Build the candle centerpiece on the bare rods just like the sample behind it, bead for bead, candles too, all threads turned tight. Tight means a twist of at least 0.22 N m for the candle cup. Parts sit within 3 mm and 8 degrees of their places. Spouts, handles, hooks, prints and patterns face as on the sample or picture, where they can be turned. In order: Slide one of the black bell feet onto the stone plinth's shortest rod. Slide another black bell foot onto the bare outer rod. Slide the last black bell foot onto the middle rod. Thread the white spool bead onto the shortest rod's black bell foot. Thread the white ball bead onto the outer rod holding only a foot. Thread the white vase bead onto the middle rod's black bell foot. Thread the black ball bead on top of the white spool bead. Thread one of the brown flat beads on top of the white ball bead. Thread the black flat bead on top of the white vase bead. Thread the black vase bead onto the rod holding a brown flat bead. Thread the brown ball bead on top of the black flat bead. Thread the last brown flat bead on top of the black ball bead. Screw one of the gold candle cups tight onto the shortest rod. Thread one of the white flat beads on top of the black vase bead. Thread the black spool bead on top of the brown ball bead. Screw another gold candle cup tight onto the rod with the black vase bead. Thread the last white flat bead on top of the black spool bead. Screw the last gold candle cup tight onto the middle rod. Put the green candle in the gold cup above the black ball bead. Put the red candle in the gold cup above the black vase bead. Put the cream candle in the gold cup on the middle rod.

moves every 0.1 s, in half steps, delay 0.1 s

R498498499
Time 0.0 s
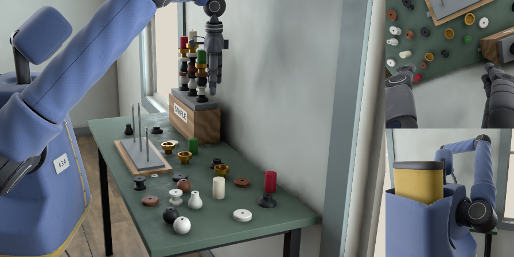C518 R520587638500600500509500600152t500408677i515590678m485590678e476502536

R498494499
R497486501e502490501
R497476501e504478500
R498464499e504468500
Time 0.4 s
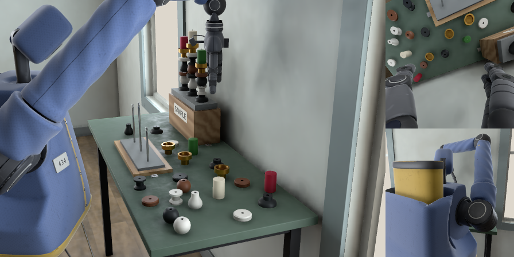C518 R520585638499600500509500600152t500408677i515590678m485590678e476501536

R498456499e502462501
R497446501e498456503
R497444501e498456503
R497452501e501458503
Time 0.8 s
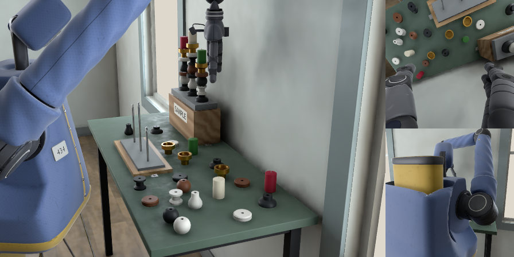C518 R520575638500600500509500600152t500408677i515590678m485590678e475492536

R498454499e502460501
R498454499e502460501
R497454501e502460501
R497456501e502460501
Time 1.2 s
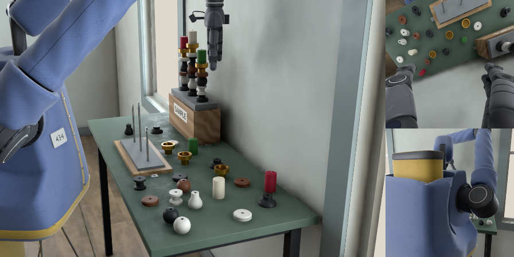C518 R520565638499600500509500600152t500408677i515590678m485590678e475482536

R497456501e502460501
R498456499e502460501
R498456499e503462499
R496460500e504464500
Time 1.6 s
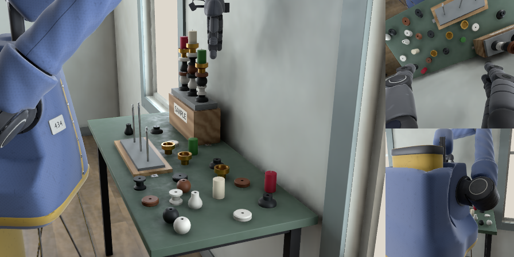C518 R520556638500600500509500600152t500408677i515590678m485590678e475473536

R496458500e502462501
R498458499e502462501
R498458499e503464502
R497460501e504464500
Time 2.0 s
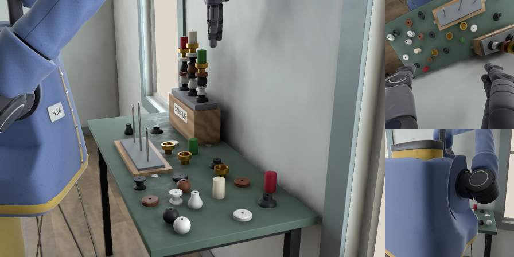C518 R520547638500600500509500600152t500408677i515590678m485590678e475464536

R497462501e506464499
R498470499e509466496
R498482499e508480498
hold
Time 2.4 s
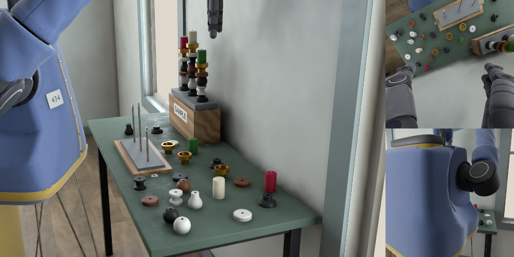C518 R520540638500600500509500600152t500408677i515590678m485590678e476455536

hold
hold
hold
R496496500
B499501500
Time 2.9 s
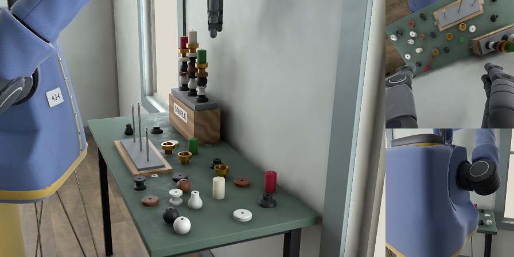C518 R520540638499600500509500600152t500408677i515590678m485590678e476455536

B497505501
B493511502
B488518502
B483525503
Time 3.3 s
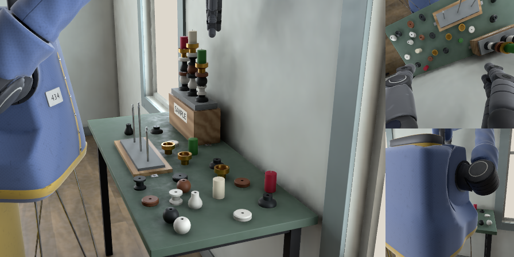C518 R519540640499600500508500600152t500408677i515590678m485590678e475454538

B479531505
B475537506
B472542506
B469547507
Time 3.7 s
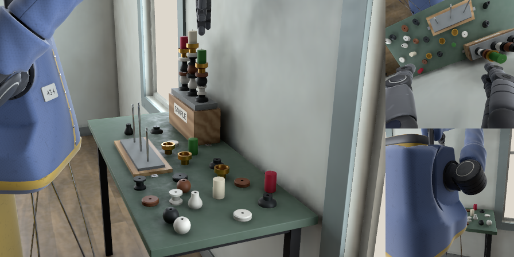C518 R510540657499600500507500600152t500408677i515590678m485590678e467454554

B466551508
B463553508
B462555508
B461557508
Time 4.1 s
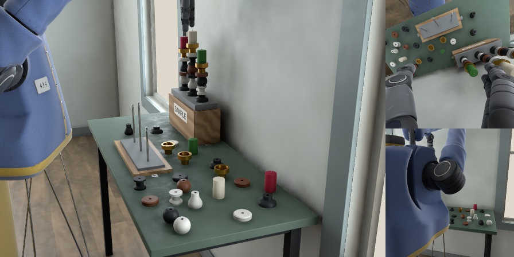C518 R495540683499600500505500600152t500408677i515590678m485590678e454454579

B460559509
B461558509
B462556508
B463554508
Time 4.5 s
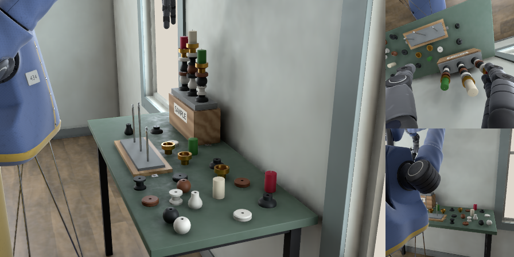C518 R476540713500600500502500600152t500408677i515590678m485590678e439454607

B465552508
B468549507
B471543506
B474538506
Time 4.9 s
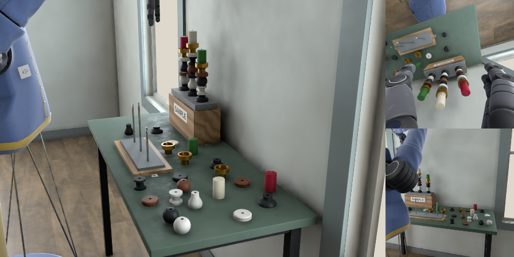C518 R459540739500600500500500600152t500408677i515590678m485590678e424454633

B477533505
B482527504
B487520503
B491514502
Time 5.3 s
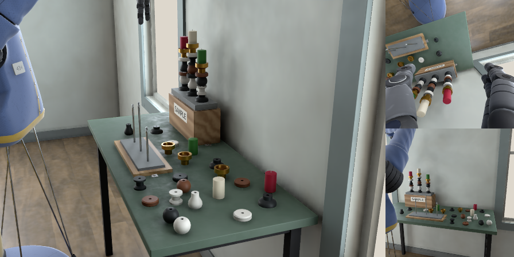C518 R447540756500600500498500600152t500408677i515590678m485590678e414454649

B495507501
hold
hold
hold
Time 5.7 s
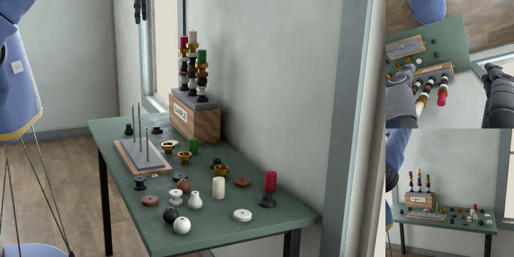C518 R444540760500600500498500600152t500408677i515590678m485590678e412454653

hold
hold
E488498
E462494
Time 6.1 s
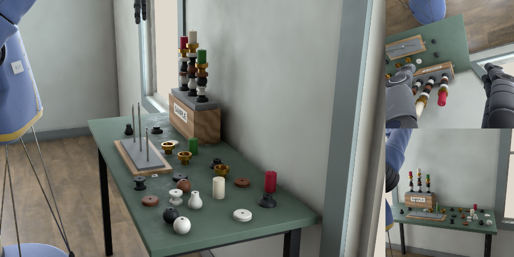C518 R444540760500600500498500600152t500408677i515590678m485590678e411454654

E429489
E402485
R498498499 E392483
E402485
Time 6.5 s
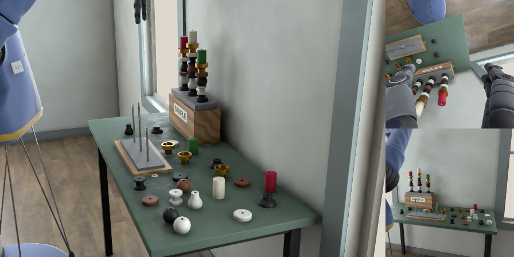C518 R444540760499600500498500600152t500408677i515590678m485590678e411454653

E430489
hold
hold
hold
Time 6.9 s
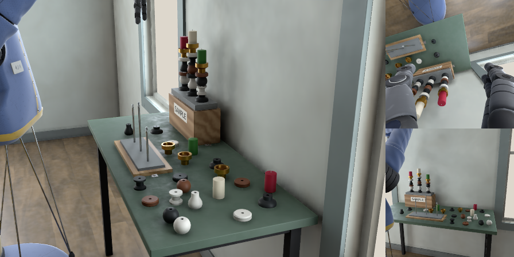C518 R444540760499600500498500600152t500408677i515590678m485590678e411454653

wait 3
Rt500501500i500499500m500499500
R498498498t500509500i500491500m500491500
R500498494t500512500i500488500m500488500
R507504480500498500500t500511499i500489499m500489499e501492482
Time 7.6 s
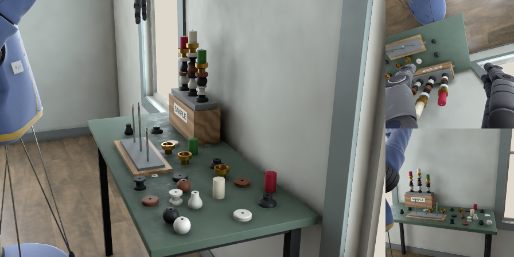C518 R444540760500600500498500600152t500411677i515587679m485587679e412454653

R516510465t500508499i500490499m500490499e498482466
R527520448502498500500t500506500i500489500m500489500e493474449
R534528432502496500500t500506500i500488500m500488500e494470436
R541534418t500506500i500488500m500488500e512486429
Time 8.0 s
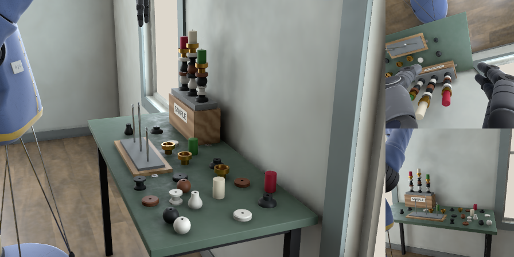C518 R449543753499600500497500600124t500424677i515572678m485572678e410450646

R545536413500498500500t500507500i500488500m500488500e533502424
R547540413500496500500t500508500i500488500m500488500e539512422
R545538415t500509500i500488500m500488500e537514424
R543540414500496500500t500509500i500488500m500488500e532516428
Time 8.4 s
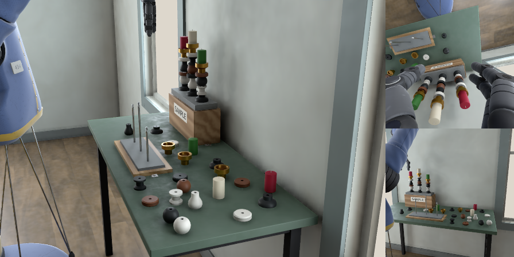C518 R459552734499600501494499600101t500433677i515557678m485557678e415449630

R543538414t500509500i500488500m500488500e532520428
R545540415500496498500t500509500i500488500m500488500e538528428
R547538417500496498500t500510500i500488500m500488500e532528432
R545540417500496500500t500511500i500495500m500495500e524524435
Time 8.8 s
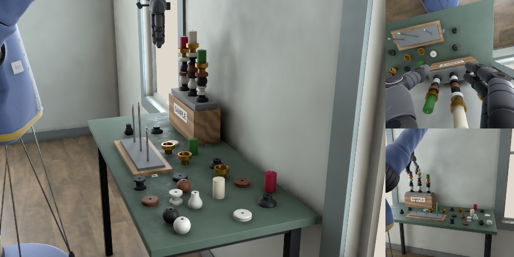C518 R469561715499600501491499600075t500444677i515542678m485542678e423454613

R545540417500496500500t500512500i500495500m500495500e520522439
R543538416t500512500i500496500m500496500e518520441
R545538415498496500500t500511500e517522443
R545540417t500506499i500493499m500493499e515522445
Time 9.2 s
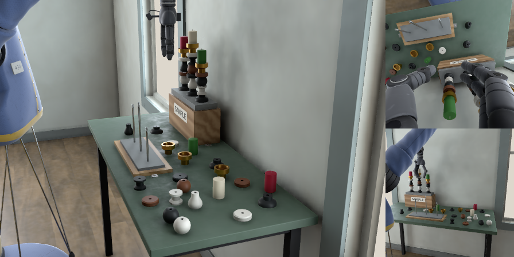C518 R479570696499600502488498599053t500458677i515534678m485534678e427458598

R545540417500496498500t500503500i500499500m500499500e513524445
R545540417500496498500t500507498i500496499m500496499e511524447
R545538415500496500500t500502500i500502500m500502500e511524451
R547538415500496500500e511526453
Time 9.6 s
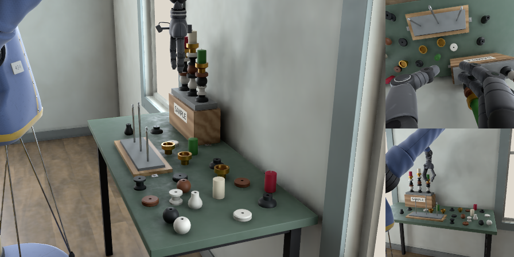C518 R490580677499600502485497599042t500466676i515530678m485530678e430463585

R545538417500496498500t500498501e511526453
R545540417500496498500e511526457
R545540417e519544447
R545540417500498498500e525558443
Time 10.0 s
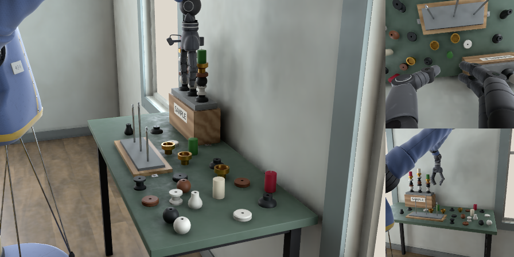C518 R501589657499600503482497598043t500466676i515532678m485532678e431468574

R543536420500496500500e517546453
R525520451e509524479
R505504488e506510496
R496496504
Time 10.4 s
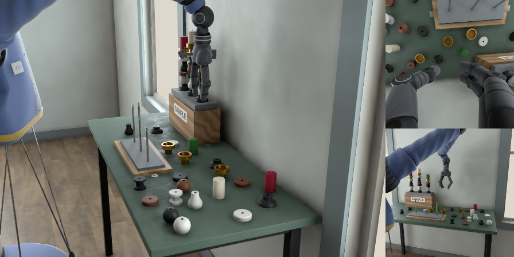C518 R509597641498600504480496598043t500466677i515532678m485532678e434476564

R496496504498500498500
hold
R502502496
R520516465500498500500e518542471
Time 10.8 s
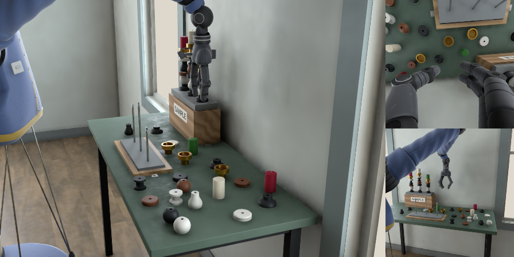C518 R509597641499600503480497598043t500466677i515532678m485532678e434476564

R536530432500496500500e519556455
R545540415e515550457
R545540415500496500500e515558455
R545538417500496498500e515558459
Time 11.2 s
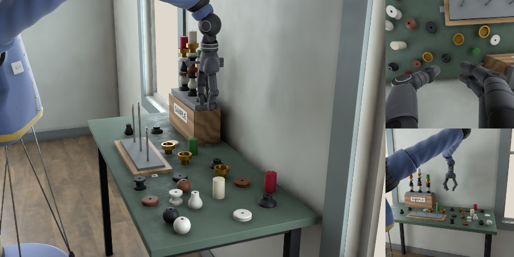C518 R516603629498600504478496598043t500466677i515532678m485532678e436484556

R545538417500496498500
R545536417500496498500
R545538417e516556473
R547540415498496500500e517560477
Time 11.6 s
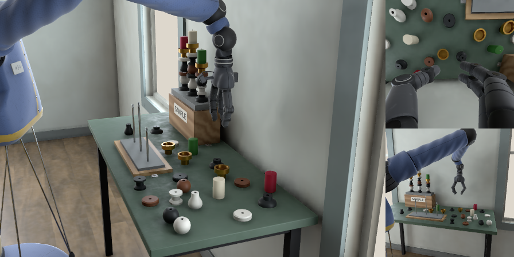C518 R527612610498600504475495597043t500466677i515532678m485532678e438494548

R547540415500496500500e515548487
R545538417500496498500e512536493
R545538417498496498500e515552489
R545538415498496498500e521562491
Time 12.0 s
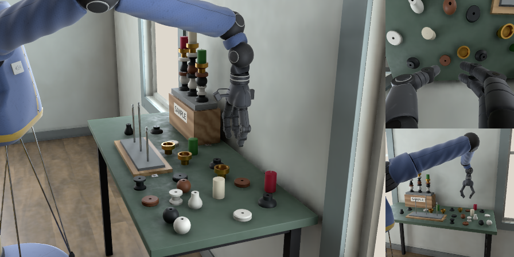C518 R537622591498600505472494596043t500466677i515532678m485532678e441504544

R545542415
R545540417500498498500
R545540421500496498500e525562514
R540544428498496498500e525568516
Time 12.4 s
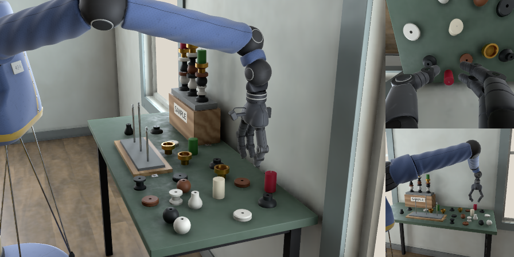C518 R548632571498600505470494595043t500466677i515532678m485532678e444515543

R532550440498496498500e529568522
R520544461e523550521
R509536481e515538515
R502518494
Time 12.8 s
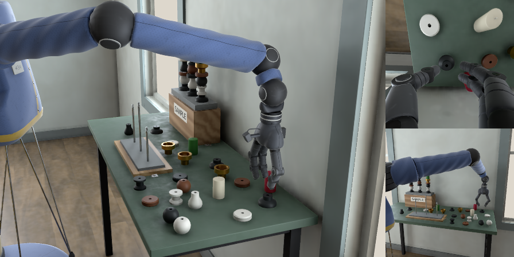C518 R555643557497600506467494594043t500466677i515532678m485532678e449527546

R498508500
hold
hold
hold
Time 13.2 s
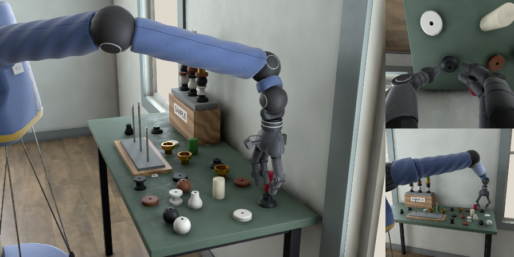C518 R556646556498600505467495594043t500466677i515532678m485532678e449529546

hold
R498496502
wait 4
R496496504
R496494506
R496492504
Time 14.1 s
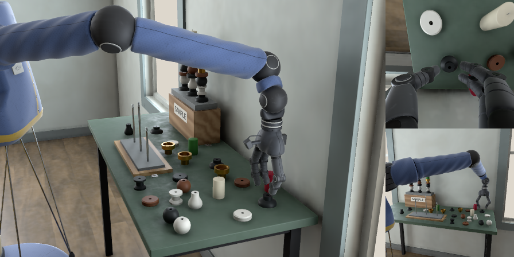C518 R556646557498600505467495594043t500466677i515532678m485532678e449529545

hold
hold
Rt500501500
R498500502t500505500i500496500m500496500
R500506502
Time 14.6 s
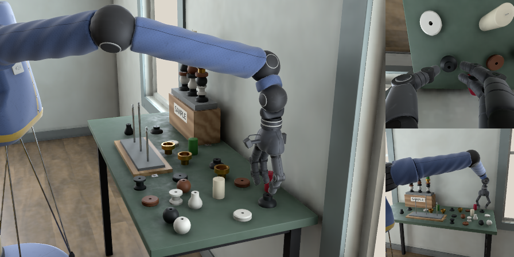C518 R556646557498600505467495594043t500467677i515532678m485532678e449528545

R502518502t500501500i500500501m500500501
R504528502t500507498i500495499m500495499e517542519
R502534502t500501500i500498500m500498500e515554513
R498534504t500506499i500496499m500496499
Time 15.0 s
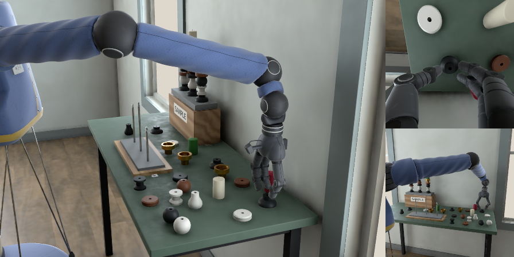C518 R557651557498600505467495594032t500473676i515528678m485528678e450532547

R496522502t500498501i500501501m500501501
R496508502
R498500502t500496501
hold
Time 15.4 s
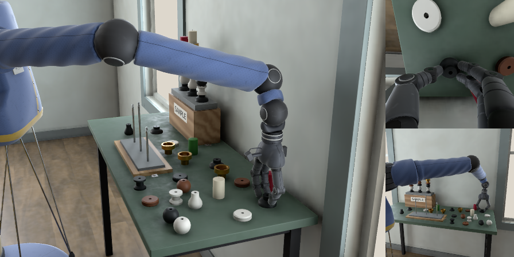C518 R557656557498600505467495594032t500473676i515528678m485528678e451537546

hold
hold
R498492502
R498486502
hold
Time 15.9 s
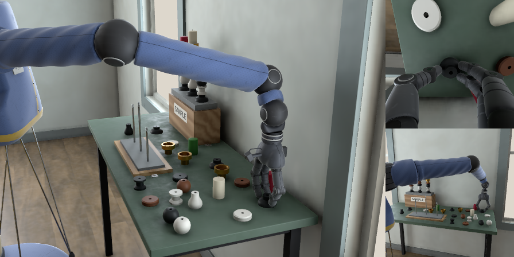C518 R557656557498600505467495594035t500471677i515528678m485528678e451537546

hold
hold
Rt500504500i500495500m500495500
Rt500505500i500494500m500494500
Rt500505500i500494500m500494500
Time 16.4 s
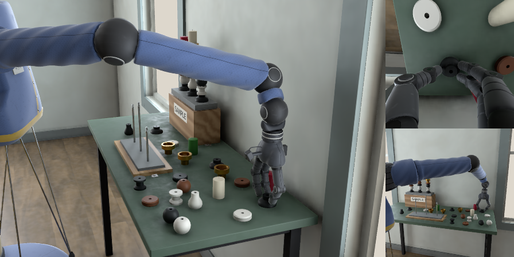C518 R557655557498600505467495594033t500471677i515527678m485527678e451537546

Rt500505500i500495500m500495500
Rt500503499i500497499m500497499
R496496502t500511496i500491497m500491497
Rt500519492i500485494m500485494
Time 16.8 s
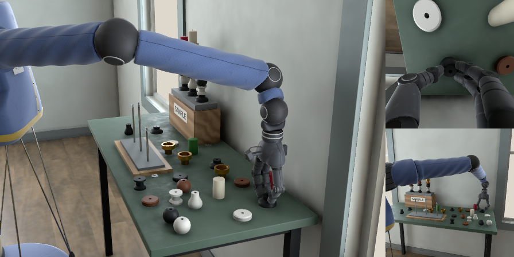C518 R557655557498600505467495594022t500477677i515521678m485521678e451537546

Rt500520492i500485494m500484494
hold
Rt500518493
Ri500487496
Rt500517493
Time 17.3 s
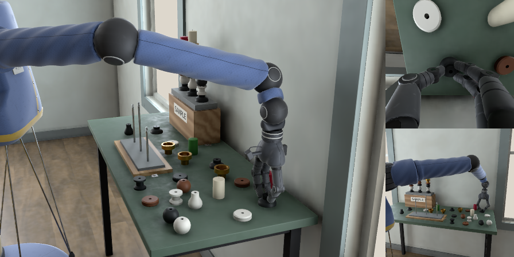C518 R557654557498600505467495594017t500479676i515519677m485520678e451537546

hold
R498494502
R498490502m500486495
R496476504t500516494i500488496
R489460509m500487496
R473448522
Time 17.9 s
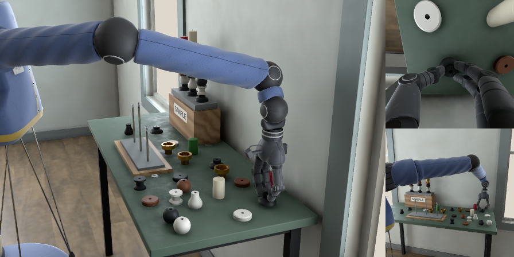C518 R557653557498600505467495594017t500479676i515519677m485520678e450535546

R454442535
R439444548t500515494i500489496m500488495
R430450558502500502500t500514495m500488496
R424458564t500513495i500490497m500489496e472468466
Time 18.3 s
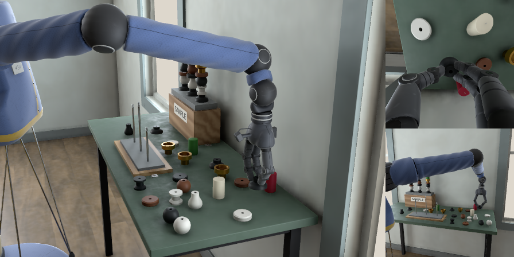C518 R548641564499600505467495594017t500479676i515519677m485519678e444526537

R424460566
R424460568
R422462567502500502500
R422464565
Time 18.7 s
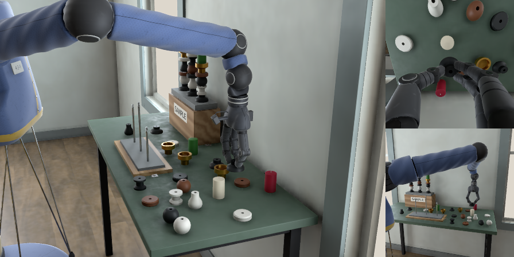C518 R532633578499600505467495594018t500479676i515519678m485519678e437519528

R422464565t500512495i500491496m500490496e481482483
R424464568e482458497
R422464567e484458501
R422464567504500504500t500514495i500490497m500489496e486472497
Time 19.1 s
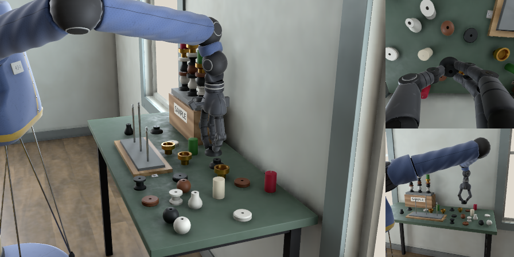C518 R515626592499600505467495594018t500479676i515519677m485519678e431512524

R422464567t500516494i500489496m500487495
R424464566i500488496
R422466565
R422466567e493466512
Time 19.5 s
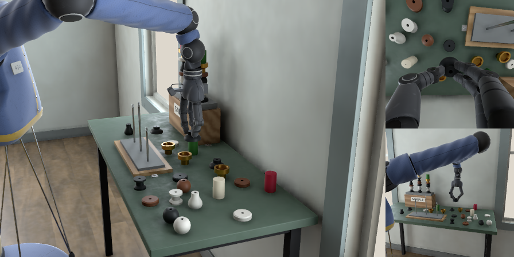C518 R499618606499600507467493594018t500479676i515519677m485519678e428507523

R422466567e489448517
R422464569502498502500e493458518
R424466568e497476514
R428470562e501484514
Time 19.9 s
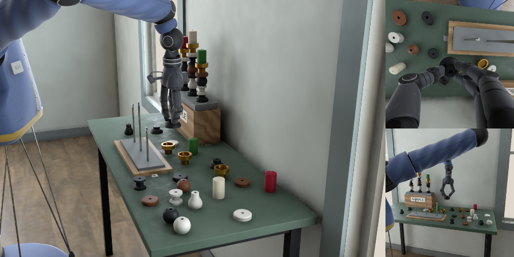C518 R482611620499600507467493594018t500479676i515519677m485519678e426497526

R434476556e503488514
R447486545e505494510
R464496534502500502500e508502506
R481500519
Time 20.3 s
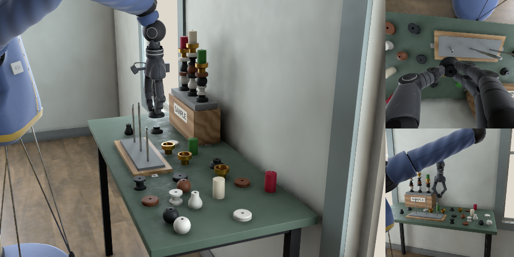C518 R468606632498600507466493594018t500479676i515519677m485519678e426493529

R494504506
R498502502
hold
hold
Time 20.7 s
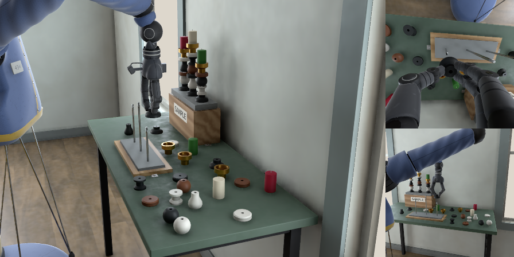C518 R466607634498600508467492594018t500479676i515519677m485519678e427494530

hold
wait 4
R494500500
R488504495
R481512489
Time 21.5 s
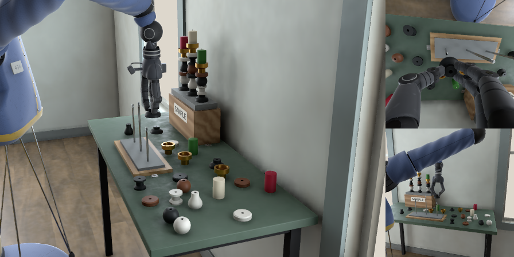C518 R466607634497600508467491594018t500479676i515519677m485519678e427494530

R475518484
R477520487
R485520491
R490518495
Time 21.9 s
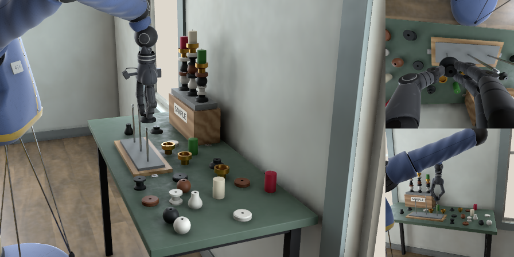C518 R461611631498600508467491594018t500479676i515519677m485519678e426497526

R494516500t500515494i500489496
R496512502
R498508502
R498504502
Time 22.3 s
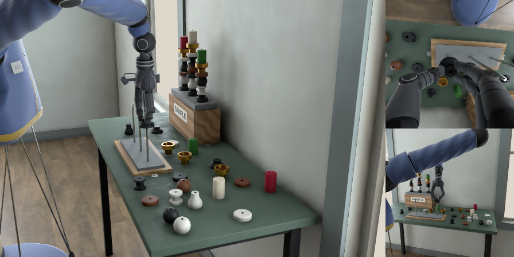C518 R460615630497600508467492594018t500479676i515519677m485519678e426499525

R498504502e498502496
R498504502
R498502502
hold
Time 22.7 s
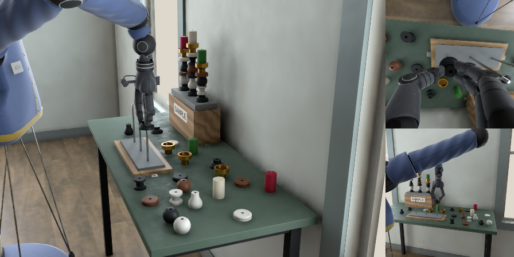C518 R460617630497600508467491594018t500479676i515519677m485519678e427500525

hold
hold
R498500502
R498504502
R498514502
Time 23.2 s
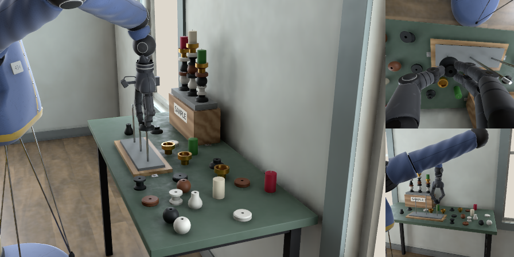C518 R460618630497600508467491594018t500479676i515519677m485519678e427500525

R498526502
R500544502
R498560502e518536499
R498570502e520542501
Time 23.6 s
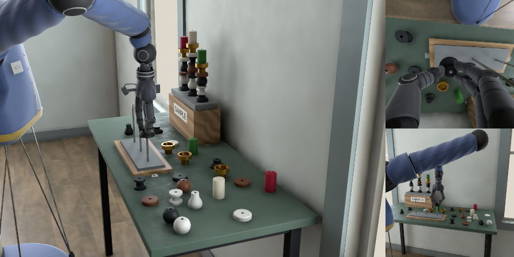C518 R460626630497600508467491594018t500479676i515519677m485519678e429504526

R498572502e520546501
R498570502e518546497
R498562502e516544497
R498548502e512534499
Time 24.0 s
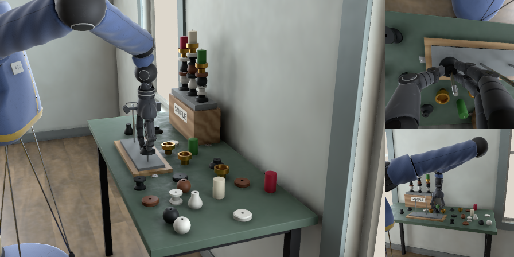C518 R460642630497600508467491594018t500479676i515519677m485519678e434513527

R498534502e508524498
R498518502
hold
R498500502
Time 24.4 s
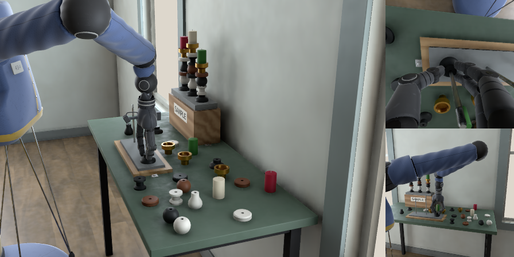C518 R460649630497600508467491594018t500479676i515519677m485519677e436518528

hold
Rt500516493m500487495
hold
R498498502
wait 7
Rt500516494
R498498502500502500500t500508497i500495498m500494498
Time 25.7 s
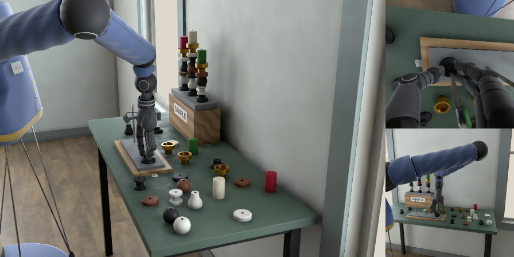C518 R460649630497600508467491594018t500479676i515519677m485519677e436518528

R500500504t500499500i500501500m500501500
Rt500498500i500502500m500502500
R498498502500498500500t500497500i500503500m500503500
R498494502t500497500i500504500m500504500
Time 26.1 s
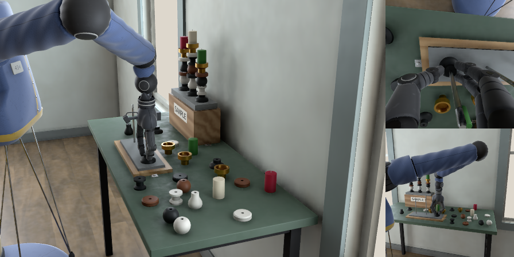C518 R460649630497600508467491594021t500477676i515520677m485521678e436518528

R498488502t500491500i500509500m500509500
R498476502t500491500i500510500m500509500
R498460502m500507500
R498436502i500504501
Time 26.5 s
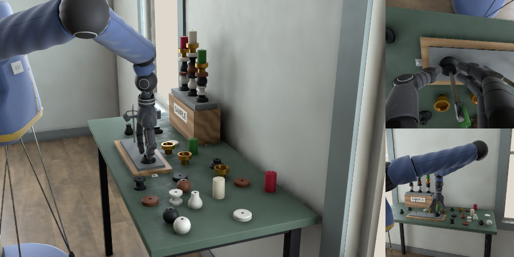C518 R460646630497600509467491594037t500469676i515528677m485529678e436517527

R498418500t500499501e476454493
R498404502m500501500e471444490
R498398504e470444494
R499396516e478446505
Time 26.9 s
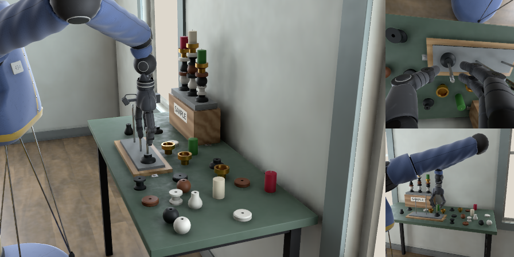C518 R460630630498600509467491594044t500466677i515532678m485532678e431507526

R498400532e487446519
R499412552
R500422568498500500500
R499442578
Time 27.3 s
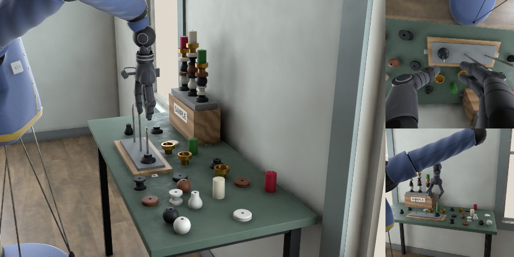C518 R460609636498600509467491594044t500466677i515532678m485532678e427494530

R499464582e526472568
R499492584
R499516586498500500500
R499532590
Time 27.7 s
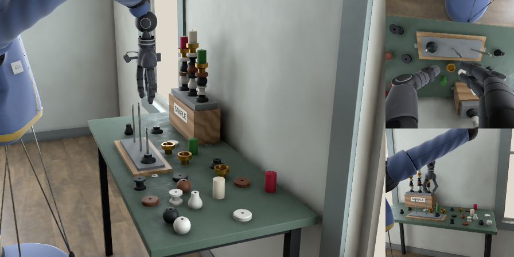C518 R460601654498600507467492594044t500466677i515532678m485532678e433488546

R498540596e547520585
R498544596e543520585
R498544594
R498546594
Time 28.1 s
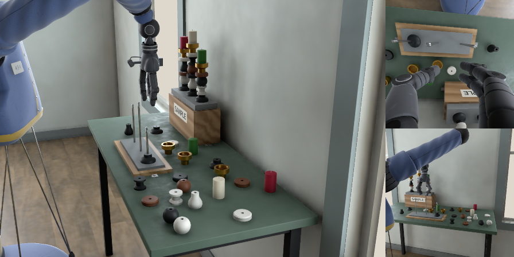C518 R461609674497600506467493594044t500466677i515532678m485532678e444491566

R498548594500500498500
R498546594e532534594
R498544594e526532594
R498546594e523534592
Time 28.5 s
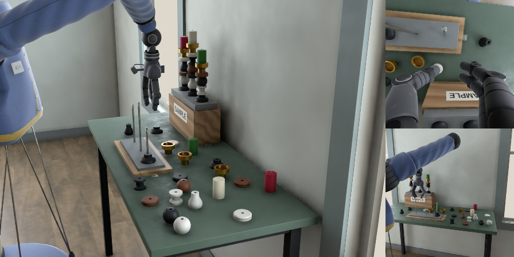C518 R461620694497600506467494594044t500466677i515532678m485532678e452498588

R498546592500500498500e520540593
R498548592e517542591
R501550590e513542589
R499554580e509542583
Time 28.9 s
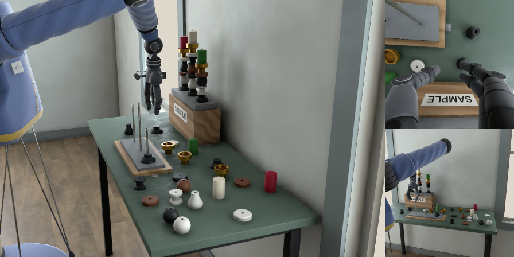C518 R461631715497600505467495594044t500466677i515532678m485532678e456505609

R500552566e508544569
R499546542
R499538522
R500524508
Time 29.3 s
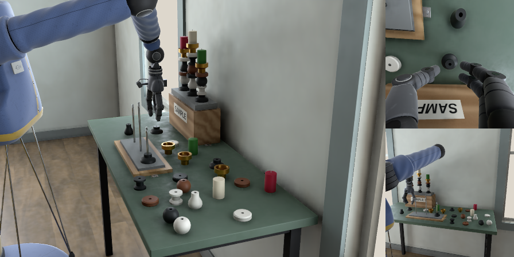C518 R461642729498600505467495594044t500466677i515532678m485532678e458514625

R498508502
R498500500
hold
hold
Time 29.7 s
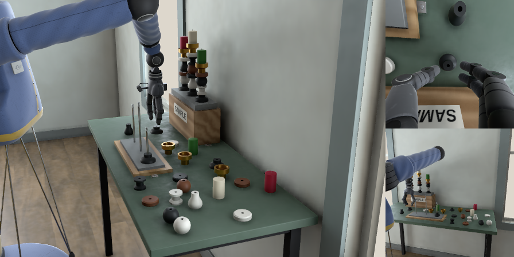C518 R461646730498600505467494594044t500466677i515532678m485532678e458516626

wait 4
R500498500
hold
R498500500
hold
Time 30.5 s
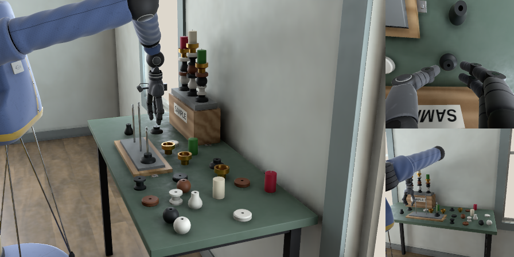C518 R461646730498600506467494594044t500466677i515532678m485532678e458516625

hold
R498500500t500505500i500495500m500496501
R498504500t500506500
R498514498t500506500i500494500m500495500
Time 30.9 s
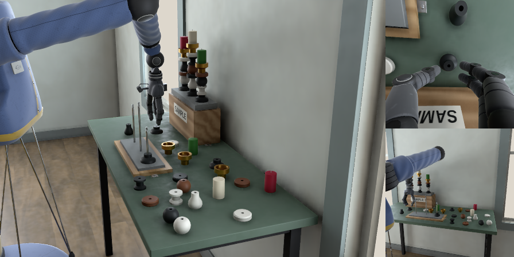C518 R461647730498600506467494594039t500469677i515530678m485531678e459517625

R498526498t500504499i500497499m500497499
R496532498t500510497i500492498m500491498
R496530498t500501500i500499500m500498500
R498518500t500498501
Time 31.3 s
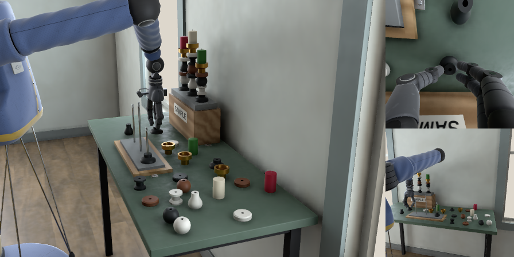C518 R461653729498600506467494594024t500477675i515523677m485524677e460520625

R498508502
R498502502
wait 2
Rt500504500i500496500m500496500
Rt500505500i500495500m500495500
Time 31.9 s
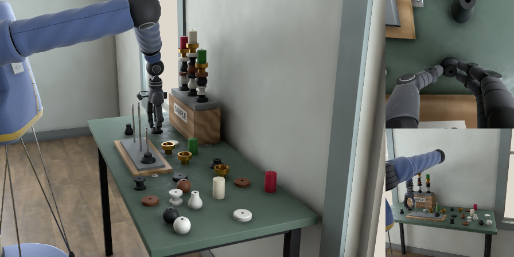C518 R461655729498600506467494594029t500473677i515525678m485525678e460522626

Rt500505500i500495500m500495500
Rt500505498i500496499m500496499
Rt500510496i500493497m500493497
R498500500498500500500t500507497i500495498m500495498
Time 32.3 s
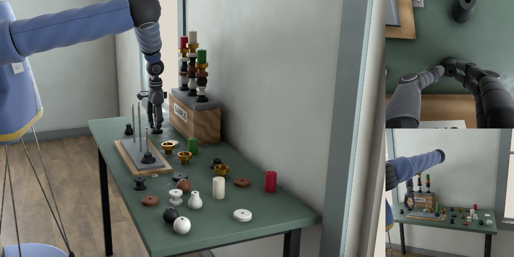C518 R461654729498600506467494594022t500477677i515521678m485522678e460522625

Rt500503499i500498499m500498499
Ri500499500
hold
hold
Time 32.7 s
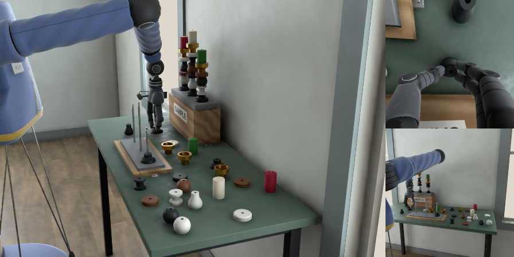C518 R461654729498600505467494594020t500478676i515520677m485521677e460522626

hold
R498498502e498494504
R498492502
R498478500
R496462494t500505498i500497499m500496499
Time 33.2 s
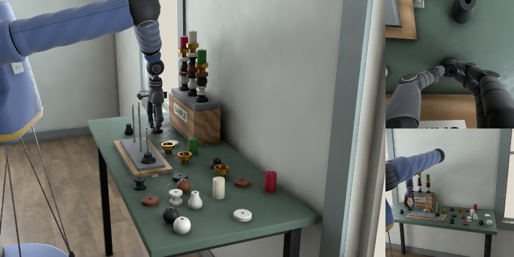C518 R461654729498600505467495594020t500478676i515521678m485521677e459521626

R493444480t500506498i500496499
R488430465t500507498m500495499
R485422453502500500500i500495499m500494499e492450439
R481418443t500508497i500494498m500493498e488446429
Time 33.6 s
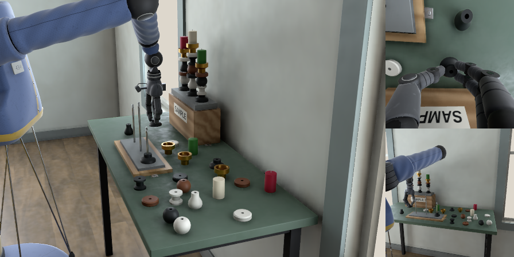C518 R460643724498600505467495594020t500479676i515521678m485521678e458514620

R480420437t500509497i500493498m500492498e486452425
R478422435500500502500e483452423
R480422435t500510496i500492497m500491497e479452423
R480422435500500502500t500511496e477454422
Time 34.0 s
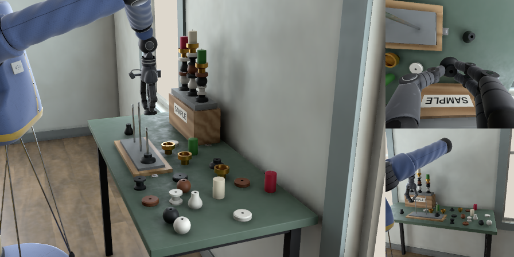C518 R456626711499600507467493594019t500479676i515520678m485521678e455502603

R480424435t500512496m500490497e473456422
R478424435t500513495i500491497e471458424
R480430439500500502500m500489496e468462428
R481438445t500514495i500490497
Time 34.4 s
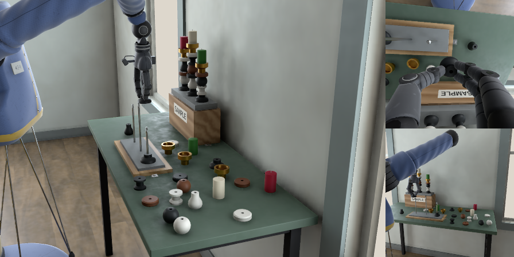C518 R452609696499600508467492594018t500479676i515519677m485521678e449491586

R485456455m500488496
R490472469t500516494i500490497m500487496
R495490486
R498500496t500515494m500488496
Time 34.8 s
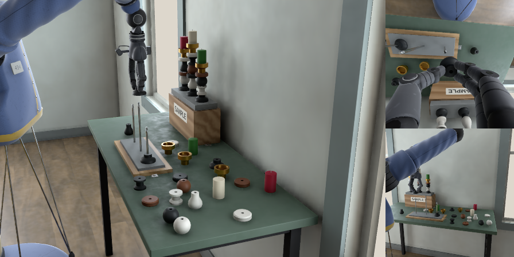C518 R448599686498600508467492594018t500479676i515519677m485520678e443486574

Rt500513495
R498500502i500491497m500489496
Rt500512495i500492497
Rm500490496
hold
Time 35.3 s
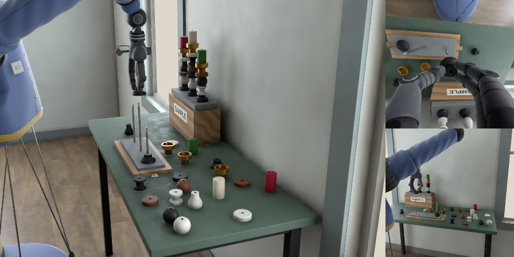C518 R448600685498600508467492594018t500479676i515519677m485521678e443486573

Rt500512496
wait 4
R498498504
hold
hold
hold
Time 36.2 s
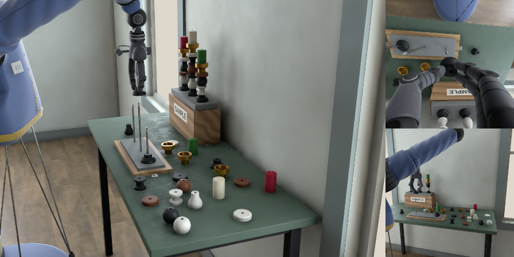C518 R448600685497600508467492594018t500479676i515519677m485521678e443486573

R492500498
R486504493
R479512489500500502500
R473518484t500511496i500493498
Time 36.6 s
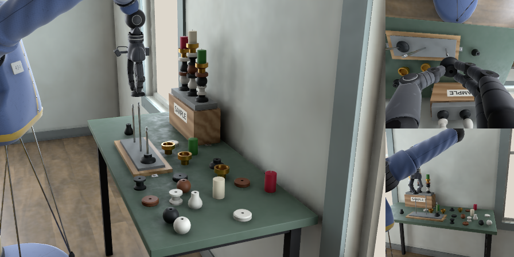C518 R447601684497600508467492594018t500479676i515519677m485521678e443486573

R477520485
R483520489
R490520495e504510494
R494516500
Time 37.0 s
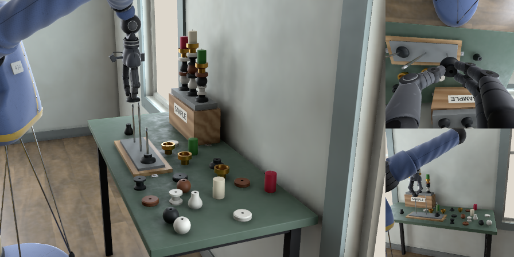C518 R443606681497600508467492594018t500479676i515519677m485521678e444489570

R496512502
R496508502
R498506502
R498504502
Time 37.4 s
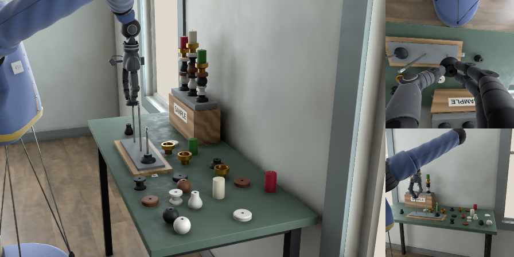C518 R442609680497600508467492594018t500479676i515519677m485521678e445491570

R498504504
R498504504
hold
hold
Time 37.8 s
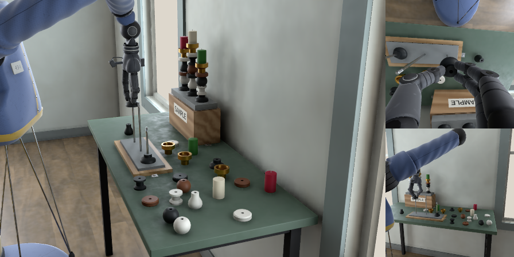C518 R442610681497600508467492594018t500479676i515519677m485521678e446492570

hold
R498500502
R498504502
R498516502
R498530502
R496544502502500492500
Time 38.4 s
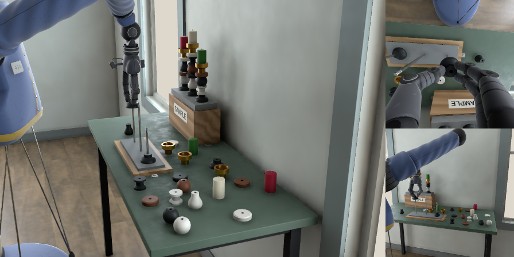C518 R442612681497600508467492594018t500479676i515519677m485521678e446493571

R496566500507500482500t500510496i500494498m500493498e514534497
R496570500509500477500t500510496
R494564500510500475500t500511496i500493498m500492498
R494566500510500475500t500512496i500492498m500491497
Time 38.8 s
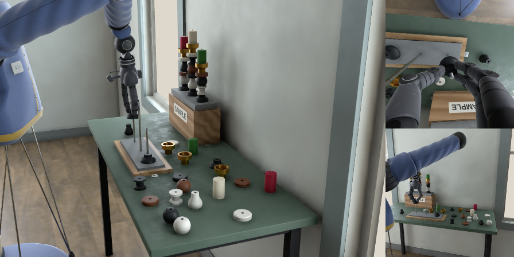C518 R442624680507599511466492594018t500479676i515519677m485521678e449499571

R494564502510500475500t500512495m500490496
R494564502507500478500t500513495i500491497m500489496e521546519
R496562502505500484500
R498550502
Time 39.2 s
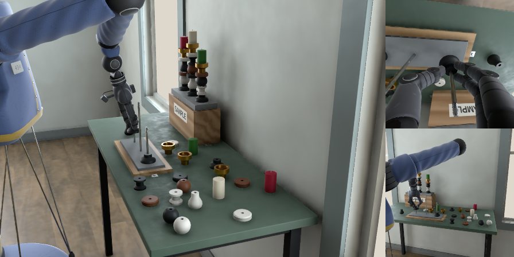C518 R441638680524596518464492593016t500480676i515519677m485518677e454509575

R498538502t500515495i500490497m500494499
R500522502t500514495m500496500
R500512502t500513495
Rt500511496i500492498m500498500
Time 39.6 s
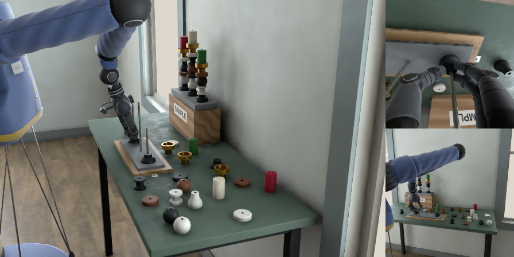C518 R441647680527594519464491593014t500480676i515518677m485516676e457516576

Rt500509496i500494498m500499500
Rt500508497
Rt500507497i500495498m500501501
R498498502500500498500
Rt500508497
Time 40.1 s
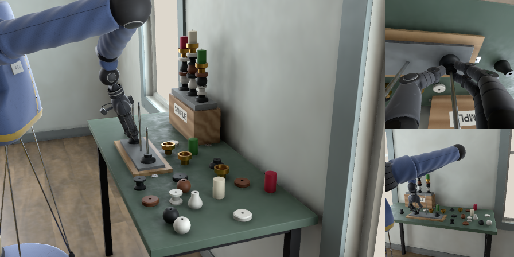C518 R441647680527594519464491593015t500479676i515518677m485516676e457517576

Ri500494498
hold
R498498502500500498500
hold
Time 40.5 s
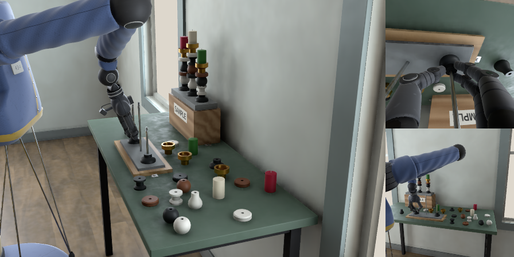C518 R441647680528594520464491593015t500480676i515518677m485516676e457517576

hold
hold
hold
R500500504498502504500t500503499i500497499
R502500504496502506500t500499500i500501500
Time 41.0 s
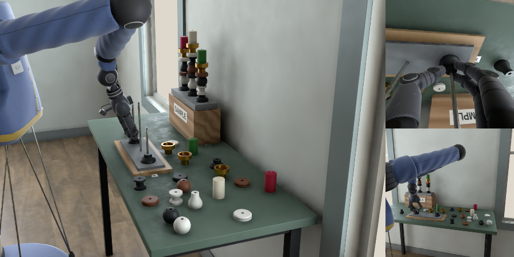C518 R441647680529593520464491593015t500480676i515518677m485516676e457517576

Rt500499500i500502500m500502500
R500498502498498502500t500498500i500503500m500504500
R500496502498498500500t500497500i500504500m500506501
R500490502t500491500i500510501m500512502
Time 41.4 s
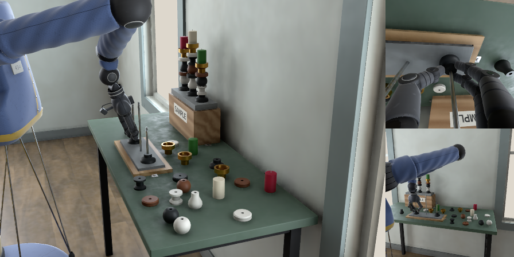C518 R441648680527595519465491593019t500477677i515521677m485516676e457517576

R498474502t500490500i500511501m500513502
R498458502
R498436502m500506500
R498418502m500503500e473438478
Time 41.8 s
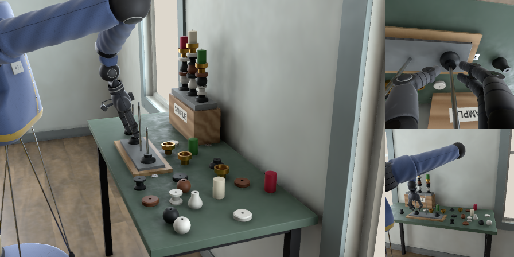C518 R442643680527594519464492593040t500467677i515531678m485530678e456513576

R496404502e465424476
R498396502e460424470
R502398500e460434466
R506406498e462446462
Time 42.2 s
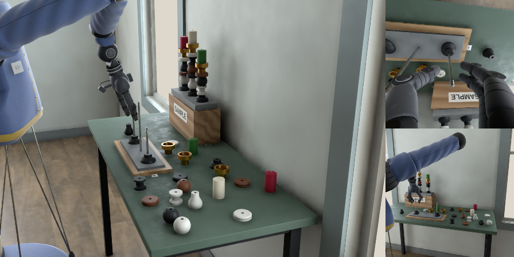C518 R441623680527594519464492593043t500466677i515532678m485532678e448496572

R523424487498500504500e465466452
R539448478498500506500e471486444
R550470473498500506500
R552488469496500508500
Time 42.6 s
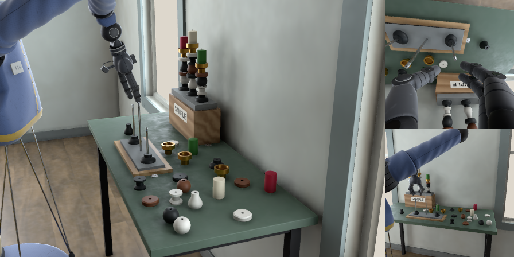C518 R446606677525595518464492593043t500466677i515532678m485532678e440487562

R556506467496500508500
R560520466496500506500
R567530458496502506500e502534464
R575534454496502506500e502534462
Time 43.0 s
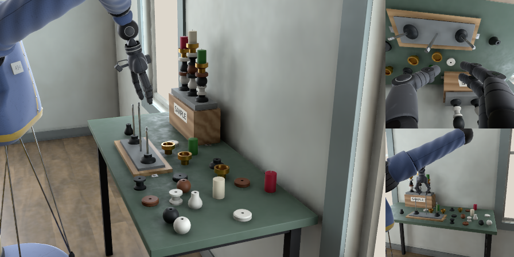C518 R459607670519597515465492593043t500466677i515532678m485532678e440492554

R579538451496500506500e504538466
R581540451496500506500e506538472
R581538451496500506500e507536478
R581538453496500506500e509534487
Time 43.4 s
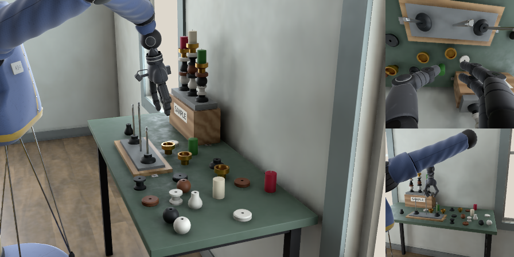C518 R477616658514598513465493594043t500466677i515532678m485532678e440500547

R583536451496502506500e510532495
R581538451496502508500e514532501
R581538451496500506500e516530507
R581538453496500506500e517530513
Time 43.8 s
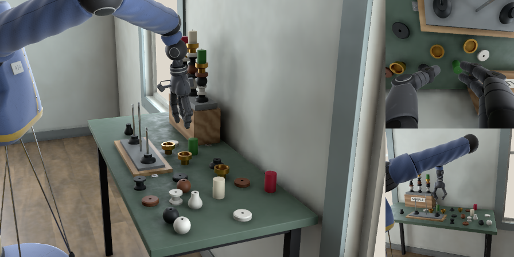C518 R495625647507599510466493594043t500466677i515532678m485532678e443506546

R579540453496500506500e519532517
R577542455496500504500e521530521
R569546458496500506500
R558546465496500506500
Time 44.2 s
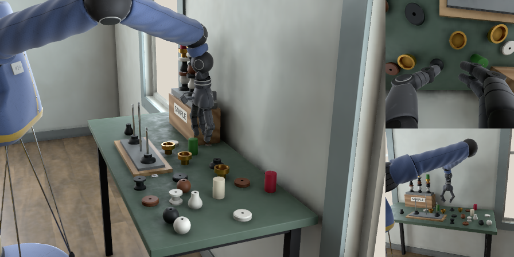C518 R513635636501600507466494594043t500466677i515532678m485532678e447512550

R539542478496502502500
R519536489
R504520496498500498500
R498508502
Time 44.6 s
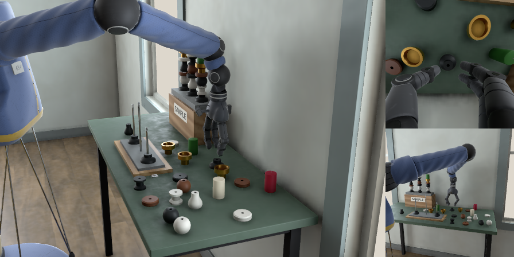C518 R522645630498600505467494594043t500466677i515532678m485532678e450519554

R498500504
hold
hold
hold
hold
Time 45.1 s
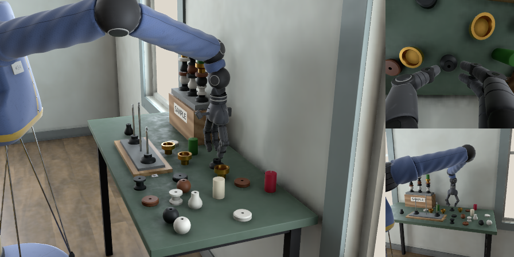C518 R523646630498600505467495594043t500466677i515532678m485532678e451519554

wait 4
R498498500t500505500i500495500m500496500
R498502500
R498514500t500505500i500495500m500496500
R500526500t500501500i500499500m500500501
R500530500t500507498i500494498m500495499
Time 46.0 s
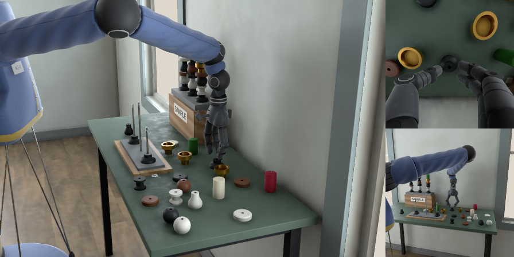C518 R523649630498600505467495594034t500472676i515527678m485528678e451520554

R498528502t500501500i500498500m500497500
R498518502t500505499i500495499m500495499e506512506
R498506500t500498501i500501501m500500501
R498498502
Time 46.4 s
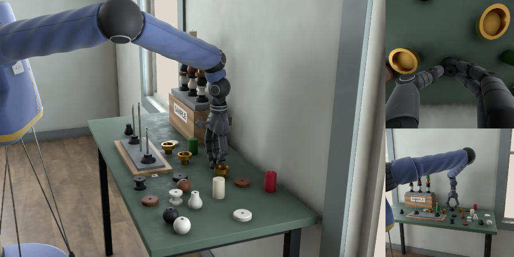C518 R523654629498600505467495594026t500475676i515524677m485525678e452524555

R498498502
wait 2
Rt500504500i500496500m500495500
Rt500505500i500495500m500494500
Rt500505500i500495500m500494499
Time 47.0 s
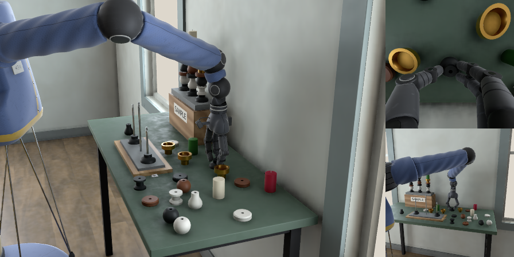C518 R523655629498600505467495594028t500474677i515525678m485525679e452524555

Rt500503499i500497499
Rt500511496i500492497m500491497
Rt500518492i500487494m500485494
Rt500518492i500487495m500484494
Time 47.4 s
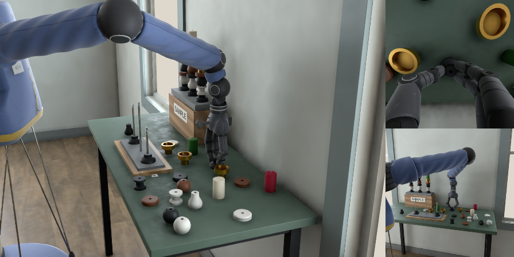C518 R523654629498600505467495594020t500478676i515520678m485521678e452524555

Rt500517493i500487496
Rt500518493i500487496m500483494
Rt500519492i500486495
hold
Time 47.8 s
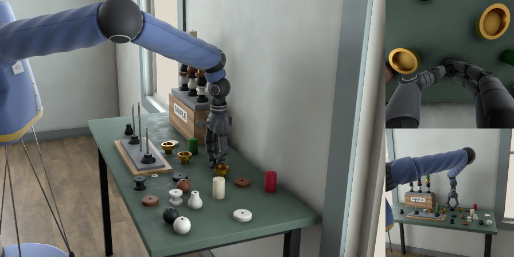C518 R523654629498600505467495594017t500479675i515518677m485520678e452524555

R498496502
R498490502t500518493i500488496m500484495
R496476504
R490460505
R473442512t500516494i500489496m500486495
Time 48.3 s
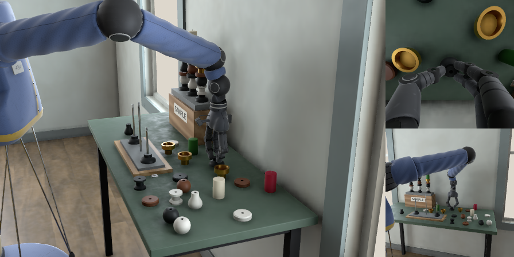C518 R522651630499600505467495594017t500480676i515518677m485520678e452523554

R457432519t500514495i500490497
R442426527500500502500t500513495i500491497m500487495e483460487
R432428532502500502500m500488495e481458487
R428428536t500512496i500492498m500489496
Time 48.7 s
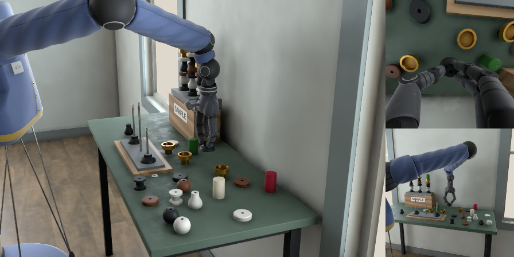C518 R512637634499600505467495594017t500479676i515518677m485520678e448515551

R424432535i500493498
R424432537t500511496
R424432537m500490497e482464495
R424432537502500504500t500510496i500494498e482464497
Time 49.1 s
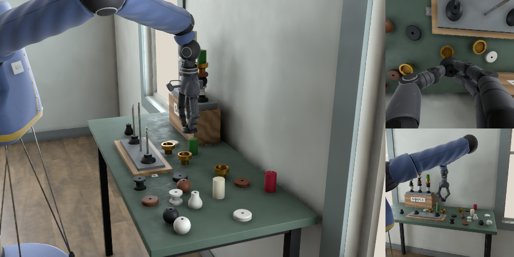C518 R496622642499600506467494594017t500479676i515518678m485520678e443506548

R424432537m500491497e482464497
R424430537t500509497
R424432537i500495498
R424432537e476446507
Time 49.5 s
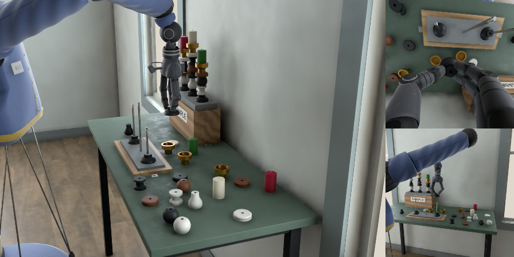C518 R480607649498600507467493594018t500479676i515518678m485520678e439497547

R424434537502500502500e467430514
R426438536e471444510
R434446532e482466507
R448464525e490482503
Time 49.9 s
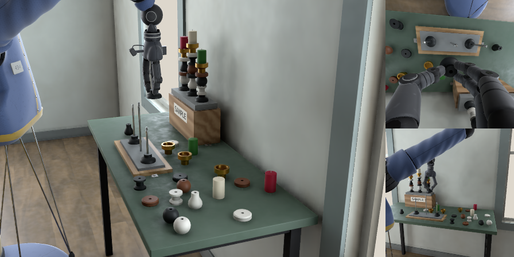C518 R464594657498600507467493594018t500479676i515519677m485520678e432483549

R463478520
R479492513
R492500506
hold
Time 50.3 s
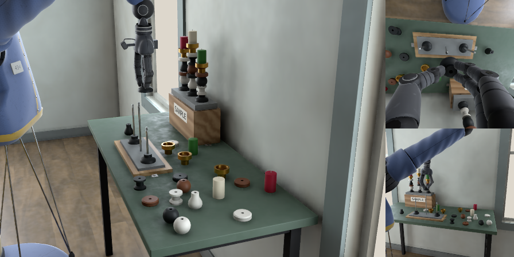C518 R457590660498600507467492594018t500479676i515519677m485520678e431480550

hold
hold
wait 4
R492500500
R486504495
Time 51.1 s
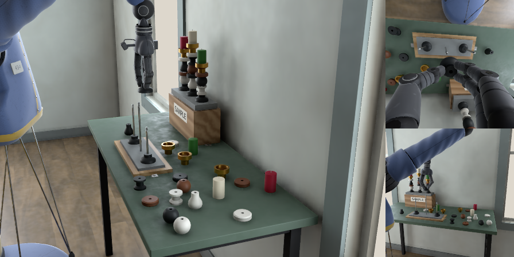C518 R457591660497600508467492594018t500479676i515519677m485520678e431480550

R479512489
R475518484
R477520485
R481520489
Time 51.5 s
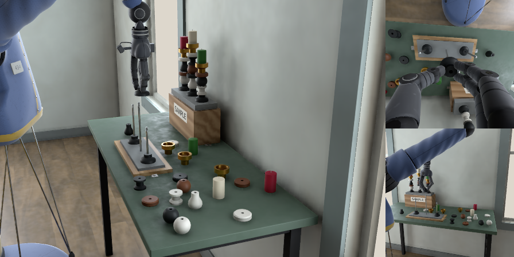C518 R454594657497600508467492594018t500479676i515519677m485520678e431482547

R488520495
R494516500
R496510502e502506498
R498508502e500504496
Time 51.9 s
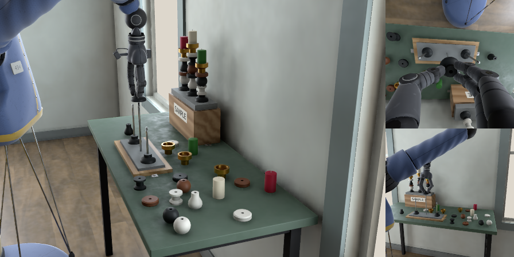C518 R451598655497600508467492594018t500479676i515519677m485520678e431485545

R498506502500500498500
R498504502
R498504502
R498504502
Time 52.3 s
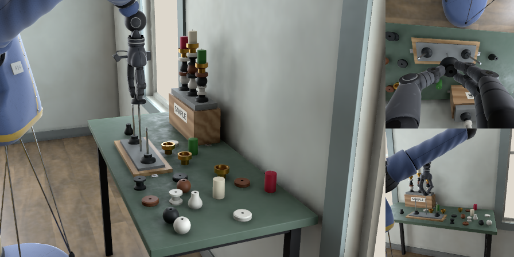C518 R451600655498600508467492594018t500479676i515519677m485520678e432485546

R498502502
hold
hold
R498500502
R498504502
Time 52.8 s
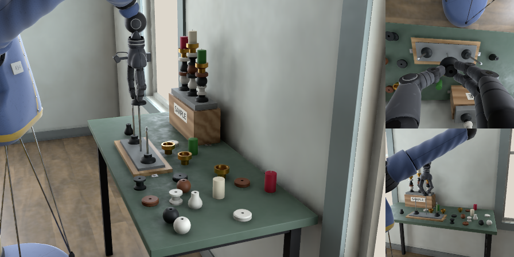C518 R451601655498600508467492594018t500479676i515519677m485520678e432486546

R498514502
R498528502
R496542502502500492500
R494554502507500482500e509532483
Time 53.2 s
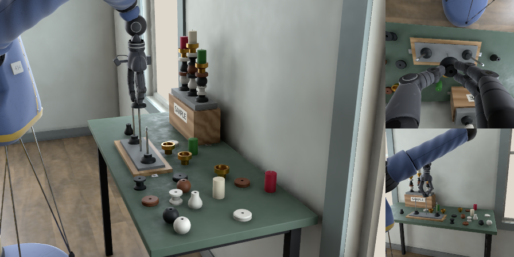C518 R451605655498600508467492594018t500479676i515519677m485520678e434488546

R494560500509500479500e507536476
R494564500509500477500
R494568502508500474500
R496568502507500476500t500510496m500490496
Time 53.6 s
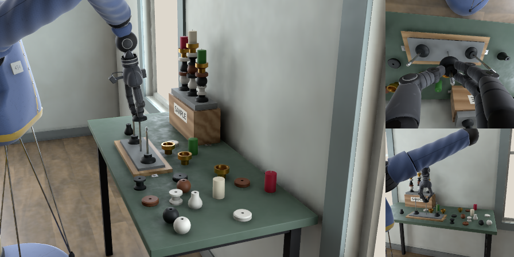C518 R451618655512598513466492594018t500479676i515519677m485520678e436496543

R496570502507500480500e522556493
R496572502505500486500e524558497
R496570502502500492500t500512495i500493498e524560499
R498566502t500513495i500492498e520558499
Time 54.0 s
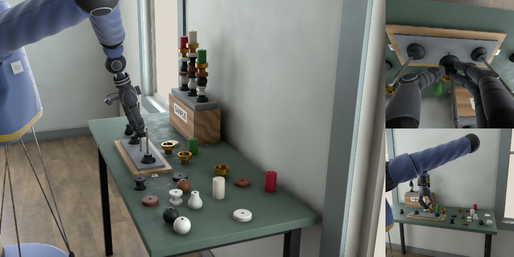C518 R450634655526595518465492593017t500479676i515519677m485518677e442507544

R500550502m500493498e514544497
R498536502i500491497
R498520502
R500510502
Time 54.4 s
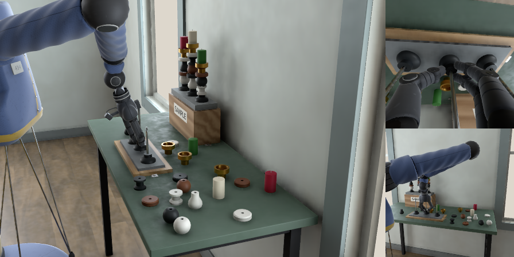C518 R450646655527595518465492593015t500480676i515519677m485517676e446516545

R500502502
Rt500512496i500492498m500495499
hold
hold
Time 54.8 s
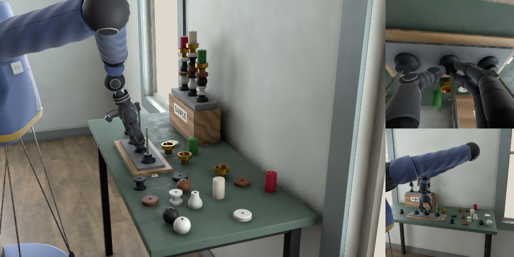C518 R450647655527594519465492593015t500480676i515519677m485516676e446518544

R498498502500500500500t500511496
hold
hold
hold
R498498502500500500500
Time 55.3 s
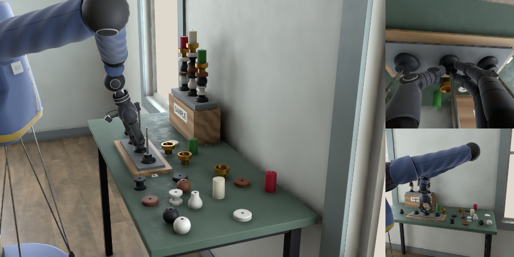C518 R450647655527594519465491593015t500480676i515518678m485516676e446518544

hold
hold
Rt500511495m500497499
R498498502500500500500
hold
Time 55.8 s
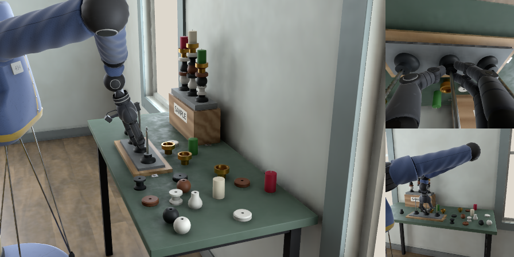C518 R450647655527594520465491593015t500480676i515518678m485516676e445518543

hold
hold
R500500504498500500500t500508497i500494498m500497500
R500500504496502500500t500503499i500498499m500499500
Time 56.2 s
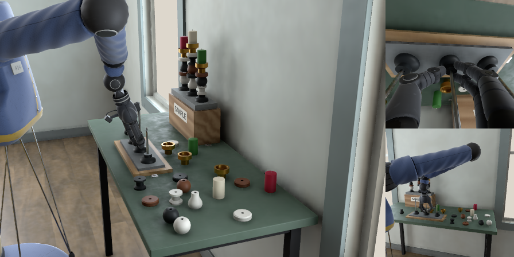C518 R450647655527594520465490593014t500480676i515518678m485516676e445518543

R500500504496500500500t500499500i500501500m500501500
R502498504t500498500i500502500m500502500
R500496504498498500500t500497500i500503500m500504500
R500490502498496500500t500497500i500504500m500506501
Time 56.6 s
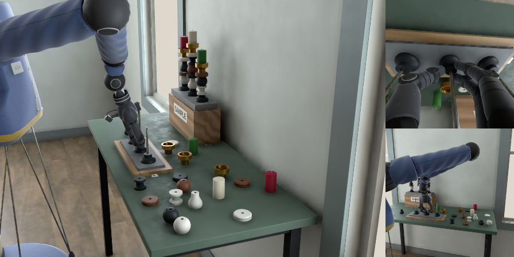C518 R450647655527595518465492593018t500478676i515520678m485517676e446518545

R500474502498492500500t500488500i500513500m500513501
R498454502498486500500t500482500i500518500m500520501
R498430502496478500500e471456476
R498410502494472500500t500492500e462438474
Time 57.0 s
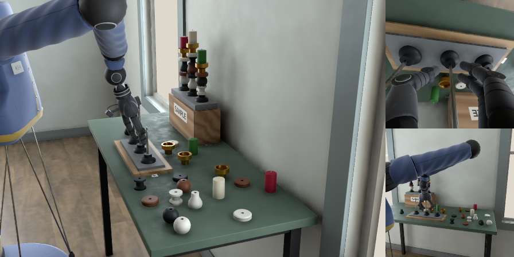C518 R450640655525595519457494590048t500463676i515535678m485533678e444514543

R498398502492466500500e456434469
R498392502492464502500e454438469
R500390502492464502500m500501500e453438475
R502394500492464502500e453442475
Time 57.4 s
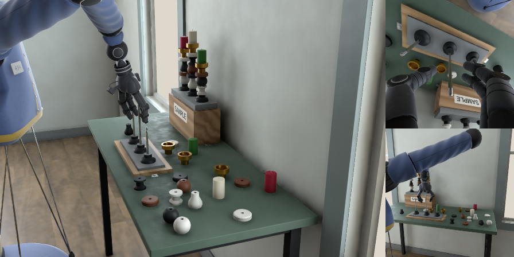C518 R450618655520596520435498576058t500459676i515540678m485539678e435499538

R504406494492466502500e456454473
R507424484494470502500e460470470
R512456471494470502500e466490462
R517484455494470500500
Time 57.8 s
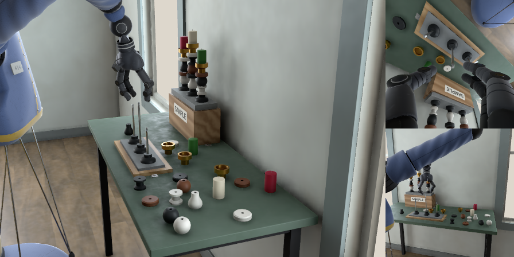C518 R452600652515597520418501558058t500459676i515540678m485540678e425488533

R524506439492468500500
R531520426492468500500
R533532418492470502500e475536442
R535536410494470500500e469534444
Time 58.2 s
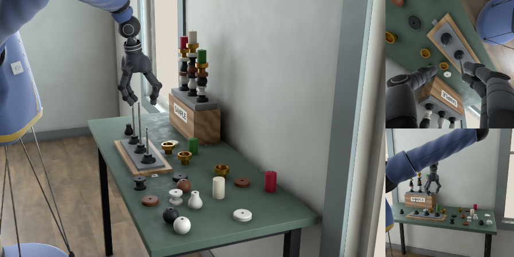C518 R458603637510598518407503536058t500459676i515540678m485540678e419492523

R534538410492470500500e471534446
R533540410492468500500e475536454
R536542410492466500500e478532463
R536540410490464499500e480528465
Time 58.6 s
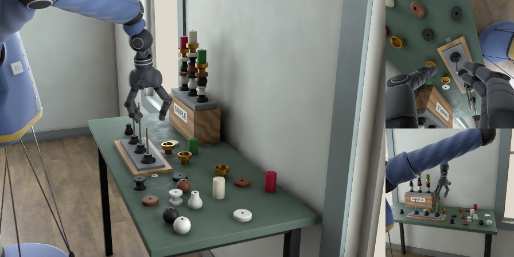C518 R466612617505599516401503513058t500459676i515540678m485540678e413499511

R536540410490464497500e484526471
R536540410490464497500e485524475
R536540410490462499500e489522479
R536540410490464499500e491520483
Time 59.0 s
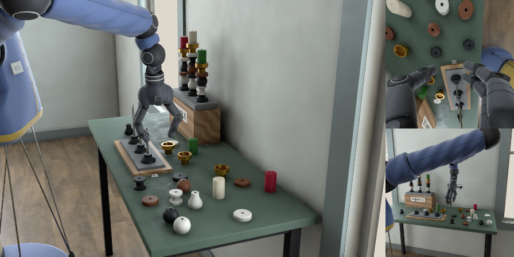C518 R474621596502599511401503484058t500459676i515540678m485540678e409504505

R536540410492466500500e493518486
R535540410492468500500e497522488
R533544412492468498500
R533548418492468498500e503546484
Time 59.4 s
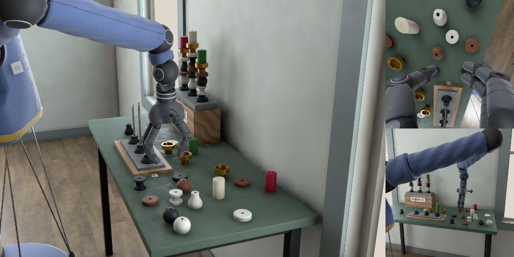C518 R482631576499600506409501459058t500459676i515540678m485540678e407508501

R526546435490468499500e511544491
R519544455490470499500e516530501
R509532479492476498500e514516505
R502522492494482498500e510508505
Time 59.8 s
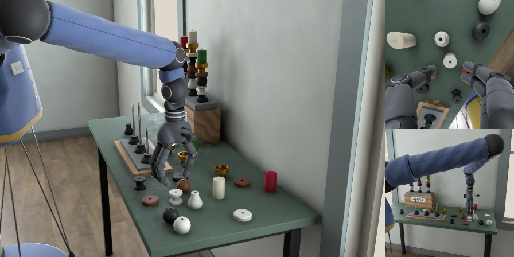C518 R487642562498600501421499439058t500459676i515540678m485540678e408516499

R498512500496490498500e508506504
R500506502498496498500e506506502
hold
R498498502500500500500
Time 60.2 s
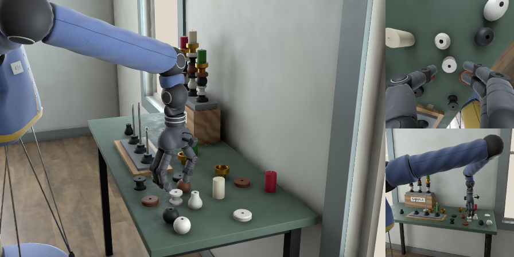C518 R487645561499600499425498434058t500459676i515540678m485540678e410517500

R498496504
hold
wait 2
R498498502t500504500i500495500m500496500
R500502502
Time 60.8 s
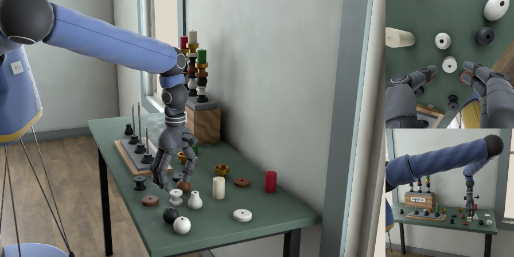C518 R487645562499600499425498434058t500459676i515540678m485540678e410517500

R500514502t500504500i500495500m500496500
R502524504t500501500i500500501m500501500e508532496
R502528504t500507499i500495499m500495499e508546492
R500528502t500503500i500498500m500497500e506536494
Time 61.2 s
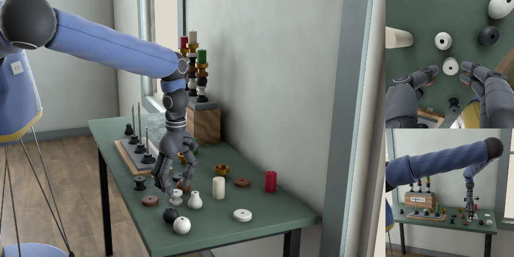C518 R488649562498600499425498434051t500463676i515535678m485536678e411520500

R498518502t500507499i500493499m500494500e504518498
R498506502t500516496i500487497m500488498e502512498
Rt500498501i500501501m500500501
Ri500505501m500504501
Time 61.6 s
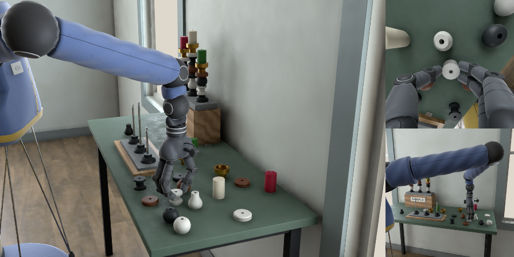C518 R488653562498600499425498434032t500473675i515527677m485528677e412524500

Rt500491502i500507501m500506501
Rt500497500i500503500m500503500
Rt500505500i500495500m500496500
Rt500505500i500495500
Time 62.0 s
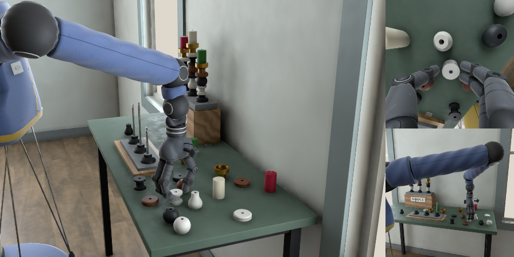C518 R488653562499600499425498434046t500465677i515533678m485533678e412524499

Rt500505500i500495500
R498498502t500505500i500496500m500495500
Rt500503499i500498499m500498499
Rt500512497i500491498m500491498
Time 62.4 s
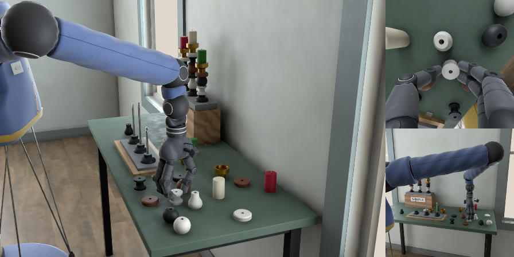C518 R488653562499600499425498434033t500472677i515527678m485528678e412524499

Rt500521492i500484495m500484495
Rt500523491i500482494m500482494
hold
Rt500519493i500484495m500484495
Rt500517494i500485496m500485496
R498494502i500486496m500486496
R498490502500502500500t500516494
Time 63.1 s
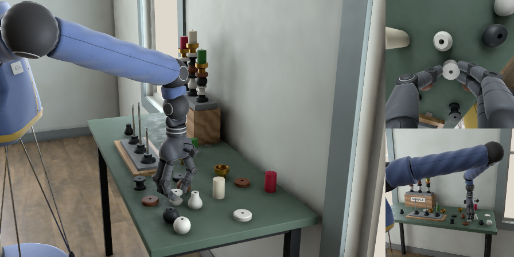C518 R488653562499600499425498434029t500474676i515526677m485527677e412524499

R498480502500508500500t500515495i500487496m500487496
R498470502500516500500
R496458508500524500500
R493452516500530500500t500514495i500488496
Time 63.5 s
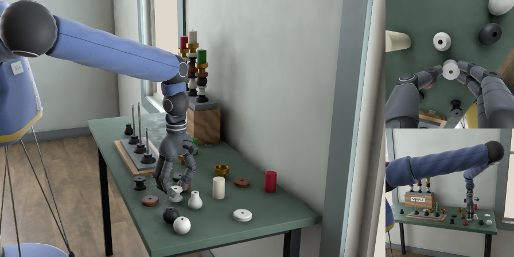C518 R488650562499600499421498439030t500474676i515526678m485527678e411523499

R491456521500534500500m500488497
R490466527500536500500e504488506
R488472531500536502500
R488474537500536502500
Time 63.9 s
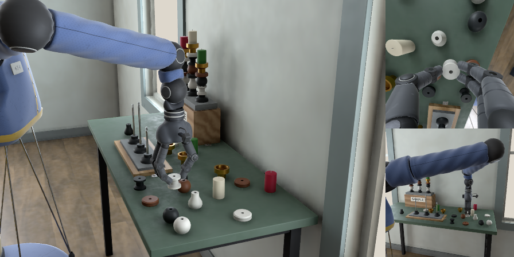C518 R487641566499600500408499460030t500474676i515526678m485527678e410520499

R483470547500538500500t500514496i500488497
R481464557500538500500t500513496
R476460567500538500500i500489497
R475456575500538500500m500489497e518464529
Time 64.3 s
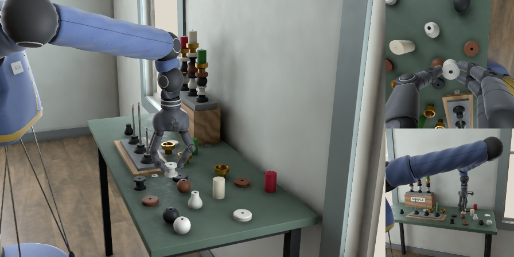C518 R483635576498600500401498488030t500473676i515525678m485526678e412518502

R476458571500536500500t500512496i500490497m500490497e516444537
R478458567500536502500e516460531
R478464561502538502500i500491497m500491497e515482523
R481468557502538500500
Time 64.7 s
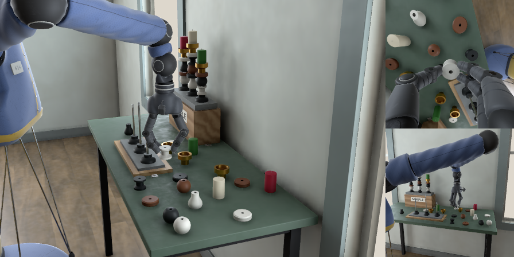C518 R478626591499600500401499517030t500473676i515526678m485526678e416509509

R481468555502538500500e513478523
R481464557500536500500e510456533
R481464557500536502500e512460535
R479466557500538502500i500490497m500489497e514478529
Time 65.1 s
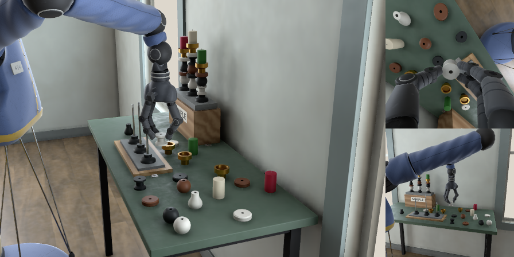C518 R475620603499600501410499544030t500473676i515526678m485527678e419502515

R478466561502538500500e514484527
R476462567502538500500
R476458571500538500500e518476539
R476460573500536500500e511450551
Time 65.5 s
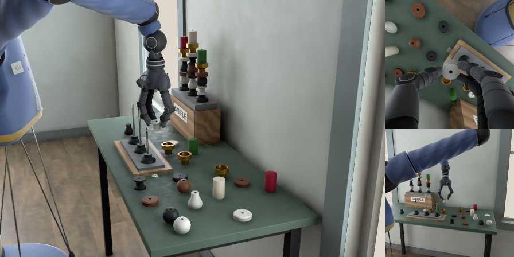C518 R470612616499600501427498568030t500473676i515526678m485526678e423496523

R476468565502536500500e505454544
R481476551502536500500e508480529
R488488533502534502500e509500515
R493494520502530502500
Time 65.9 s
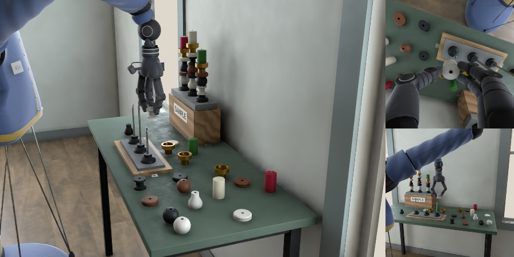C518 R466605630500600501448499586030t500473676i515526678m485526678e425487533

R495498512500522500500
R496500506500516500500
R498502504
R498500502500504500500
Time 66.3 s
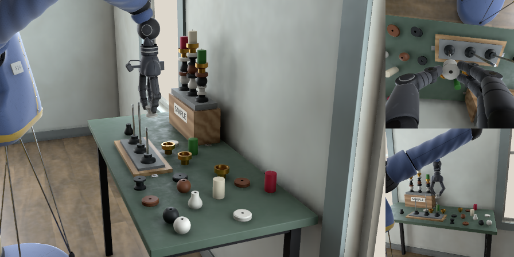C518 R465605633499600502465498594030t500473676i515526678m485526678e426488535

hold
R498498502
hold
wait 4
R494500500
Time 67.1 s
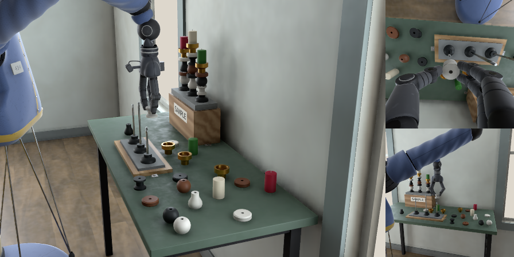C518 R465606633499600502467498594030t500473676i515526678m485526678e427488534

R490504497
R484512495
R481518491
R483520491
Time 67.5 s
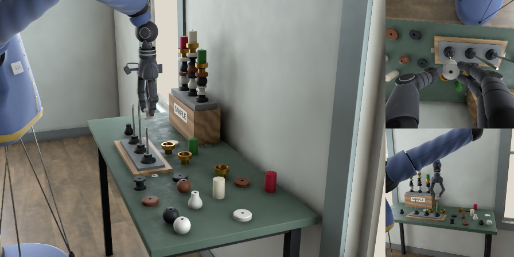C518 R463608631499600502467498594030t500473676i515526678m485526678e426489533

R486522495
R490520499
R494516502
R498510502
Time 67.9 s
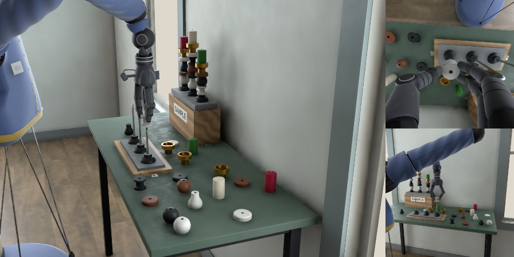C518 R460613630499600502467498594030t500473676i515526678m485526678e427493531

R498506502e500504494
R498504502e500504494
R498504502e500506494
R498506502e500506492
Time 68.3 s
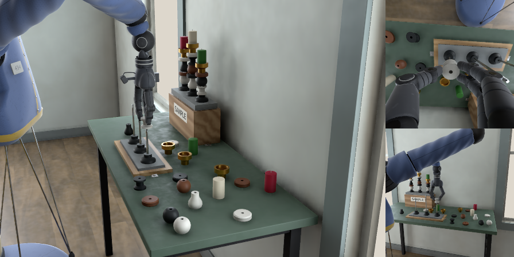C518 R460615630499600502467498594030t500473676i515526678m485526678e428493531

R498504502500500500500
hold
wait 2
R498500502
R498504502
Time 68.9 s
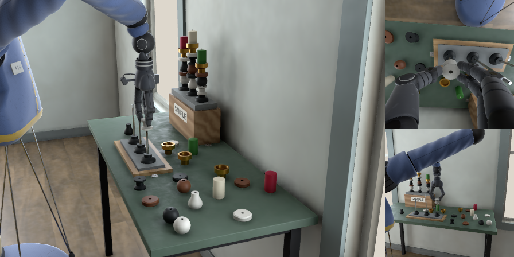C518 R460616630499600502467498594030t500473676i515526678m485526678e428494532

R498516502
R498530502
R498546502
R498560502e520538501
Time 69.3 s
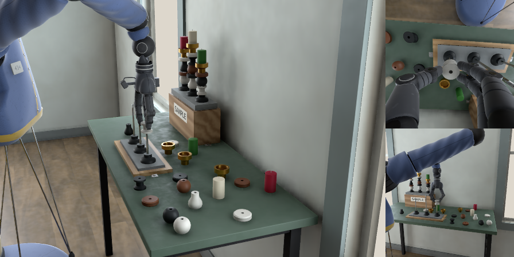C518 R460620630499600502467498594030t500473676i515526678m485526678e430497532

R500566502e522540501
R498564502e522544501
R498550502e516536499
R498536502e510528497
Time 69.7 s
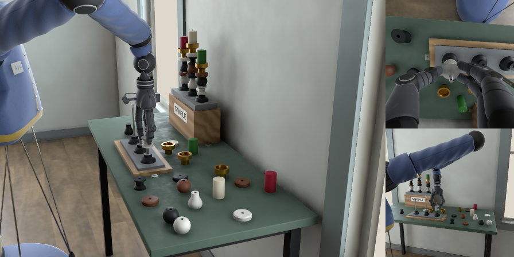C518 R460635630499600502467498594030t500473676i515526678m485526678e435505533

R498518502e504516494
R498508502
hold
hold
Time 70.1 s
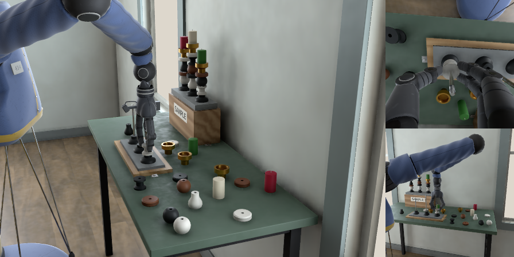C518 R460640630499600502467498594030t500473676i515525678m485526678e436508534

R498498502
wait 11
R498498502500502500500t500510497i500492498m500492498
R498500502t500504499i500497499m500497499
Rt500499500i500501500m500501500
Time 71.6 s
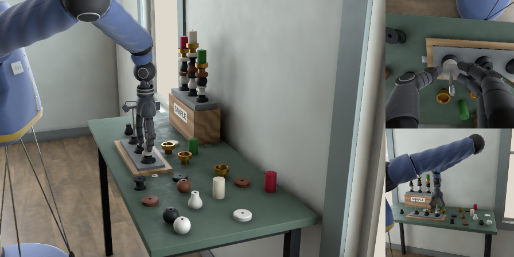C518 R460640630499600502467498595030t500473676i515526678m485526678e436508534

R500498502500498500500t500498500i500502500m500502500
R500494502t500497500i500503500m500503500
R498488502500502500500t500496500i500504500m500504500
R498474502500504500500t500489500i500511500m500511500
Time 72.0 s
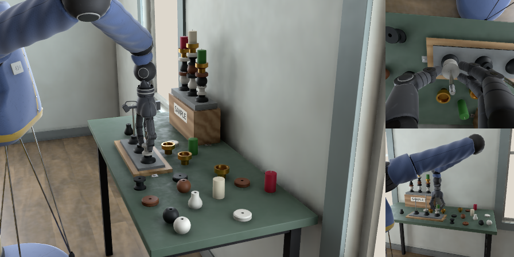C518 R460640630499600502467498594036t500470676i515529678m485529678e436508534

R498458502500508500500t500486500i500514500m500513500
R498434502500512500500e479466491
R498418500500514500500e471456488
R500414492500516500500e467460484
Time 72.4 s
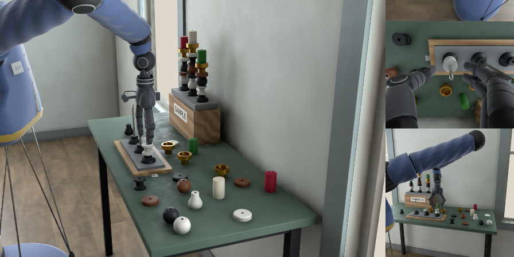C518 R460629630499600502474497596062t500457676i515542678m485542678e433503532

R505424480498518500500e466470474
R513452455498522500500e464490460
R518482431500522502500e459506443
R525502411500522502500
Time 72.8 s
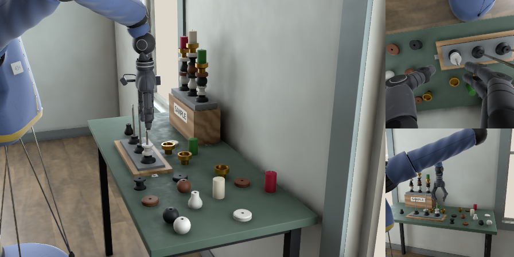C518 R462616622500600502488498599065t500456676i515543678m485543678e425496526

R528512405498520500500
R528516402498518498500e458532437
R526516401498516498500e456530439
R526516401498518500500e457532443
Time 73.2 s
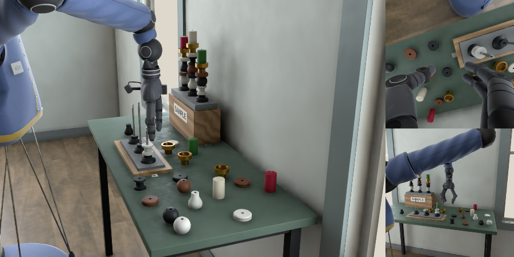C518 R469619601500600503503497600065t500456676i515543678m485543678e416501512

R528518402498518500500e459532449
R528520400498520500500e459532451
R528518402498520498500e461532456
R528518402498520498500e464528462
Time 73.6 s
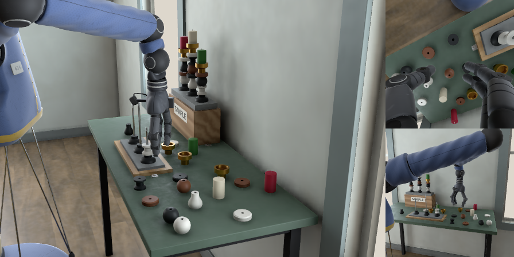C518 R475624578500600503518497598065t500456676i515543678m485543678e406508500

R528518402498520500500e468528466
R528518402498520500500e470530468
R528518402498520498500e474530472
R528518400498520498500e474526474
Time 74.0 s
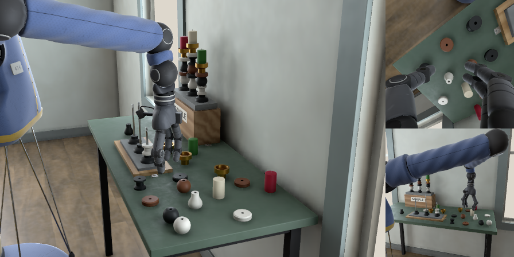C518 R482628556500600503532497595065t500456676i515543678m485543678e398514493

R528518400498520498500e481524481
R528520402498518500500e487522485
R528522404498516500500e491524487
R525530411498518498500e495526490
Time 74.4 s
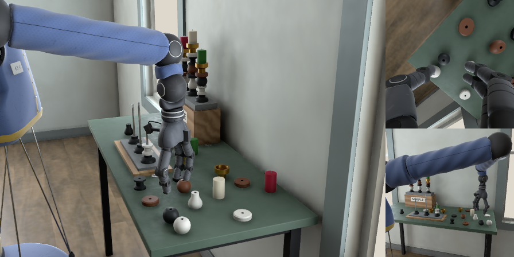C518 R488633534500600503546498589065t500456676i515543678m485543678e393519488

R521534425496520498500
R513534453496518498500
R507530476498514498500
R500520492498508498500
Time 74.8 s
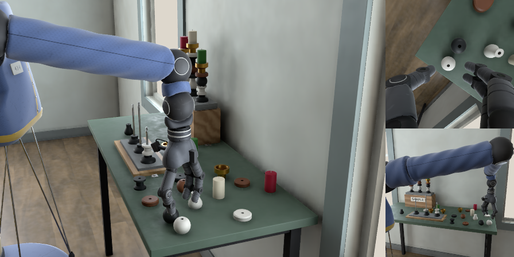C518 R493642519501600502557498582065t500456676i515543678m485543678e392523486

R498508502
hold
R498496502500500500500
R498496502
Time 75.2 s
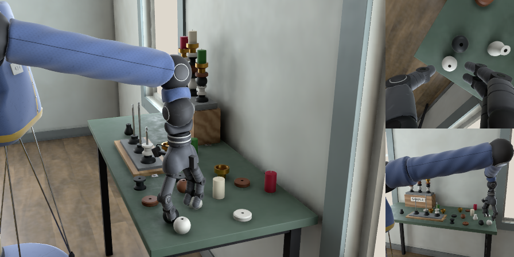C518 R493644519501600501559498581065t500456676i515543678m485543678e392525486

hold
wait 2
R500500502t500505500i500495500m500495500
R500508502
R498522502t500505500
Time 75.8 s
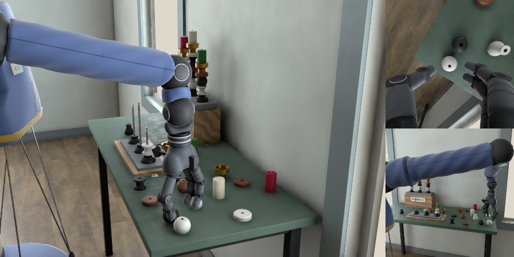C518 R493644519501600502559498580063t500456676i515542678m485542678e393525486

R498536504t500501500i500499500m500499500
R498542504t500508498i500494499m500494499
R496542504t500502500i500497500m500498500e508540496
R498526504t500507499i500494499m500494499
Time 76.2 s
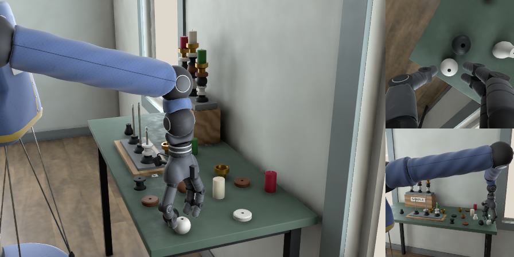C518 R493652519501600501559498580053t500462676i515538678m485537678e394529486

R498512502t500498501i500501501m500501501
R500500502
Ri500502501m500502501
R498496502
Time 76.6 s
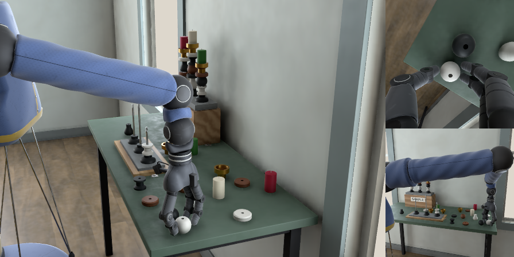C518 R493656519501600501559498580049t500464676i515535678m485535678e395532485

hold
Rt500504500i500495500m500495500
Rt500505500
Ri500495500m500495500
Rt500505500i500495500m500495500
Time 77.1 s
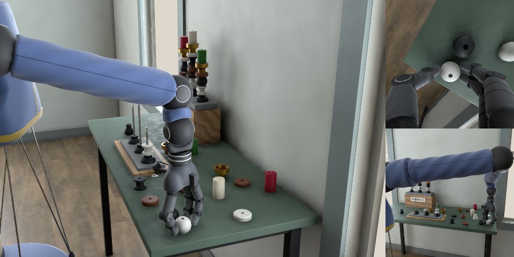C518 R493656519501600502559498580043t500467676i515532678m485532678e395533485

Rt500507498i500494498m500494498
Rt500517494i500487496m500486496
Rt500525490i500481493m500480493
Rt500523492i500484495m500482494
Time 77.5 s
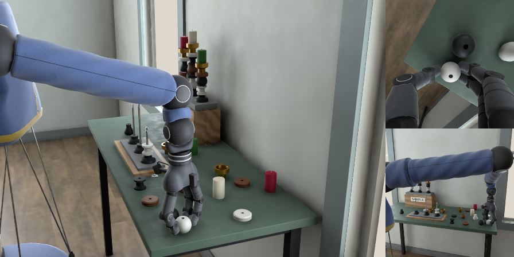C518 R493656519501600502559498580037t500470676i515528677m485530678e395533485

Ri500483495m500481494
Ri500484496
hold
R498494502t500521493
R498488502m500482495
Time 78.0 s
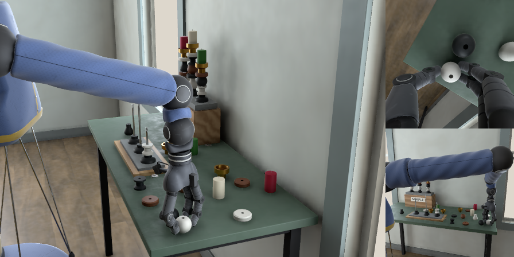C518 R493656519501600502559498580036t500470675i515528677m485530678e395533485

R498474502500498500500t500520494i500485496
R498458504500494500500
R495446510500492500500t500519494i500486496m500483495
R493442520500490500500m500484496
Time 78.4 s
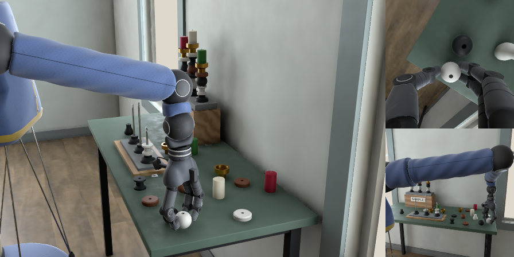C518 R493652519501600502558498582036t500470676i515528678m485530678e393531485

R487448541500486500500t500518494i500487496e502476506
R482456561498484502500m500485496
R477458581498486502500t500517495i500488497
R472460592500488500500
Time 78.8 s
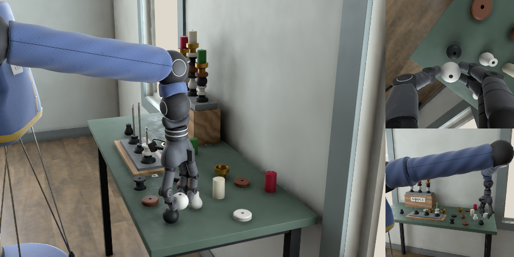C518 R490641527501600501549498587036t500470676i515528678m485530678e393526486

R472462596502488500500e513480513
R470462598502486502500t500516495m500486496e521476519
R470462600500486502500e529480524
R472462600500486500500e527478524
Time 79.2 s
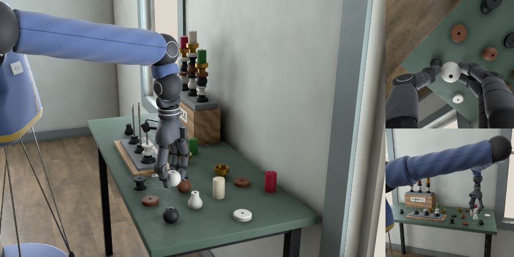C518 R484633548501600501540498591036t500470676i515528678m485530678e396521489

R472462600502484500500e528472528
R470462600502484502500
R470462600502484502500
R470464600502484502500e536472538
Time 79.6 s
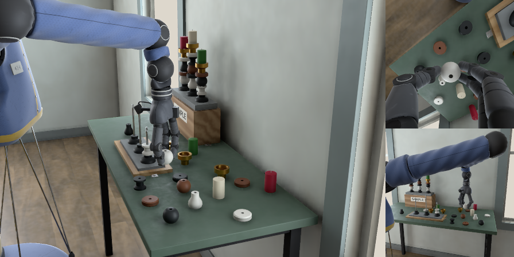C518 R479625569501600501530499596036t500470676i515528678m485530678e402515495

R472462600502484500500e531442550
R474464593500486500500e529440550
R482476559e518472529
R493492520502496502500e504498504
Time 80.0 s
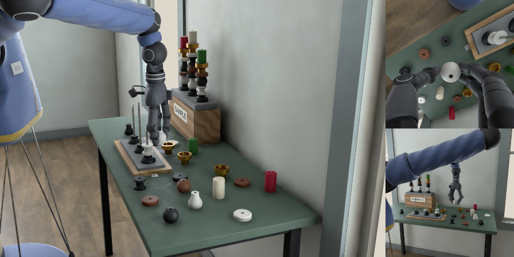C518 R473618591501600501518499598036t500470676i515528678m485530678e410503506

R498498500
hold
R497494510
R487482545500494500500
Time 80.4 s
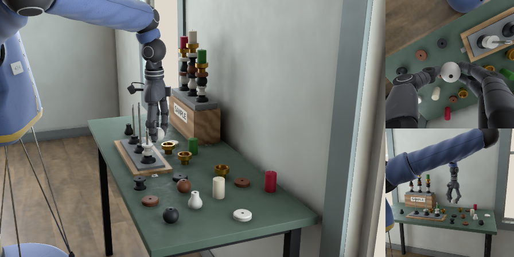C518 R472617593500600502517498599036t500470676i515528678m485530678e410502507

R477468583500488500500
R472462600500484500500e535466554
R470462602500484500500e535462558
R470462598500484500500e533466558
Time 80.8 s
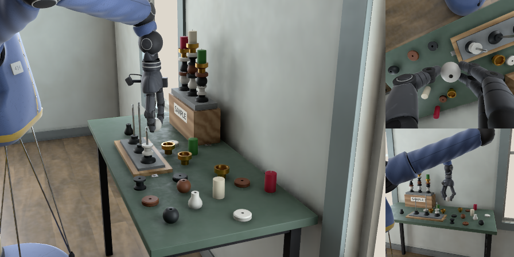C518 R468612608500600502509498600036t500470676i515528678m485530678e416497516

R470462598502484500500e532470560
R470464598502486500500e530472562
R470464600502488500500e532474568
R470466600500486502500e532474570
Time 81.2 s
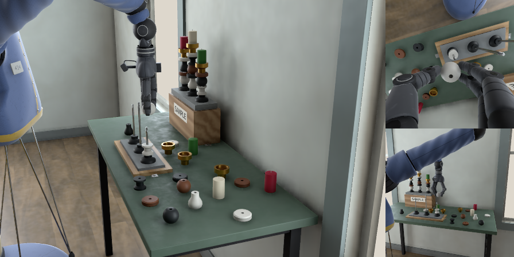C518 R462604629500600502497498600036t500470676i515528678m485530678e424488530

R470470600500486502500e530474574
R470476602502484500500e529478576
R470482604502480500500e531484578
R470492604502482500500e533490582
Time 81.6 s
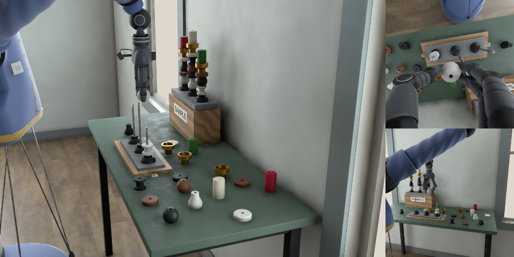C518 R456598651500600501486499599036t500470676i515528678m485530678e431481549

R470500602502484500500e533498586
R472504596502486500500e529500582
R473506587502488500500e525504576
R480510565500490500500e521508557
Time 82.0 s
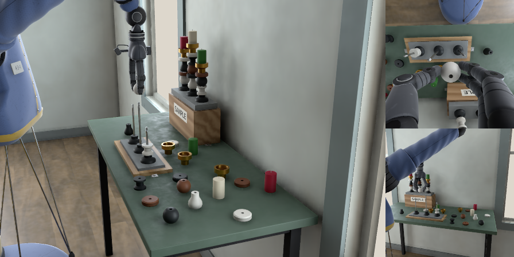C518 R450598673499600501474498596036t500470676i515528678m485530678e437479569

R487514541502490500500e516512535
R493512520502494500500
R496508506
hold
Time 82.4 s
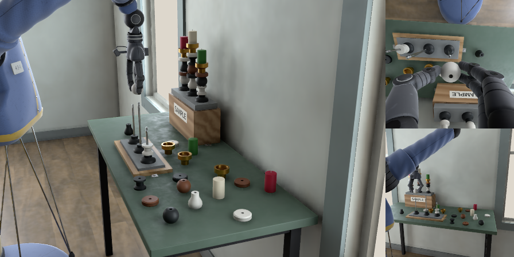C518 R447601683499600501467498595036t500470676i515528678m485530678e441480579

hold
hold
hold
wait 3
R494500502
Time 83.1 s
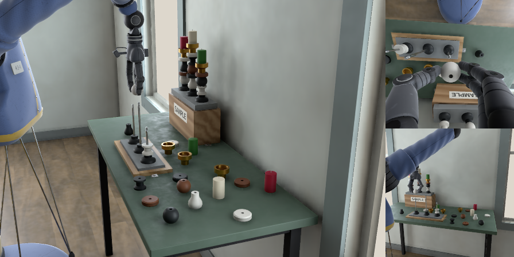C518 R447602683499600502467498595036t500470676i515528678m485530678e441480579

R490504497
R484512493500498498500
R481518491
R480522493
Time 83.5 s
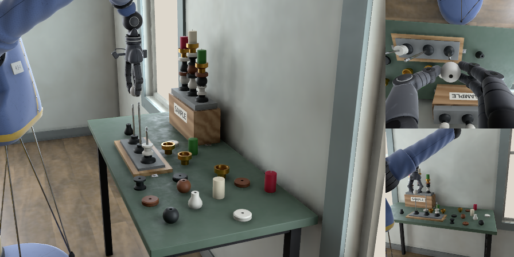C518 R445603682500600502467498594036t500470676i515528678m485530678e441481578

R486524495
R492522500
R494518500
R496512502500500498500
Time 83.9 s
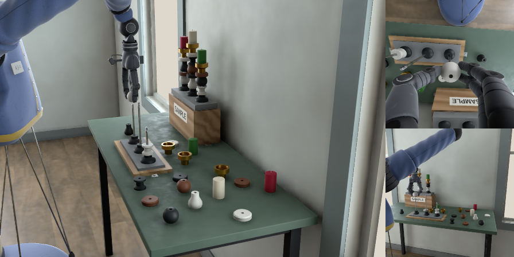C518 R442608681500600502467498594036t500470676i515528678m485530678e443484577

R498508502
R498506502
R498504502
R498506502i500489497
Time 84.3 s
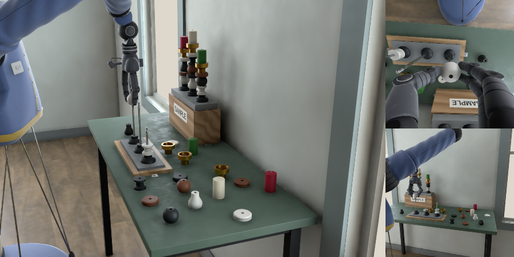C518 R442611681501600502467498594036t500470676i515528678m485530678e444486578

R498506502
hold
hold
R498498502
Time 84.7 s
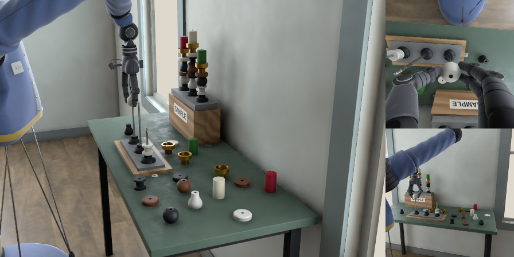C518 R442612681500600502467498594036t500470676i515528678m485530678e445487578

hold
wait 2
R498500502
R500506502e502504498
R500518502e506512500
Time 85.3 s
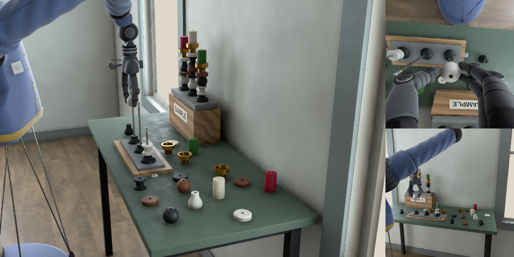C518 R442613681501600502467498594036t500470676i515528678m485530678e445487578

R498532502500500498500e512522503
R496546502505500490500e514526501
R496556502507500480500
R494562502509500477500
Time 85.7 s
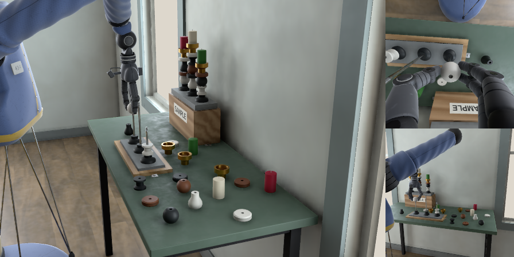C518 R442621681505600504467498594036t500470676i515528678m485530678e447490579

R494564502510500475500
R496564500510500475500
R494560502507500476500e523538525
R494550502505500482500e519532525
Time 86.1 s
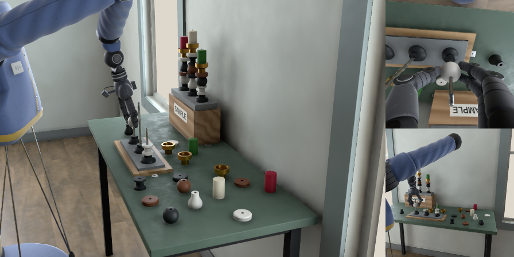C518 R442636681523597511466498594035t500470676i515528677m485529678e451498582

R496536502503500490500t500514496i500490498
R498522502
R498510502500500498500
hold
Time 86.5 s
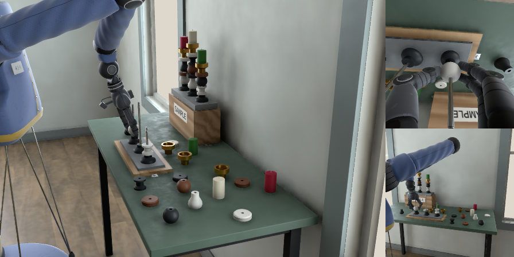C518 R442643681529595512466498594035t500470676i515527678m485529678e454504587

Ri500491498m500488497
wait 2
R498500502500502500500t500507498i500496499m500494498
Rt500499500i500499500m500500499
R498498502t500498500i500501500m500501500
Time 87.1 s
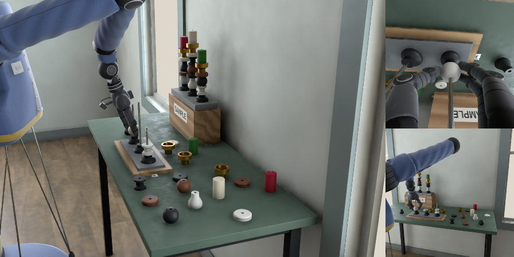C518 R441643681529595512467498594036t500470676i515528678m485529678e455504587

R498494502t500498500i500503500m500503500
R500492502t500497500i500504500m500504500
R498488502500498500500t500492500i500509500m500508500
R498474502t500491500i500510500m500509500
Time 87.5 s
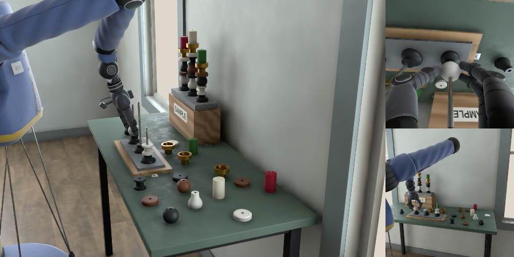C518 R441643681529595512467498594042t500467676i515531678m485532678e455504587

R498456502
R498434502e475450478
R498414502e466434474
R498400502e458430467
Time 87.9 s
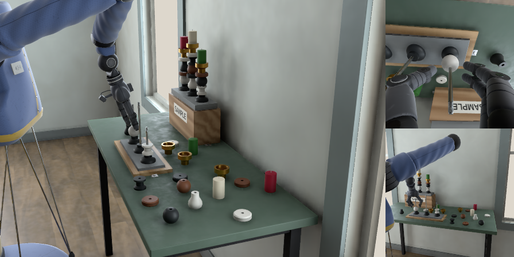C518 R442633681529595513466498594059t500458676i515540678m485540678e451497584

R498396498e454434459
R503400490e453442451
R509408481e456454439
R516428469498500504500e462472432
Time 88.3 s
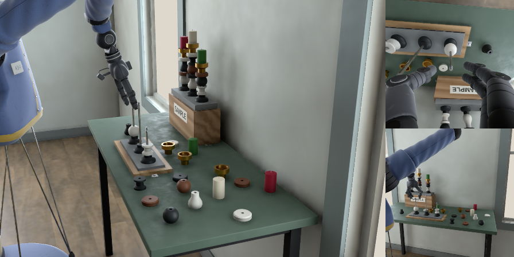C518 R442612680529595513466498594060t500458676i515540678m485541678e441481576

R523450457498500506500e466488426
R527470448498500506500
R530482440498500506500
R534490428498500504500
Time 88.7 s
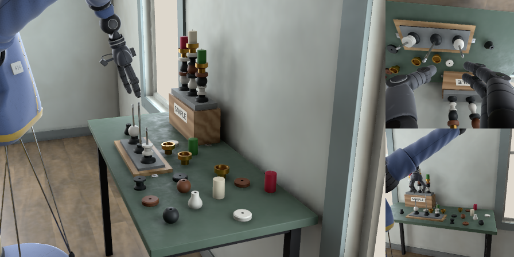C518 R447600670526596512466498594060t500458676i515540678m485541678e433477561

R539496414498502504500e470526406
R544500408496502506500e468528406
R546504407496500506500e467534412
R546512407496500506500e469538418
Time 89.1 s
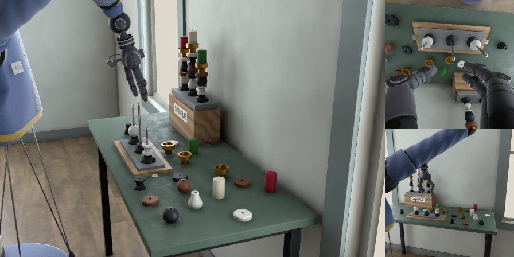C518 R455599652522597510467497594060t500458676i515540678m485541678e427482541

R546518407496500506500e469538424
R544524408496500506500e472540430
R543528410496500504500e474540436
R544530410496500504500e475540442
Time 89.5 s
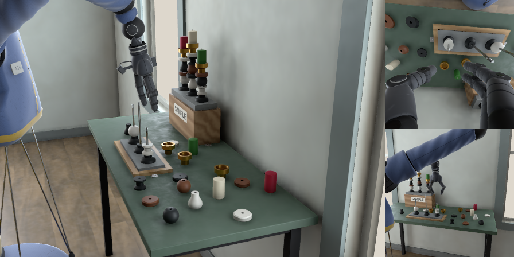C518 R466604631517598509466497594060t500458676i515540678m485541678e420490524

R543532410496500506500e477540449
R543532410498502506500e477538453
R541534412498502504500e478536459
R541534410496500504500
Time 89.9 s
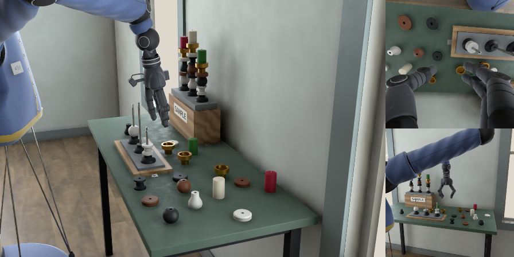C518 R476611610512599507466497594060t500458676i515540678m485541678e414499512

R543534412496500506500
R543534410496500506500e489530475
R543532410496500504500e491524481
R541532410496500504500e493524484
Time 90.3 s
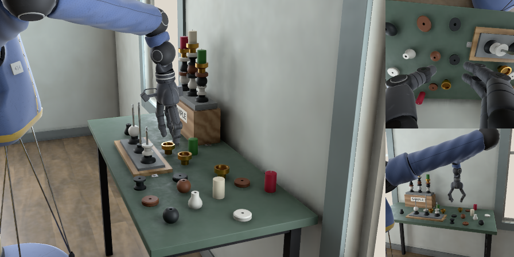C518 R485620590507600506466497594060t500458676i515540678m485541678e411505506

R541532412496500504500e499524488
R543534412496500504500e503526490
R543538414496500504500e506524494
R539542422496500504500e512526499
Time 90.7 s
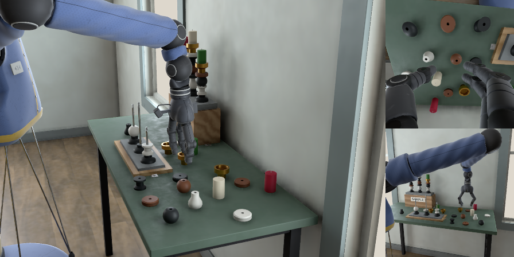C518 R495628570503600504466497594060t500458676i515540678m485541678e410510503

R532544434496502504500e516526503
R521542457e516524505
R509536479498500500500
R502520492
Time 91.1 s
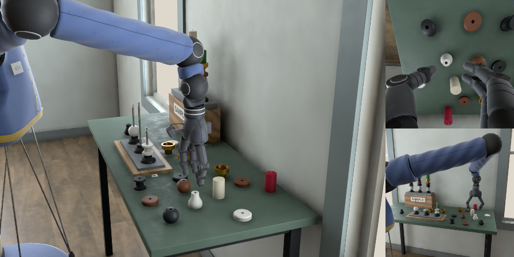C518 R502638555499600502467497594060t500458676i515540678m485541678e412515503

R500506500
hold
hold
hold
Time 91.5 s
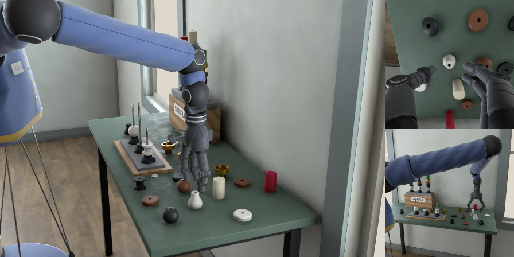C518 R503641554499600502466498594060t500458676i515540678m485541678e413516503

R498500502t500504500i500495500m500495500
R498506502
R496518500t500504500e504526494
R494530500t500504500i500497500m500496500e507546490
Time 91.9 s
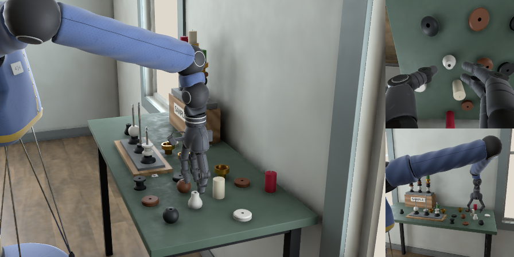C518 R503643554500600502466498594053t500461676i515537678m485537678e413517503

R494542500t500506499i500495499m500495499e508546492
R496548500500500500500t500502500i500498500m500498500
R498542502t500507499i500494499m500494499
R500534504t500499501i500501501m500501501
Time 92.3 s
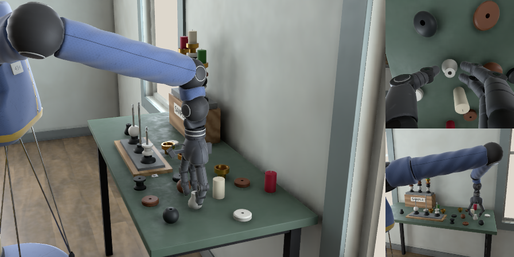C518 R502653553499600502466498594045t500465676i515533678m485533677e415525501

R498520502
R498508502
Ri500501500
R498498502
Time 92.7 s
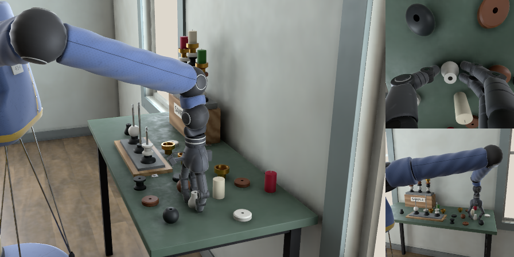C518 R502657553499600502466498594046t500465677i515534678m485534678e416528502

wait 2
Rt500505500i500495500m500494500
hold
Rt500505500i500495500m500494500
Rt500501500i500499500m500499500
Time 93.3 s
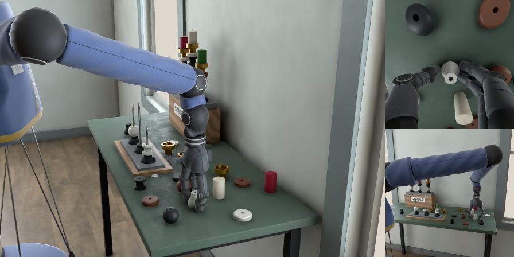C518 R502657553499600502466498594038t500469677i515530678m485529678e416528501

Rt500508498i500494498m500494498
Rt500519494i500486496m500486496
Rt500527489i500479493m500479493
Rt500523491i500481494m500482494
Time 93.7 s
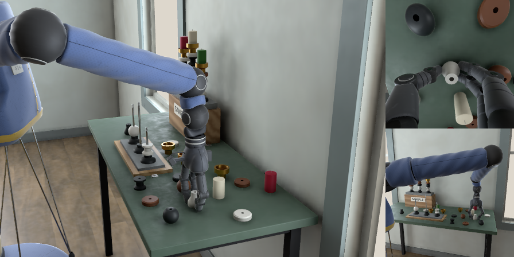C518 R502657553499600502466498594032t500472676i515528678m485526678e416528501

Rt500522492
Rt500520493i500483495m500483495
Rt500519493m500484495
Rt500518494i500484496m500485496
R498494502t500517494i500485496m500486496
R498492502
R498482504t500516495i500486496m500487496
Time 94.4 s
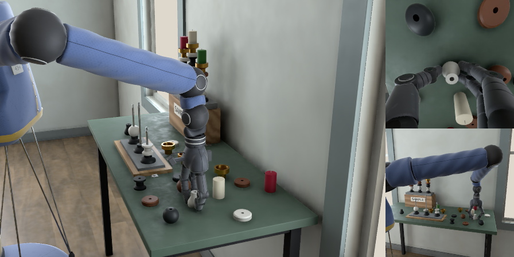C518 R502657553499600502466498594031t500473676i515527678m485526678e416528501

R496468508t500515495
R489454521i500487496m500488496
R480442541t500514495e498472506
R472438560m500489497
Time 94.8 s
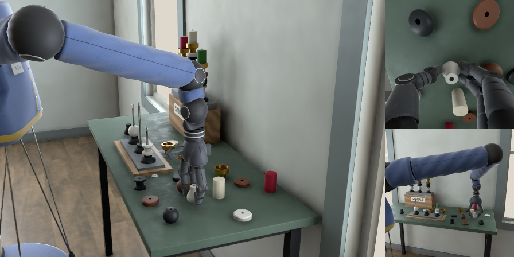C518 R501652555500600502466498594032t500472676i515527678m485526678e414526501

R465440574
R461446582
R461448586e515474523
R461450588e516470527
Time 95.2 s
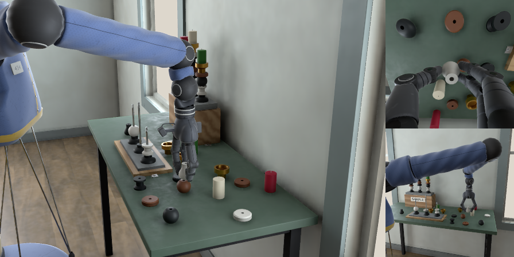C518 R494639570500600502466499594032t500472676i515527678m485526678e415519503

R460448590e518474527
R461448588e518476527
R459450588e520474531
R459452588e520474533
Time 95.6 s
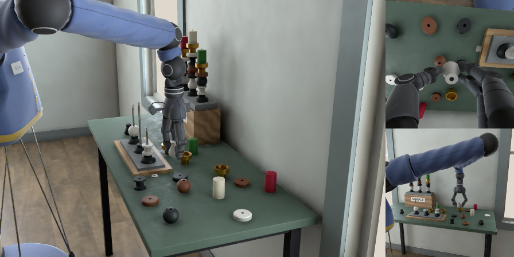C518 R486628589500600501466499594032t500472676i515527678m485526678e418512509

R461450590e519454543
R461450588e515438551
R461448588e515446551
R459448588e517462547
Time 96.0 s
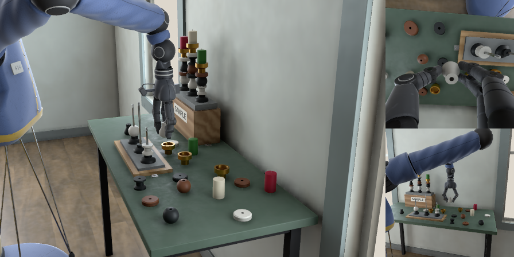C518 R477618608500600501466499594032t500472676i515527678m485526678e422501519

R459450588e519470545
R461452588e519470547
R461450588e517468551
R461448588e517470553
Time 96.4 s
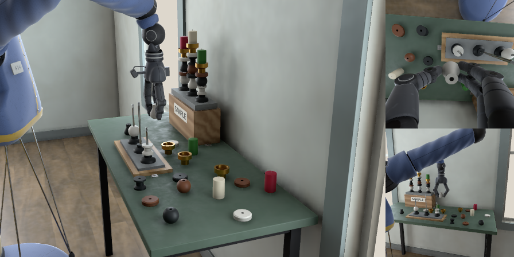C518 R469608627500600501466499594032t500472676i515527678m485526678e426492531

R459452588e517472553
R461454586e515472555
R463458580e513474553
R470468566e511482545
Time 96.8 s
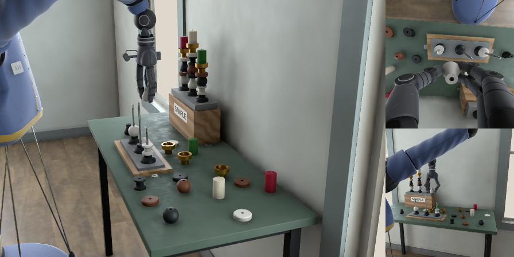C518 R460597646500600501466499594032t500472676i515527678m485526678e430483544

R477482549e512492531
R484494531e511502517
R491502513e506506504
hold
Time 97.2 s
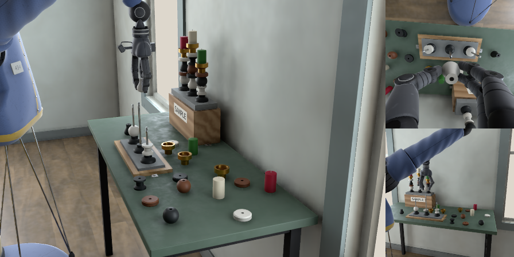C518 R456593657500600501466499594032t500472676i515527678m485526678e432480553

R498498502
hold
hold
hold
hold
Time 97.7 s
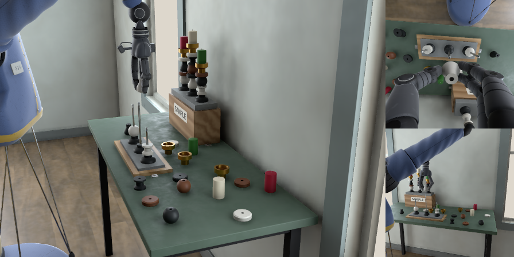C518 R455594658499600502466498594032t500472676i515527678m485526678e432480553

R498498502
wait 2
R496500500
R492506498
R486512495502500500500
R482518493
R484520493502500498500
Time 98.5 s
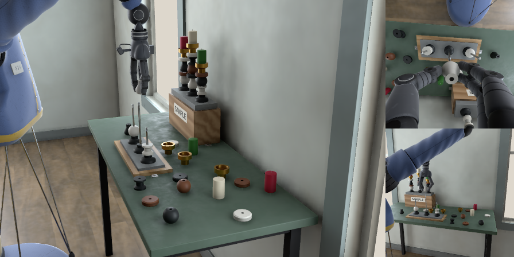C518 R454595657499600502466498594032t500472676i515527678m485526678e432482552

R488522495502500498500
R492520500
R496516502
R498512502
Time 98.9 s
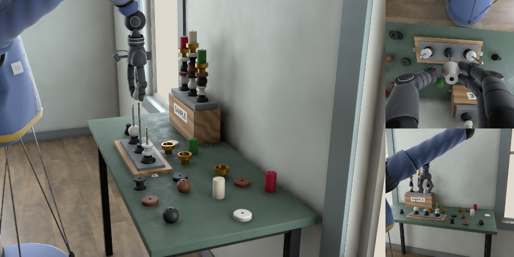C518 R452601655500600504466496594032t500472676i515527678m485526678e433485549

R498508502
R498504500
R498504500
R498504502
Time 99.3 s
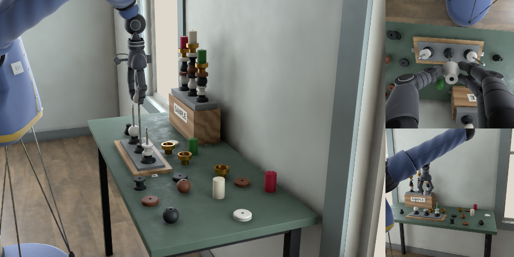C518 R452603655500600504466496594032t500472676i515527678m485526678e434487549

R498504502
Re500500496
hold
hold
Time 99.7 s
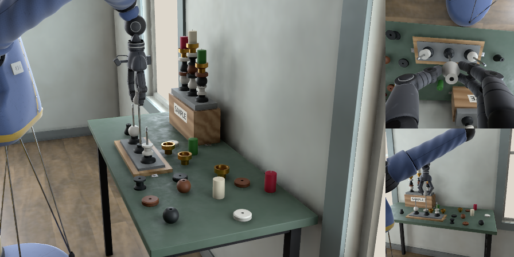C518 R452604655500600504466496594032t500472676i515527678m485526678e435487549

hold
R498500502
R498506504
R498518504
R498532502502500498500
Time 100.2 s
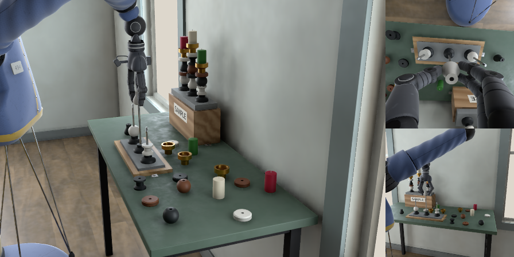C518 R452605655500600504466496594032t500472676i515527678m485526678e435487550

R496546502505500490500
R494554500507500480500e509532485
R494558500508500474500e509534485
R494562502510500475500e513542485
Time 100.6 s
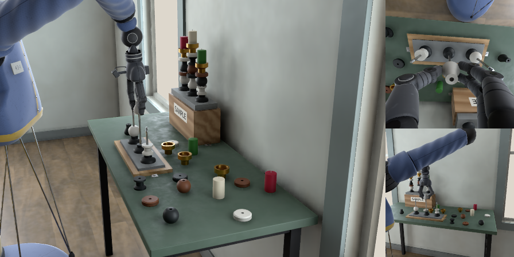C518 R451615655507600507466496594032t500472676i515527678m485526678e438493548

R494566500510500475500
R494566500510500475500
R496568500505500482500
R498568502502500492500e524554505
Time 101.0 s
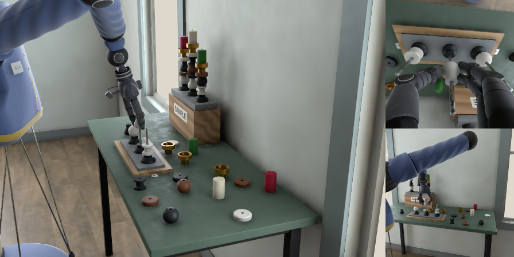C518 R451629655525596513465496594031t500472676i515527677m485526678e442503547

R498558502e520550505
R500542502e514540499
R500524502
R498510502
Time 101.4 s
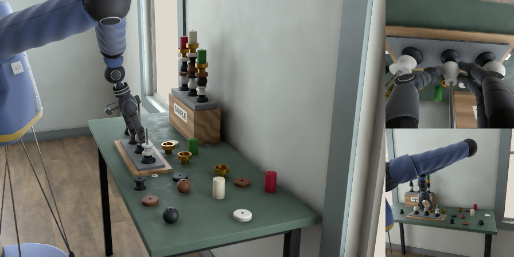C518 R451642655528595514465496594031t500472676i515527677m485526678e446512549

hold
hold
hold
R500498502500502500500t500508498i500493498m500494498
Rt500499500i500499500m500499500
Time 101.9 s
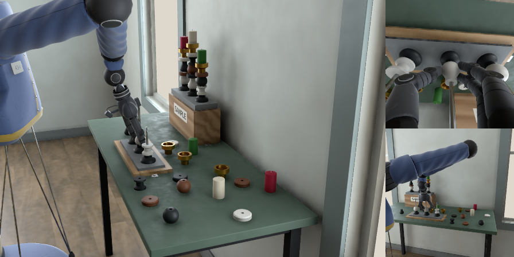C518 R451644655528595514465496594031t500472676i515527677m485526678e447513549

Rt500498500i500501500m500502500
R500496502t500498500i500503500m500503500
R498494500500498498500t500497500i500504500m500504500
R498488502t500492500i500508500m500509500
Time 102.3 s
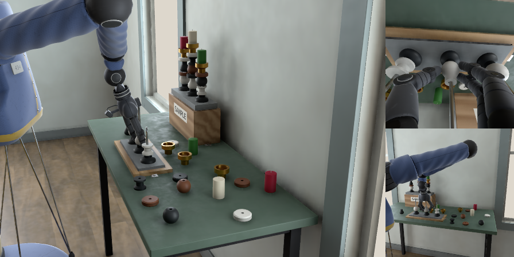C518 R451644655528595514466496594036t500470676i515529677m485528678e447513549

R498474502t500487500i500513500m500514500
R498456502
R496434502
R496416502i500502501m500503500e465438484
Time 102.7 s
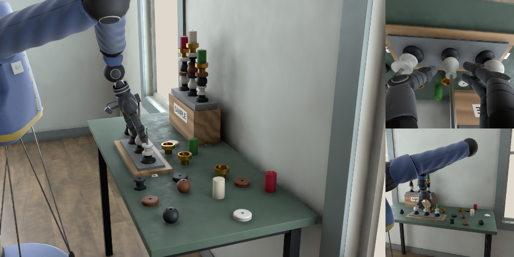C518 R451638655529595515465496594059t500458676i515541677m485540678e445510548

R498400502
R498394502
R500396502e453438477
R500402500e453442477
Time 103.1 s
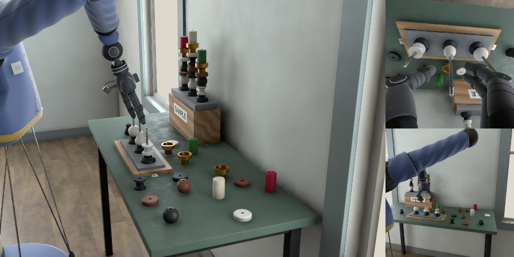C518 R451618655529595515465496594064t500456676i515543678m485542678e436495544

R505416484498500502500e454462463
R510438461498500504500e451484443
R516470435498502506500
R521496419498502508500
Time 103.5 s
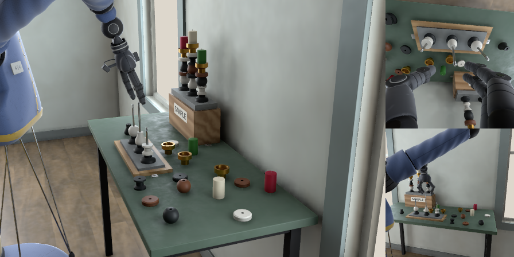C518 R452600651528595514465496594064t500456676i515543678m485543678e426485537

R526516409496500508500e463542420
R528524406496500506500e459544419
R526528405496500506500e459548421
R524530405496500506500e457550423
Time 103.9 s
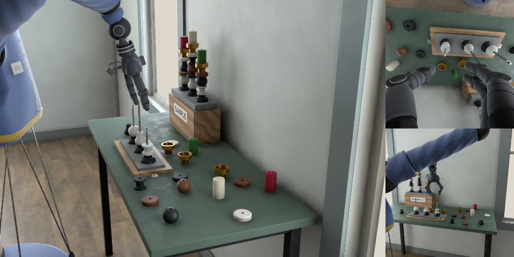C518 R458603631522597512466496594064t500456676i515543678m485543678e417493519

R526530405496500504500e456548431
R526530403496502506500e456546437
R526530403496502506500e457542443
R526532403496500506500e461542452
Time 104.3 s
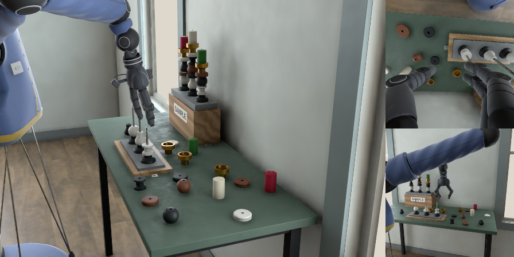C518 R464610609518598510466496594064t500456676i515543678m485543678e407503504

R526530405496500506500e463540456
R526530405496502506500e466540462
R526530405496502506500e468534466
R526530405496500506500e470530470
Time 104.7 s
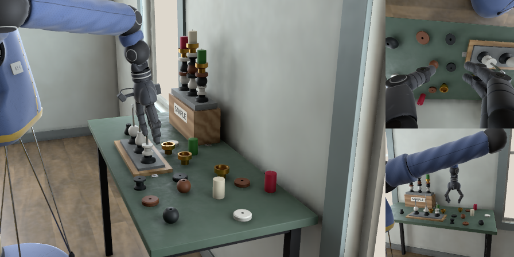C518 R469617587512599508466496594064t500456676i515543678m485543678e398511494

R526530405494500506500e475528474
R526530403494500506500e479528479
R526530403496500506500e481526481
R526530405496502506500e487524485
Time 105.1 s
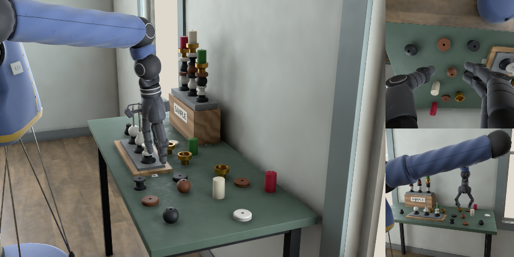C518 R475625566507600506466497594064t500456676i515543678m485543678e393517488

R526532407494502506500e495522490
R526534409496500504500e494520492
R523540417496500504500
R518542429496500504500
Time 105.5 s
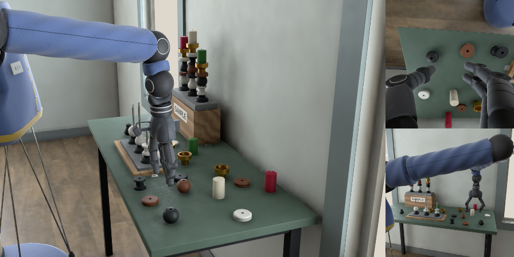C518 R481633544502600504467497594064t500456676i515543678m485543678e390522485

R513540453496500504500
R505534476
R502520494
R498508500
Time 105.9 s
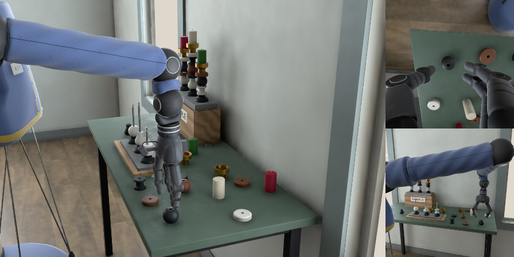C518 R484643533499600503467497594064t500456676i515543678m485543678e392525485

hold
hold
hold
hold
R500500502t500504501i500495500m500496500
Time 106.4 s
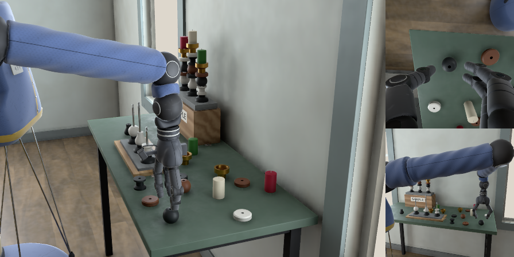C518 R484644532499600502467498594064t500456676i515543678m485543678e392526485

R500506502m500495500
R500522504t500505500i500494500m500495500e510504505
R500536504t500504499i500497499
R500542502t500512497i500491498m500491498
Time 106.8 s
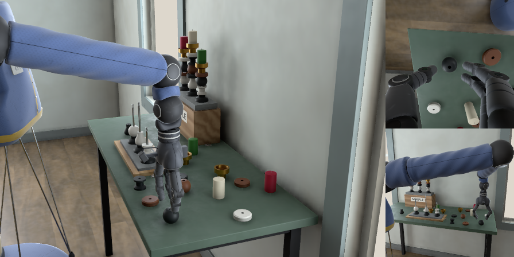C518 R485647533499600502467498594056t500460677i515538679m485539678e393526485

R498542500t500504499i500497499m500497499
R498528502t500498501i500501500m500501500
R498512502m500503501
hold
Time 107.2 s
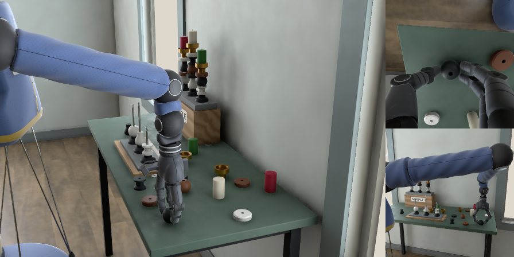C518 R485656532499600502467498594045t500466676i515533677m485534677e395530486

hold
R498496502
hold
Rt500504500i500497501m500496500
Rt500505500i500496501m500495500
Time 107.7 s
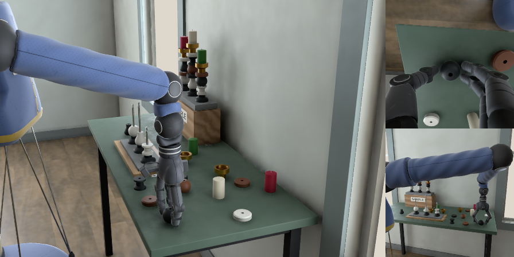C518 R485656532499600502467498594050t500463677i515536678m485536678e395530486

Rt500505500i500496500m500495500
Rt500505500i500495500m500495500
Rt500504499i500497499m500497499
Rt500514496i500489497m500490497
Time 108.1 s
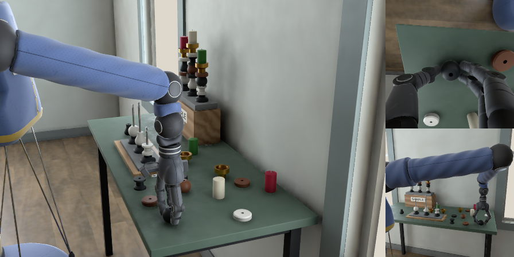C518 R485656532499600502467498594040t500468677i515532678m485530678e395530486

Rt500523492i500482495m500483495
Rt500524491i500481494m500483495
Rt500522492i500481495m500483495
Rt500520494i500483496m500484496
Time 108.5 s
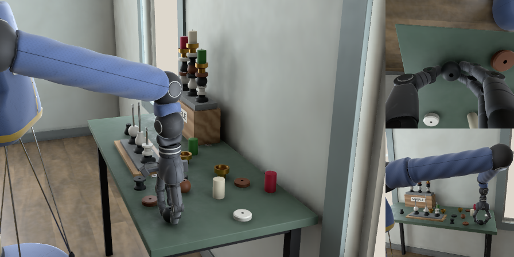C518 R485656532499600502467498594036t500471676i515530678m485529677e395530486

Rt500518494i500484496m500485496
R498494502t500517495i500485496m500486497
R498488504t500516495i500486496m500488497
R498472508t500515495i500487496
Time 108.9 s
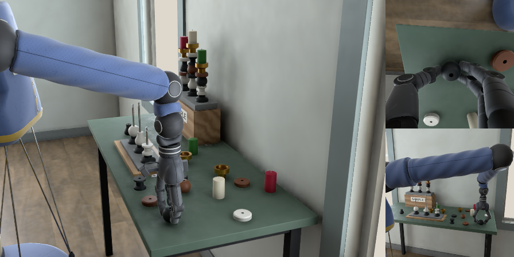C518 R485656533499600502467498594036t500471676i515530678m485529678e395530486

R495458516t500514496i500488497m500489497
R490448539t500513496i500489497m500490497e506478508
R486444563
R483442585t500512496
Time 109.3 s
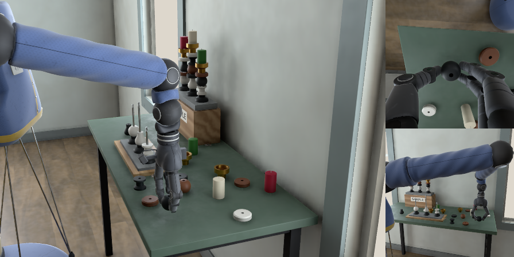C518 R484647539500600502467498594036t500471676i515530678m485529678e394527486

R480448595m500491498
R478452599e530470528
R478456601t500513496e534468532
R478456601m500490497e536470534
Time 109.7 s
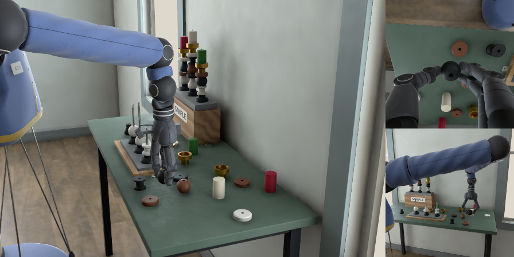C518 R479637559500600502467498594036t500470676i515530678m485529678e399521491

R478456599
R478456601
R478458601
R478456601e539466546
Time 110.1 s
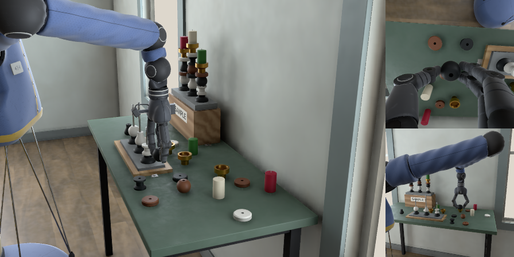C518 R475628581500600502467499594036t500470676i515530678m485529678e407514499

R478456601
R478456601
R476458601e536452562
R478456599e530432570
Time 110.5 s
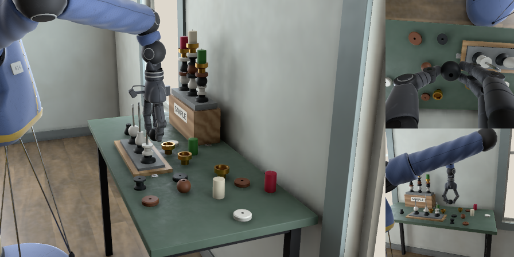C518 R470619603500600501467498594036t500470676i515530678m485529678e416506510

R478454601e530444570
R478460597e530466560
R481468585e529480552
R484478567e524488541
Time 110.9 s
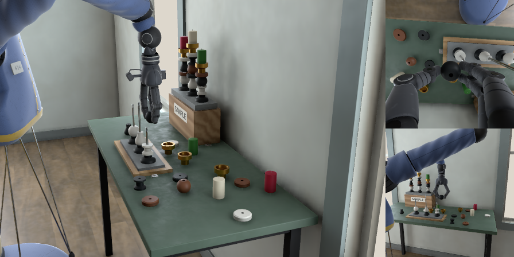C518 R466610624500600501467499594036t500470676i515530678m485529678e423493526

R487490549
R492498528
R497502510
R498502502
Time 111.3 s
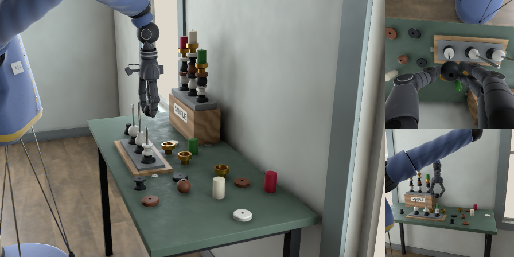C518 R464609632499600502467498594036t500470676i515530678m485529678e427490534

hold
hold
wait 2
R496500500
R492504498502500500500
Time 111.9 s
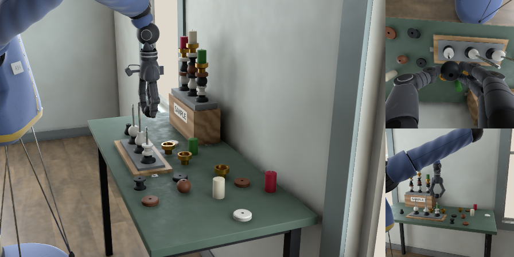C518 R464609633499600502467498594036t500470676i515530678m485529678e428491534

R486510495
R483516491502500498500
R484520493502500498500
R488520495
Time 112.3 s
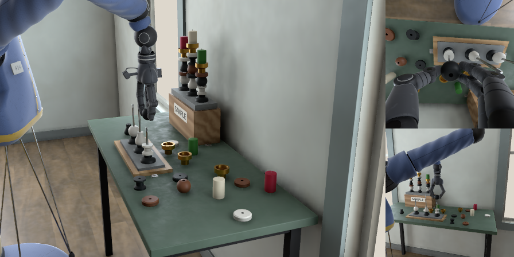C518 R462612631500600504467497594036t500470676i515530678m485529678e427493531

R492518498502500500500
R496516500
R498510502
R498506504e502502502
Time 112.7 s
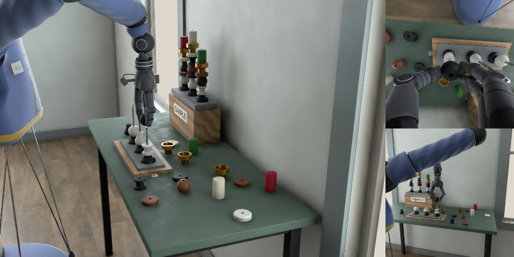C518 R460616630500600505467495594036t500470676i515530678m485529678e427497528

R498504504
R498504502
R498504500
R498504502
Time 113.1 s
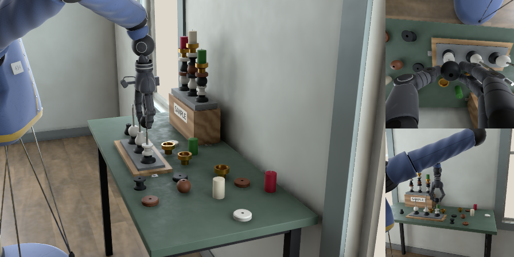C518 R460618630500600505467495594036t500470676i515530678m485529678e428497529

hold
R498498502m500490498
hold
hold
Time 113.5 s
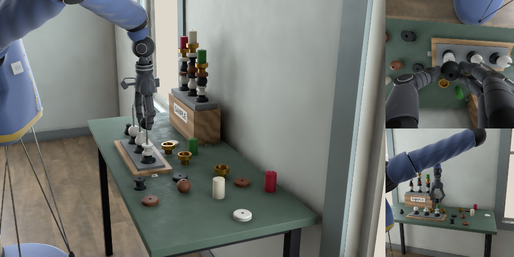C518 R461619630500600505467495594036t500470676i515530678m485529678e428497529

R498500502
R498504502
R498516502
R498528502
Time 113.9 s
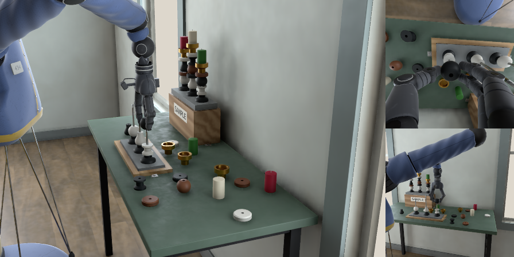C518 R460620630500600505467495594036t500470676i515530678m485529678e428498529

R500542502
R498550502t500511497m500492498
R498546502i500491498e514526503
R498532502t500510497m500493498
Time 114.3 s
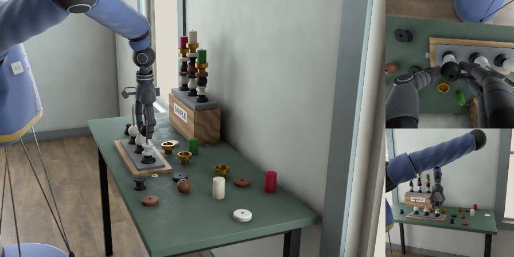C518 R460629630500600505467495594035t500471676i515529678m485528678e432504529

R498518502i500492498
R498508502
Rt500509498
hold
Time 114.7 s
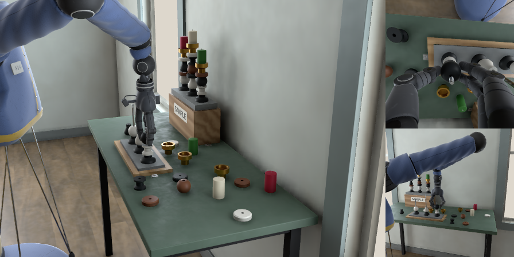C518 R460634630500600505467495594035t500471676i515529678m485528678e433506530

hold
Rt500505499i500496499m500497499
R498498502500502500500t500500499i500500501m500500501
R498496502t500499500i500502500m500502500
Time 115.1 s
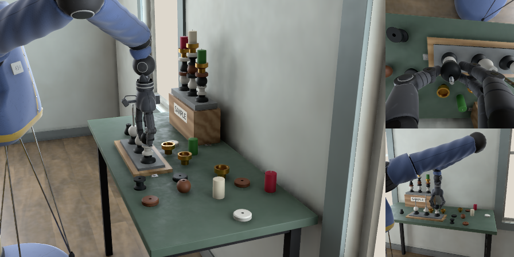C518 R460634630500600505467495594036t500470676i515529678m485528678e433506530

R498494502500498500500t500498500i500503500m500503500
R498492502t500497500i500504499m500504499
R498490502t500492500i500508500m500508500
R498476502t500484500i500514500m500515500
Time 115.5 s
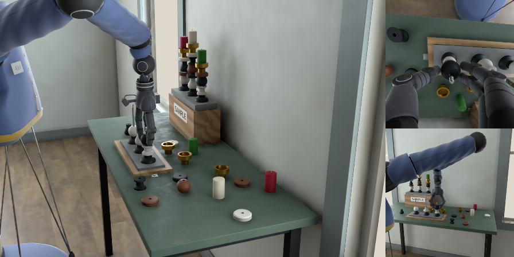C518 R460634630500600505467495594043t500467676i515533678m485532678e433506530

R498462502t500487500
R498444502
R502430500e476462495
R516434493498504500500
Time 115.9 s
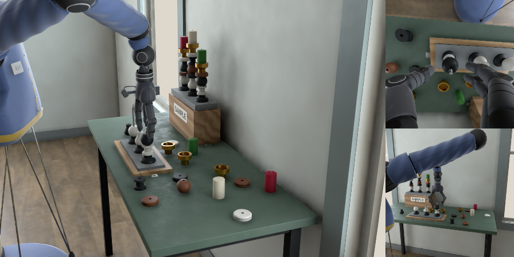C518 R461624630500600505467495594070t500453676i515545678m485546678e430502529

R535448484498506500500
R558476475498510500500
R574502468498514500500
R582520463498514500500e510520499
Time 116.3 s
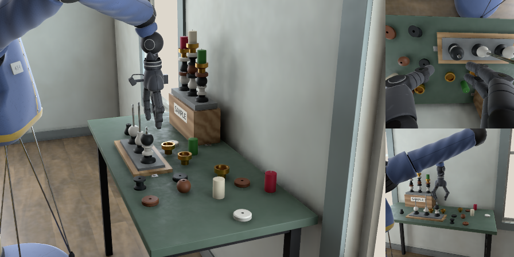C518 R471616626500600504472496596071t500453676i515546678m485546678e427497528

R587524459498512500500e514520505
R587528459498512500500e518524507
R587530459498512498500e519526509
R589532459498512498500e521528511
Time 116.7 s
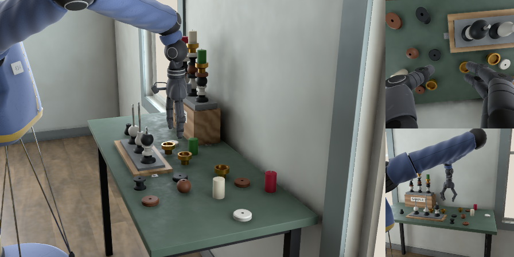C518 R490622616499600504482496598071t500453676i515546678m485546678e430501529

R587532459498512498500e525530516
R587532461498514498500e527532518
R587532461498514498500e529532524
R588532461498512498500e530532528
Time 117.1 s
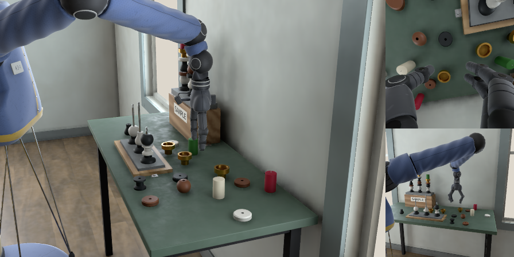C518 R509630607499600503492497600071t500453676i515546678m485546678e435506532

R589532459498512498500e532536530
R587534461496512496500e534536534
R583540461496512496500e536540538
R574542466498512498500e534544538
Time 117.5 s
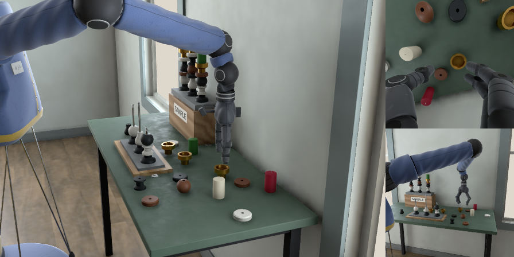C518 R529638598499600502501498600071t500453676i515546678m485546678e442513539

R562544472498512498500
R541540482
R520534493498502498500
R504522498498502498500
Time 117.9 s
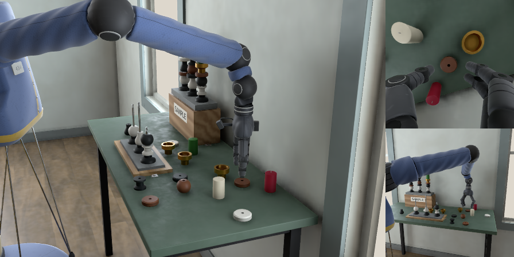C518 R541647592499600501507499600071t500453676i515546678m485546678e448521546

R500508502
hold
hold
hold
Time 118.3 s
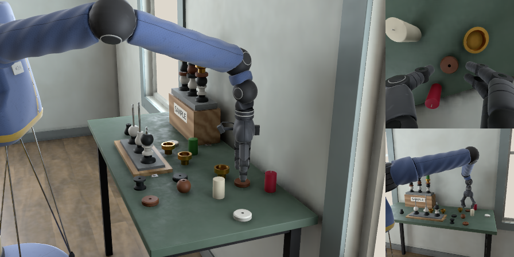C518 R542650592500600501508499600071t500453676i515546678m485546678e448523547

R498500502t500505500i500495500m500495500
R498504502
R498514502t500505500i500495500m500495500e506530498
R496526502i500498500m500498500e506546492
R496532500t500512498i500491499m500491499
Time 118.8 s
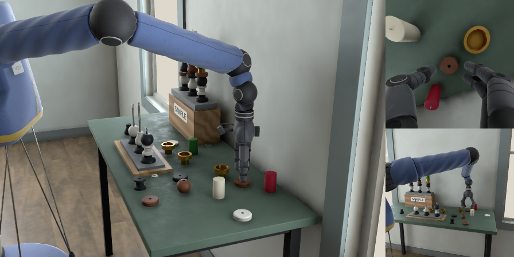C518 R542651592500600501508499600062t500457676i515542678m485542678e449525546

R498528500t500504500i500497500m500497500
R498516502t500499500i500500501m500500501
R498506502t500495501i500503501m500503501
R498500502i500502500m500502500
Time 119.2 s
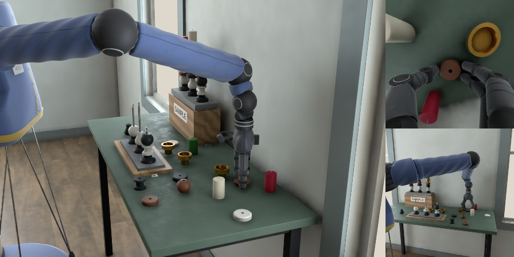C518 R541658592500600500508500600052t500463676i515537678m485538678e450531546

hold
R498500502
Rt500499500i500501500
Rt500504500i500496500m500496500
Rt500505500i500495500m500495500
hold
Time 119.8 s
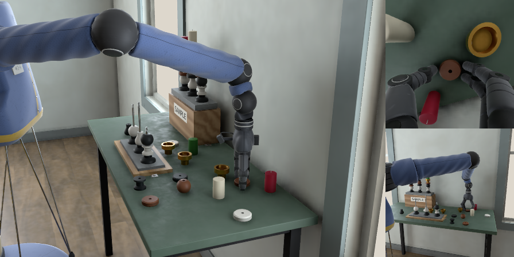C518 R541658592500600500508500600056t500460676i515538678m485538678e450531546

Rt500505500i500495500m500495500
Rt500505500i500496500m500496500
Rt500505499i500496499m500496499
Rt500516495i500488497m500489497
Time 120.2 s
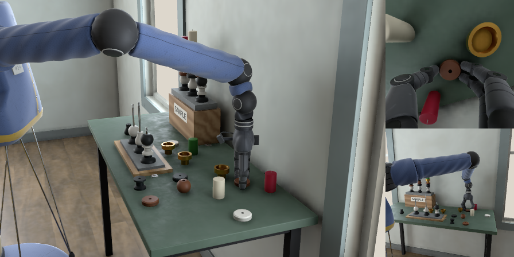C518 R541658592500600500508500600046t500464677i515534678m485533678e450531546

Rt500526491i500480494m500481494
Rt500527490i500480494m500481494
Rt500526491i500479494m500480494
hold
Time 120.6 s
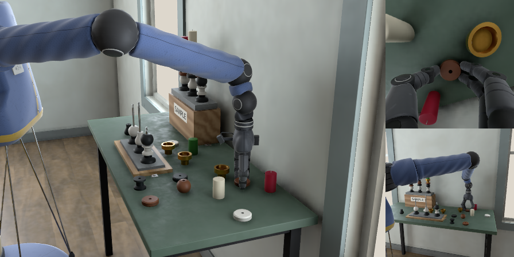C518 R541658592500600500508500600042t500467675i515532677m485532677e450531546

Rt500525492
Rt500524492i500480495m500480495
hold
Rm500481495
R498496502t500523493i500481495
R498490502m500482495
R498476502
R496460502
R494448506500498500500t500522493i500482495m500483495
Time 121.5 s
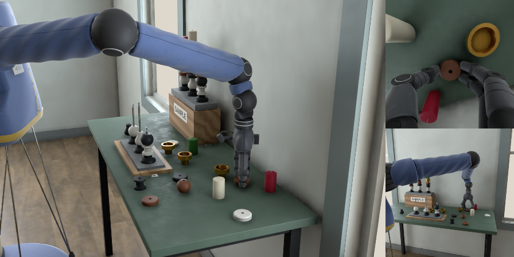C518 R541656592500600501508499600042t500467676i515532677m485531677e449530545

R487442513t500521493
R474448527500494500500t500521494i500483496
R460458540500492500500e492472498
R447460553500492500500m500484496
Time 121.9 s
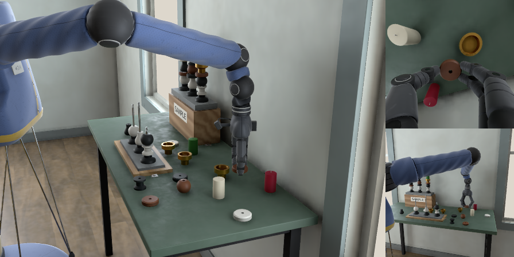C518 R539646595500600501505499600042t500467676i515532677m485531677e447524543

R436460562500492502500
R430462568500492502500
R428464572500492502500t500519494i500484496m500485496
R428464572500492502500e496476506
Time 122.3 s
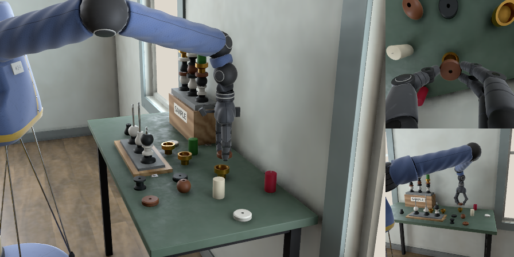C518 R526638607500600501499499600042t500467676i515532678m485531678e444517541

R428464572500492502500i500485496e497476510
R428462572500492502500t500518495m500486496e499480512
R428462572500492502500e499482512
R428464572502492502500e501480516
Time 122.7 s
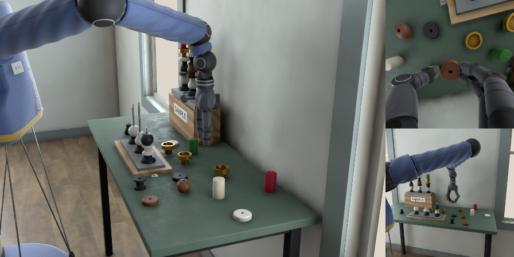C518 R510630623501600500493500600042t500467676i515532678m485532678e443511543

R427464574502490502500e498460528
R427464574500490502500e496444538
R427464574500492502500e498454538
R427464574500492502500
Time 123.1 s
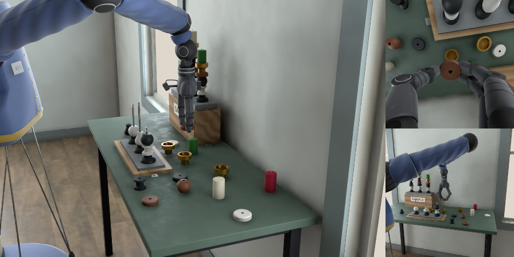C518 R495623638500600500486500599042t500467676i515532678m485531677e442502549

R428464572500490502500
R428464572502490502500
R427462574502492502500
R427464574500492502500e503472542
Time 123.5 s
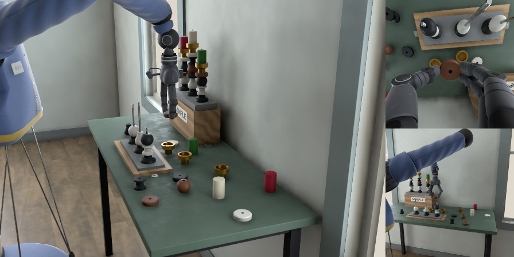C518 R479615654500600500480500598042t500467676i515532678m485531677e442495556

R427464574500490502500
R427464574500490500500
R428466570500492500500
R432470566502494502500
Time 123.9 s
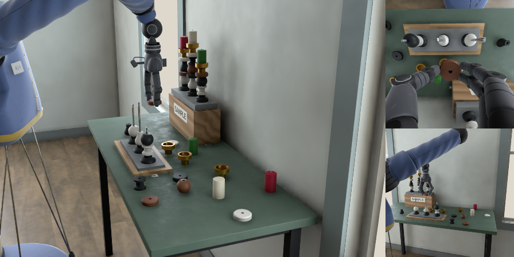C518 R463608669500600500473500596042t500467676i515532678m485531677e443489568

R438476560502494502500e501484544
R453486547500494502500
R466494534500494502500
R483500519
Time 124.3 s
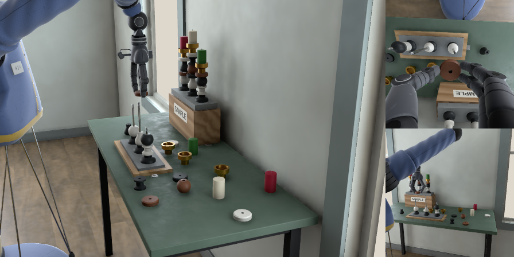C518 R450603682500600500468500595042t500467676i515532678m485531677e443484578

R494502506
hold
hold
hold
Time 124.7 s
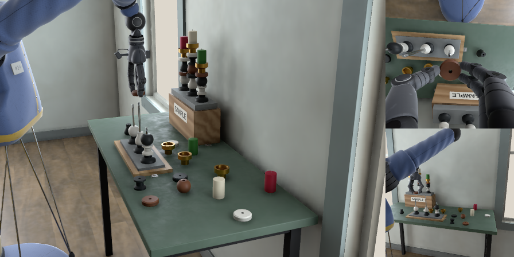C518 R448603684499600500467500594042t500467676i515532678m485531677e444485580

hold
hold
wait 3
R494502500
R488506497
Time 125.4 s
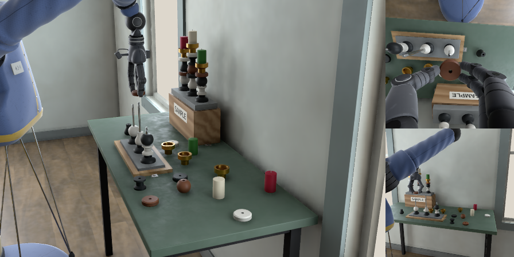C518 R448603684499600500467499594042t500467676i515532678m485531677e444485580

R480512493
R477518489
R477522491
R482522495498500502500
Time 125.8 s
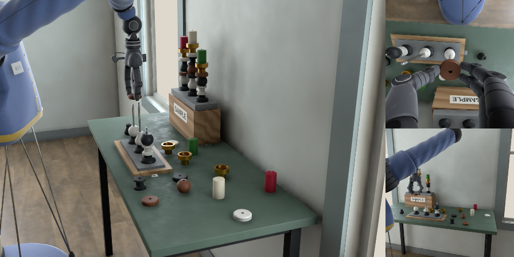C518 R444607682499600500467499594042t500467676i515532678m485531677e445487579

R488518497
R496516500
R498512500
R498508502
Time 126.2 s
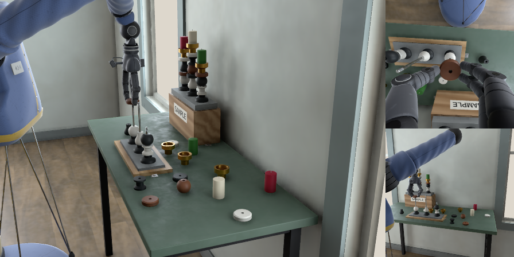C518 R443611681498600499467500594042t500467676i515532678m485531677e446489579

R498506502
R498504502e500500500
R498504502
R498504502
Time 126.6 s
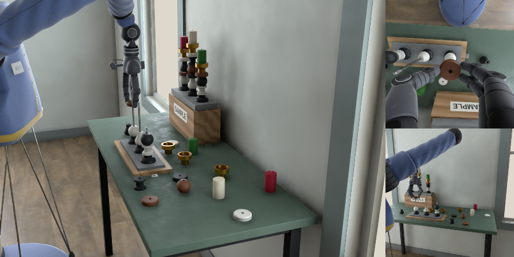C518 R443613681498600499467500594042t500467676i515532678m485531677e447490579

hold
hold
hold
R498500504
R498504504
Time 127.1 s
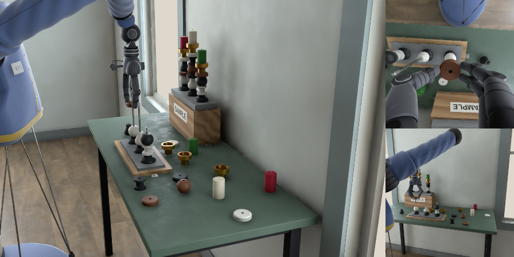C518 R442614681498600499467500594042t500467676i515532678m485531677e447490579

R498512502
R498524502
R498540502
R498554502
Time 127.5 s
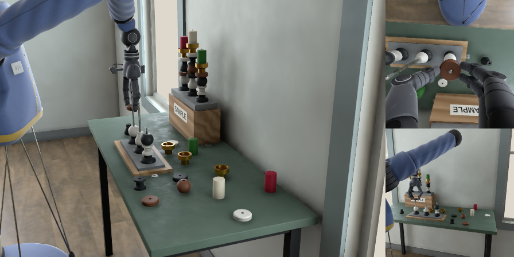C518 R442618681498600499467500594042t500467676i515532678m485531677e448493580

R498562502e521540509
R498558502
R498546502
R498532502
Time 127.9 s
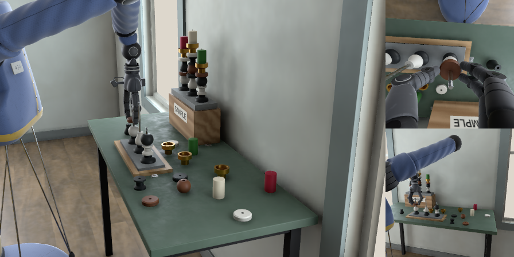C518 R442631681498600499467500594042t500467676i515532678m485531677e453501583

R498516502
R498506502
hold
hold
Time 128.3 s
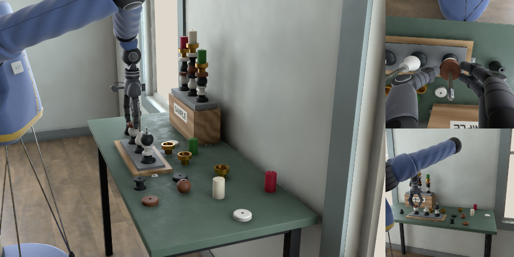C518 R442635681498600500467500594042t500467676i515532678m485531677e454504584

Rt500509498i500492498m500493499
R498500502500502500500t500501500i500499500m500499500
R498498502500500500500t500499500i500502500m500502500
Rt500498500i500503500m500503500
R498494500t500497500i500504500m500504500
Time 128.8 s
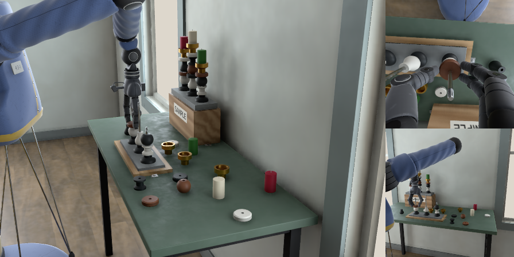C518 R442635681498600500467500594046t500465676i515534678m485533678e454505583

R498490502t500492500i500508500m500508500
R498476502500502500500t500489500i500511500m500511500
R498460502500506498500
R498436502500508498500m500506500e481460487
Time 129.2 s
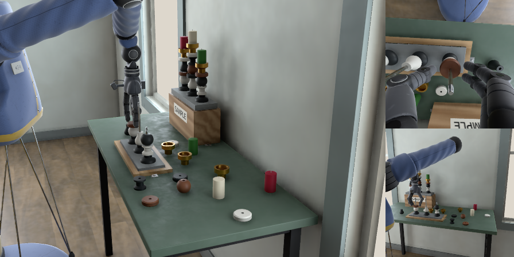C518 R442632681499600500468500595064t500455677i515543678m485542678e454503583

R498418502500510500500e473448484
R500408500498512500500e471446478
R502406494498514500500e468448474
R511414481500514502500e466456460
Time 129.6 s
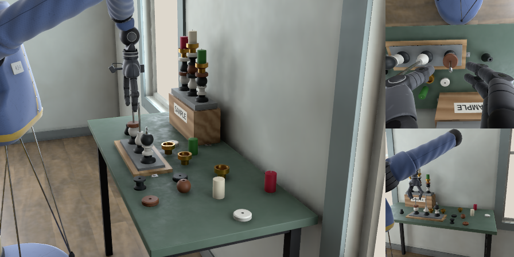C518 R443614681499600500476500597070t500453676i515546678m485546678e448492580

R520428465500514502500
R533450446500516500500e461462442
R542472430500514500500e454458439
R547486421498514500500e464482432
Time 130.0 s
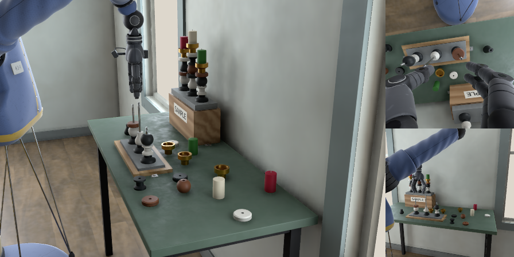C518 R449600671499600501487499599070t500453676i515546678m485546678e440483569

R549496415498514500500e475508424
R551510415500514500500e482522427
R551522415500516498500e486528431
R549534421498516498500e492534439
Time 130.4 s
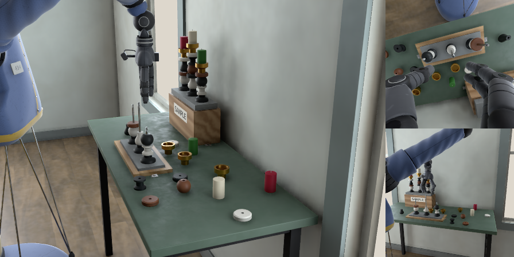C518 R460601652499600501498499600070t500453676i515546678m485546678e433482553

R547544425498514498500e493540445
R543552426498514498500e497546448
R542558428498514498500e499546452
R540562430500514498500e499546456
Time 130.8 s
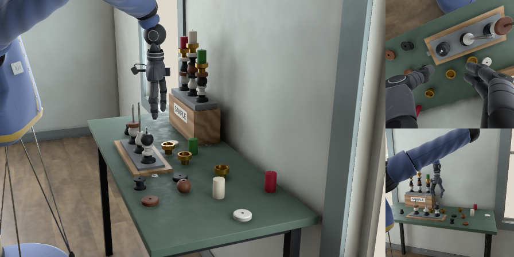C518 R471612635499600501510499600070t500453676i515546678m485546678e431490540

R540564432500514498500
R540562434498514498500
R540564434498512498500e501564456
R540564436500512498500
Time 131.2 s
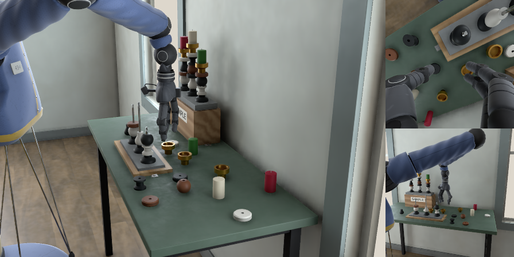C518 R480627619499600501520500598070t500453676i515546678m485546678e431500531

R538566436500512498500
R531564444498512498500
R525560455498512498500
R518552473500512498500e505534490
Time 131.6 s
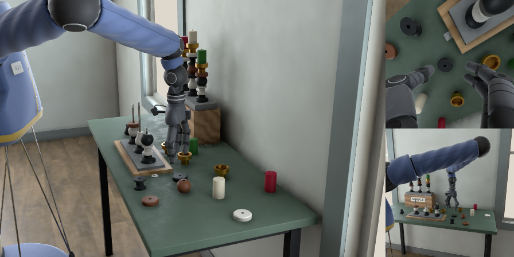C518 R488642606499600501529499596070t500453676i515546678m485546678e431513523

R507540488500510498500
R502520498500506498500
R498506500
R498500500
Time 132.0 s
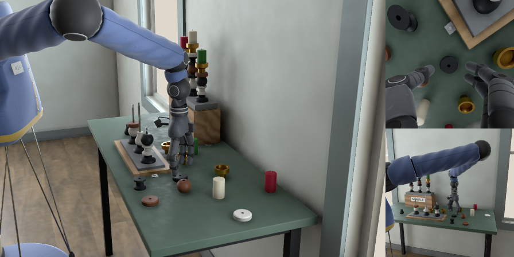C518 R490650603500600501535499594070t500453676i515546678m485546678e432518522

R498498502
hold
hold
R498500502t500504500i500496500m500496500
R498504502t500505500i500495500m500495500
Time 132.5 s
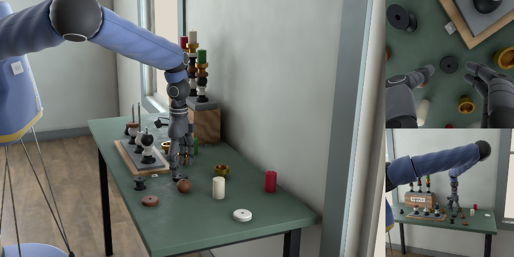C518 R490650603500600501535499594070t500453676i515546678m485546678e432518522

R498514502t500505500
R498524502i500498500m500498500
R498530500t500511498i500491499m500492499
R496528500t500504500i500497500m500498500
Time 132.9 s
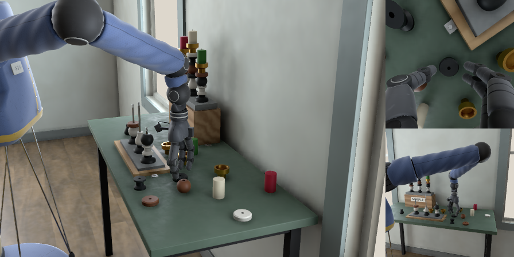C518 R490654603500600501535499594060t500458676i515541678m485541678e433521522

R496518502t500511498i500491499m500491499
R498506502t500495501i500503501m500502501
R498500502
hold
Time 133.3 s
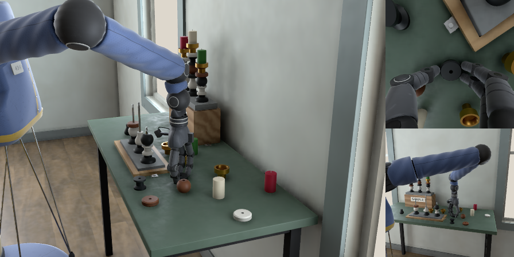C518 R490658603500600501535499594050t500464676i515536678m485537678e434524522

Rt500494501
Ri500502500
R498500502t500502501i500496500m500496500
R500500504t500504500i500495500m500495500
R500500506t500505500i500495500m500495500
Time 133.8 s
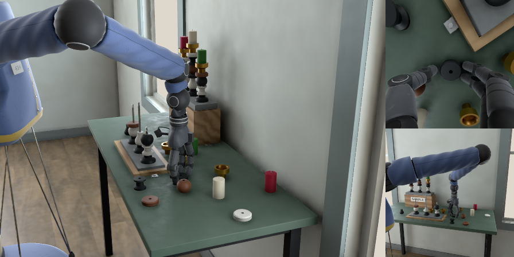C518 R490658603500600501535499594055t500460677i515537678m485537678e434523522

R500502506t500505500i500495500m500495500
Rt500505500i500496500m500496500
Rt500505500
Rt500506499i500496499m500496499
Rt500516496i500488497m500488497
R498500504t500526491i500481494m500481494
R498498504
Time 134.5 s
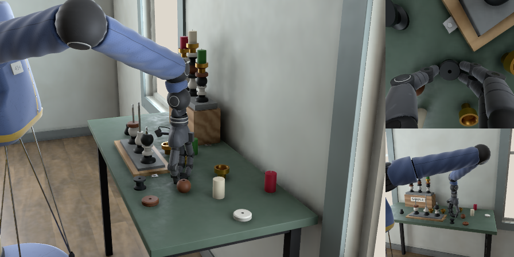C518 R490658603500600500535500594043t500465676i515530678m485531678e434523523

R498492504t500523493i500483495m500482495
R498478504500494500500t500521494i500484496m500483496e496490498
R494462508500488500500t500520494i500485496m500484496e494476502
R487442521500486500500t500519495i500486496m500485496e492466502
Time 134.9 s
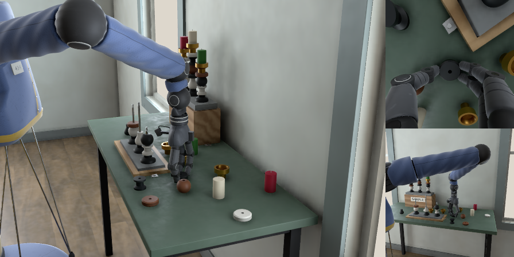C518 R490656604500600501533499594041t500466676i515530678m485531678e434522523

R480428533500482500500t500518495e494462508
R473420546500482500500t500517495m500486496e497458516
R464420558500482500500i500487497e500454526
R462422562500482500500t500517496
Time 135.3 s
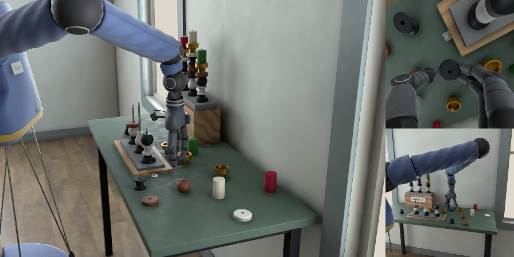C518 R486642610500600501521499598042t500466676i515530678m485531678e432513525

R462424564500482502500t500516496
R462424564500480502500
R462424566500478500500i500488497m500487497e500450536
R460424566498480502500t500516496i500489497m500488497
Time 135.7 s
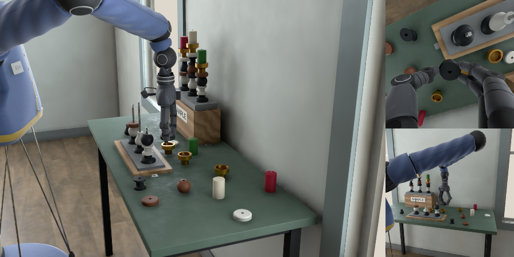C518 R478626624500600501506499600042t500466676i515530678m485530678e432503531

R460424568500480502500t500515496
R462426568500480502500
R460430566500480500500e498454540
R458432568500480500500e497454544
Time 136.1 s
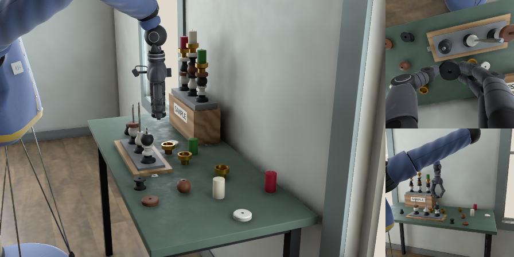C518 R470609638500600501491499600042t500466676i515530678m485531678e432491540

R458434570500480502500e497458544
R462446566500480502500e501468542
R466462558500482502500e502474536
R473480542500486502500
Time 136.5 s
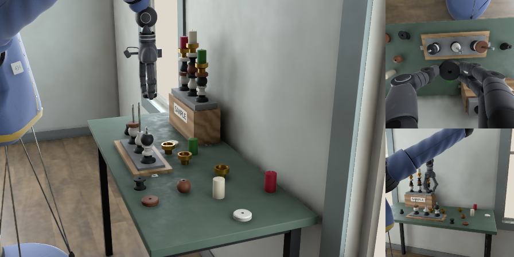C518 R461596652500600500475500597042t500466676i515530678m485531678e432481551

R482496527500490500500
R491502513502494500500
R496504506
R498502502
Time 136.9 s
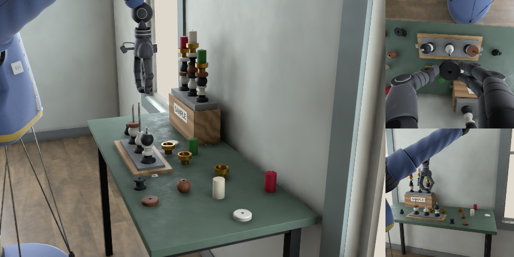C518 R457594659500600500468500595042t500466676i515530678m485531678e432479556

hold
hold
R498498502500498500500
R498498502
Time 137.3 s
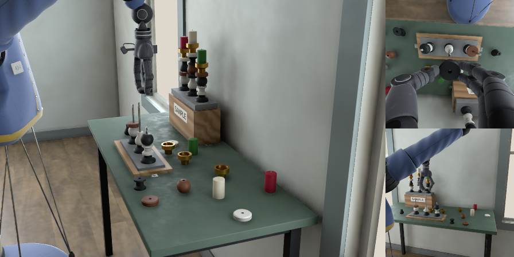C518 R457595659499600501467499594042t500466676i515530678m485531678e433479556

hold
hold
R492500500
R486504497
R480510493
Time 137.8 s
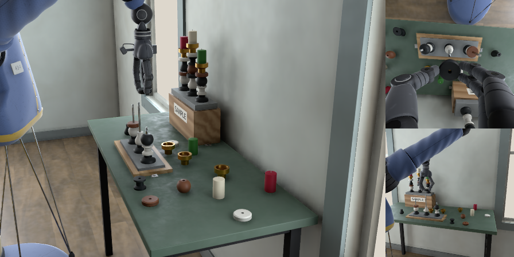C518 R456595658499600501467499594042t500466676i515530678m485531678e433479556

R475516490
R477520491
R482520495
R488518497
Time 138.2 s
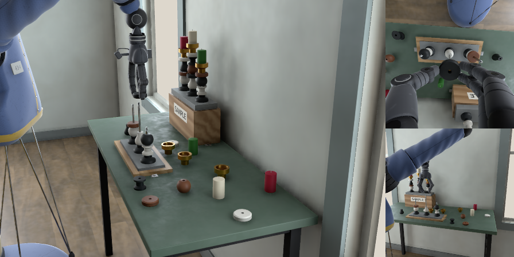C518 R452599656500600501467499594042t500466676i515530678m485531678e433481553

R494516500498500500500
R496512502
R498506502
R498504502
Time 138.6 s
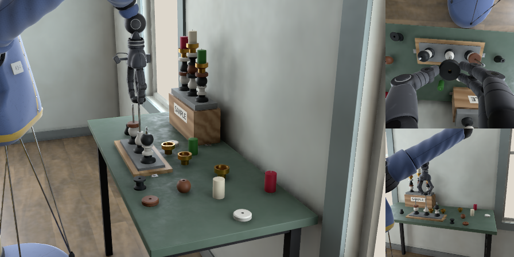C518 R451603656499600500467500594042t500466676i515530678m485531678e434483553

R498504502
R498504502e500502498
R498504502
hold
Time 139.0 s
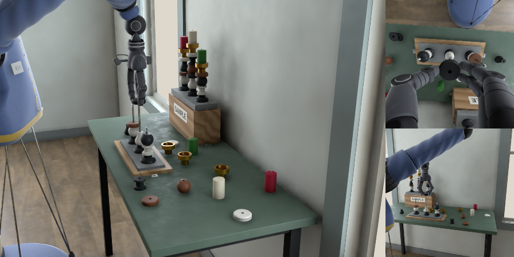C518 R451604656499600500467500594042t500466676i515530678m485531678e435484554

hold
hold
R498502502
R498506502
R498520502
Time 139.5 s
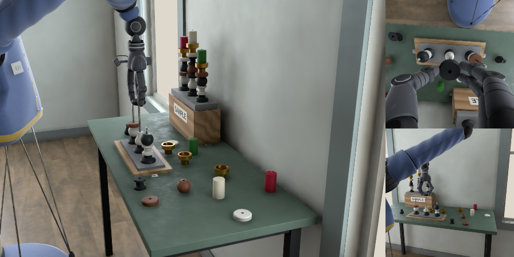C518 R451605656499600500467500594042t500466676i515530678m485531678e435484554

R498534502
R498554502
R500570502e528544506
R498576502e528546508
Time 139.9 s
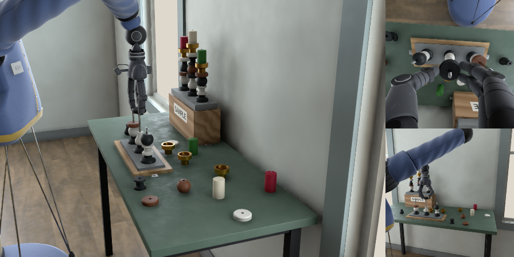C518 R451615656499600500467500594042t500466676i515530678m485531678e438489555

R498574502e528548506
R498560502e524544503
R498542502e516532501
R498524502
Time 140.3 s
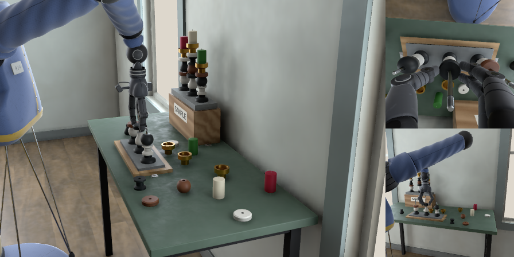C518 R451630656499600500467500594042t500466676i515530678m485531678e444499557

R498510502
hold
hold
R498500502500502500500t500507499i500494499m500494499
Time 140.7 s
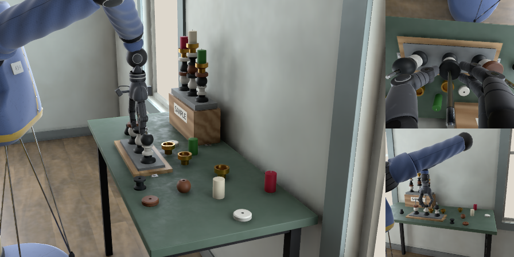C518 R451632656499600500467500594042t500466676i515530678m485531678e446501558

Rt500499500i500499500m500499500
Rt500499500i500502500m500502500
R498498502t500498500i500503500m500503500
R498494502t500497500i500504500m500504500
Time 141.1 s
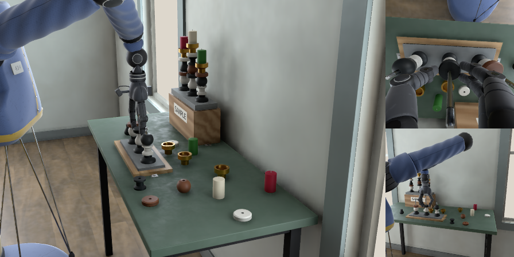C518 R451633656499600500467499595046t500463677i515532678m485532678e446501558

R498488502t500492500i500510500m500509500
R498474502t500492500i500510500m500510500
R498458502t500495500
R498436500e477462487
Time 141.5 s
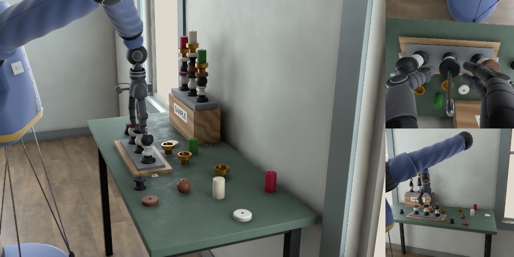C518 R451629656499600501467499595062t500456677i515541678m485541678e445500557

R498418502500498500500e469450486
R498404504e465446486
R496404506e465448488
R493416518
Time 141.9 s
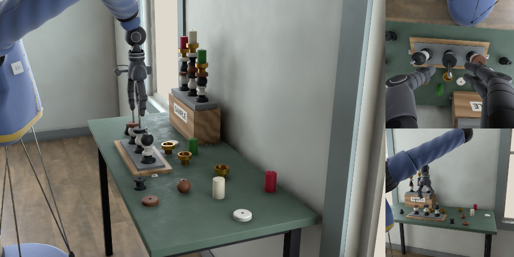C518 R451611656500600501467499594065t500455677i515543678m485543678e438489554

R488432537
R482462563
R475490585e522488573
R472510596e531498588
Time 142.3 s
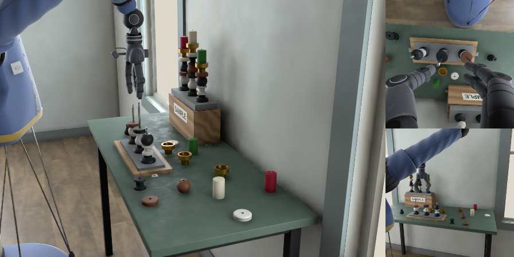C518 R448599666500600501467499594065t500455677i515543678m485543678e435481560

R470518598e533508590
R468526598e533516590
R468530598e533522592
R470538594502500500500e531528590
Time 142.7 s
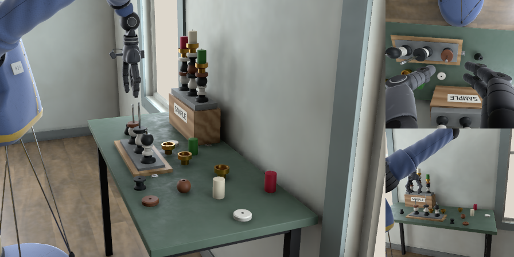C518 R442604687499600500467500594065t500455677i515543678m485543678e442481582

R473550591e531536590
R473560585e529542588
R475566581e529548582
R478570573e525554580
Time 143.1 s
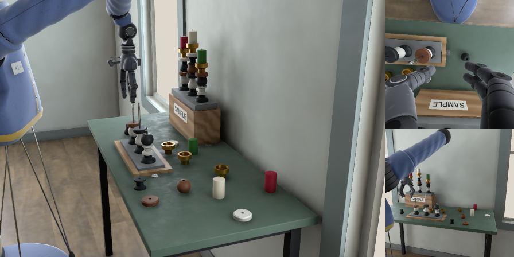C518 R436616706499600500467499594065t500455677i515543678m485543678e448487604

R478574569e523556576
R480576559e520558567
R485572547502500498500e517554553
R490558529e514546535
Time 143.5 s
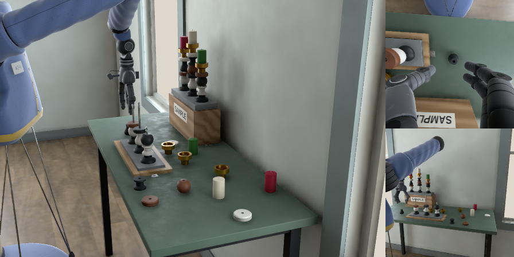C518 R432633721499600500467499594065t500455677i515543678m485543678e453499622

R493542516e511532519
R496524506
R498510500502500500500
R500502500
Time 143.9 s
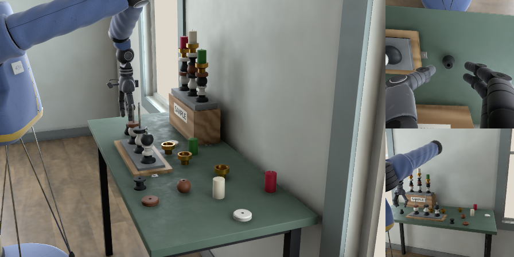C518 R431641724499600501467499594065t500455677i515543678m485543678e454506629

hold
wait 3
R498498500
R498500500
hold
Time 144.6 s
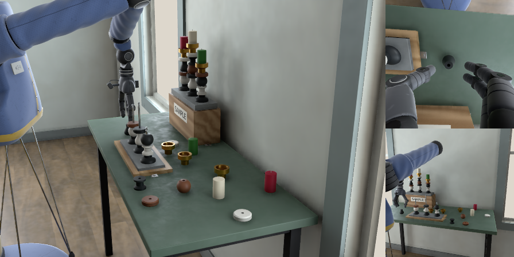C518 R431641723499600502467498594065t500455677i515543678m485543678e455506628

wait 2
R498500500t500505500i500495500m500495500
R498506500
R498520498t500505500i500495500m500495500
R498532498t500505500i500495500m500495500
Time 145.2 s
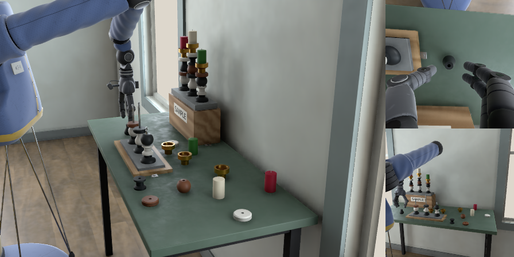C518 R431642723499600502467498594059t500459677i515540678m485540678e455507628

R496542498t500505500i500495500m500495500
R496548500t500507498i500495499m500495499
R498546502t500502500i500498500m500498500e507532512
R498538502
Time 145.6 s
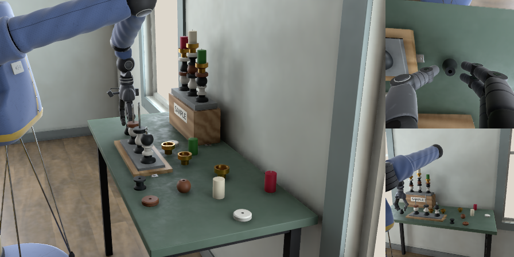C518 R431651723499600502467498594047t500465676i515534678m485535678e457514629

R498524502
R498512500
hold
hold
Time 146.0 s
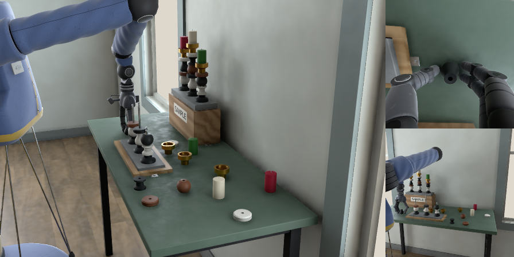C518 R431658723499600502467498594046t500465677i515534678m485534678e458518631

hold
Rt500505500i500495500m500495500
hold
Rt500505500i500495500m500495500
Rt500505500i500495500m500495500
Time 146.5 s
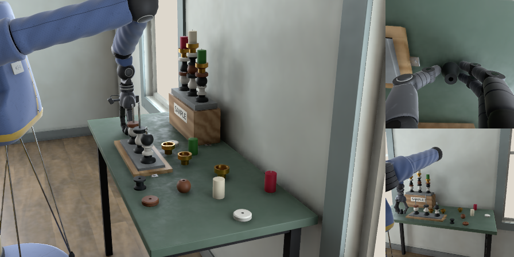C518 R431658723499600502467498594038t500469677i515530678m485530678e458518631

Rt500506498i500496499m500496499
Rt500516495i500488497m500489497
Rt500525490i500481494m500482494
Rm500482494
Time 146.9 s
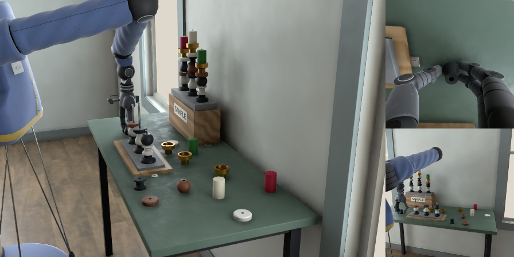C518 R431658723499600502467498594033t500472676i515528678m485527678e458518631

Ri500480493m500482494
Rt500522492i500481494
Rt500521493m500483495
Rm500484495
R498496502t500520493i500482494
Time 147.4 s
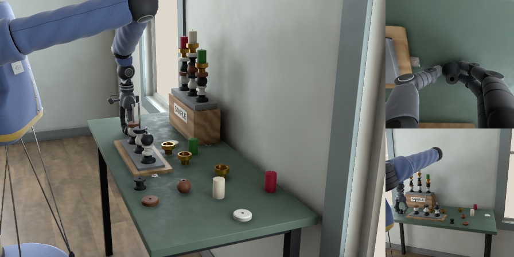C518 R431658723499600502467498594032t500473676i515528678m485527677e458518631

R498494502
R500484500t500519493i500483495m500485496
R500470498m500486496
R503452490i500484495
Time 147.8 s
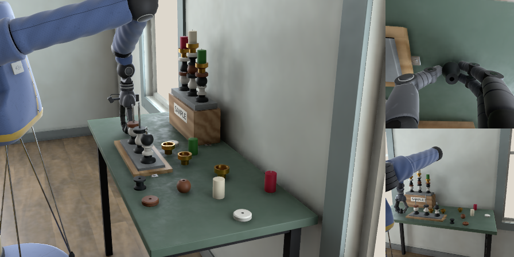C518 R431655722499600502467498594032t500472676i515528678m485527678e458517630

R507434478e490452465
R512420467t500518494e489442445
R515414457e486440435
R519414449e484442429
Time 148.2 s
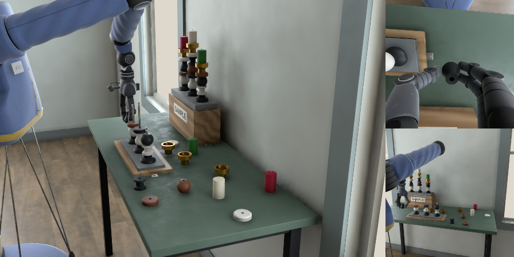C518 R434641717500600502467498594032t500472676i515528678m485527678e456507622

R519412445e481442425
R519414445m500487496
R519416445
R521416443
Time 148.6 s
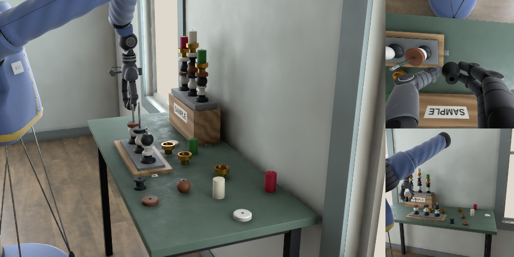C518 R438622704500600502467498594032t500472676i515528678m485527678e451494606

R522420441e468452426
R522428441e468456428
R522442441e472468432
R519462447e479484443
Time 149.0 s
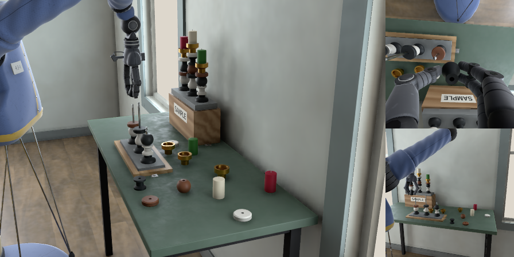C518 R443605691499600502467498594032t500472676i515528678m485527678e445483588

R514482461e488496459
R507496478e495502480
R502502494
R500502502
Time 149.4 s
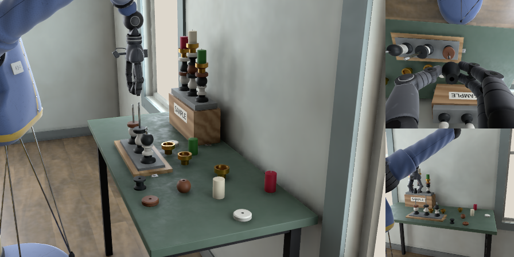C518 R446602683499600502467498594032t500472676i515528678m485527678e441481578

R498500502
hold
hold
hold
hold
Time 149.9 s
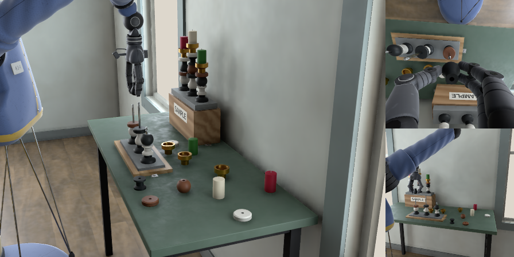C518 R446603683499600502467498594032t500472676i515528678m485527678e441481578

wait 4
R498498504
hold
hold
hold
R494500500
R490504497
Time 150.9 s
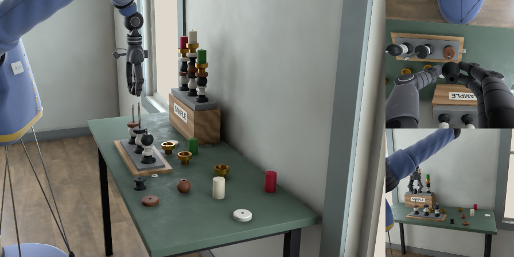C518 R446603683499600502467498594032t500472676i515528678m485527678e441481579

R486512495500500502500
R484518493
R486524493
R488524495502500502500
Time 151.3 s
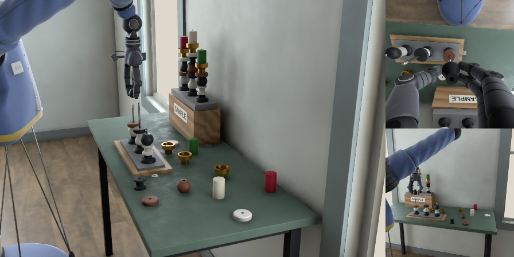C518 R444606682498600502467498594032t500472676i515528678m485527678e442483578

R492520498
R496516500
R496512502
R498508502
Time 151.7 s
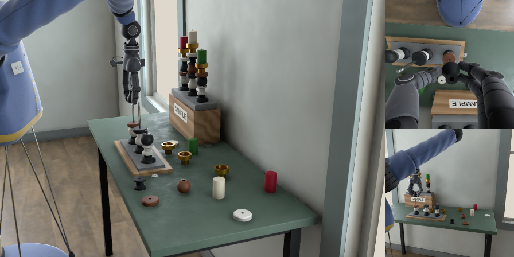C518 R443611681497600503467496594032t500472676i515528678m485527678e444487576

R498506502
R498506502
R498504502
R498504502
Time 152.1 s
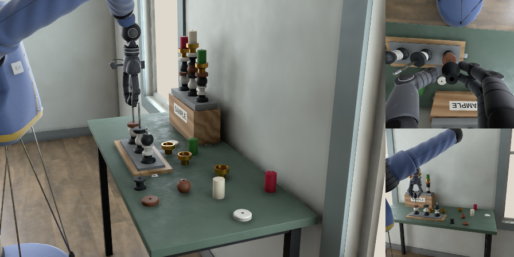C518 R442613681497600503467497594032t500472676i515528678m485527678e445488577

Re500498502
Rt500517494
hold
hold
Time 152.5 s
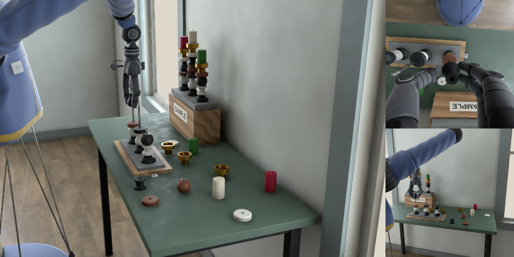C518 R443613681497600503467497594032t500472676i515528678m485527678e445487577

R498500502
R498506502
R498518502
R498532502
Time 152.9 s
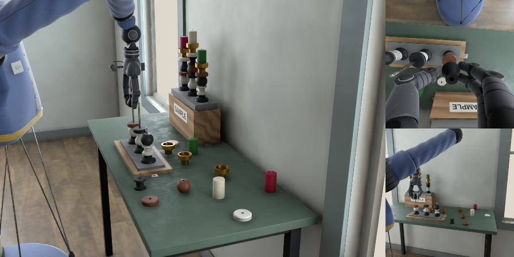C518 R442615681497600503467496594032t500472676i515528678m485527678e445488577

R498550502
R498564502t500519494i500483495m500486496
R498554502e517534511
R498540502
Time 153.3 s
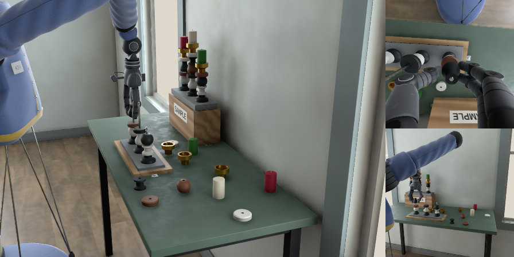C518 R442626681497600503467497594032t500472676i515527678m485526677e450495579

R498522502
R498508502
hold
R498500502t500518494i500484495m500488497
hold
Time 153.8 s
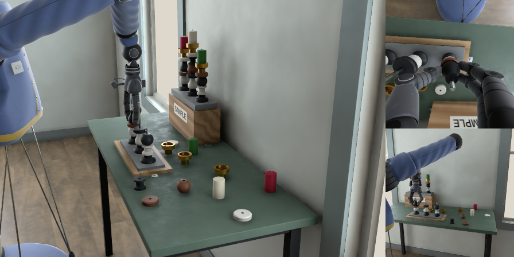C518 R442631681497600503467496594032t500472676i515527678m485526677e451499581

hold
R498498502
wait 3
R498500502500502500500t500511497i500490497m500493498
Rt500502500i500498500m500499500
Rt500499500i500501500m500501500
R498498502498498500500t500498500i500502500m500502500
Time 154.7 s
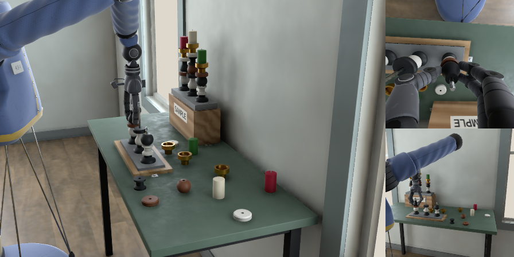C518 R442631681497600503468496595034t500471677i515528678m485527678e451499580

R498496502t500497500i500503500m500504500
R498490502t500494500i500506500m500507500
R498476502t500486500i500513500m500514500
R498460502t500488500
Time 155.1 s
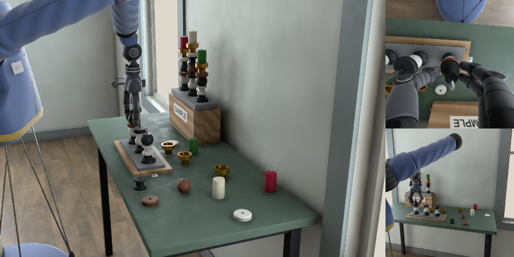C518 R442630681497600502467497594042t500467677i515532678m485531678e451498581

R498438500t500493500
R498420500e471450480
R500410496e465444476
R505410488e464448468
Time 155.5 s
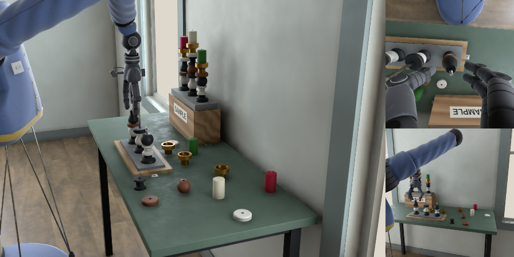C518 R443618681497600503467497594064t500456677i515543678m485543678e447490578

R514424471500500500500
R523444453
R532466434
R541482420498500500500e472498426
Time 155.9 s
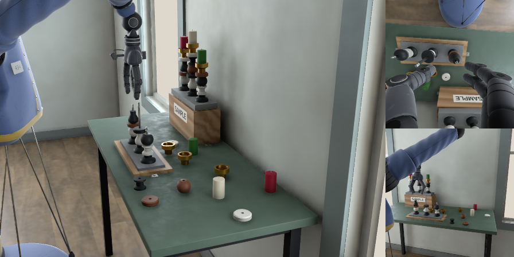C518 R446601674498600503467497594064t500456677i515543678m485543678e439481568

R543494412e471502424
R543498410e473510424
R543506410498500498500e474520426
R543516410e476524430
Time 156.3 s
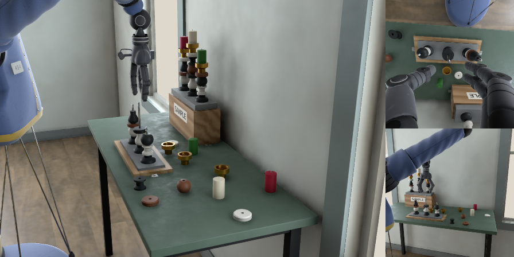C518 R455600655497600503467496594064t500456677i515543678m485543678e432482551

R543524412e480528435
R543530414e482530439
R541536416e483532443
R539540418e485536447
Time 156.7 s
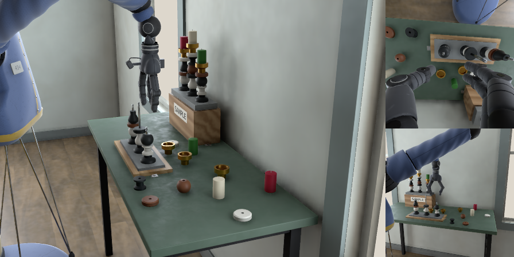C518 R465605635498600503467497594064t500456677i515543678m485543678e427488536

R541544418e485538447
R541546418e487538453
R539544420498500498500e487536457
R539544420e486536459
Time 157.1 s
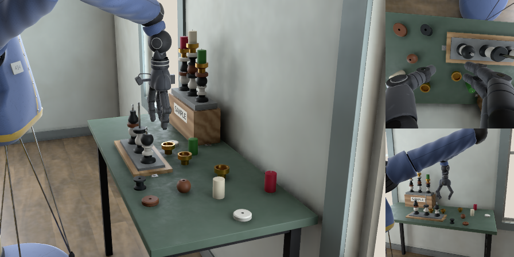C518 R475615616497600503467497594064t500456677i515543678m485543678e424495525

R539546420e486538459
R539546418e488538463
R539546420e488536467
R539548424498500496500e492538471
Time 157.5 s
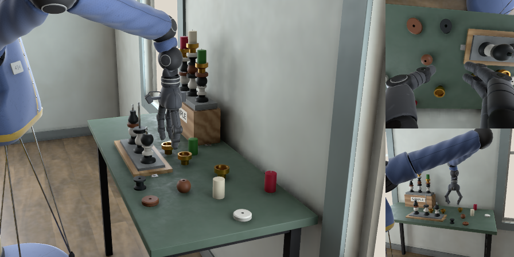C518 R484626598498600503467497594064t500456677i515543678m485543678e421503516

R532552432e495538476
R527550446e499548476
R518544465e503558478
R507538482e505546486
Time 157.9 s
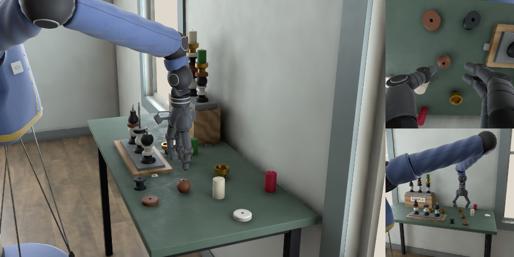C518 R492638583499600502467497594064t500456677i515543678m485543678e419511511

R502522496e504526494
R498508502
hold
hold
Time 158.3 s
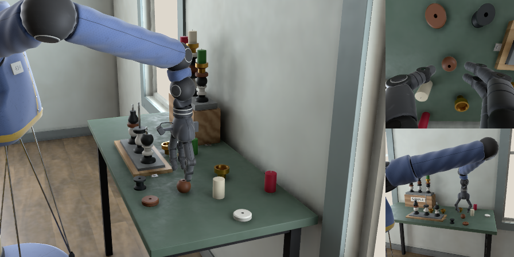C518 R493644580499600502467498594064t500456677i515543678m485543678e420517509

hold
hold
R500500502t500504500i500496500m500496500
R500508502t500505500i500495500m500495500
R498524500t500505500i500495500
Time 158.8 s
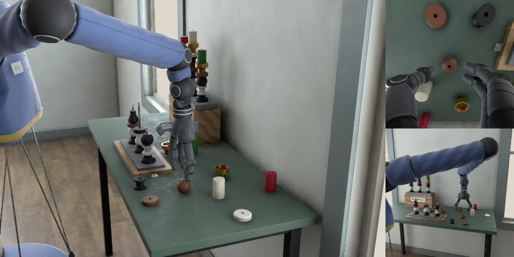C518 R493644580499600502467498594063t500457677i515542678m485542678e420517509

R498538500t500501500i500499500m500500501
R500544500t500508498i500495499m500495499
R500542502t500502500i500498500m500497500
R500528502t500507499i500495499m500495499
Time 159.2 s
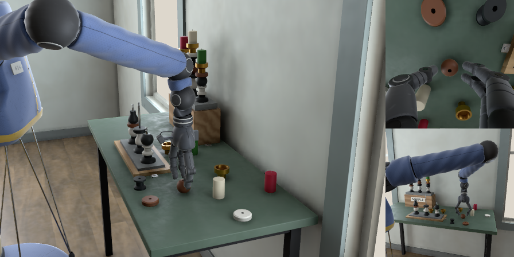C518 R493652580499600502467498594053t500462676i515538678m485539678e422522509

R498512502t500498501i500500501m500500501
hold
hold
hold
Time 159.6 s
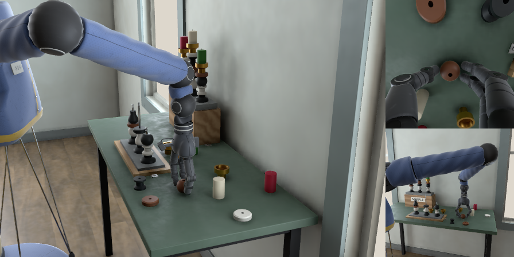C518 R493656580499600502467498594049t500464677i515536678m485536678e423524509

hold
Rt500506500i500494500m500494500
hold
Rt500506500i500494500m500494500
Rt500504499i500497499m500497499
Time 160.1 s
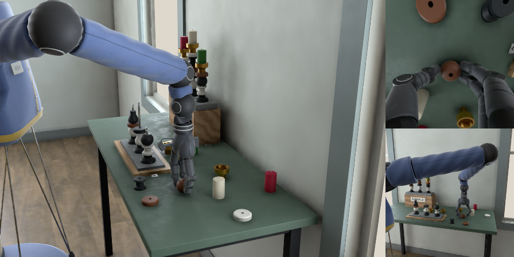C518 R493656580499600502467498594041t500468677i515531679m485532678e423524509

Rt500511496i500491497m500491497
Rt500519494i500485496m500486496
Rt500518494i500486496
Ri500486496
Rt500516495
Rt500515495i500487497m500488497
Rt500514496i500488497m500489497
R498494502
R498482504e500490502
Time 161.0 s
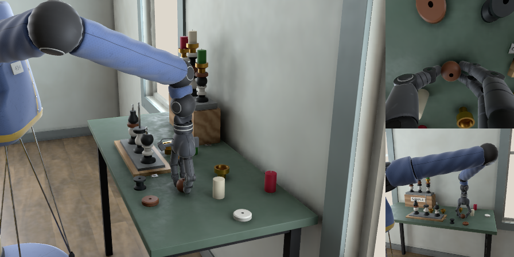C518 R493656580499600502467498594036t500471676i515529678m485529678e423524509

R496468506i500489497m500490498
R491452519
R482440537t500513496
R473432554
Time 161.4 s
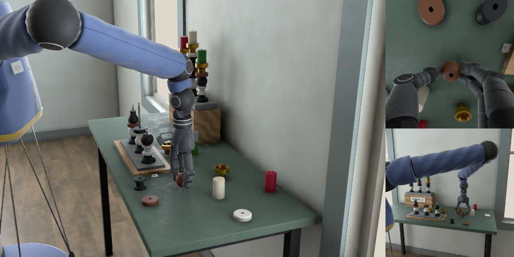C518 R492650581499600502467498594036t500471676i515530678m485529678e422521510

R466430568t500512496e507464522
R461436576i500490498m500491498e512462531
R461438580e514466531
R461438580e516468533
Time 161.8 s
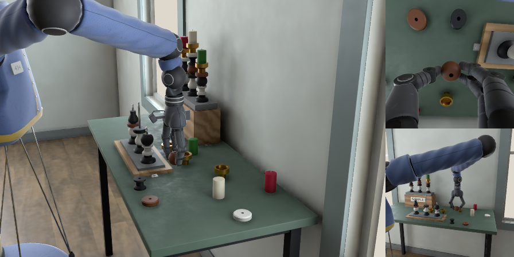C518 R486636595500600502467498594036t500471676i515530678m485529678e423512514

R461438580e516468535
R461440582t500511497e516468537
R459440582e516466541
R459440580e515466543
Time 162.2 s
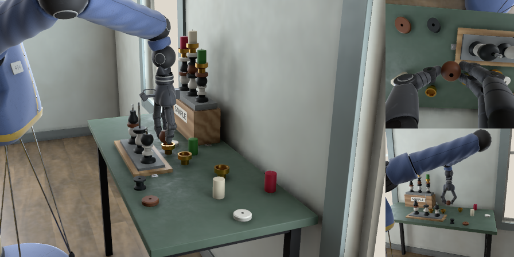C518 R477623612500600502467499594036t500471676i515530678m485529678e426504522

R461440580e513464543
R461438582e507444553
R459440582e500430560
R459440582t500510497i500491498m500492498e500440558
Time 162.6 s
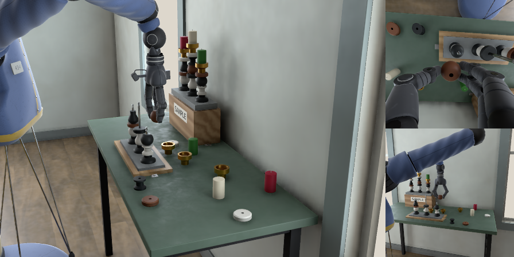C518 R469611630500600502467498594036t500471676i515530678m485529678e429493533

R459440582e505458552
R463442576e507468549
R466450572e507472547
R468462562e506478540
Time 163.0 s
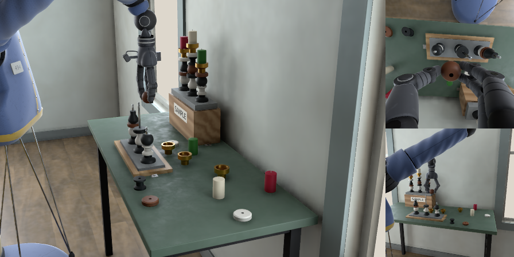C518 R461598647500600501467499594036t500471676i515530678m485529678e429481546

R475474549
R484488529
R493498514
R498502504
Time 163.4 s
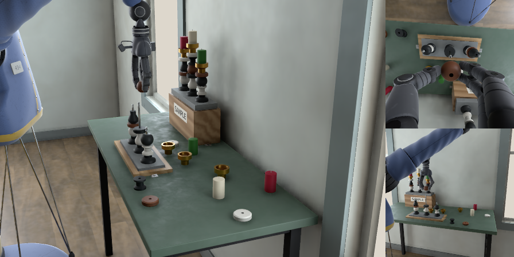C518 R456592658500600501467499594036t500471676i515530678m485529678e430477554

hold
hold
hold
hold
hold
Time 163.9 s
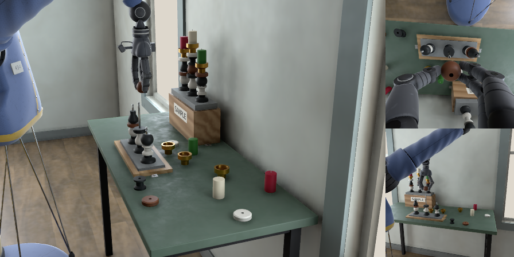C518 R456593658499600502467498594036t500471676i515530678m485529678e431477554

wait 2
R494500500
R490504497
R486512495500500502500
R482518493
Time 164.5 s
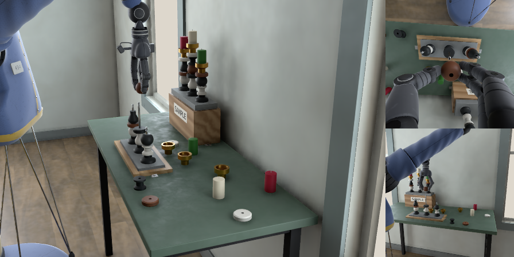C518 R455594657499600502467498594036t500471676i515530678m485529678e431478553

R484522493
R486522495
R492520500498500502500
R496516502
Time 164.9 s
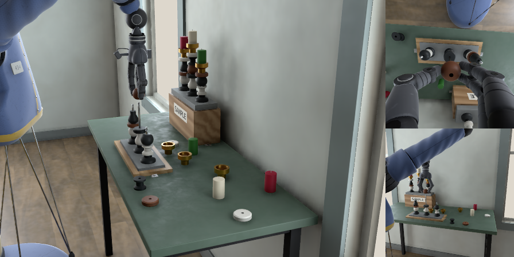C518 R452599655498600502467498594036t500471676i515530678m485529678e432481552

R498512502
R496506500
R496504502
R498504502e500502498
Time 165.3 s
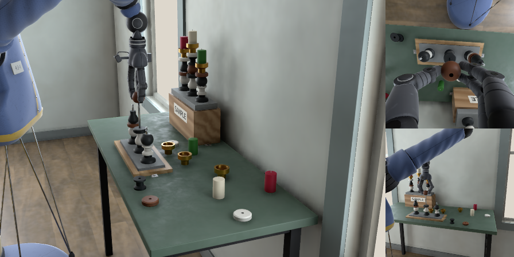C518 R451602655497600501467498594036t500471676i515530678m485529678e433483552

R500506502
R498504502
hold
R498498502
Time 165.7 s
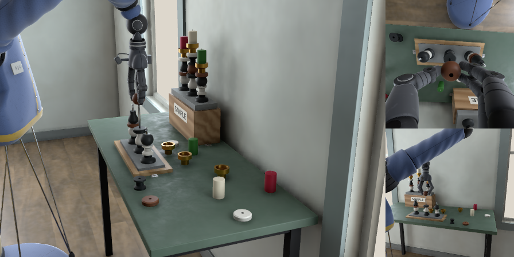C518 R451603655497600501467498594036t500471676i515530678m485529678e434483553

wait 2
R498500502
R498504502
R498516502
R498530502
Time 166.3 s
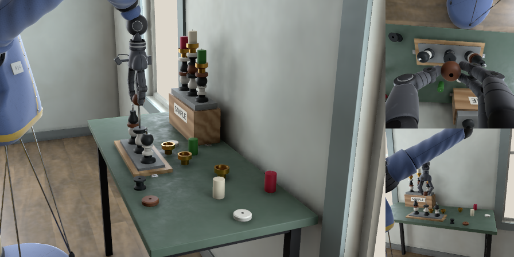C518 R452605655498600501467498594036t500471676i515530678m485529678e434483553

R498546502
R500560502e524536503
R498566502e526540506
R498564502e526544504
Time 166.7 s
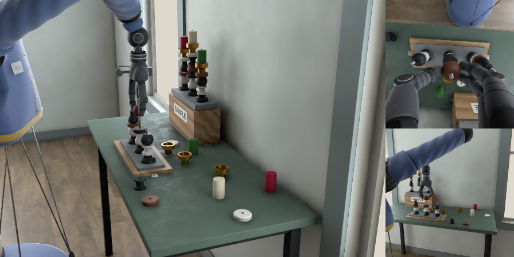C518 R452616655497600501467498594036t500471676i515530678m485529678e438489554

R498552502e520536501
R498536502
R498518502
R498506502
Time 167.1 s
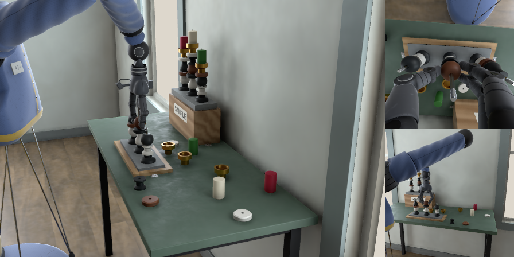C518 R452627655497600501467498594036t500471676i515530678m485529678e443496556

hold
hold
R498498502
hold
hold
hold
R498498502
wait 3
R498500502500502500500t500507498i500493498m500494498
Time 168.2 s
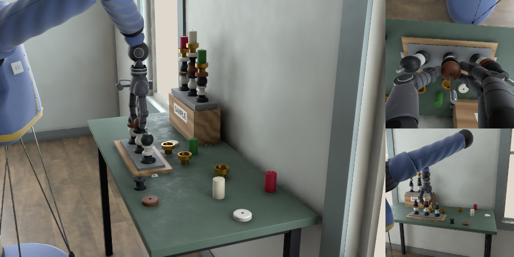C518 R452627655498600501467498594036t500471676i515530678m485529678e443497556

Rt500502500i500498500m500498500
Rt500499500i500501500m500501500
R498498502t500498500i500502500m500502500
R498496502500498498500t500497500i500504500m500504500
R498488502t500496500i500505500m500505500
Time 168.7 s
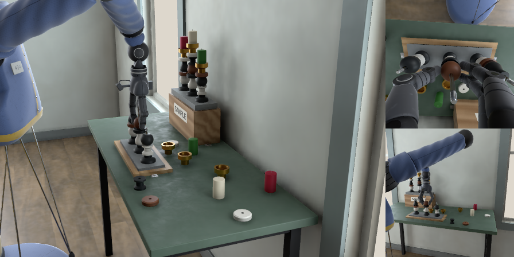C518 R452627655498600501467498595040t500468676i515532678m485531678e443497556

R498472502500500500500t500487500i500512500m500512500
R498454502t500486500i500513500m500513500
R498432502e475462488
R498414502t500495500e467450488
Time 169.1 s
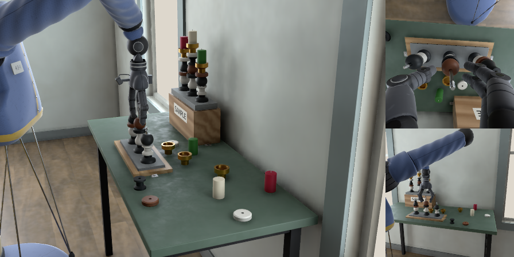C518 R452620655498600502467498594065t500456676i515544678m485543678e441494555

R498406496e463450482
R501414486e462458474
R507440458
R510470430
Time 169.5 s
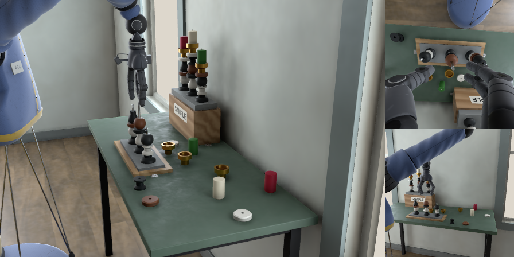C518 R452602653498600502467498594071t500453676i515546678m485546678e433483551

R513500413e465514424
R514522403498500500500e467526422
R514534403e469536422
R514542405e469542424
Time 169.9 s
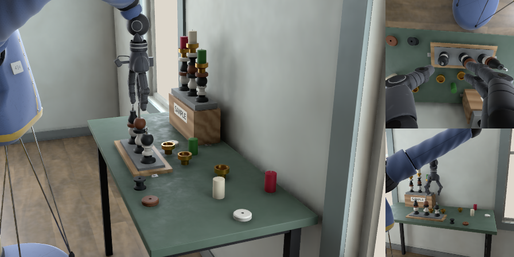C518 R455603632498600502467498594071t500453676i515546678m485546678e424485534

R514546407498500498500e468544426
R514550407e468546428
R516550407e466548430
R516550407e464548434
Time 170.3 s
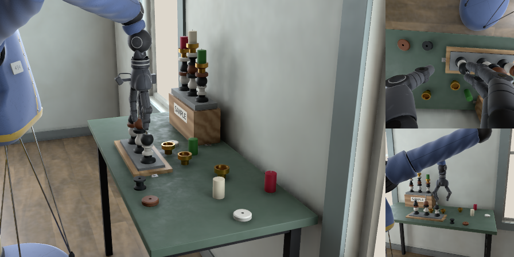C518 R459614611498600502467498594071t500453676i515546678m485546678e417494518

R514548407e462548438
R514548407e460546439
R514550407e461550444
R514550407498500498500e459548445
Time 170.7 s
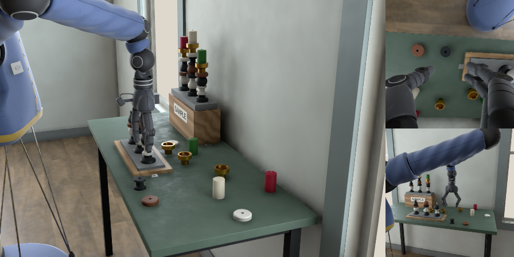C518 R462626590498600502467498594071t500453676i515546678m485546678e409504504

R514550407e459546451
R513552411e461544456
R513554419e468542464
R512554431
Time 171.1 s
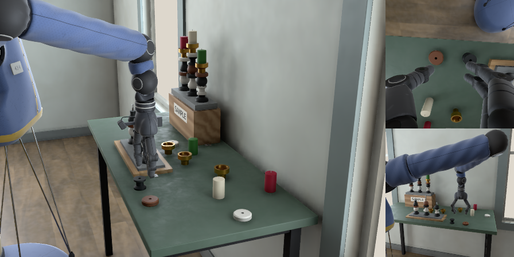C518 R466638569499600502467498594071t500453676i515546678m485546678e400514493

R507550454
R501540478e497542486
R500524492e499538488
R500510500e497528490
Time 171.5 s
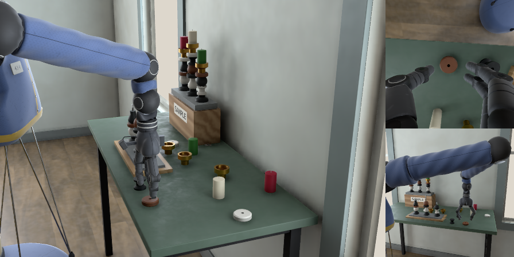C518 R467649560499600501467498594071t500453676i515546678m485546678e397522489

hold
hold
R498496502
hold
R498498502t500504500i500496500m500496500
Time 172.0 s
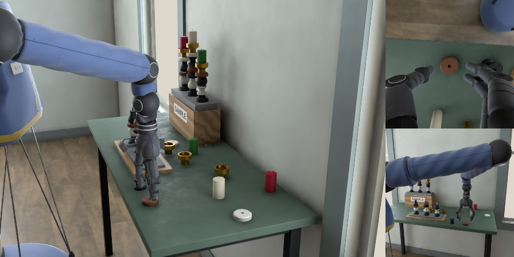C518 R467649560499600501467499594071t500453676i515546678m485546678e397525488

R498500502t500505500i500495500m500495500
R498504502t500505500i500495500m500495500
R500514502t500501500i500499500m500499500
R500526502t500508499i500494499m500494499
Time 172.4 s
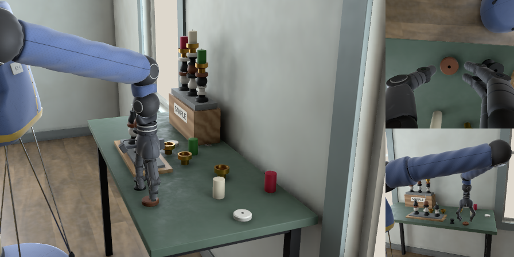C518 R467651560499600501467499594062t500457677i515542678m485542678e397526488

R500530502t500502500i500497500m500498500
R500528500t500507499i500494499m500494499
R500518500t500498500i500501500m500501500
R498508502i500501500
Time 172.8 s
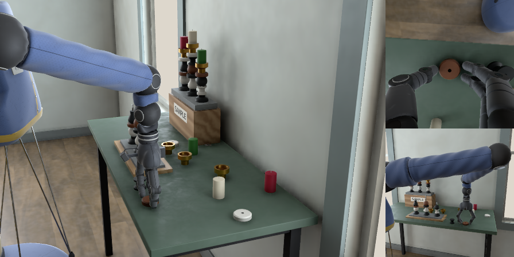C518 R468658560499600501467499594052t500463676i515537678m485537677e399529489

hold
Rt500497501
Rt500497501
Ri500502500
Rt500502501i500497501m500497501
Rt500504500i500496500m500496500
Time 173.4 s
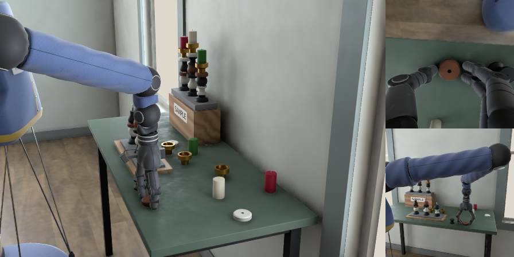C518 R468658560499600501467499594056t500461676i515539678m485539678e399529489

Ri500495500m500495500
Rt500505500i500495500m500495500
Ri500495500m500495500
Rt500504500
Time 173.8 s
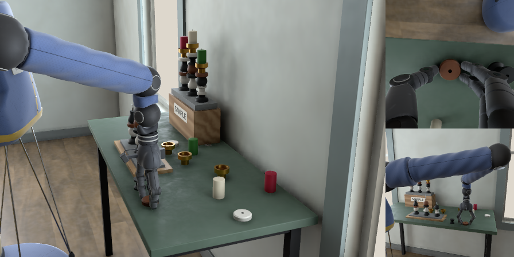C518 R468658560499600501467499594048t500464676i515534678m485534678e399529489

Rt500505499i500496499m500497499
Rt500517495i500489497m500489497
Rt500527491i500481494m500482494
Rt500527491i500481494m500481494
Ri500480495m500480495
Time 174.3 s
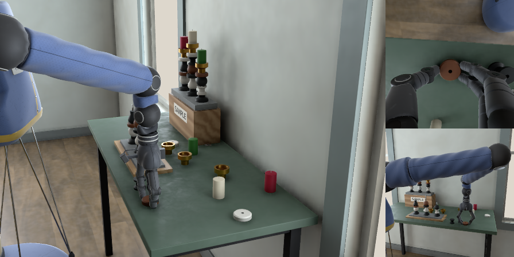C518 R468658560499600501467499594042t500467676i515532677m485531677e399529489

Rt500524492i500481495m500481495
Rt500523493i500482495m500482495
Rt500522493m500483495
Rt500521494i500483496m500484496
Rt500520494i500484496
hold
R498496502m500485496
R498490502
R498474506t500519494i500485496
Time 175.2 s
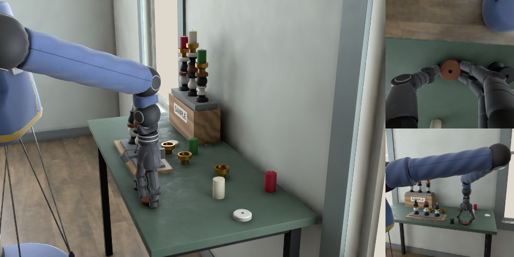C518 R468658560499600501467499594042t500467676i515531678m485531677e399529489

R497458516e498482502
R498444536e509470513
R498434558e521468521
R495432578e532464532
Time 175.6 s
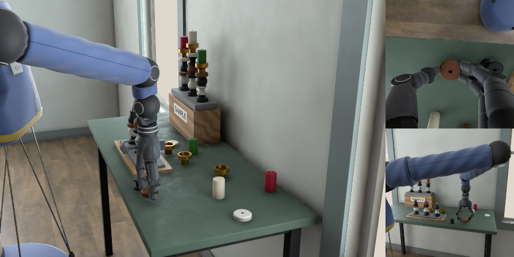C518 R468650564499600501467499594042t500467676i515531678m485531677e399525490

R497434588e540462538
R496438594e545460547
R496440594500500500500e545460551
R496440596e545460553
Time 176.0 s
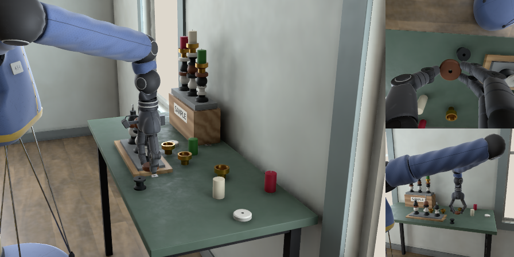C518 R467636582500600501467499594042t500467676i515531678m485531677e408516499

R496440594e543464553
R496442594e541462557
R496444594e539462558
R496444596e538464562
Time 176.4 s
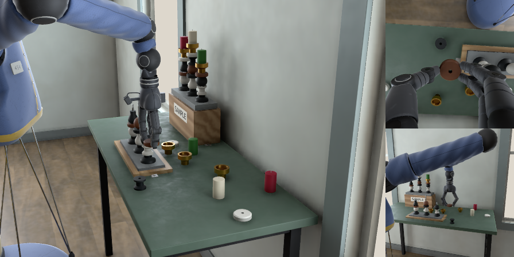C518 R467624602500600500467500594042t500467676i515531678m485531677e418506512

R494446598e534446572
R494452592e525436576
R497460584e522452565
R496478564e519480543
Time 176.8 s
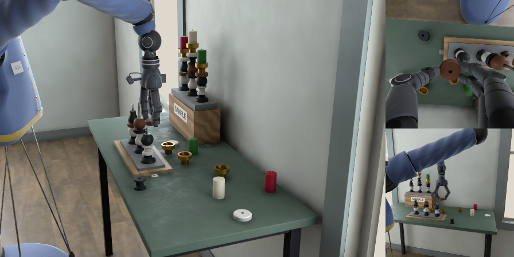C518 R466613623500600500467500594042t500467676i515531678m485531677e425493528

R497494544
R499502522
R499504510
hold
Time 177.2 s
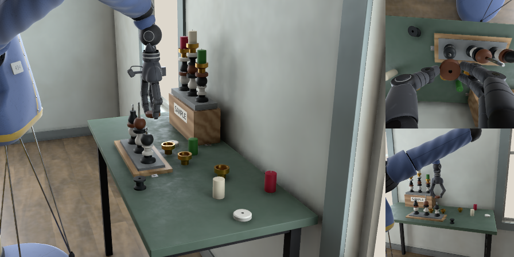C518 R466611633499600500467499594042t500467676i515531678m485531677e429490537

hold
hold
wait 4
R492500500
R486504495
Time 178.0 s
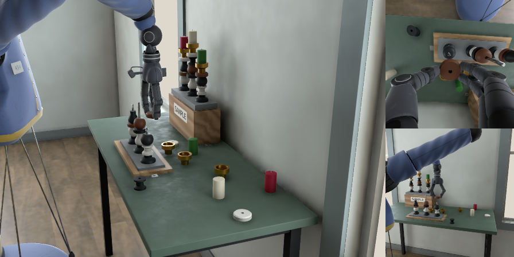C518 R466611633499600501467499594042t500467676i515531678m485531677e429490537

R481510491
R475516488
R477520491
R482522493
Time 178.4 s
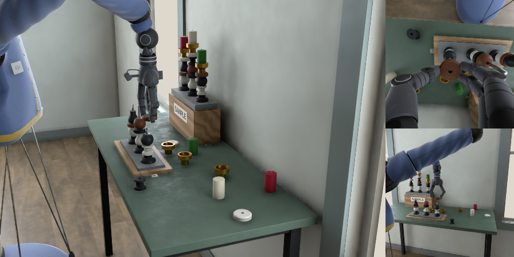C518 R463614631500600501467499594042t500467676i515531678m485531677e429492534

R488520497
R494516500
R498510502e504506500
R498506502e502502502
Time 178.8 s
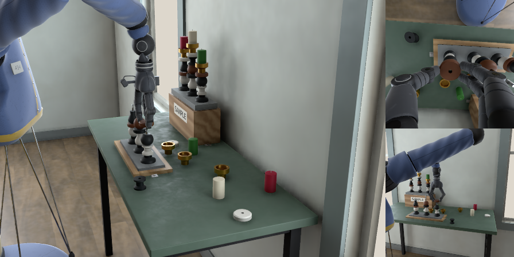C518 R460618630500600501467499594042t500467676i515531678m485531677e429495533

R498504502
R498504502
R500504502
R500504502
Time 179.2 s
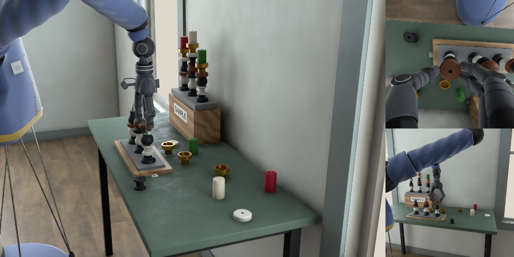C518 R460620630499600501467499594042t500467676i515531678m485531677e430495533

hold
hold
R498498502
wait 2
R498498502
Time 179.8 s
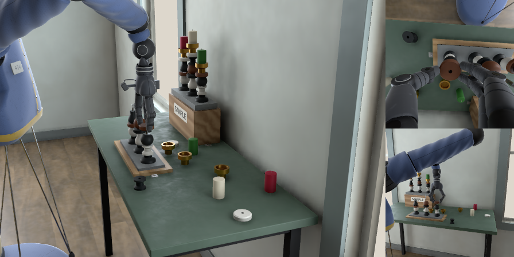C518 R460621630499600501467499594042t500467676i515531678m485531677e430496533

R498502502
R498508502
R498516502
R498518502
R498518502
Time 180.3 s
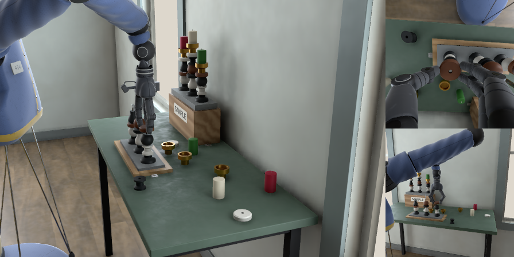C518 R460624630499600501467499594042t500467676i515531678m485531677e431497533

R498512502
R498504502
hold
hold
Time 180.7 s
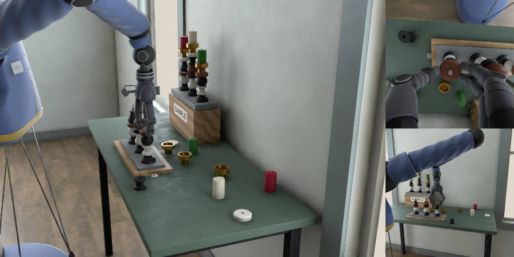C518 R460626630499600501467499594042t500467676i515531678m485531677e432499533

R498498502
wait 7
R498500502500502500500t500513497i500489498m500489498
Rt500504499i500497499m500497499
Rt500499500i500501500m500501500
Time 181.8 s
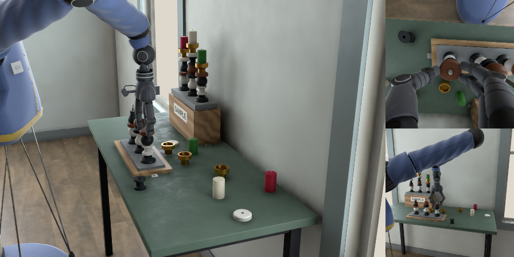C518 R460626630499600501468499595042t500467676i515532678m485531678e432499533

Rt500498500i500502500m500502500
R498498502500498500500t500497500i500503500m500503500
R498492502500496500500t500496500i500505500m500505500
R498482502498492500500t500488500i500513500m500513500
R500472502498486500500i500511500
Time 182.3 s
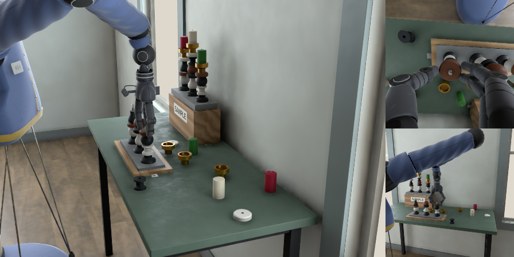C518 R460626630499600501466499594050t500463676i515535678m485535678e432499533

R502464502500480500500
R506458498500474500500
R518462493500468500500
R529472490500466500500e488482499
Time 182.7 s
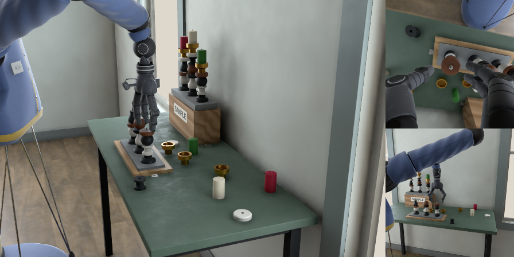C518 R461619630499600501453499588071t500452676i515546678m485546678e430495533

R539484486500466500500
R545492487498464500500
R545500485498464498500
R545506485500464498500
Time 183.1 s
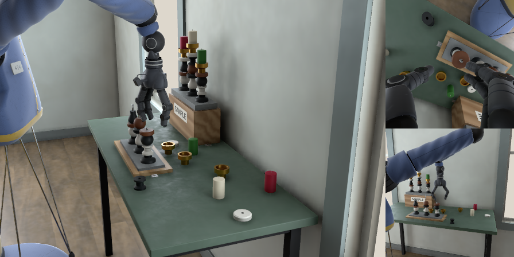C518 R470615627499600500431499572071t500452676i515546678m485546678e428492533

R549510483500464498500
R555514481500464498500e509506509
R559518480498464498500
R565520478498464498500
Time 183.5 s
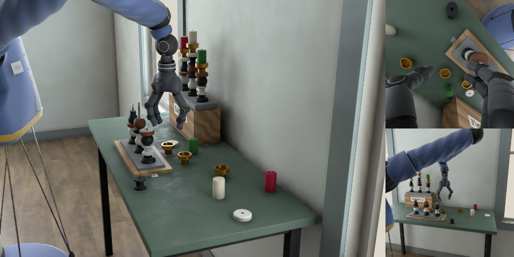C518 R481618622499600501414499550071t500452676i515546678m485546678e430493534

R568524476500464498500
R570526474500464498500
R566524476500464498500
R559524480498464498500e524538507
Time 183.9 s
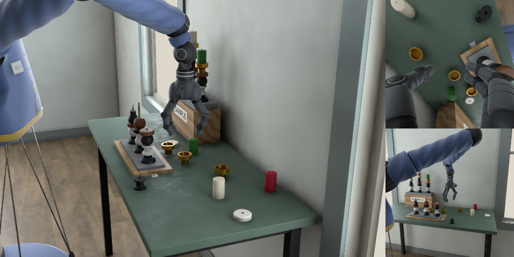C518 R497624617499600500403499524071t500452676i515546678m485546678e433496538

R563526478498464498500e526544508
R570530476500464498500e525532518
R567530478500464498500e525532520
R559532480498464496500e525546512
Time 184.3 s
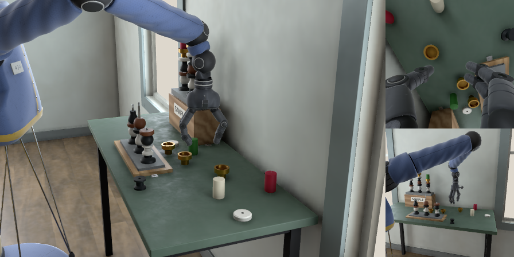C518 R511630611499600500400499497071t500452676i515546678m485546678e439503541

R549532483498464496500e521542509
R539530486500464498500e519530515
R527526492500466498500e516532507
R514522495500470498500e512540497
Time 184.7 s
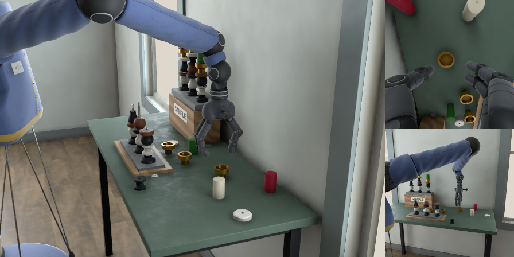C518 R523638607499600500405499469071t500452676i515546678m485546678e443510544

R506518498500478498500e508532496
R500514500500484498500
R498506504
R498502504498496498500
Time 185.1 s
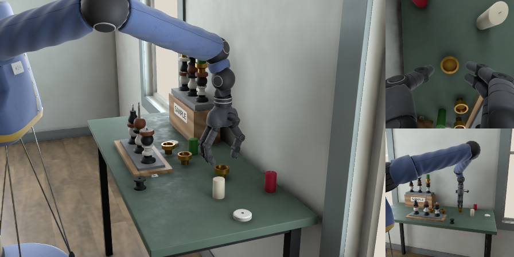C518 R526643606500600500412500452071t500452676i515546678m485546678e445515544

hold
R498496502500500500500
R498496500
hold
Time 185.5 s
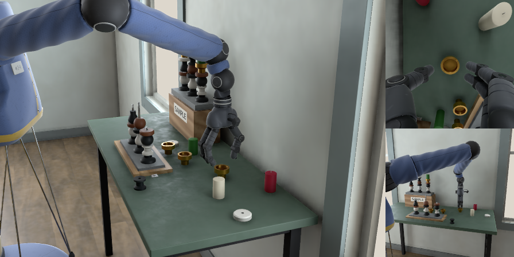C518 R525644606500600500413500451071t500452676i515546678m485546678e445515544

hold
hold
R498500502t500505500i500495500m500495500
R498504502
R498516502i500495500
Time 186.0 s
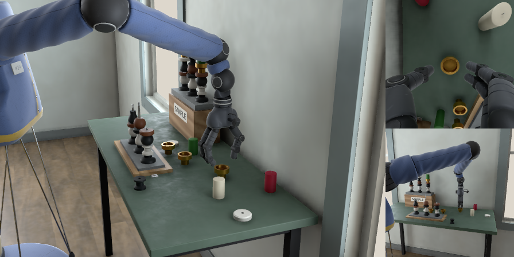C518 R526644606500600500413500451070t500453676i515545678m485545678e445516544

R500528502i500498500
R500536500t500511499i500491499m500491499
R500532500t500504500i500497500m500497500
R500520502t500513498i500490499m500490499
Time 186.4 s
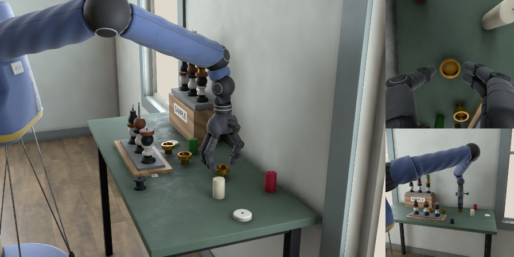C518 R526650606500600500413500451058t500459676i515539678m485540677e446519544

R498508502t500496501i500503501m500502501
hold
R498498500t500493502m500505501
Rt500497500m500502500
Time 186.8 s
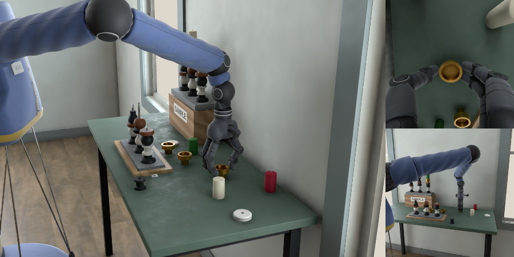C518 R526653606500600500413500451053t500461676i515537678m485537678e447521544

hold
hold
Rt500501500
hold
hold
R498496502
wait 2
Rt500505500i500495500m500495500
hold
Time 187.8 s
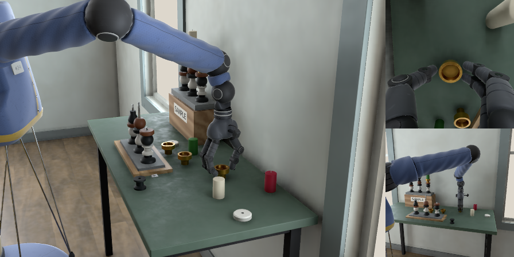C518 R526653606500600500413500451057t500460676i515539678m485539678e447521544

Rt500505500i500495500m500495500
Rt500505500i500495500m500495500
Rt500507499i500494499m500494499
Rt500518495i500487497m500486497
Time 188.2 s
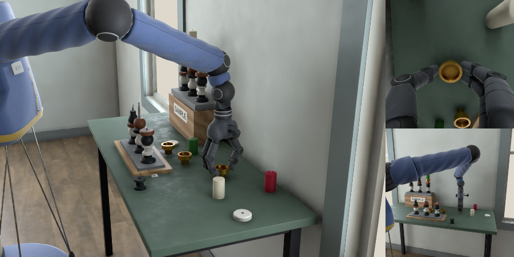C518 R526653606500600500413500451046t500465677i515533678m485534678e447521544

Rt500526491i500480494m500480494
Rt500522492i500483495m500482495
Rt500521493
Rt500519495i500484496m500483496
Rt500517495i500485496m500484496
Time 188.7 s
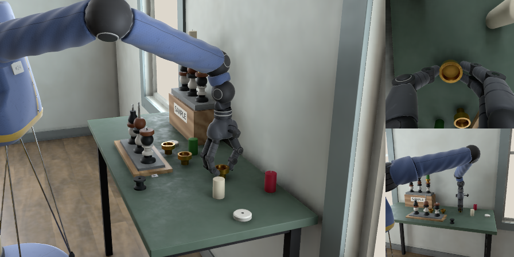C518 R526653606500600500413500451042t500468676i515532678m485533678e447521544

Ri500486496m500485496
R498494502t500516496i500487497
R498494502500498500500m500486497
R498490502500494500500t500515496i500488497
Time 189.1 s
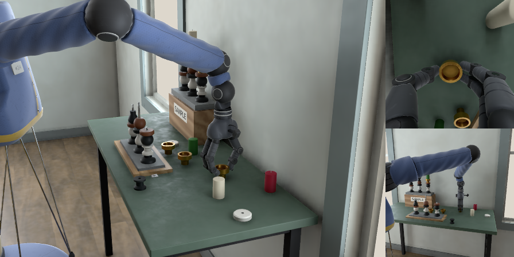C518 R526653606500600500413500451043t500467676i515532678m485533678e447521544

R498484500500490500500m500487497
R496476502500484500500t500515496i500489497m500488497
R492472504500476500500t500514496e498504494
R486468505498470500500e497506490
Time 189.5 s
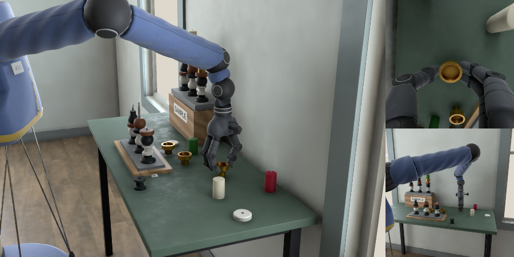C518 R526650606500600500418500442043t500467676i515532678m485533678e446519544

R480466507500466500500e494490494
R471462510500464500500
R463458514500464500500
R453458515500464500500
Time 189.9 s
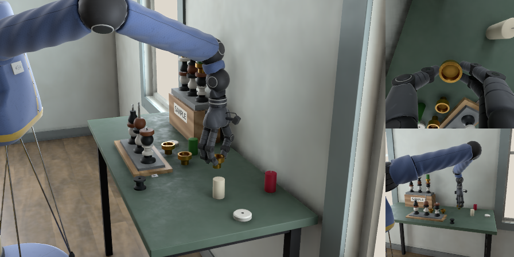C518 R521643607500600500436500423043t500467676i515532678m485533678e444516541

R445456517500464500500
R439458518498464502500
R439458520500464502500
R443462521500464502500
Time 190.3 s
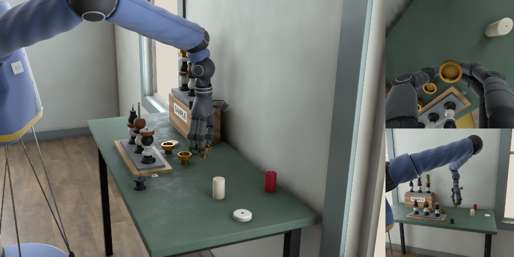C518 R509634611501600500460500408043t500467676i515532678m485533678e439508538

R445466517500464502500
R447466517500464502500e482470493
R449468517500464500500
R449466517500464500500
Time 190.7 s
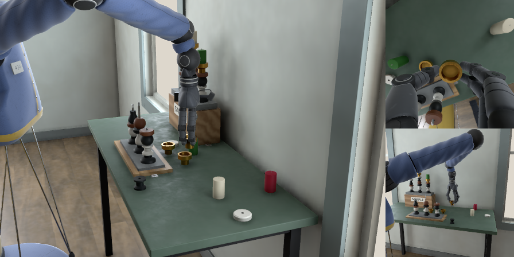C518 R497627614501600500487500401043t500467676i515532678m485533678e434501535

R449468517500464502500
R451466517500464502500
R449468517500464502500
R449466517500464502500
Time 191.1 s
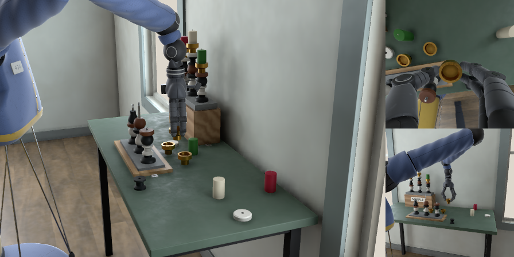C518 R486620618501600500514500401043t500467676i515532678m485533678e430495533

R449468517500464502500e482474497
R445464519500464500500e478470497
R435458522500464500500e476470495
R431456522500464502500
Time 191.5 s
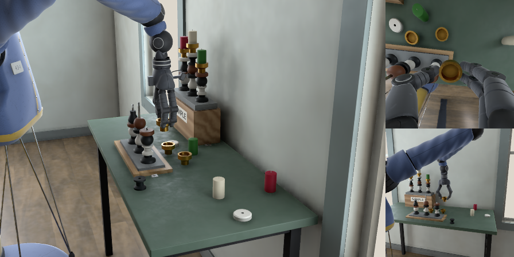C518 R475613621501600500541500409043t500467676i515532678m485533678e425488532

R433462520500464502500
R443470519500464502500
R455478515500466502500
R467486512500468502500
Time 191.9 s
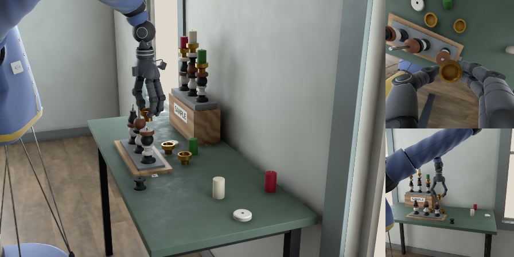C518 R461606625500600500565500424043t500467676i515532678m485533678e420482531

R479492509500470500500e494492504
R488496505500476500500
R494498504500484502500
R496500502500490502500
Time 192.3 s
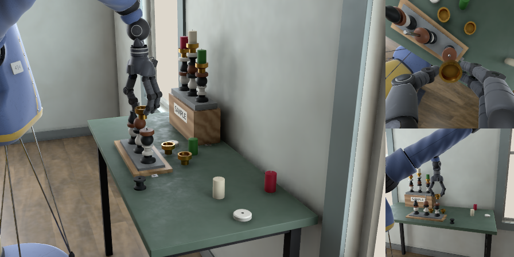C518 R457605626500600500579500438043t500467676i515532678m485533678e419480532

R498502502500494500500
hold
hold
hold
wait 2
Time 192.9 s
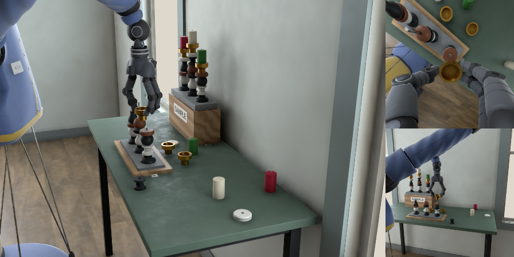C518 R457606626500600501581501441043t500467676i515532678m485533678e419480532

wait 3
R500500506
R503504510
R507510516498500500500
R509516521i500490498
R507522518
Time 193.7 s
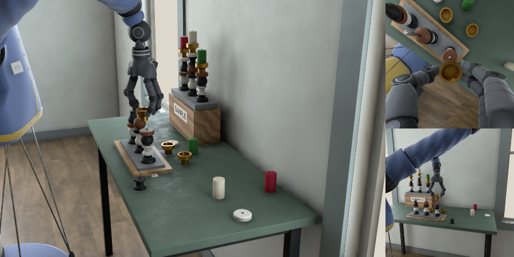C518 R458607628500600500581500441043t500467676i515532678m485533678e421481534

R503522512
R502518508
R500514504
R498510504t500513496
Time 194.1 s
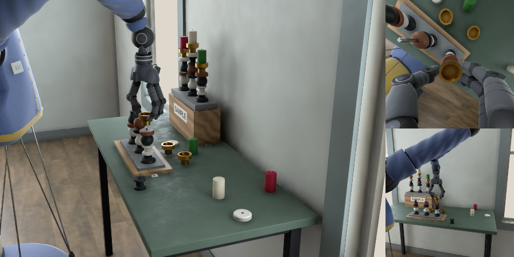C518 R460613631500600500581500441043t500467676i515532678m485533678e425483537

R498506502
R498504502
R498504502t500514496
R498504502
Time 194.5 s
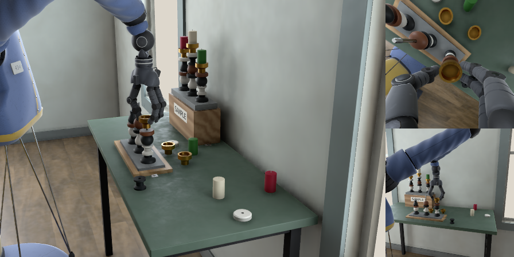C518 R460615631500600500581500441043t500467676i515532678m485533678e426485537

R498502502e502502504
R498500502
R498498502
hold
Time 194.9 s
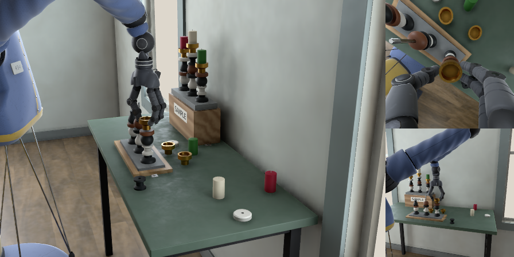C518 R460616631500600500581500441043t500467676i515532678m485533678e427485538

hold
R498496502500512500500
R498496502500530500500
R498498502500554500500
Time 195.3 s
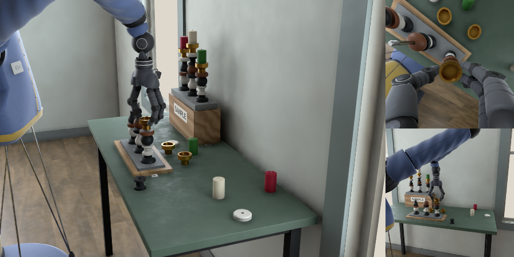C518 R460616631500600500577500436043t500467676i515532678m485533678e427485538

R498498502500574500500e504512496
R498496504500586500500
R498496504500594500500
R500498502500596500500e506518492
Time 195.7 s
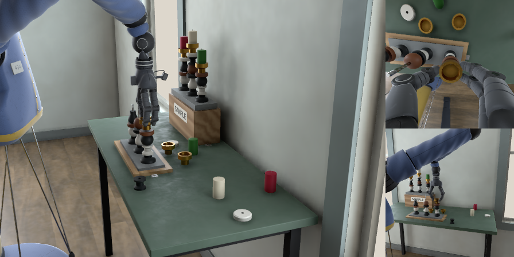C518 R460616631500600500530500404043t500467676i515532678m485533678e428487537

R500498504500596500500
R498496504500596498500e504516494
R498496504500596498500
R498496504500594500500e504516494
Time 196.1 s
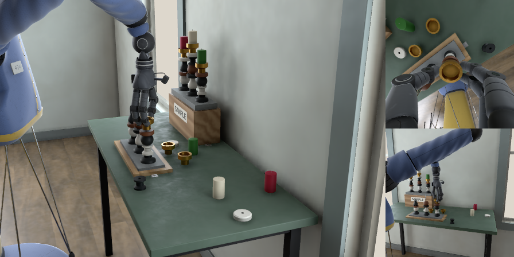C518 R461616631500600500458500409043t500467676i515532678m485534678e429490536

R500496504500594500500
R498496504500596500500i500488497m500486497e504518492
R498498504500596500500
R500498504500596498500e503516490
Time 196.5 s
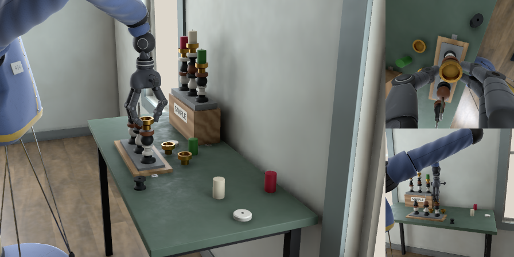C518 R461616631499600499408499461043t500467676i515532678m485533678e430493535

R500496504500596498500
R500496504500596498500e503516490
R500498504500596498500
R500496504500596498500e503514490
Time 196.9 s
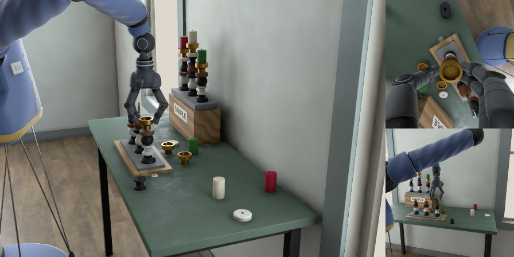C518 R461616630500600499405500532043t500467676i515532678m485533678e430496533

R500496504502596500500
R500498504500596498500e502514492
R500496504500596498500i500490497m500488497
R500496504500596498500e502514492
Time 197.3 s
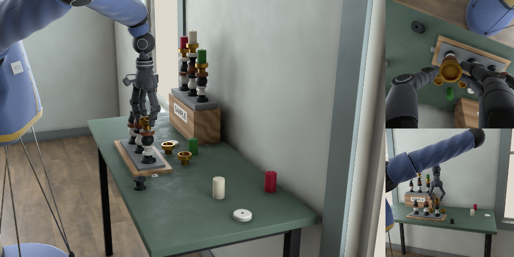C518 R460616630500600499451500587043t500467676i515532678m485533678e431499532

R500498502500596500500
R500496502500596500500e500512494
R500496502500596498500
R498496502500596498500t500515496i500489498m500487497e500512492
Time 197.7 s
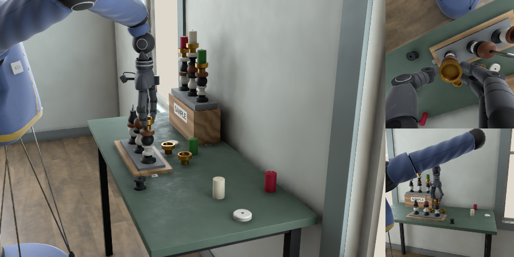C518 R460617630499600500522501598043t500467676i515532678m485533678e432501531

R500496502500596500500
R500498502500594500500e502514494
R498498502500592498500m500488497
R498496502500584498500e496492502
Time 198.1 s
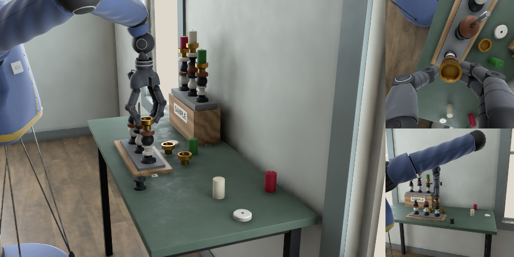C518 R460617631500600500581501559043t500467676i515532678m485533678e432503531

R498496502500570500500t500514497i500490498e485450513
R498498502500548500500t500513497m500489497e483446515
R498496500500522500500
R498496500i500491498
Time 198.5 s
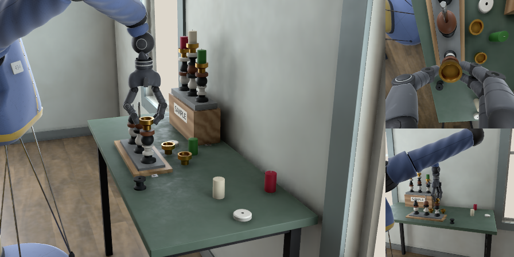C518 R460616631500600499598500518043t500467677i515532678m485533678e430496533

Rt500512497m500489497
hold
R498498500500498500500t500506499i500496499m500495499
R498498500500492500500t500501500i500499500m500499500
R498498500498482500500t500499500i500501500m500501500e498494500
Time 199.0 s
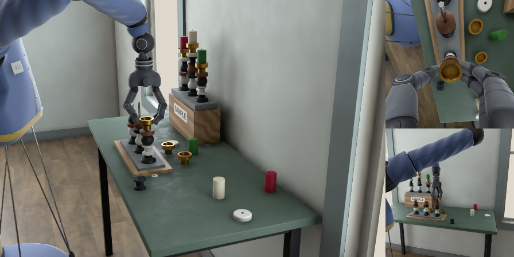C518 R460617631499600500598501517044t500466677i515532678m485533678e430496533

R498498500498470500500t500497500i500502500m500503500
R498498502500450500500t500496500i500503500m500504500
R498498502500428500500t500495500i500505500m500505500e496494500
R498496502500414500500m500503500
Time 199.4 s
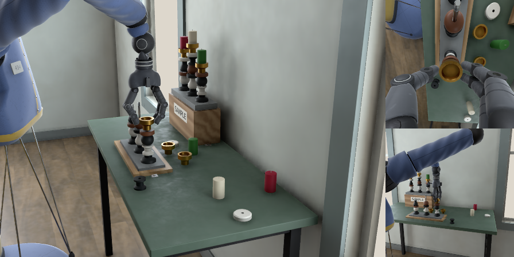C518 R460617630499600500592501540050t500463677i515535679m485536678e430495533

R498496504500406500500e496490502
R498498502500404500500
R498498502500404500500e496490502
R500498502500404500500i500500499
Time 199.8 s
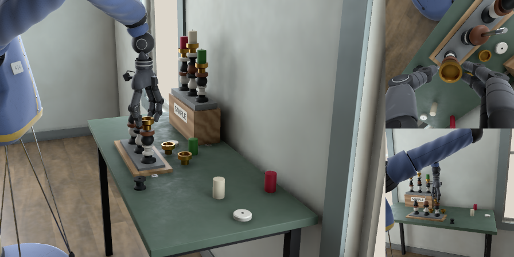C518 R460617630499600500545501589057t500460677i515539679m485539678e429492534

R500496500500406500500e496490502
R498498500500406500500
R498496502500404498500e494490504
R498498504500404498500
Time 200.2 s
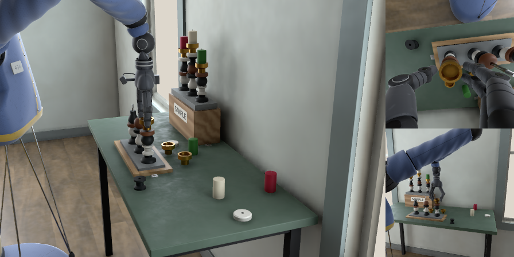C518 R460617630499600500474500597057t500460677i515539678m485539678e428489535

R498496502498404500500e498490506
R500498502498404500500
R500498504500406500500e496488506
R498498502500406500500
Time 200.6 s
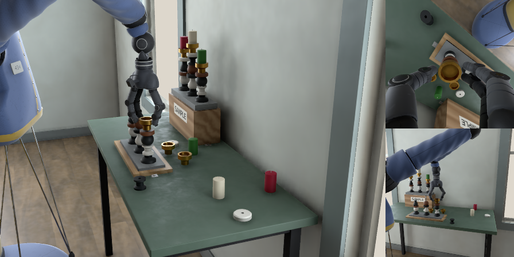C518 R460616630500600499416500554057t500460677i515539678m485539678e427486537

R498496502500404500500e496490504
R500496502500404500500
R500496502500406500500e496488506
R498498502500404500500
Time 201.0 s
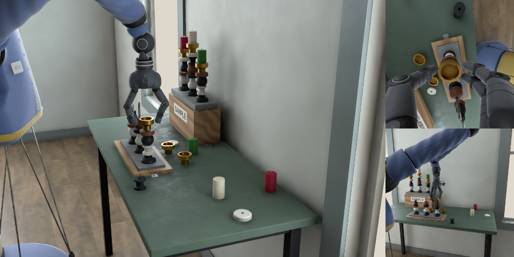C518 R460616631500600500401500485057t500460677i515539678m485539678e426483539

R498498504500404498500e496488508
R498498504500404498500
R498496502498404500500
R498498502498404500500e496490508
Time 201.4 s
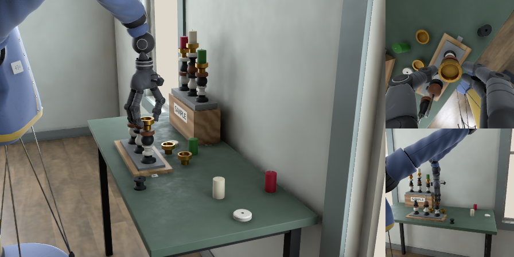C518 R460617631500600500437500423057t500460677i515539678m485539678e425479541

R500498504500406500500
R498496504500406500500e495488510
R498496502500404500500
R496496504500404500500e496486508
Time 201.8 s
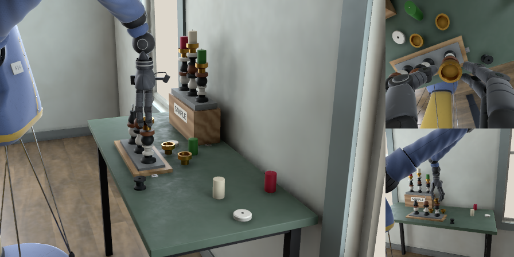C518 R461617631500600500504500400057t500460677i515539678m485539678e424476543

R496498502500406500500
R498498502500404500500e495488510
R498498502500408500500e498498502
R498496502498424500500e509524485
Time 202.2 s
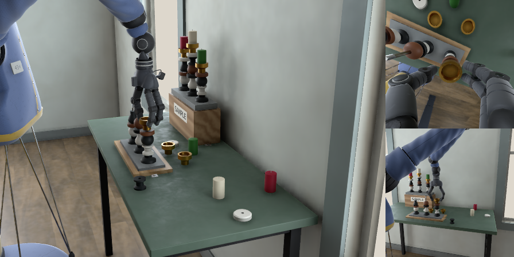C518 R460617631500600500570500428057t500460677i515539678m485539678e423473545

R498498502500446500500
R498498502500472500500
hold
hold
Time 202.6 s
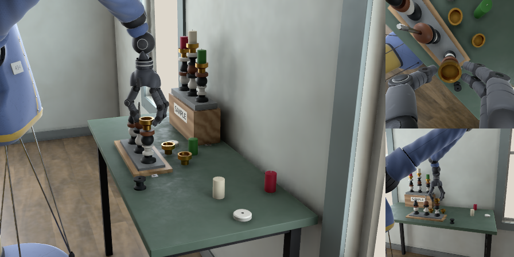C518 R460617631500600500593500463057t500460677i515539678m485539678e423475544

R498498502500500500500
hold
hold
hold
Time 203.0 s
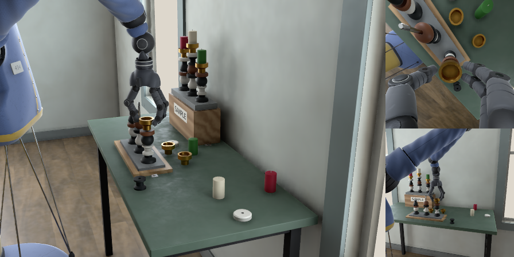C518 R460616631500600500593500464057t500460677i515539678m485539678e423475544

R498498502500504500500t500502500i500499500m500498500
R498498502500512500500t500505500i500495500m500495500
R498498502500524500500t500505500m500495500
R500498502500538500500t500506500i500495500m500495500
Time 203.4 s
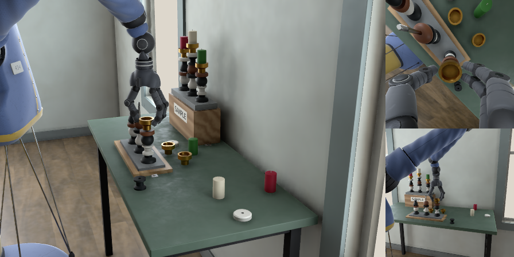C518 R460617631500600500592500460053t500462677i515538678m485537678e423475543

R500496504500560498500i500496500m500496500e516544473
R500496504500580498500t500506498m500496499
R500498500500590500500t500516495i500490497m500487496
R498498502500594500500t500523492i500485496m500482495
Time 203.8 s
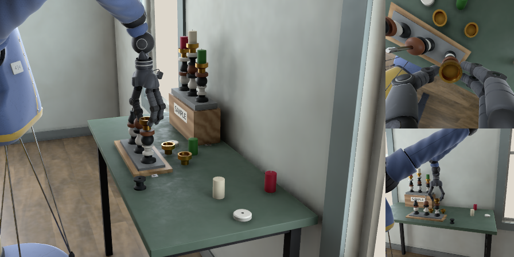C518 R460617631500600500566500425046t500465677i515533678m485534679e426482539

R498498502500596500500t500521493i500487496m500484495e507518490
R498496502500596500500t500520494i500487497m500484496
R498496502500596500500i500488497
R498496500500596500500t500519494e503516488
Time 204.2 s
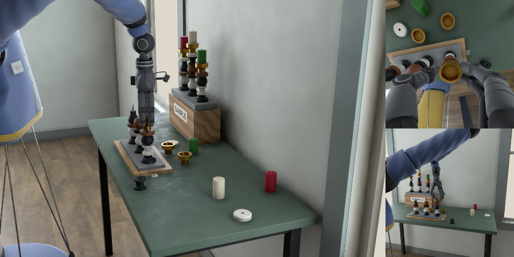C518 R461617631500600500500500400043t500467676i515532677m485533678e427486538

R498496502500596500500m500485496
R496496502500594500500t500518495e503516490
R496496502502594500500
R496496502500596498500e503516488
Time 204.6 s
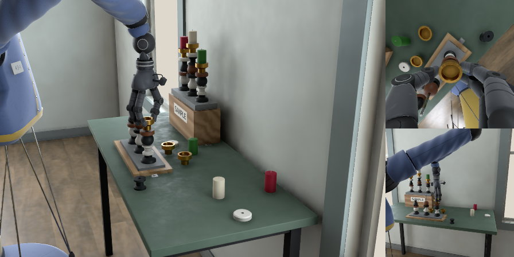C518 R461617631500600500433500425043t500467676i515531677m485533678e428489536

R496496502500596500500
R496496504500594500500e504514492
R496496504500594500500i500489498m500486497e500504496
R496496504500590500500e498496500
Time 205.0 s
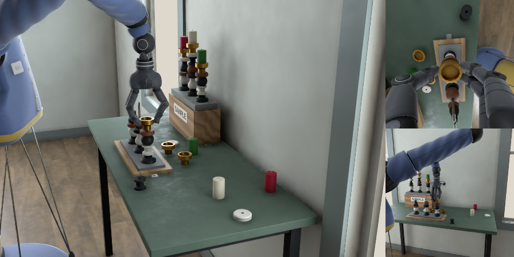C518 R461617630500600500401500489043t500466676i515531677m485533678e429492535

R496496504500588498500
R496496504500590498500t500517495i500490498m500487497e502512492
R498496504502594500500i500491498m500488497
R498498506502596500500t500516496i500492498e502514492
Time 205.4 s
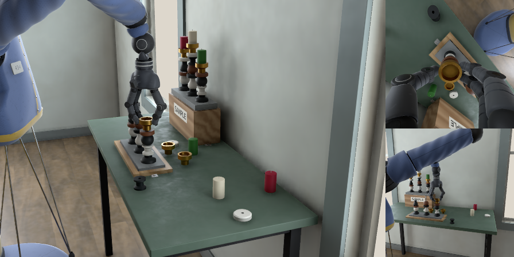C518 R460617630500600499416501555043t500466676i515531677m485532678e429492534

R498498506500596500500t500515496m500489497
R498496506500594500500
R498496506500594498500i500493498e503516490
R498498504500596498500
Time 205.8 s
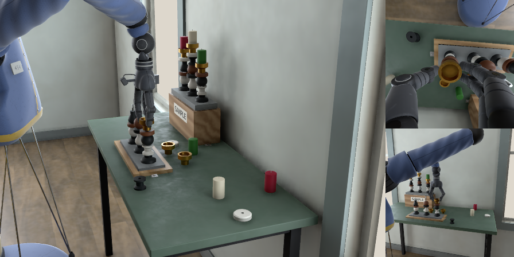C518 R460617630500600500474500597043t500466677i515531677m485532678e430495533

R498496506500596500500e502512492
R500496506502596500500
R500498504502596500500e502514492
R500496504500594500500
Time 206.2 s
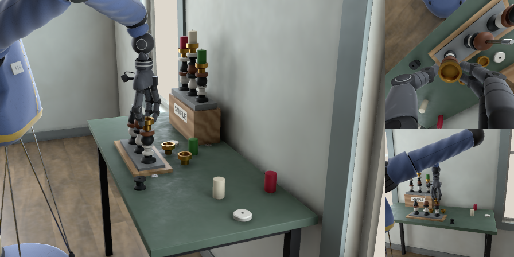C518 R460617631500600500545500589043t500466677i515531677m485532678e431497532

R500496506500594498500
R500498504500588498500e496498496
R500496504500572500500
R500496504500548500500t500516495i500491498m500488497e498498498
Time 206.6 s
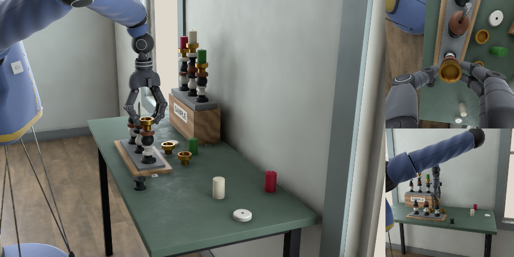C518 R460617631500600500592500539043t500466676i515531677m485532678e431498532

hold
R500496502500504498500
hold
hold
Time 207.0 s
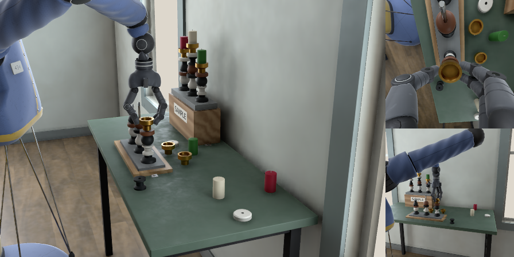C518 R460617631500600500598500518043t500466676i515531677m485532678e431498533

R500496502500494500500t500509498i500495499m500494499
R500496502500488500500t500500501i500499500m500499500
R500496502500476500500t500498500i500501500m500501500
R498498502500460500500t500498500i500503500m500503500
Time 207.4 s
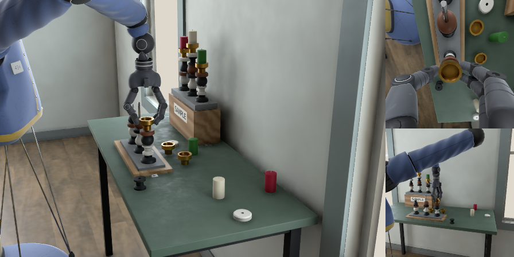C518 R460617631500600500598500522045t500465677i515532677m485533678e431498533

R498498502500438498500t500497499i500504500m500504500e496494500
R498498502500418498500i500504500m500504500
R498496502500410500500t500497500m500503500e494490502
R498498502498406500500t500499500i500502500
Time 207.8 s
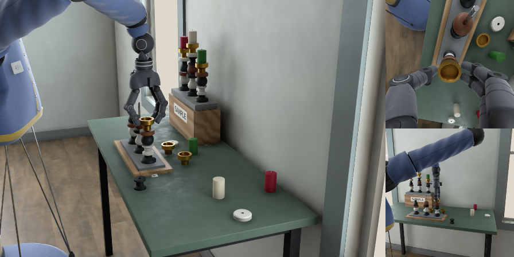C518 R460617631501600500578499562052t500461676i515535678m485536678e430496533

R498496502498404500500t500499500i500502500
R498496500500406500500m500501500e494492500
R498498500500406500500
R498498502498404500500e498490502
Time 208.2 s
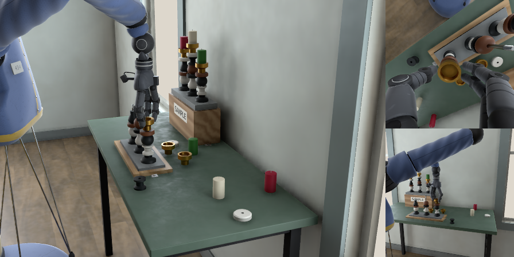C518 R460617631500600500518500598055t500460676i515538678m485538678e429493534

R498498502498404500500i500501500
R500496502500406500500e494490502
R500496502500406500500
R498496502500404500500e496490504
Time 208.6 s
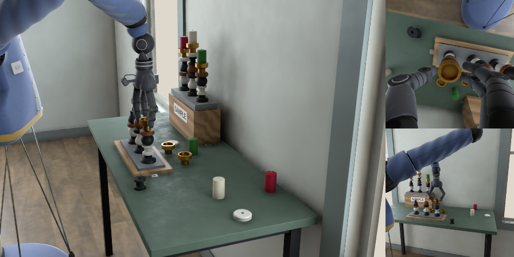C518 R460617631500600500448500585056t500460676i515538678m485538678e428491535

R498498502500404500500
R498498502498406498500e498490504
R498498502498406498500
R500496502500406500500e494488504
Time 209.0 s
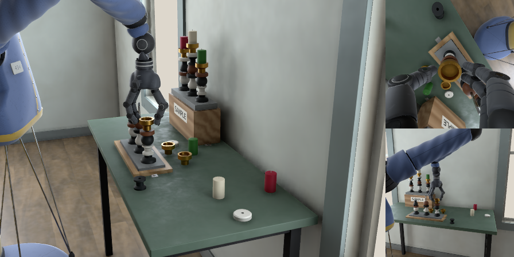C518 R460617631500600500404500529056t500460676i515538678m485538678e428488536

R500498502500404500500
R498496504500404500500
R498498502498404500500e498490506
R498498502498406500500
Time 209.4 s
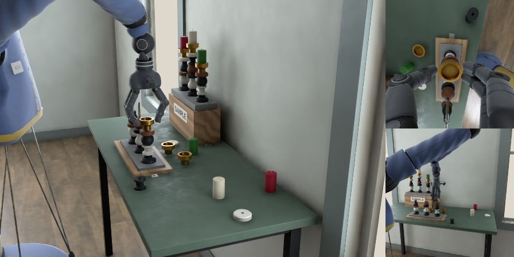C518 R461617631500600500409500458056t500460676i515539678m485539678e427485538

R498496504500406500500e494486506
R498496504500404500500
R498498502500404500500
R498498504500406500500e496490506
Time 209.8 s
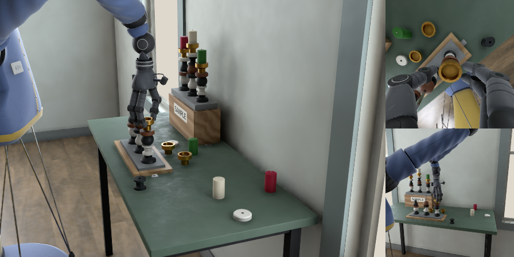C518 R461617631500600500460500408056t500460676i515539678m485539678e426481540

R498498502500406500500
R498496502498404500500e496486508
R496498502500404500500
R496498504500404500500e496486506
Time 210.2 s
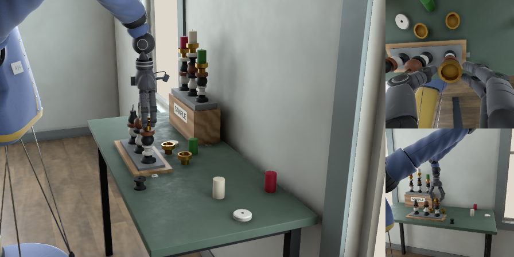C518 R461617631500600500531500405056t500460676i515539678m485539678e425478542

R498498502500406500500
R498496502500418498500e503514490
R498498500500432500500e507528480
R498498500500458500500
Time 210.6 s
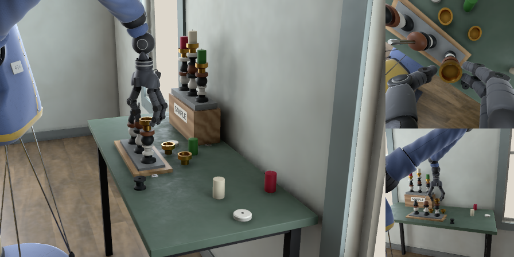C518 R460617631500600500585500447056t500460676i515539678m485539678e424477543

R498496502500484500500
hold
hold
R498498502498504500500t500501500i500499500m500498500
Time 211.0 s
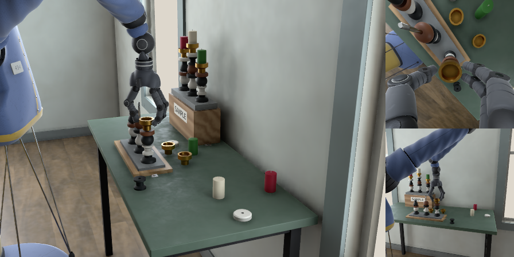C518 R460617631500600500593500464056t500460676i515539678m485539678e424478541

R498498502498512500500t500505500i500496500m500495500
R498498502500524500500m500495500
R498498502500538500500t500505500i500496500m500495500
R500498502500562498500t500504500i500496500m500496500
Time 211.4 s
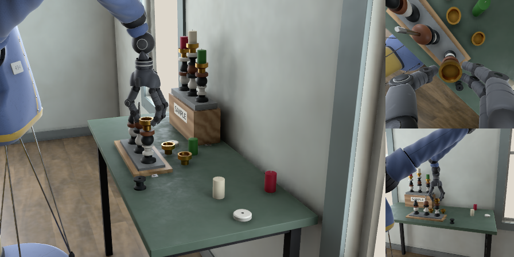C518 R460617631500600500589500455049t500463676i515536678m485535678e425479541

R500498502500580498500t500501500i500501501m500499500
R498498502500590500500t500511497i500494499m500491498e505516488
R498498502502594500500t500521493i500486496m500483495
R500498502500596500500t500525491i500482495m500480494e505516486
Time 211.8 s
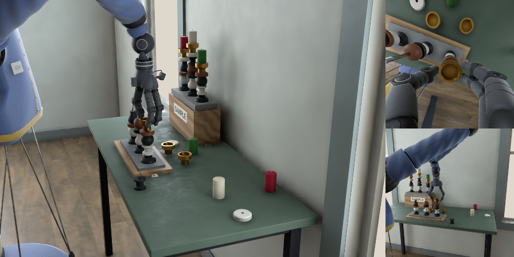C518 R460617631500600500552500414046t500465676i515534678m485534678e426482540

R500496502500596500500t500521493i500485496m500482495
R498496502500596500500t500522493m500482495e505516490
R498496502500594500500t500520494i500486497m500483496
R498496500500596500500e503516486
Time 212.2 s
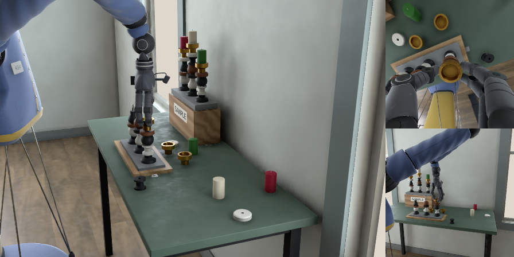C518 R461617631500600500482500402043t500467676i515532677m485533678e427485538

R498496500500596500500t500519495i500487497m500484496
R496496502500596498500e505518490
R496496502500596498500t500518495i500488497m500485496
R496496502500596500500t500517495i500489498m500486497e504516492
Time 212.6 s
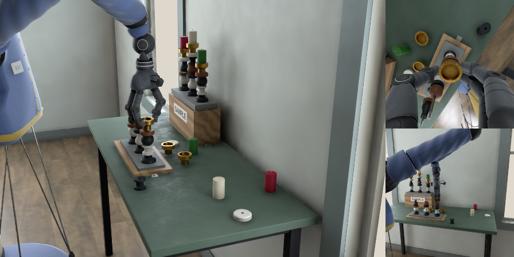C518 R461617631500600500421500439043t500467676i515532677m485532678e428488536

R496496502502596500500t500516495i500491498m500487497
R496496502500594500500t500516496m500488497e503516490
R496496502500594500500t500515496
R496496504500596500500i500492498m500489497e504514492
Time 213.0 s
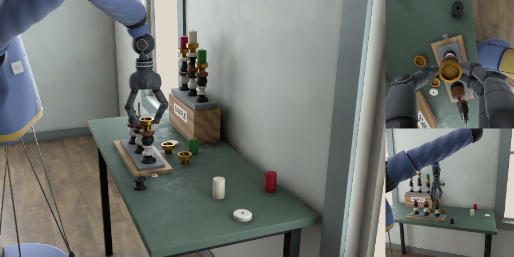C518 R461617630500600500400500507043t500466676i515531678m485532678e429491535

R496498504500596500500t500515496
R496498504500594500500e504516492
R496496504500594500500i500493498
R496496504500596500500e502514492
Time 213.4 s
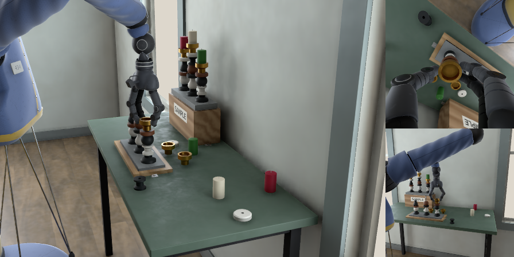C518 R460617630500600500430500572043t500466676i515531677m485532678e430494534

R496498504502596498500
R496496504502594498500e501514490
R496496504500596500500
R496498506500596500500e504514496
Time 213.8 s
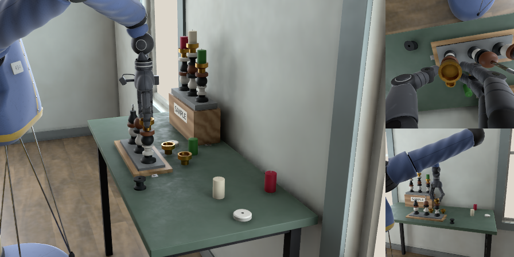C518 R460617630501600500496500600043t500466676i515532677m485532678e430497532

R498496506502594500500
R498496506502594500500e502516492
R498496506502596500500
R498496506500596500500e502510494
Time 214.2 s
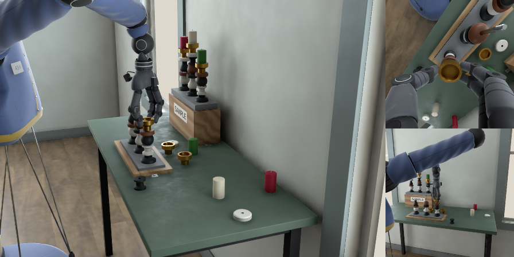C518 R460617631500600500564500577043t500466676i515532677m485532678e431499532

R498498506500584500500e494482502
R498496506500568500500e492474506
R498496504500542498500
R498496504500516498500
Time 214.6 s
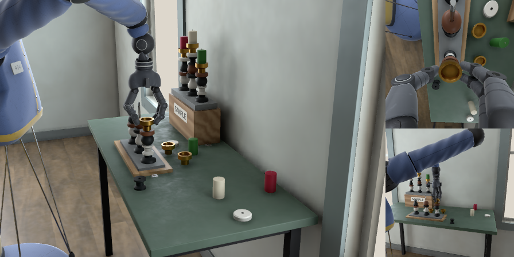C518 R460617631500600500597500525043t500466676i515532677m485532678e431497533

hold
Rt500516495i500491498m500487497
Rt500514496i500492498m500489497
R500496504500496500500t500506499i500496500m500495499
R500496504500492500500t500499500i500501500m500501500
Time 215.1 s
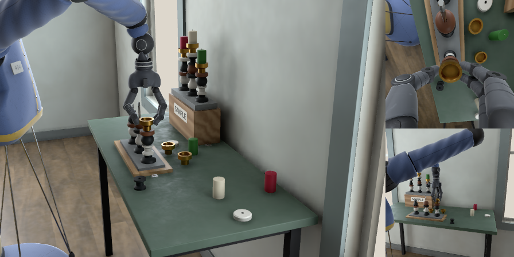C518 R460617631500600499598500517043t500466676i515532677m485533678e431497533

R498496504500480500500t500498500i500502500m500502500
R498498504500464500500t500497500i500503500m500503500e496496498
R498498502500444500500t500497500i500504500m500504500
R498496500500424500500t500496500i500504500m500504500e494494498
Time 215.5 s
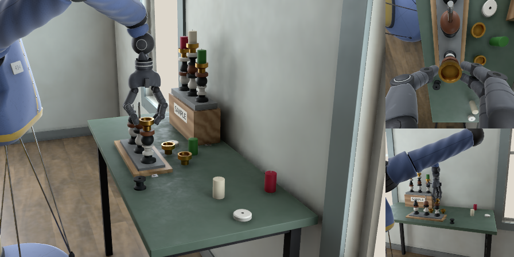C518 R460617631500600500595500532048t500463677i515534678m485535678e430496533

R498498500500412500500
R498498502500406500500i500502500e496492500
R498498502500404500500
R498496502500404498500e494488502
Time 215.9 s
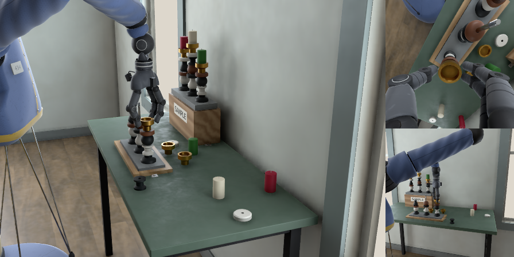C518 R460617631500600500557500582056t500460677i515538678m485538678e429494534

R498498500498404498500
R500496500498404500500
R500496502498404500500e496492502
R500498502500406500500
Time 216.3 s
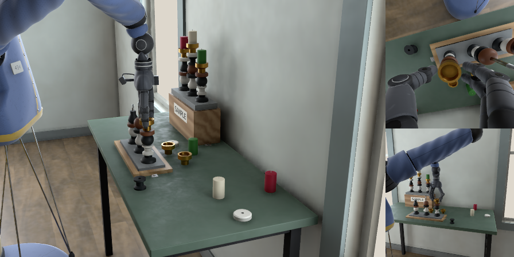C518 R460617631500600500487500599056t500460677i515538678m485539678e429491535

R498498502500406500500e496488504
R498498502500404500500
R498496502498404500500e496488506
R498498502498406500500
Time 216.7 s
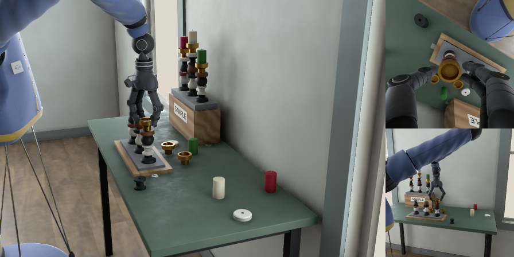C518 R460617631500600500424500565056t500460677i515538678m485539678e428488536

R500496504500404500500e496490504
R500496502500404500500
R498498500500406500500e496488504
R498498502500404500500
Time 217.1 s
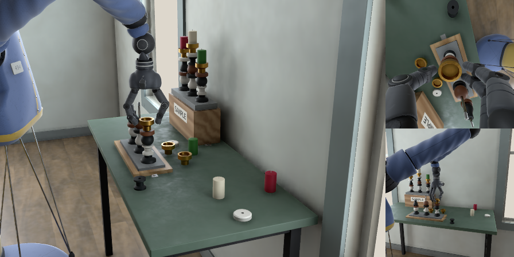C518 R461617631500600500400500499056t500460677i515538678m485539678e427485538

R498496504500404498500
R498498502498406498500e496488506
R498498502498406500500
R498496504500404500500e495490510
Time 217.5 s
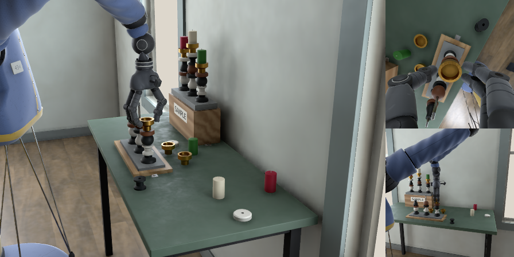C518 R461617631500600500426500432056t500460677i515538678m485539678e426482540

R498498504500404500500
R498496502500406500500e494488506
R498496502500406500500
R498498502500404500500e496488508
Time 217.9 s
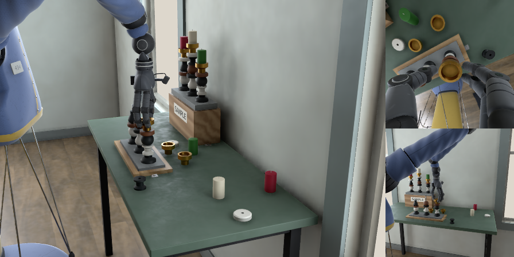C518 R460617631500600500490500400056t500460677i515538678m485539678e425478542

R498498502498404500500
R498496504500404500500
R496498502500404500500e494488506
R496498500500412500500e500502496
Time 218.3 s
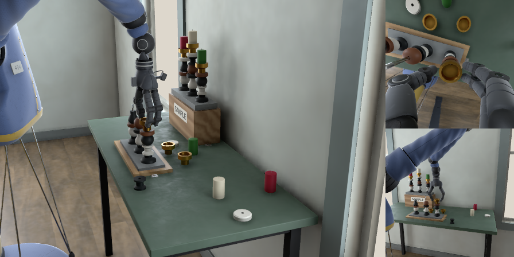C518 R460617631500600500559500420056t500460677i515538678m485539678e424475544

R498496502500426500500e509526483
R498498502500450500500
R498500502500478500500
R498496504
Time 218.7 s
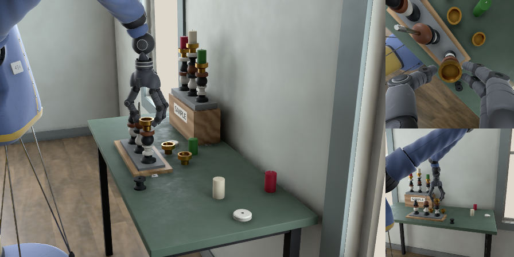C518 R460617631500600500593500462056t500460677i515538678m485539678e424477543

hold
hold
R498498502500504500500t500505500i500496500m500495500
R498498502500510500500
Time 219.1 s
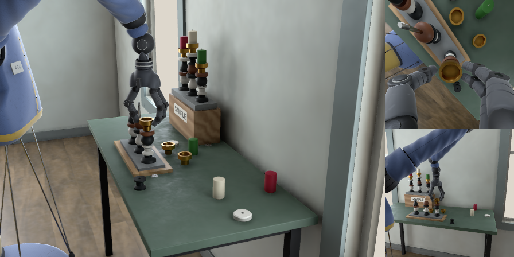C518 R460617631500600500593500464056t500460677i515538678m485539678e424477543

R498498502498524498500t500505500i500496500m500495500
R500496502498540498500t500504500i500496500m500496500
R500496502500560500500t500506499m500496499
R498498502502580500500t500516496i500489498m500487497e505518486
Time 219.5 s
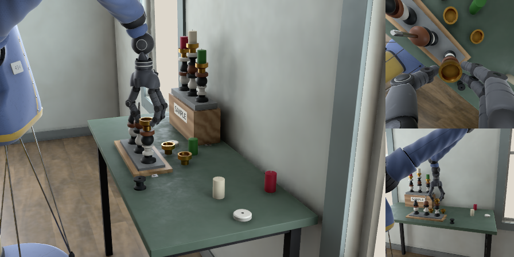C518 R460617631501600500586499448047t500465677i515534678m485534678e424478543

R498500502500590500500t500526491i500482495m500480494
R498498502500594500500t500523492i500484495m500482495
R498498500500596500500t500521493i500485496e505520486
R498498500500596500500t500518495i500487497m500485496
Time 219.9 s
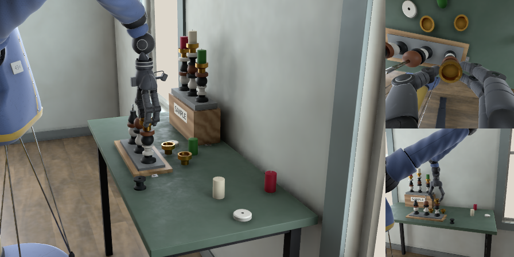C518 R460617631500600500536500407042t500467676i515532677m485533678e426481540

R498498502500596500500t500517495i500488497m500486497e505516488
R498498500502596500500t500516496i500489498m500487497
R496498500500594500500t500515496e503518486
R496498502500596500500i500490498
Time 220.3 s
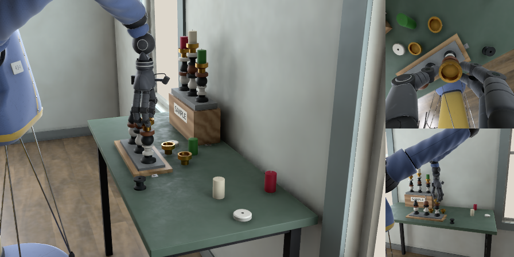C518 R461617631500600500464500407043t500467676i515531677m485532678e427484538

R496498502500596500500m500488498e505518488
R496498502500596500500t500514496i500491498m500489498
R496498502500596500500i500492498m500490498e505516488
R496498502500594500500t500513497
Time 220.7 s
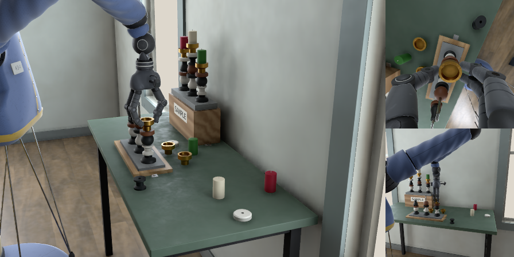C518 R461617631500600500411500454043t500466677i515531678m485532678e428487537

R496498502500594498500i500493498m500491498e505518490
R496498502500596498500t500512497
R496498504502596500500e503516490
R496498504502596500500i500494499
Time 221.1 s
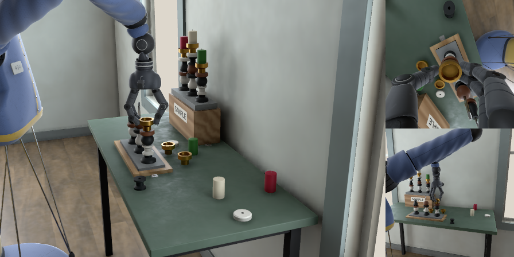C518 R460617630500600500403501525043t500466677i515531677m485532678e428491535

R496498504500596500500
R498498504500596500500e504516494
R498498504500596500500
R496498504500594500500e504516492
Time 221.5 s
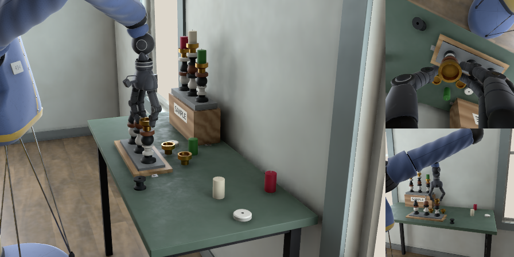C518 R460617630500600500445500583043t500465677i515531678m485532678e429493534

R498498504500594500500
R498498504500596500500e504516492
R498498504502596500500
R498498504500596500500e502514492
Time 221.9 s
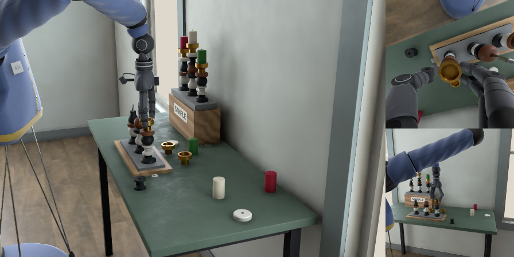C518 R460617631500600500514500599043t500465677i515531678m485532678e430496533

R498498504500596500500
R498498504500594500500e502512494
R498498504500594500500
R498498504500584498500
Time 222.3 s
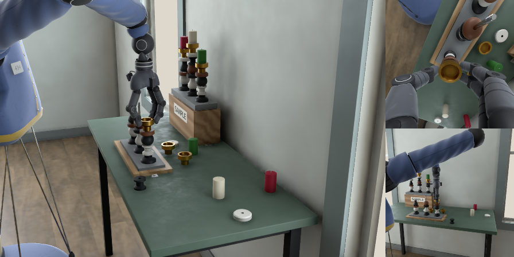C518 R460617631500600500576500565043t500466677i515531678m485532678e431498532

R498498504500568498500e502514492
R498498502500542500500
R498498502500516500500
hold
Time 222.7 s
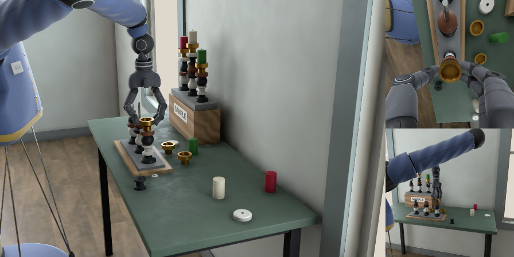C518 R460617631500600500598500520043t500466677i515531678m485532678e432500532

R498498502500500500500
Rt500511497m500492498
R498498502500496500500t500505499i500497499m500496499
R498498502500492500500t500499500i500501500m500501500
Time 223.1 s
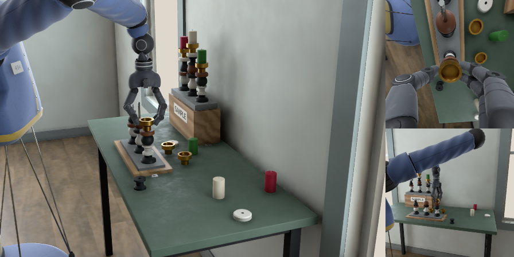C518 R460617631500600500598500519044t500466677i515532678m485533678e432500532

R498498502500482500500t500498500i500502500m500502500
R498498502500466500500t500497500i500503500m500503500e498498500
R498498502500446500500t500496500i500504500m500504500
R498496502500426500500t500496500i500505500m500504500e496492500
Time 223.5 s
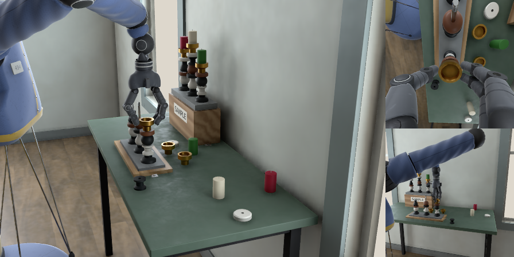C518 R460617631500600500593500538049t500463677i515534678m485535678e431500532

R498498502498412500500
R498498502498406500500e496490502
R498498502500404500500
R498496500500404500500e494492498
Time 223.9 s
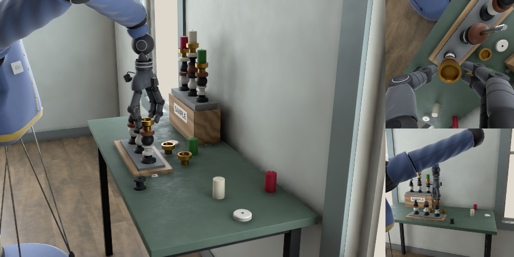C518 R460618631500600500549500587056t500460677i515539678m485538678e431497533

R498496500500406500500
R498498502500406500500e496490502
R500498502498404500500
R500496502498404498500
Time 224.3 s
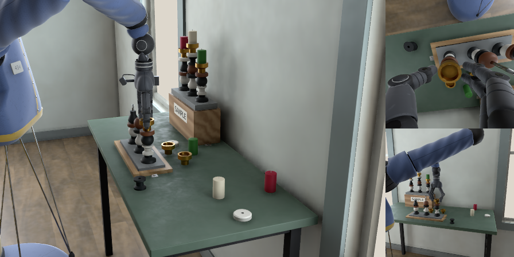C518 R460618631500600500478500598056t500460677i515539678m485539678e430495533

R500496502500406500500e494492500
R498498500500406500500
R498498502500406500500e496490502
R500496502500406500500
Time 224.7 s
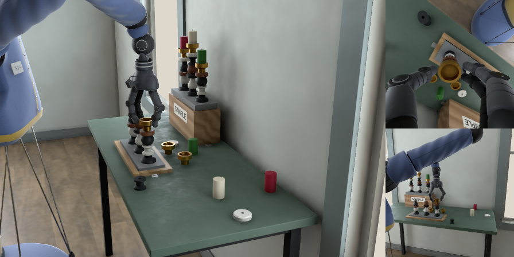C518 R460618630500600500419500559056t500460677i515539678m485539678e429492534

R500496502498404498500
R498498502498404498500e496490504
R498498504500404500500
R498498504500404500500e496488504
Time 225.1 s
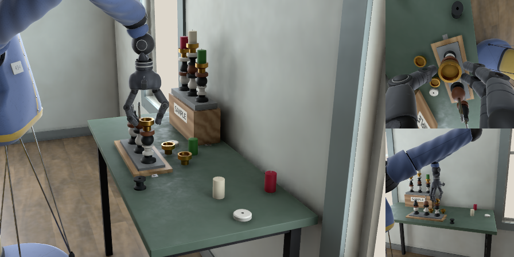C518 R460617631500600500401500490056t500460677i515539678m485539678e428489536

R500498502500406500500
R498496502498406500500
R498496502498406500500e496490506
R498496504500404500500
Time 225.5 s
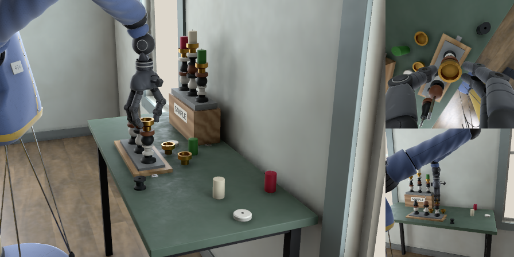C518 R460617631500600500432500426056t500460677i515539678m485539678e428487537

R498498504500404500500e494486504
R498498502500406500500
R498496502500406500500
R498498502500404500500e496490504
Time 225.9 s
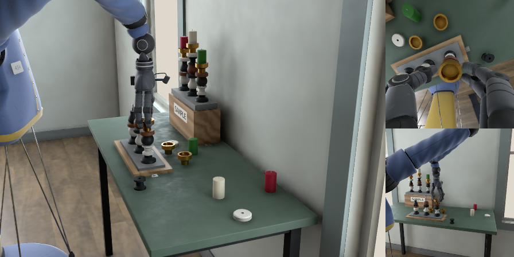C518 R461617631500600500498500400056t500460677i515539678m485539678e426483539

R498498502500404500500
R496498504498406500500
R496498502498406500500e496488508
R498496502500412500500
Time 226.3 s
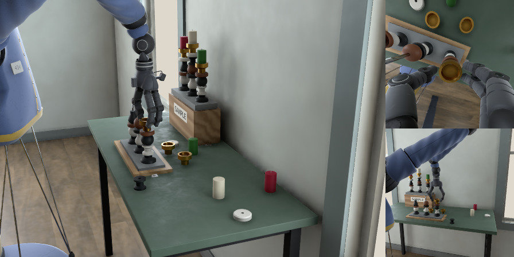C518 R460618631500600500565500424056t500460677i515539678m485539678e426480541

R498496502500428500500e494490502
R498498502500448500500
R498498502500476500500
hold
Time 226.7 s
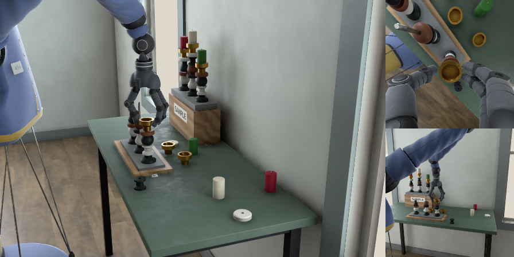C518 R460617631500600500593500463056t500460677i515539678m485539678e424477543

hold
R498496502500506498500t500504500i500497500m500496500
R498496502500512498500t500505500i500495500m500495500
R498498502500524500500t500505500m500495500
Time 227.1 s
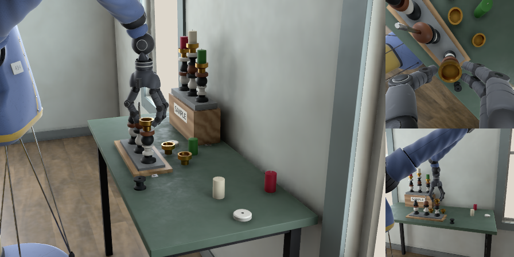C518 R460617631501600500592500461053t500462677i515537678m485537678e424477542

R498498502500538500500t500505500i500495500m500495500
R500498502500560500500t500505500i500495500m500495500e506510494
R498498502500580500500t500501500i500500501m500499500
R498498502500590500500t500512497i500493499m500492498e507518490
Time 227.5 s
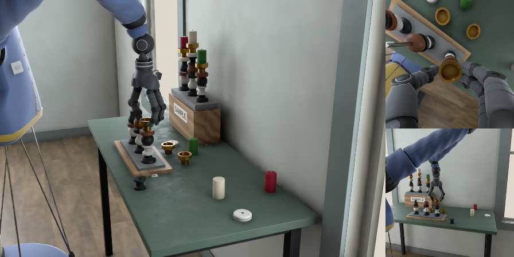C518 R460617631500600500572500430046t500465677i515532678m485533679e425479541

R500500502500594500500t500522493i500485496m500483495
R500498502500596500500t500528490i500479493m500478493e505518488
R498498500500596500500t500525491i500482494m500480494
R498498500500596500500t500526491i500481494m500479494e505518486
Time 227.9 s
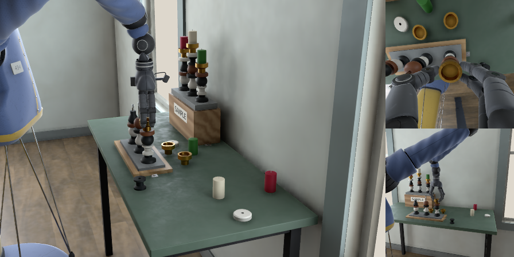C518 R460618631500600500509500400042t500467676i515531678m485532678e426482540

R498496500500596500500
R498496500500596500500i500482495e505516488
R498496502500596498500m500480494
R496496502500596498500e503516488
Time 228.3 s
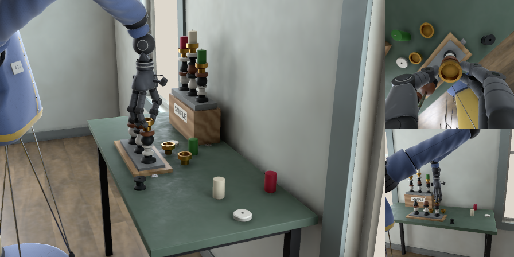C518 R461618631500600500440500420042t500467676i515531678m485532678e427485538

R496496500500598500500
R498498502500476500500e500502498
hold
hold
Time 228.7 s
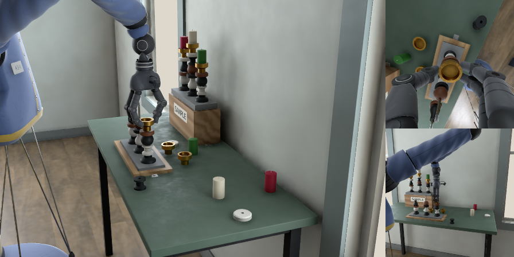C518 R461618631500600500421500438042t500467676i515532678m485531678e428487537

hold
hold
R500498500500512500500
R500498500500524500500
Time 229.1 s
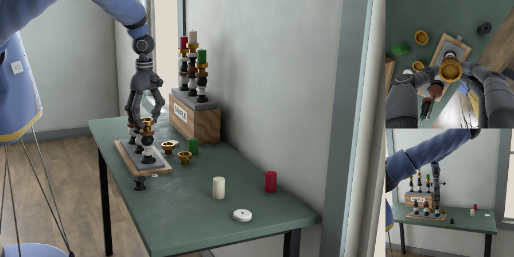C518 R460618631500600500426500433042t500467676i515532678m485531678e427486537

R500498500500518498500t500525491i500480494m500482495
hold
hold
R500496502500522500500
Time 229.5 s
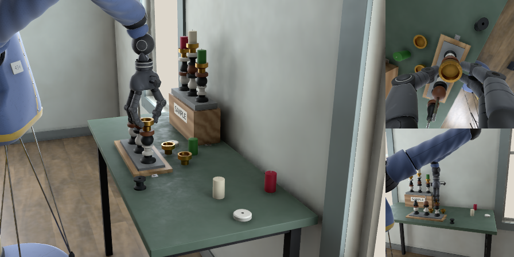C518 R460618631500600500419500441042t500467676i515532678m485531678e428487537

R500496502500540500500
R498498502500530500500t500526491m500480494
hold
Rm500478494
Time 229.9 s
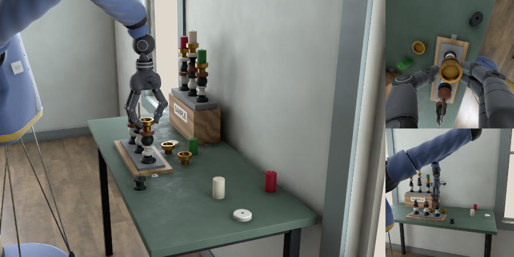C518 R461618630500600500410500456042t500467676i515531678m485533678e428488536

hold
R498498502500500500500
hold
hold
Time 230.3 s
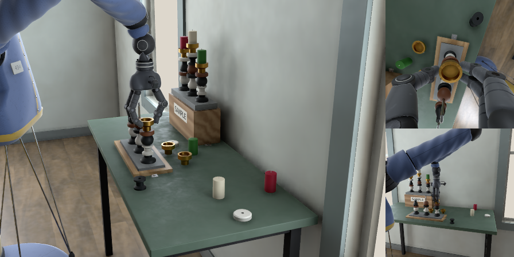C518 R461618631500600500411500454042t500467676i515531678m485533678e428488536

hold
R498498502500500500500
hold
hold
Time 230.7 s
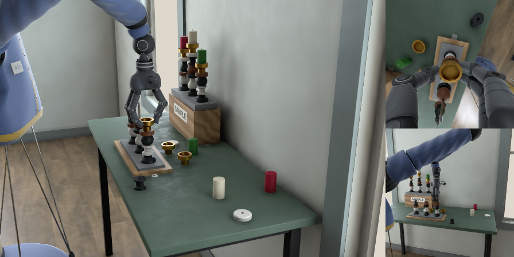C518 R461618631500600500412500453042t500467676i515531678m485533678e428488536

hold
Rt500525491m500479494
R498498504500508498500t500512497i500491498m500490498
R498498504500514498500t500499500i500500501m500500501
R498496504t500498500i500502500m500501500
R498496504500504500500t500498500i500503500m500502500
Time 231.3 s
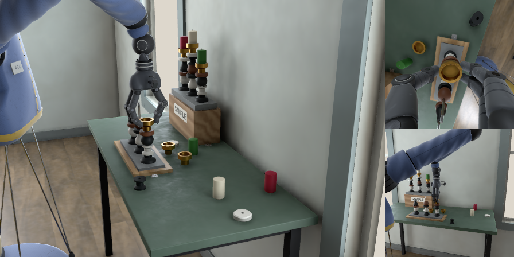C518 R461618631500600500410500456044t500466676i515532678m485534678e428489536

Rt500497499i500503499m500503499
R498494502t500492500i500508500m500508500
R498492502t500489500i500514499m500511499
R498490502500502500500i500510500m500509500
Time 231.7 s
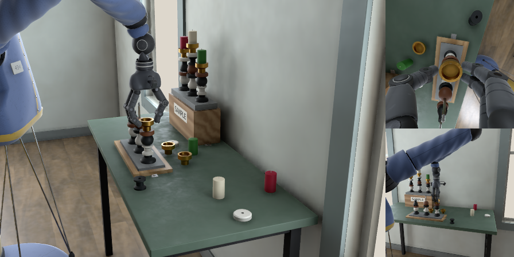C518 R461617631500600500409500458054t500461676i515537678m485538678e428489536

R498482502500508500500i500505500
R498472504500514500500
R501460512500520500500
R505452524500526500500
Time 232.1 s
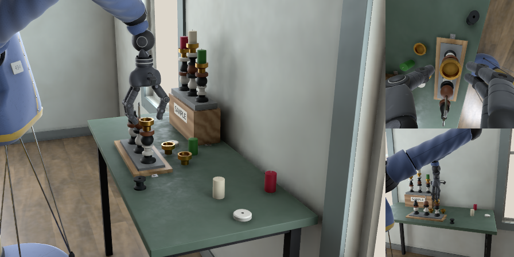C518 R461614631500600500407500463071t500453676i515546678m485546678e427487536

R511450543500530500500e504474534
R518452561500534500500
R522458571500536500500
R521470575500536500500
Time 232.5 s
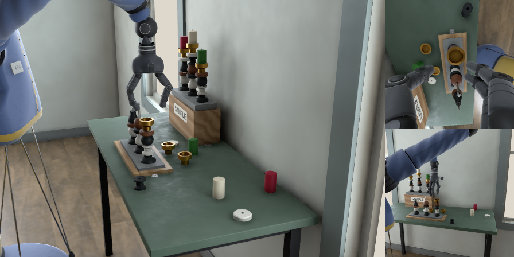C518 R464603640500600500401500485071t500453676i515546678m485546678e428482543

R522484573500534500500
R522496567500532500500e530502560
R515508553500532500500
R510516539500532500500
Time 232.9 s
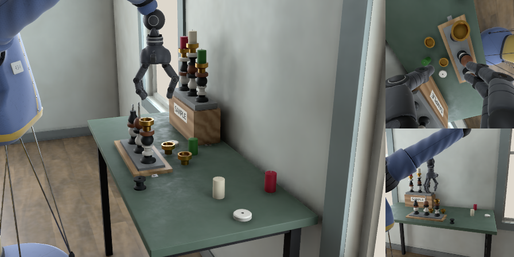C518 R469600655500600500401500511071t500453676i515546678m485546678e434480557

R508530533502532498500
R510542535502534498500
R513558543500534500500
R515572553500532500500e545554551
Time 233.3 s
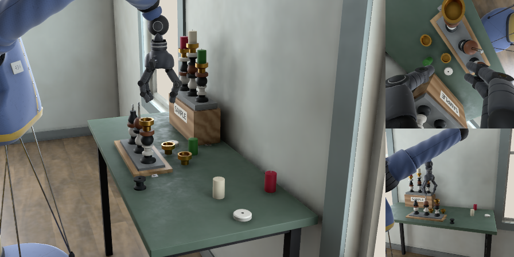C518 R472607663500600500407500536071t500453676i515546678m485546678e441486564

R517580557500532498500e543556553
R517578557502532498500e541560551
R517580555502532498500e541566551
R517580551502532498500e539572550
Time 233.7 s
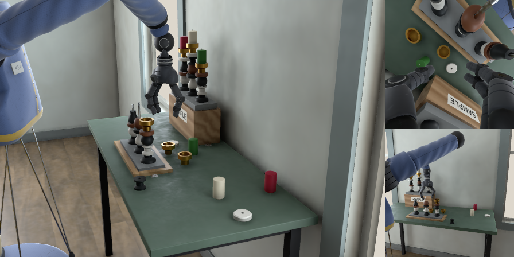C518 R476624675499600500419500558071t500453676i515546678m485546678e450498577

R513578545500534498500e533568544
R510570539500534498500e528564536
R506556528502532498500e521556523
R503542516502528498500e513542509
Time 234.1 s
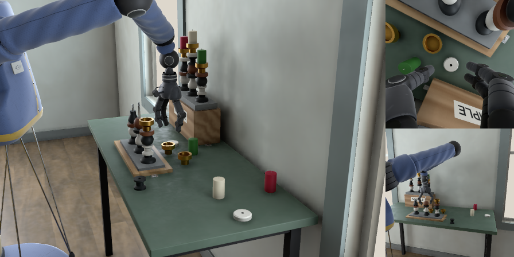C518 R479641684499600500436500577071t500453676i515546678m485546678e457512587

R502528508502522500500
R500518504500516500500
R498510502500510498500
R498506502
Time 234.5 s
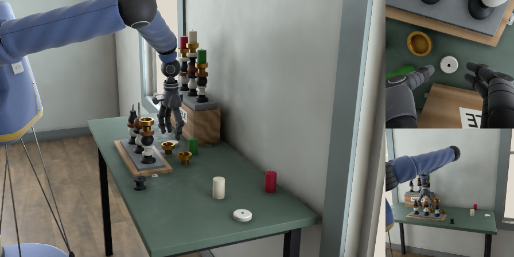C518 R480649687499600500451499587071t500453676i515546678m485546678e460518589

hold
R498498502500500500500
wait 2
R498500500t500504500i500496500m500496500
R500504500t500505500i500495500m500495500
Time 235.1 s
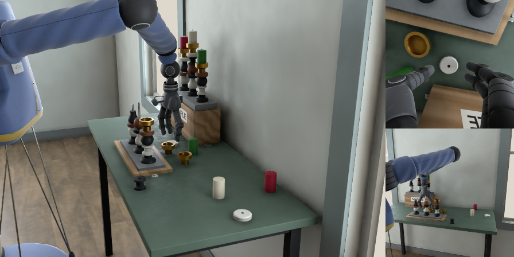C518 R480650687500600501453499588071t500453676i515546678m485546678e460519589

R500516500t500505500i500495500m500495500
R500526500t500501500i500499500m500499500
R500532500t500507499i500494499m500494499
R500530502t500502500i500497500m500497500
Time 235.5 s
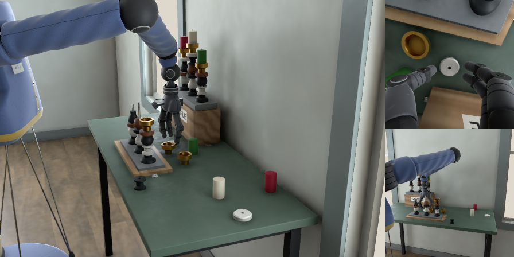C518 R480653686500600501453499588062t500457676i515542678m485542678e460522589

R498520502t500507499i500494499m500494499
R500506502t500498501i500500501m500500501
hold
R498500502t500496501i500502501m500502501
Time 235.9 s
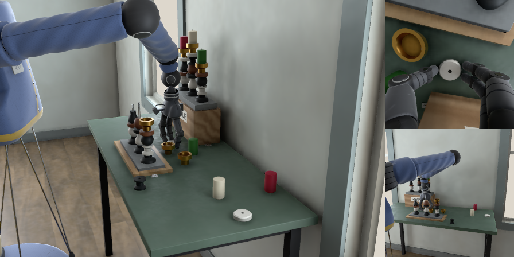C518 R480658686500600501453499588052t500462676i515537677m485537678e461525590

Ri500502500m500502500
Rm500503500
Rt500503500i500496500m500496500
Rt500505500
hold
Rt500505500i500495500m500495500
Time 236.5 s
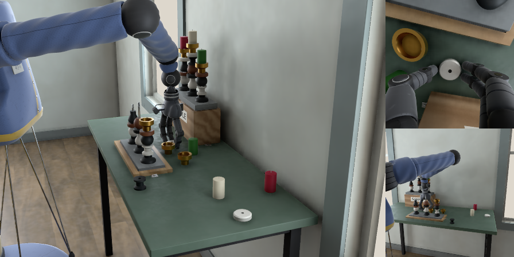C518 R480658686500600501453499588052t500461677i515536678m485536678e461525590

Rt500505500m500496500
Rt500505499m500496499
Rt500516495i500489497m500489497
Rt500526491i500481494m500481494
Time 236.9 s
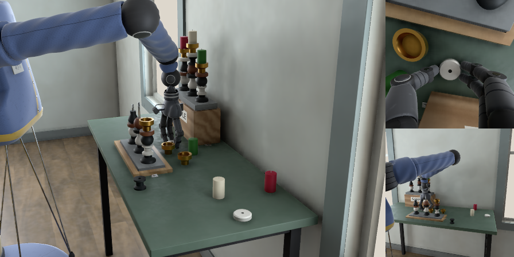C518 R480658686500600500453500588046t500464677i515533678m485533678e461525590

Rt500527491i500479494m500480494
Rt500527491i500478494m500479494
hold
Rt500526491i500479494m500480494
Rt500525492
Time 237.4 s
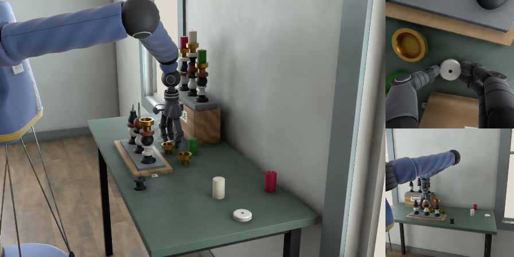C518 R480658686500600501453499588043t500467676i515532677m485531677e461525590

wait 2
R498498500
R498492500t500524492i500480495m500481495
R496476502e496484500
R492456502e494474500
R480436501500504500500e491464491
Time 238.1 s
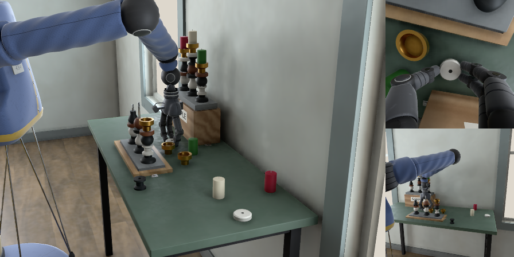C518 R480655686500600501453499588043t500467676i515532678m485531677e461524589

R466420500500506500500e487456485
R454410497500506500500e481446481
R446408497500506502500
R442408497498506502500t500523493i500481495m500482495
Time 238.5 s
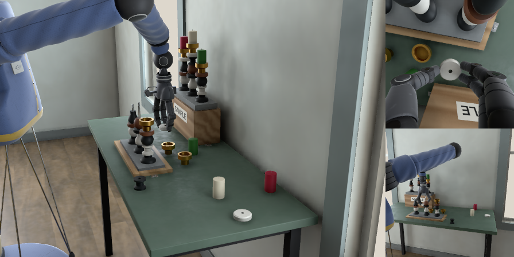C518 R472637686501600501456499590043t500467676i515532678m485531678e457513586

R440406498498506502500
R440408498500508500500e475444482
R440410498500508502500
R442416498498508502500
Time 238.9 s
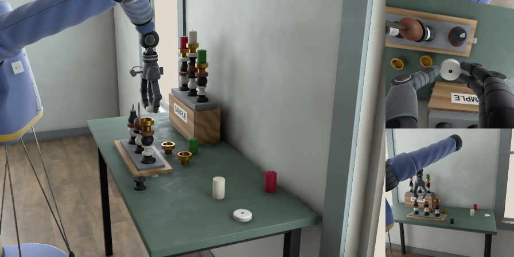C518 R460617685501600501461499592043t500467676i515532678m485531678e452500581

R446426499498508502500e477456489
R456446501500506502500e472450494
R468468500500504502500e472448500
R482488501e484470503
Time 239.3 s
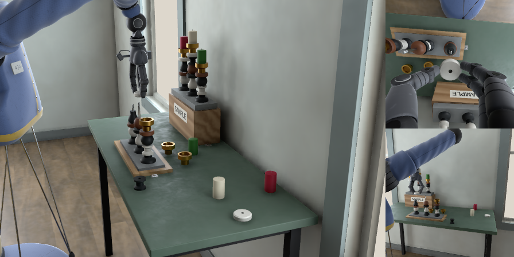C518 R449604684501600501466499594043t500467676i515532678m485531678e446489579

R494500502
hold
hold
hold
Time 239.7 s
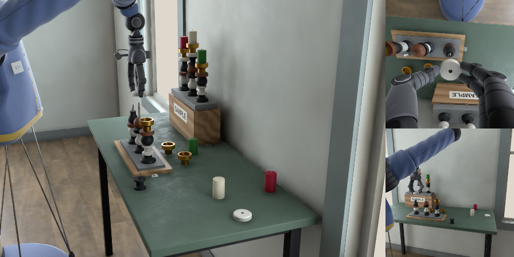C518 R448604684500600501466499594043t500467676i515532678m485531678e444485580

hold
hold
hold
R498498502
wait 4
R498500502
hold
hold
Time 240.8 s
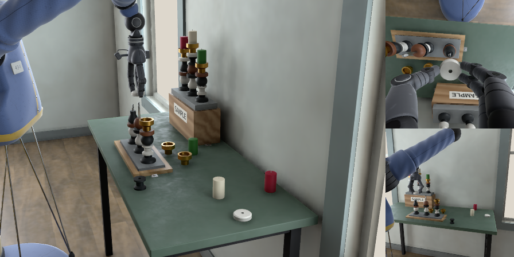C518 R448604684500600501466499594043t500467676i515532678m485531678e444485580

hold
R492500500
R488504497
R480512493
R477518491
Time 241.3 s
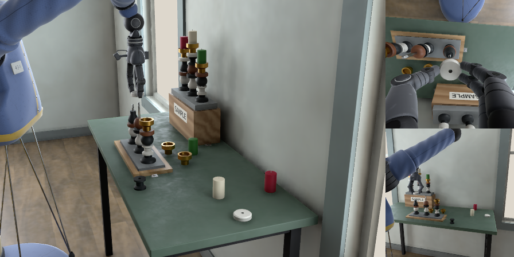C518 R447604683500600501466499594043t500467676i515532678m485531678e444485579

R478520493500500502500
R482520495
R490518497
R494516500
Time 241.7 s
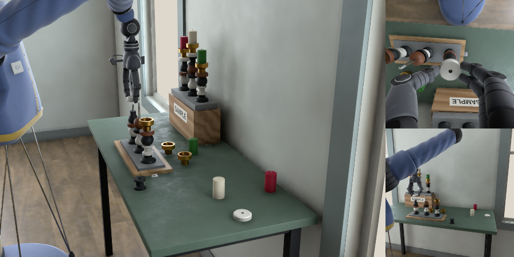C518 R443609681499600501466499594043t500467676i515532678m485531678e446488578

R496512502
R498508502
R498506502
R498504502
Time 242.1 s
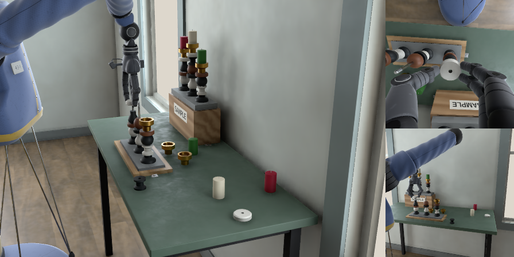C518 R443612681499600501466499594043t500467676i515532678m485531678e447490578

R498504502
R498504502e500500500
hold
hold
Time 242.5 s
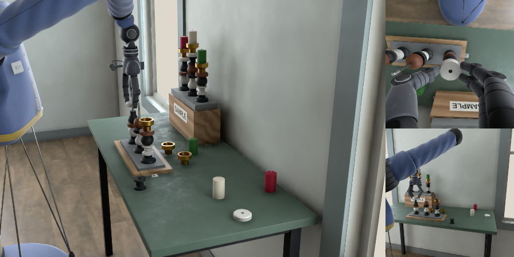C518 R442614681499600501466499594043t500467676i515532678m485531678e447491578

R498500502
R498502502
R498508502
R498516502
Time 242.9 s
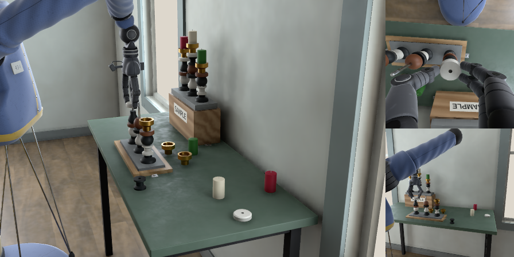C518 R442614681499600501466499594043t500467676i515532678m485531678e447491579

R498520502
R498518502
R498510502
R498504502
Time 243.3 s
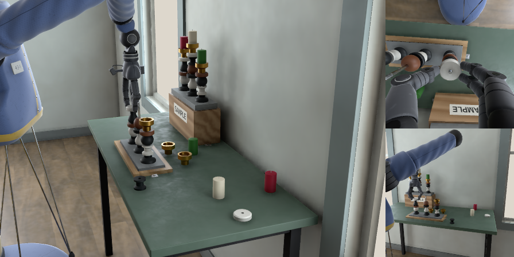C518 R442618681499600501466499594043t500467676i515532678m485531678e449494579

hold
hold
R498498502
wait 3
R498500502500502500500t500519495i500483495m500485496
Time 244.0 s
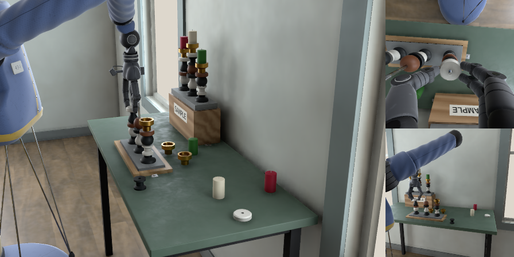C518 R442619681499600501466499594043t500466676i515532678m485531677e449494579

R498502500t500508498i500493498m500494498
R498500500t500499500i500501500m500501500
Rt500498500i500502500m500502500
R498496502t500497500i500503500m500503500
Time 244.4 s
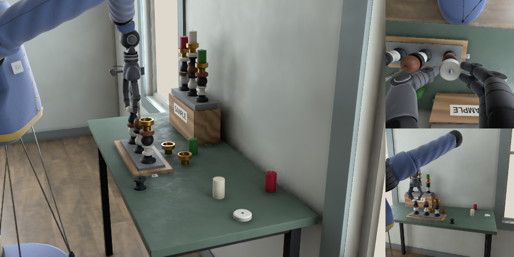C518 R442619681499600501467499594046t500465676i515534678m485533677e449494579

R498490502t500497500i500504500m500504500
R498476502t500492500i500509500m500509500
R498462500i500507500
R498444496500498500500
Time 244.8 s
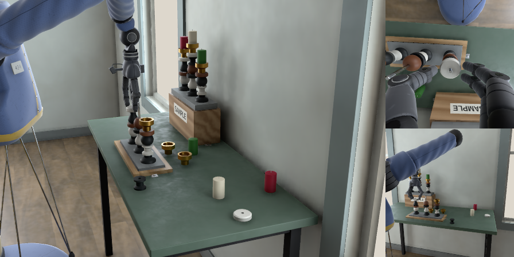C518 R443616681499600501467499594058t500459676i515540678m485539678e448493579

R501432486e472460472
R504436464
R507448444m500501501
R511468423t500499501
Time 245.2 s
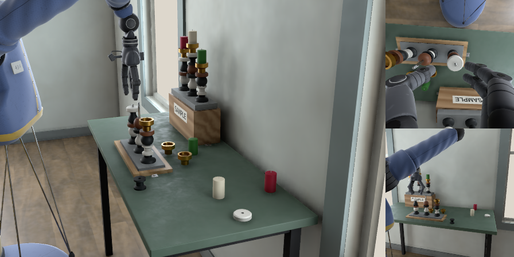C518 R443603675499600501466499594064t500456676i515543678m485543678e442485572

R513482411e465500410
R514492403e458498407
R512498401e443478414
R514502401e443484416
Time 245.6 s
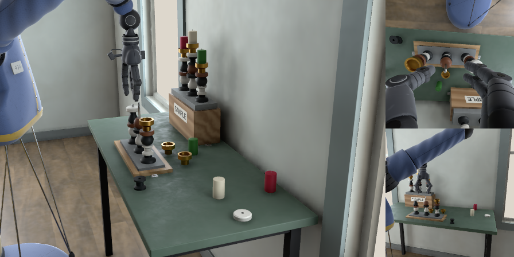C518 R447600654499600502466498594066t500455677i515543678m485543678e434484552

R514506401e451506413
R514514399e457526411
R514518399e459532413
R514524403e461536417
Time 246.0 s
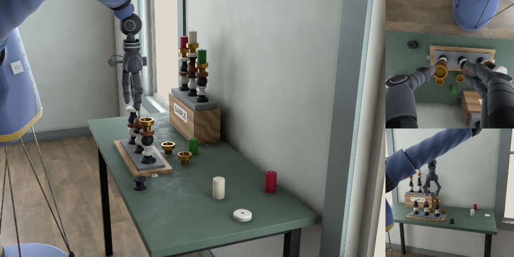C518 R450602632499600502466498594066t500455677i515543678m485543678e422484533

R514530407e461540423
R511542411e464546430
R511550415e470550436
R511560421498502498500e475554442
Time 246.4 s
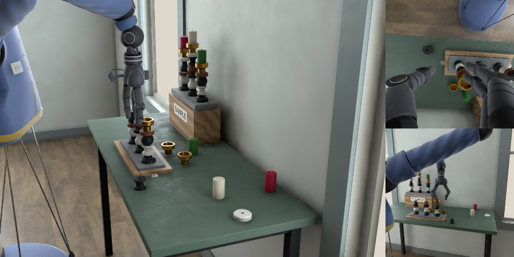C518 R453611611499600502466498594066t500455677i515543678m485543678e413492516

R510570428e479556449
R510578436e485558457
R509580444e488558461
R507578452e492554467
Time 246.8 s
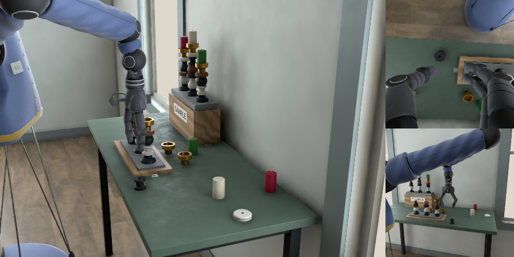C518 R456627595499600502467498594066t500455677i515543678m485543678e409504504

R504572462
R501558478e499554478
R499542490
R498522498
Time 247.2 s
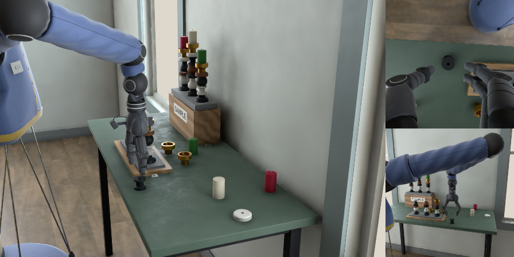C518 R457642588499600502467498594066t500455677i515543678m485543678e408515499

R500508502
hold
hold
hold
R498500502t500509500i500492501m500491500
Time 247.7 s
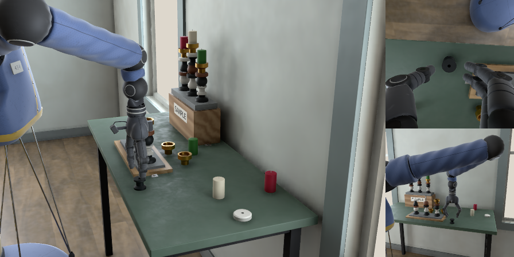C518 R457645587500600501467499594066t500455677i515543678m485543678e409518499

R498504502t500504499i500498500m500497499
R498514500t500513497i500490499m500490498
R498524500t500505500i500495500m500495500
R498530500
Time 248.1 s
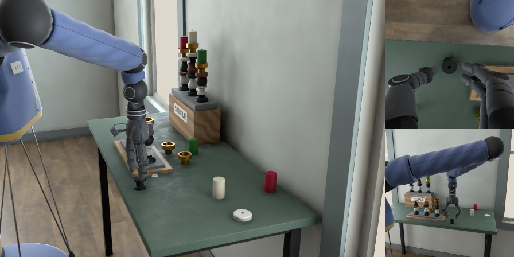C518 R457647587499600501467499594048t500465675i515536677m485536677e410519499

R498528502t500505500i500496500m500496500
R498518502t500517495i500487497m500487497
R498506502t500499500i500500501m500499500
R498500500i500504501m500504501
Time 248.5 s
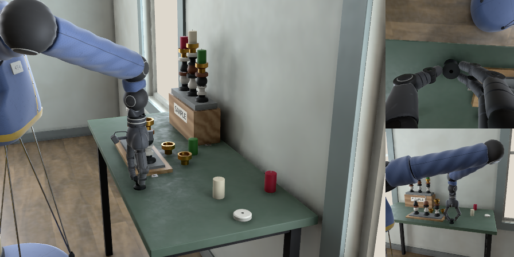C518 R457653587499600501467499594032t500474674i515528677m485528677e411522499

Rt500491502i500506501
R498498502t500496501i500502500
Rt500499500m500501500
Rt500504500i500496500m500496500
Rt500505500i500495500m500495500
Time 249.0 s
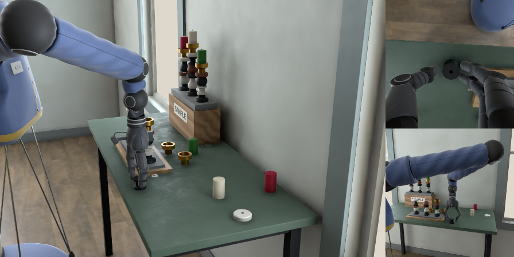C518 R457653587500600501467499594046t500465676i515533678m485533678e411523499

Ri500495500
Rt500505500i500495500m500495500
Rt500501500i500499500m500499500
Rt500508498i500494499m500494499
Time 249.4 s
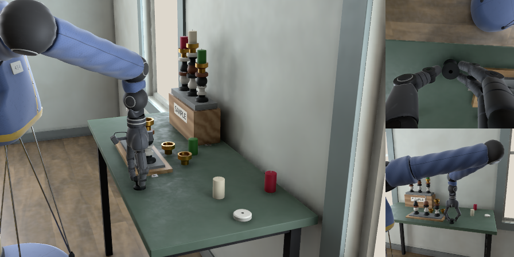C518 R457653587500600501467499594035t500470676i515528678m485528678e411523499

Rt500517494i500487496m500487496
Rt500524490i500481493m500481493
Rt500521492i500483494m500483494
Rt500520493
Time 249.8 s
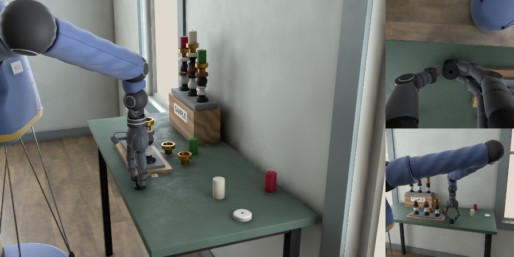C518 R457653587500600501467499594029t500474675i515525677m485526677e411523499

Rt500519493i500484495m500484495
hold
Ri500485495
R498494502
R498488502t500518494m500485495
R498472504e492486498
R499454510e490476497
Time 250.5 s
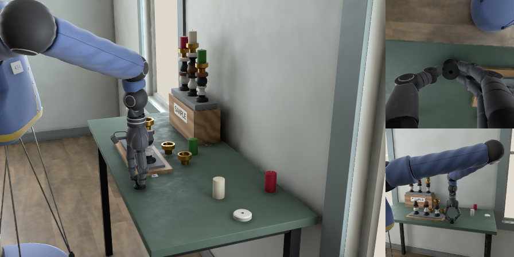C518 R457652587500600501467499594029t500474675i515525677m485526677e411523499

R499432522m500485496e494466506
R496416536e499458514
R497406548e505450522
R499402556e510446531
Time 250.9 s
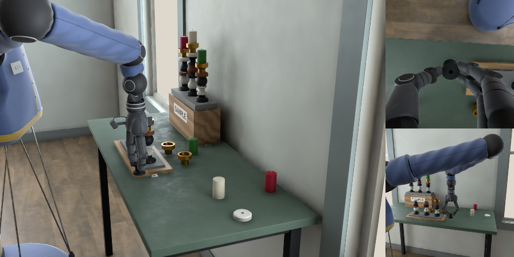C518 R457639591500600502467499594029t500473676i515525677m485526678e410515501

R498404560t500517495i500486496m500486496e512444535
R496406560t500516495i500487496e510444537
R496410562m500487496e510448537
R496416564t500515495i500488497e510446541
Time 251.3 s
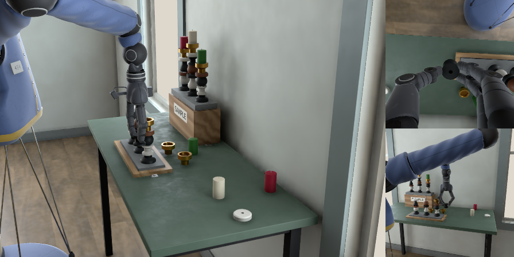C518 R457618603500600501467499594030t500473676i515525677m485526678e412501509

R498430570t500514495m500488496e508426559
R497442580i500489497e514428567
R496448592500498500500t500513496m500489497e526448570
R496454600i500490497e534464572
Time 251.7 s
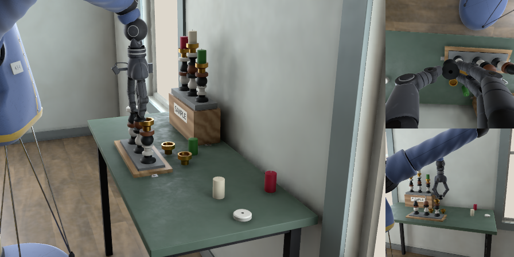C518 R456603619500600501467499594030t500473676i515525678m485526678e415486522

R496458602t500512496m500490497e535468576
R496460602e533472576
R496462600e530476574
R496468592e526480570
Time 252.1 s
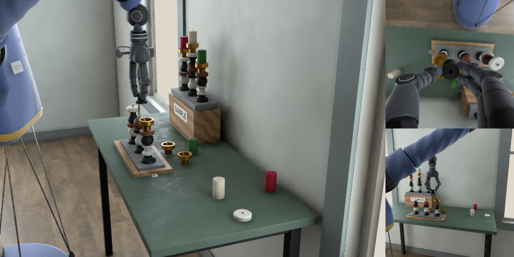C518 R456594640500600501467499594030t500473676i515525678m485526678e423477541

R496478574i500491497e521488555
R497490554e518496537
R496500528
R497502510
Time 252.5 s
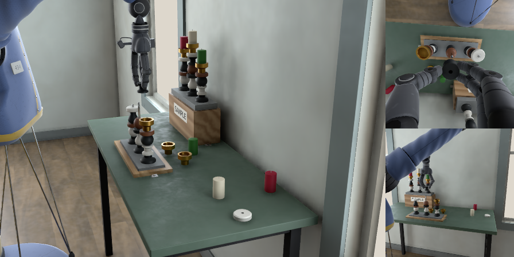C518 R456589657500600501467499594030t500473676i515526678m485526678e427472555

hold
hold
hold
hold
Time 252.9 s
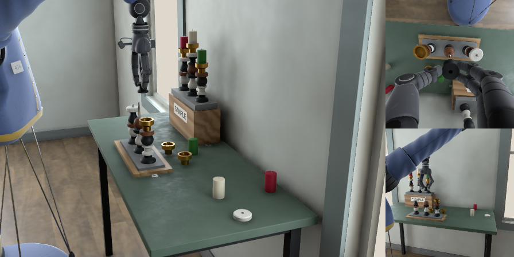C518 R456590658500600501467499594030t500473676i515526678m485526678e428473555

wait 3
R496502500
R492506498
R484512495
R480518493502500500500
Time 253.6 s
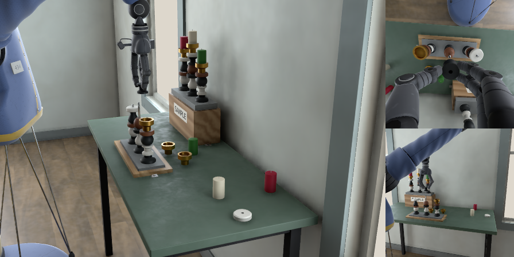C518 R455591657500600501467499594030t500473676i515526678m485526678e428473555

R483522491
R488522493
R492520498
R496516502
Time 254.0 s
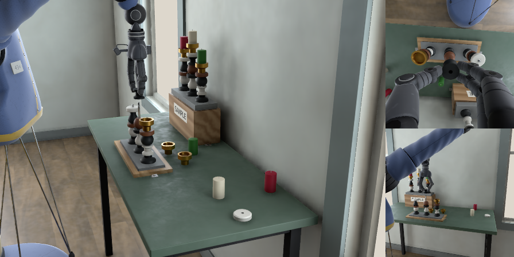C518 R452596655500600502467498594030t500473676i515526678m485526678e429477552

R498512504
R498508502
R498504502
R498502502
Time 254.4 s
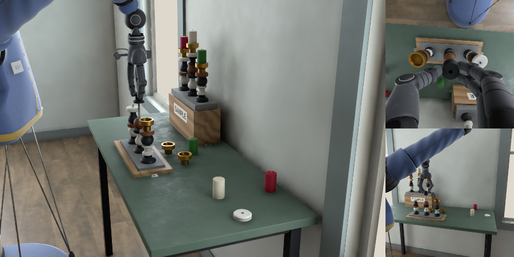C518 R452599655500600502467498594030t500473676i515526678m485526678e431479552

R498504502
R498504502
Re498500498
hold
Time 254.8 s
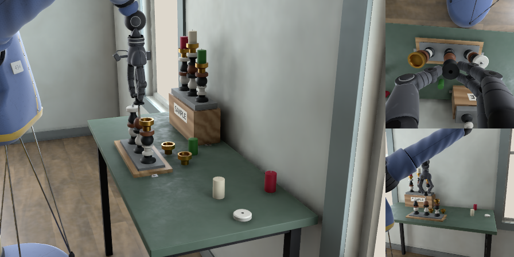C518 R452600655500600502467498594030t500473676i515526678m485526678e431479552

hold
R498498502
hold
R498500502
R498504502
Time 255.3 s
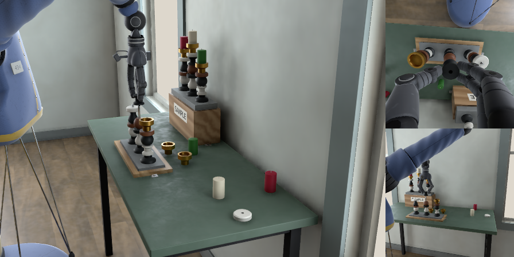C518 R452600655500600502467498594030t500473676i515526678m485526678e431479552

R498514502
R498526502
R498540502
R498548502
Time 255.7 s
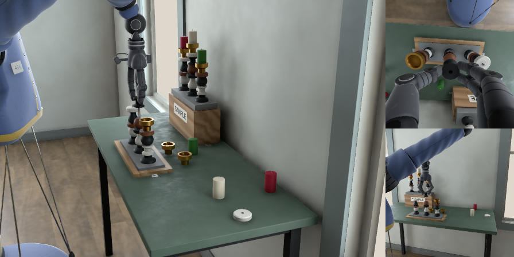C518 R452604655500600502466498594030t500473676i515526678m485526678e433481553

R498542502e518526501
R498532502e512518499
R498518502
R498508502
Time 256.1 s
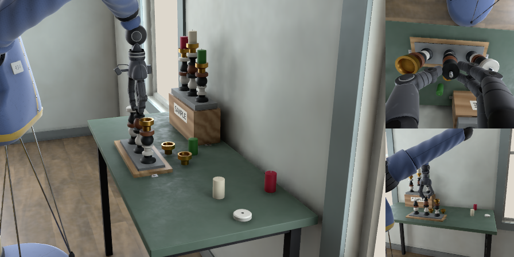C518 R451613655499600502466498594030t500473676i515526678m485526678e437486554

R498502502
Rt500513496i500490497m500489496
hold
Ri500489497m500488496
R498498502t500514496
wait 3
R498498502
hold
hold
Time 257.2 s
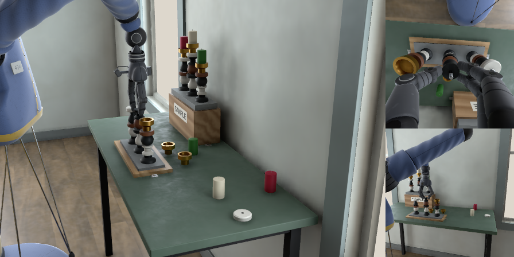C518 R451614655500600502467498594030t500473676i515525678m485526677e437487554

hold
Rt500513496
R498500502500502500500t500506498i500495499m500495499
R498502502t500499500i500501500m500501500
R498500502t500498500i500502500m500502500
R498498502500498500500t500497500i500503500m500503500
R498496502t500497500i500504500m500503500
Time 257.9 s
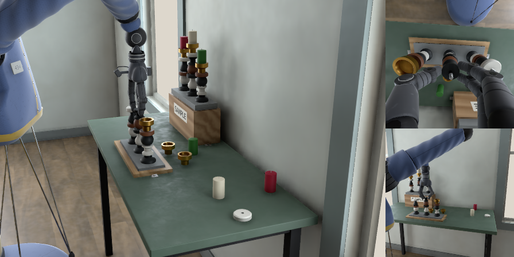C518 R451614655500600502467498595033t500471676i515527678m485527678e437487554

R498490502t500492500i500509500m500508500
R498476502t500484500i500516500m500516500
R498462502t500485500i500515500m500515500
R500450502
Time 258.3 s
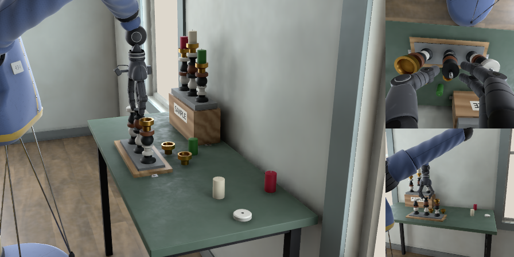C518 R451612655499600502467498594051t500462676i515536678m485536678e436486554

R504446504e478472495
R515464509500494500500
R531490516498488500500
R543526519498484500500
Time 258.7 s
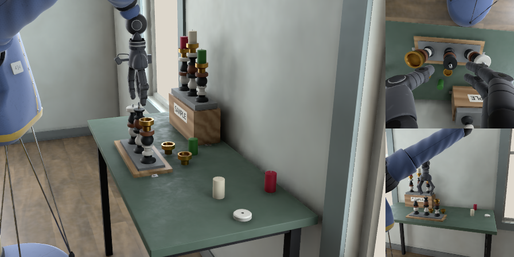C518 R453603656500600503465498594070t500453676i515546678m485545678e432480553

R549554521498480500500
R551572521498478498500e542540539
R551582521498480498500e542544541
R547586521500482498500e542552539
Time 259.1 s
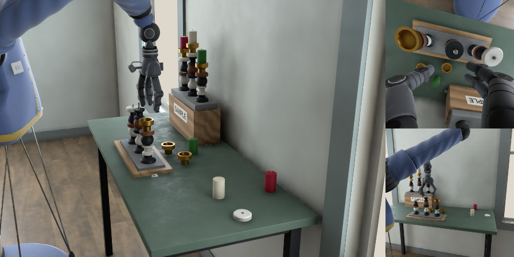C518 R464613660499600501452499588071t500453676i515546678m485545678e439486561

R545588521500484498500e540556534
R539584516500484496500
R531578514498482496500
R517562509
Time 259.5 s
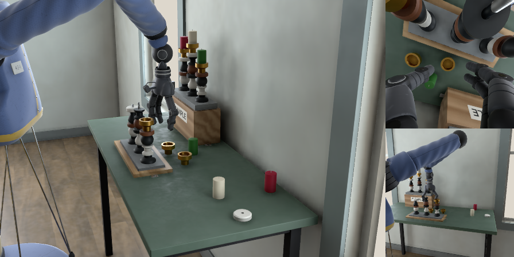C518 R474633664499600500441499581071t500453676i515546678m485545678e448497570

R508544506500496498500
R502524502
R498508500
R496500502
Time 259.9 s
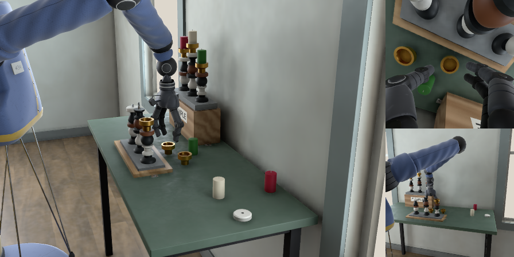C518 R477643665500600499436500577071t500453676i515546678m485545678e452504573

hold
hold
hold
R498502500t500505500i500495500m500495500e500498498
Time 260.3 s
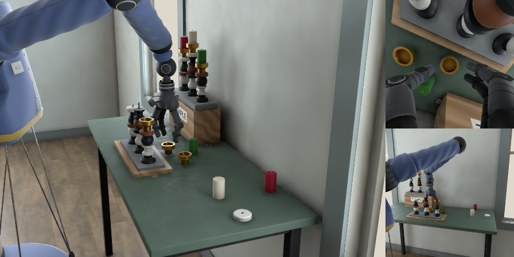C518 R477644665500600500436500577071t500453676i515546678m485545678e452504573

R498506500
R498516502t500505500i500495500
R498528502t500503500
R500534502t500512498i500491499m500491499
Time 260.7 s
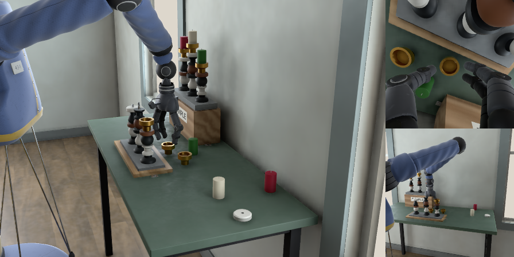C518 R477647665500600500436500577061t500457676i515541678m485541678e453505574

R500532502t500504500i500497500m500497500
R496522502t500498501i500500501m500500501
R496510502i500503501m500503501
Ri500502500
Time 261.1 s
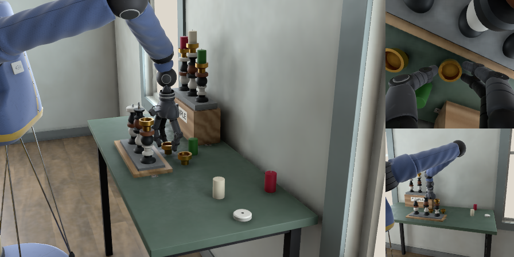C518 R477653665500600500436500577054t500461677i515538678m485538678e455510575

Rt500499500
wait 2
Rt500505500i500495500m500495500
hold
Rt500506500i500495500m500495500
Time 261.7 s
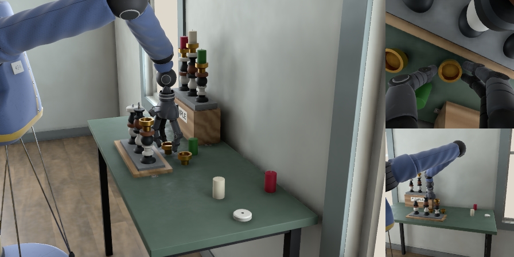C518 R477653665500600500436500577053t500461677i515537678m485537678e455510575

Rt500505500i500495500m500495500
Rt500507498i500496499m500495499
Rt500516495i500488497m500488497
Rt500525491i500482494m500482494
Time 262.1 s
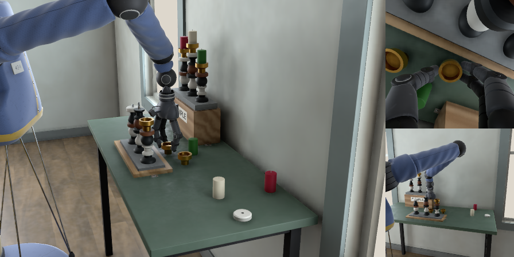C518 R477653665500600500436500577045t500466677i515533678m485533678e455510575

Rt500521493i500483495m500484495
Ri500483496m500483496
Rt500520494m500484496
Ri500484496
Rt500519494
Ri500485496m500485496
R498492500t500518495
R498480500
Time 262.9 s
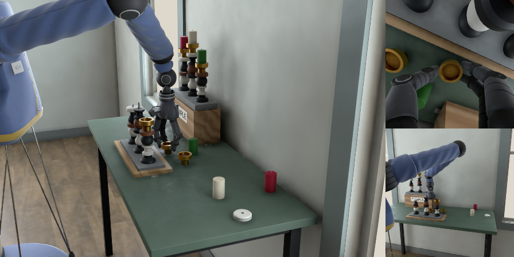C518 R477653665500600500436500577043t500467676i515533678m485532678e455511575

R498462502
R498440504e486466493
R494418504e479448491
R492414504500494500500t500517496i500486497m500486497e475444490
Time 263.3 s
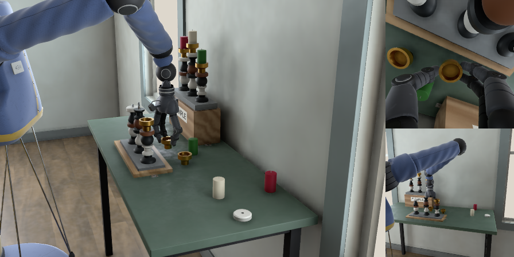C518 R477646665500600500436500577043t500467676i515533678m485532678e453506573

R492428504500482500500
R492450506500472500500t500517495
R494464506498466500500t500516495i500487497m500487497
R492472506498462502500t500515496i500488497m500488497
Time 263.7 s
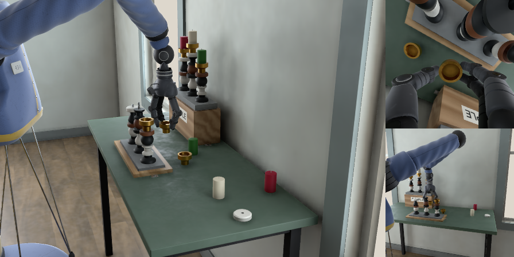C518 R476631665501600500428500569043t500467676i515533678m485532678e448495572

R490470505500462500500t500514496i500489497m500489497
R490468505500462500500e486472501
R488466503500462500500t500513496e486470505
R488466505498462500500m500490497e488474507
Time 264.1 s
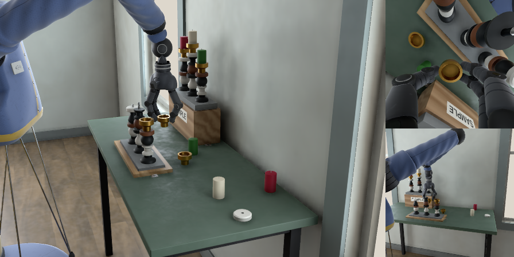C518 R474625666500600500411500545043t500467676i515533678m485532678e445489573

R488468505500464500500e486476503
R490466505500464500500
R490466503500462500500t500515496i500488497m500488497
R488466505500462500500t500516496
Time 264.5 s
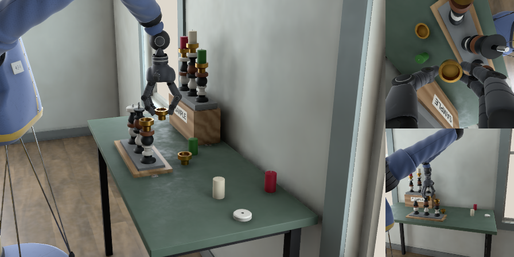C518 R472618667501600500402501518043t500467676i515533678m485532678e441482573

R488466505500462502500
R490466505498462500500
R488466507498462500500e482470507
R488466507500464500500e482472505
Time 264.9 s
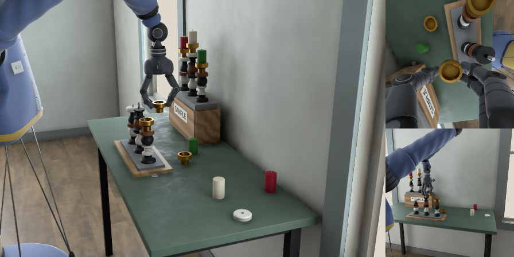C518 R470611667500600500401500489043t500467676i515533678m485532678e437476574

R488464505500464500500e482474501
R488466503500462500500e482476501
R488464505500462500500t500514496m500489497
R490470505500470500500
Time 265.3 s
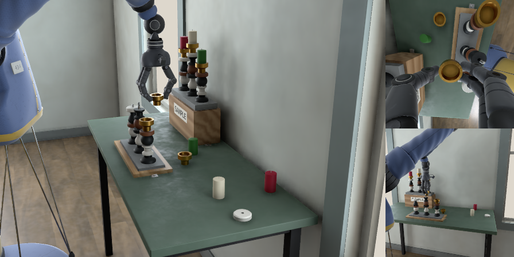C518 R467604668500600500408500461043t500467676i515533678m485532678e433469575

R494484504
hold
hold
hold
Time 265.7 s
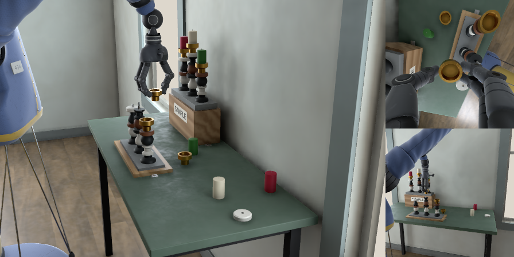C518 R466600669500600500414501449043t500467676i515533678m485532678e430467575

R492482506500484500500
R486470507498468500500
R482466507498462500500
R482470507500462500500
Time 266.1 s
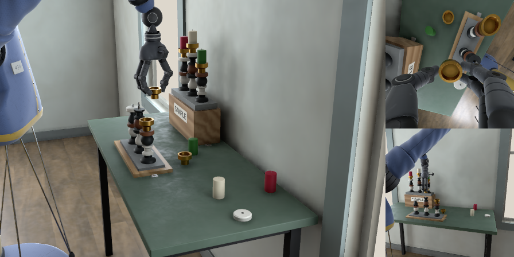C518 R465598669500600500421500439043t500467676i515533678m485532678e429464575

R484476507500462500500e482480503
R481478509500462500500e482478507
R477480511500462500500e484480507
R475482511500462500500
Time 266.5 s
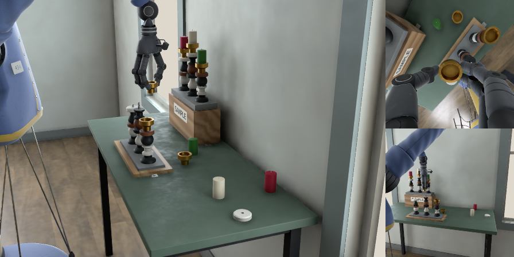C518 R462592670500600500442500419043t500467676i515533678m485532678e424459576

R473484510500462500500
R471486510500462500500
R467488512500462500500
R465488516500462500500
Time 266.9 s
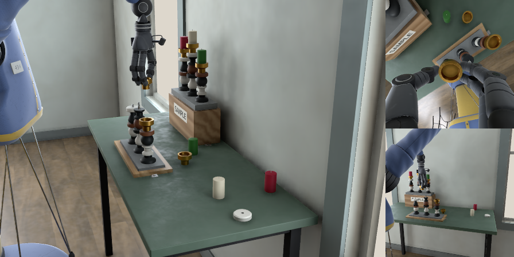C518 R456589672501600500468501405043t500467676i515533678m485532678e421455577

R465490516500462500500e485484511
R465492514498464502500e485484511
R465492512498464502500
R469492512500462500500
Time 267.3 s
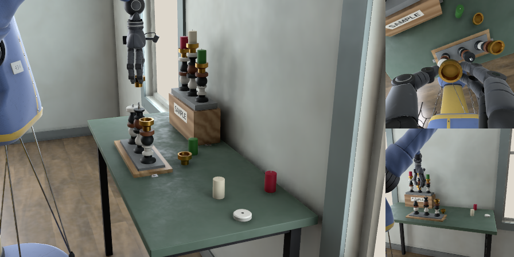C518 R449588675500600500496500400043t500467676i515533678m485532678e417451580

R471494512500462500500
R473496510500462500500
R477500511500464500500
R479506509500468500500e498496508
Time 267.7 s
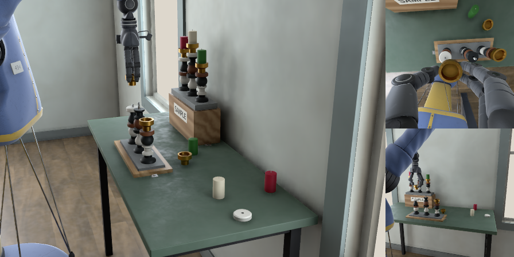C518 R443587677500600500526500403043t500467676i515533678m485532678e415449581

R477522509500478500500e507502512
R477536509500488500500e519514513
R486544507500494502500e527522514
R494542504
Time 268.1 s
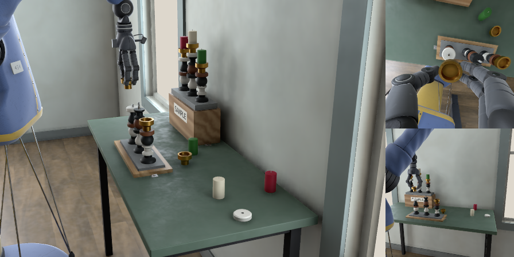C518 R438592679501600500542500409043t500467676i515533678m485532678e416449585

R496526502
R496510502
R496502502
hold
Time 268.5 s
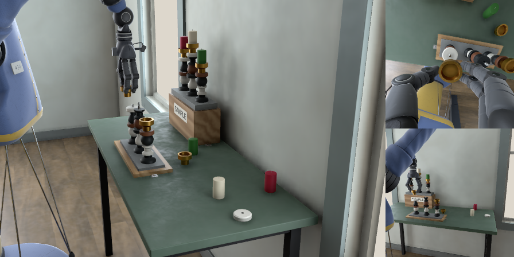C518 R438599679500600500543500410043t500467676i515533678m485532678e420452587

R500498502500500498500
hold
R498496502
hold
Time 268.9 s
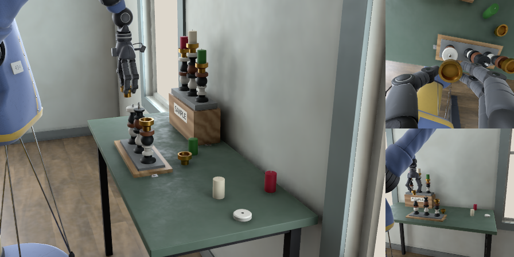C518 R438599679500600500543500410043t500467676i515533678m485532678e420453587

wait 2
R502500504
R506504506
R509512509
R513518511
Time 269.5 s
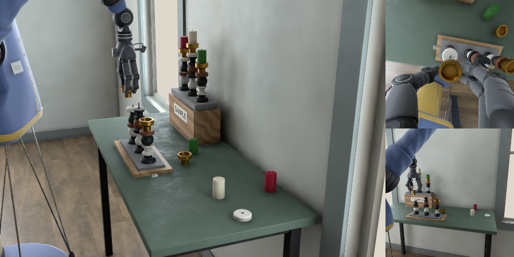C518 R438599679500600500543500410043t500467676i515533678m485532678e421453587

R513522511502500500500
R509522511
R504518506500500498500
R500514504
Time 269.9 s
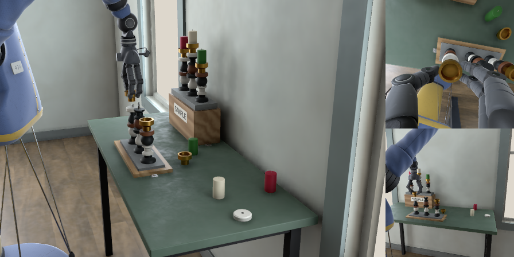C518 R442605681500600501543501410043t500467676i515533678m485532678e425457589

R498510502
R498508502
R498506502
R498504502e504502502
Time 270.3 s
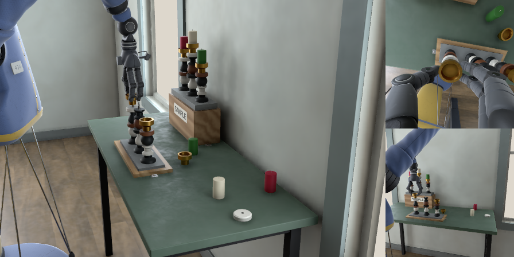C518 R442608682501600501543500410043t500467676i515533678m485532678e426458591

R498504502e504502502
R498504502e504506500
Re504506498
hold
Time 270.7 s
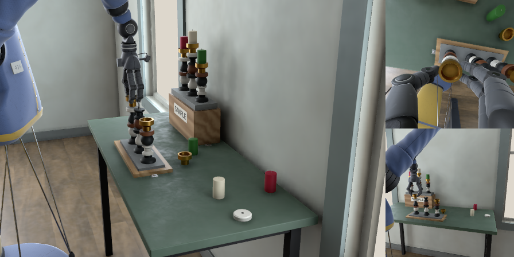C518 R442609682501600501543500410043t500467676i515532678m485532678e427459592

hold
hold
R496498502500514500500t500516496
R496498502500530500500
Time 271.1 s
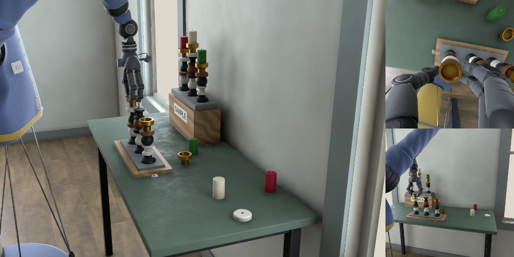C518 R442609682501600501542500409043t500467676i515532678m485532678e427459592

R498498502502552500500e511514491
R498498504502574502500
R498498504500590502500e517522489
R498498504500596502500
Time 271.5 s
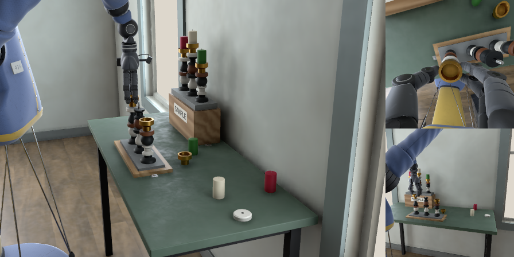C518 R442609682500600501498501400043t500467677i515533678m485532678e429461590

R498498504500598500500t500514496m500489498e517522489
R498498504502598500500
R498498506502598500500e517522489
R498498506502598500500m500490498
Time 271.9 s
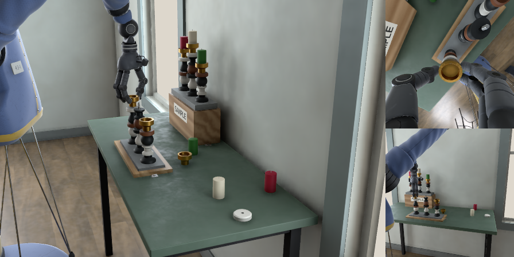C518 R442609682501600501431501428043t500467677i515533678m485532678e432466587

R498498506500598500500i500489497e517522491
R500498506502596502500t500513496
R500498506502596500500e515522487
R500498504502598500500
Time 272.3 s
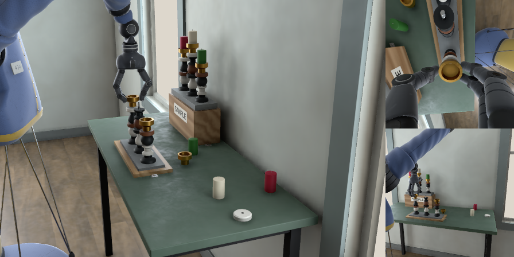C518 R443609682500600501400500494043t500467676i515533678m485532678e435470585

R500498506500598500500t500514496i500488497m500489497e515522491
R500498506500598500500
R500498504502598500500t500516495i500487497m500488497e513520489
R500498504502598500500
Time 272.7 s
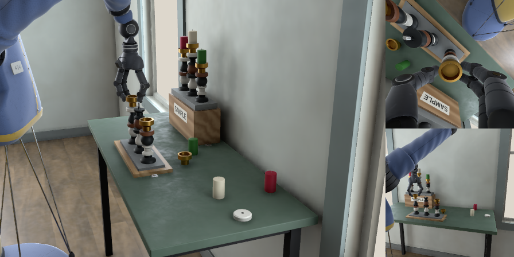C518 R443609681501600500422500563043t500466676i515532677m485531678e438474583

R500498504502598500500t500517495i500487497e513522489
R500498504502594500500
R500498504502594500500e511522489
R500498502502594500500
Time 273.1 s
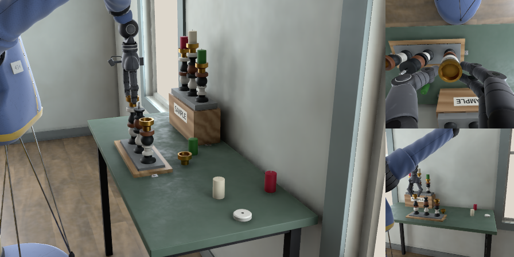C518 R443610681501600501484499599043t500466676i515532677m485531678e441478581

R500498502502592500500e509520491
R500498502502592502500
R500498502502594502500e511522491
R500498502500584500500
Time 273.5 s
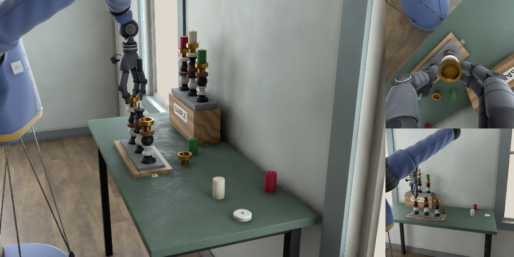C518 R442610681500600501552499585043t500466676i515532677m485531678e443482579

R500498502500568498500
R500498502502542498500
R500498502502516500500
hold
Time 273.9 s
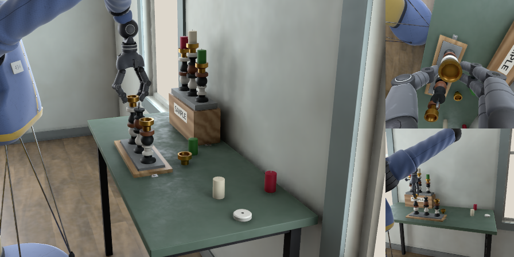C518 R442610681501600501583499556043t500466676i515532678m485531678e444485579

hold
R498498502500500500500
hold
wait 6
R500498502500496498500t500514497i500489498m500491498
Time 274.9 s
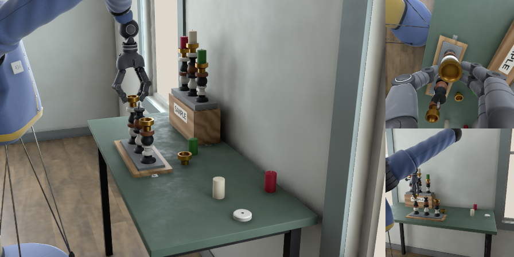C518 R442610681500600501583500556043t500466676i515532678m485531678e444486578

R500498502500488498500t500506499i500496499m500496499
R500498502500476498500t500499500i500501500m500501500
R500498502498460498500t500498500i500502500m500502500
R500498502498438500500t500498500i500503500m500503500e494488504
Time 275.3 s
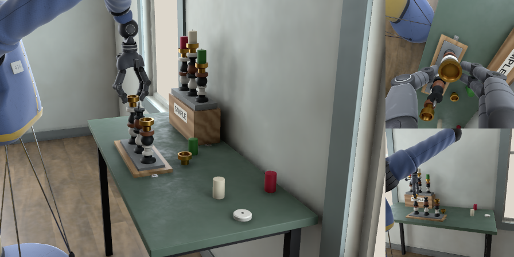C518 R442609681501600501575499566046t500464677i515533678m485532678e444485578

R500498502500420500500t500497500i500504500m500504500
R498496500500412498500t500496500i500504500m500505500e492486500
R498496500498408498500
R498498502498406498500e492484506
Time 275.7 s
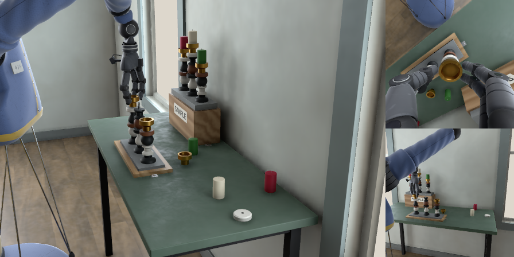C518 R443609681501600501523499597054t500461677i515538678m485537678e443482579

R498500502498406500500
R498496502498406500500e490484503
R498496504500406500500
R498498502500406500500e490484503
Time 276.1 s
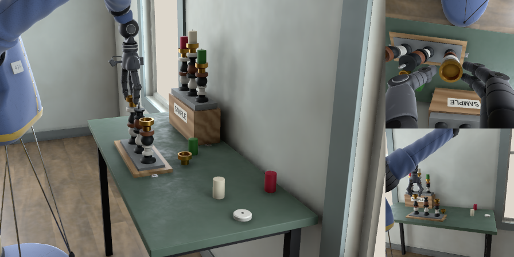C518 R443609681500600501453500588056t500459677i515538678m485538678e440478581

R500498502498408498500
R498496504498406498500
R498498502498406500500e492486506
R498498502500408500500
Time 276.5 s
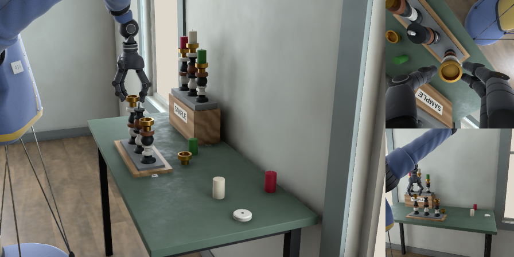C518 R443609681500600500407500536056t500459677i515538678m485538678e438474583

R498496504500408500500e488482505
R498498502500406500500
R498498504498406498500e489482509
R498498504498406498500
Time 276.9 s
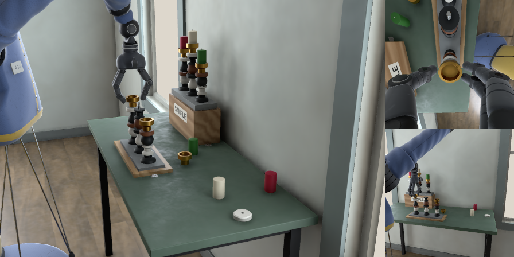C518 R443609681500600501406500466056t500459677i515538678m485538678e435470585

R498498504500406500500e487482509
R498498502500406500500
R498496502500408500500
R498496502498408500500e489484511
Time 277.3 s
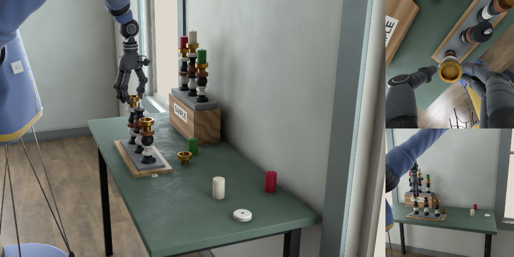C518 R443609682500600500451500413056t500459677i515538678m485538678e432466587

R498498504500406500500
R498498504500406500500e487482511
R498498502500408498500
R496496502500406498500
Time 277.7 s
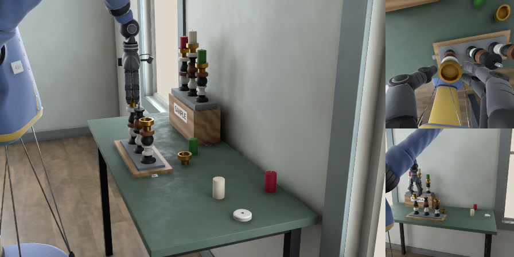C518 R443609682500600500520500402056t500459677i515538678m485538678e430462590

R496498502498404500500e485482515
R498498502498404500500
R498496504500402500500e485482515
R498498502500402500500
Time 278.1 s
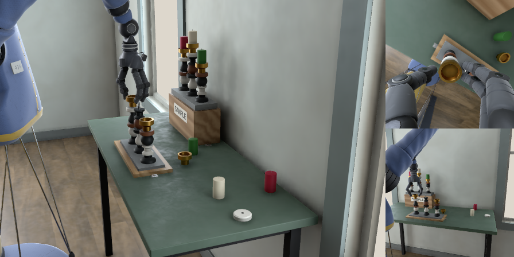C518 R442609682500600500581500441056t500459677i515538678m485538678e426457594

R496498502500414500500
R496498502498430500500e489490511
R498498502500454500500
R498496502500482500500
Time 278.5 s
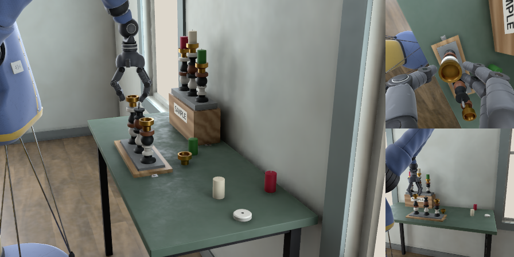C518 R442609682500600500600500497056t500459677i515538678m485538678e423454597

hold
hold
Rt500501500i500499500m500499500
R498498502500504500500t500505500i500495500m500495500
R498498502500510500500
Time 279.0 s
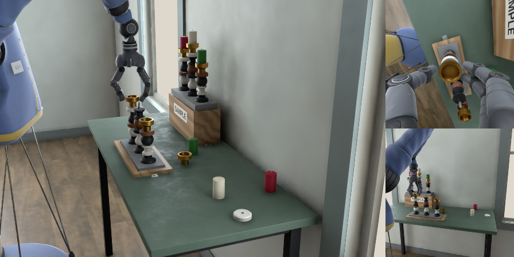C518 R442609682500600500600500501056t500459677i515538678m485538678e422453597

R500498502500524500500t500505500i500495500m500495500
R500498502500540500500i500498500m500498500e508508498
R498500502500562500500t500512497i500492498m500492498
R498498504500580500500t500523493i500485496m500484496
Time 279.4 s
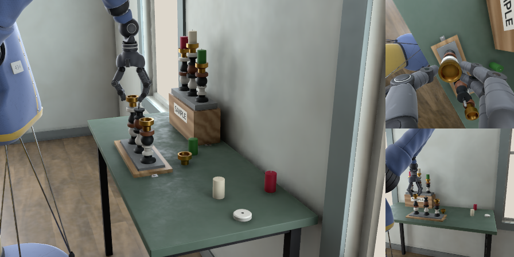C518 R442609682500600500598500483047t500464677i515533678m485534678e423454596

R500498502500590500500t500526490i500481494m500480494e517520487
R500498502500596500500t500521493i500484496m500483496
R500498502500598498500m500483496
R500498502500598500500t500519494i500486497m500484496e517522485
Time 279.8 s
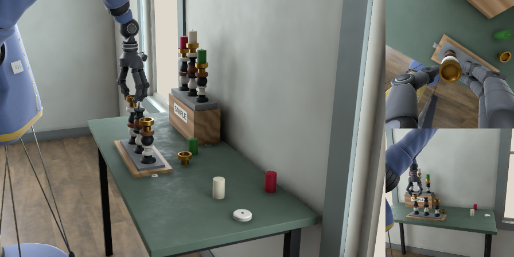C518 R442609682500600500567500426042t500467676i515531677m485532678e427458593

R498498502500598500500
R498498502500598500500t500518495i500487497m500485497
R498498502500598500500t500517495m500486497e517522485
R498498502500596500500t500516496i500488497
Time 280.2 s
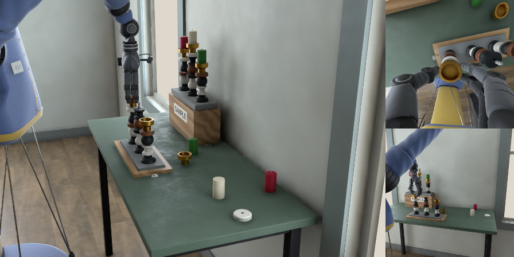C518 R443609682500600500499500400043t500467676i515532678m485533678e430463590

R496498502500594498500e515520487
R496498502502594498500t500516496m500487497
R496498502502592500500t500515496i500489498e515522485
R498498502500592500500t500515496m500488497
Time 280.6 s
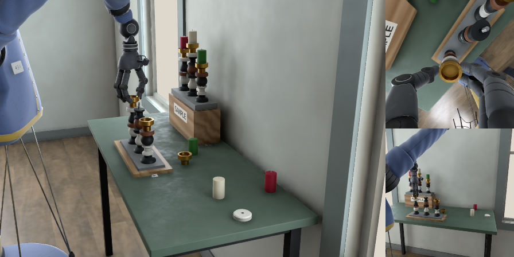C518 R443609682500600500432500426043t500466676i515531677m485532678e433467587

R496498502500594500500t500514496i500490498e515520491
R496498504500594500500m500489497
R496498504500594500500i500491498e515522489
R496498504500594500500m500490498
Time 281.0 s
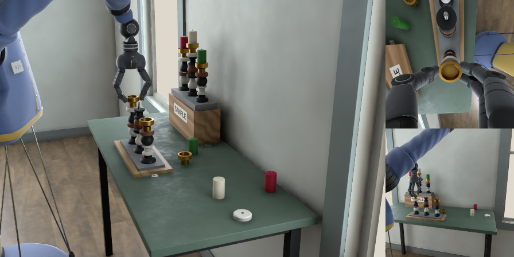C518 R443609681500600500401500488043t500466676i515531678m485532678e436471585

R496498504500594498500e513522489
R496498504500592498500
R496498504502592500500e513522489
R498498504502594500500
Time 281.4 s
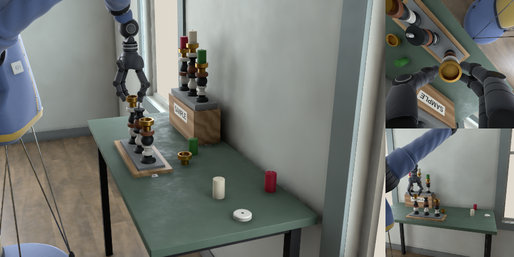C518 R442609681500600500417500556043t500466677i515531678m485532678e439475583

R498498504500594500500e510518495
R498498504500592500500
R498498506500594500500e510520495
R498498506500594500500
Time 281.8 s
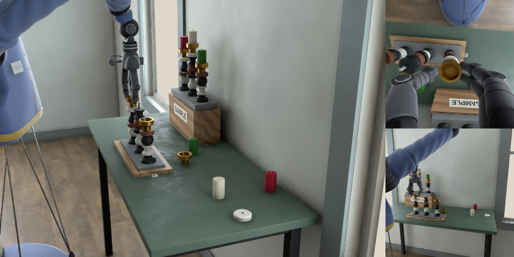C518 R442609681500600500474500597043t500466676i515531678m485532678e441479581

R498498504500594500500e512520495
R498498504500594500500
R498498504500592500500e510518495
R498498504500582500500
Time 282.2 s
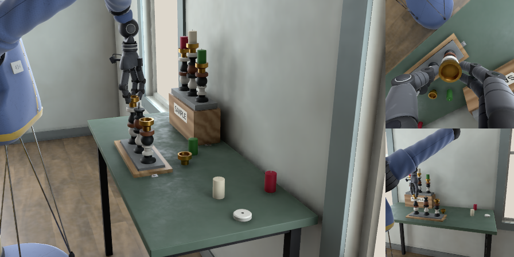C518 R442609681500600500544500590043t500466676i515531678m485532678e443483580

R498498504500568498500
R500498504500542498500
R500498504500516500500
hold
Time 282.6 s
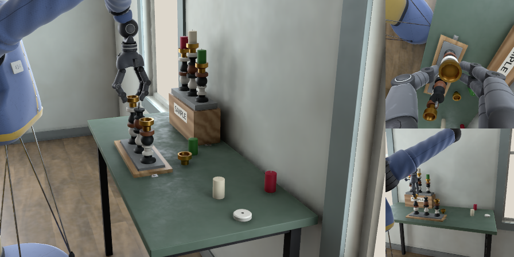C518 R442609682500600500582500558043t500466676i515531678m485532678e445486580

hold
R498498504500494500500t500509498i500495499m500493499
R498498504500488500500t500502500i500499500m500498500
R498498502500476500500t500499500i500501500m500501500e494492500
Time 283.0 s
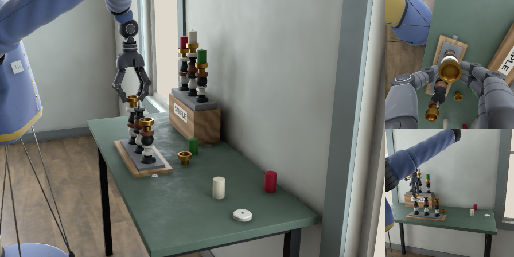C518 R442609682500600500582500558043t500466677i515531678m485532678e445486580

R498498502500460500500t500498500i500502500m500502500
R498498502500436500500t500497500i500504500m500504500
R500498502500418500500t500496500i500506500m500505500e494490502
R500498500498410500500t500496500
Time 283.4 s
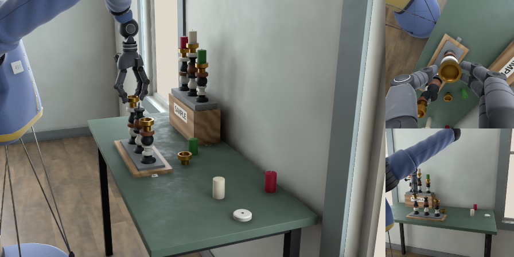C518 R442609682500600500560500580049t500462677i515533678m485535678e444484580

R498498500498408498500t500498500e492484504
R498498502500408500500
R498498502500406500500e490484501
R498498502500406500500
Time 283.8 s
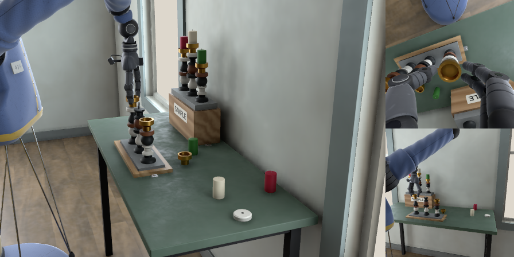C518 R442609682500600500495500600056t500459677i515538678m485538678e442480581

R498496502500408500500e490484505
R498498502498406500500
R498498502498406500500e492484506
R498498502500406500500
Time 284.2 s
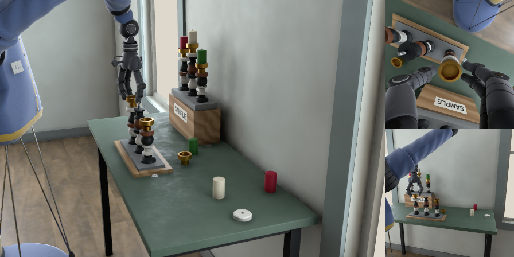C518 R442609681500600500431500572056t500459677i515538678m485538678e439476583

R500498502500408500500e490484503
R500498502500408500500
R498496504500406500500e488482507
R498498502500406498500
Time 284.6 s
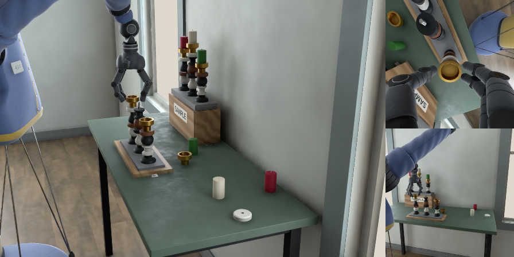C518 R442609682500600500400500509056t500459677i515538678m485538678e437472585

R498498502500408498500
R498498502500408500500e489484509
R498498502498406500500
R498498502498406500500
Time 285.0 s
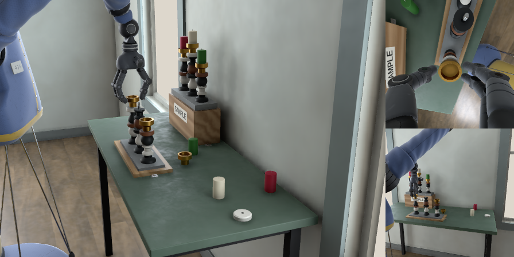C518 R442609682500600500419500442056t500459677i515538678m485538678e434468586

R498498504500406500500e488486507
R498498502500408500500
R496498502500408500500e487482509
R498498504500406500500
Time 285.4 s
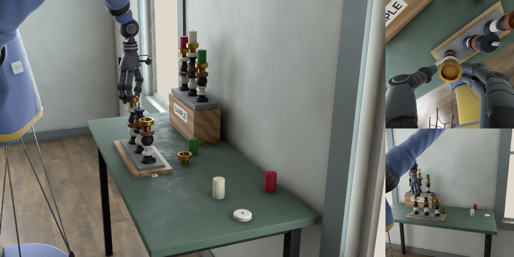C518 R442609682500600500477500403056t500459677i515538678m485538678e431464589

R498498502500404500500
R498498502500402500500e485484511
R498496502500402500500
R498496502500404500500
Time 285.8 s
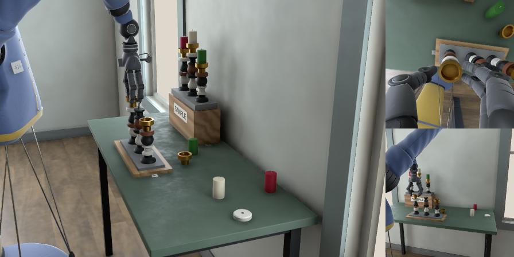C518 R442609682500600500548500412056t500459677i515538678m485538678e428460592

R496498502500402500500e485482515
R496500500498402500500
R498498502500416500500
R498498502500432500500
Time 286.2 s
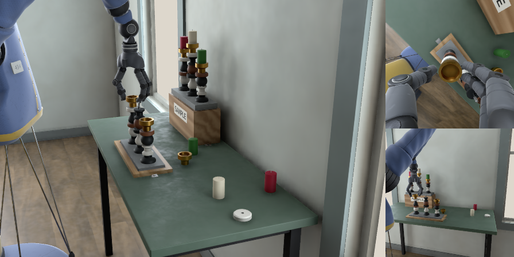C518 R442609682500600500595500468056t500459677i515538678m485538678e424455596

R498498500500458500500e492492508
R498498502500484500500
hold
hold
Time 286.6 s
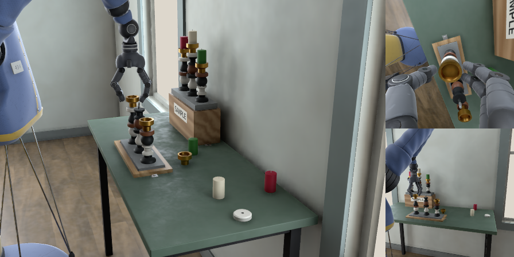C518 R442609682500600500600500501056t500459677i515538678m485538678e422453597

R498498502500504500500t500502500i500498500m500498500
R498498502500512500500t500505500i500495500m500495500
R498498502500524498500t500506500m500495500
R498496502500538498500t500506500i500495500m500495500
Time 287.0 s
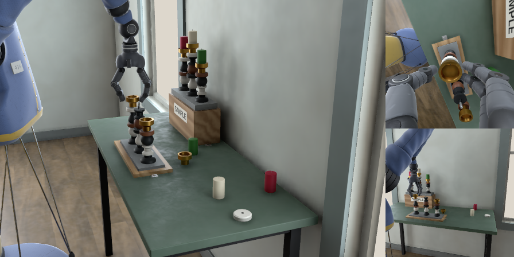C518 R442609682500600500600500497053t500461677i515537678m485537678e423453597

R498496502500562500500t500504499i500498499m500497499
R500498502500582500500t500513496i500491498m500489497e517520487
R500500502500592500500t500522493i500483496m500481495
R500498502500596500500t500524492i500483496m500481495e519520487
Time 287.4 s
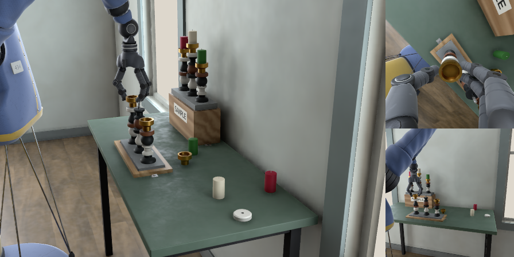C518 R442609682500600500589500454045t500465677i515533677m485534678e425456594

R500498502500596500500
R498498502500596500500t500522493i500486496m500483495
R498498502500596500500t500520494i500487497m500484496e517522485
R498498502500596500500t500519495m500485497
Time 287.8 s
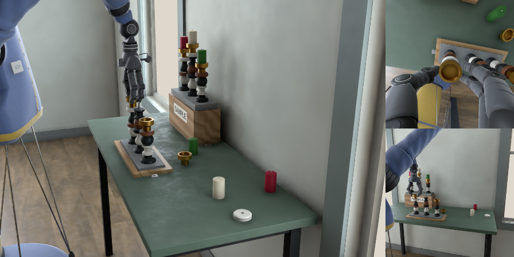C518 R442609682500600500536500407043t500466676i515531677m485532678e429461591

R498498502500594500500t500518495i500488497m500486497e515520485
R498498500500594500500t500517495
R496498500500594500500i500489498m500487497e515520485
R496498502500594500500t500516496
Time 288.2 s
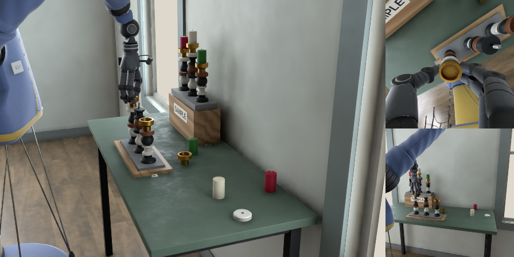C518 R443609682500600500465500406043t500466676i515531678m485533678e432465589

R496498502500594498500i500490498m500488497
R496498502500592498500t500515496e513520487
R496498502502592500500i500491498
R496498502502594500500t500514496m500489498e513520487
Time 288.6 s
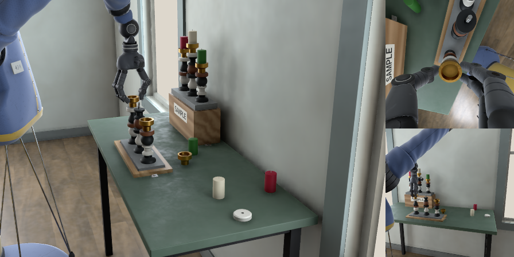C518 R443609681500600500412500452044t500466677i515531678m485533678e435469586

R496498502500594500500
R496498504500592500500
R496498504500592500500e513522489
R496498502500594500500
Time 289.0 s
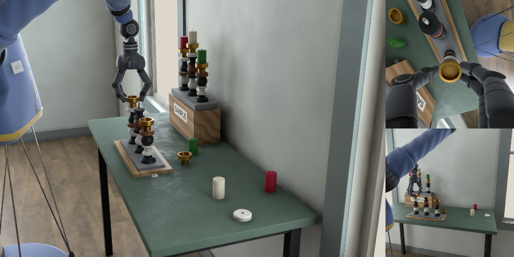C518 R442609681500600500402500522044t500465677i515531678m485532678e438473584

R496498504500594500500e513520491
R498498504500594500500
R496498504500594498500e510518493
R496498504500594498500
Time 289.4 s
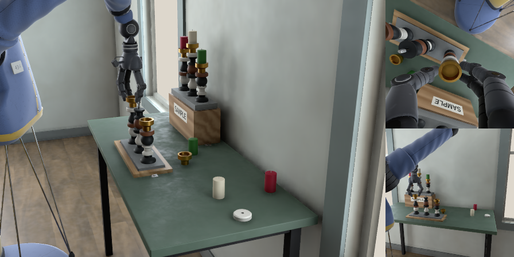C518 R442609681500600500440500580044t500465677i515531678m485532678e440477582

R498498504500594500500e510518493
R498498504500594500500
R498498504500592500500
R498498504500592500500e510520493
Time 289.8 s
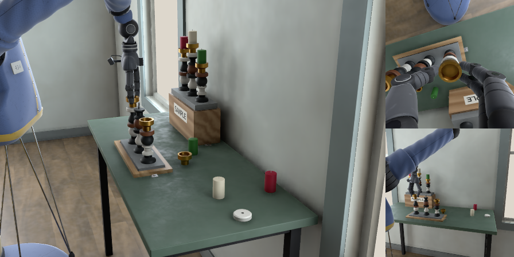C518 R442609681500600500508500600044t500465677i515531678m485532678e442481581

R498498504500594500500
R498498504500584500500e508516494
R498498504500570500500
R498498502500546500500t500513496i500493498m500490497
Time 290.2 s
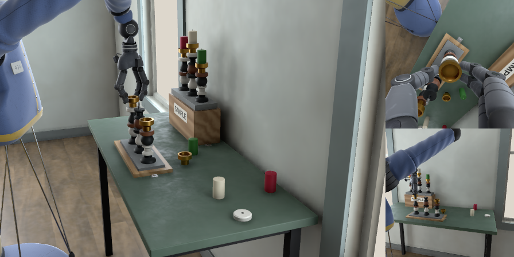C518 R442609681500600500569500573044t500465677i515531678m485532678e444485580

R498498502500518500500
hold
Rt500515496i500491498m500489497
Rt500517496i500490498m500488497
R498498502500498500500t500508498i500495499m500494499
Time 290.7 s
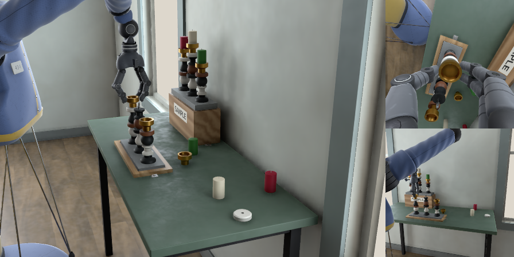C518 R442610681500600500582500557044t500466676i515531678m485533678e445486580

R498498502500494500500t500499500i500501500m500501500
R498498504500482500500t500498500i500502500m500502500
R498498502500468500500t500497500i500503500m500503500e496492502
R498498502498448500500t500497500i500504500m500504500
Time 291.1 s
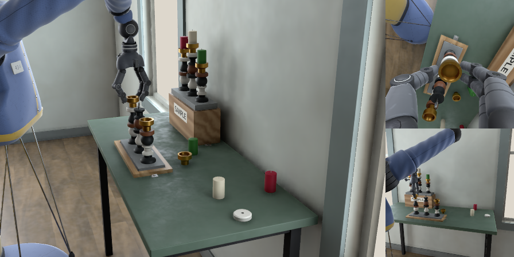C518 R442610682500600500578500562047t500464676i515533678m485534678e445486580

R498498502498426500500t500497500
R500498502500414500500i500504500m500503500e492488500
R500496500500408500500
R498496500500406500500e490486501
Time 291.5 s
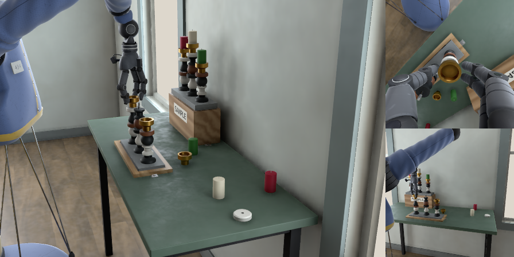C518 R442610682500600500537500593054t500461676i515537678m485538678e443482581

R498498502500406500500
R498498502500408500500e492486504
R498498502500406500500
R498498502500406500500e492484506
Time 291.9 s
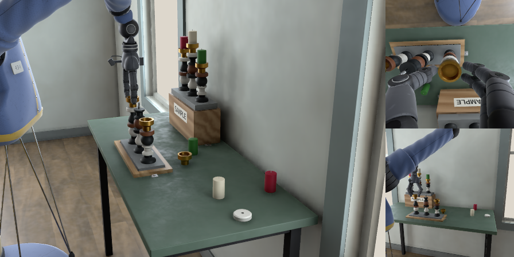C518 R442609681500600500468500595056t500460676i515538678m485539678e441479582

R498500500498408498500
R498498502500408498500e490484507
R498498502500406500500
R500496502498406500500e490486505
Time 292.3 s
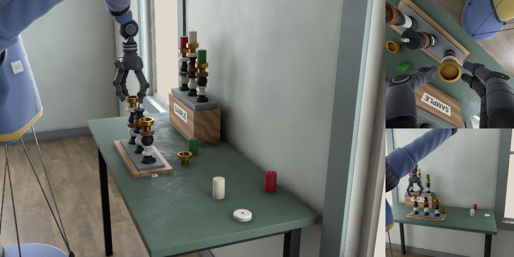C518 R442610681500600500413500550056t500460676i515538678m485539678e439474583

R500498502500406500500
R500498504500406500500e490482507
R498498502500408500500
R498496504500408500500
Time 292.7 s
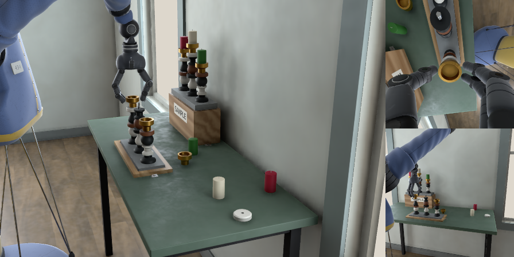C518 R443610681500600500402500481056t500460676i515538678m485539678e436471585

R498498502500406500500e487484509
R498498502500406498500
R496498502500408498500
R498498502498408500500e489484511
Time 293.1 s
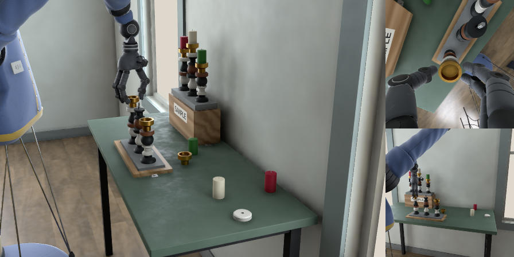C518 R443610682500600500438500421056t500460676i515538678m485539678e433466587

R500498502498406500500
R498498504500406500500e485482511
R496498502500406500500
R496496502500404500500
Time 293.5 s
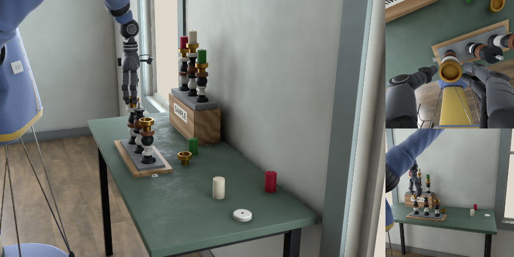C518 R443610682500600500505500400056t500460676i515538678m485539678e430462590

R498498502500402500500e487482511
R498498502500402500500
R498496502500402500500
R498498502500402500500e485484515
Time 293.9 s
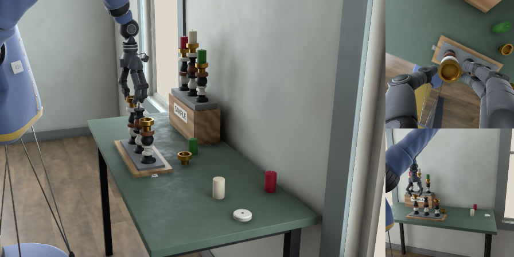C518 R442609682500600500571500430056t500460676i515538678m485539678e427458593

R498500502498410500500
R496498502500426500500
R498498502500446500500
R498498500500474500500
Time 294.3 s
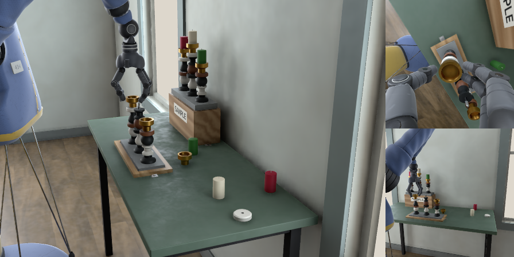C518 R442610682500600500599500489056t500460676i515538678m485539678e424454596

hold
hold
R498496504500504500500t500502500i500498500m500497500
R498498502500512500500t500505500i500495500m500495500
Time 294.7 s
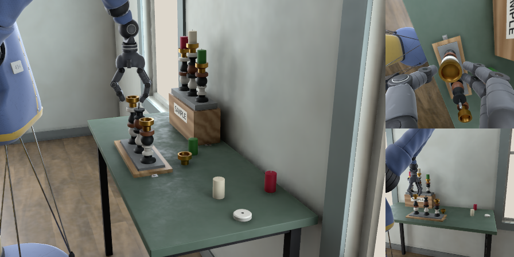C518 R442610682500600500600500501056t500460676i515538678m485539678e423454596

R500498502500524498500m500495500e502504498
R500498502500538498500t500505500i500495500m500495500
R498498502500562500500t500500501i500496500m500495500
R498498502500582500500t500501500i500500501m500499500e517518487
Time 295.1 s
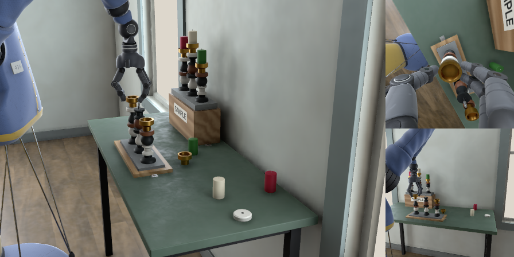C518 R442609682500600500599500483047t500464677i515534678m485534678e424454596

R500498502500590500500t500511497i500493498m500492498
R498498504500596500500t500523493i500485496m500484496e519522487
R498498502500598500500t500530489i500478493m500477493
R500498502500598500500e517522485
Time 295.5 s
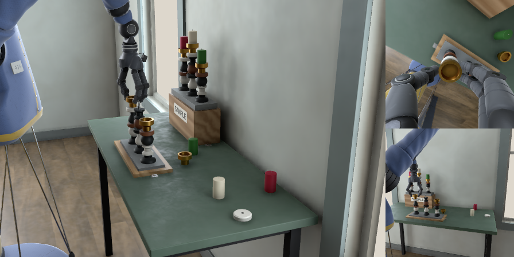C518 R442610682500600500567500425044t500466676i515532678m485532678e427459593

R500498502500596500500t500529489i500478493m500476492
R498496502500596500500i500479494m500477493e517520485
R498496500500594500500t500528490
R498496500500592498500e515520485
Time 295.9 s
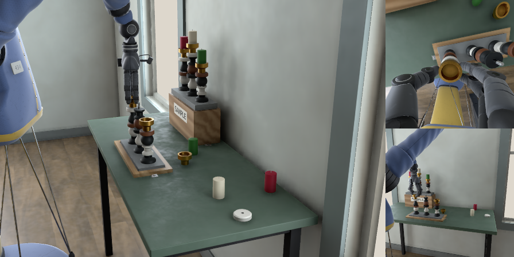C518 R442610682500600500499500400042t500467676i515531677m485532678e431463590

R498496500500592498500
R498496500500594500500e515520485
R498496500502594500500t500527490i500480494m500479493
R496496502500592500500e513520487
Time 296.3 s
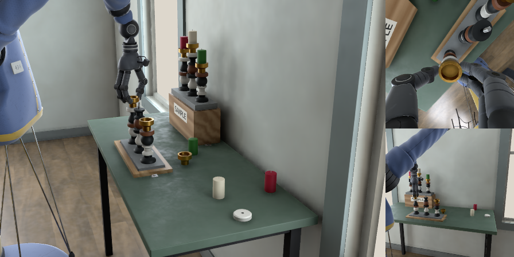C518 R443610682500600500434500425042t500467676i515531677m485532678e434467587

R496496500500594500500
R496496502500594498500e513518489
R496496502500594498500
R496496502500594500500e513518491
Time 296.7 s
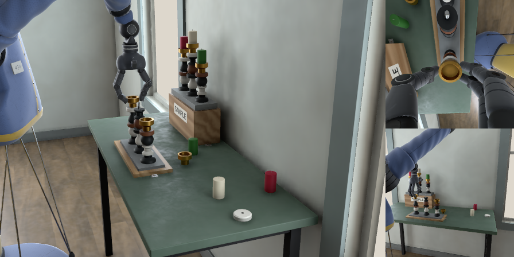C518 R443610681500600500401500486042t500467676i515531677m485532678e437471585

R496496502500592500500
R496496502500594500500e511520491
R496496502500594500500
R496496502500594500500t500529490i500479494m500478494e511518491
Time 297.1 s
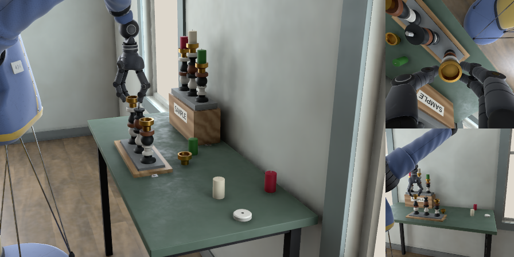C518 R443610681500600500416500555042t500466676i515531677m485532678e439475583

R496496504500594500500
R496496504500592498500e510518493
R496496504500592498500
R496496504500594500500t500527490i500480494e510518493
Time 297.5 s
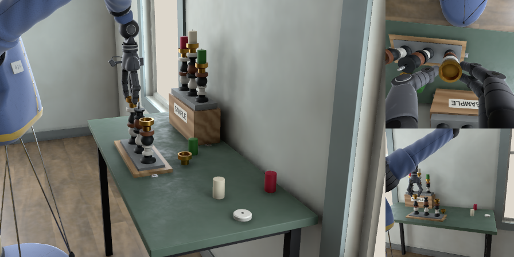C518 R442610681500600500473500596042t500467676i515531677m485532678e441479581

R496496504500594500500
R496496504500594500500t500527491i500481495m500479494e510520495
R498496504500592500500
R498496504500584500500e508516494
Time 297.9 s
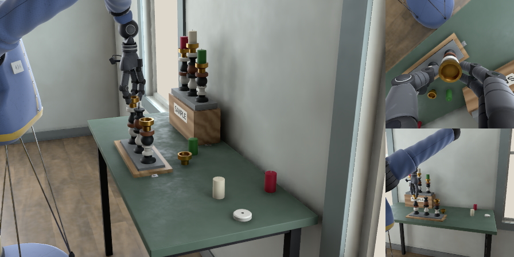C518 R442610681500600500542500591042t500466676i515531677m485532678e444483580

R498496504500568500500t500526491m500480494
R498496504500544500500
R498496504500520500500
hold
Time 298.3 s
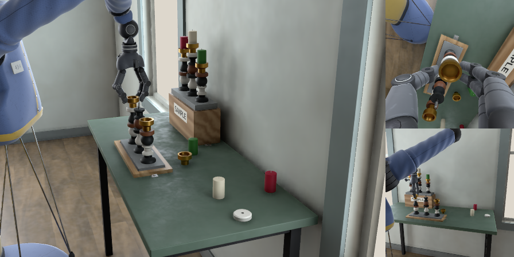C518 R442610681500600500581500558042t500466676i515531678m485532678e445486580

hold
R498496504500494500500t500518495i500487497m500486497
R498496504500486500500t500505499i500496499m500496499
R498496504500474500500t500499500i500501500m500501500e496494498
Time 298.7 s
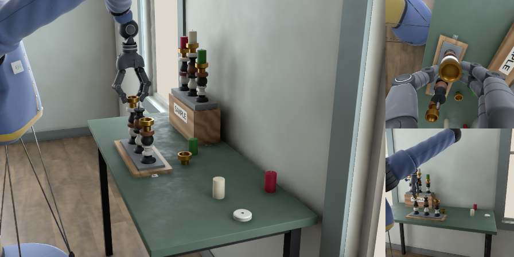C518 R442610681500600500582500557043t500466676i515531678m485532678e445486580

R498498502500460500500t500498500i500502500m500502500
R498498502500438500500t500498500i500503500m500503500
R498498502498418500500t500497500i500505500m500505500e492484502
R500498500498408500500t500495500i500505500m500505500
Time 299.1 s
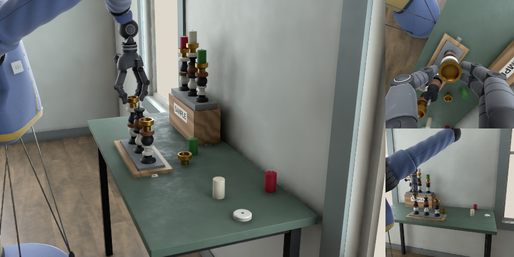C518 R442610682500600500561500579048t500463677i515533678m485534678e444485580

R500496500500406500500e490484501
R498498502500404500500t500499500
R498498502500404500500i500501500e492486504
R498498502498404500500
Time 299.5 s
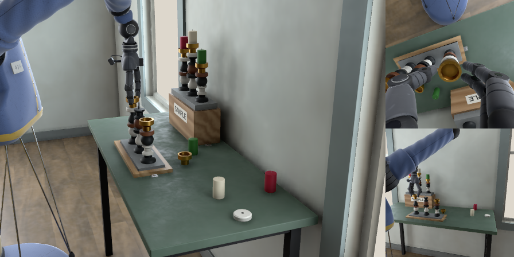C518 R442610681500600500494500600057t500459677i515538678m485539678e442480581

R498496502500404500500e490484505
R498498502500404500500
R500498500500404500500e490484503
R500498502500402500500
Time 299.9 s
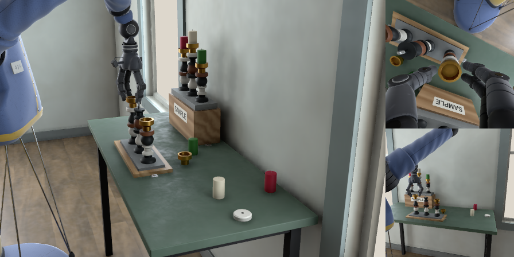C518 R442610681500600500429500570056t500460677i515538678m485539678e440476582

R498498502500404498500
R498498502500404498500e490484507
R498498502498404500500
R498496504498404500500e487482511
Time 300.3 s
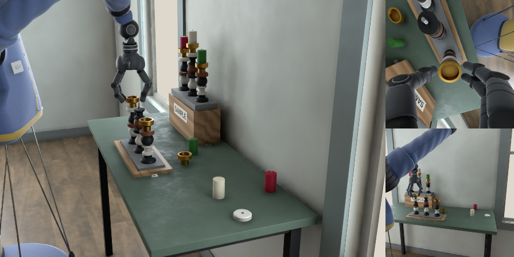C518 R442610681500600500400500504056t500460677i515538678m485539678e437472584

R498498504500404500500
R500498502500404500500e488482507
R500498502500404500500
R498498502500404500500
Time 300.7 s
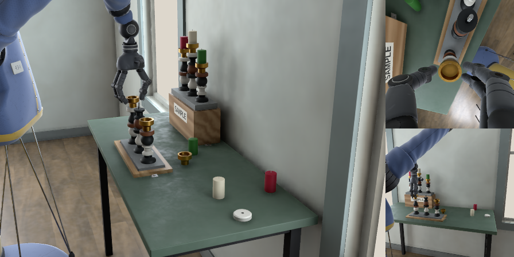C518 R443610681500600500423500436056t500460677i515538678m485539678e434468587

R496498502500404500500e487482509
R498498502500404500500
R498496504500408500500
R498498502500422500500e489488509
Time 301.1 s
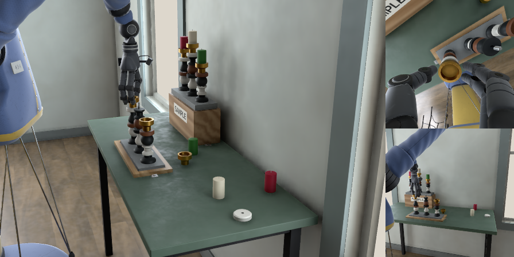C518 R442610682500600500486500401056t500460677i515538678m485539678e431464589

R498498502500444498500
R498498502500472498500
hold
R498498502
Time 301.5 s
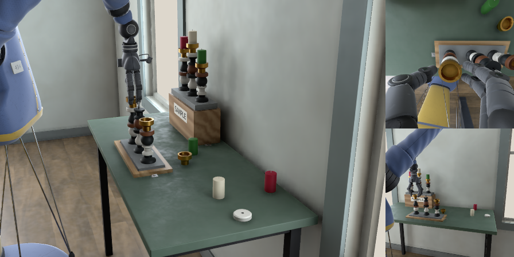C518 R442610682500600500529500404056t500460677i515538678m485539678e429461591

hold
Rt500505500i500495500m500495500
R498498502500506500500
R498498502500514500500t500505500i500495500m500494500
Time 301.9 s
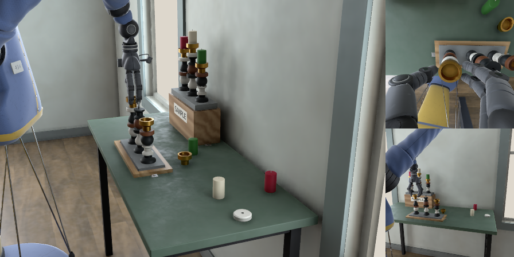C518 R442610682500600500528500404052t500462677i515536678m485537678e429461591

R498498502500526500500t500505500i500495500m500494500
R498498502500542500500t500502500i500499500m500498500
R498498502500566500500t500513497i500491498m500491498e510514493
R498498502500584500500t500524492i500483495m500483495
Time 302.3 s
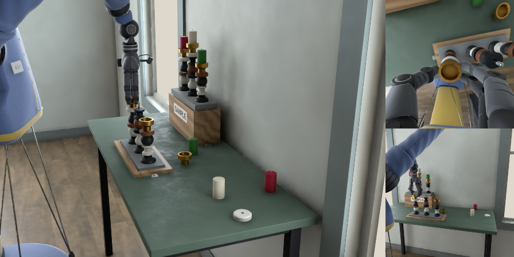C518 R442610682500600500503500400046t500464677i515533678m485533679e431463590

R498498500500592500500t500530488i500478493m500477492e515520489
R498498500500594500500t500528490i500479494m500478493
R498496500500596500500t500529490i500479494m500478493e515522487
R496496500500598500500t500528490
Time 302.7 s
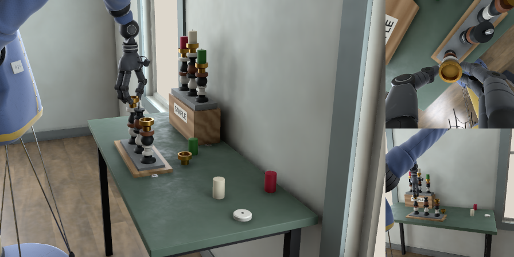C518 R443610682500600500437500422042t500467676i515531677m485532678e433467588

R496496500500598500500e515522487
R496496500500596500500
R496496502500596500500e513520491
R496496502500598500500
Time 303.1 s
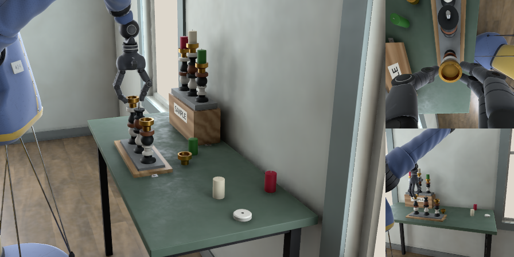C518 R443610681500600500401500485042t500467676i515531677m485532678e436471585

R496496502500598500500e513522489
R496496502500596500500
R496496502500596500500e513520491
R496496502500596500500
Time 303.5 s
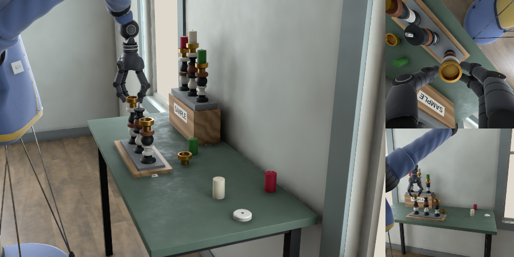C518 R442610681500600500417500555042t500467676i515531677m485532678e439475583

R496496504500594500500e510520493
R498496504500594500500
R498496504500594500500e510520493
R500496504500578500500
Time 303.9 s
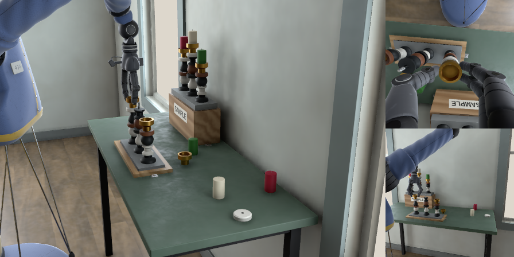C518 R442610681500600500473500596042t500467676i515530677m485532678e441479582

R500498502500468500500t500527491i500482495m500478494
hold
hold
R498498502
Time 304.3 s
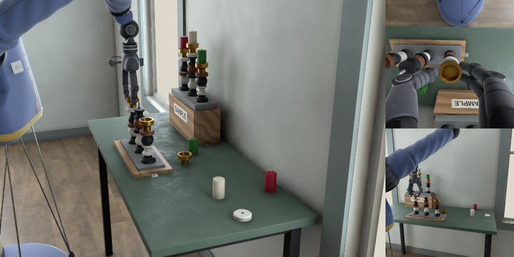C518 R442610681500600500469500595042t500467676i515530678m485532678e442480581

hold
R498498502500506500500t500526491m500479494
R498498502500522500500i500482495e500502500
R498498502498528500500t500525491m500480494
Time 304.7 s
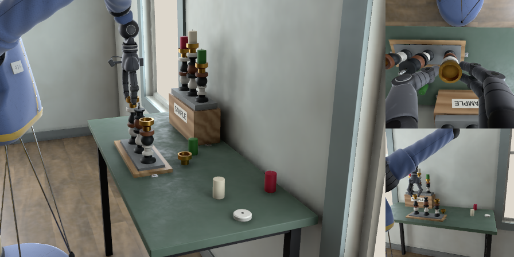C518 R442610681499600500474500596042t500467676i515530678m485532678e442481581

hold
R498498502500504498500
hold
R500498502500502500500
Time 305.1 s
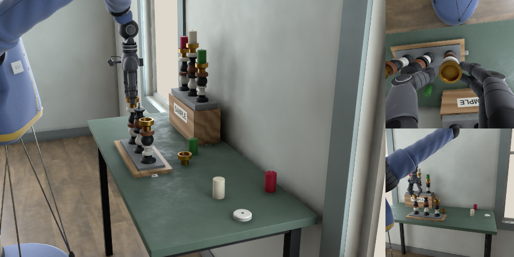C518 R442610681500600500483500598042t500467676i515530678m485533678e442480581

Rt500514496i500490497m500488497
R500498502500504500500t500501500i500499500m500499500
Rt500499500i500501500m500501500
Rt500498500i500502500m500502500
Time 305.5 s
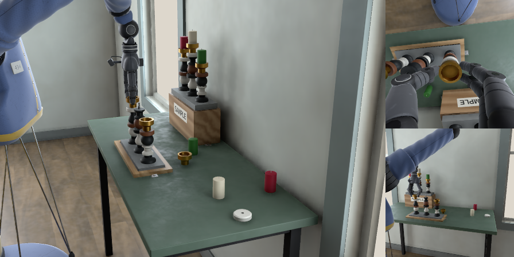C518 R442610681500600500483500599045t500465677i515532678m485534678e442480581

R498498502t500497500i500503500m500503500
R498496502498500500500t500493500i500508500m500507500
R496494502t500488500i500514500m500511500
R496492502i500511500
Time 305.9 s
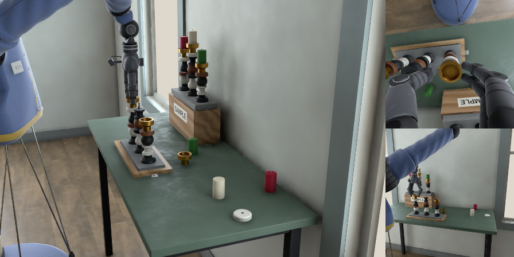C518 R442610681500600499484501599056t500460677i515537678m485539678e442480581

R498484500t500495500
R502470496
R511462483
R527462458500498500500
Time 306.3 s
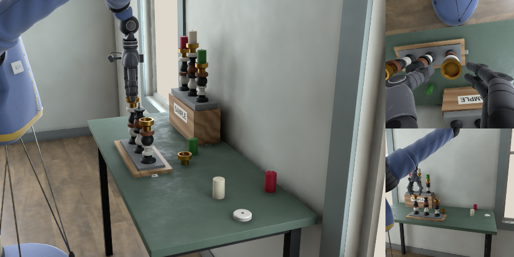C518 R443605680500600499483501599071t500453677i515546678m485546678e440478580

R542468434e474492426
R553480419500498500500e473498420
R557490413500496500500e475506420
R557498413e477510422
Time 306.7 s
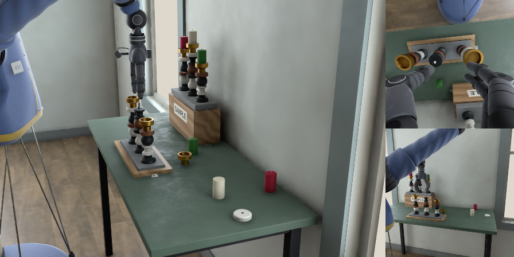C518 R453600665499600500482500598071t500453677i515546678m485546678e435476566

R557502413498498498500
R557508413498496498500
R557514413e482522437
R557520411498498498500e483522443
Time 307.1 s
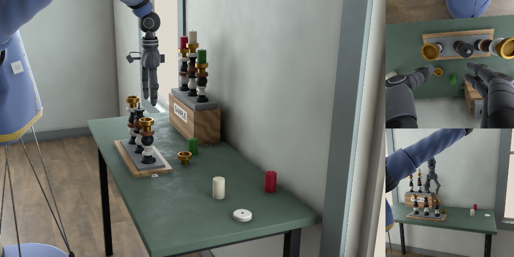C518 R466602645499600500479499598071t500453677i515546678m485546678e430480549

R555524413498496498500e487526447
R555528415e489530451
R555530417498498498500e489528455
R555530415498498498500e490530459
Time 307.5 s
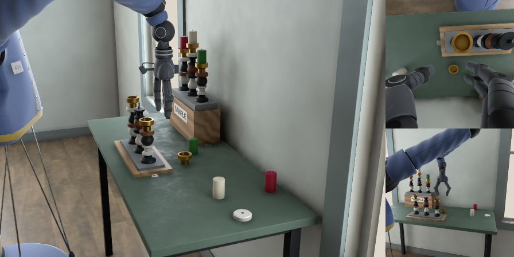C518 R479608625499600500477499597071t500453677i515546678m485546678e426485537

R555530415498496498500e492530461
R555530415e494530466
R555530417500498498500e496528470
R555530417500498498500
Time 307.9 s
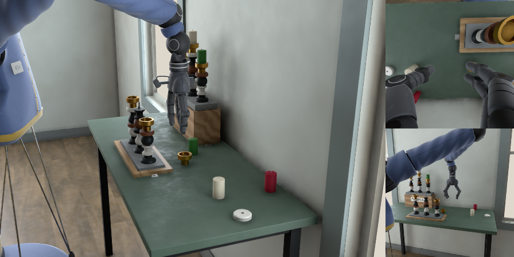C518 R491615606499600501475499597071t500453677i515546678m485546678e424491529

R555528415498496498500e502544470
R555530415498496498500e504558466
R555530415
R555530415498498498500
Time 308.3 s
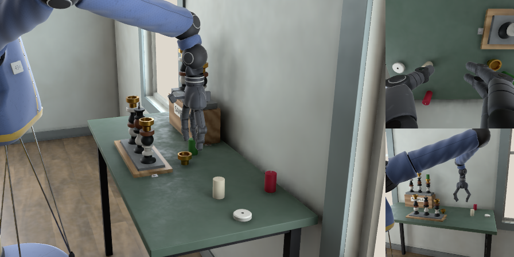C518 R504623587499600501472499596071t500453677i515546678m485546678e424499522

R555528417498496498500
R555530419
R557530415498498498500e515554489
R557530415498496498500
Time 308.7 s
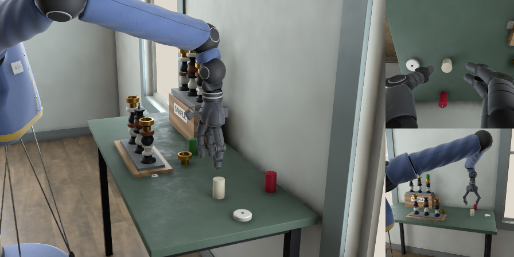C518 R517630567499600501470499595071t500453677i515546678m485546678e425506519

R555532415
R555530419500498498500
R553534421500498498500e526554508
R548538429498498498500e527560510
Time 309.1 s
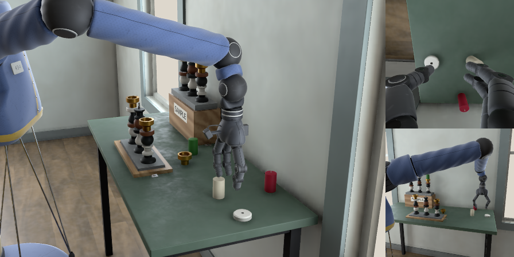C518 R529638548499600502468498595071t500453677i515546678m485546678e428516518

R537542444498498498500e525548514
R524540467
R511530489
R502516500
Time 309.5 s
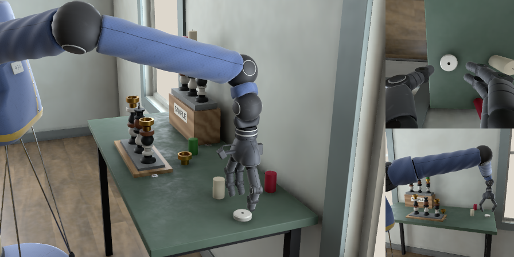C518 R536648537499600501467498594071t500453677i515546678m485546678e433525520

hold
R498498504
hold
hold
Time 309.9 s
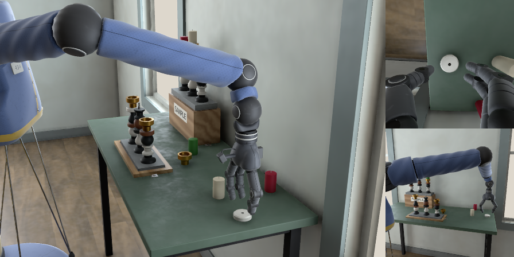C518 R536649537500600501467499594071t500453677i515546678m485546678e433527520

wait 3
R498494502
hold
R498494502
hold
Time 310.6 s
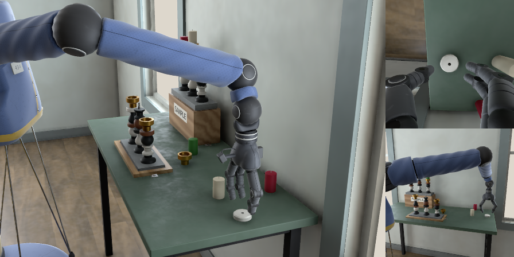C518 R537649537500600501467499594071t500453677i515546678m485546678e433526520

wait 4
R498498502t500505500i500495500m500495500
R498504502
R496516500t500505500i500495500m500495500
R494526498i500498500e506534498
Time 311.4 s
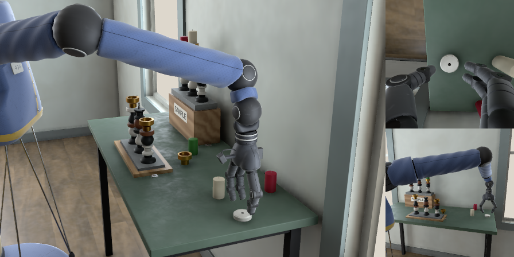C518 R537650537500600501467499594063t500457677i515542678m485542678e433527520

R494532500t500511498i500491499m500491499e504544494
R494532500t500504499i500497499m500497499e504540496
R498520500t500499500i500500501m500501500
R498506502t500495501i500503501m500503501
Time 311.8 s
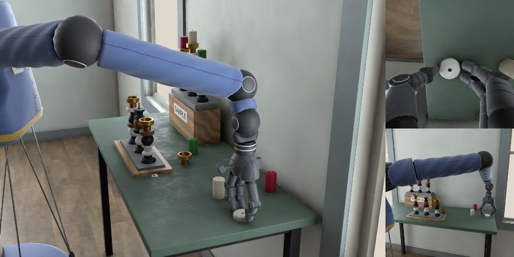C518 R536658537500600501467499594051t500464675i515537677m485537677e433533519

hold
R496498502
hold
hold
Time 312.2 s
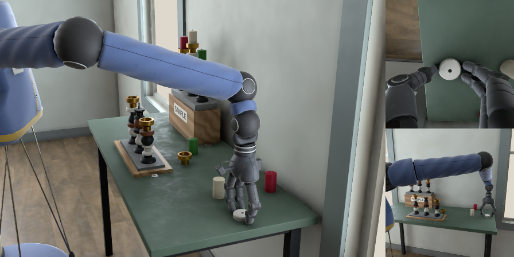C518 R536658537500600501467499594057t500459676i515539678m485539678e433534519

Rt500504500i500496500m500495500
R496498500t500505500i500495500
Ri500495500m500494500
Rt500505500i500495500m500494500
Rt500505500i500495500
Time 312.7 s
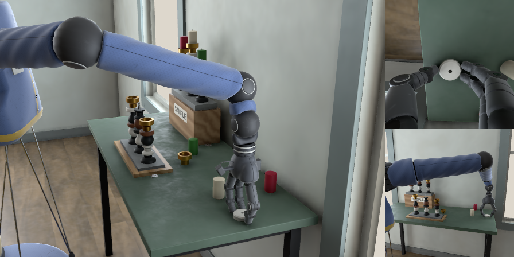C518 R536658536500600501467499594049t500463676i515535678m485535678e433534518

Rt500510498i500492498m500492498
Rt500521493i500484495m500484495
Rt500526491i500480494m500480494
R498494502t500524492i500482495m500482495
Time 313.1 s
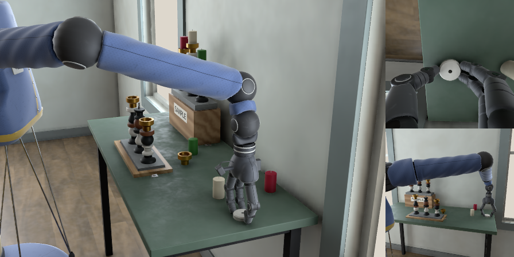C518 R536658536500600501467499594044t500466676i515532678m485532678e433534518

R496488504
R496472506
R493456510t500522493
R482440527i500483495m500483495
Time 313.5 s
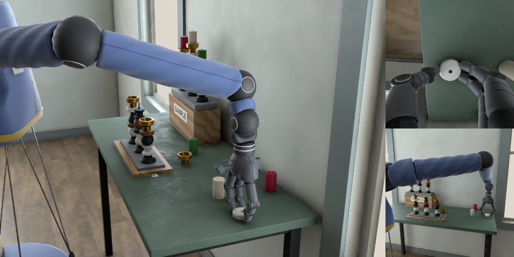C518 R535656537500600501467499594043t500467676i515532678m485532678e433533518

R467432546t500521494i500483496
R458434564
R449442575i500484496m500484496e485472491
R447448583e486470495
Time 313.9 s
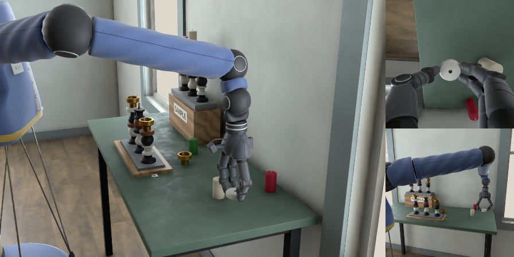C518 R529643546500600501467500594043t500466676i515532678m485531678e428526514

R445452585500498502500
R443458587
R443458589t500520494i500485496e496478504
R441460589t500519494m500485496e497458514
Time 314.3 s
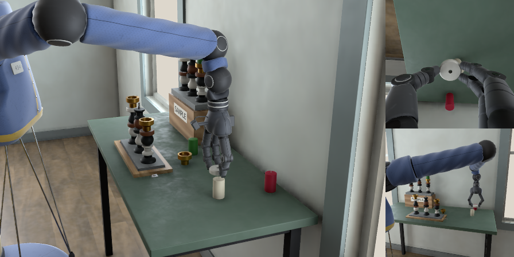C518 R518633564501600500466500594043t500467676i515532678m485532678e425519513

R443460589e501454520
R443460589e503468518
R443462589e505480516
R443462589e507476520
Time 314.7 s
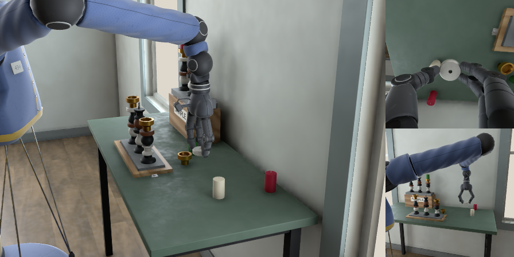C518 R506624583501600500466500594043t500466676i515532678m485532678e424510516

R441462589e506452532
R442460591e506450536
R443460589e508466533
R443460589e512476531
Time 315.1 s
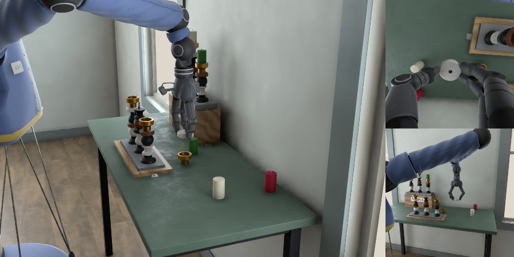C518 R493616602501600500466500594043t500466676i515532678m485532678e424500522

R443460587e514476533
R443462589e509458543
R443462589e503444552
R442458591e505452552
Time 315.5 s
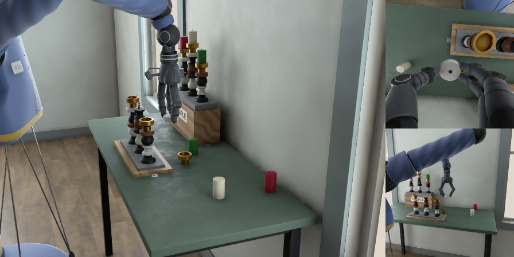C518 R481608620500600500466500594043t500466676i515532678m485532678e427492531

R441460589e509468547
R443462587e513476547
R445464587e515476549
R447466585e513478549
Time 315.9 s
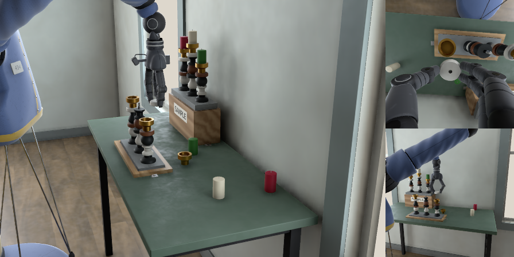C518 R468600639500600500466500594043t500466676i515532678m485532678e428482543

R449470579e511482547
R458482562e512490537
R471492542
R487500521
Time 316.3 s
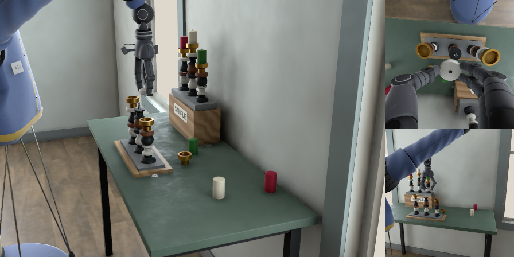C518 R458594656500600500466500594043t500466676i515532678m485532678e430477554

R496504508
hold
hold
hold
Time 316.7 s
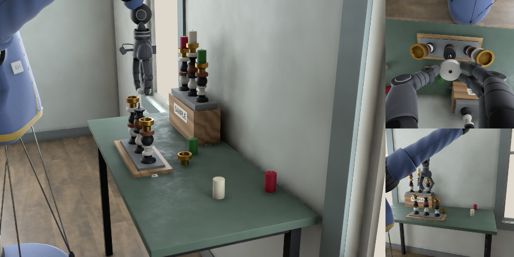C518 R457595658500600501466499594043t500466676i515532678m485532678e432477556

hold
hold
R498498502
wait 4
R498500502
hold
hold
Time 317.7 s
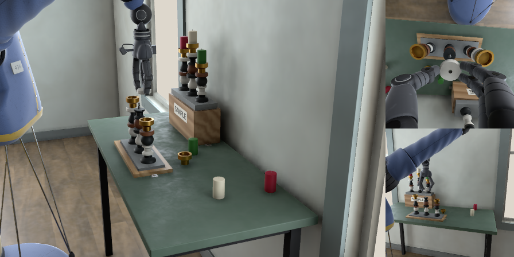C518 R457595658500600501466499594043t500466676i515532678m485532678e432477556

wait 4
R494500500
R488504497
R482510495
R478516493
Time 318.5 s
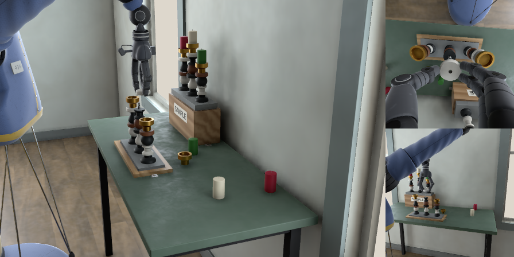C518 R455596658500600501466499594043t500466676i515532678m485532678e432478555

R478520493
R482520495
R490518497
R496514500
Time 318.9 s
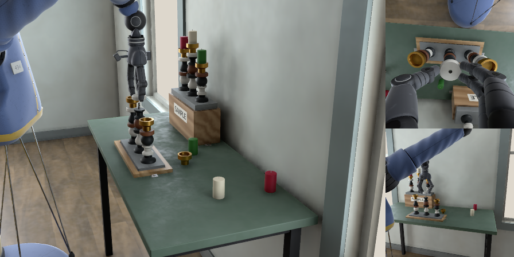C518 R451601656500600501466499594043t500466676i515532678m485532678e433480554

R498510502
R498506502
R498504502e500502500
R498504502
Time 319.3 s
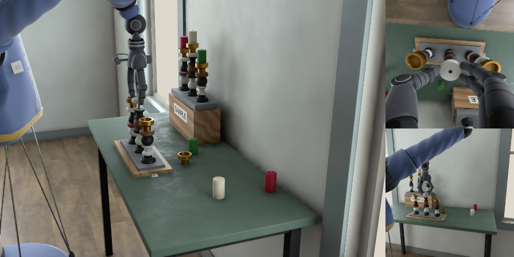C518 R451604656500600501466499594043t500466676i515532678m485532678e434482553

R498504502
R498504502
hold
hold
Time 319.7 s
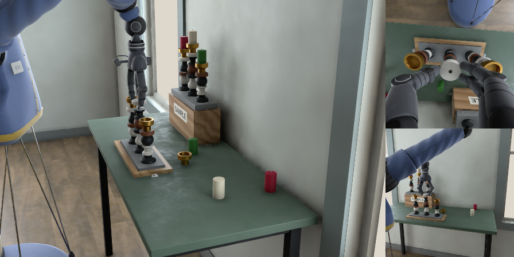C518 R451605656500600501466499594043t500466676i515532678m485532678e434482554

hold
R498498502
R498502502
R498510502
R498516502
R498518502
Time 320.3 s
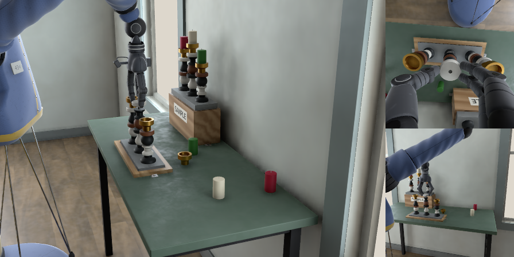C518 R451607656500600501466499594043t500466676i515532678m485532678e435483554

R498516502
R498510502
R498504502
hold
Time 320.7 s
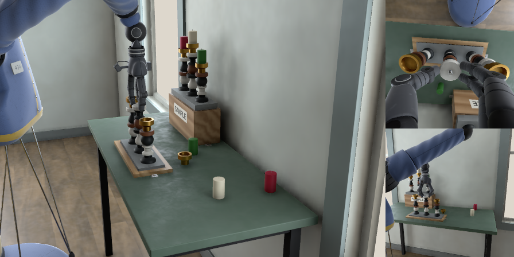C518 R451610656500600501466499594043t500466676i515532678m485532678e436486554

hold
R498498502
hold
hold
R498498502
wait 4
R498500502500502500500t500514496i500489497m500489497
Rt500504499i500497499m500497499
Rt500499500i500501500m500501500
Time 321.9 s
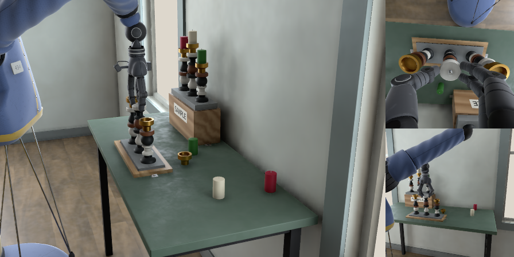C518 R451610656500600501467499594043t500466676i515532678m485532678e436486554

R498498502t500498500i500502500m500502500
R498496502500498500500t500497500i500503500m500503500
R498494502500496500500t500496500i500505500m500505500
R498486502500492500500t500488500i500512500m500512500
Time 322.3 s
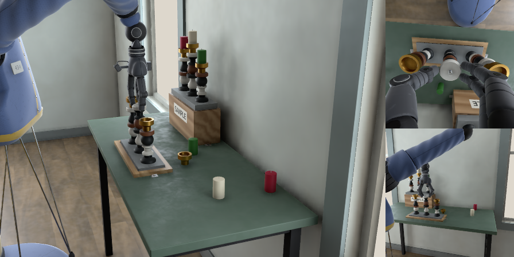C518 R451610656499600501466499594049t500463676i515535678m485535678e436486554

R498476502498486500500t500490500i500510500
R500464502498480500500
R504458500500474500500
R514464495500468500500
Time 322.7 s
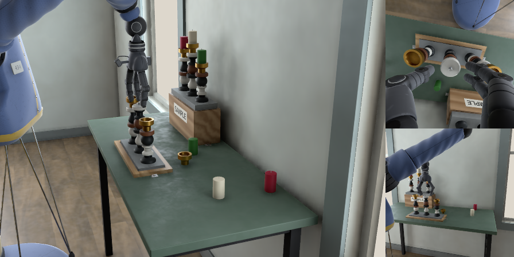C518 R452604656499600500454500589070t500453676i515545678m485545678e435483554

R527470490500466500500e485482491
R539482486500466500500
R549492481500464498500
R553502479498464498500
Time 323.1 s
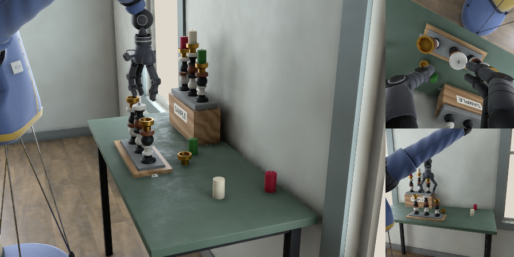C518 R459599652499600501433499574071t500453676i515546678m485546678e431479552

R553506479498464498500
R549514481498464500500e504508498
R545518483500464500500e504508500
R545522483500464498500
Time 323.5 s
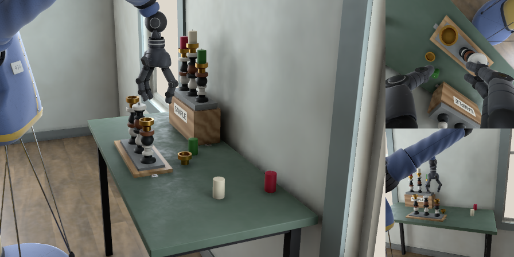C518 R471602647499600500415499553071t500453676i515546678m485546678e432480552

R547526481500464498500
R547532481500464498500
R545536483498466498500
R537534486498466498500
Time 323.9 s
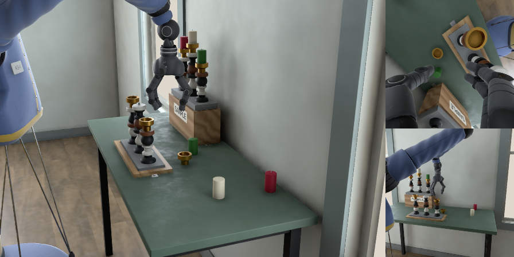C518 R482609643499600500404499527071t500453676i515546678m485546678e434483552

R527534490500464498500e512514505
R518540493500464498500e512516505
R516548493500464498500e518524507
R520560493500464498500e522532507
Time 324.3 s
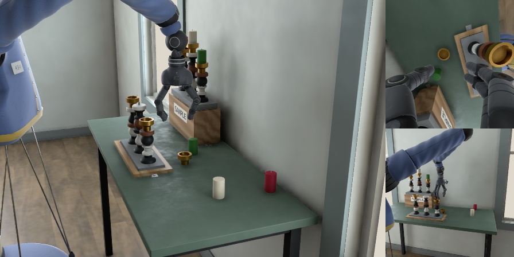C518 R488618640499600500400499500071t500453676i515546678m485546678e437486554

R520570493500464498500e526540506
R516570495500464498500e530562494
R512560495500466498500e527564490
R508552496500468498500e520546497
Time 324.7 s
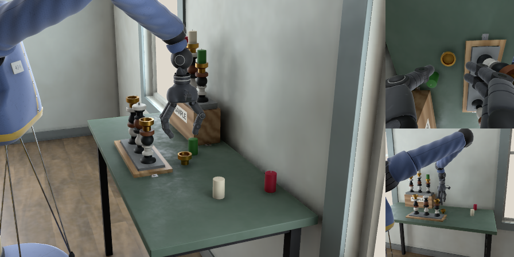C518 R492633639500600500404499472071t500453676i515546678m485546678e442495555

R504542500500470498500
R500530502500478498500
R498520502500484498500
R498510502500490500500e506518496
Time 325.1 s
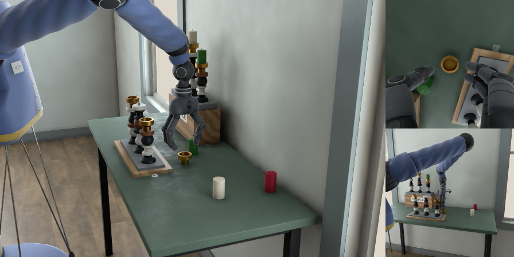C518 R493642638500600500411500454071t500453676i515546678m485546678e445502555

R498504500500496500500e506524492
Re503518490
hold
hold
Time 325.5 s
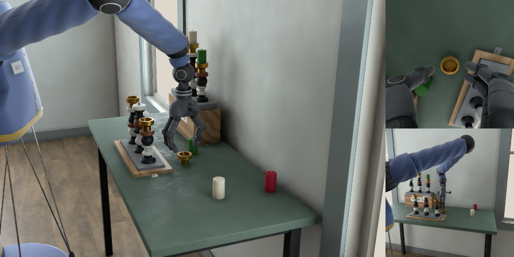C518 R493644638500600500413500451071t500453676i515546678m485546678e446505554

hold
R498500502t500504500i500496500m500496500
R500506502t500505500i500495500m500495500
R500518502m500495500
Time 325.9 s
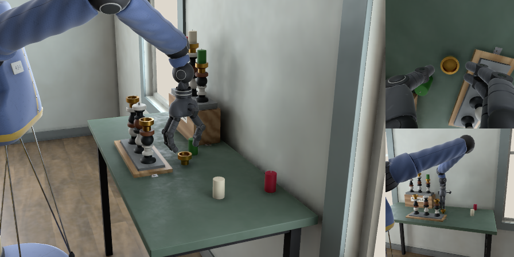C518 R493644638500600500413500451067t500454676i515544678m485544678e446505554

R500528502i500498500m500498500
R500534502t500511499i500491499m500492499
R500532502t500503500i500497500m500497500
R500520502t500512498i500490499m500490499
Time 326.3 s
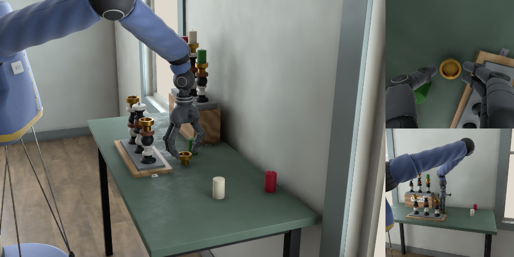C518 R494651638500600500413500451053t500462676i515538677m485538677e448509555

R498508502t500496501i500503501m500502501
R498502502
Rt500493502m500505501
Rt500497500i500502500
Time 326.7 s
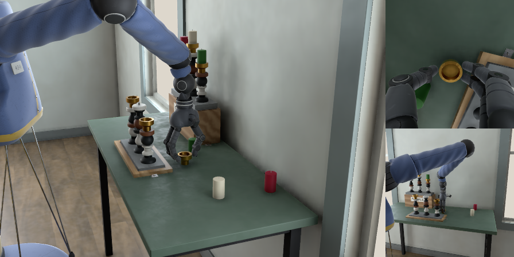C518 R494653638500600500413500451055t500460677i515538678m485538678e449511555

Rt500499500m500501500
Rt500505500i500495500m500495500
Rt500505500
Rt500505500i500495500m500494500
Rt500502500i500499500m500499500
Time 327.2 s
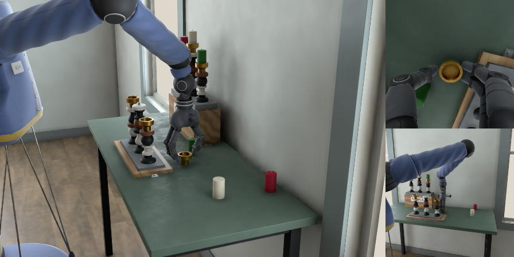C518 R494653638500600500413500451051t500462677i515536678m485536678e449511555

Rt500508498i500494498m500494498
Rt500518495i500487497m500486497
Rt500526491i500480494m500479494
hold
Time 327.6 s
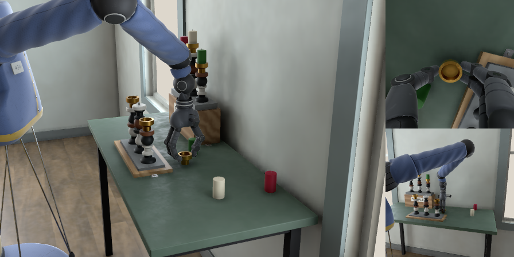C518 R494653638500600500413500451044t500467676i515533678m485533678e449511555

Rt500523492i500481495
Rt500521493i500483495m500482495
Rt500520494i500484496m500483496
Rt500519494m500484496
Ri500485497
R498494502t500518495
R498492502500498500500m500485496
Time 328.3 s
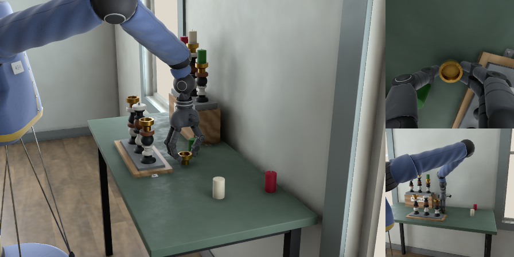C518 R494653638500600500413500451042t500467676i515532678m485532678e449511555

R498486500500492500500t500517495
R498478500500486500500i500486496m500486496
R496468502498478500500t500516496i500487497m500486497
R494458504498472500500m500487497
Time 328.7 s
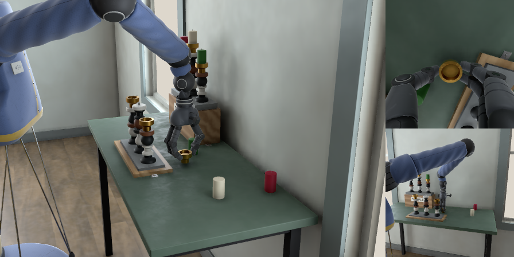C518 R494651638500600500416500446043t500467676i515532678m485532678e448510555

R492448506500468500500e488478493
R488442505500466500500t500515496i500488497e489490483
R486438505500464500500m500488497
R482434507500464500500
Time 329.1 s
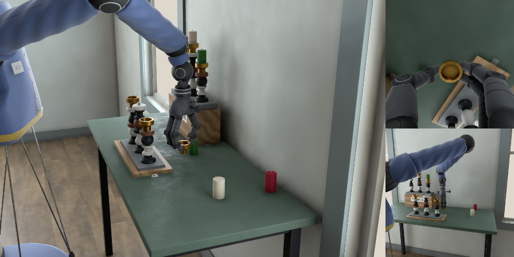C518 R492641638500600500431500428043t500467676i515532678m485532678e445504553

R480432507498464500500t500514496i500489497
R479432509498464500500
R479440509500464502500
R482446507500464502500
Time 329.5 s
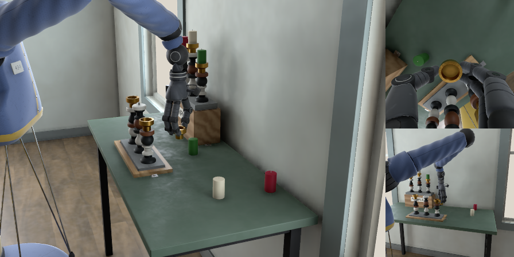C518 R489627640501600500454500411043t500467676i515532678m485532678e441495553

R484454505500464500500e482466503
R484460505500464500500
R479462509500464502500
R471460510498464502500
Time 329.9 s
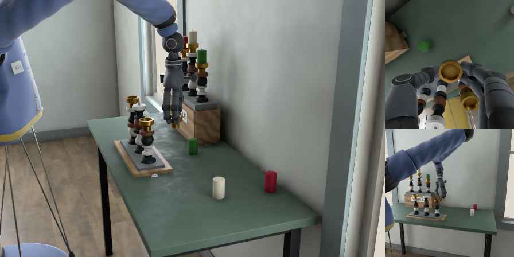C518 R485617641501600500480500402043t500467676i515532678m485532678e436487552

R461458514498464500500
R455454515500464500500
R451452515500464500500e474466498
R449454517500464500500e474464500
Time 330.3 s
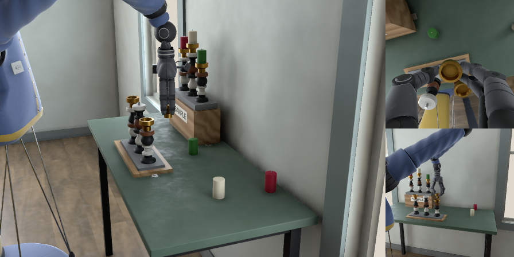C518 R478608643501600500508500400043t500467676i515532678m485532678e432480553

R449458517500464502500e478470501
R451460517500464502500e480474501
R455464515500464502500e480476501
R455466515500464502500
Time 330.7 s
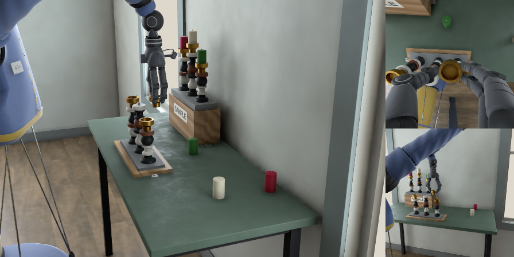C518 R467599646501600500535500406043t500467676i515532678m485532678e426471553

R455468515500464500500
R455468515500464500500
R451470515498464502500
R449472517498466502500
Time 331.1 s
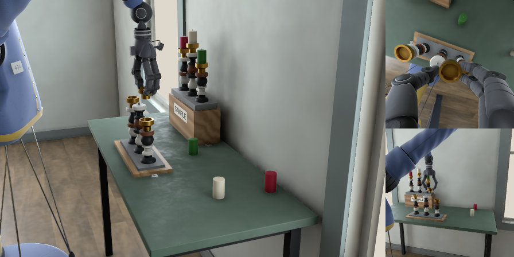C518 R457592649501600500560500420043t500467676i515532678m485532678e421466553

R461482514500470502500e486484501
R475492509500474500500
R486500505500480500500
R494504504500486502500
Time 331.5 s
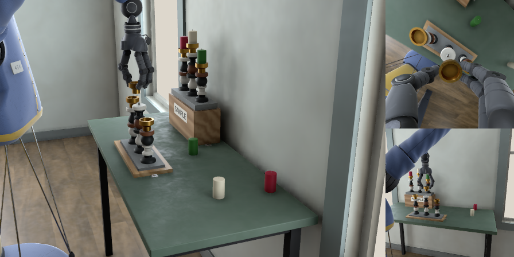C518 R449589652501600500577499436043t500467676i515532678m485532678e417461554

R498502504500492502500
R498500504
hold
R498498502
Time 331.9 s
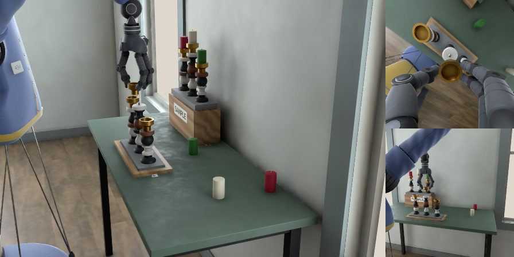C518 R449590652500600500581500442043t500467676i515532678m485532678e418462555

hold
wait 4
R500500504
R502504508
R503512514502500498500
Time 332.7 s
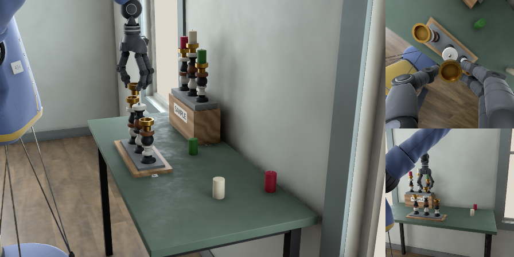C518 R449590652500600500581500442043t500467676i515532678m485532678e418462555

R507516520
R507520518
R503522514502500500500
R500520508
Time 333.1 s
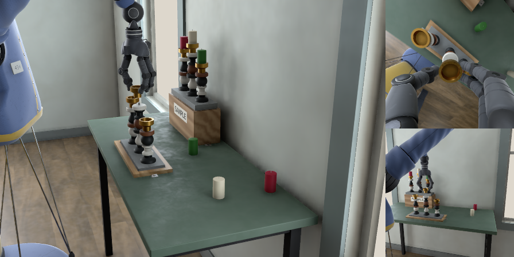C518 R450594655500600501581500442043t500467676i515532678m485532678e422464558

R498514502
R498510502
R498506504
R498504504e502502502
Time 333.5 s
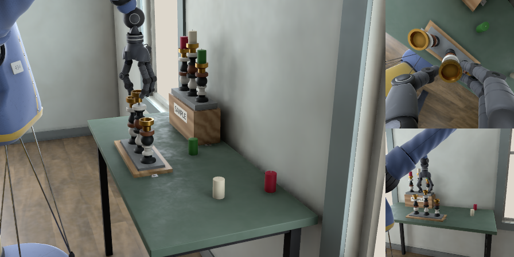C518 R451598656500600502581501442043t500467676i515532678m485532678e424467558

R498504502
R498506502
R498504502
R498502502
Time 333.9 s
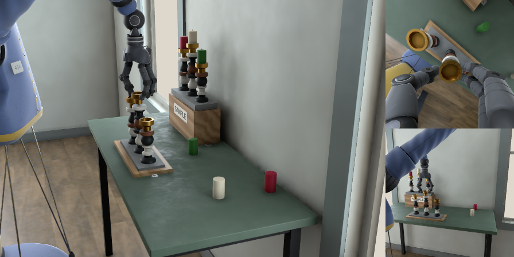C518 R451600656500600502581501442043t500467676i515532678m485532678e425467558

hold
Ri500488497
hold
R496498502500502500500
R496498502500512500500
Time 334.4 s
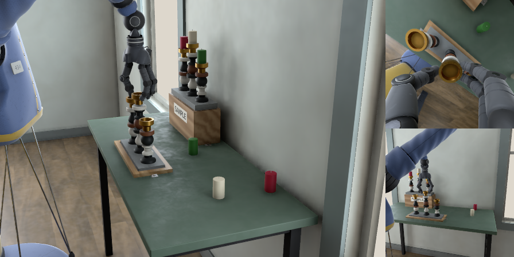C518 R451600656500600502581501441043t500467676i515532678m485532678e425467559

R496498502500528500500
R496498502500554500500
R498498504500576500500e508514492
R498498504502588502500
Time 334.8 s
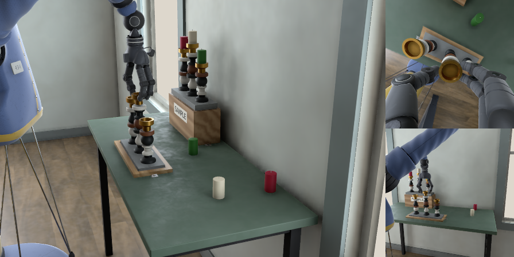C518 R451600656501600501560500420043t500467676i515532678m485532678e426469558

R498498504502594502500e511518491
R498498504502596502500
R498498504502598502500e510518493
R498498504502598502500
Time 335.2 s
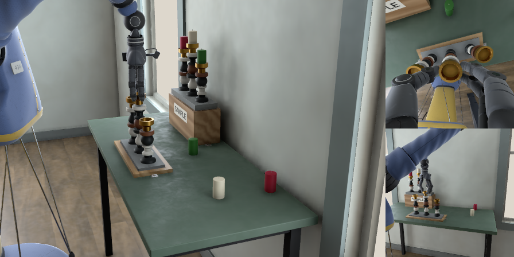C518 R451600656501600502494502400043t500467676i515532678m485532678e428472557

R498498504500596500500
R498498504500596500500e510520493
R498498504502598500500
R500498504502598502500e509518489
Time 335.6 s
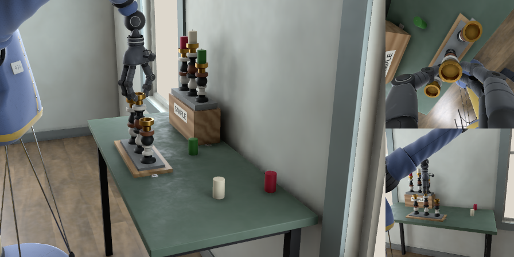C518 R452600656501600501429501430043t500467676i515532678m485532678e430475556

R500498504502596502500
R500498504502596500500t500515496i500487497e509518491
R500498504502598500500
R500498504502598500500e509520490
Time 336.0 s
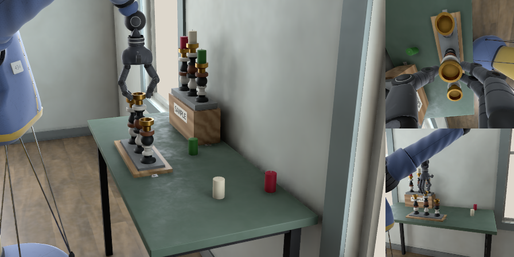C518 R452600656500600501400501496043t500467676i515532678m485532678e431478554

R500498504502596500500
R500498504502596502500e506518492
R500498502502598502500
R500498502500598500500
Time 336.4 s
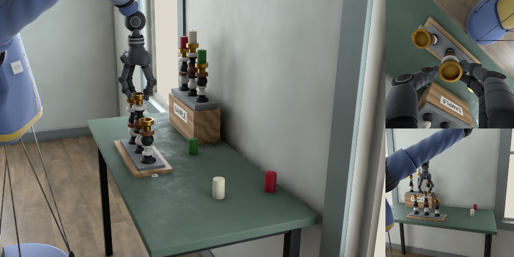C518 R452601656500600501423499564043t500467676i515532678m485532678e433481553

R500498502500596500500e506516492
R500498502502598502500
R500498502502598502500e507518490
R500498502502598500500
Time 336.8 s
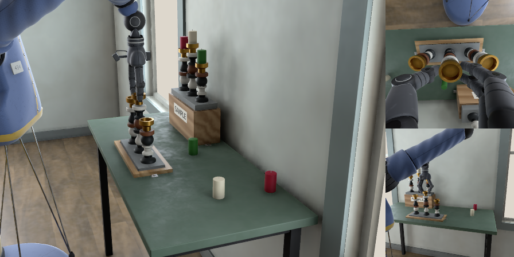C518 R451601656500600501486499599043t500467676i515532678m485532678e434484552

R500498502502598500500e504516492
R500498502502598500500
R500498502502596500500
R500498502502594502500e504514492
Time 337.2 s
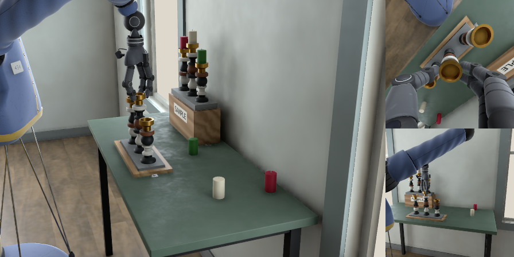C518 R451601656501600501556499583043t500467676i515532678m485532678e436487551

R500498502502582502500e490484501
R500498502500568500500e484472503
R498498502500544498500
hold
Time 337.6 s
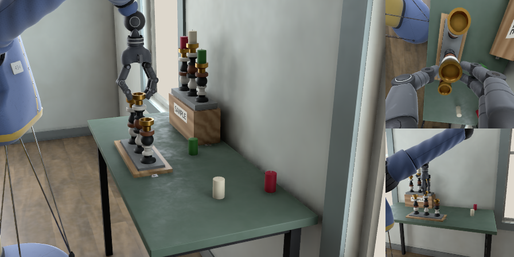C518 R451601656500600501591499541043t500467676i515532678m485532678e434485552

R500498500
hold
R498498502
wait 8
R498498502500496500500t500509498i500492498m500493499
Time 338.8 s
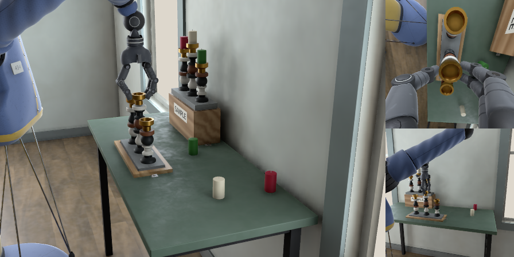C518 R451601656501600501593499538043t500467676i515532678m485532678e434484552

R500498500500490500500t500501500i500499500m500499500
R500498500500478498500t500499500i500501500m500501500
R498498500500462498500t500498500i500502500m500502500
R498498502498438498500t500497500i500503500m500504500e496494500
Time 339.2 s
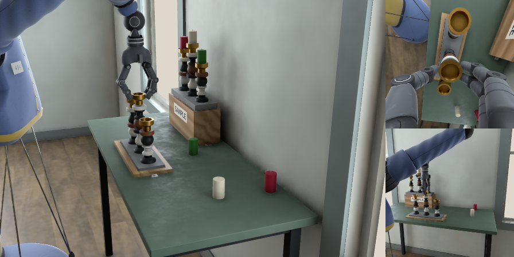C518 R451601656501600501587499549046t500465677i515534678m485533678e434484551

R498498502498420498500t500496500i500504500m500505500
R498498504498410500500t500496500i500504500e494488502
R498498502498406500500i500503500
R498496502498404498500i500501500e494488502
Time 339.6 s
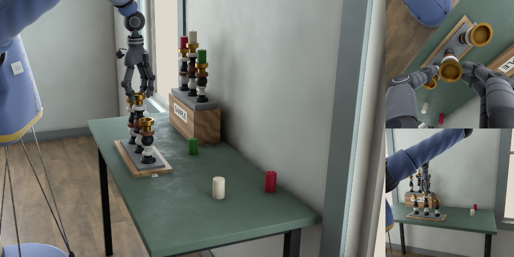C518 R451601656500600501543499590055t500460677i515538678m485538678e433482552

R498496502500404498500
R498498502498406500500e494488502
R498500500498406500500
R500496502498404498500e494488504
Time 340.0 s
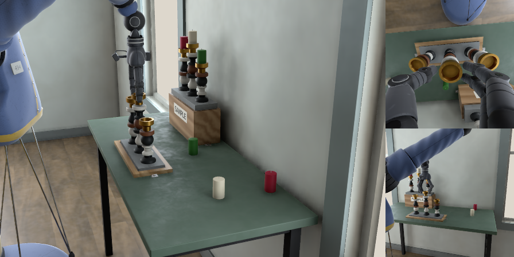C518 R451601655500600501472499596056t500460677i515539678m485538678e432479553

R500496502498404498500
R498498504498406500500e494488502
R498498504500406500500
R500496502500404498500e490486503
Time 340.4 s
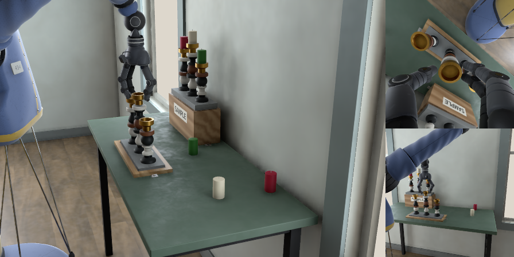C518 R451601656500600501415500553056t500460677i515539678m485538678e430476555

R500498502498406498500
R498498504498406498500e494486508
R498498504498404500500
R498496502498404500500e492488504
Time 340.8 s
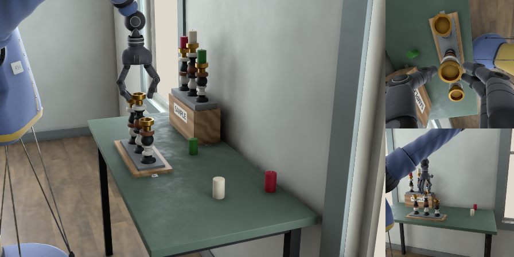C518 R452601656501600500401501483056t500460677i515539678m485538678e428473557

R498496502500406500500
R498496504500406500500e492488504
R498498504500404500500
R498498504498404498500e494486508
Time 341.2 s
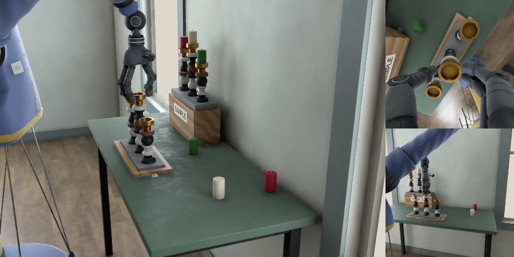C518 R452600656500600501437500422056t500460677i515539678m485538678e426469558

R498498504498406498500
R498498504500404500500e492486508
R498498502500404500500
R498496502498406500500
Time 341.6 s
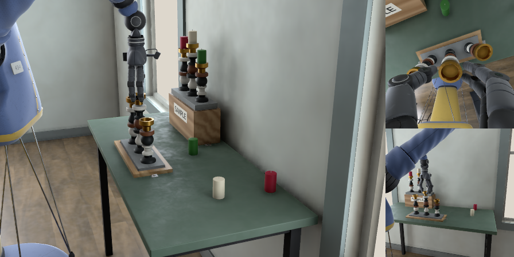C518 R452601656500600500505500400056t500460677i515539678m485538678e424466561

R498496502498406500500e491486509
R498498504500406500500
R496498504500406500500e490486507
R496498502500404500500
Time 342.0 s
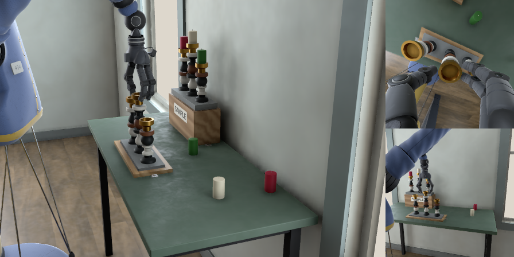C518 R451600657500600500570500428056t500460677i515539678m485538678e422462563

R496496502498416500500
R498498502498432500500e494490508
R498498502500458500500
R498498502500484500500
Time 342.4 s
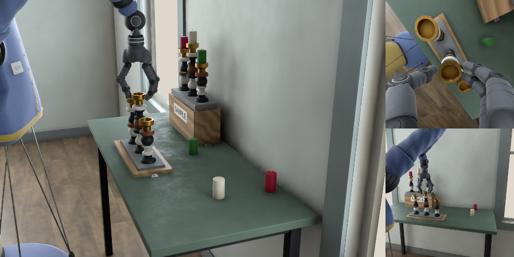C518 R451600657500600500598500479056t500460677i515539678m485538678e420459566

hold
hold
R498498502500506500500t500505500i500495500m500495500
R498498502500512500500
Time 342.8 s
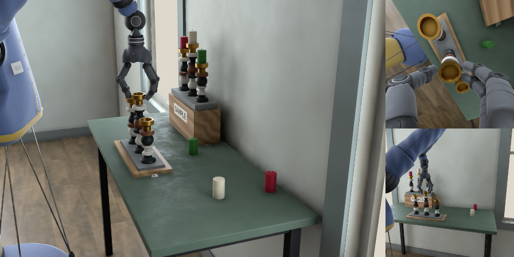C518 R451600657500600500598500481056t500460677i515539678m485538678e420459566

R498498502500524500500t500505500i500495500m500495500
R498498502500538500500t500501500i500499500m500499500
R498498502500560500500t500511497i500492498m500492498e506510492
R500498502500580498500t500521494i500485496m500484496
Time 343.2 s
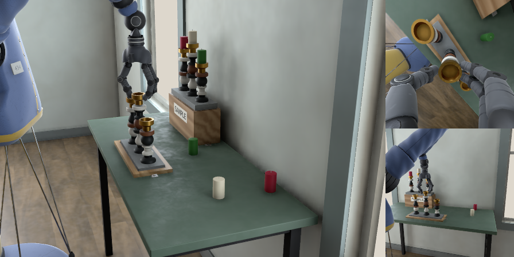C518 R451600656500600500591500459047t500464677i515534678m485534678e421460565

R500496504500590498500t500527490i500480494m500479493
R500496502500594500500t500524492i500484496m500482495e513518487
R500496502500596500500t500523493i500483496m500481495
R500496502500596498500t500521494i500485496m500483496e511516487
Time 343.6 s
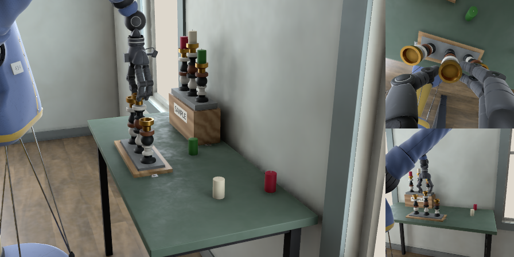C518 R451601656500600500544500410043t500467676i515531677m485532678e423463563

R500496502500596498500t500519494i500486496m500484496
R498496502502594500500t500518495i500488497m500485497e511518487
R498496502502594500500t500517495m500486496
R498496502500594500500t500516495i500488497e509518489
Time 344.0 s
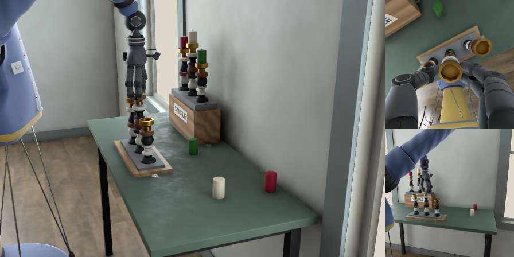C518 R452601656500600500473500404043t500466676i515531678m485533678e425466561

R498496502500596500500t500516496i500489498m500487497
R498496502500596500500e509518489
R498496502500594498500i500489497
R496496502500594498500t500515496m500488497e511516489
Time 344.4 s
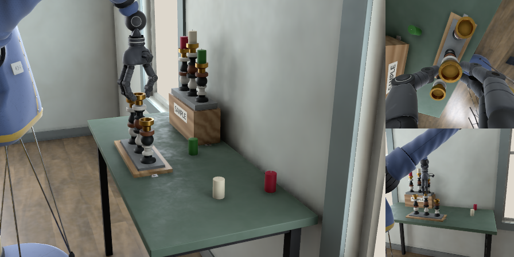C518 R452601656500600500416500446043t500466676i515532678m485533678e427470559

R496496502502594500500t500514496i500490497
R496498504502596500500t500513497i500491498m500489498e509518489
R496496504500596500500i500492498m500490498
R496496504500596500500e508516492
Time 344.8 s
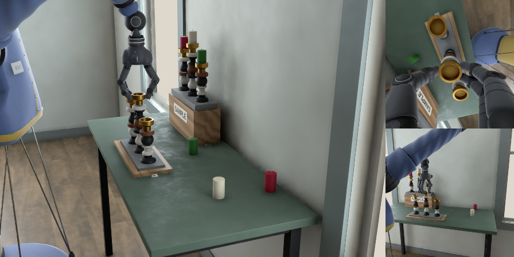C518 R452601656500600500401500515043t500466677i515531678m485532678e429473557

R498498504500596500500t500513496
R498498504500594500500t500512497m500491498e509518490
R498496504500594500500i500493499
R498496504500594498500e509516491
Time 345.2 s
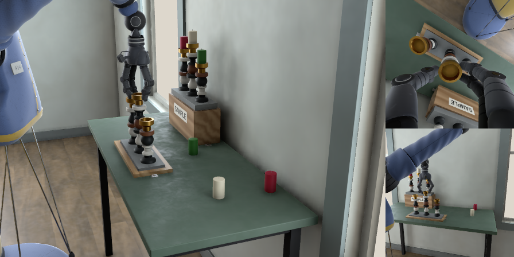C518 R451601656500600500436500577044t500466677i515531678m485532678e431476556

R498498504500594498500
R498498504500596500500i500493498m500492498e508516492
R498498504502596500500t500511497i500494498
R498498506502596500500e506516492
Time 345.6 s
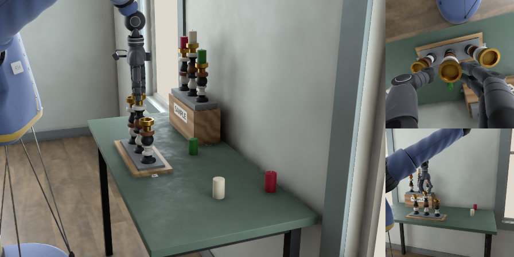C518 R451601656500600500503500600044t500465677i515531678m485532678e432479555

R498496504500596500500t500512497
R498496504500594500500t500514496i500493498m500491497
R500498504500594498500i500492498m500490497e506516492
R498498504500584498500t500515496
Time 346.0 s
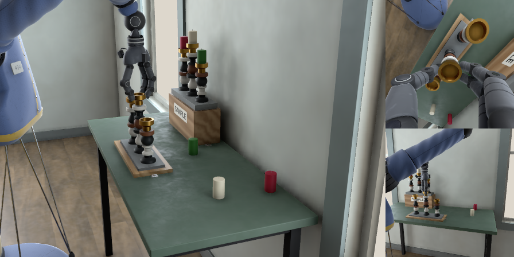C518 R451601656500600500568500573044t500465677i515531677m485532678e434483554

R498496504500568500500t500516496i500491498m500489498
R500496504502542500500i500490498e502508492
hold
R498496504500502500500i500491498m500489497
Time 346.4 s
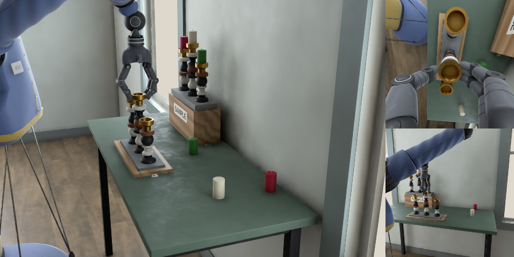C518 R451601656500600500592500538043t500465677i515531678m485532678e435485553

R498496504500500500500t500515496i500492498m500490497
Rt500514496
R498498502500500500500t500513496i500493498
hold
Rm500490498
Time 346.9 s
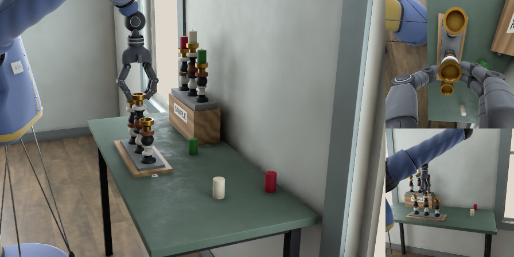C518 R451601656500600500593500537043t500466676i515531678m485532678e435484553

Ri500492498
hold
R498498502
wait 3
R498496504500496500500t500508498i500495499m500494499
R500496504500488500500t500501500i500499500m500499500
R500496504500476500500t500499500i500501500m500501500
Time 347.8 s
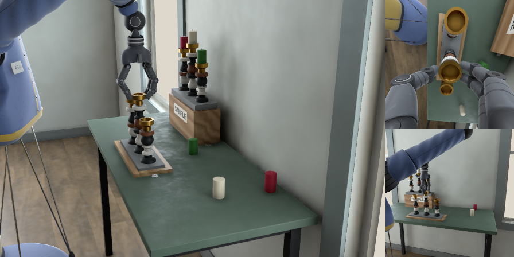C518 R451601656500600500592500540044t500465676i515531678m485533678e435484553

R498496502500460500500t500498500i500503500m500503500
R498498502500438498500t500497500i500504500m500504500e494492500
R498498502498420498500t500497500i500505500m500505500
R498498502498410500500t500497500i500503500m500503500
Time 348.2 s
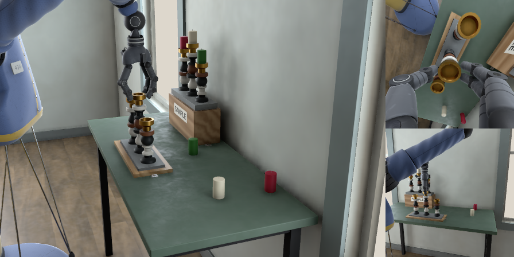C518 R451601656501600500571499571051t500461677i515535678m485536678e434483553

R498498500498406502500t500499500i500503500m500502500e494492498
R498498500500404500500
R498496502500406500500m500501500e492488500
R498498500498406500500i500501500
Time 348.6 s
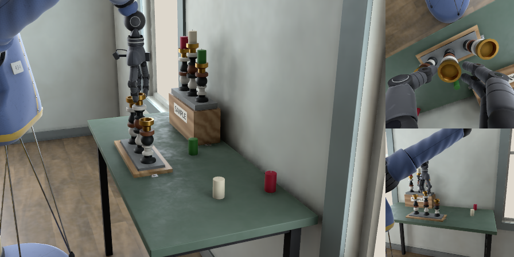C518 R451601656500600500507500600055t500460677i515538678m485538678e433481554

R498498502498404500500e494488502
R500498502500404500500
R500496502500406500500e492488502
R498498502500406500500
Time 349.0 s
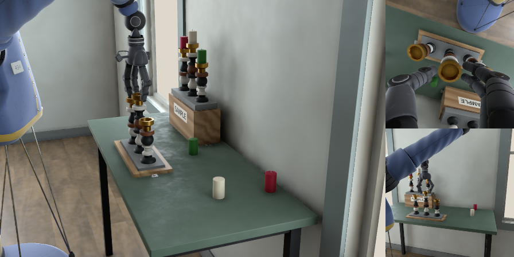C518 R451601656500600500439500579056t500460677i515538678m485539678e432478555

R498498504500404500500e492488504
R498498502498406500500
R498496502498406498500e494486506
R500498502500404498500
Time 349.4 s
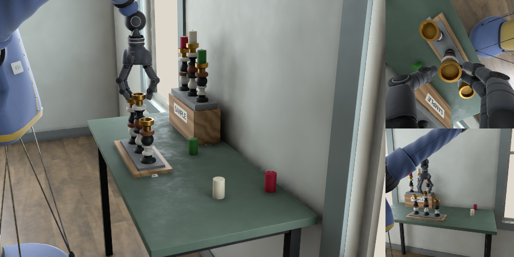C518 R451601656500600500402500519056t500460677i515538678m485539678e430474557

R500498502500404500500e492490502
R498498502500406500500
R498496504500406500500e492486506
R498496502498404500500
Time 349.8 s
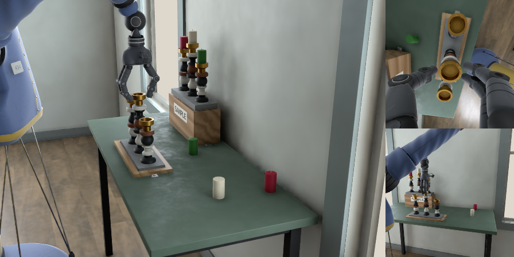C518 R452601656500600500414500449056t500460677i515538678m485539678e428471558

R498498504498406500500
R498500504500406500500e492490506
R498498502500406500500
R496496502500404500500
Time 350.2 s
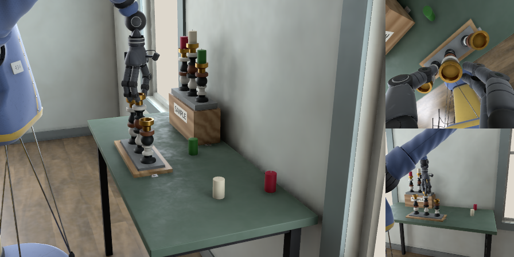C518 R452601656500600500470500405056t500460677i515538678m485539678e426468560

R496498502500404500500e492486508
R498498502500404500500
R498496504500406500500
R498498502498406498500e490486507
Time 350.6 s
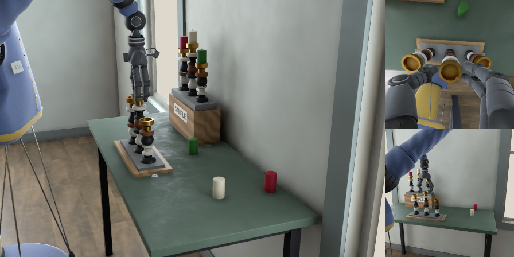C518 R451601657500600500541500409056t500460677i515538678m485539678e424464562

R498498502498406498500
R496496504500404500500e490486507
R496498502500416502500
R498498500500432500500
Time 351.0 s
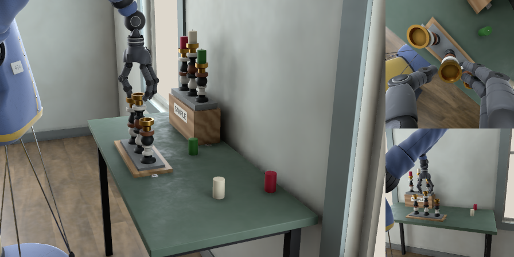C518 R451600657500600500591500458056t500460677i515538678m485539678e421460564

R498498500500458500500
hold
R498498502500498500500
hold
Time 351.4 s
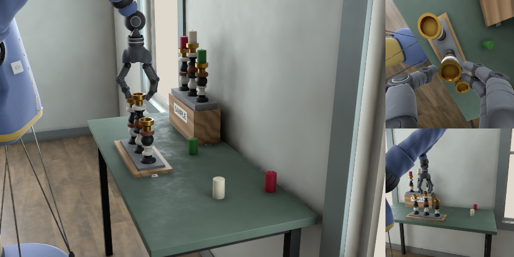C518 R451601656500600500599500483056t500460677i515538678m485539678e420459565

Rt500502500i500499500m500498500
R498498502498504500500t500505500i500495500m500495500
R498498502498508500500t500505500m500495500
R498498504500520500500t500505500i500495500m500495500e502502498
R498498502500534500500t500501500i500499500m500499500
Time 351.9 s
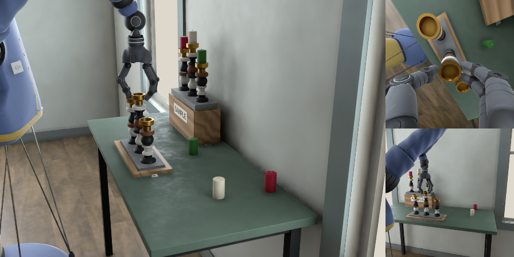C518 R451601656500600500598500480049t500464677i515535678m485535678e421459565

R498498502500554500500t500510497i500494498m500493498
R500498502500576498500t500520494i500486497m500485496e511516487
R500498502500588498500t500526491i500482495m500480494
R500496502500594500500t500524492i500484496m500482495e511518487
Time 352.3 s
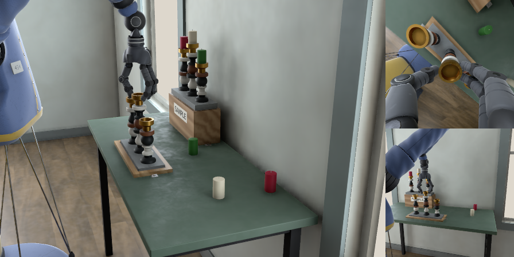C518 R451601656500600500582500443044t500466676i515532677m485532678e422461564

R500496502502596500500i500484496
R500496502500596498500t500522493i500486496m500484496e511518487
R500496502500594500500t500520494i500487497m500485496
R498496502500594500500t500519494e511516489
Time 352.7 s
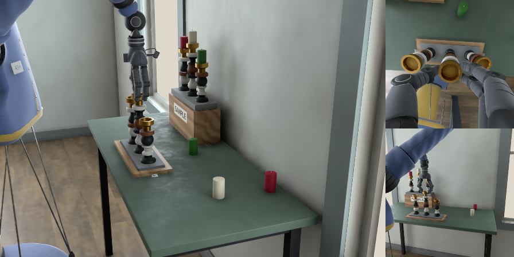C518 R451601656500600500524500403043t500466676i515531677m485532678e424465562

R498496502500596500500t500518495i500488497m500486497
R498496502500596498500e509516489
R498496502502596498500
R498496502502594500500t500517495i500489497e509518487
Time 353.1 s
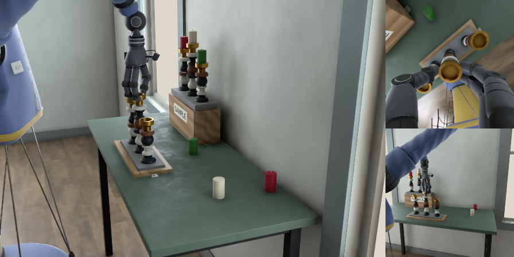C518 R452601656500600500454500411043t500466676i515531677m485532678e426468560

R498496502500594500500m500487497
R498496502500596500500e509516491
R498496502500596500500t500516496
R496496502500594498500i500489498m500488497e509518489
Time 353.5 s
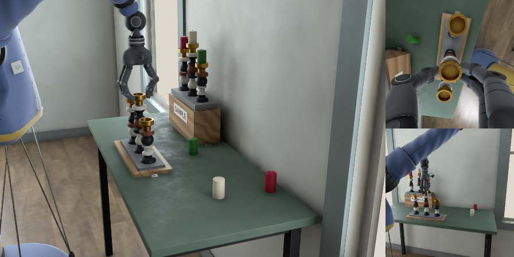C518 R452601656500600500407500464043t500466676i515531677m485532678e428471558

R496496502500594498500
R496496502502596500500e507516488
R498498502502596500500t500516496i500491498
R496498502500594500500t500515496m500490498
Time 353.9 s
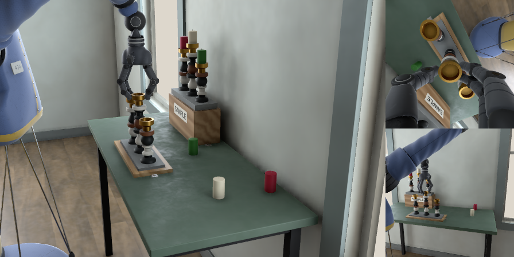C518 R452601656500600500407500535043t500466677i515531678m485532678e430475556

R496496504500596500500t500514496i500492498e508516494
R498498504500596500500
R496498504500596498500m500491498e506514494
R498496504500594498500t500513497
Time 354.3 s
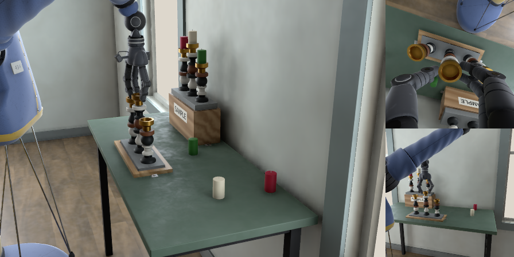C518 R451601656500600500454500589043t500466677i515531678m485532678e432478555

R498496504500594500500e508516494
R498498504500596500500
R498498504500596500500e506516492
R498496504500596500500
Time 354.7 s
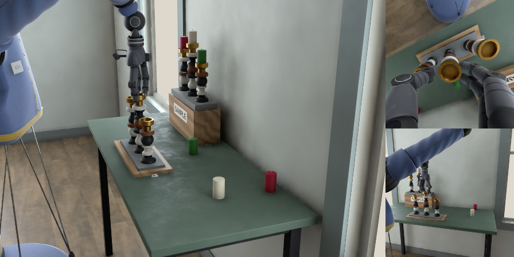C518 R451601656500600500524500597043t500465677i515531678m485532678e434481554

R498496504500596500500i500493499e507514490
R498498504502588500500
R498498504500572500500
R498496504500550500500t500513497i500493498e502508496
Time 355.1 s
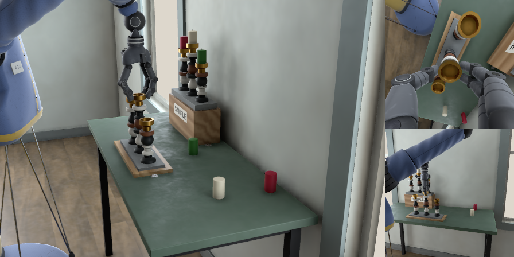C518 R451601656500600500582500558044t500465677i515531678m485532678e435484553

R498498504500524500500
hold
Rt500512497i500494498m500492498
hold
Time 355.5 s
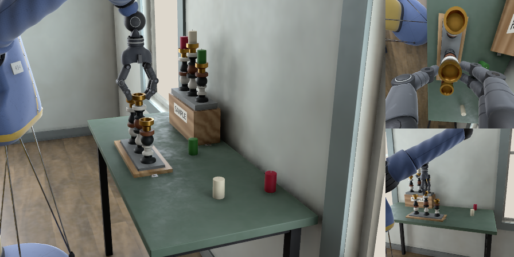C518 R451601656500600500593500538044t500466677i515531678m485532678e435485553

R498496502500498498500t500506498i500496499m500496499
R498496502500492498500t500501500i500499500m500499500
R498498504500484500500t500499500i500501500m500501500
R498498502500470500500t500498500i500502500m500503500
R498498502500452500500t500497500i500504500m500504500
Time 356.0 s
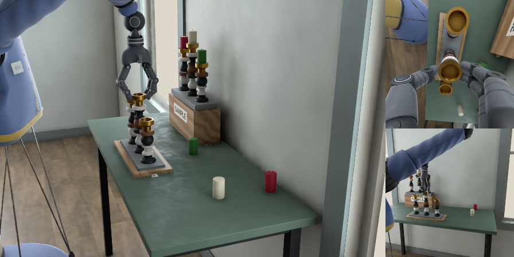C518 R451601656500600500590500543046t500464677i515532678m485533678e435484553

R498498502498430500500t500495500i500505500m500505500e496490500
R498498500498414500500t500496500i500505500
R498496502498408500500t500498500e494488502
R498498500500406500500
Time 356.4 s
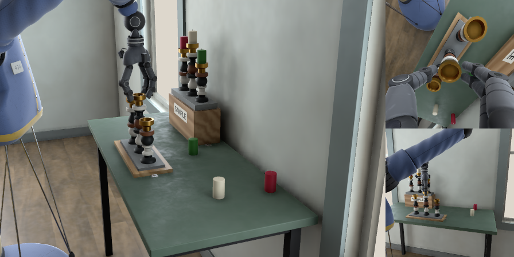C518 R451601656500600500559500581055t500460677i515537678m485538678e434483554

R498498502500404500500e492488500
R500498500500406500500
R500496502498406500500e494488502
R498498502498404500500
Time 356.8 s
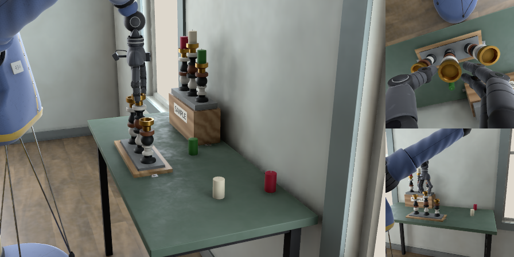C518 R451601656500600500491500600057t500459677i515539678m485539678e433480554

R498498502498404500500e492486502
R498498502500406500500
R498496502500406500500e492488502
R500498502500406500500
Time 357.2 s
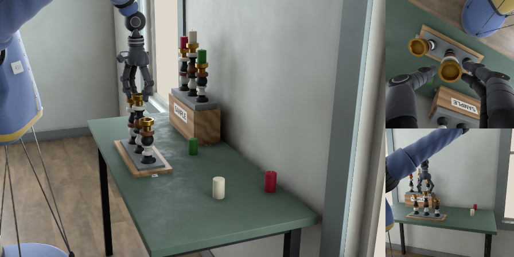C518 R451601656500600500427500568057t500459677i515539678m485539678e431477556

R500498504500404500500e494488504
R498498502498404498500
R498496502498406498500
R498498502500406500500e492490504
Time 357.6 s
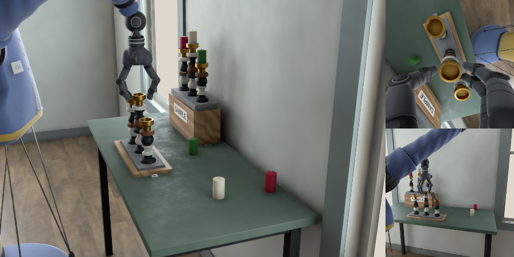C518 R452601656500600500400500502057t500459677i515539678m485539678e429473557

R500498502500406500500
R498496504500404500500
R498496504498404500500e494488506
R498498502498406500500e491484509
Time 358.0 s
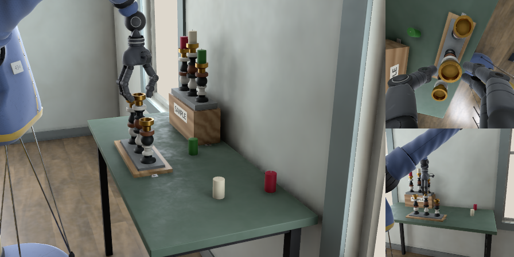C518 R452601656500600500424500435057t500459677i515539678m485539678e428470558

R498498504500406500500
R498498504500404500500e492488504
R498498502500404500500
R496498502500406500500e490486505
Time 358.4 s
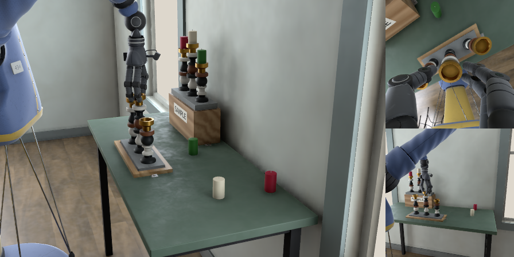C518 R452601656500600500486500401057t500459677i515539678m485539678e425467561

R496498502500406500500
R498496502498404500500
R498498502498404500500e491486509
R498498502500406500500
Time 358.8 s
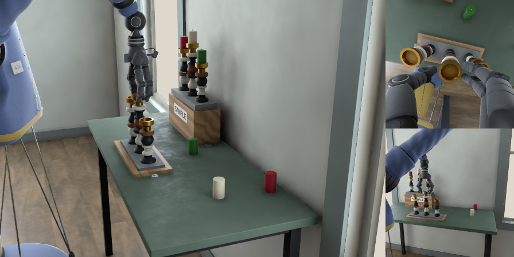C518 R451601656500600500556500417057t500459677i515539678m485539678e423463563

R496498502500410500500e490486505
R496498502500422500500
R498496504500442500500
R498498500500468500500
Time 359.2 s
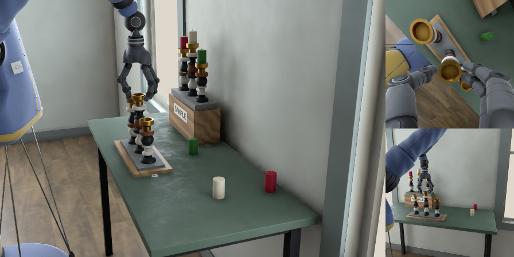C518 R451601656500600500595500469057t500459677i515539678m485539678e421460565

R498498500
hold
hold
R498498502500506500500t500505500i500495500m500495500
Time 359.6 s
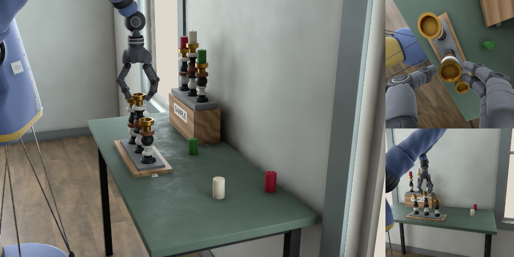C518 R451601656500600500599500483057t500459677i515539678m485539678e420459565

R498498502500512500500
R498498502500524500500t500505500m500495500
R498498502500538500500t500506500i500496501m500495500e504506498
R498498502500562500500t500501500i500496501m500495500
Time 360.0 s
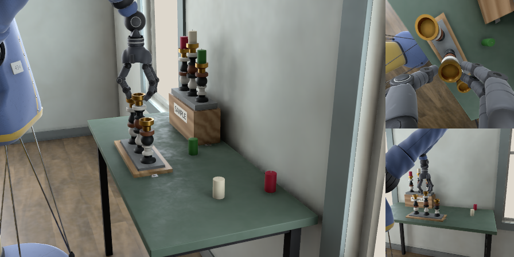C518 R451601656500600500596500473048t500464677i515534678m485534678e421460564

R500496504500580498500t500501500i500499500m500499500
R500498504500590498500t500512497i500493498m500491498e513518491
R498498502500594500500t500523492i500485495m500484495
R498498502500594500500t500530489i500481494m500478493e513518489
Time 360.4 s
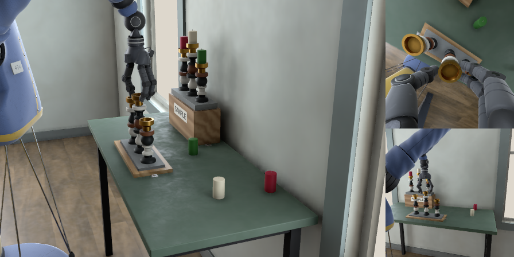C518 R451601656501600500567500426045t500465677i515532678m485533679e423463563

R500498502500594500500t500527490m500479493
R500496500500596500500t500527491i500481495m500478494e511518489
R498496500500596500500
R498496500500596500500e509518487
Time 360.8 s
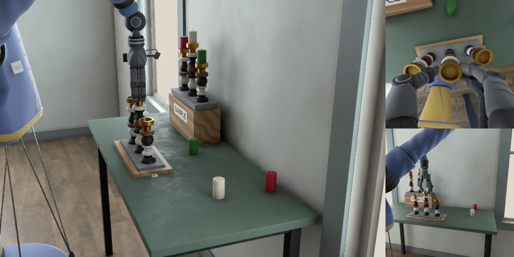C518 R452601656500600500501500400042t500466676i515531678m485532678e425466561

R498496500502596500500
R498496502500596498500e509516487
R498496502500594498500t500526491i500483495m500480494
R498496502500594500500t500525491e509516491
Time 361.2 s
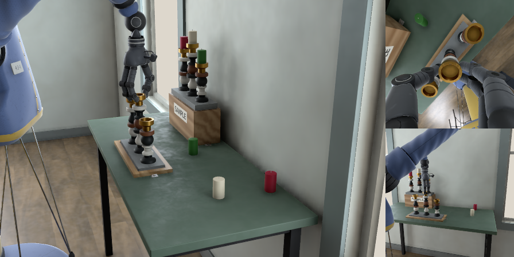C518 R452601656500600500434500425042t500466676i515531678m485532678e427470559

R498496502502596500500t500525492
R496496502500596498500e509516489
R496496502500596500500
R496496502500594500500e509516491
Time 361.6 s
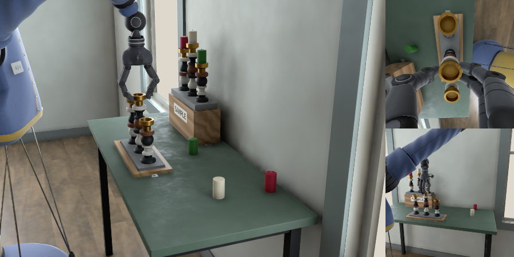C518 R452601656500600500401500487042t500466676i515531678m485532678e429473557

R498496502500594498500
R496496502500596498500e507516490
R496496502502596500500
R498498502500596500500e509516491
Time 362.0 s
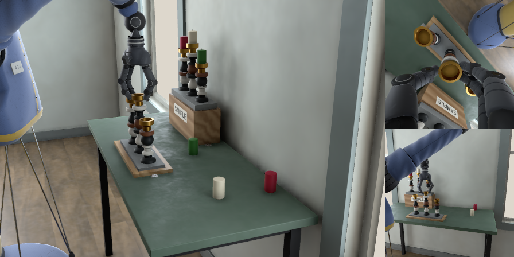C518 R451601656500600500418500557042t500466676i515531678m485532678e431476556

R498496504500596500500
R496496504500596498500e508514494
R498496504500594498500
R498496504500594500500e506514494
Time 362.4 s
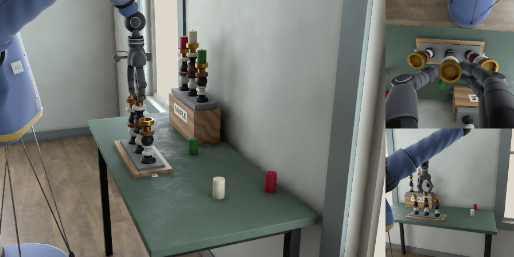C518 R451601656500600500476500597042t500466677i515531678m485532678e432479555

R498496504500596500500
R498496504500596500500e506516492
R498496504502596500500
R498496504502596500500e506516492
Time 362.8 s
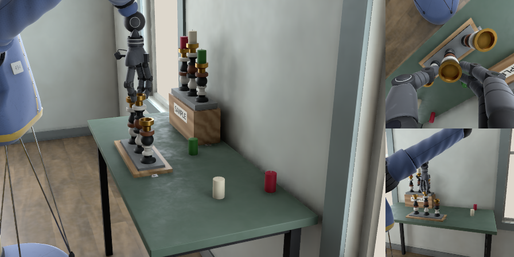C518 R451601656500600500546500589042t500466677i515531678m485532678e434482554

R498496504500584500500t500525492i500484496m500481494
R498496504500568500500
R500496502500542500500
R500496502500516500500
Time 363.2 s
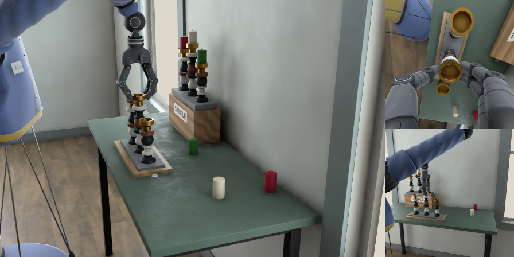C518 R451601656500600500590500544042t500466676i515531678m485532678e436485553

hold
hold
R498496502500494498500t500516496i500490498m500487497
R498496502500488498500t500504499i500497499m500497499e496496500
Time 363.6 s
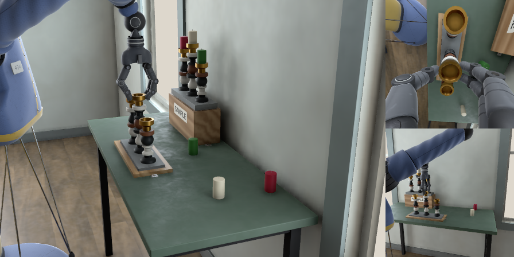C518 R451601656500600500593500537042t500466677i515531678m485532678e436486553

R498496502500476500500t500499500i500501500m500501500
R498498502500460500500t500498500i500502500m500502500
R498498502498438500500t500497500i500503500m500503500e496492500
R498498502498420500500t500495500i500506500m500506500
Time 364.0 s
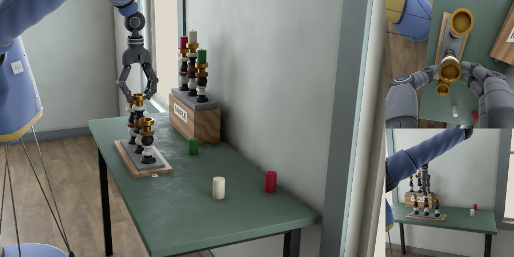C518 R451601656500600500584500554047t500464677i515533678m485534678e435485553

R498496502500410500500t500495500i500506500m500505500e492488500
R498498500500406500500t500497500i500504500
R498498500498404500500t500499500
R498498500498404500500t500501500e494490502
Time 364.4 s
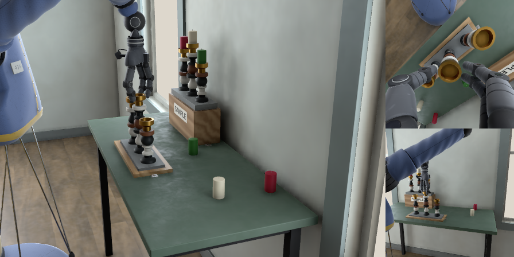C518 R451601656500600500534500594057t500459677i515539678m485539678e434482554

R500496502500404500500
R498496502500404500500e492488502
R498498502498402500500
R498498502498402500500e494488506
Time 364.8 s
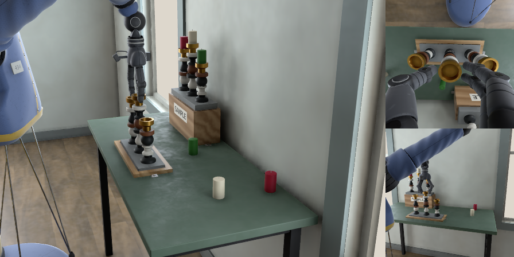C518 R451601656500600500462500593057t500460677i515539678m485539678e432479555

R500498502500404500500
R500498502500404500500e492488502
R498498502500404500500
R498498504500404500500e492488506
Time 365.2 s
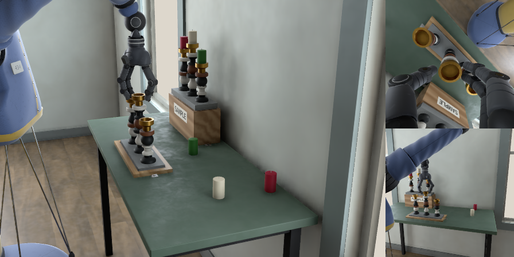C518 R452601656500600500410500543057t500460677i515539678m485539678e430476556

R498498504500404498500
R498496502498404498500
R498496502498410500500e494488506
R500498502500424500500
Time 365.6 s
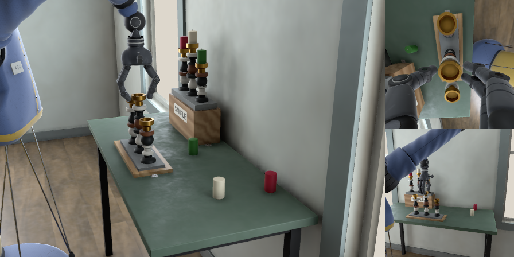C518 R451601656501600500404500471057t500460677i515539678m485539678e429473558

R498498502500446500500
R498498502500474500500
hold
hold
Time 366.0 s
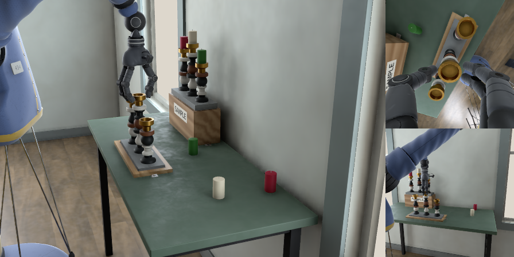C518 R452601656500600500424500435057t500460677i515539678m485539678e428471558

R498496502500506500500t500503500i500497500m500497500
R498496502500512500500t500505500i500495500m500495500e500498500
R498498502500524500500t500505500i500495500m500494500
R496498502500538500500t500505500i500495500m500494500
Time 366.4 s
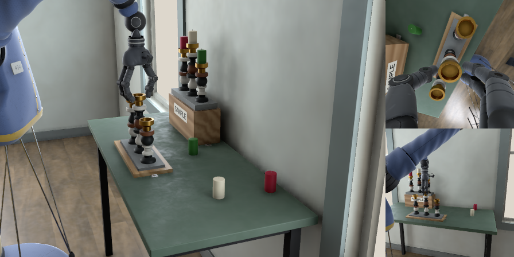C518 R452601656500600500421500438052t500462677i515537678m485537678e428471558

R496498502500560500500t500501500i500495500m500494500
R498498500500580500500t500505499i500497499m500496499e506514492
R498498500500590500500t500517495i500490497m500489496
R498498502500592500500t500528491i500482495m500481494
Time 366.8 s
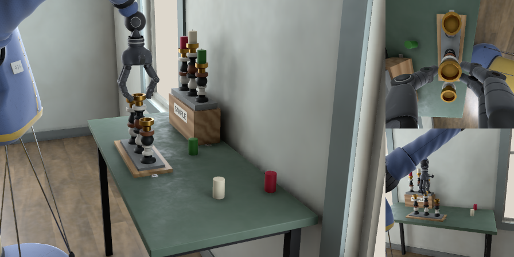C518 R451601656500600500403500477046t500464677i515532678m485532679e429473557

R498498502500594500500t500530489i500480494m500478493e508516492
R496496502500592500500t500530489i500479494m500477493
R496498502500592500500
R496498502500594500500i500480494e508516492
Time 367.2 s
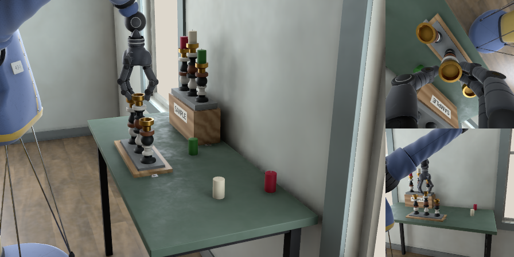C518 R452601656500600500411500546042t500466676i515531677m485532678e430476556

R496496502500594500500t500528490m500478494
R496496502500594500500e506514494
R496498502500594500500i500481494
R496498504500594500500
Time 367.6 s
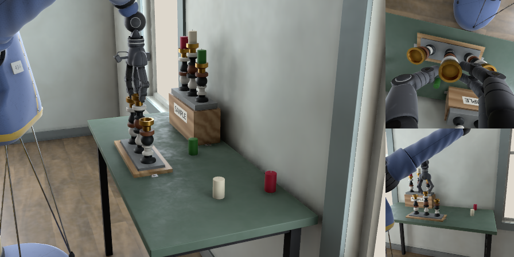C518 R451601656500600500462500593042t500466676i515531677m485532678e432479555

R498498502500480500500e498500498
hold
hold
hold
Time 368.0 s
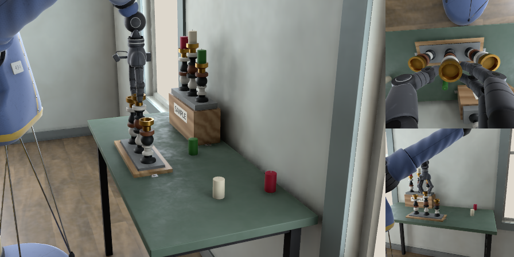C518 R452601656500600500474500596042t500467676i515532677m485531678e432479555

hold
R496498502500514500500t500526491i500480495m500480494
R496498502500530500500
R496498502500522500500
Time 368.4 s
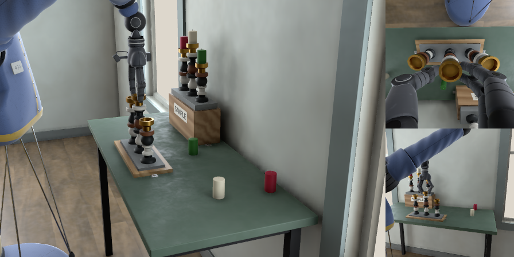C518 R452601656500600500477500597042t500467676i515532677m485531678e432479554

Ri500481495m500480494
Rt500525491i500482495
hold
Rt500519495i500486497m500485496
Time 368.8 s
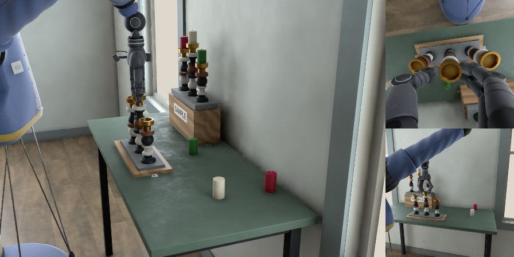C518 R451601656500600500485500599042t500467676i515531677m485531678e433480554

R496498502498504500500t500507499i500495499m500495499
Rt500499500i500501500m500501500
Rt500498500i500502500m500502500
R498496502500500500500t500497500i500503500m500503500
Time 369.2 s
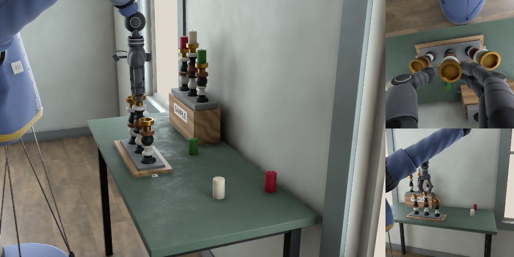C518 R451601656500600500486500599046t500465677i515533678m485533678e433480555

Rt500497500i500504500m500503500
R498494502t500491500i500509500m500510500
R498492502t500493500m500508500
R498490502t500495500i500506500
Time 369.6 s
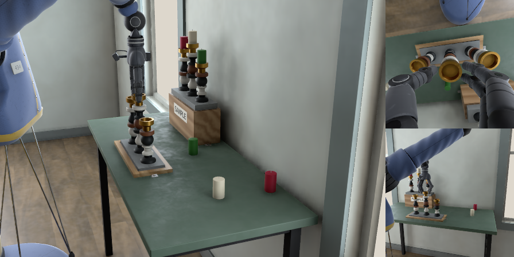C518 R451601656500600500486500599058t500458677i515539678m485540678e432480554

R500480504
R502468504
R510460505e484480495
R520462505500498500500
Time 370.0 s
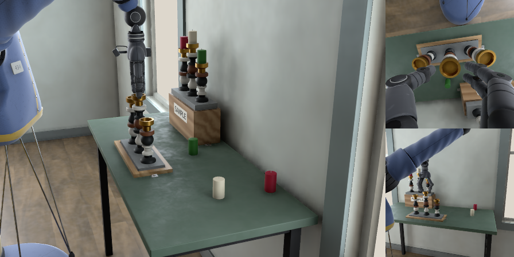C518 R452596656500600500486500599065t500456677i515543678m485543678e431478554

R536488508500494500500
R550518509500490500500
R563542512500490500500
R569554514500492500500e536534528
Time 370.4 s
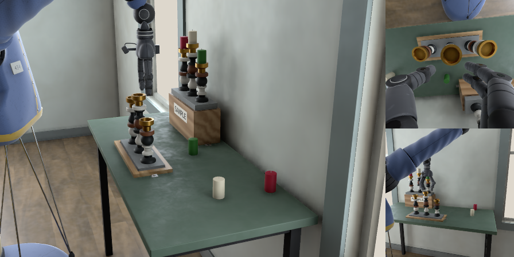C518 R461596657499600500481500598065t500456677i515543678m485543678e432477556

R573560514500494498500e536536528
R575562515502492498500e538544528
R573566512502492498500e538548528
R575568513500492498500
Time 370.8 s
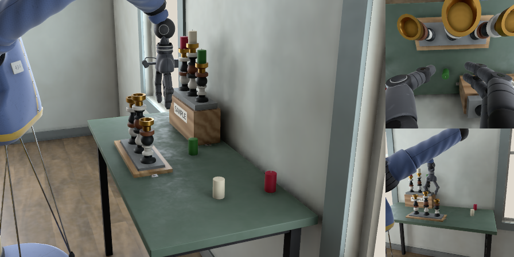C518 R478610660498600501475499597065t500456677i515543678m485543678e440485563

R575568515500492498500
R571570514500492496500
R561568512502490496500e530548530
R550564509502492498500e527544526
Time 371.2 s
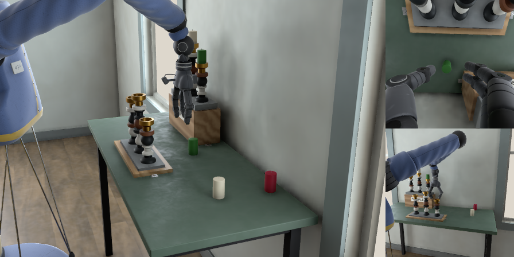C518 R494626663498600501469499595065t500456677i515543678m485543678e448496571

R532552508500494498500e521538519
R514542505e515532509
R504522502e508520500
R500508502e504512498
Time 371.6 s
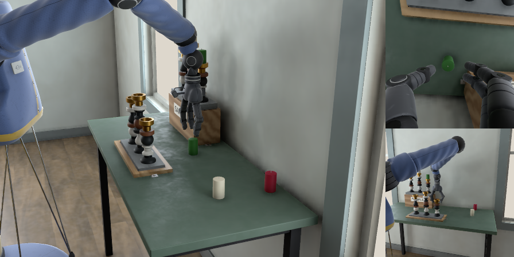C518 R501637663498600501465498594065t500456677i515543678m485543678e452503576

Re502508498
hold
hold
R498500502t500509500i500492500m500491500
R498504502t500512500i500488500m500488500
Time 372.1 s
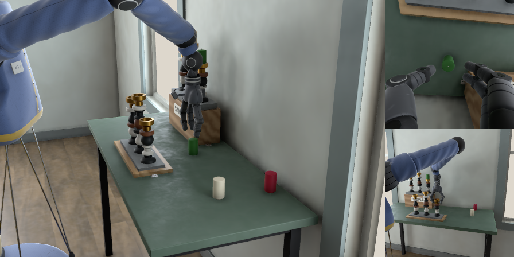C518 R501638663499600501466499594064t500456677i515543678m485543678e453504576

R498516498t500503499i500498500m500498499
R500526496t500512497i500491498m500490498
R500536498t500501500i500499500m500499500
R500542500t500511498i500491499m500490499
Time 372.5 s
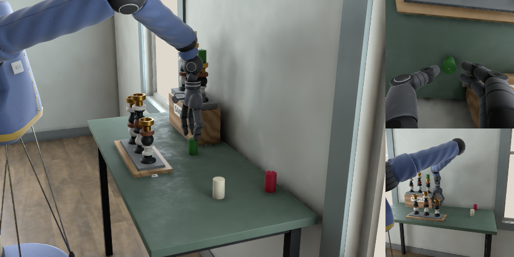C518 R501642663499600501466499594042t500468675i515533677m485532677e454507576

R498540502t500499501i500499501m500499501e510526505
R500532502t500506499i500495499m500495499
R498518502500500498500t500496502i500501501m500502501
R498508502
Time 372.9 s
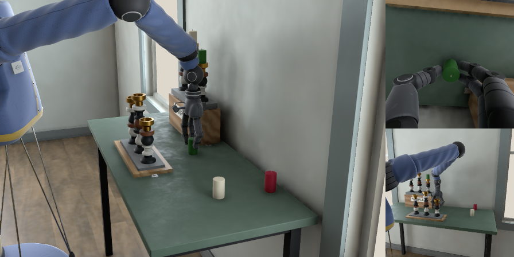C518 R501651663499600501466499594034t500472675i515529677m485528677e456512577

Rt500496501i500502501
hold
Rm500501500
hold
Rt500504500i500496500m500495500
Rt500505500i500495500
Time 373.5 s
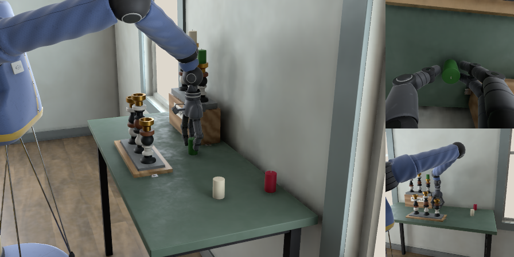C518 R501652663499600501466499594040t500468677i515530678m485530678e456513577

Rt500505500i500495500m500494500
Rt500501500i500499500m500499500
Rt500508498i500494499m500493498
Rt500517494i500488496m500487495
Rt500522491i500483494m500483494
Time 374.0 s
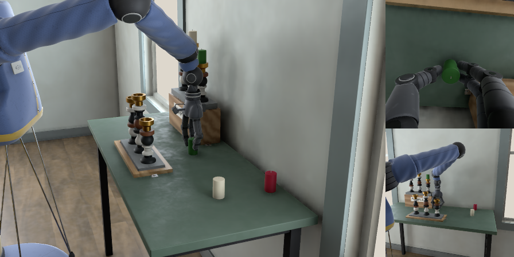C518 R501652663499600501466499594030t500473677i515525678m485525678e456513577

Rt500518493i500486495m500485495
Rt500517494
hold
R498496502t500516495i500487496m500486496
R498494502
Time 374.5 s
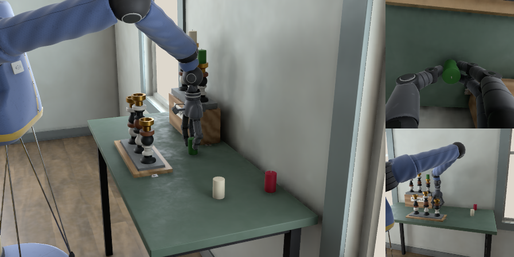C518 R501652663499600501466499594026t500475676i515524678m485524678e456513577

R498490502m500487496
R496476500t500515495i500488497
R492462498t500513496i500489497m500488497
R481444489i500490497m500489497
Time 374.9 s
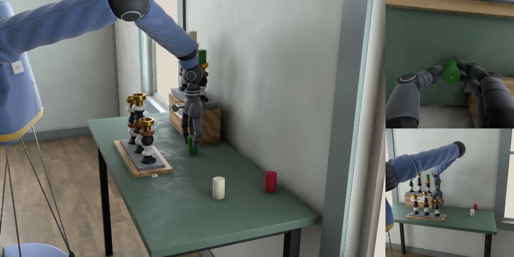C518 R501648662500600501466499594026t500475676i515524678m485524678e455512576

R469430478t500512496m500490497e476456466
R460420470t500511496i500491497m500491497e469448456
R450418465t500510497i500492498e465450450
R446420461m500492498e461452446
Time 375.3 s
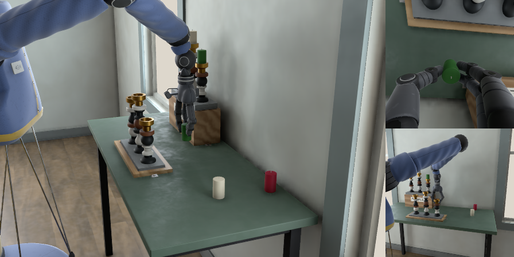C518 R494633657500600502466499594027t500475676i515524678m485524678e450502569

R444422459500502502500t500509497i500493498e457454443
R442422458
R442422458t500508497
R442424458m500493498
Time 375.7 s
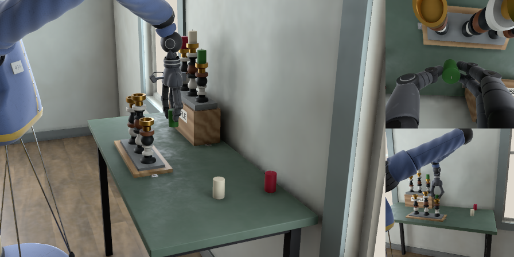C518 R482616648500600502466498594027t500474676i515524678m485524678e440491555

R440426458i500494498e449460449
R439430456e445462449
R439438456t500510497i500492498m500492498e447470447
R444456459i500492497m500491497
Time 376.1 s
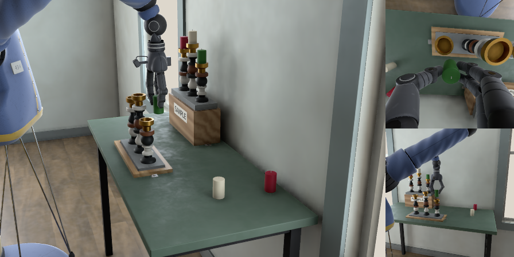C518 R469601638500600502466498594027t500474676i515524678m485524678e428482543

R452474465498502502500t500511496
R467498478
R483514491
R494516498t500512496i500491497m500490497
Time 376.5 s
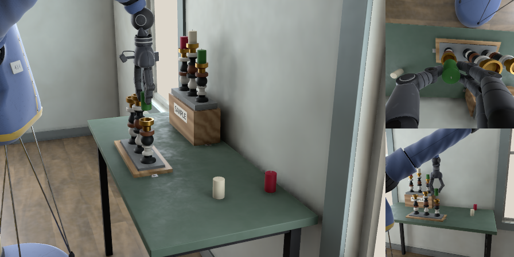C518 R460598631500600502467498594027t500474676i515524678m485524678e420479534

R498508500t500513496i500490497m500489497
hold
hold
hold
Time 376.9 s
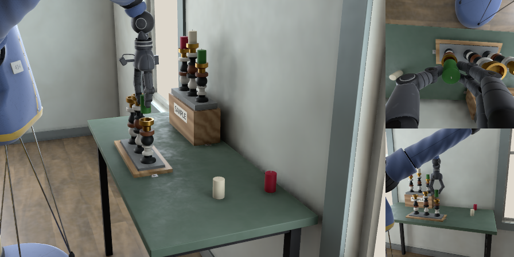C518 R460600631499600501467499594027t500475676i515524678m485524678e421481533

hold
R498498504
hold
Rt500512496i500491497m500490497
hold
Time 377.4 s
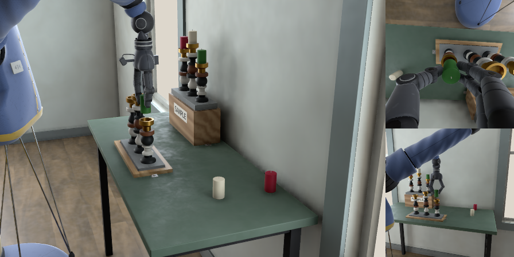C518 R460600631499600501467499594027t500475676i515524678m485524678e421481534

Rt500511496
hold
Rt500512496
R498498500
R498502500
R498508500502500498500
R498510500
R498512498502500498500
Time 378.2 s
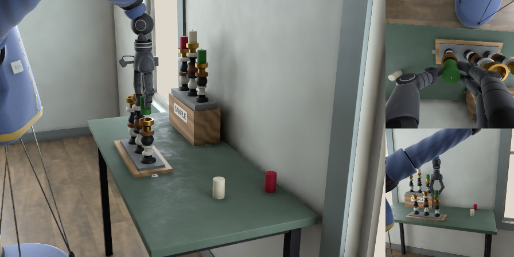C518 R460602630500600502467498594027t500475676i515524678m485524678e421482533

R498514500502500498500
R498510502e500510492
R498506502e500506496
R498506502e500506496
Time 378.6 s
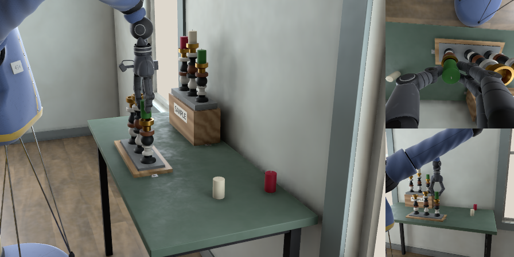C518 R460605630501600503467497594027t500475676i515524678m485524678e421484531

R498506502
R498504502
R498504502
R498504502
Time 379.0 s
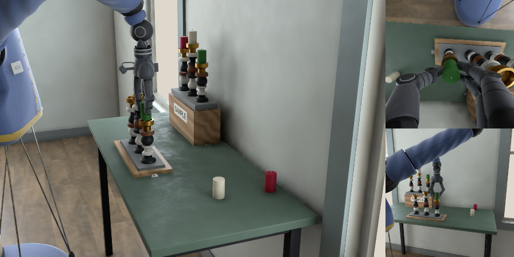C518 R460606630501600503467497594027t500475676i515524678m485524678e422485531

R498504502
hold
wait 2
R498498502
R498500502
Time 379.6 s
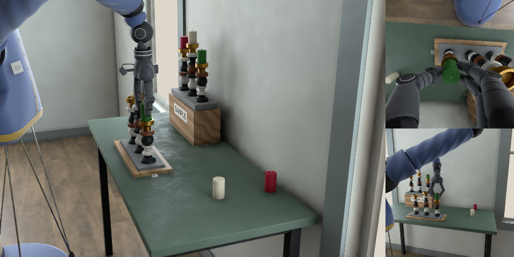C518 R460607630501600503467497594027t500475676i515524678m485524678e422485531

R498504502
R498504502
R498504502
hold
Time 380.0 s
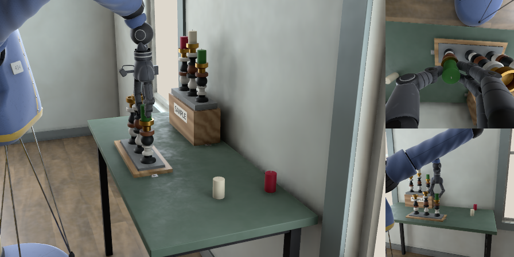C518 R460609630501600503467497594027t500475676i515524678m485524678e423486531

hold
hold
R498498502t500506499i500495499m500495499
R498498502500502500500t500500499i500499500m500499500
R498496502500500500500t500499500i500502500m500501500
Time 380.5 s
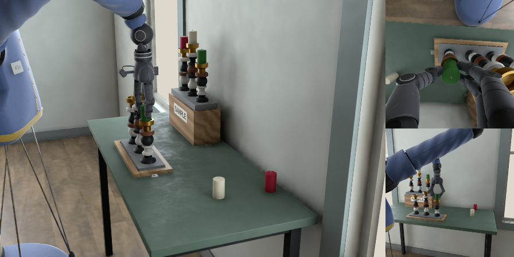C518 R460609630501600503467497594027t500474676i515524678m485524678e423486531

R498496502t500498500i500503500m500503500
R498494502t500497500i500504500m500504500
R498488502t500492500i500508500m500509500
R498476502t500489500i500510500m500511499
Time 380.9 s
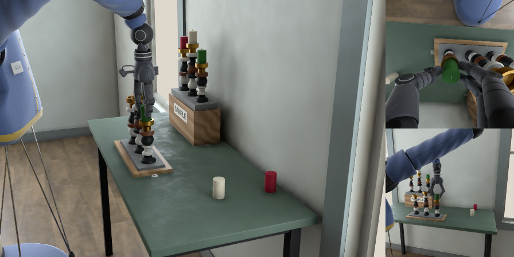C518 R460609630501600503467497594033t500472676i515527678m485527678e423486531

R498460502
R500444502i500505500m500505500e478474495
R506434498e474468494
R527442488e478478493
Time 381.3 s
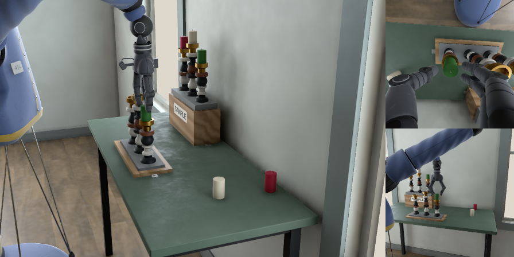C518 R460601630501600504467497594053t500461676i515537678m485537678e420482530

R549460477e490494493
R572486468500500498500e500508494
R585506461e508516494
R587520457e516522499
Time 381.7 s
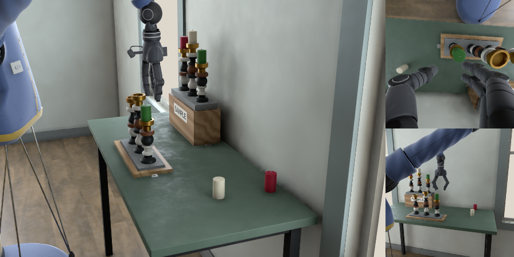C518 R471592625501600504467497594055t500461676i515538678m485538678e417479530

R587524459e522526501
R587530459498500496500e524528503
R587532459e526528508
R587534459e527528510
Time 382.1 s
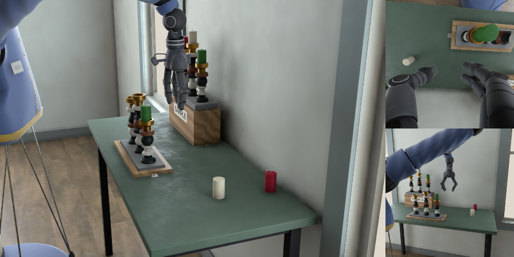C518 R491598615501600504467496594055t500461676i515538678m485538678e421484530

R587536459e529530512
R587536459498500496500e531532514
R589536459e531532518
R589534459500500496500e533532522
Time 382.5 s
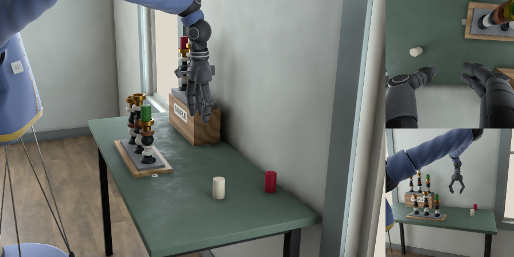C518 R510606606502600504467497594055t500461676i515538678m485538678e427490534

R587534461e537550516
R587534459498500494500e541562513
R587536457
R587536459
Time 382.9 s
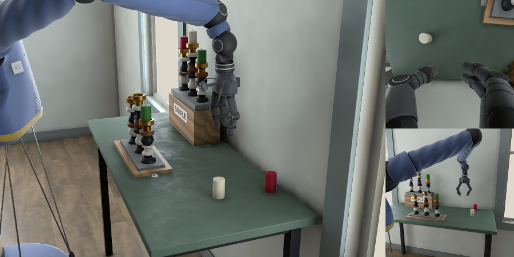C518 R530614596503600504467497594055t500461676i515538678m485538678e435499538

R587536461
R585538461498500496500e546568539
R582542463
R572550466
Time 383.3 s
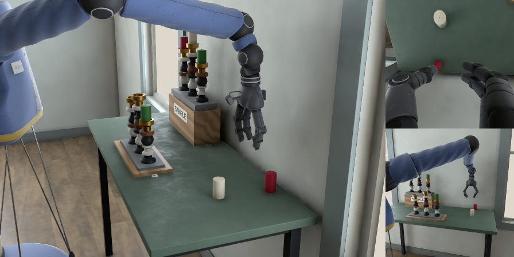C518 R549622587504600504466497594055t500461676i515538678m485538678e444509546

R558552475498500496500
R535548486
R514538495
R504522500500500496500
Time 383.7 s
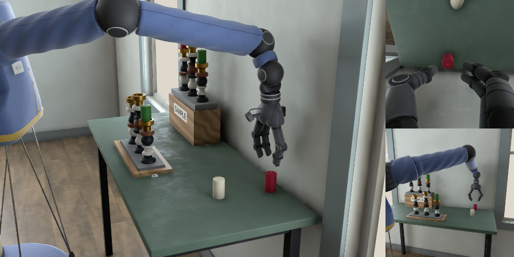C518 R562634580505600504467498594055t500461676i515538678m485538678e451521555

R500508502
R498502502e506520502
Re508520506
hold
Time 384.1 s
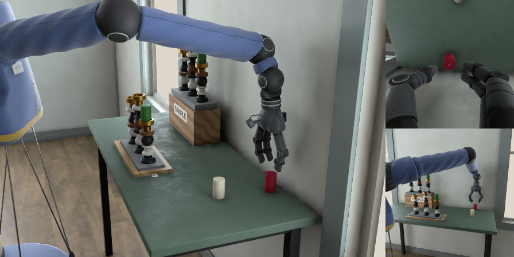C518 R563637580506600504466498594055t500461676i515538678m485538678e452523554

hold
hold
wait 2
R496494502
hold
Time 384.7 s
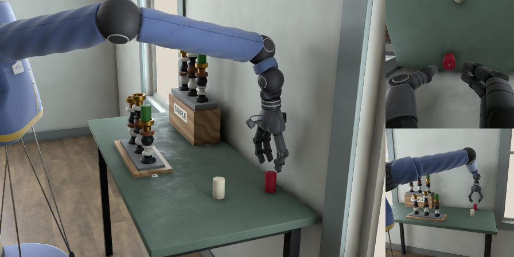C518 R563638580506600504466498594055t500461676i515538678m485538678e452524553

hold
hold
R498500502t500504500i500496500m500496500
R498504502i500495500m500495500
R498514500t500505500i500495500m500495500
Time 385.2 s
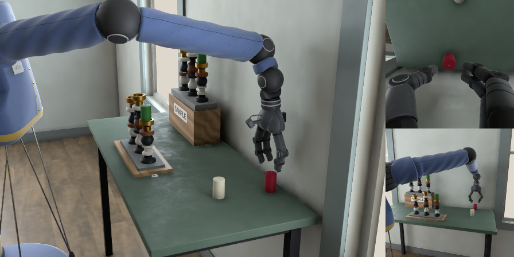C518 R563637580506600504466498594053t500461676i515537678m485537678e452524553

R498526500t500501500i500499500m500499500
R498536500t500507499i500495499m500494499
R496542500t500502500i500498500m500497500
R496540500t500507499i500494499m500494499
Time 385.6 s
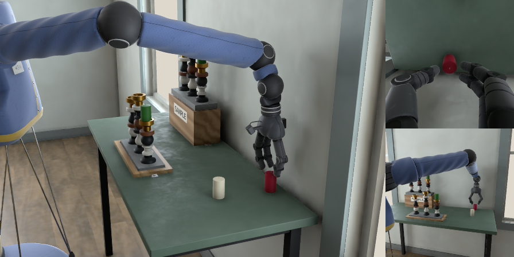C518 R563643580506600504466498594044t500466676i515532678m485533678e452527553

R496530502t500499500i500500501m500501500
R496516502m500501500
R496508502t500497501
Rt500499501i500501500
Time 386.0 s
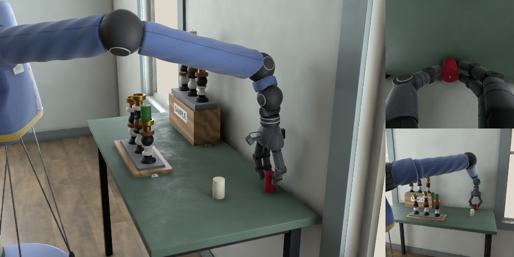C518 R563651580506600504466498594039t500469676i515530678m485530678e453532553

Re507520510
hold
hold
Rt500505500i500495500m500497501
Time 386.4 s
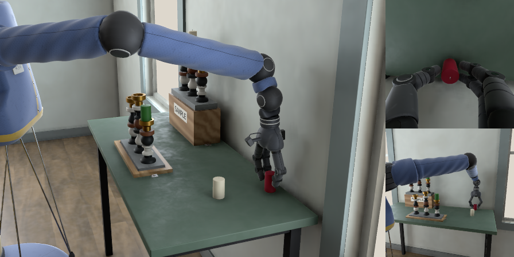C518 R563652580506600504467498594040t500468677i515531678m485530678e453533553

Rm500496501
R498496502t500506500i500495500m500495500
Rt500502500i500499500m500498500
Rt500508497i500494498m500493498
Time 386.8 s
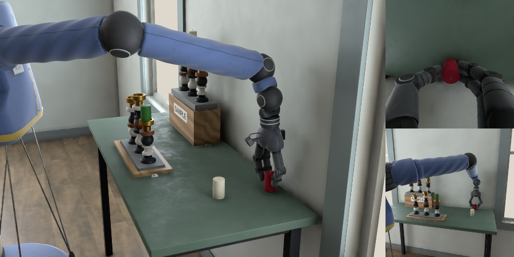C518 R563651580506600504466498594032t500472677i515526678m485527679e453533552

Rt500516494i500487496m500487496
Rt500520492i500484494m500484494
Rt500518493i500485495m500485495
Ri500486496
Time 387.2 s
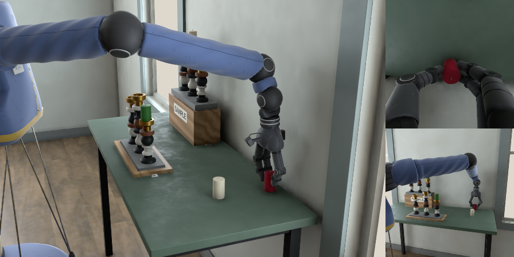C518 R563652580506600504466498594027t500475676i515524677m485525678e453533552

Rm500486496
hold
R498492502t500517494
R498488502
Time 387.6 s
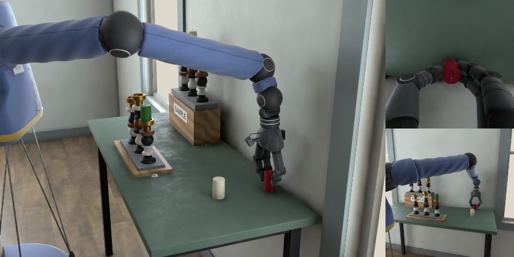C518 R563652580506600504466498594027t500475676i515524678m485525678e453533552

R494474504t500516494i500487496m500487496
R487460509
R470446524
R454442539
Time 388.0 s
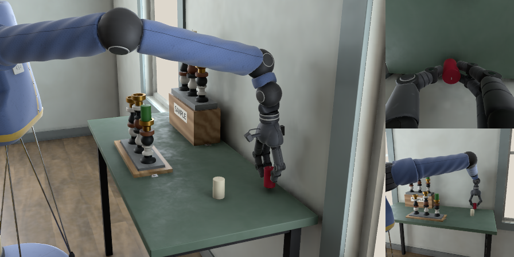C518 R562647581507600504466498594027t500475676i515524678m485525678e452530551

R439442548t500515495i500488496m500488496
R430448558
R426450562
R424452566
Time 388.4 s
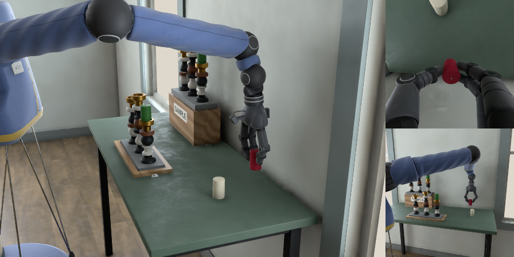C518 R550635591507600504467499594027t500475676i515524678m485525678e446521543

R422454563e485472487
R424454566
R424454566
R424454564
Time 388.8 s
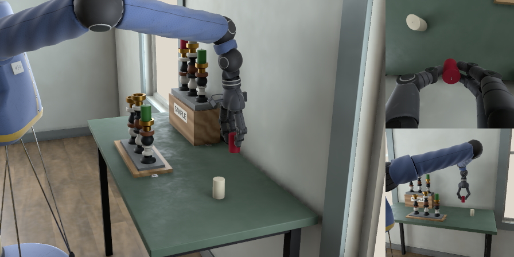C518 R533625605507600504466499594027t500475676i515524678m485525678e441514538

R422456563e492472502
R424454566e487444515
R422454565e487446517
R422454565e491466513
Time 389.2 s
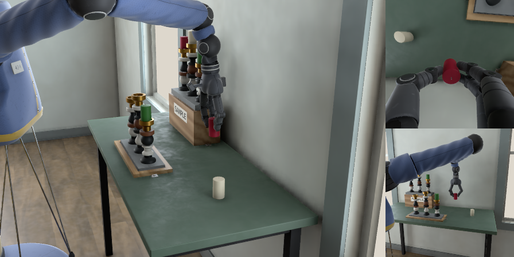C518 R517616618507600504467499594027t500475676i515524678m485525678e438505538

R424456564e495476512
R430458560e493464518
R456474539e495470518
R483490515
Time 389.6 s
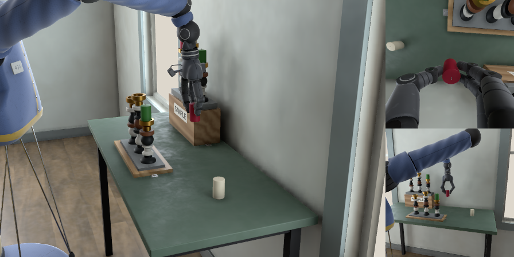C518 R501607631507600504467499594027t500475676i515524678m485525678e435496540

hold
hold
hold
hold
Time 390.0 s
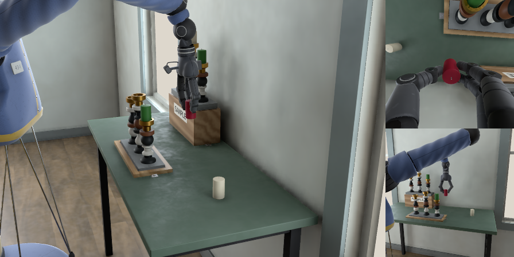C518 R499606633506600504467498594027t500475676i515524678m485525678e435494541

R496496506
hold
hold
hold
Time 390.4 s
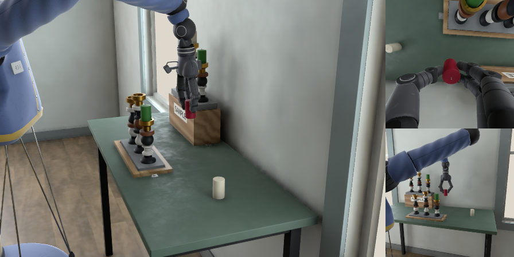C518 R499606633506600504466498594027t500475676i515524678m485525678e435494542

R466478528
R434460556
R422452567e494464526
R422454565e484438539
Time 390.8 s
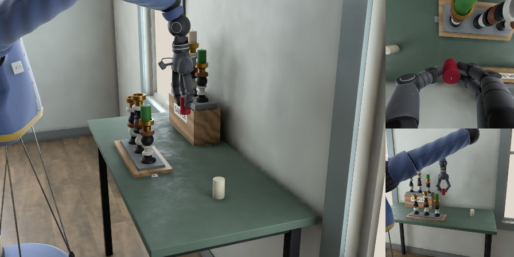C518 R493602639506600505467498594027t500475676i515524678m485525678e434492543

R424454566e481438541
R424454566e490458535
R424456564e494470532
R424460564
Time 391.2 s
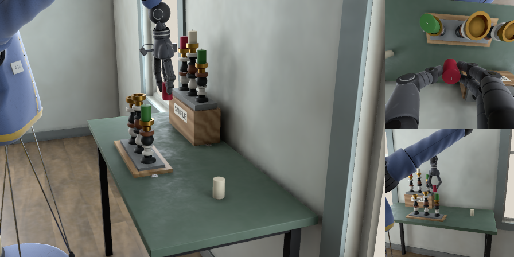C518 R476592653507600504467499594027t500475676i515524678m485525678e431479551

R424468564
R424478564
R424492566e509486545
R426502564e511488549
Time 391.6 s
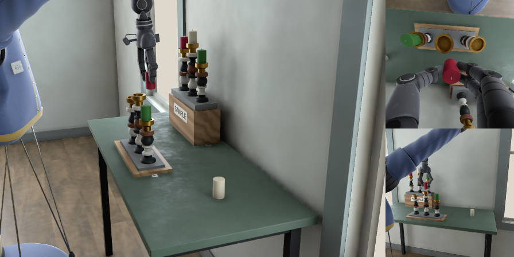C518 R460586666507600504467499594027t500475676i515524678m485525678e431474560

R428510560e513496547
R437516554
R458522536
R477526521
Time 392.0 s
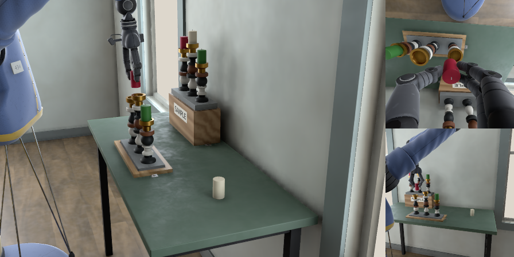C518 R445588679507600504467499594027t500475676i515524678m485525678e433471571

R489520509
R496510504
hold
hold
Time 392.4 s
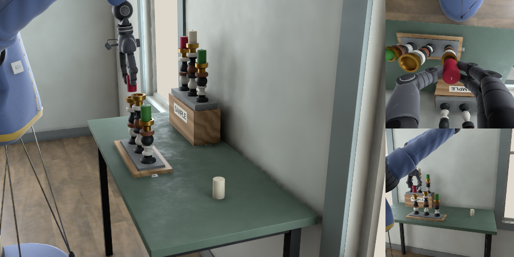C518 R442593682506600504467498594027t500475676i515524678m485525678e436474574

hold
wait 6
R498500500
hold
hold
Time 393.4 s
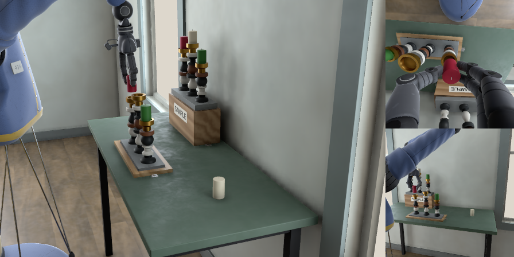C518 R442593681506600504467498594027t500475676i515524678m485525678e436474574

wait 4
R498498502
R498502500
R500506500
R500510500502500500500
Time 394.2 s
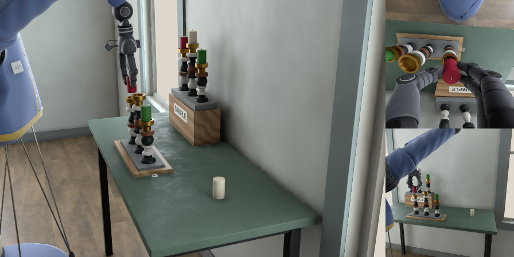C518 R442594681506600504467498594027t500475676i515524678m485525678e436474574

R498512500
R498512500
R498510502
R498506502
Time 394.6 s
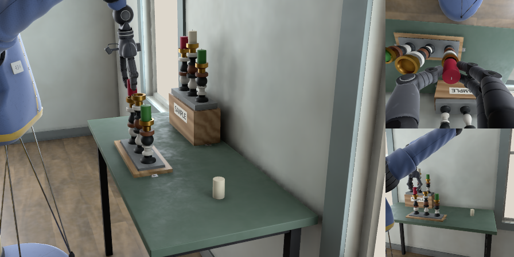C518 R442597681506600505467497594027t500475676i515524678m485525678e437476573

R498504502
R498506502
R498506502
R498504502
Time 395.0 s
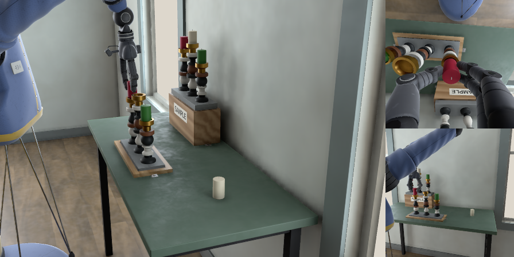C518 R442599681506600505467497594027t500475676i515524678m485525678e438478573

R498504502
R496504502
hold
hold
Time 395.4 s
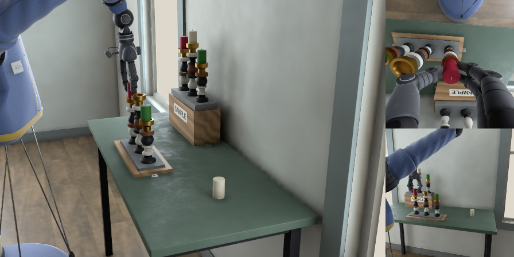C518 R442600681506600505467497594027t500475676i515524678m485525678e439479573

R498498502
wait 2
R498500502
R498502502e500502496
R498504502e500502496
R498504502500500500500e504506496
R498504502e504508496
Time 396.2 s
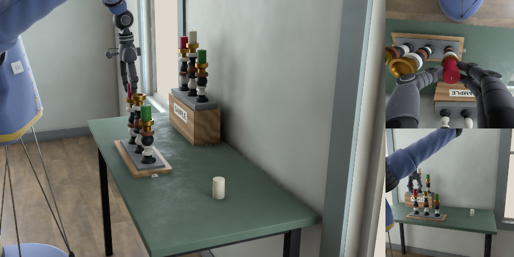C518 R442601681506600505466497594027t500475676i515524678m485525678e439479574

R498504502e504506496
hold
hold
hold
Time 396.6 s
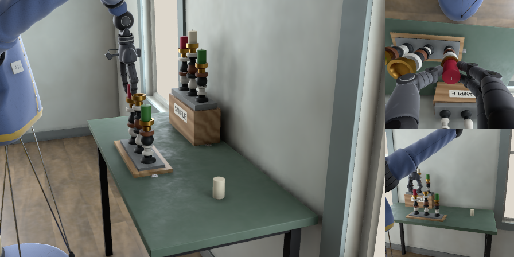C518 R442602681506600506467497594027t500475676i515524677m485525678e439479574

R498498502
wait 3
R498498502500502500500t500513496i500489497m500489497
R498500502t500505499i500495499m500496499
Rt500499500i500501500m500501500
R498498502500498500500t500498500i500502500m500502500
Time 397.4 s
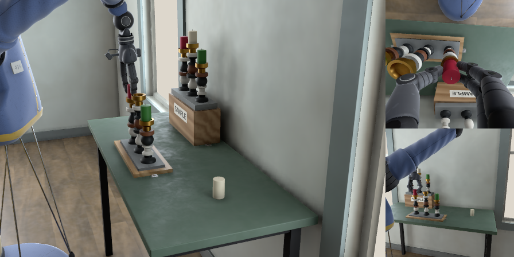C518 R442602681506600506467497594027t500475676i515524678m485525678e439479574

R498496502t500497500i500503500m500503500
R498490502t500497500i500504500m500504500
R498476502t500490500i500510500m500510500
R498460502t500490500i500510500
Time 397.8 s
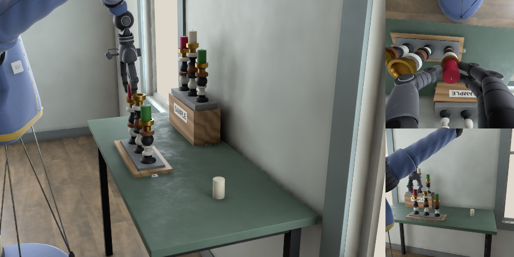C518 R442601681506600506467496594034t500471676i515528678m485528678e439479573

R500444500m500507500
R502434494e471468480
R516442475e468474464
R533458456t500499500e473490448
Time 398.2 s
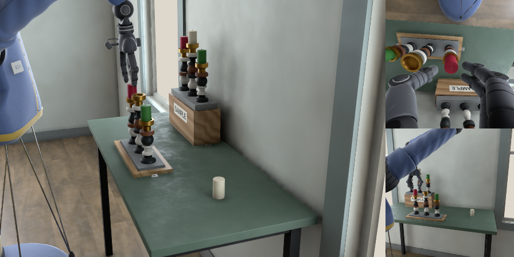C518 R443590680506600506467496594053t500462676i515537678m485537678e434473570

R546482437498500502500e482508437
R555498423e486518433
R557510419e486522431
R557514419e486524435
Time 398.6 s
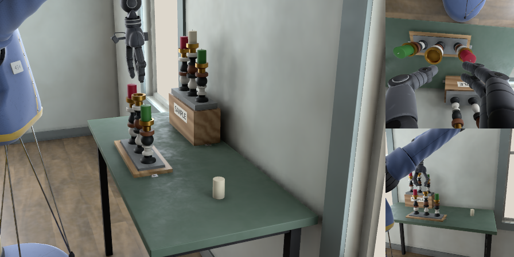C518 R452585666505600505466497594054t500461676i515537678m485538678e429473557

R557518419498500502500e488526439
R557520419
R557524419
R555528419
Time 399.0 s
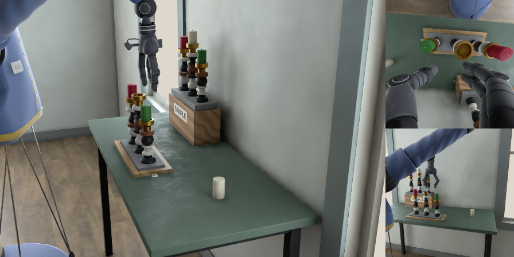C518 R466589648503600505466496594054t500461676i515537678m485538678e426479543

R555532421496500500500e492528459
R555534423e492524465
R555536425e494530466
R555536423498502500500e496534464
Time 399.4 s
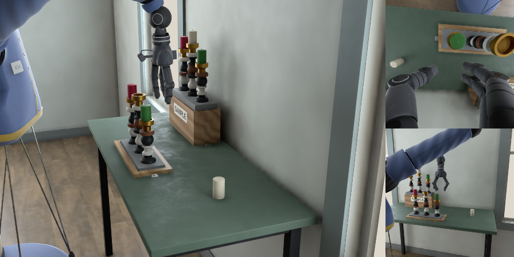C518 R478597630502600504466497594054t500461676i515537678m485538678e424485534

R553538423e498532470
R553538423498500500500
R553536423
R555536423498500500500
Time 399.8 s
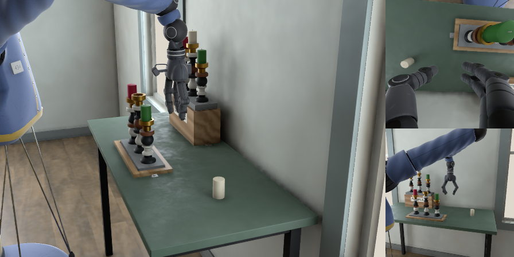C518 R490606612501600504467497594054t500461676i515537678m485538678e423492526

R555538423e505526486
R555538423496500500500
R553536425
R553538425
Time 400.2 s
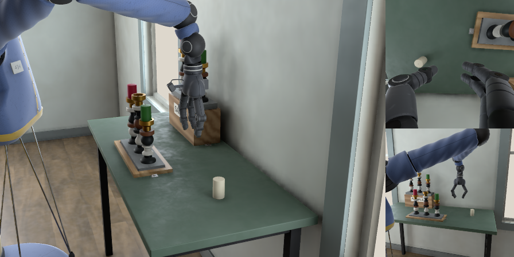C518 R503615594500600503467497594054t500461676i515537678m485538678e424498523

R553542425
R550544429498500500500e516530501
R544550439e520530507
R537552452e520546499
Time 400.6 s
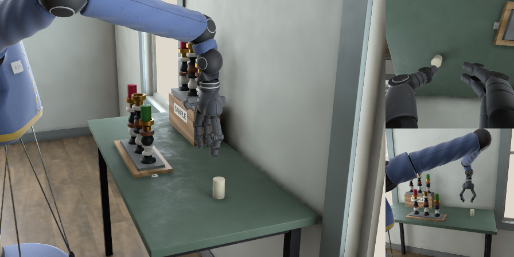C518 R515625577499600503466497594054t500461676i515537678m485538678e426504521

R522548469e519560491
R509536487e513548491
R500520498
R498506504
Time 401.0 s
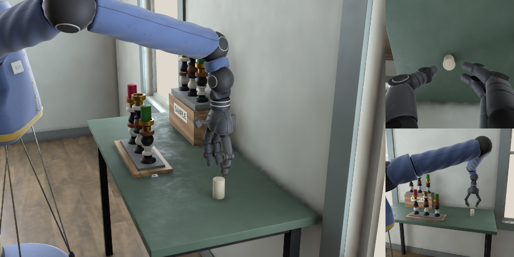C518 R521636569499600502466498594054t500461676i515537678m485538678e429514520

R498500504
hold
hold
R498500502t500504500i500495500m500495500
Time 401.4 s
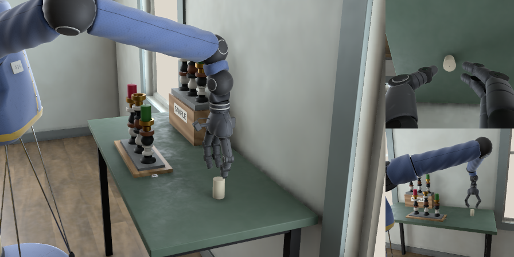C518 R521637569500600502466498594054t500461676i515537678m485538678e429514520

R498504502
R498514502t500504500m500495500
R498526502t500500501i500500501m500499500
R500536504t500507499i500495499m500494499
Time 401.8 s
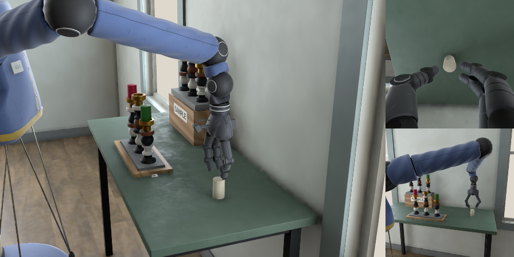C518 R521639569500600502466498594046t500464676i515533678m485533678e429516520

R500540504t500503500i500498500m500498500
R498538502t500508498i500493499m500494499
R498532502t500499500i500500501m500501500
R498518502i500501500e506534496
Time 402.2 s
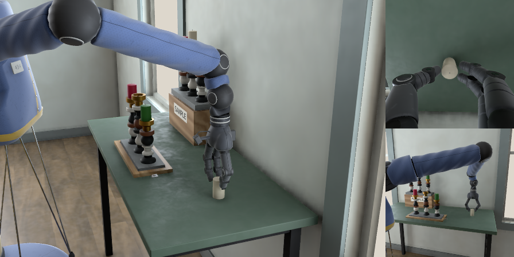C518 R521648570499600502466498594038t500469676i515530678m485529678e431521520

R496506502t500497501e504534494
Re502520496
R498498502
hold
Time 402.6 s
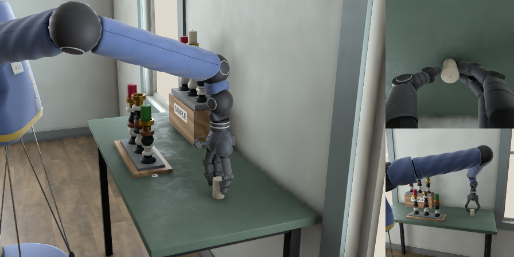C518 R521651570500600502466498594040t500468676i515531678m485530678e431525519

hold
Rt500504500i500497500m500497500
Rt500505500i500496500m500496500
Rt500505500i500496500
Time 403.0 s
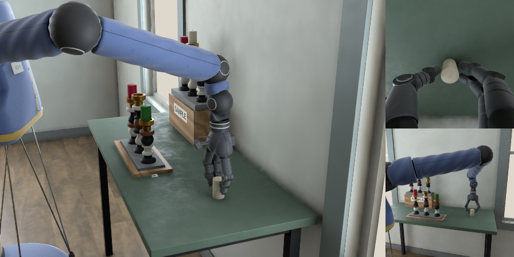C518 R521652570500600502466498594037t500469676i515529678m485529678e432525519

Rt500505500i500496500m500496500
Ri500496500m500496500
Rt500509497i500494498m500494498
Rt500519492i500486495m500487495
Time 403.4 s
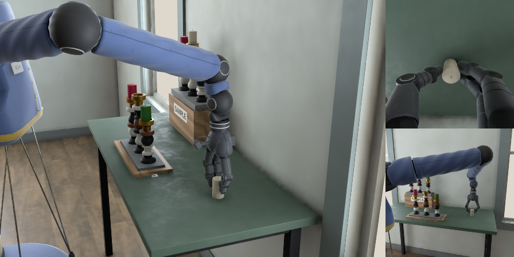C518 R521652570500600502466498594030t500473677i515526678m485526678e431525519

Rt500524490i500482494m500483494
Rt500521491i500484494m500485495
Rt500521491i500482494m500484495
Rt500521492
hold
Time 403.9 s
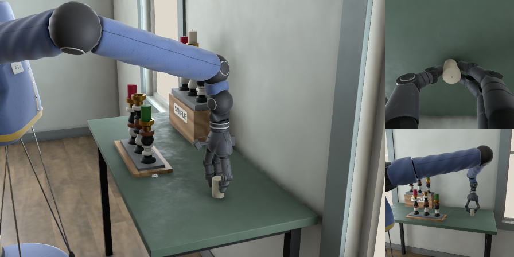C518 R521652570500600502466498594026t500476675i515525677m485524677e432525519

hold
R498492502
R498486502
R496472504
R489458511
R478442527t500520493i500483495m500485496
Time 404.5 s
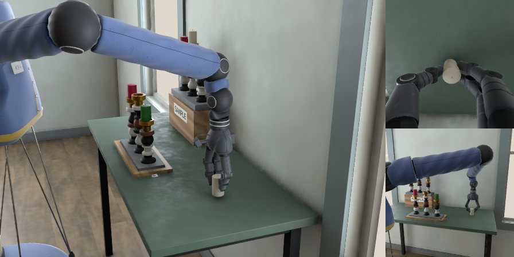C518 R520649570500600502466498594026t500476676i515525677m485524677e431524518

R467428542
R456424557
R448428563t500518493i500484495m500486496e492462506
R446430569t500517494i500485496m500487496
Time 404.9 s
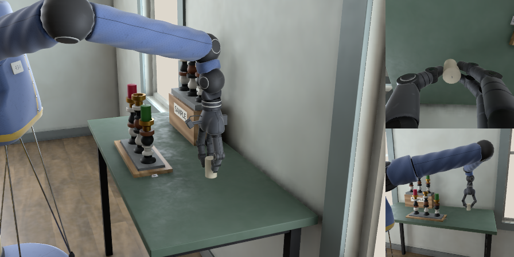C518 R514635578500600502467499594026t500476676i515525678m485524677e428518517

R444432571t500515494i500486495m500488496e495462512
R444434571t500515495i500487496m500489497e495442524
R443432573t500514495i500488496e492438526
R444430571m500490497e495454522
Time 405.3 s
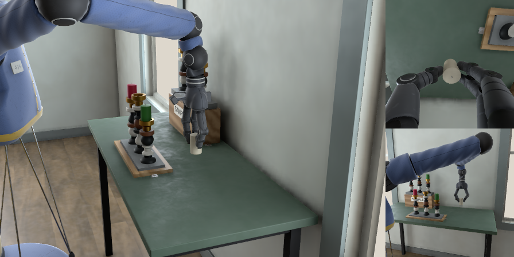C518 R502621593501600501466499594027t500476676i515525678m485524677e425506519

R444432571t500513495e492446528
R444434571e490434533
R444432573e492444532
R444434573i500489497e494458528
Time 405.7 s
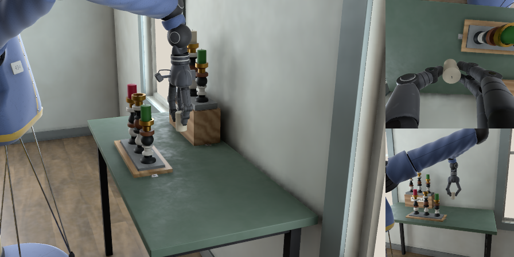C518 R490607608501600501466499594027t500475676i515525678m485524678e423493525

R444436571e494460530
R439440574e487438541
R437444576e487436545
R437448580e493456542
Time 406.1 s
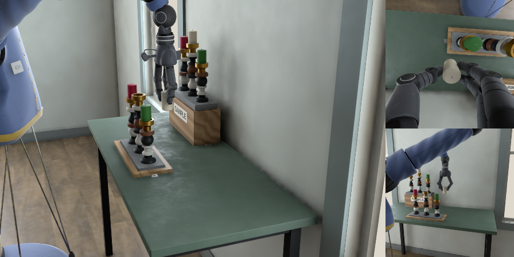C518 R478593623500600501467499594027t500475676i515525678m485524678e420480533

R437454582e502472538
R435462582e506476540
R435470584e509478543
R439480578e514484541
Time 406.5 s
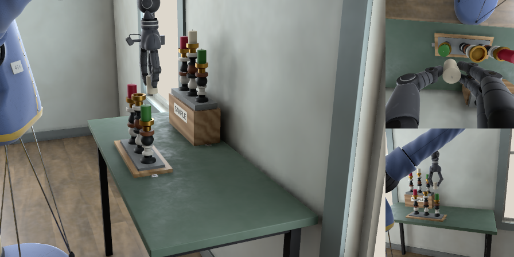C518 R464583640501600501467499594027t500475676i515525678m485525678e419471543

R446488569e516490539
R461502552e516500527
R476514531
R487514515
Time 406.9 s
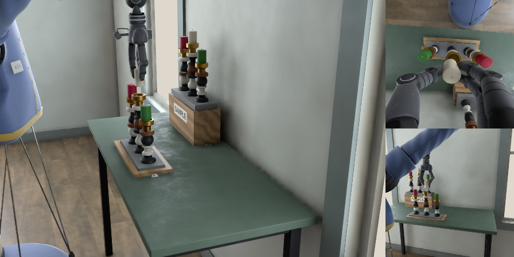C518 R453581655500600501467499594027t500475676i515525678m485525678e422467552

R496508506
hold
R498498502500502500500
hold
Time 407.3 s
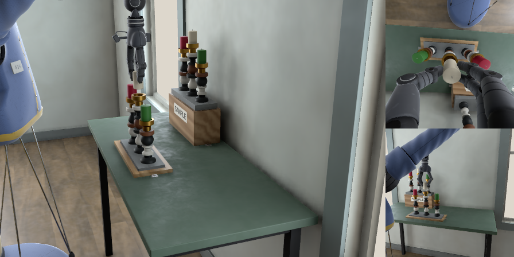C518 R452584656500600502466498594027t500475676i515525678m485525678e423469553

hold
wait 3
R498498502
R498502500502500500500
R498506500
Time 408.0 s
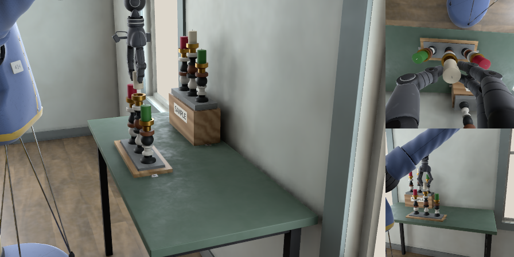C518 R452584656500600502467498594027t500475676i515525678m485525678e424469553

R498510498502500500500t500512496i500488496
R498514498502500500500
R498516500502500500500
R498512502
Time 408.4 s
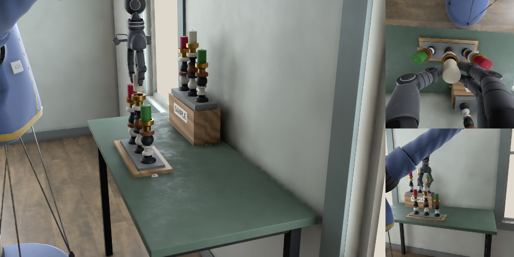C518 R452587655499600503467497594027t500475676i515525678m485524678e424471550

R496506502
R496504502
R498504502
R498506502
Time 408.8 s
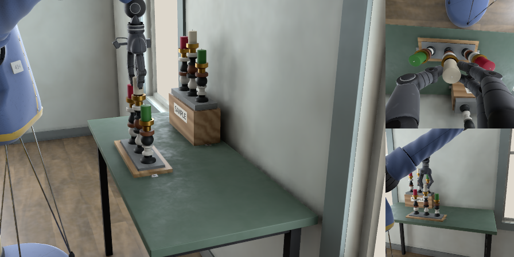C518 R452589655499600504467496594027t500475676i515525678m485524678e426473550

R498506502
R498504502
R498502502
hold
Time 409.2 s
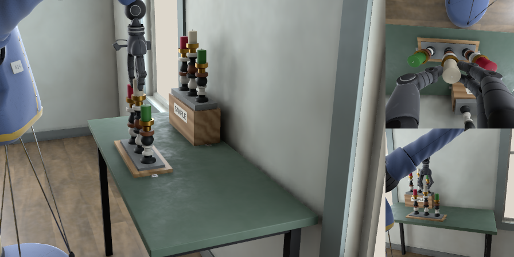C518 R452591655499600504467496594027t500475676i515525678m485524678e426474550

hold
R498498504
hold
R498498502
hold
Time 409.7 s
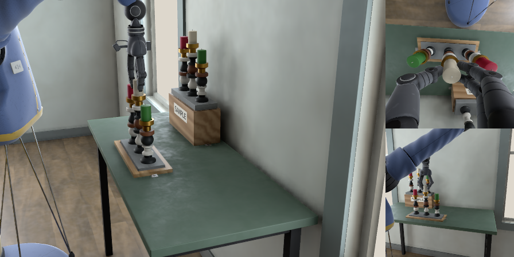C518 R452591655499600504467496594027t500475676i515525678m485524678e427474550

hold
R498500502
R498502502
R498506502
R498506502
Re498502498
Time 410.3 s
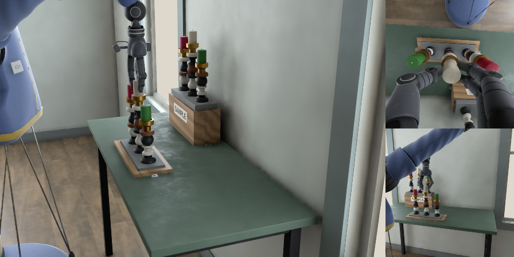C518 R452592655499600504467496594027t500475676i515525678m485524678e427475550

R498500502
hold
hold
Rt500506498i500494498m500495498
R498500502500502500500t500499500i500499500m500499500
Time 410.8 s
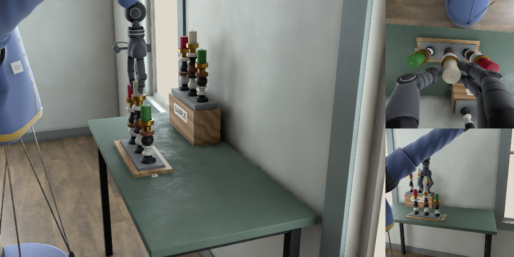C518 R452593655499600504467496594027t500475676i515525678m485524677e427474550

Rt500499500i500501500m500501500
R498498502500498500500t500498500i500503500m500503500
R498496502t500497500i500504500m500504500
R498490502t500491500i500508500m500508500
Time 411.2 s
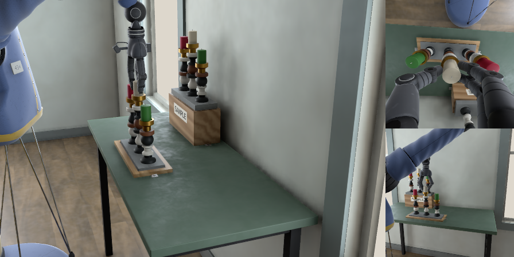C518 R452593655499600504467496594032t500473676i515528678m485527678e427475550

R498478502t500489500i500509500m500510500
R496464502
R496448504e478476495
R494436502e472470494
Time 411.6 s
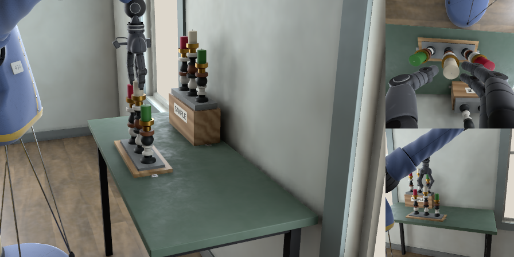C518 R452587655499600504467496594052t500462676i515536678m485536678e425473550

R482434497e469470486
R467440490e463474478
R441452482e462482466
R423466475e460490458
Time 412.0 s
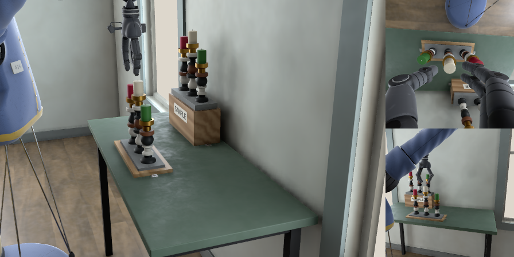C518 R447574653500600504467496594053t500461676i515537678m485537678e417466547

R419478473e463492456
R423484477e466496460
R441488484e474500468
R459492489e481502477
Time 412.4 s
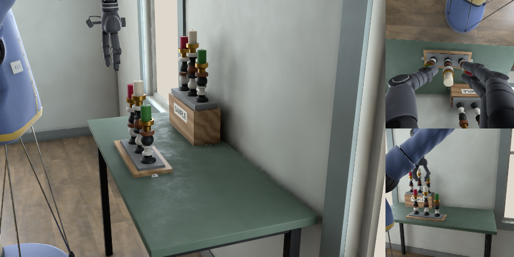C518 R430570648500600504467496594053t500461676i515537678m485537678e409463538

R474496494
R488496499
hold
hold
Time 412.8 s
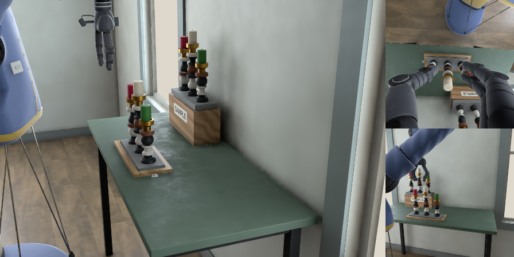C518 R426569646500600504467496594053t500461676i515537678m485537678e406463536

R496498502
hold
hold
hold
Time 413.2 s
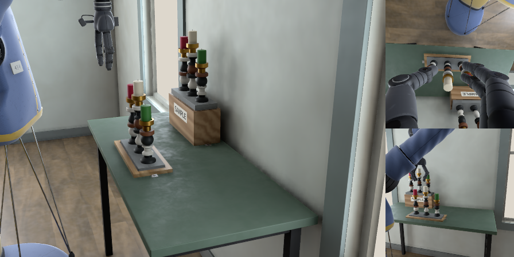C518 R426569646499600504467496594053t500461676i515537678m485537678e406463536

hold
hold
hold
hold
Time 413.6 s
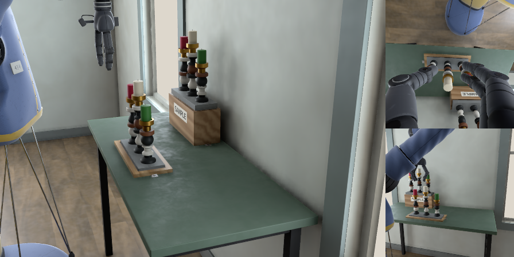C518 R426569646499600504467496594053t500461676i515537678m485537678e406463536

hold
hold
hold
hold
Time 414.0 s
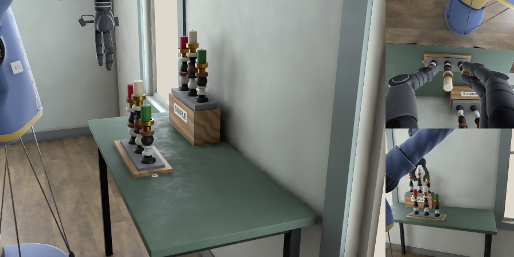C518 R426569646499600504467496594053t500461676i515537678m485537678e406463536

done
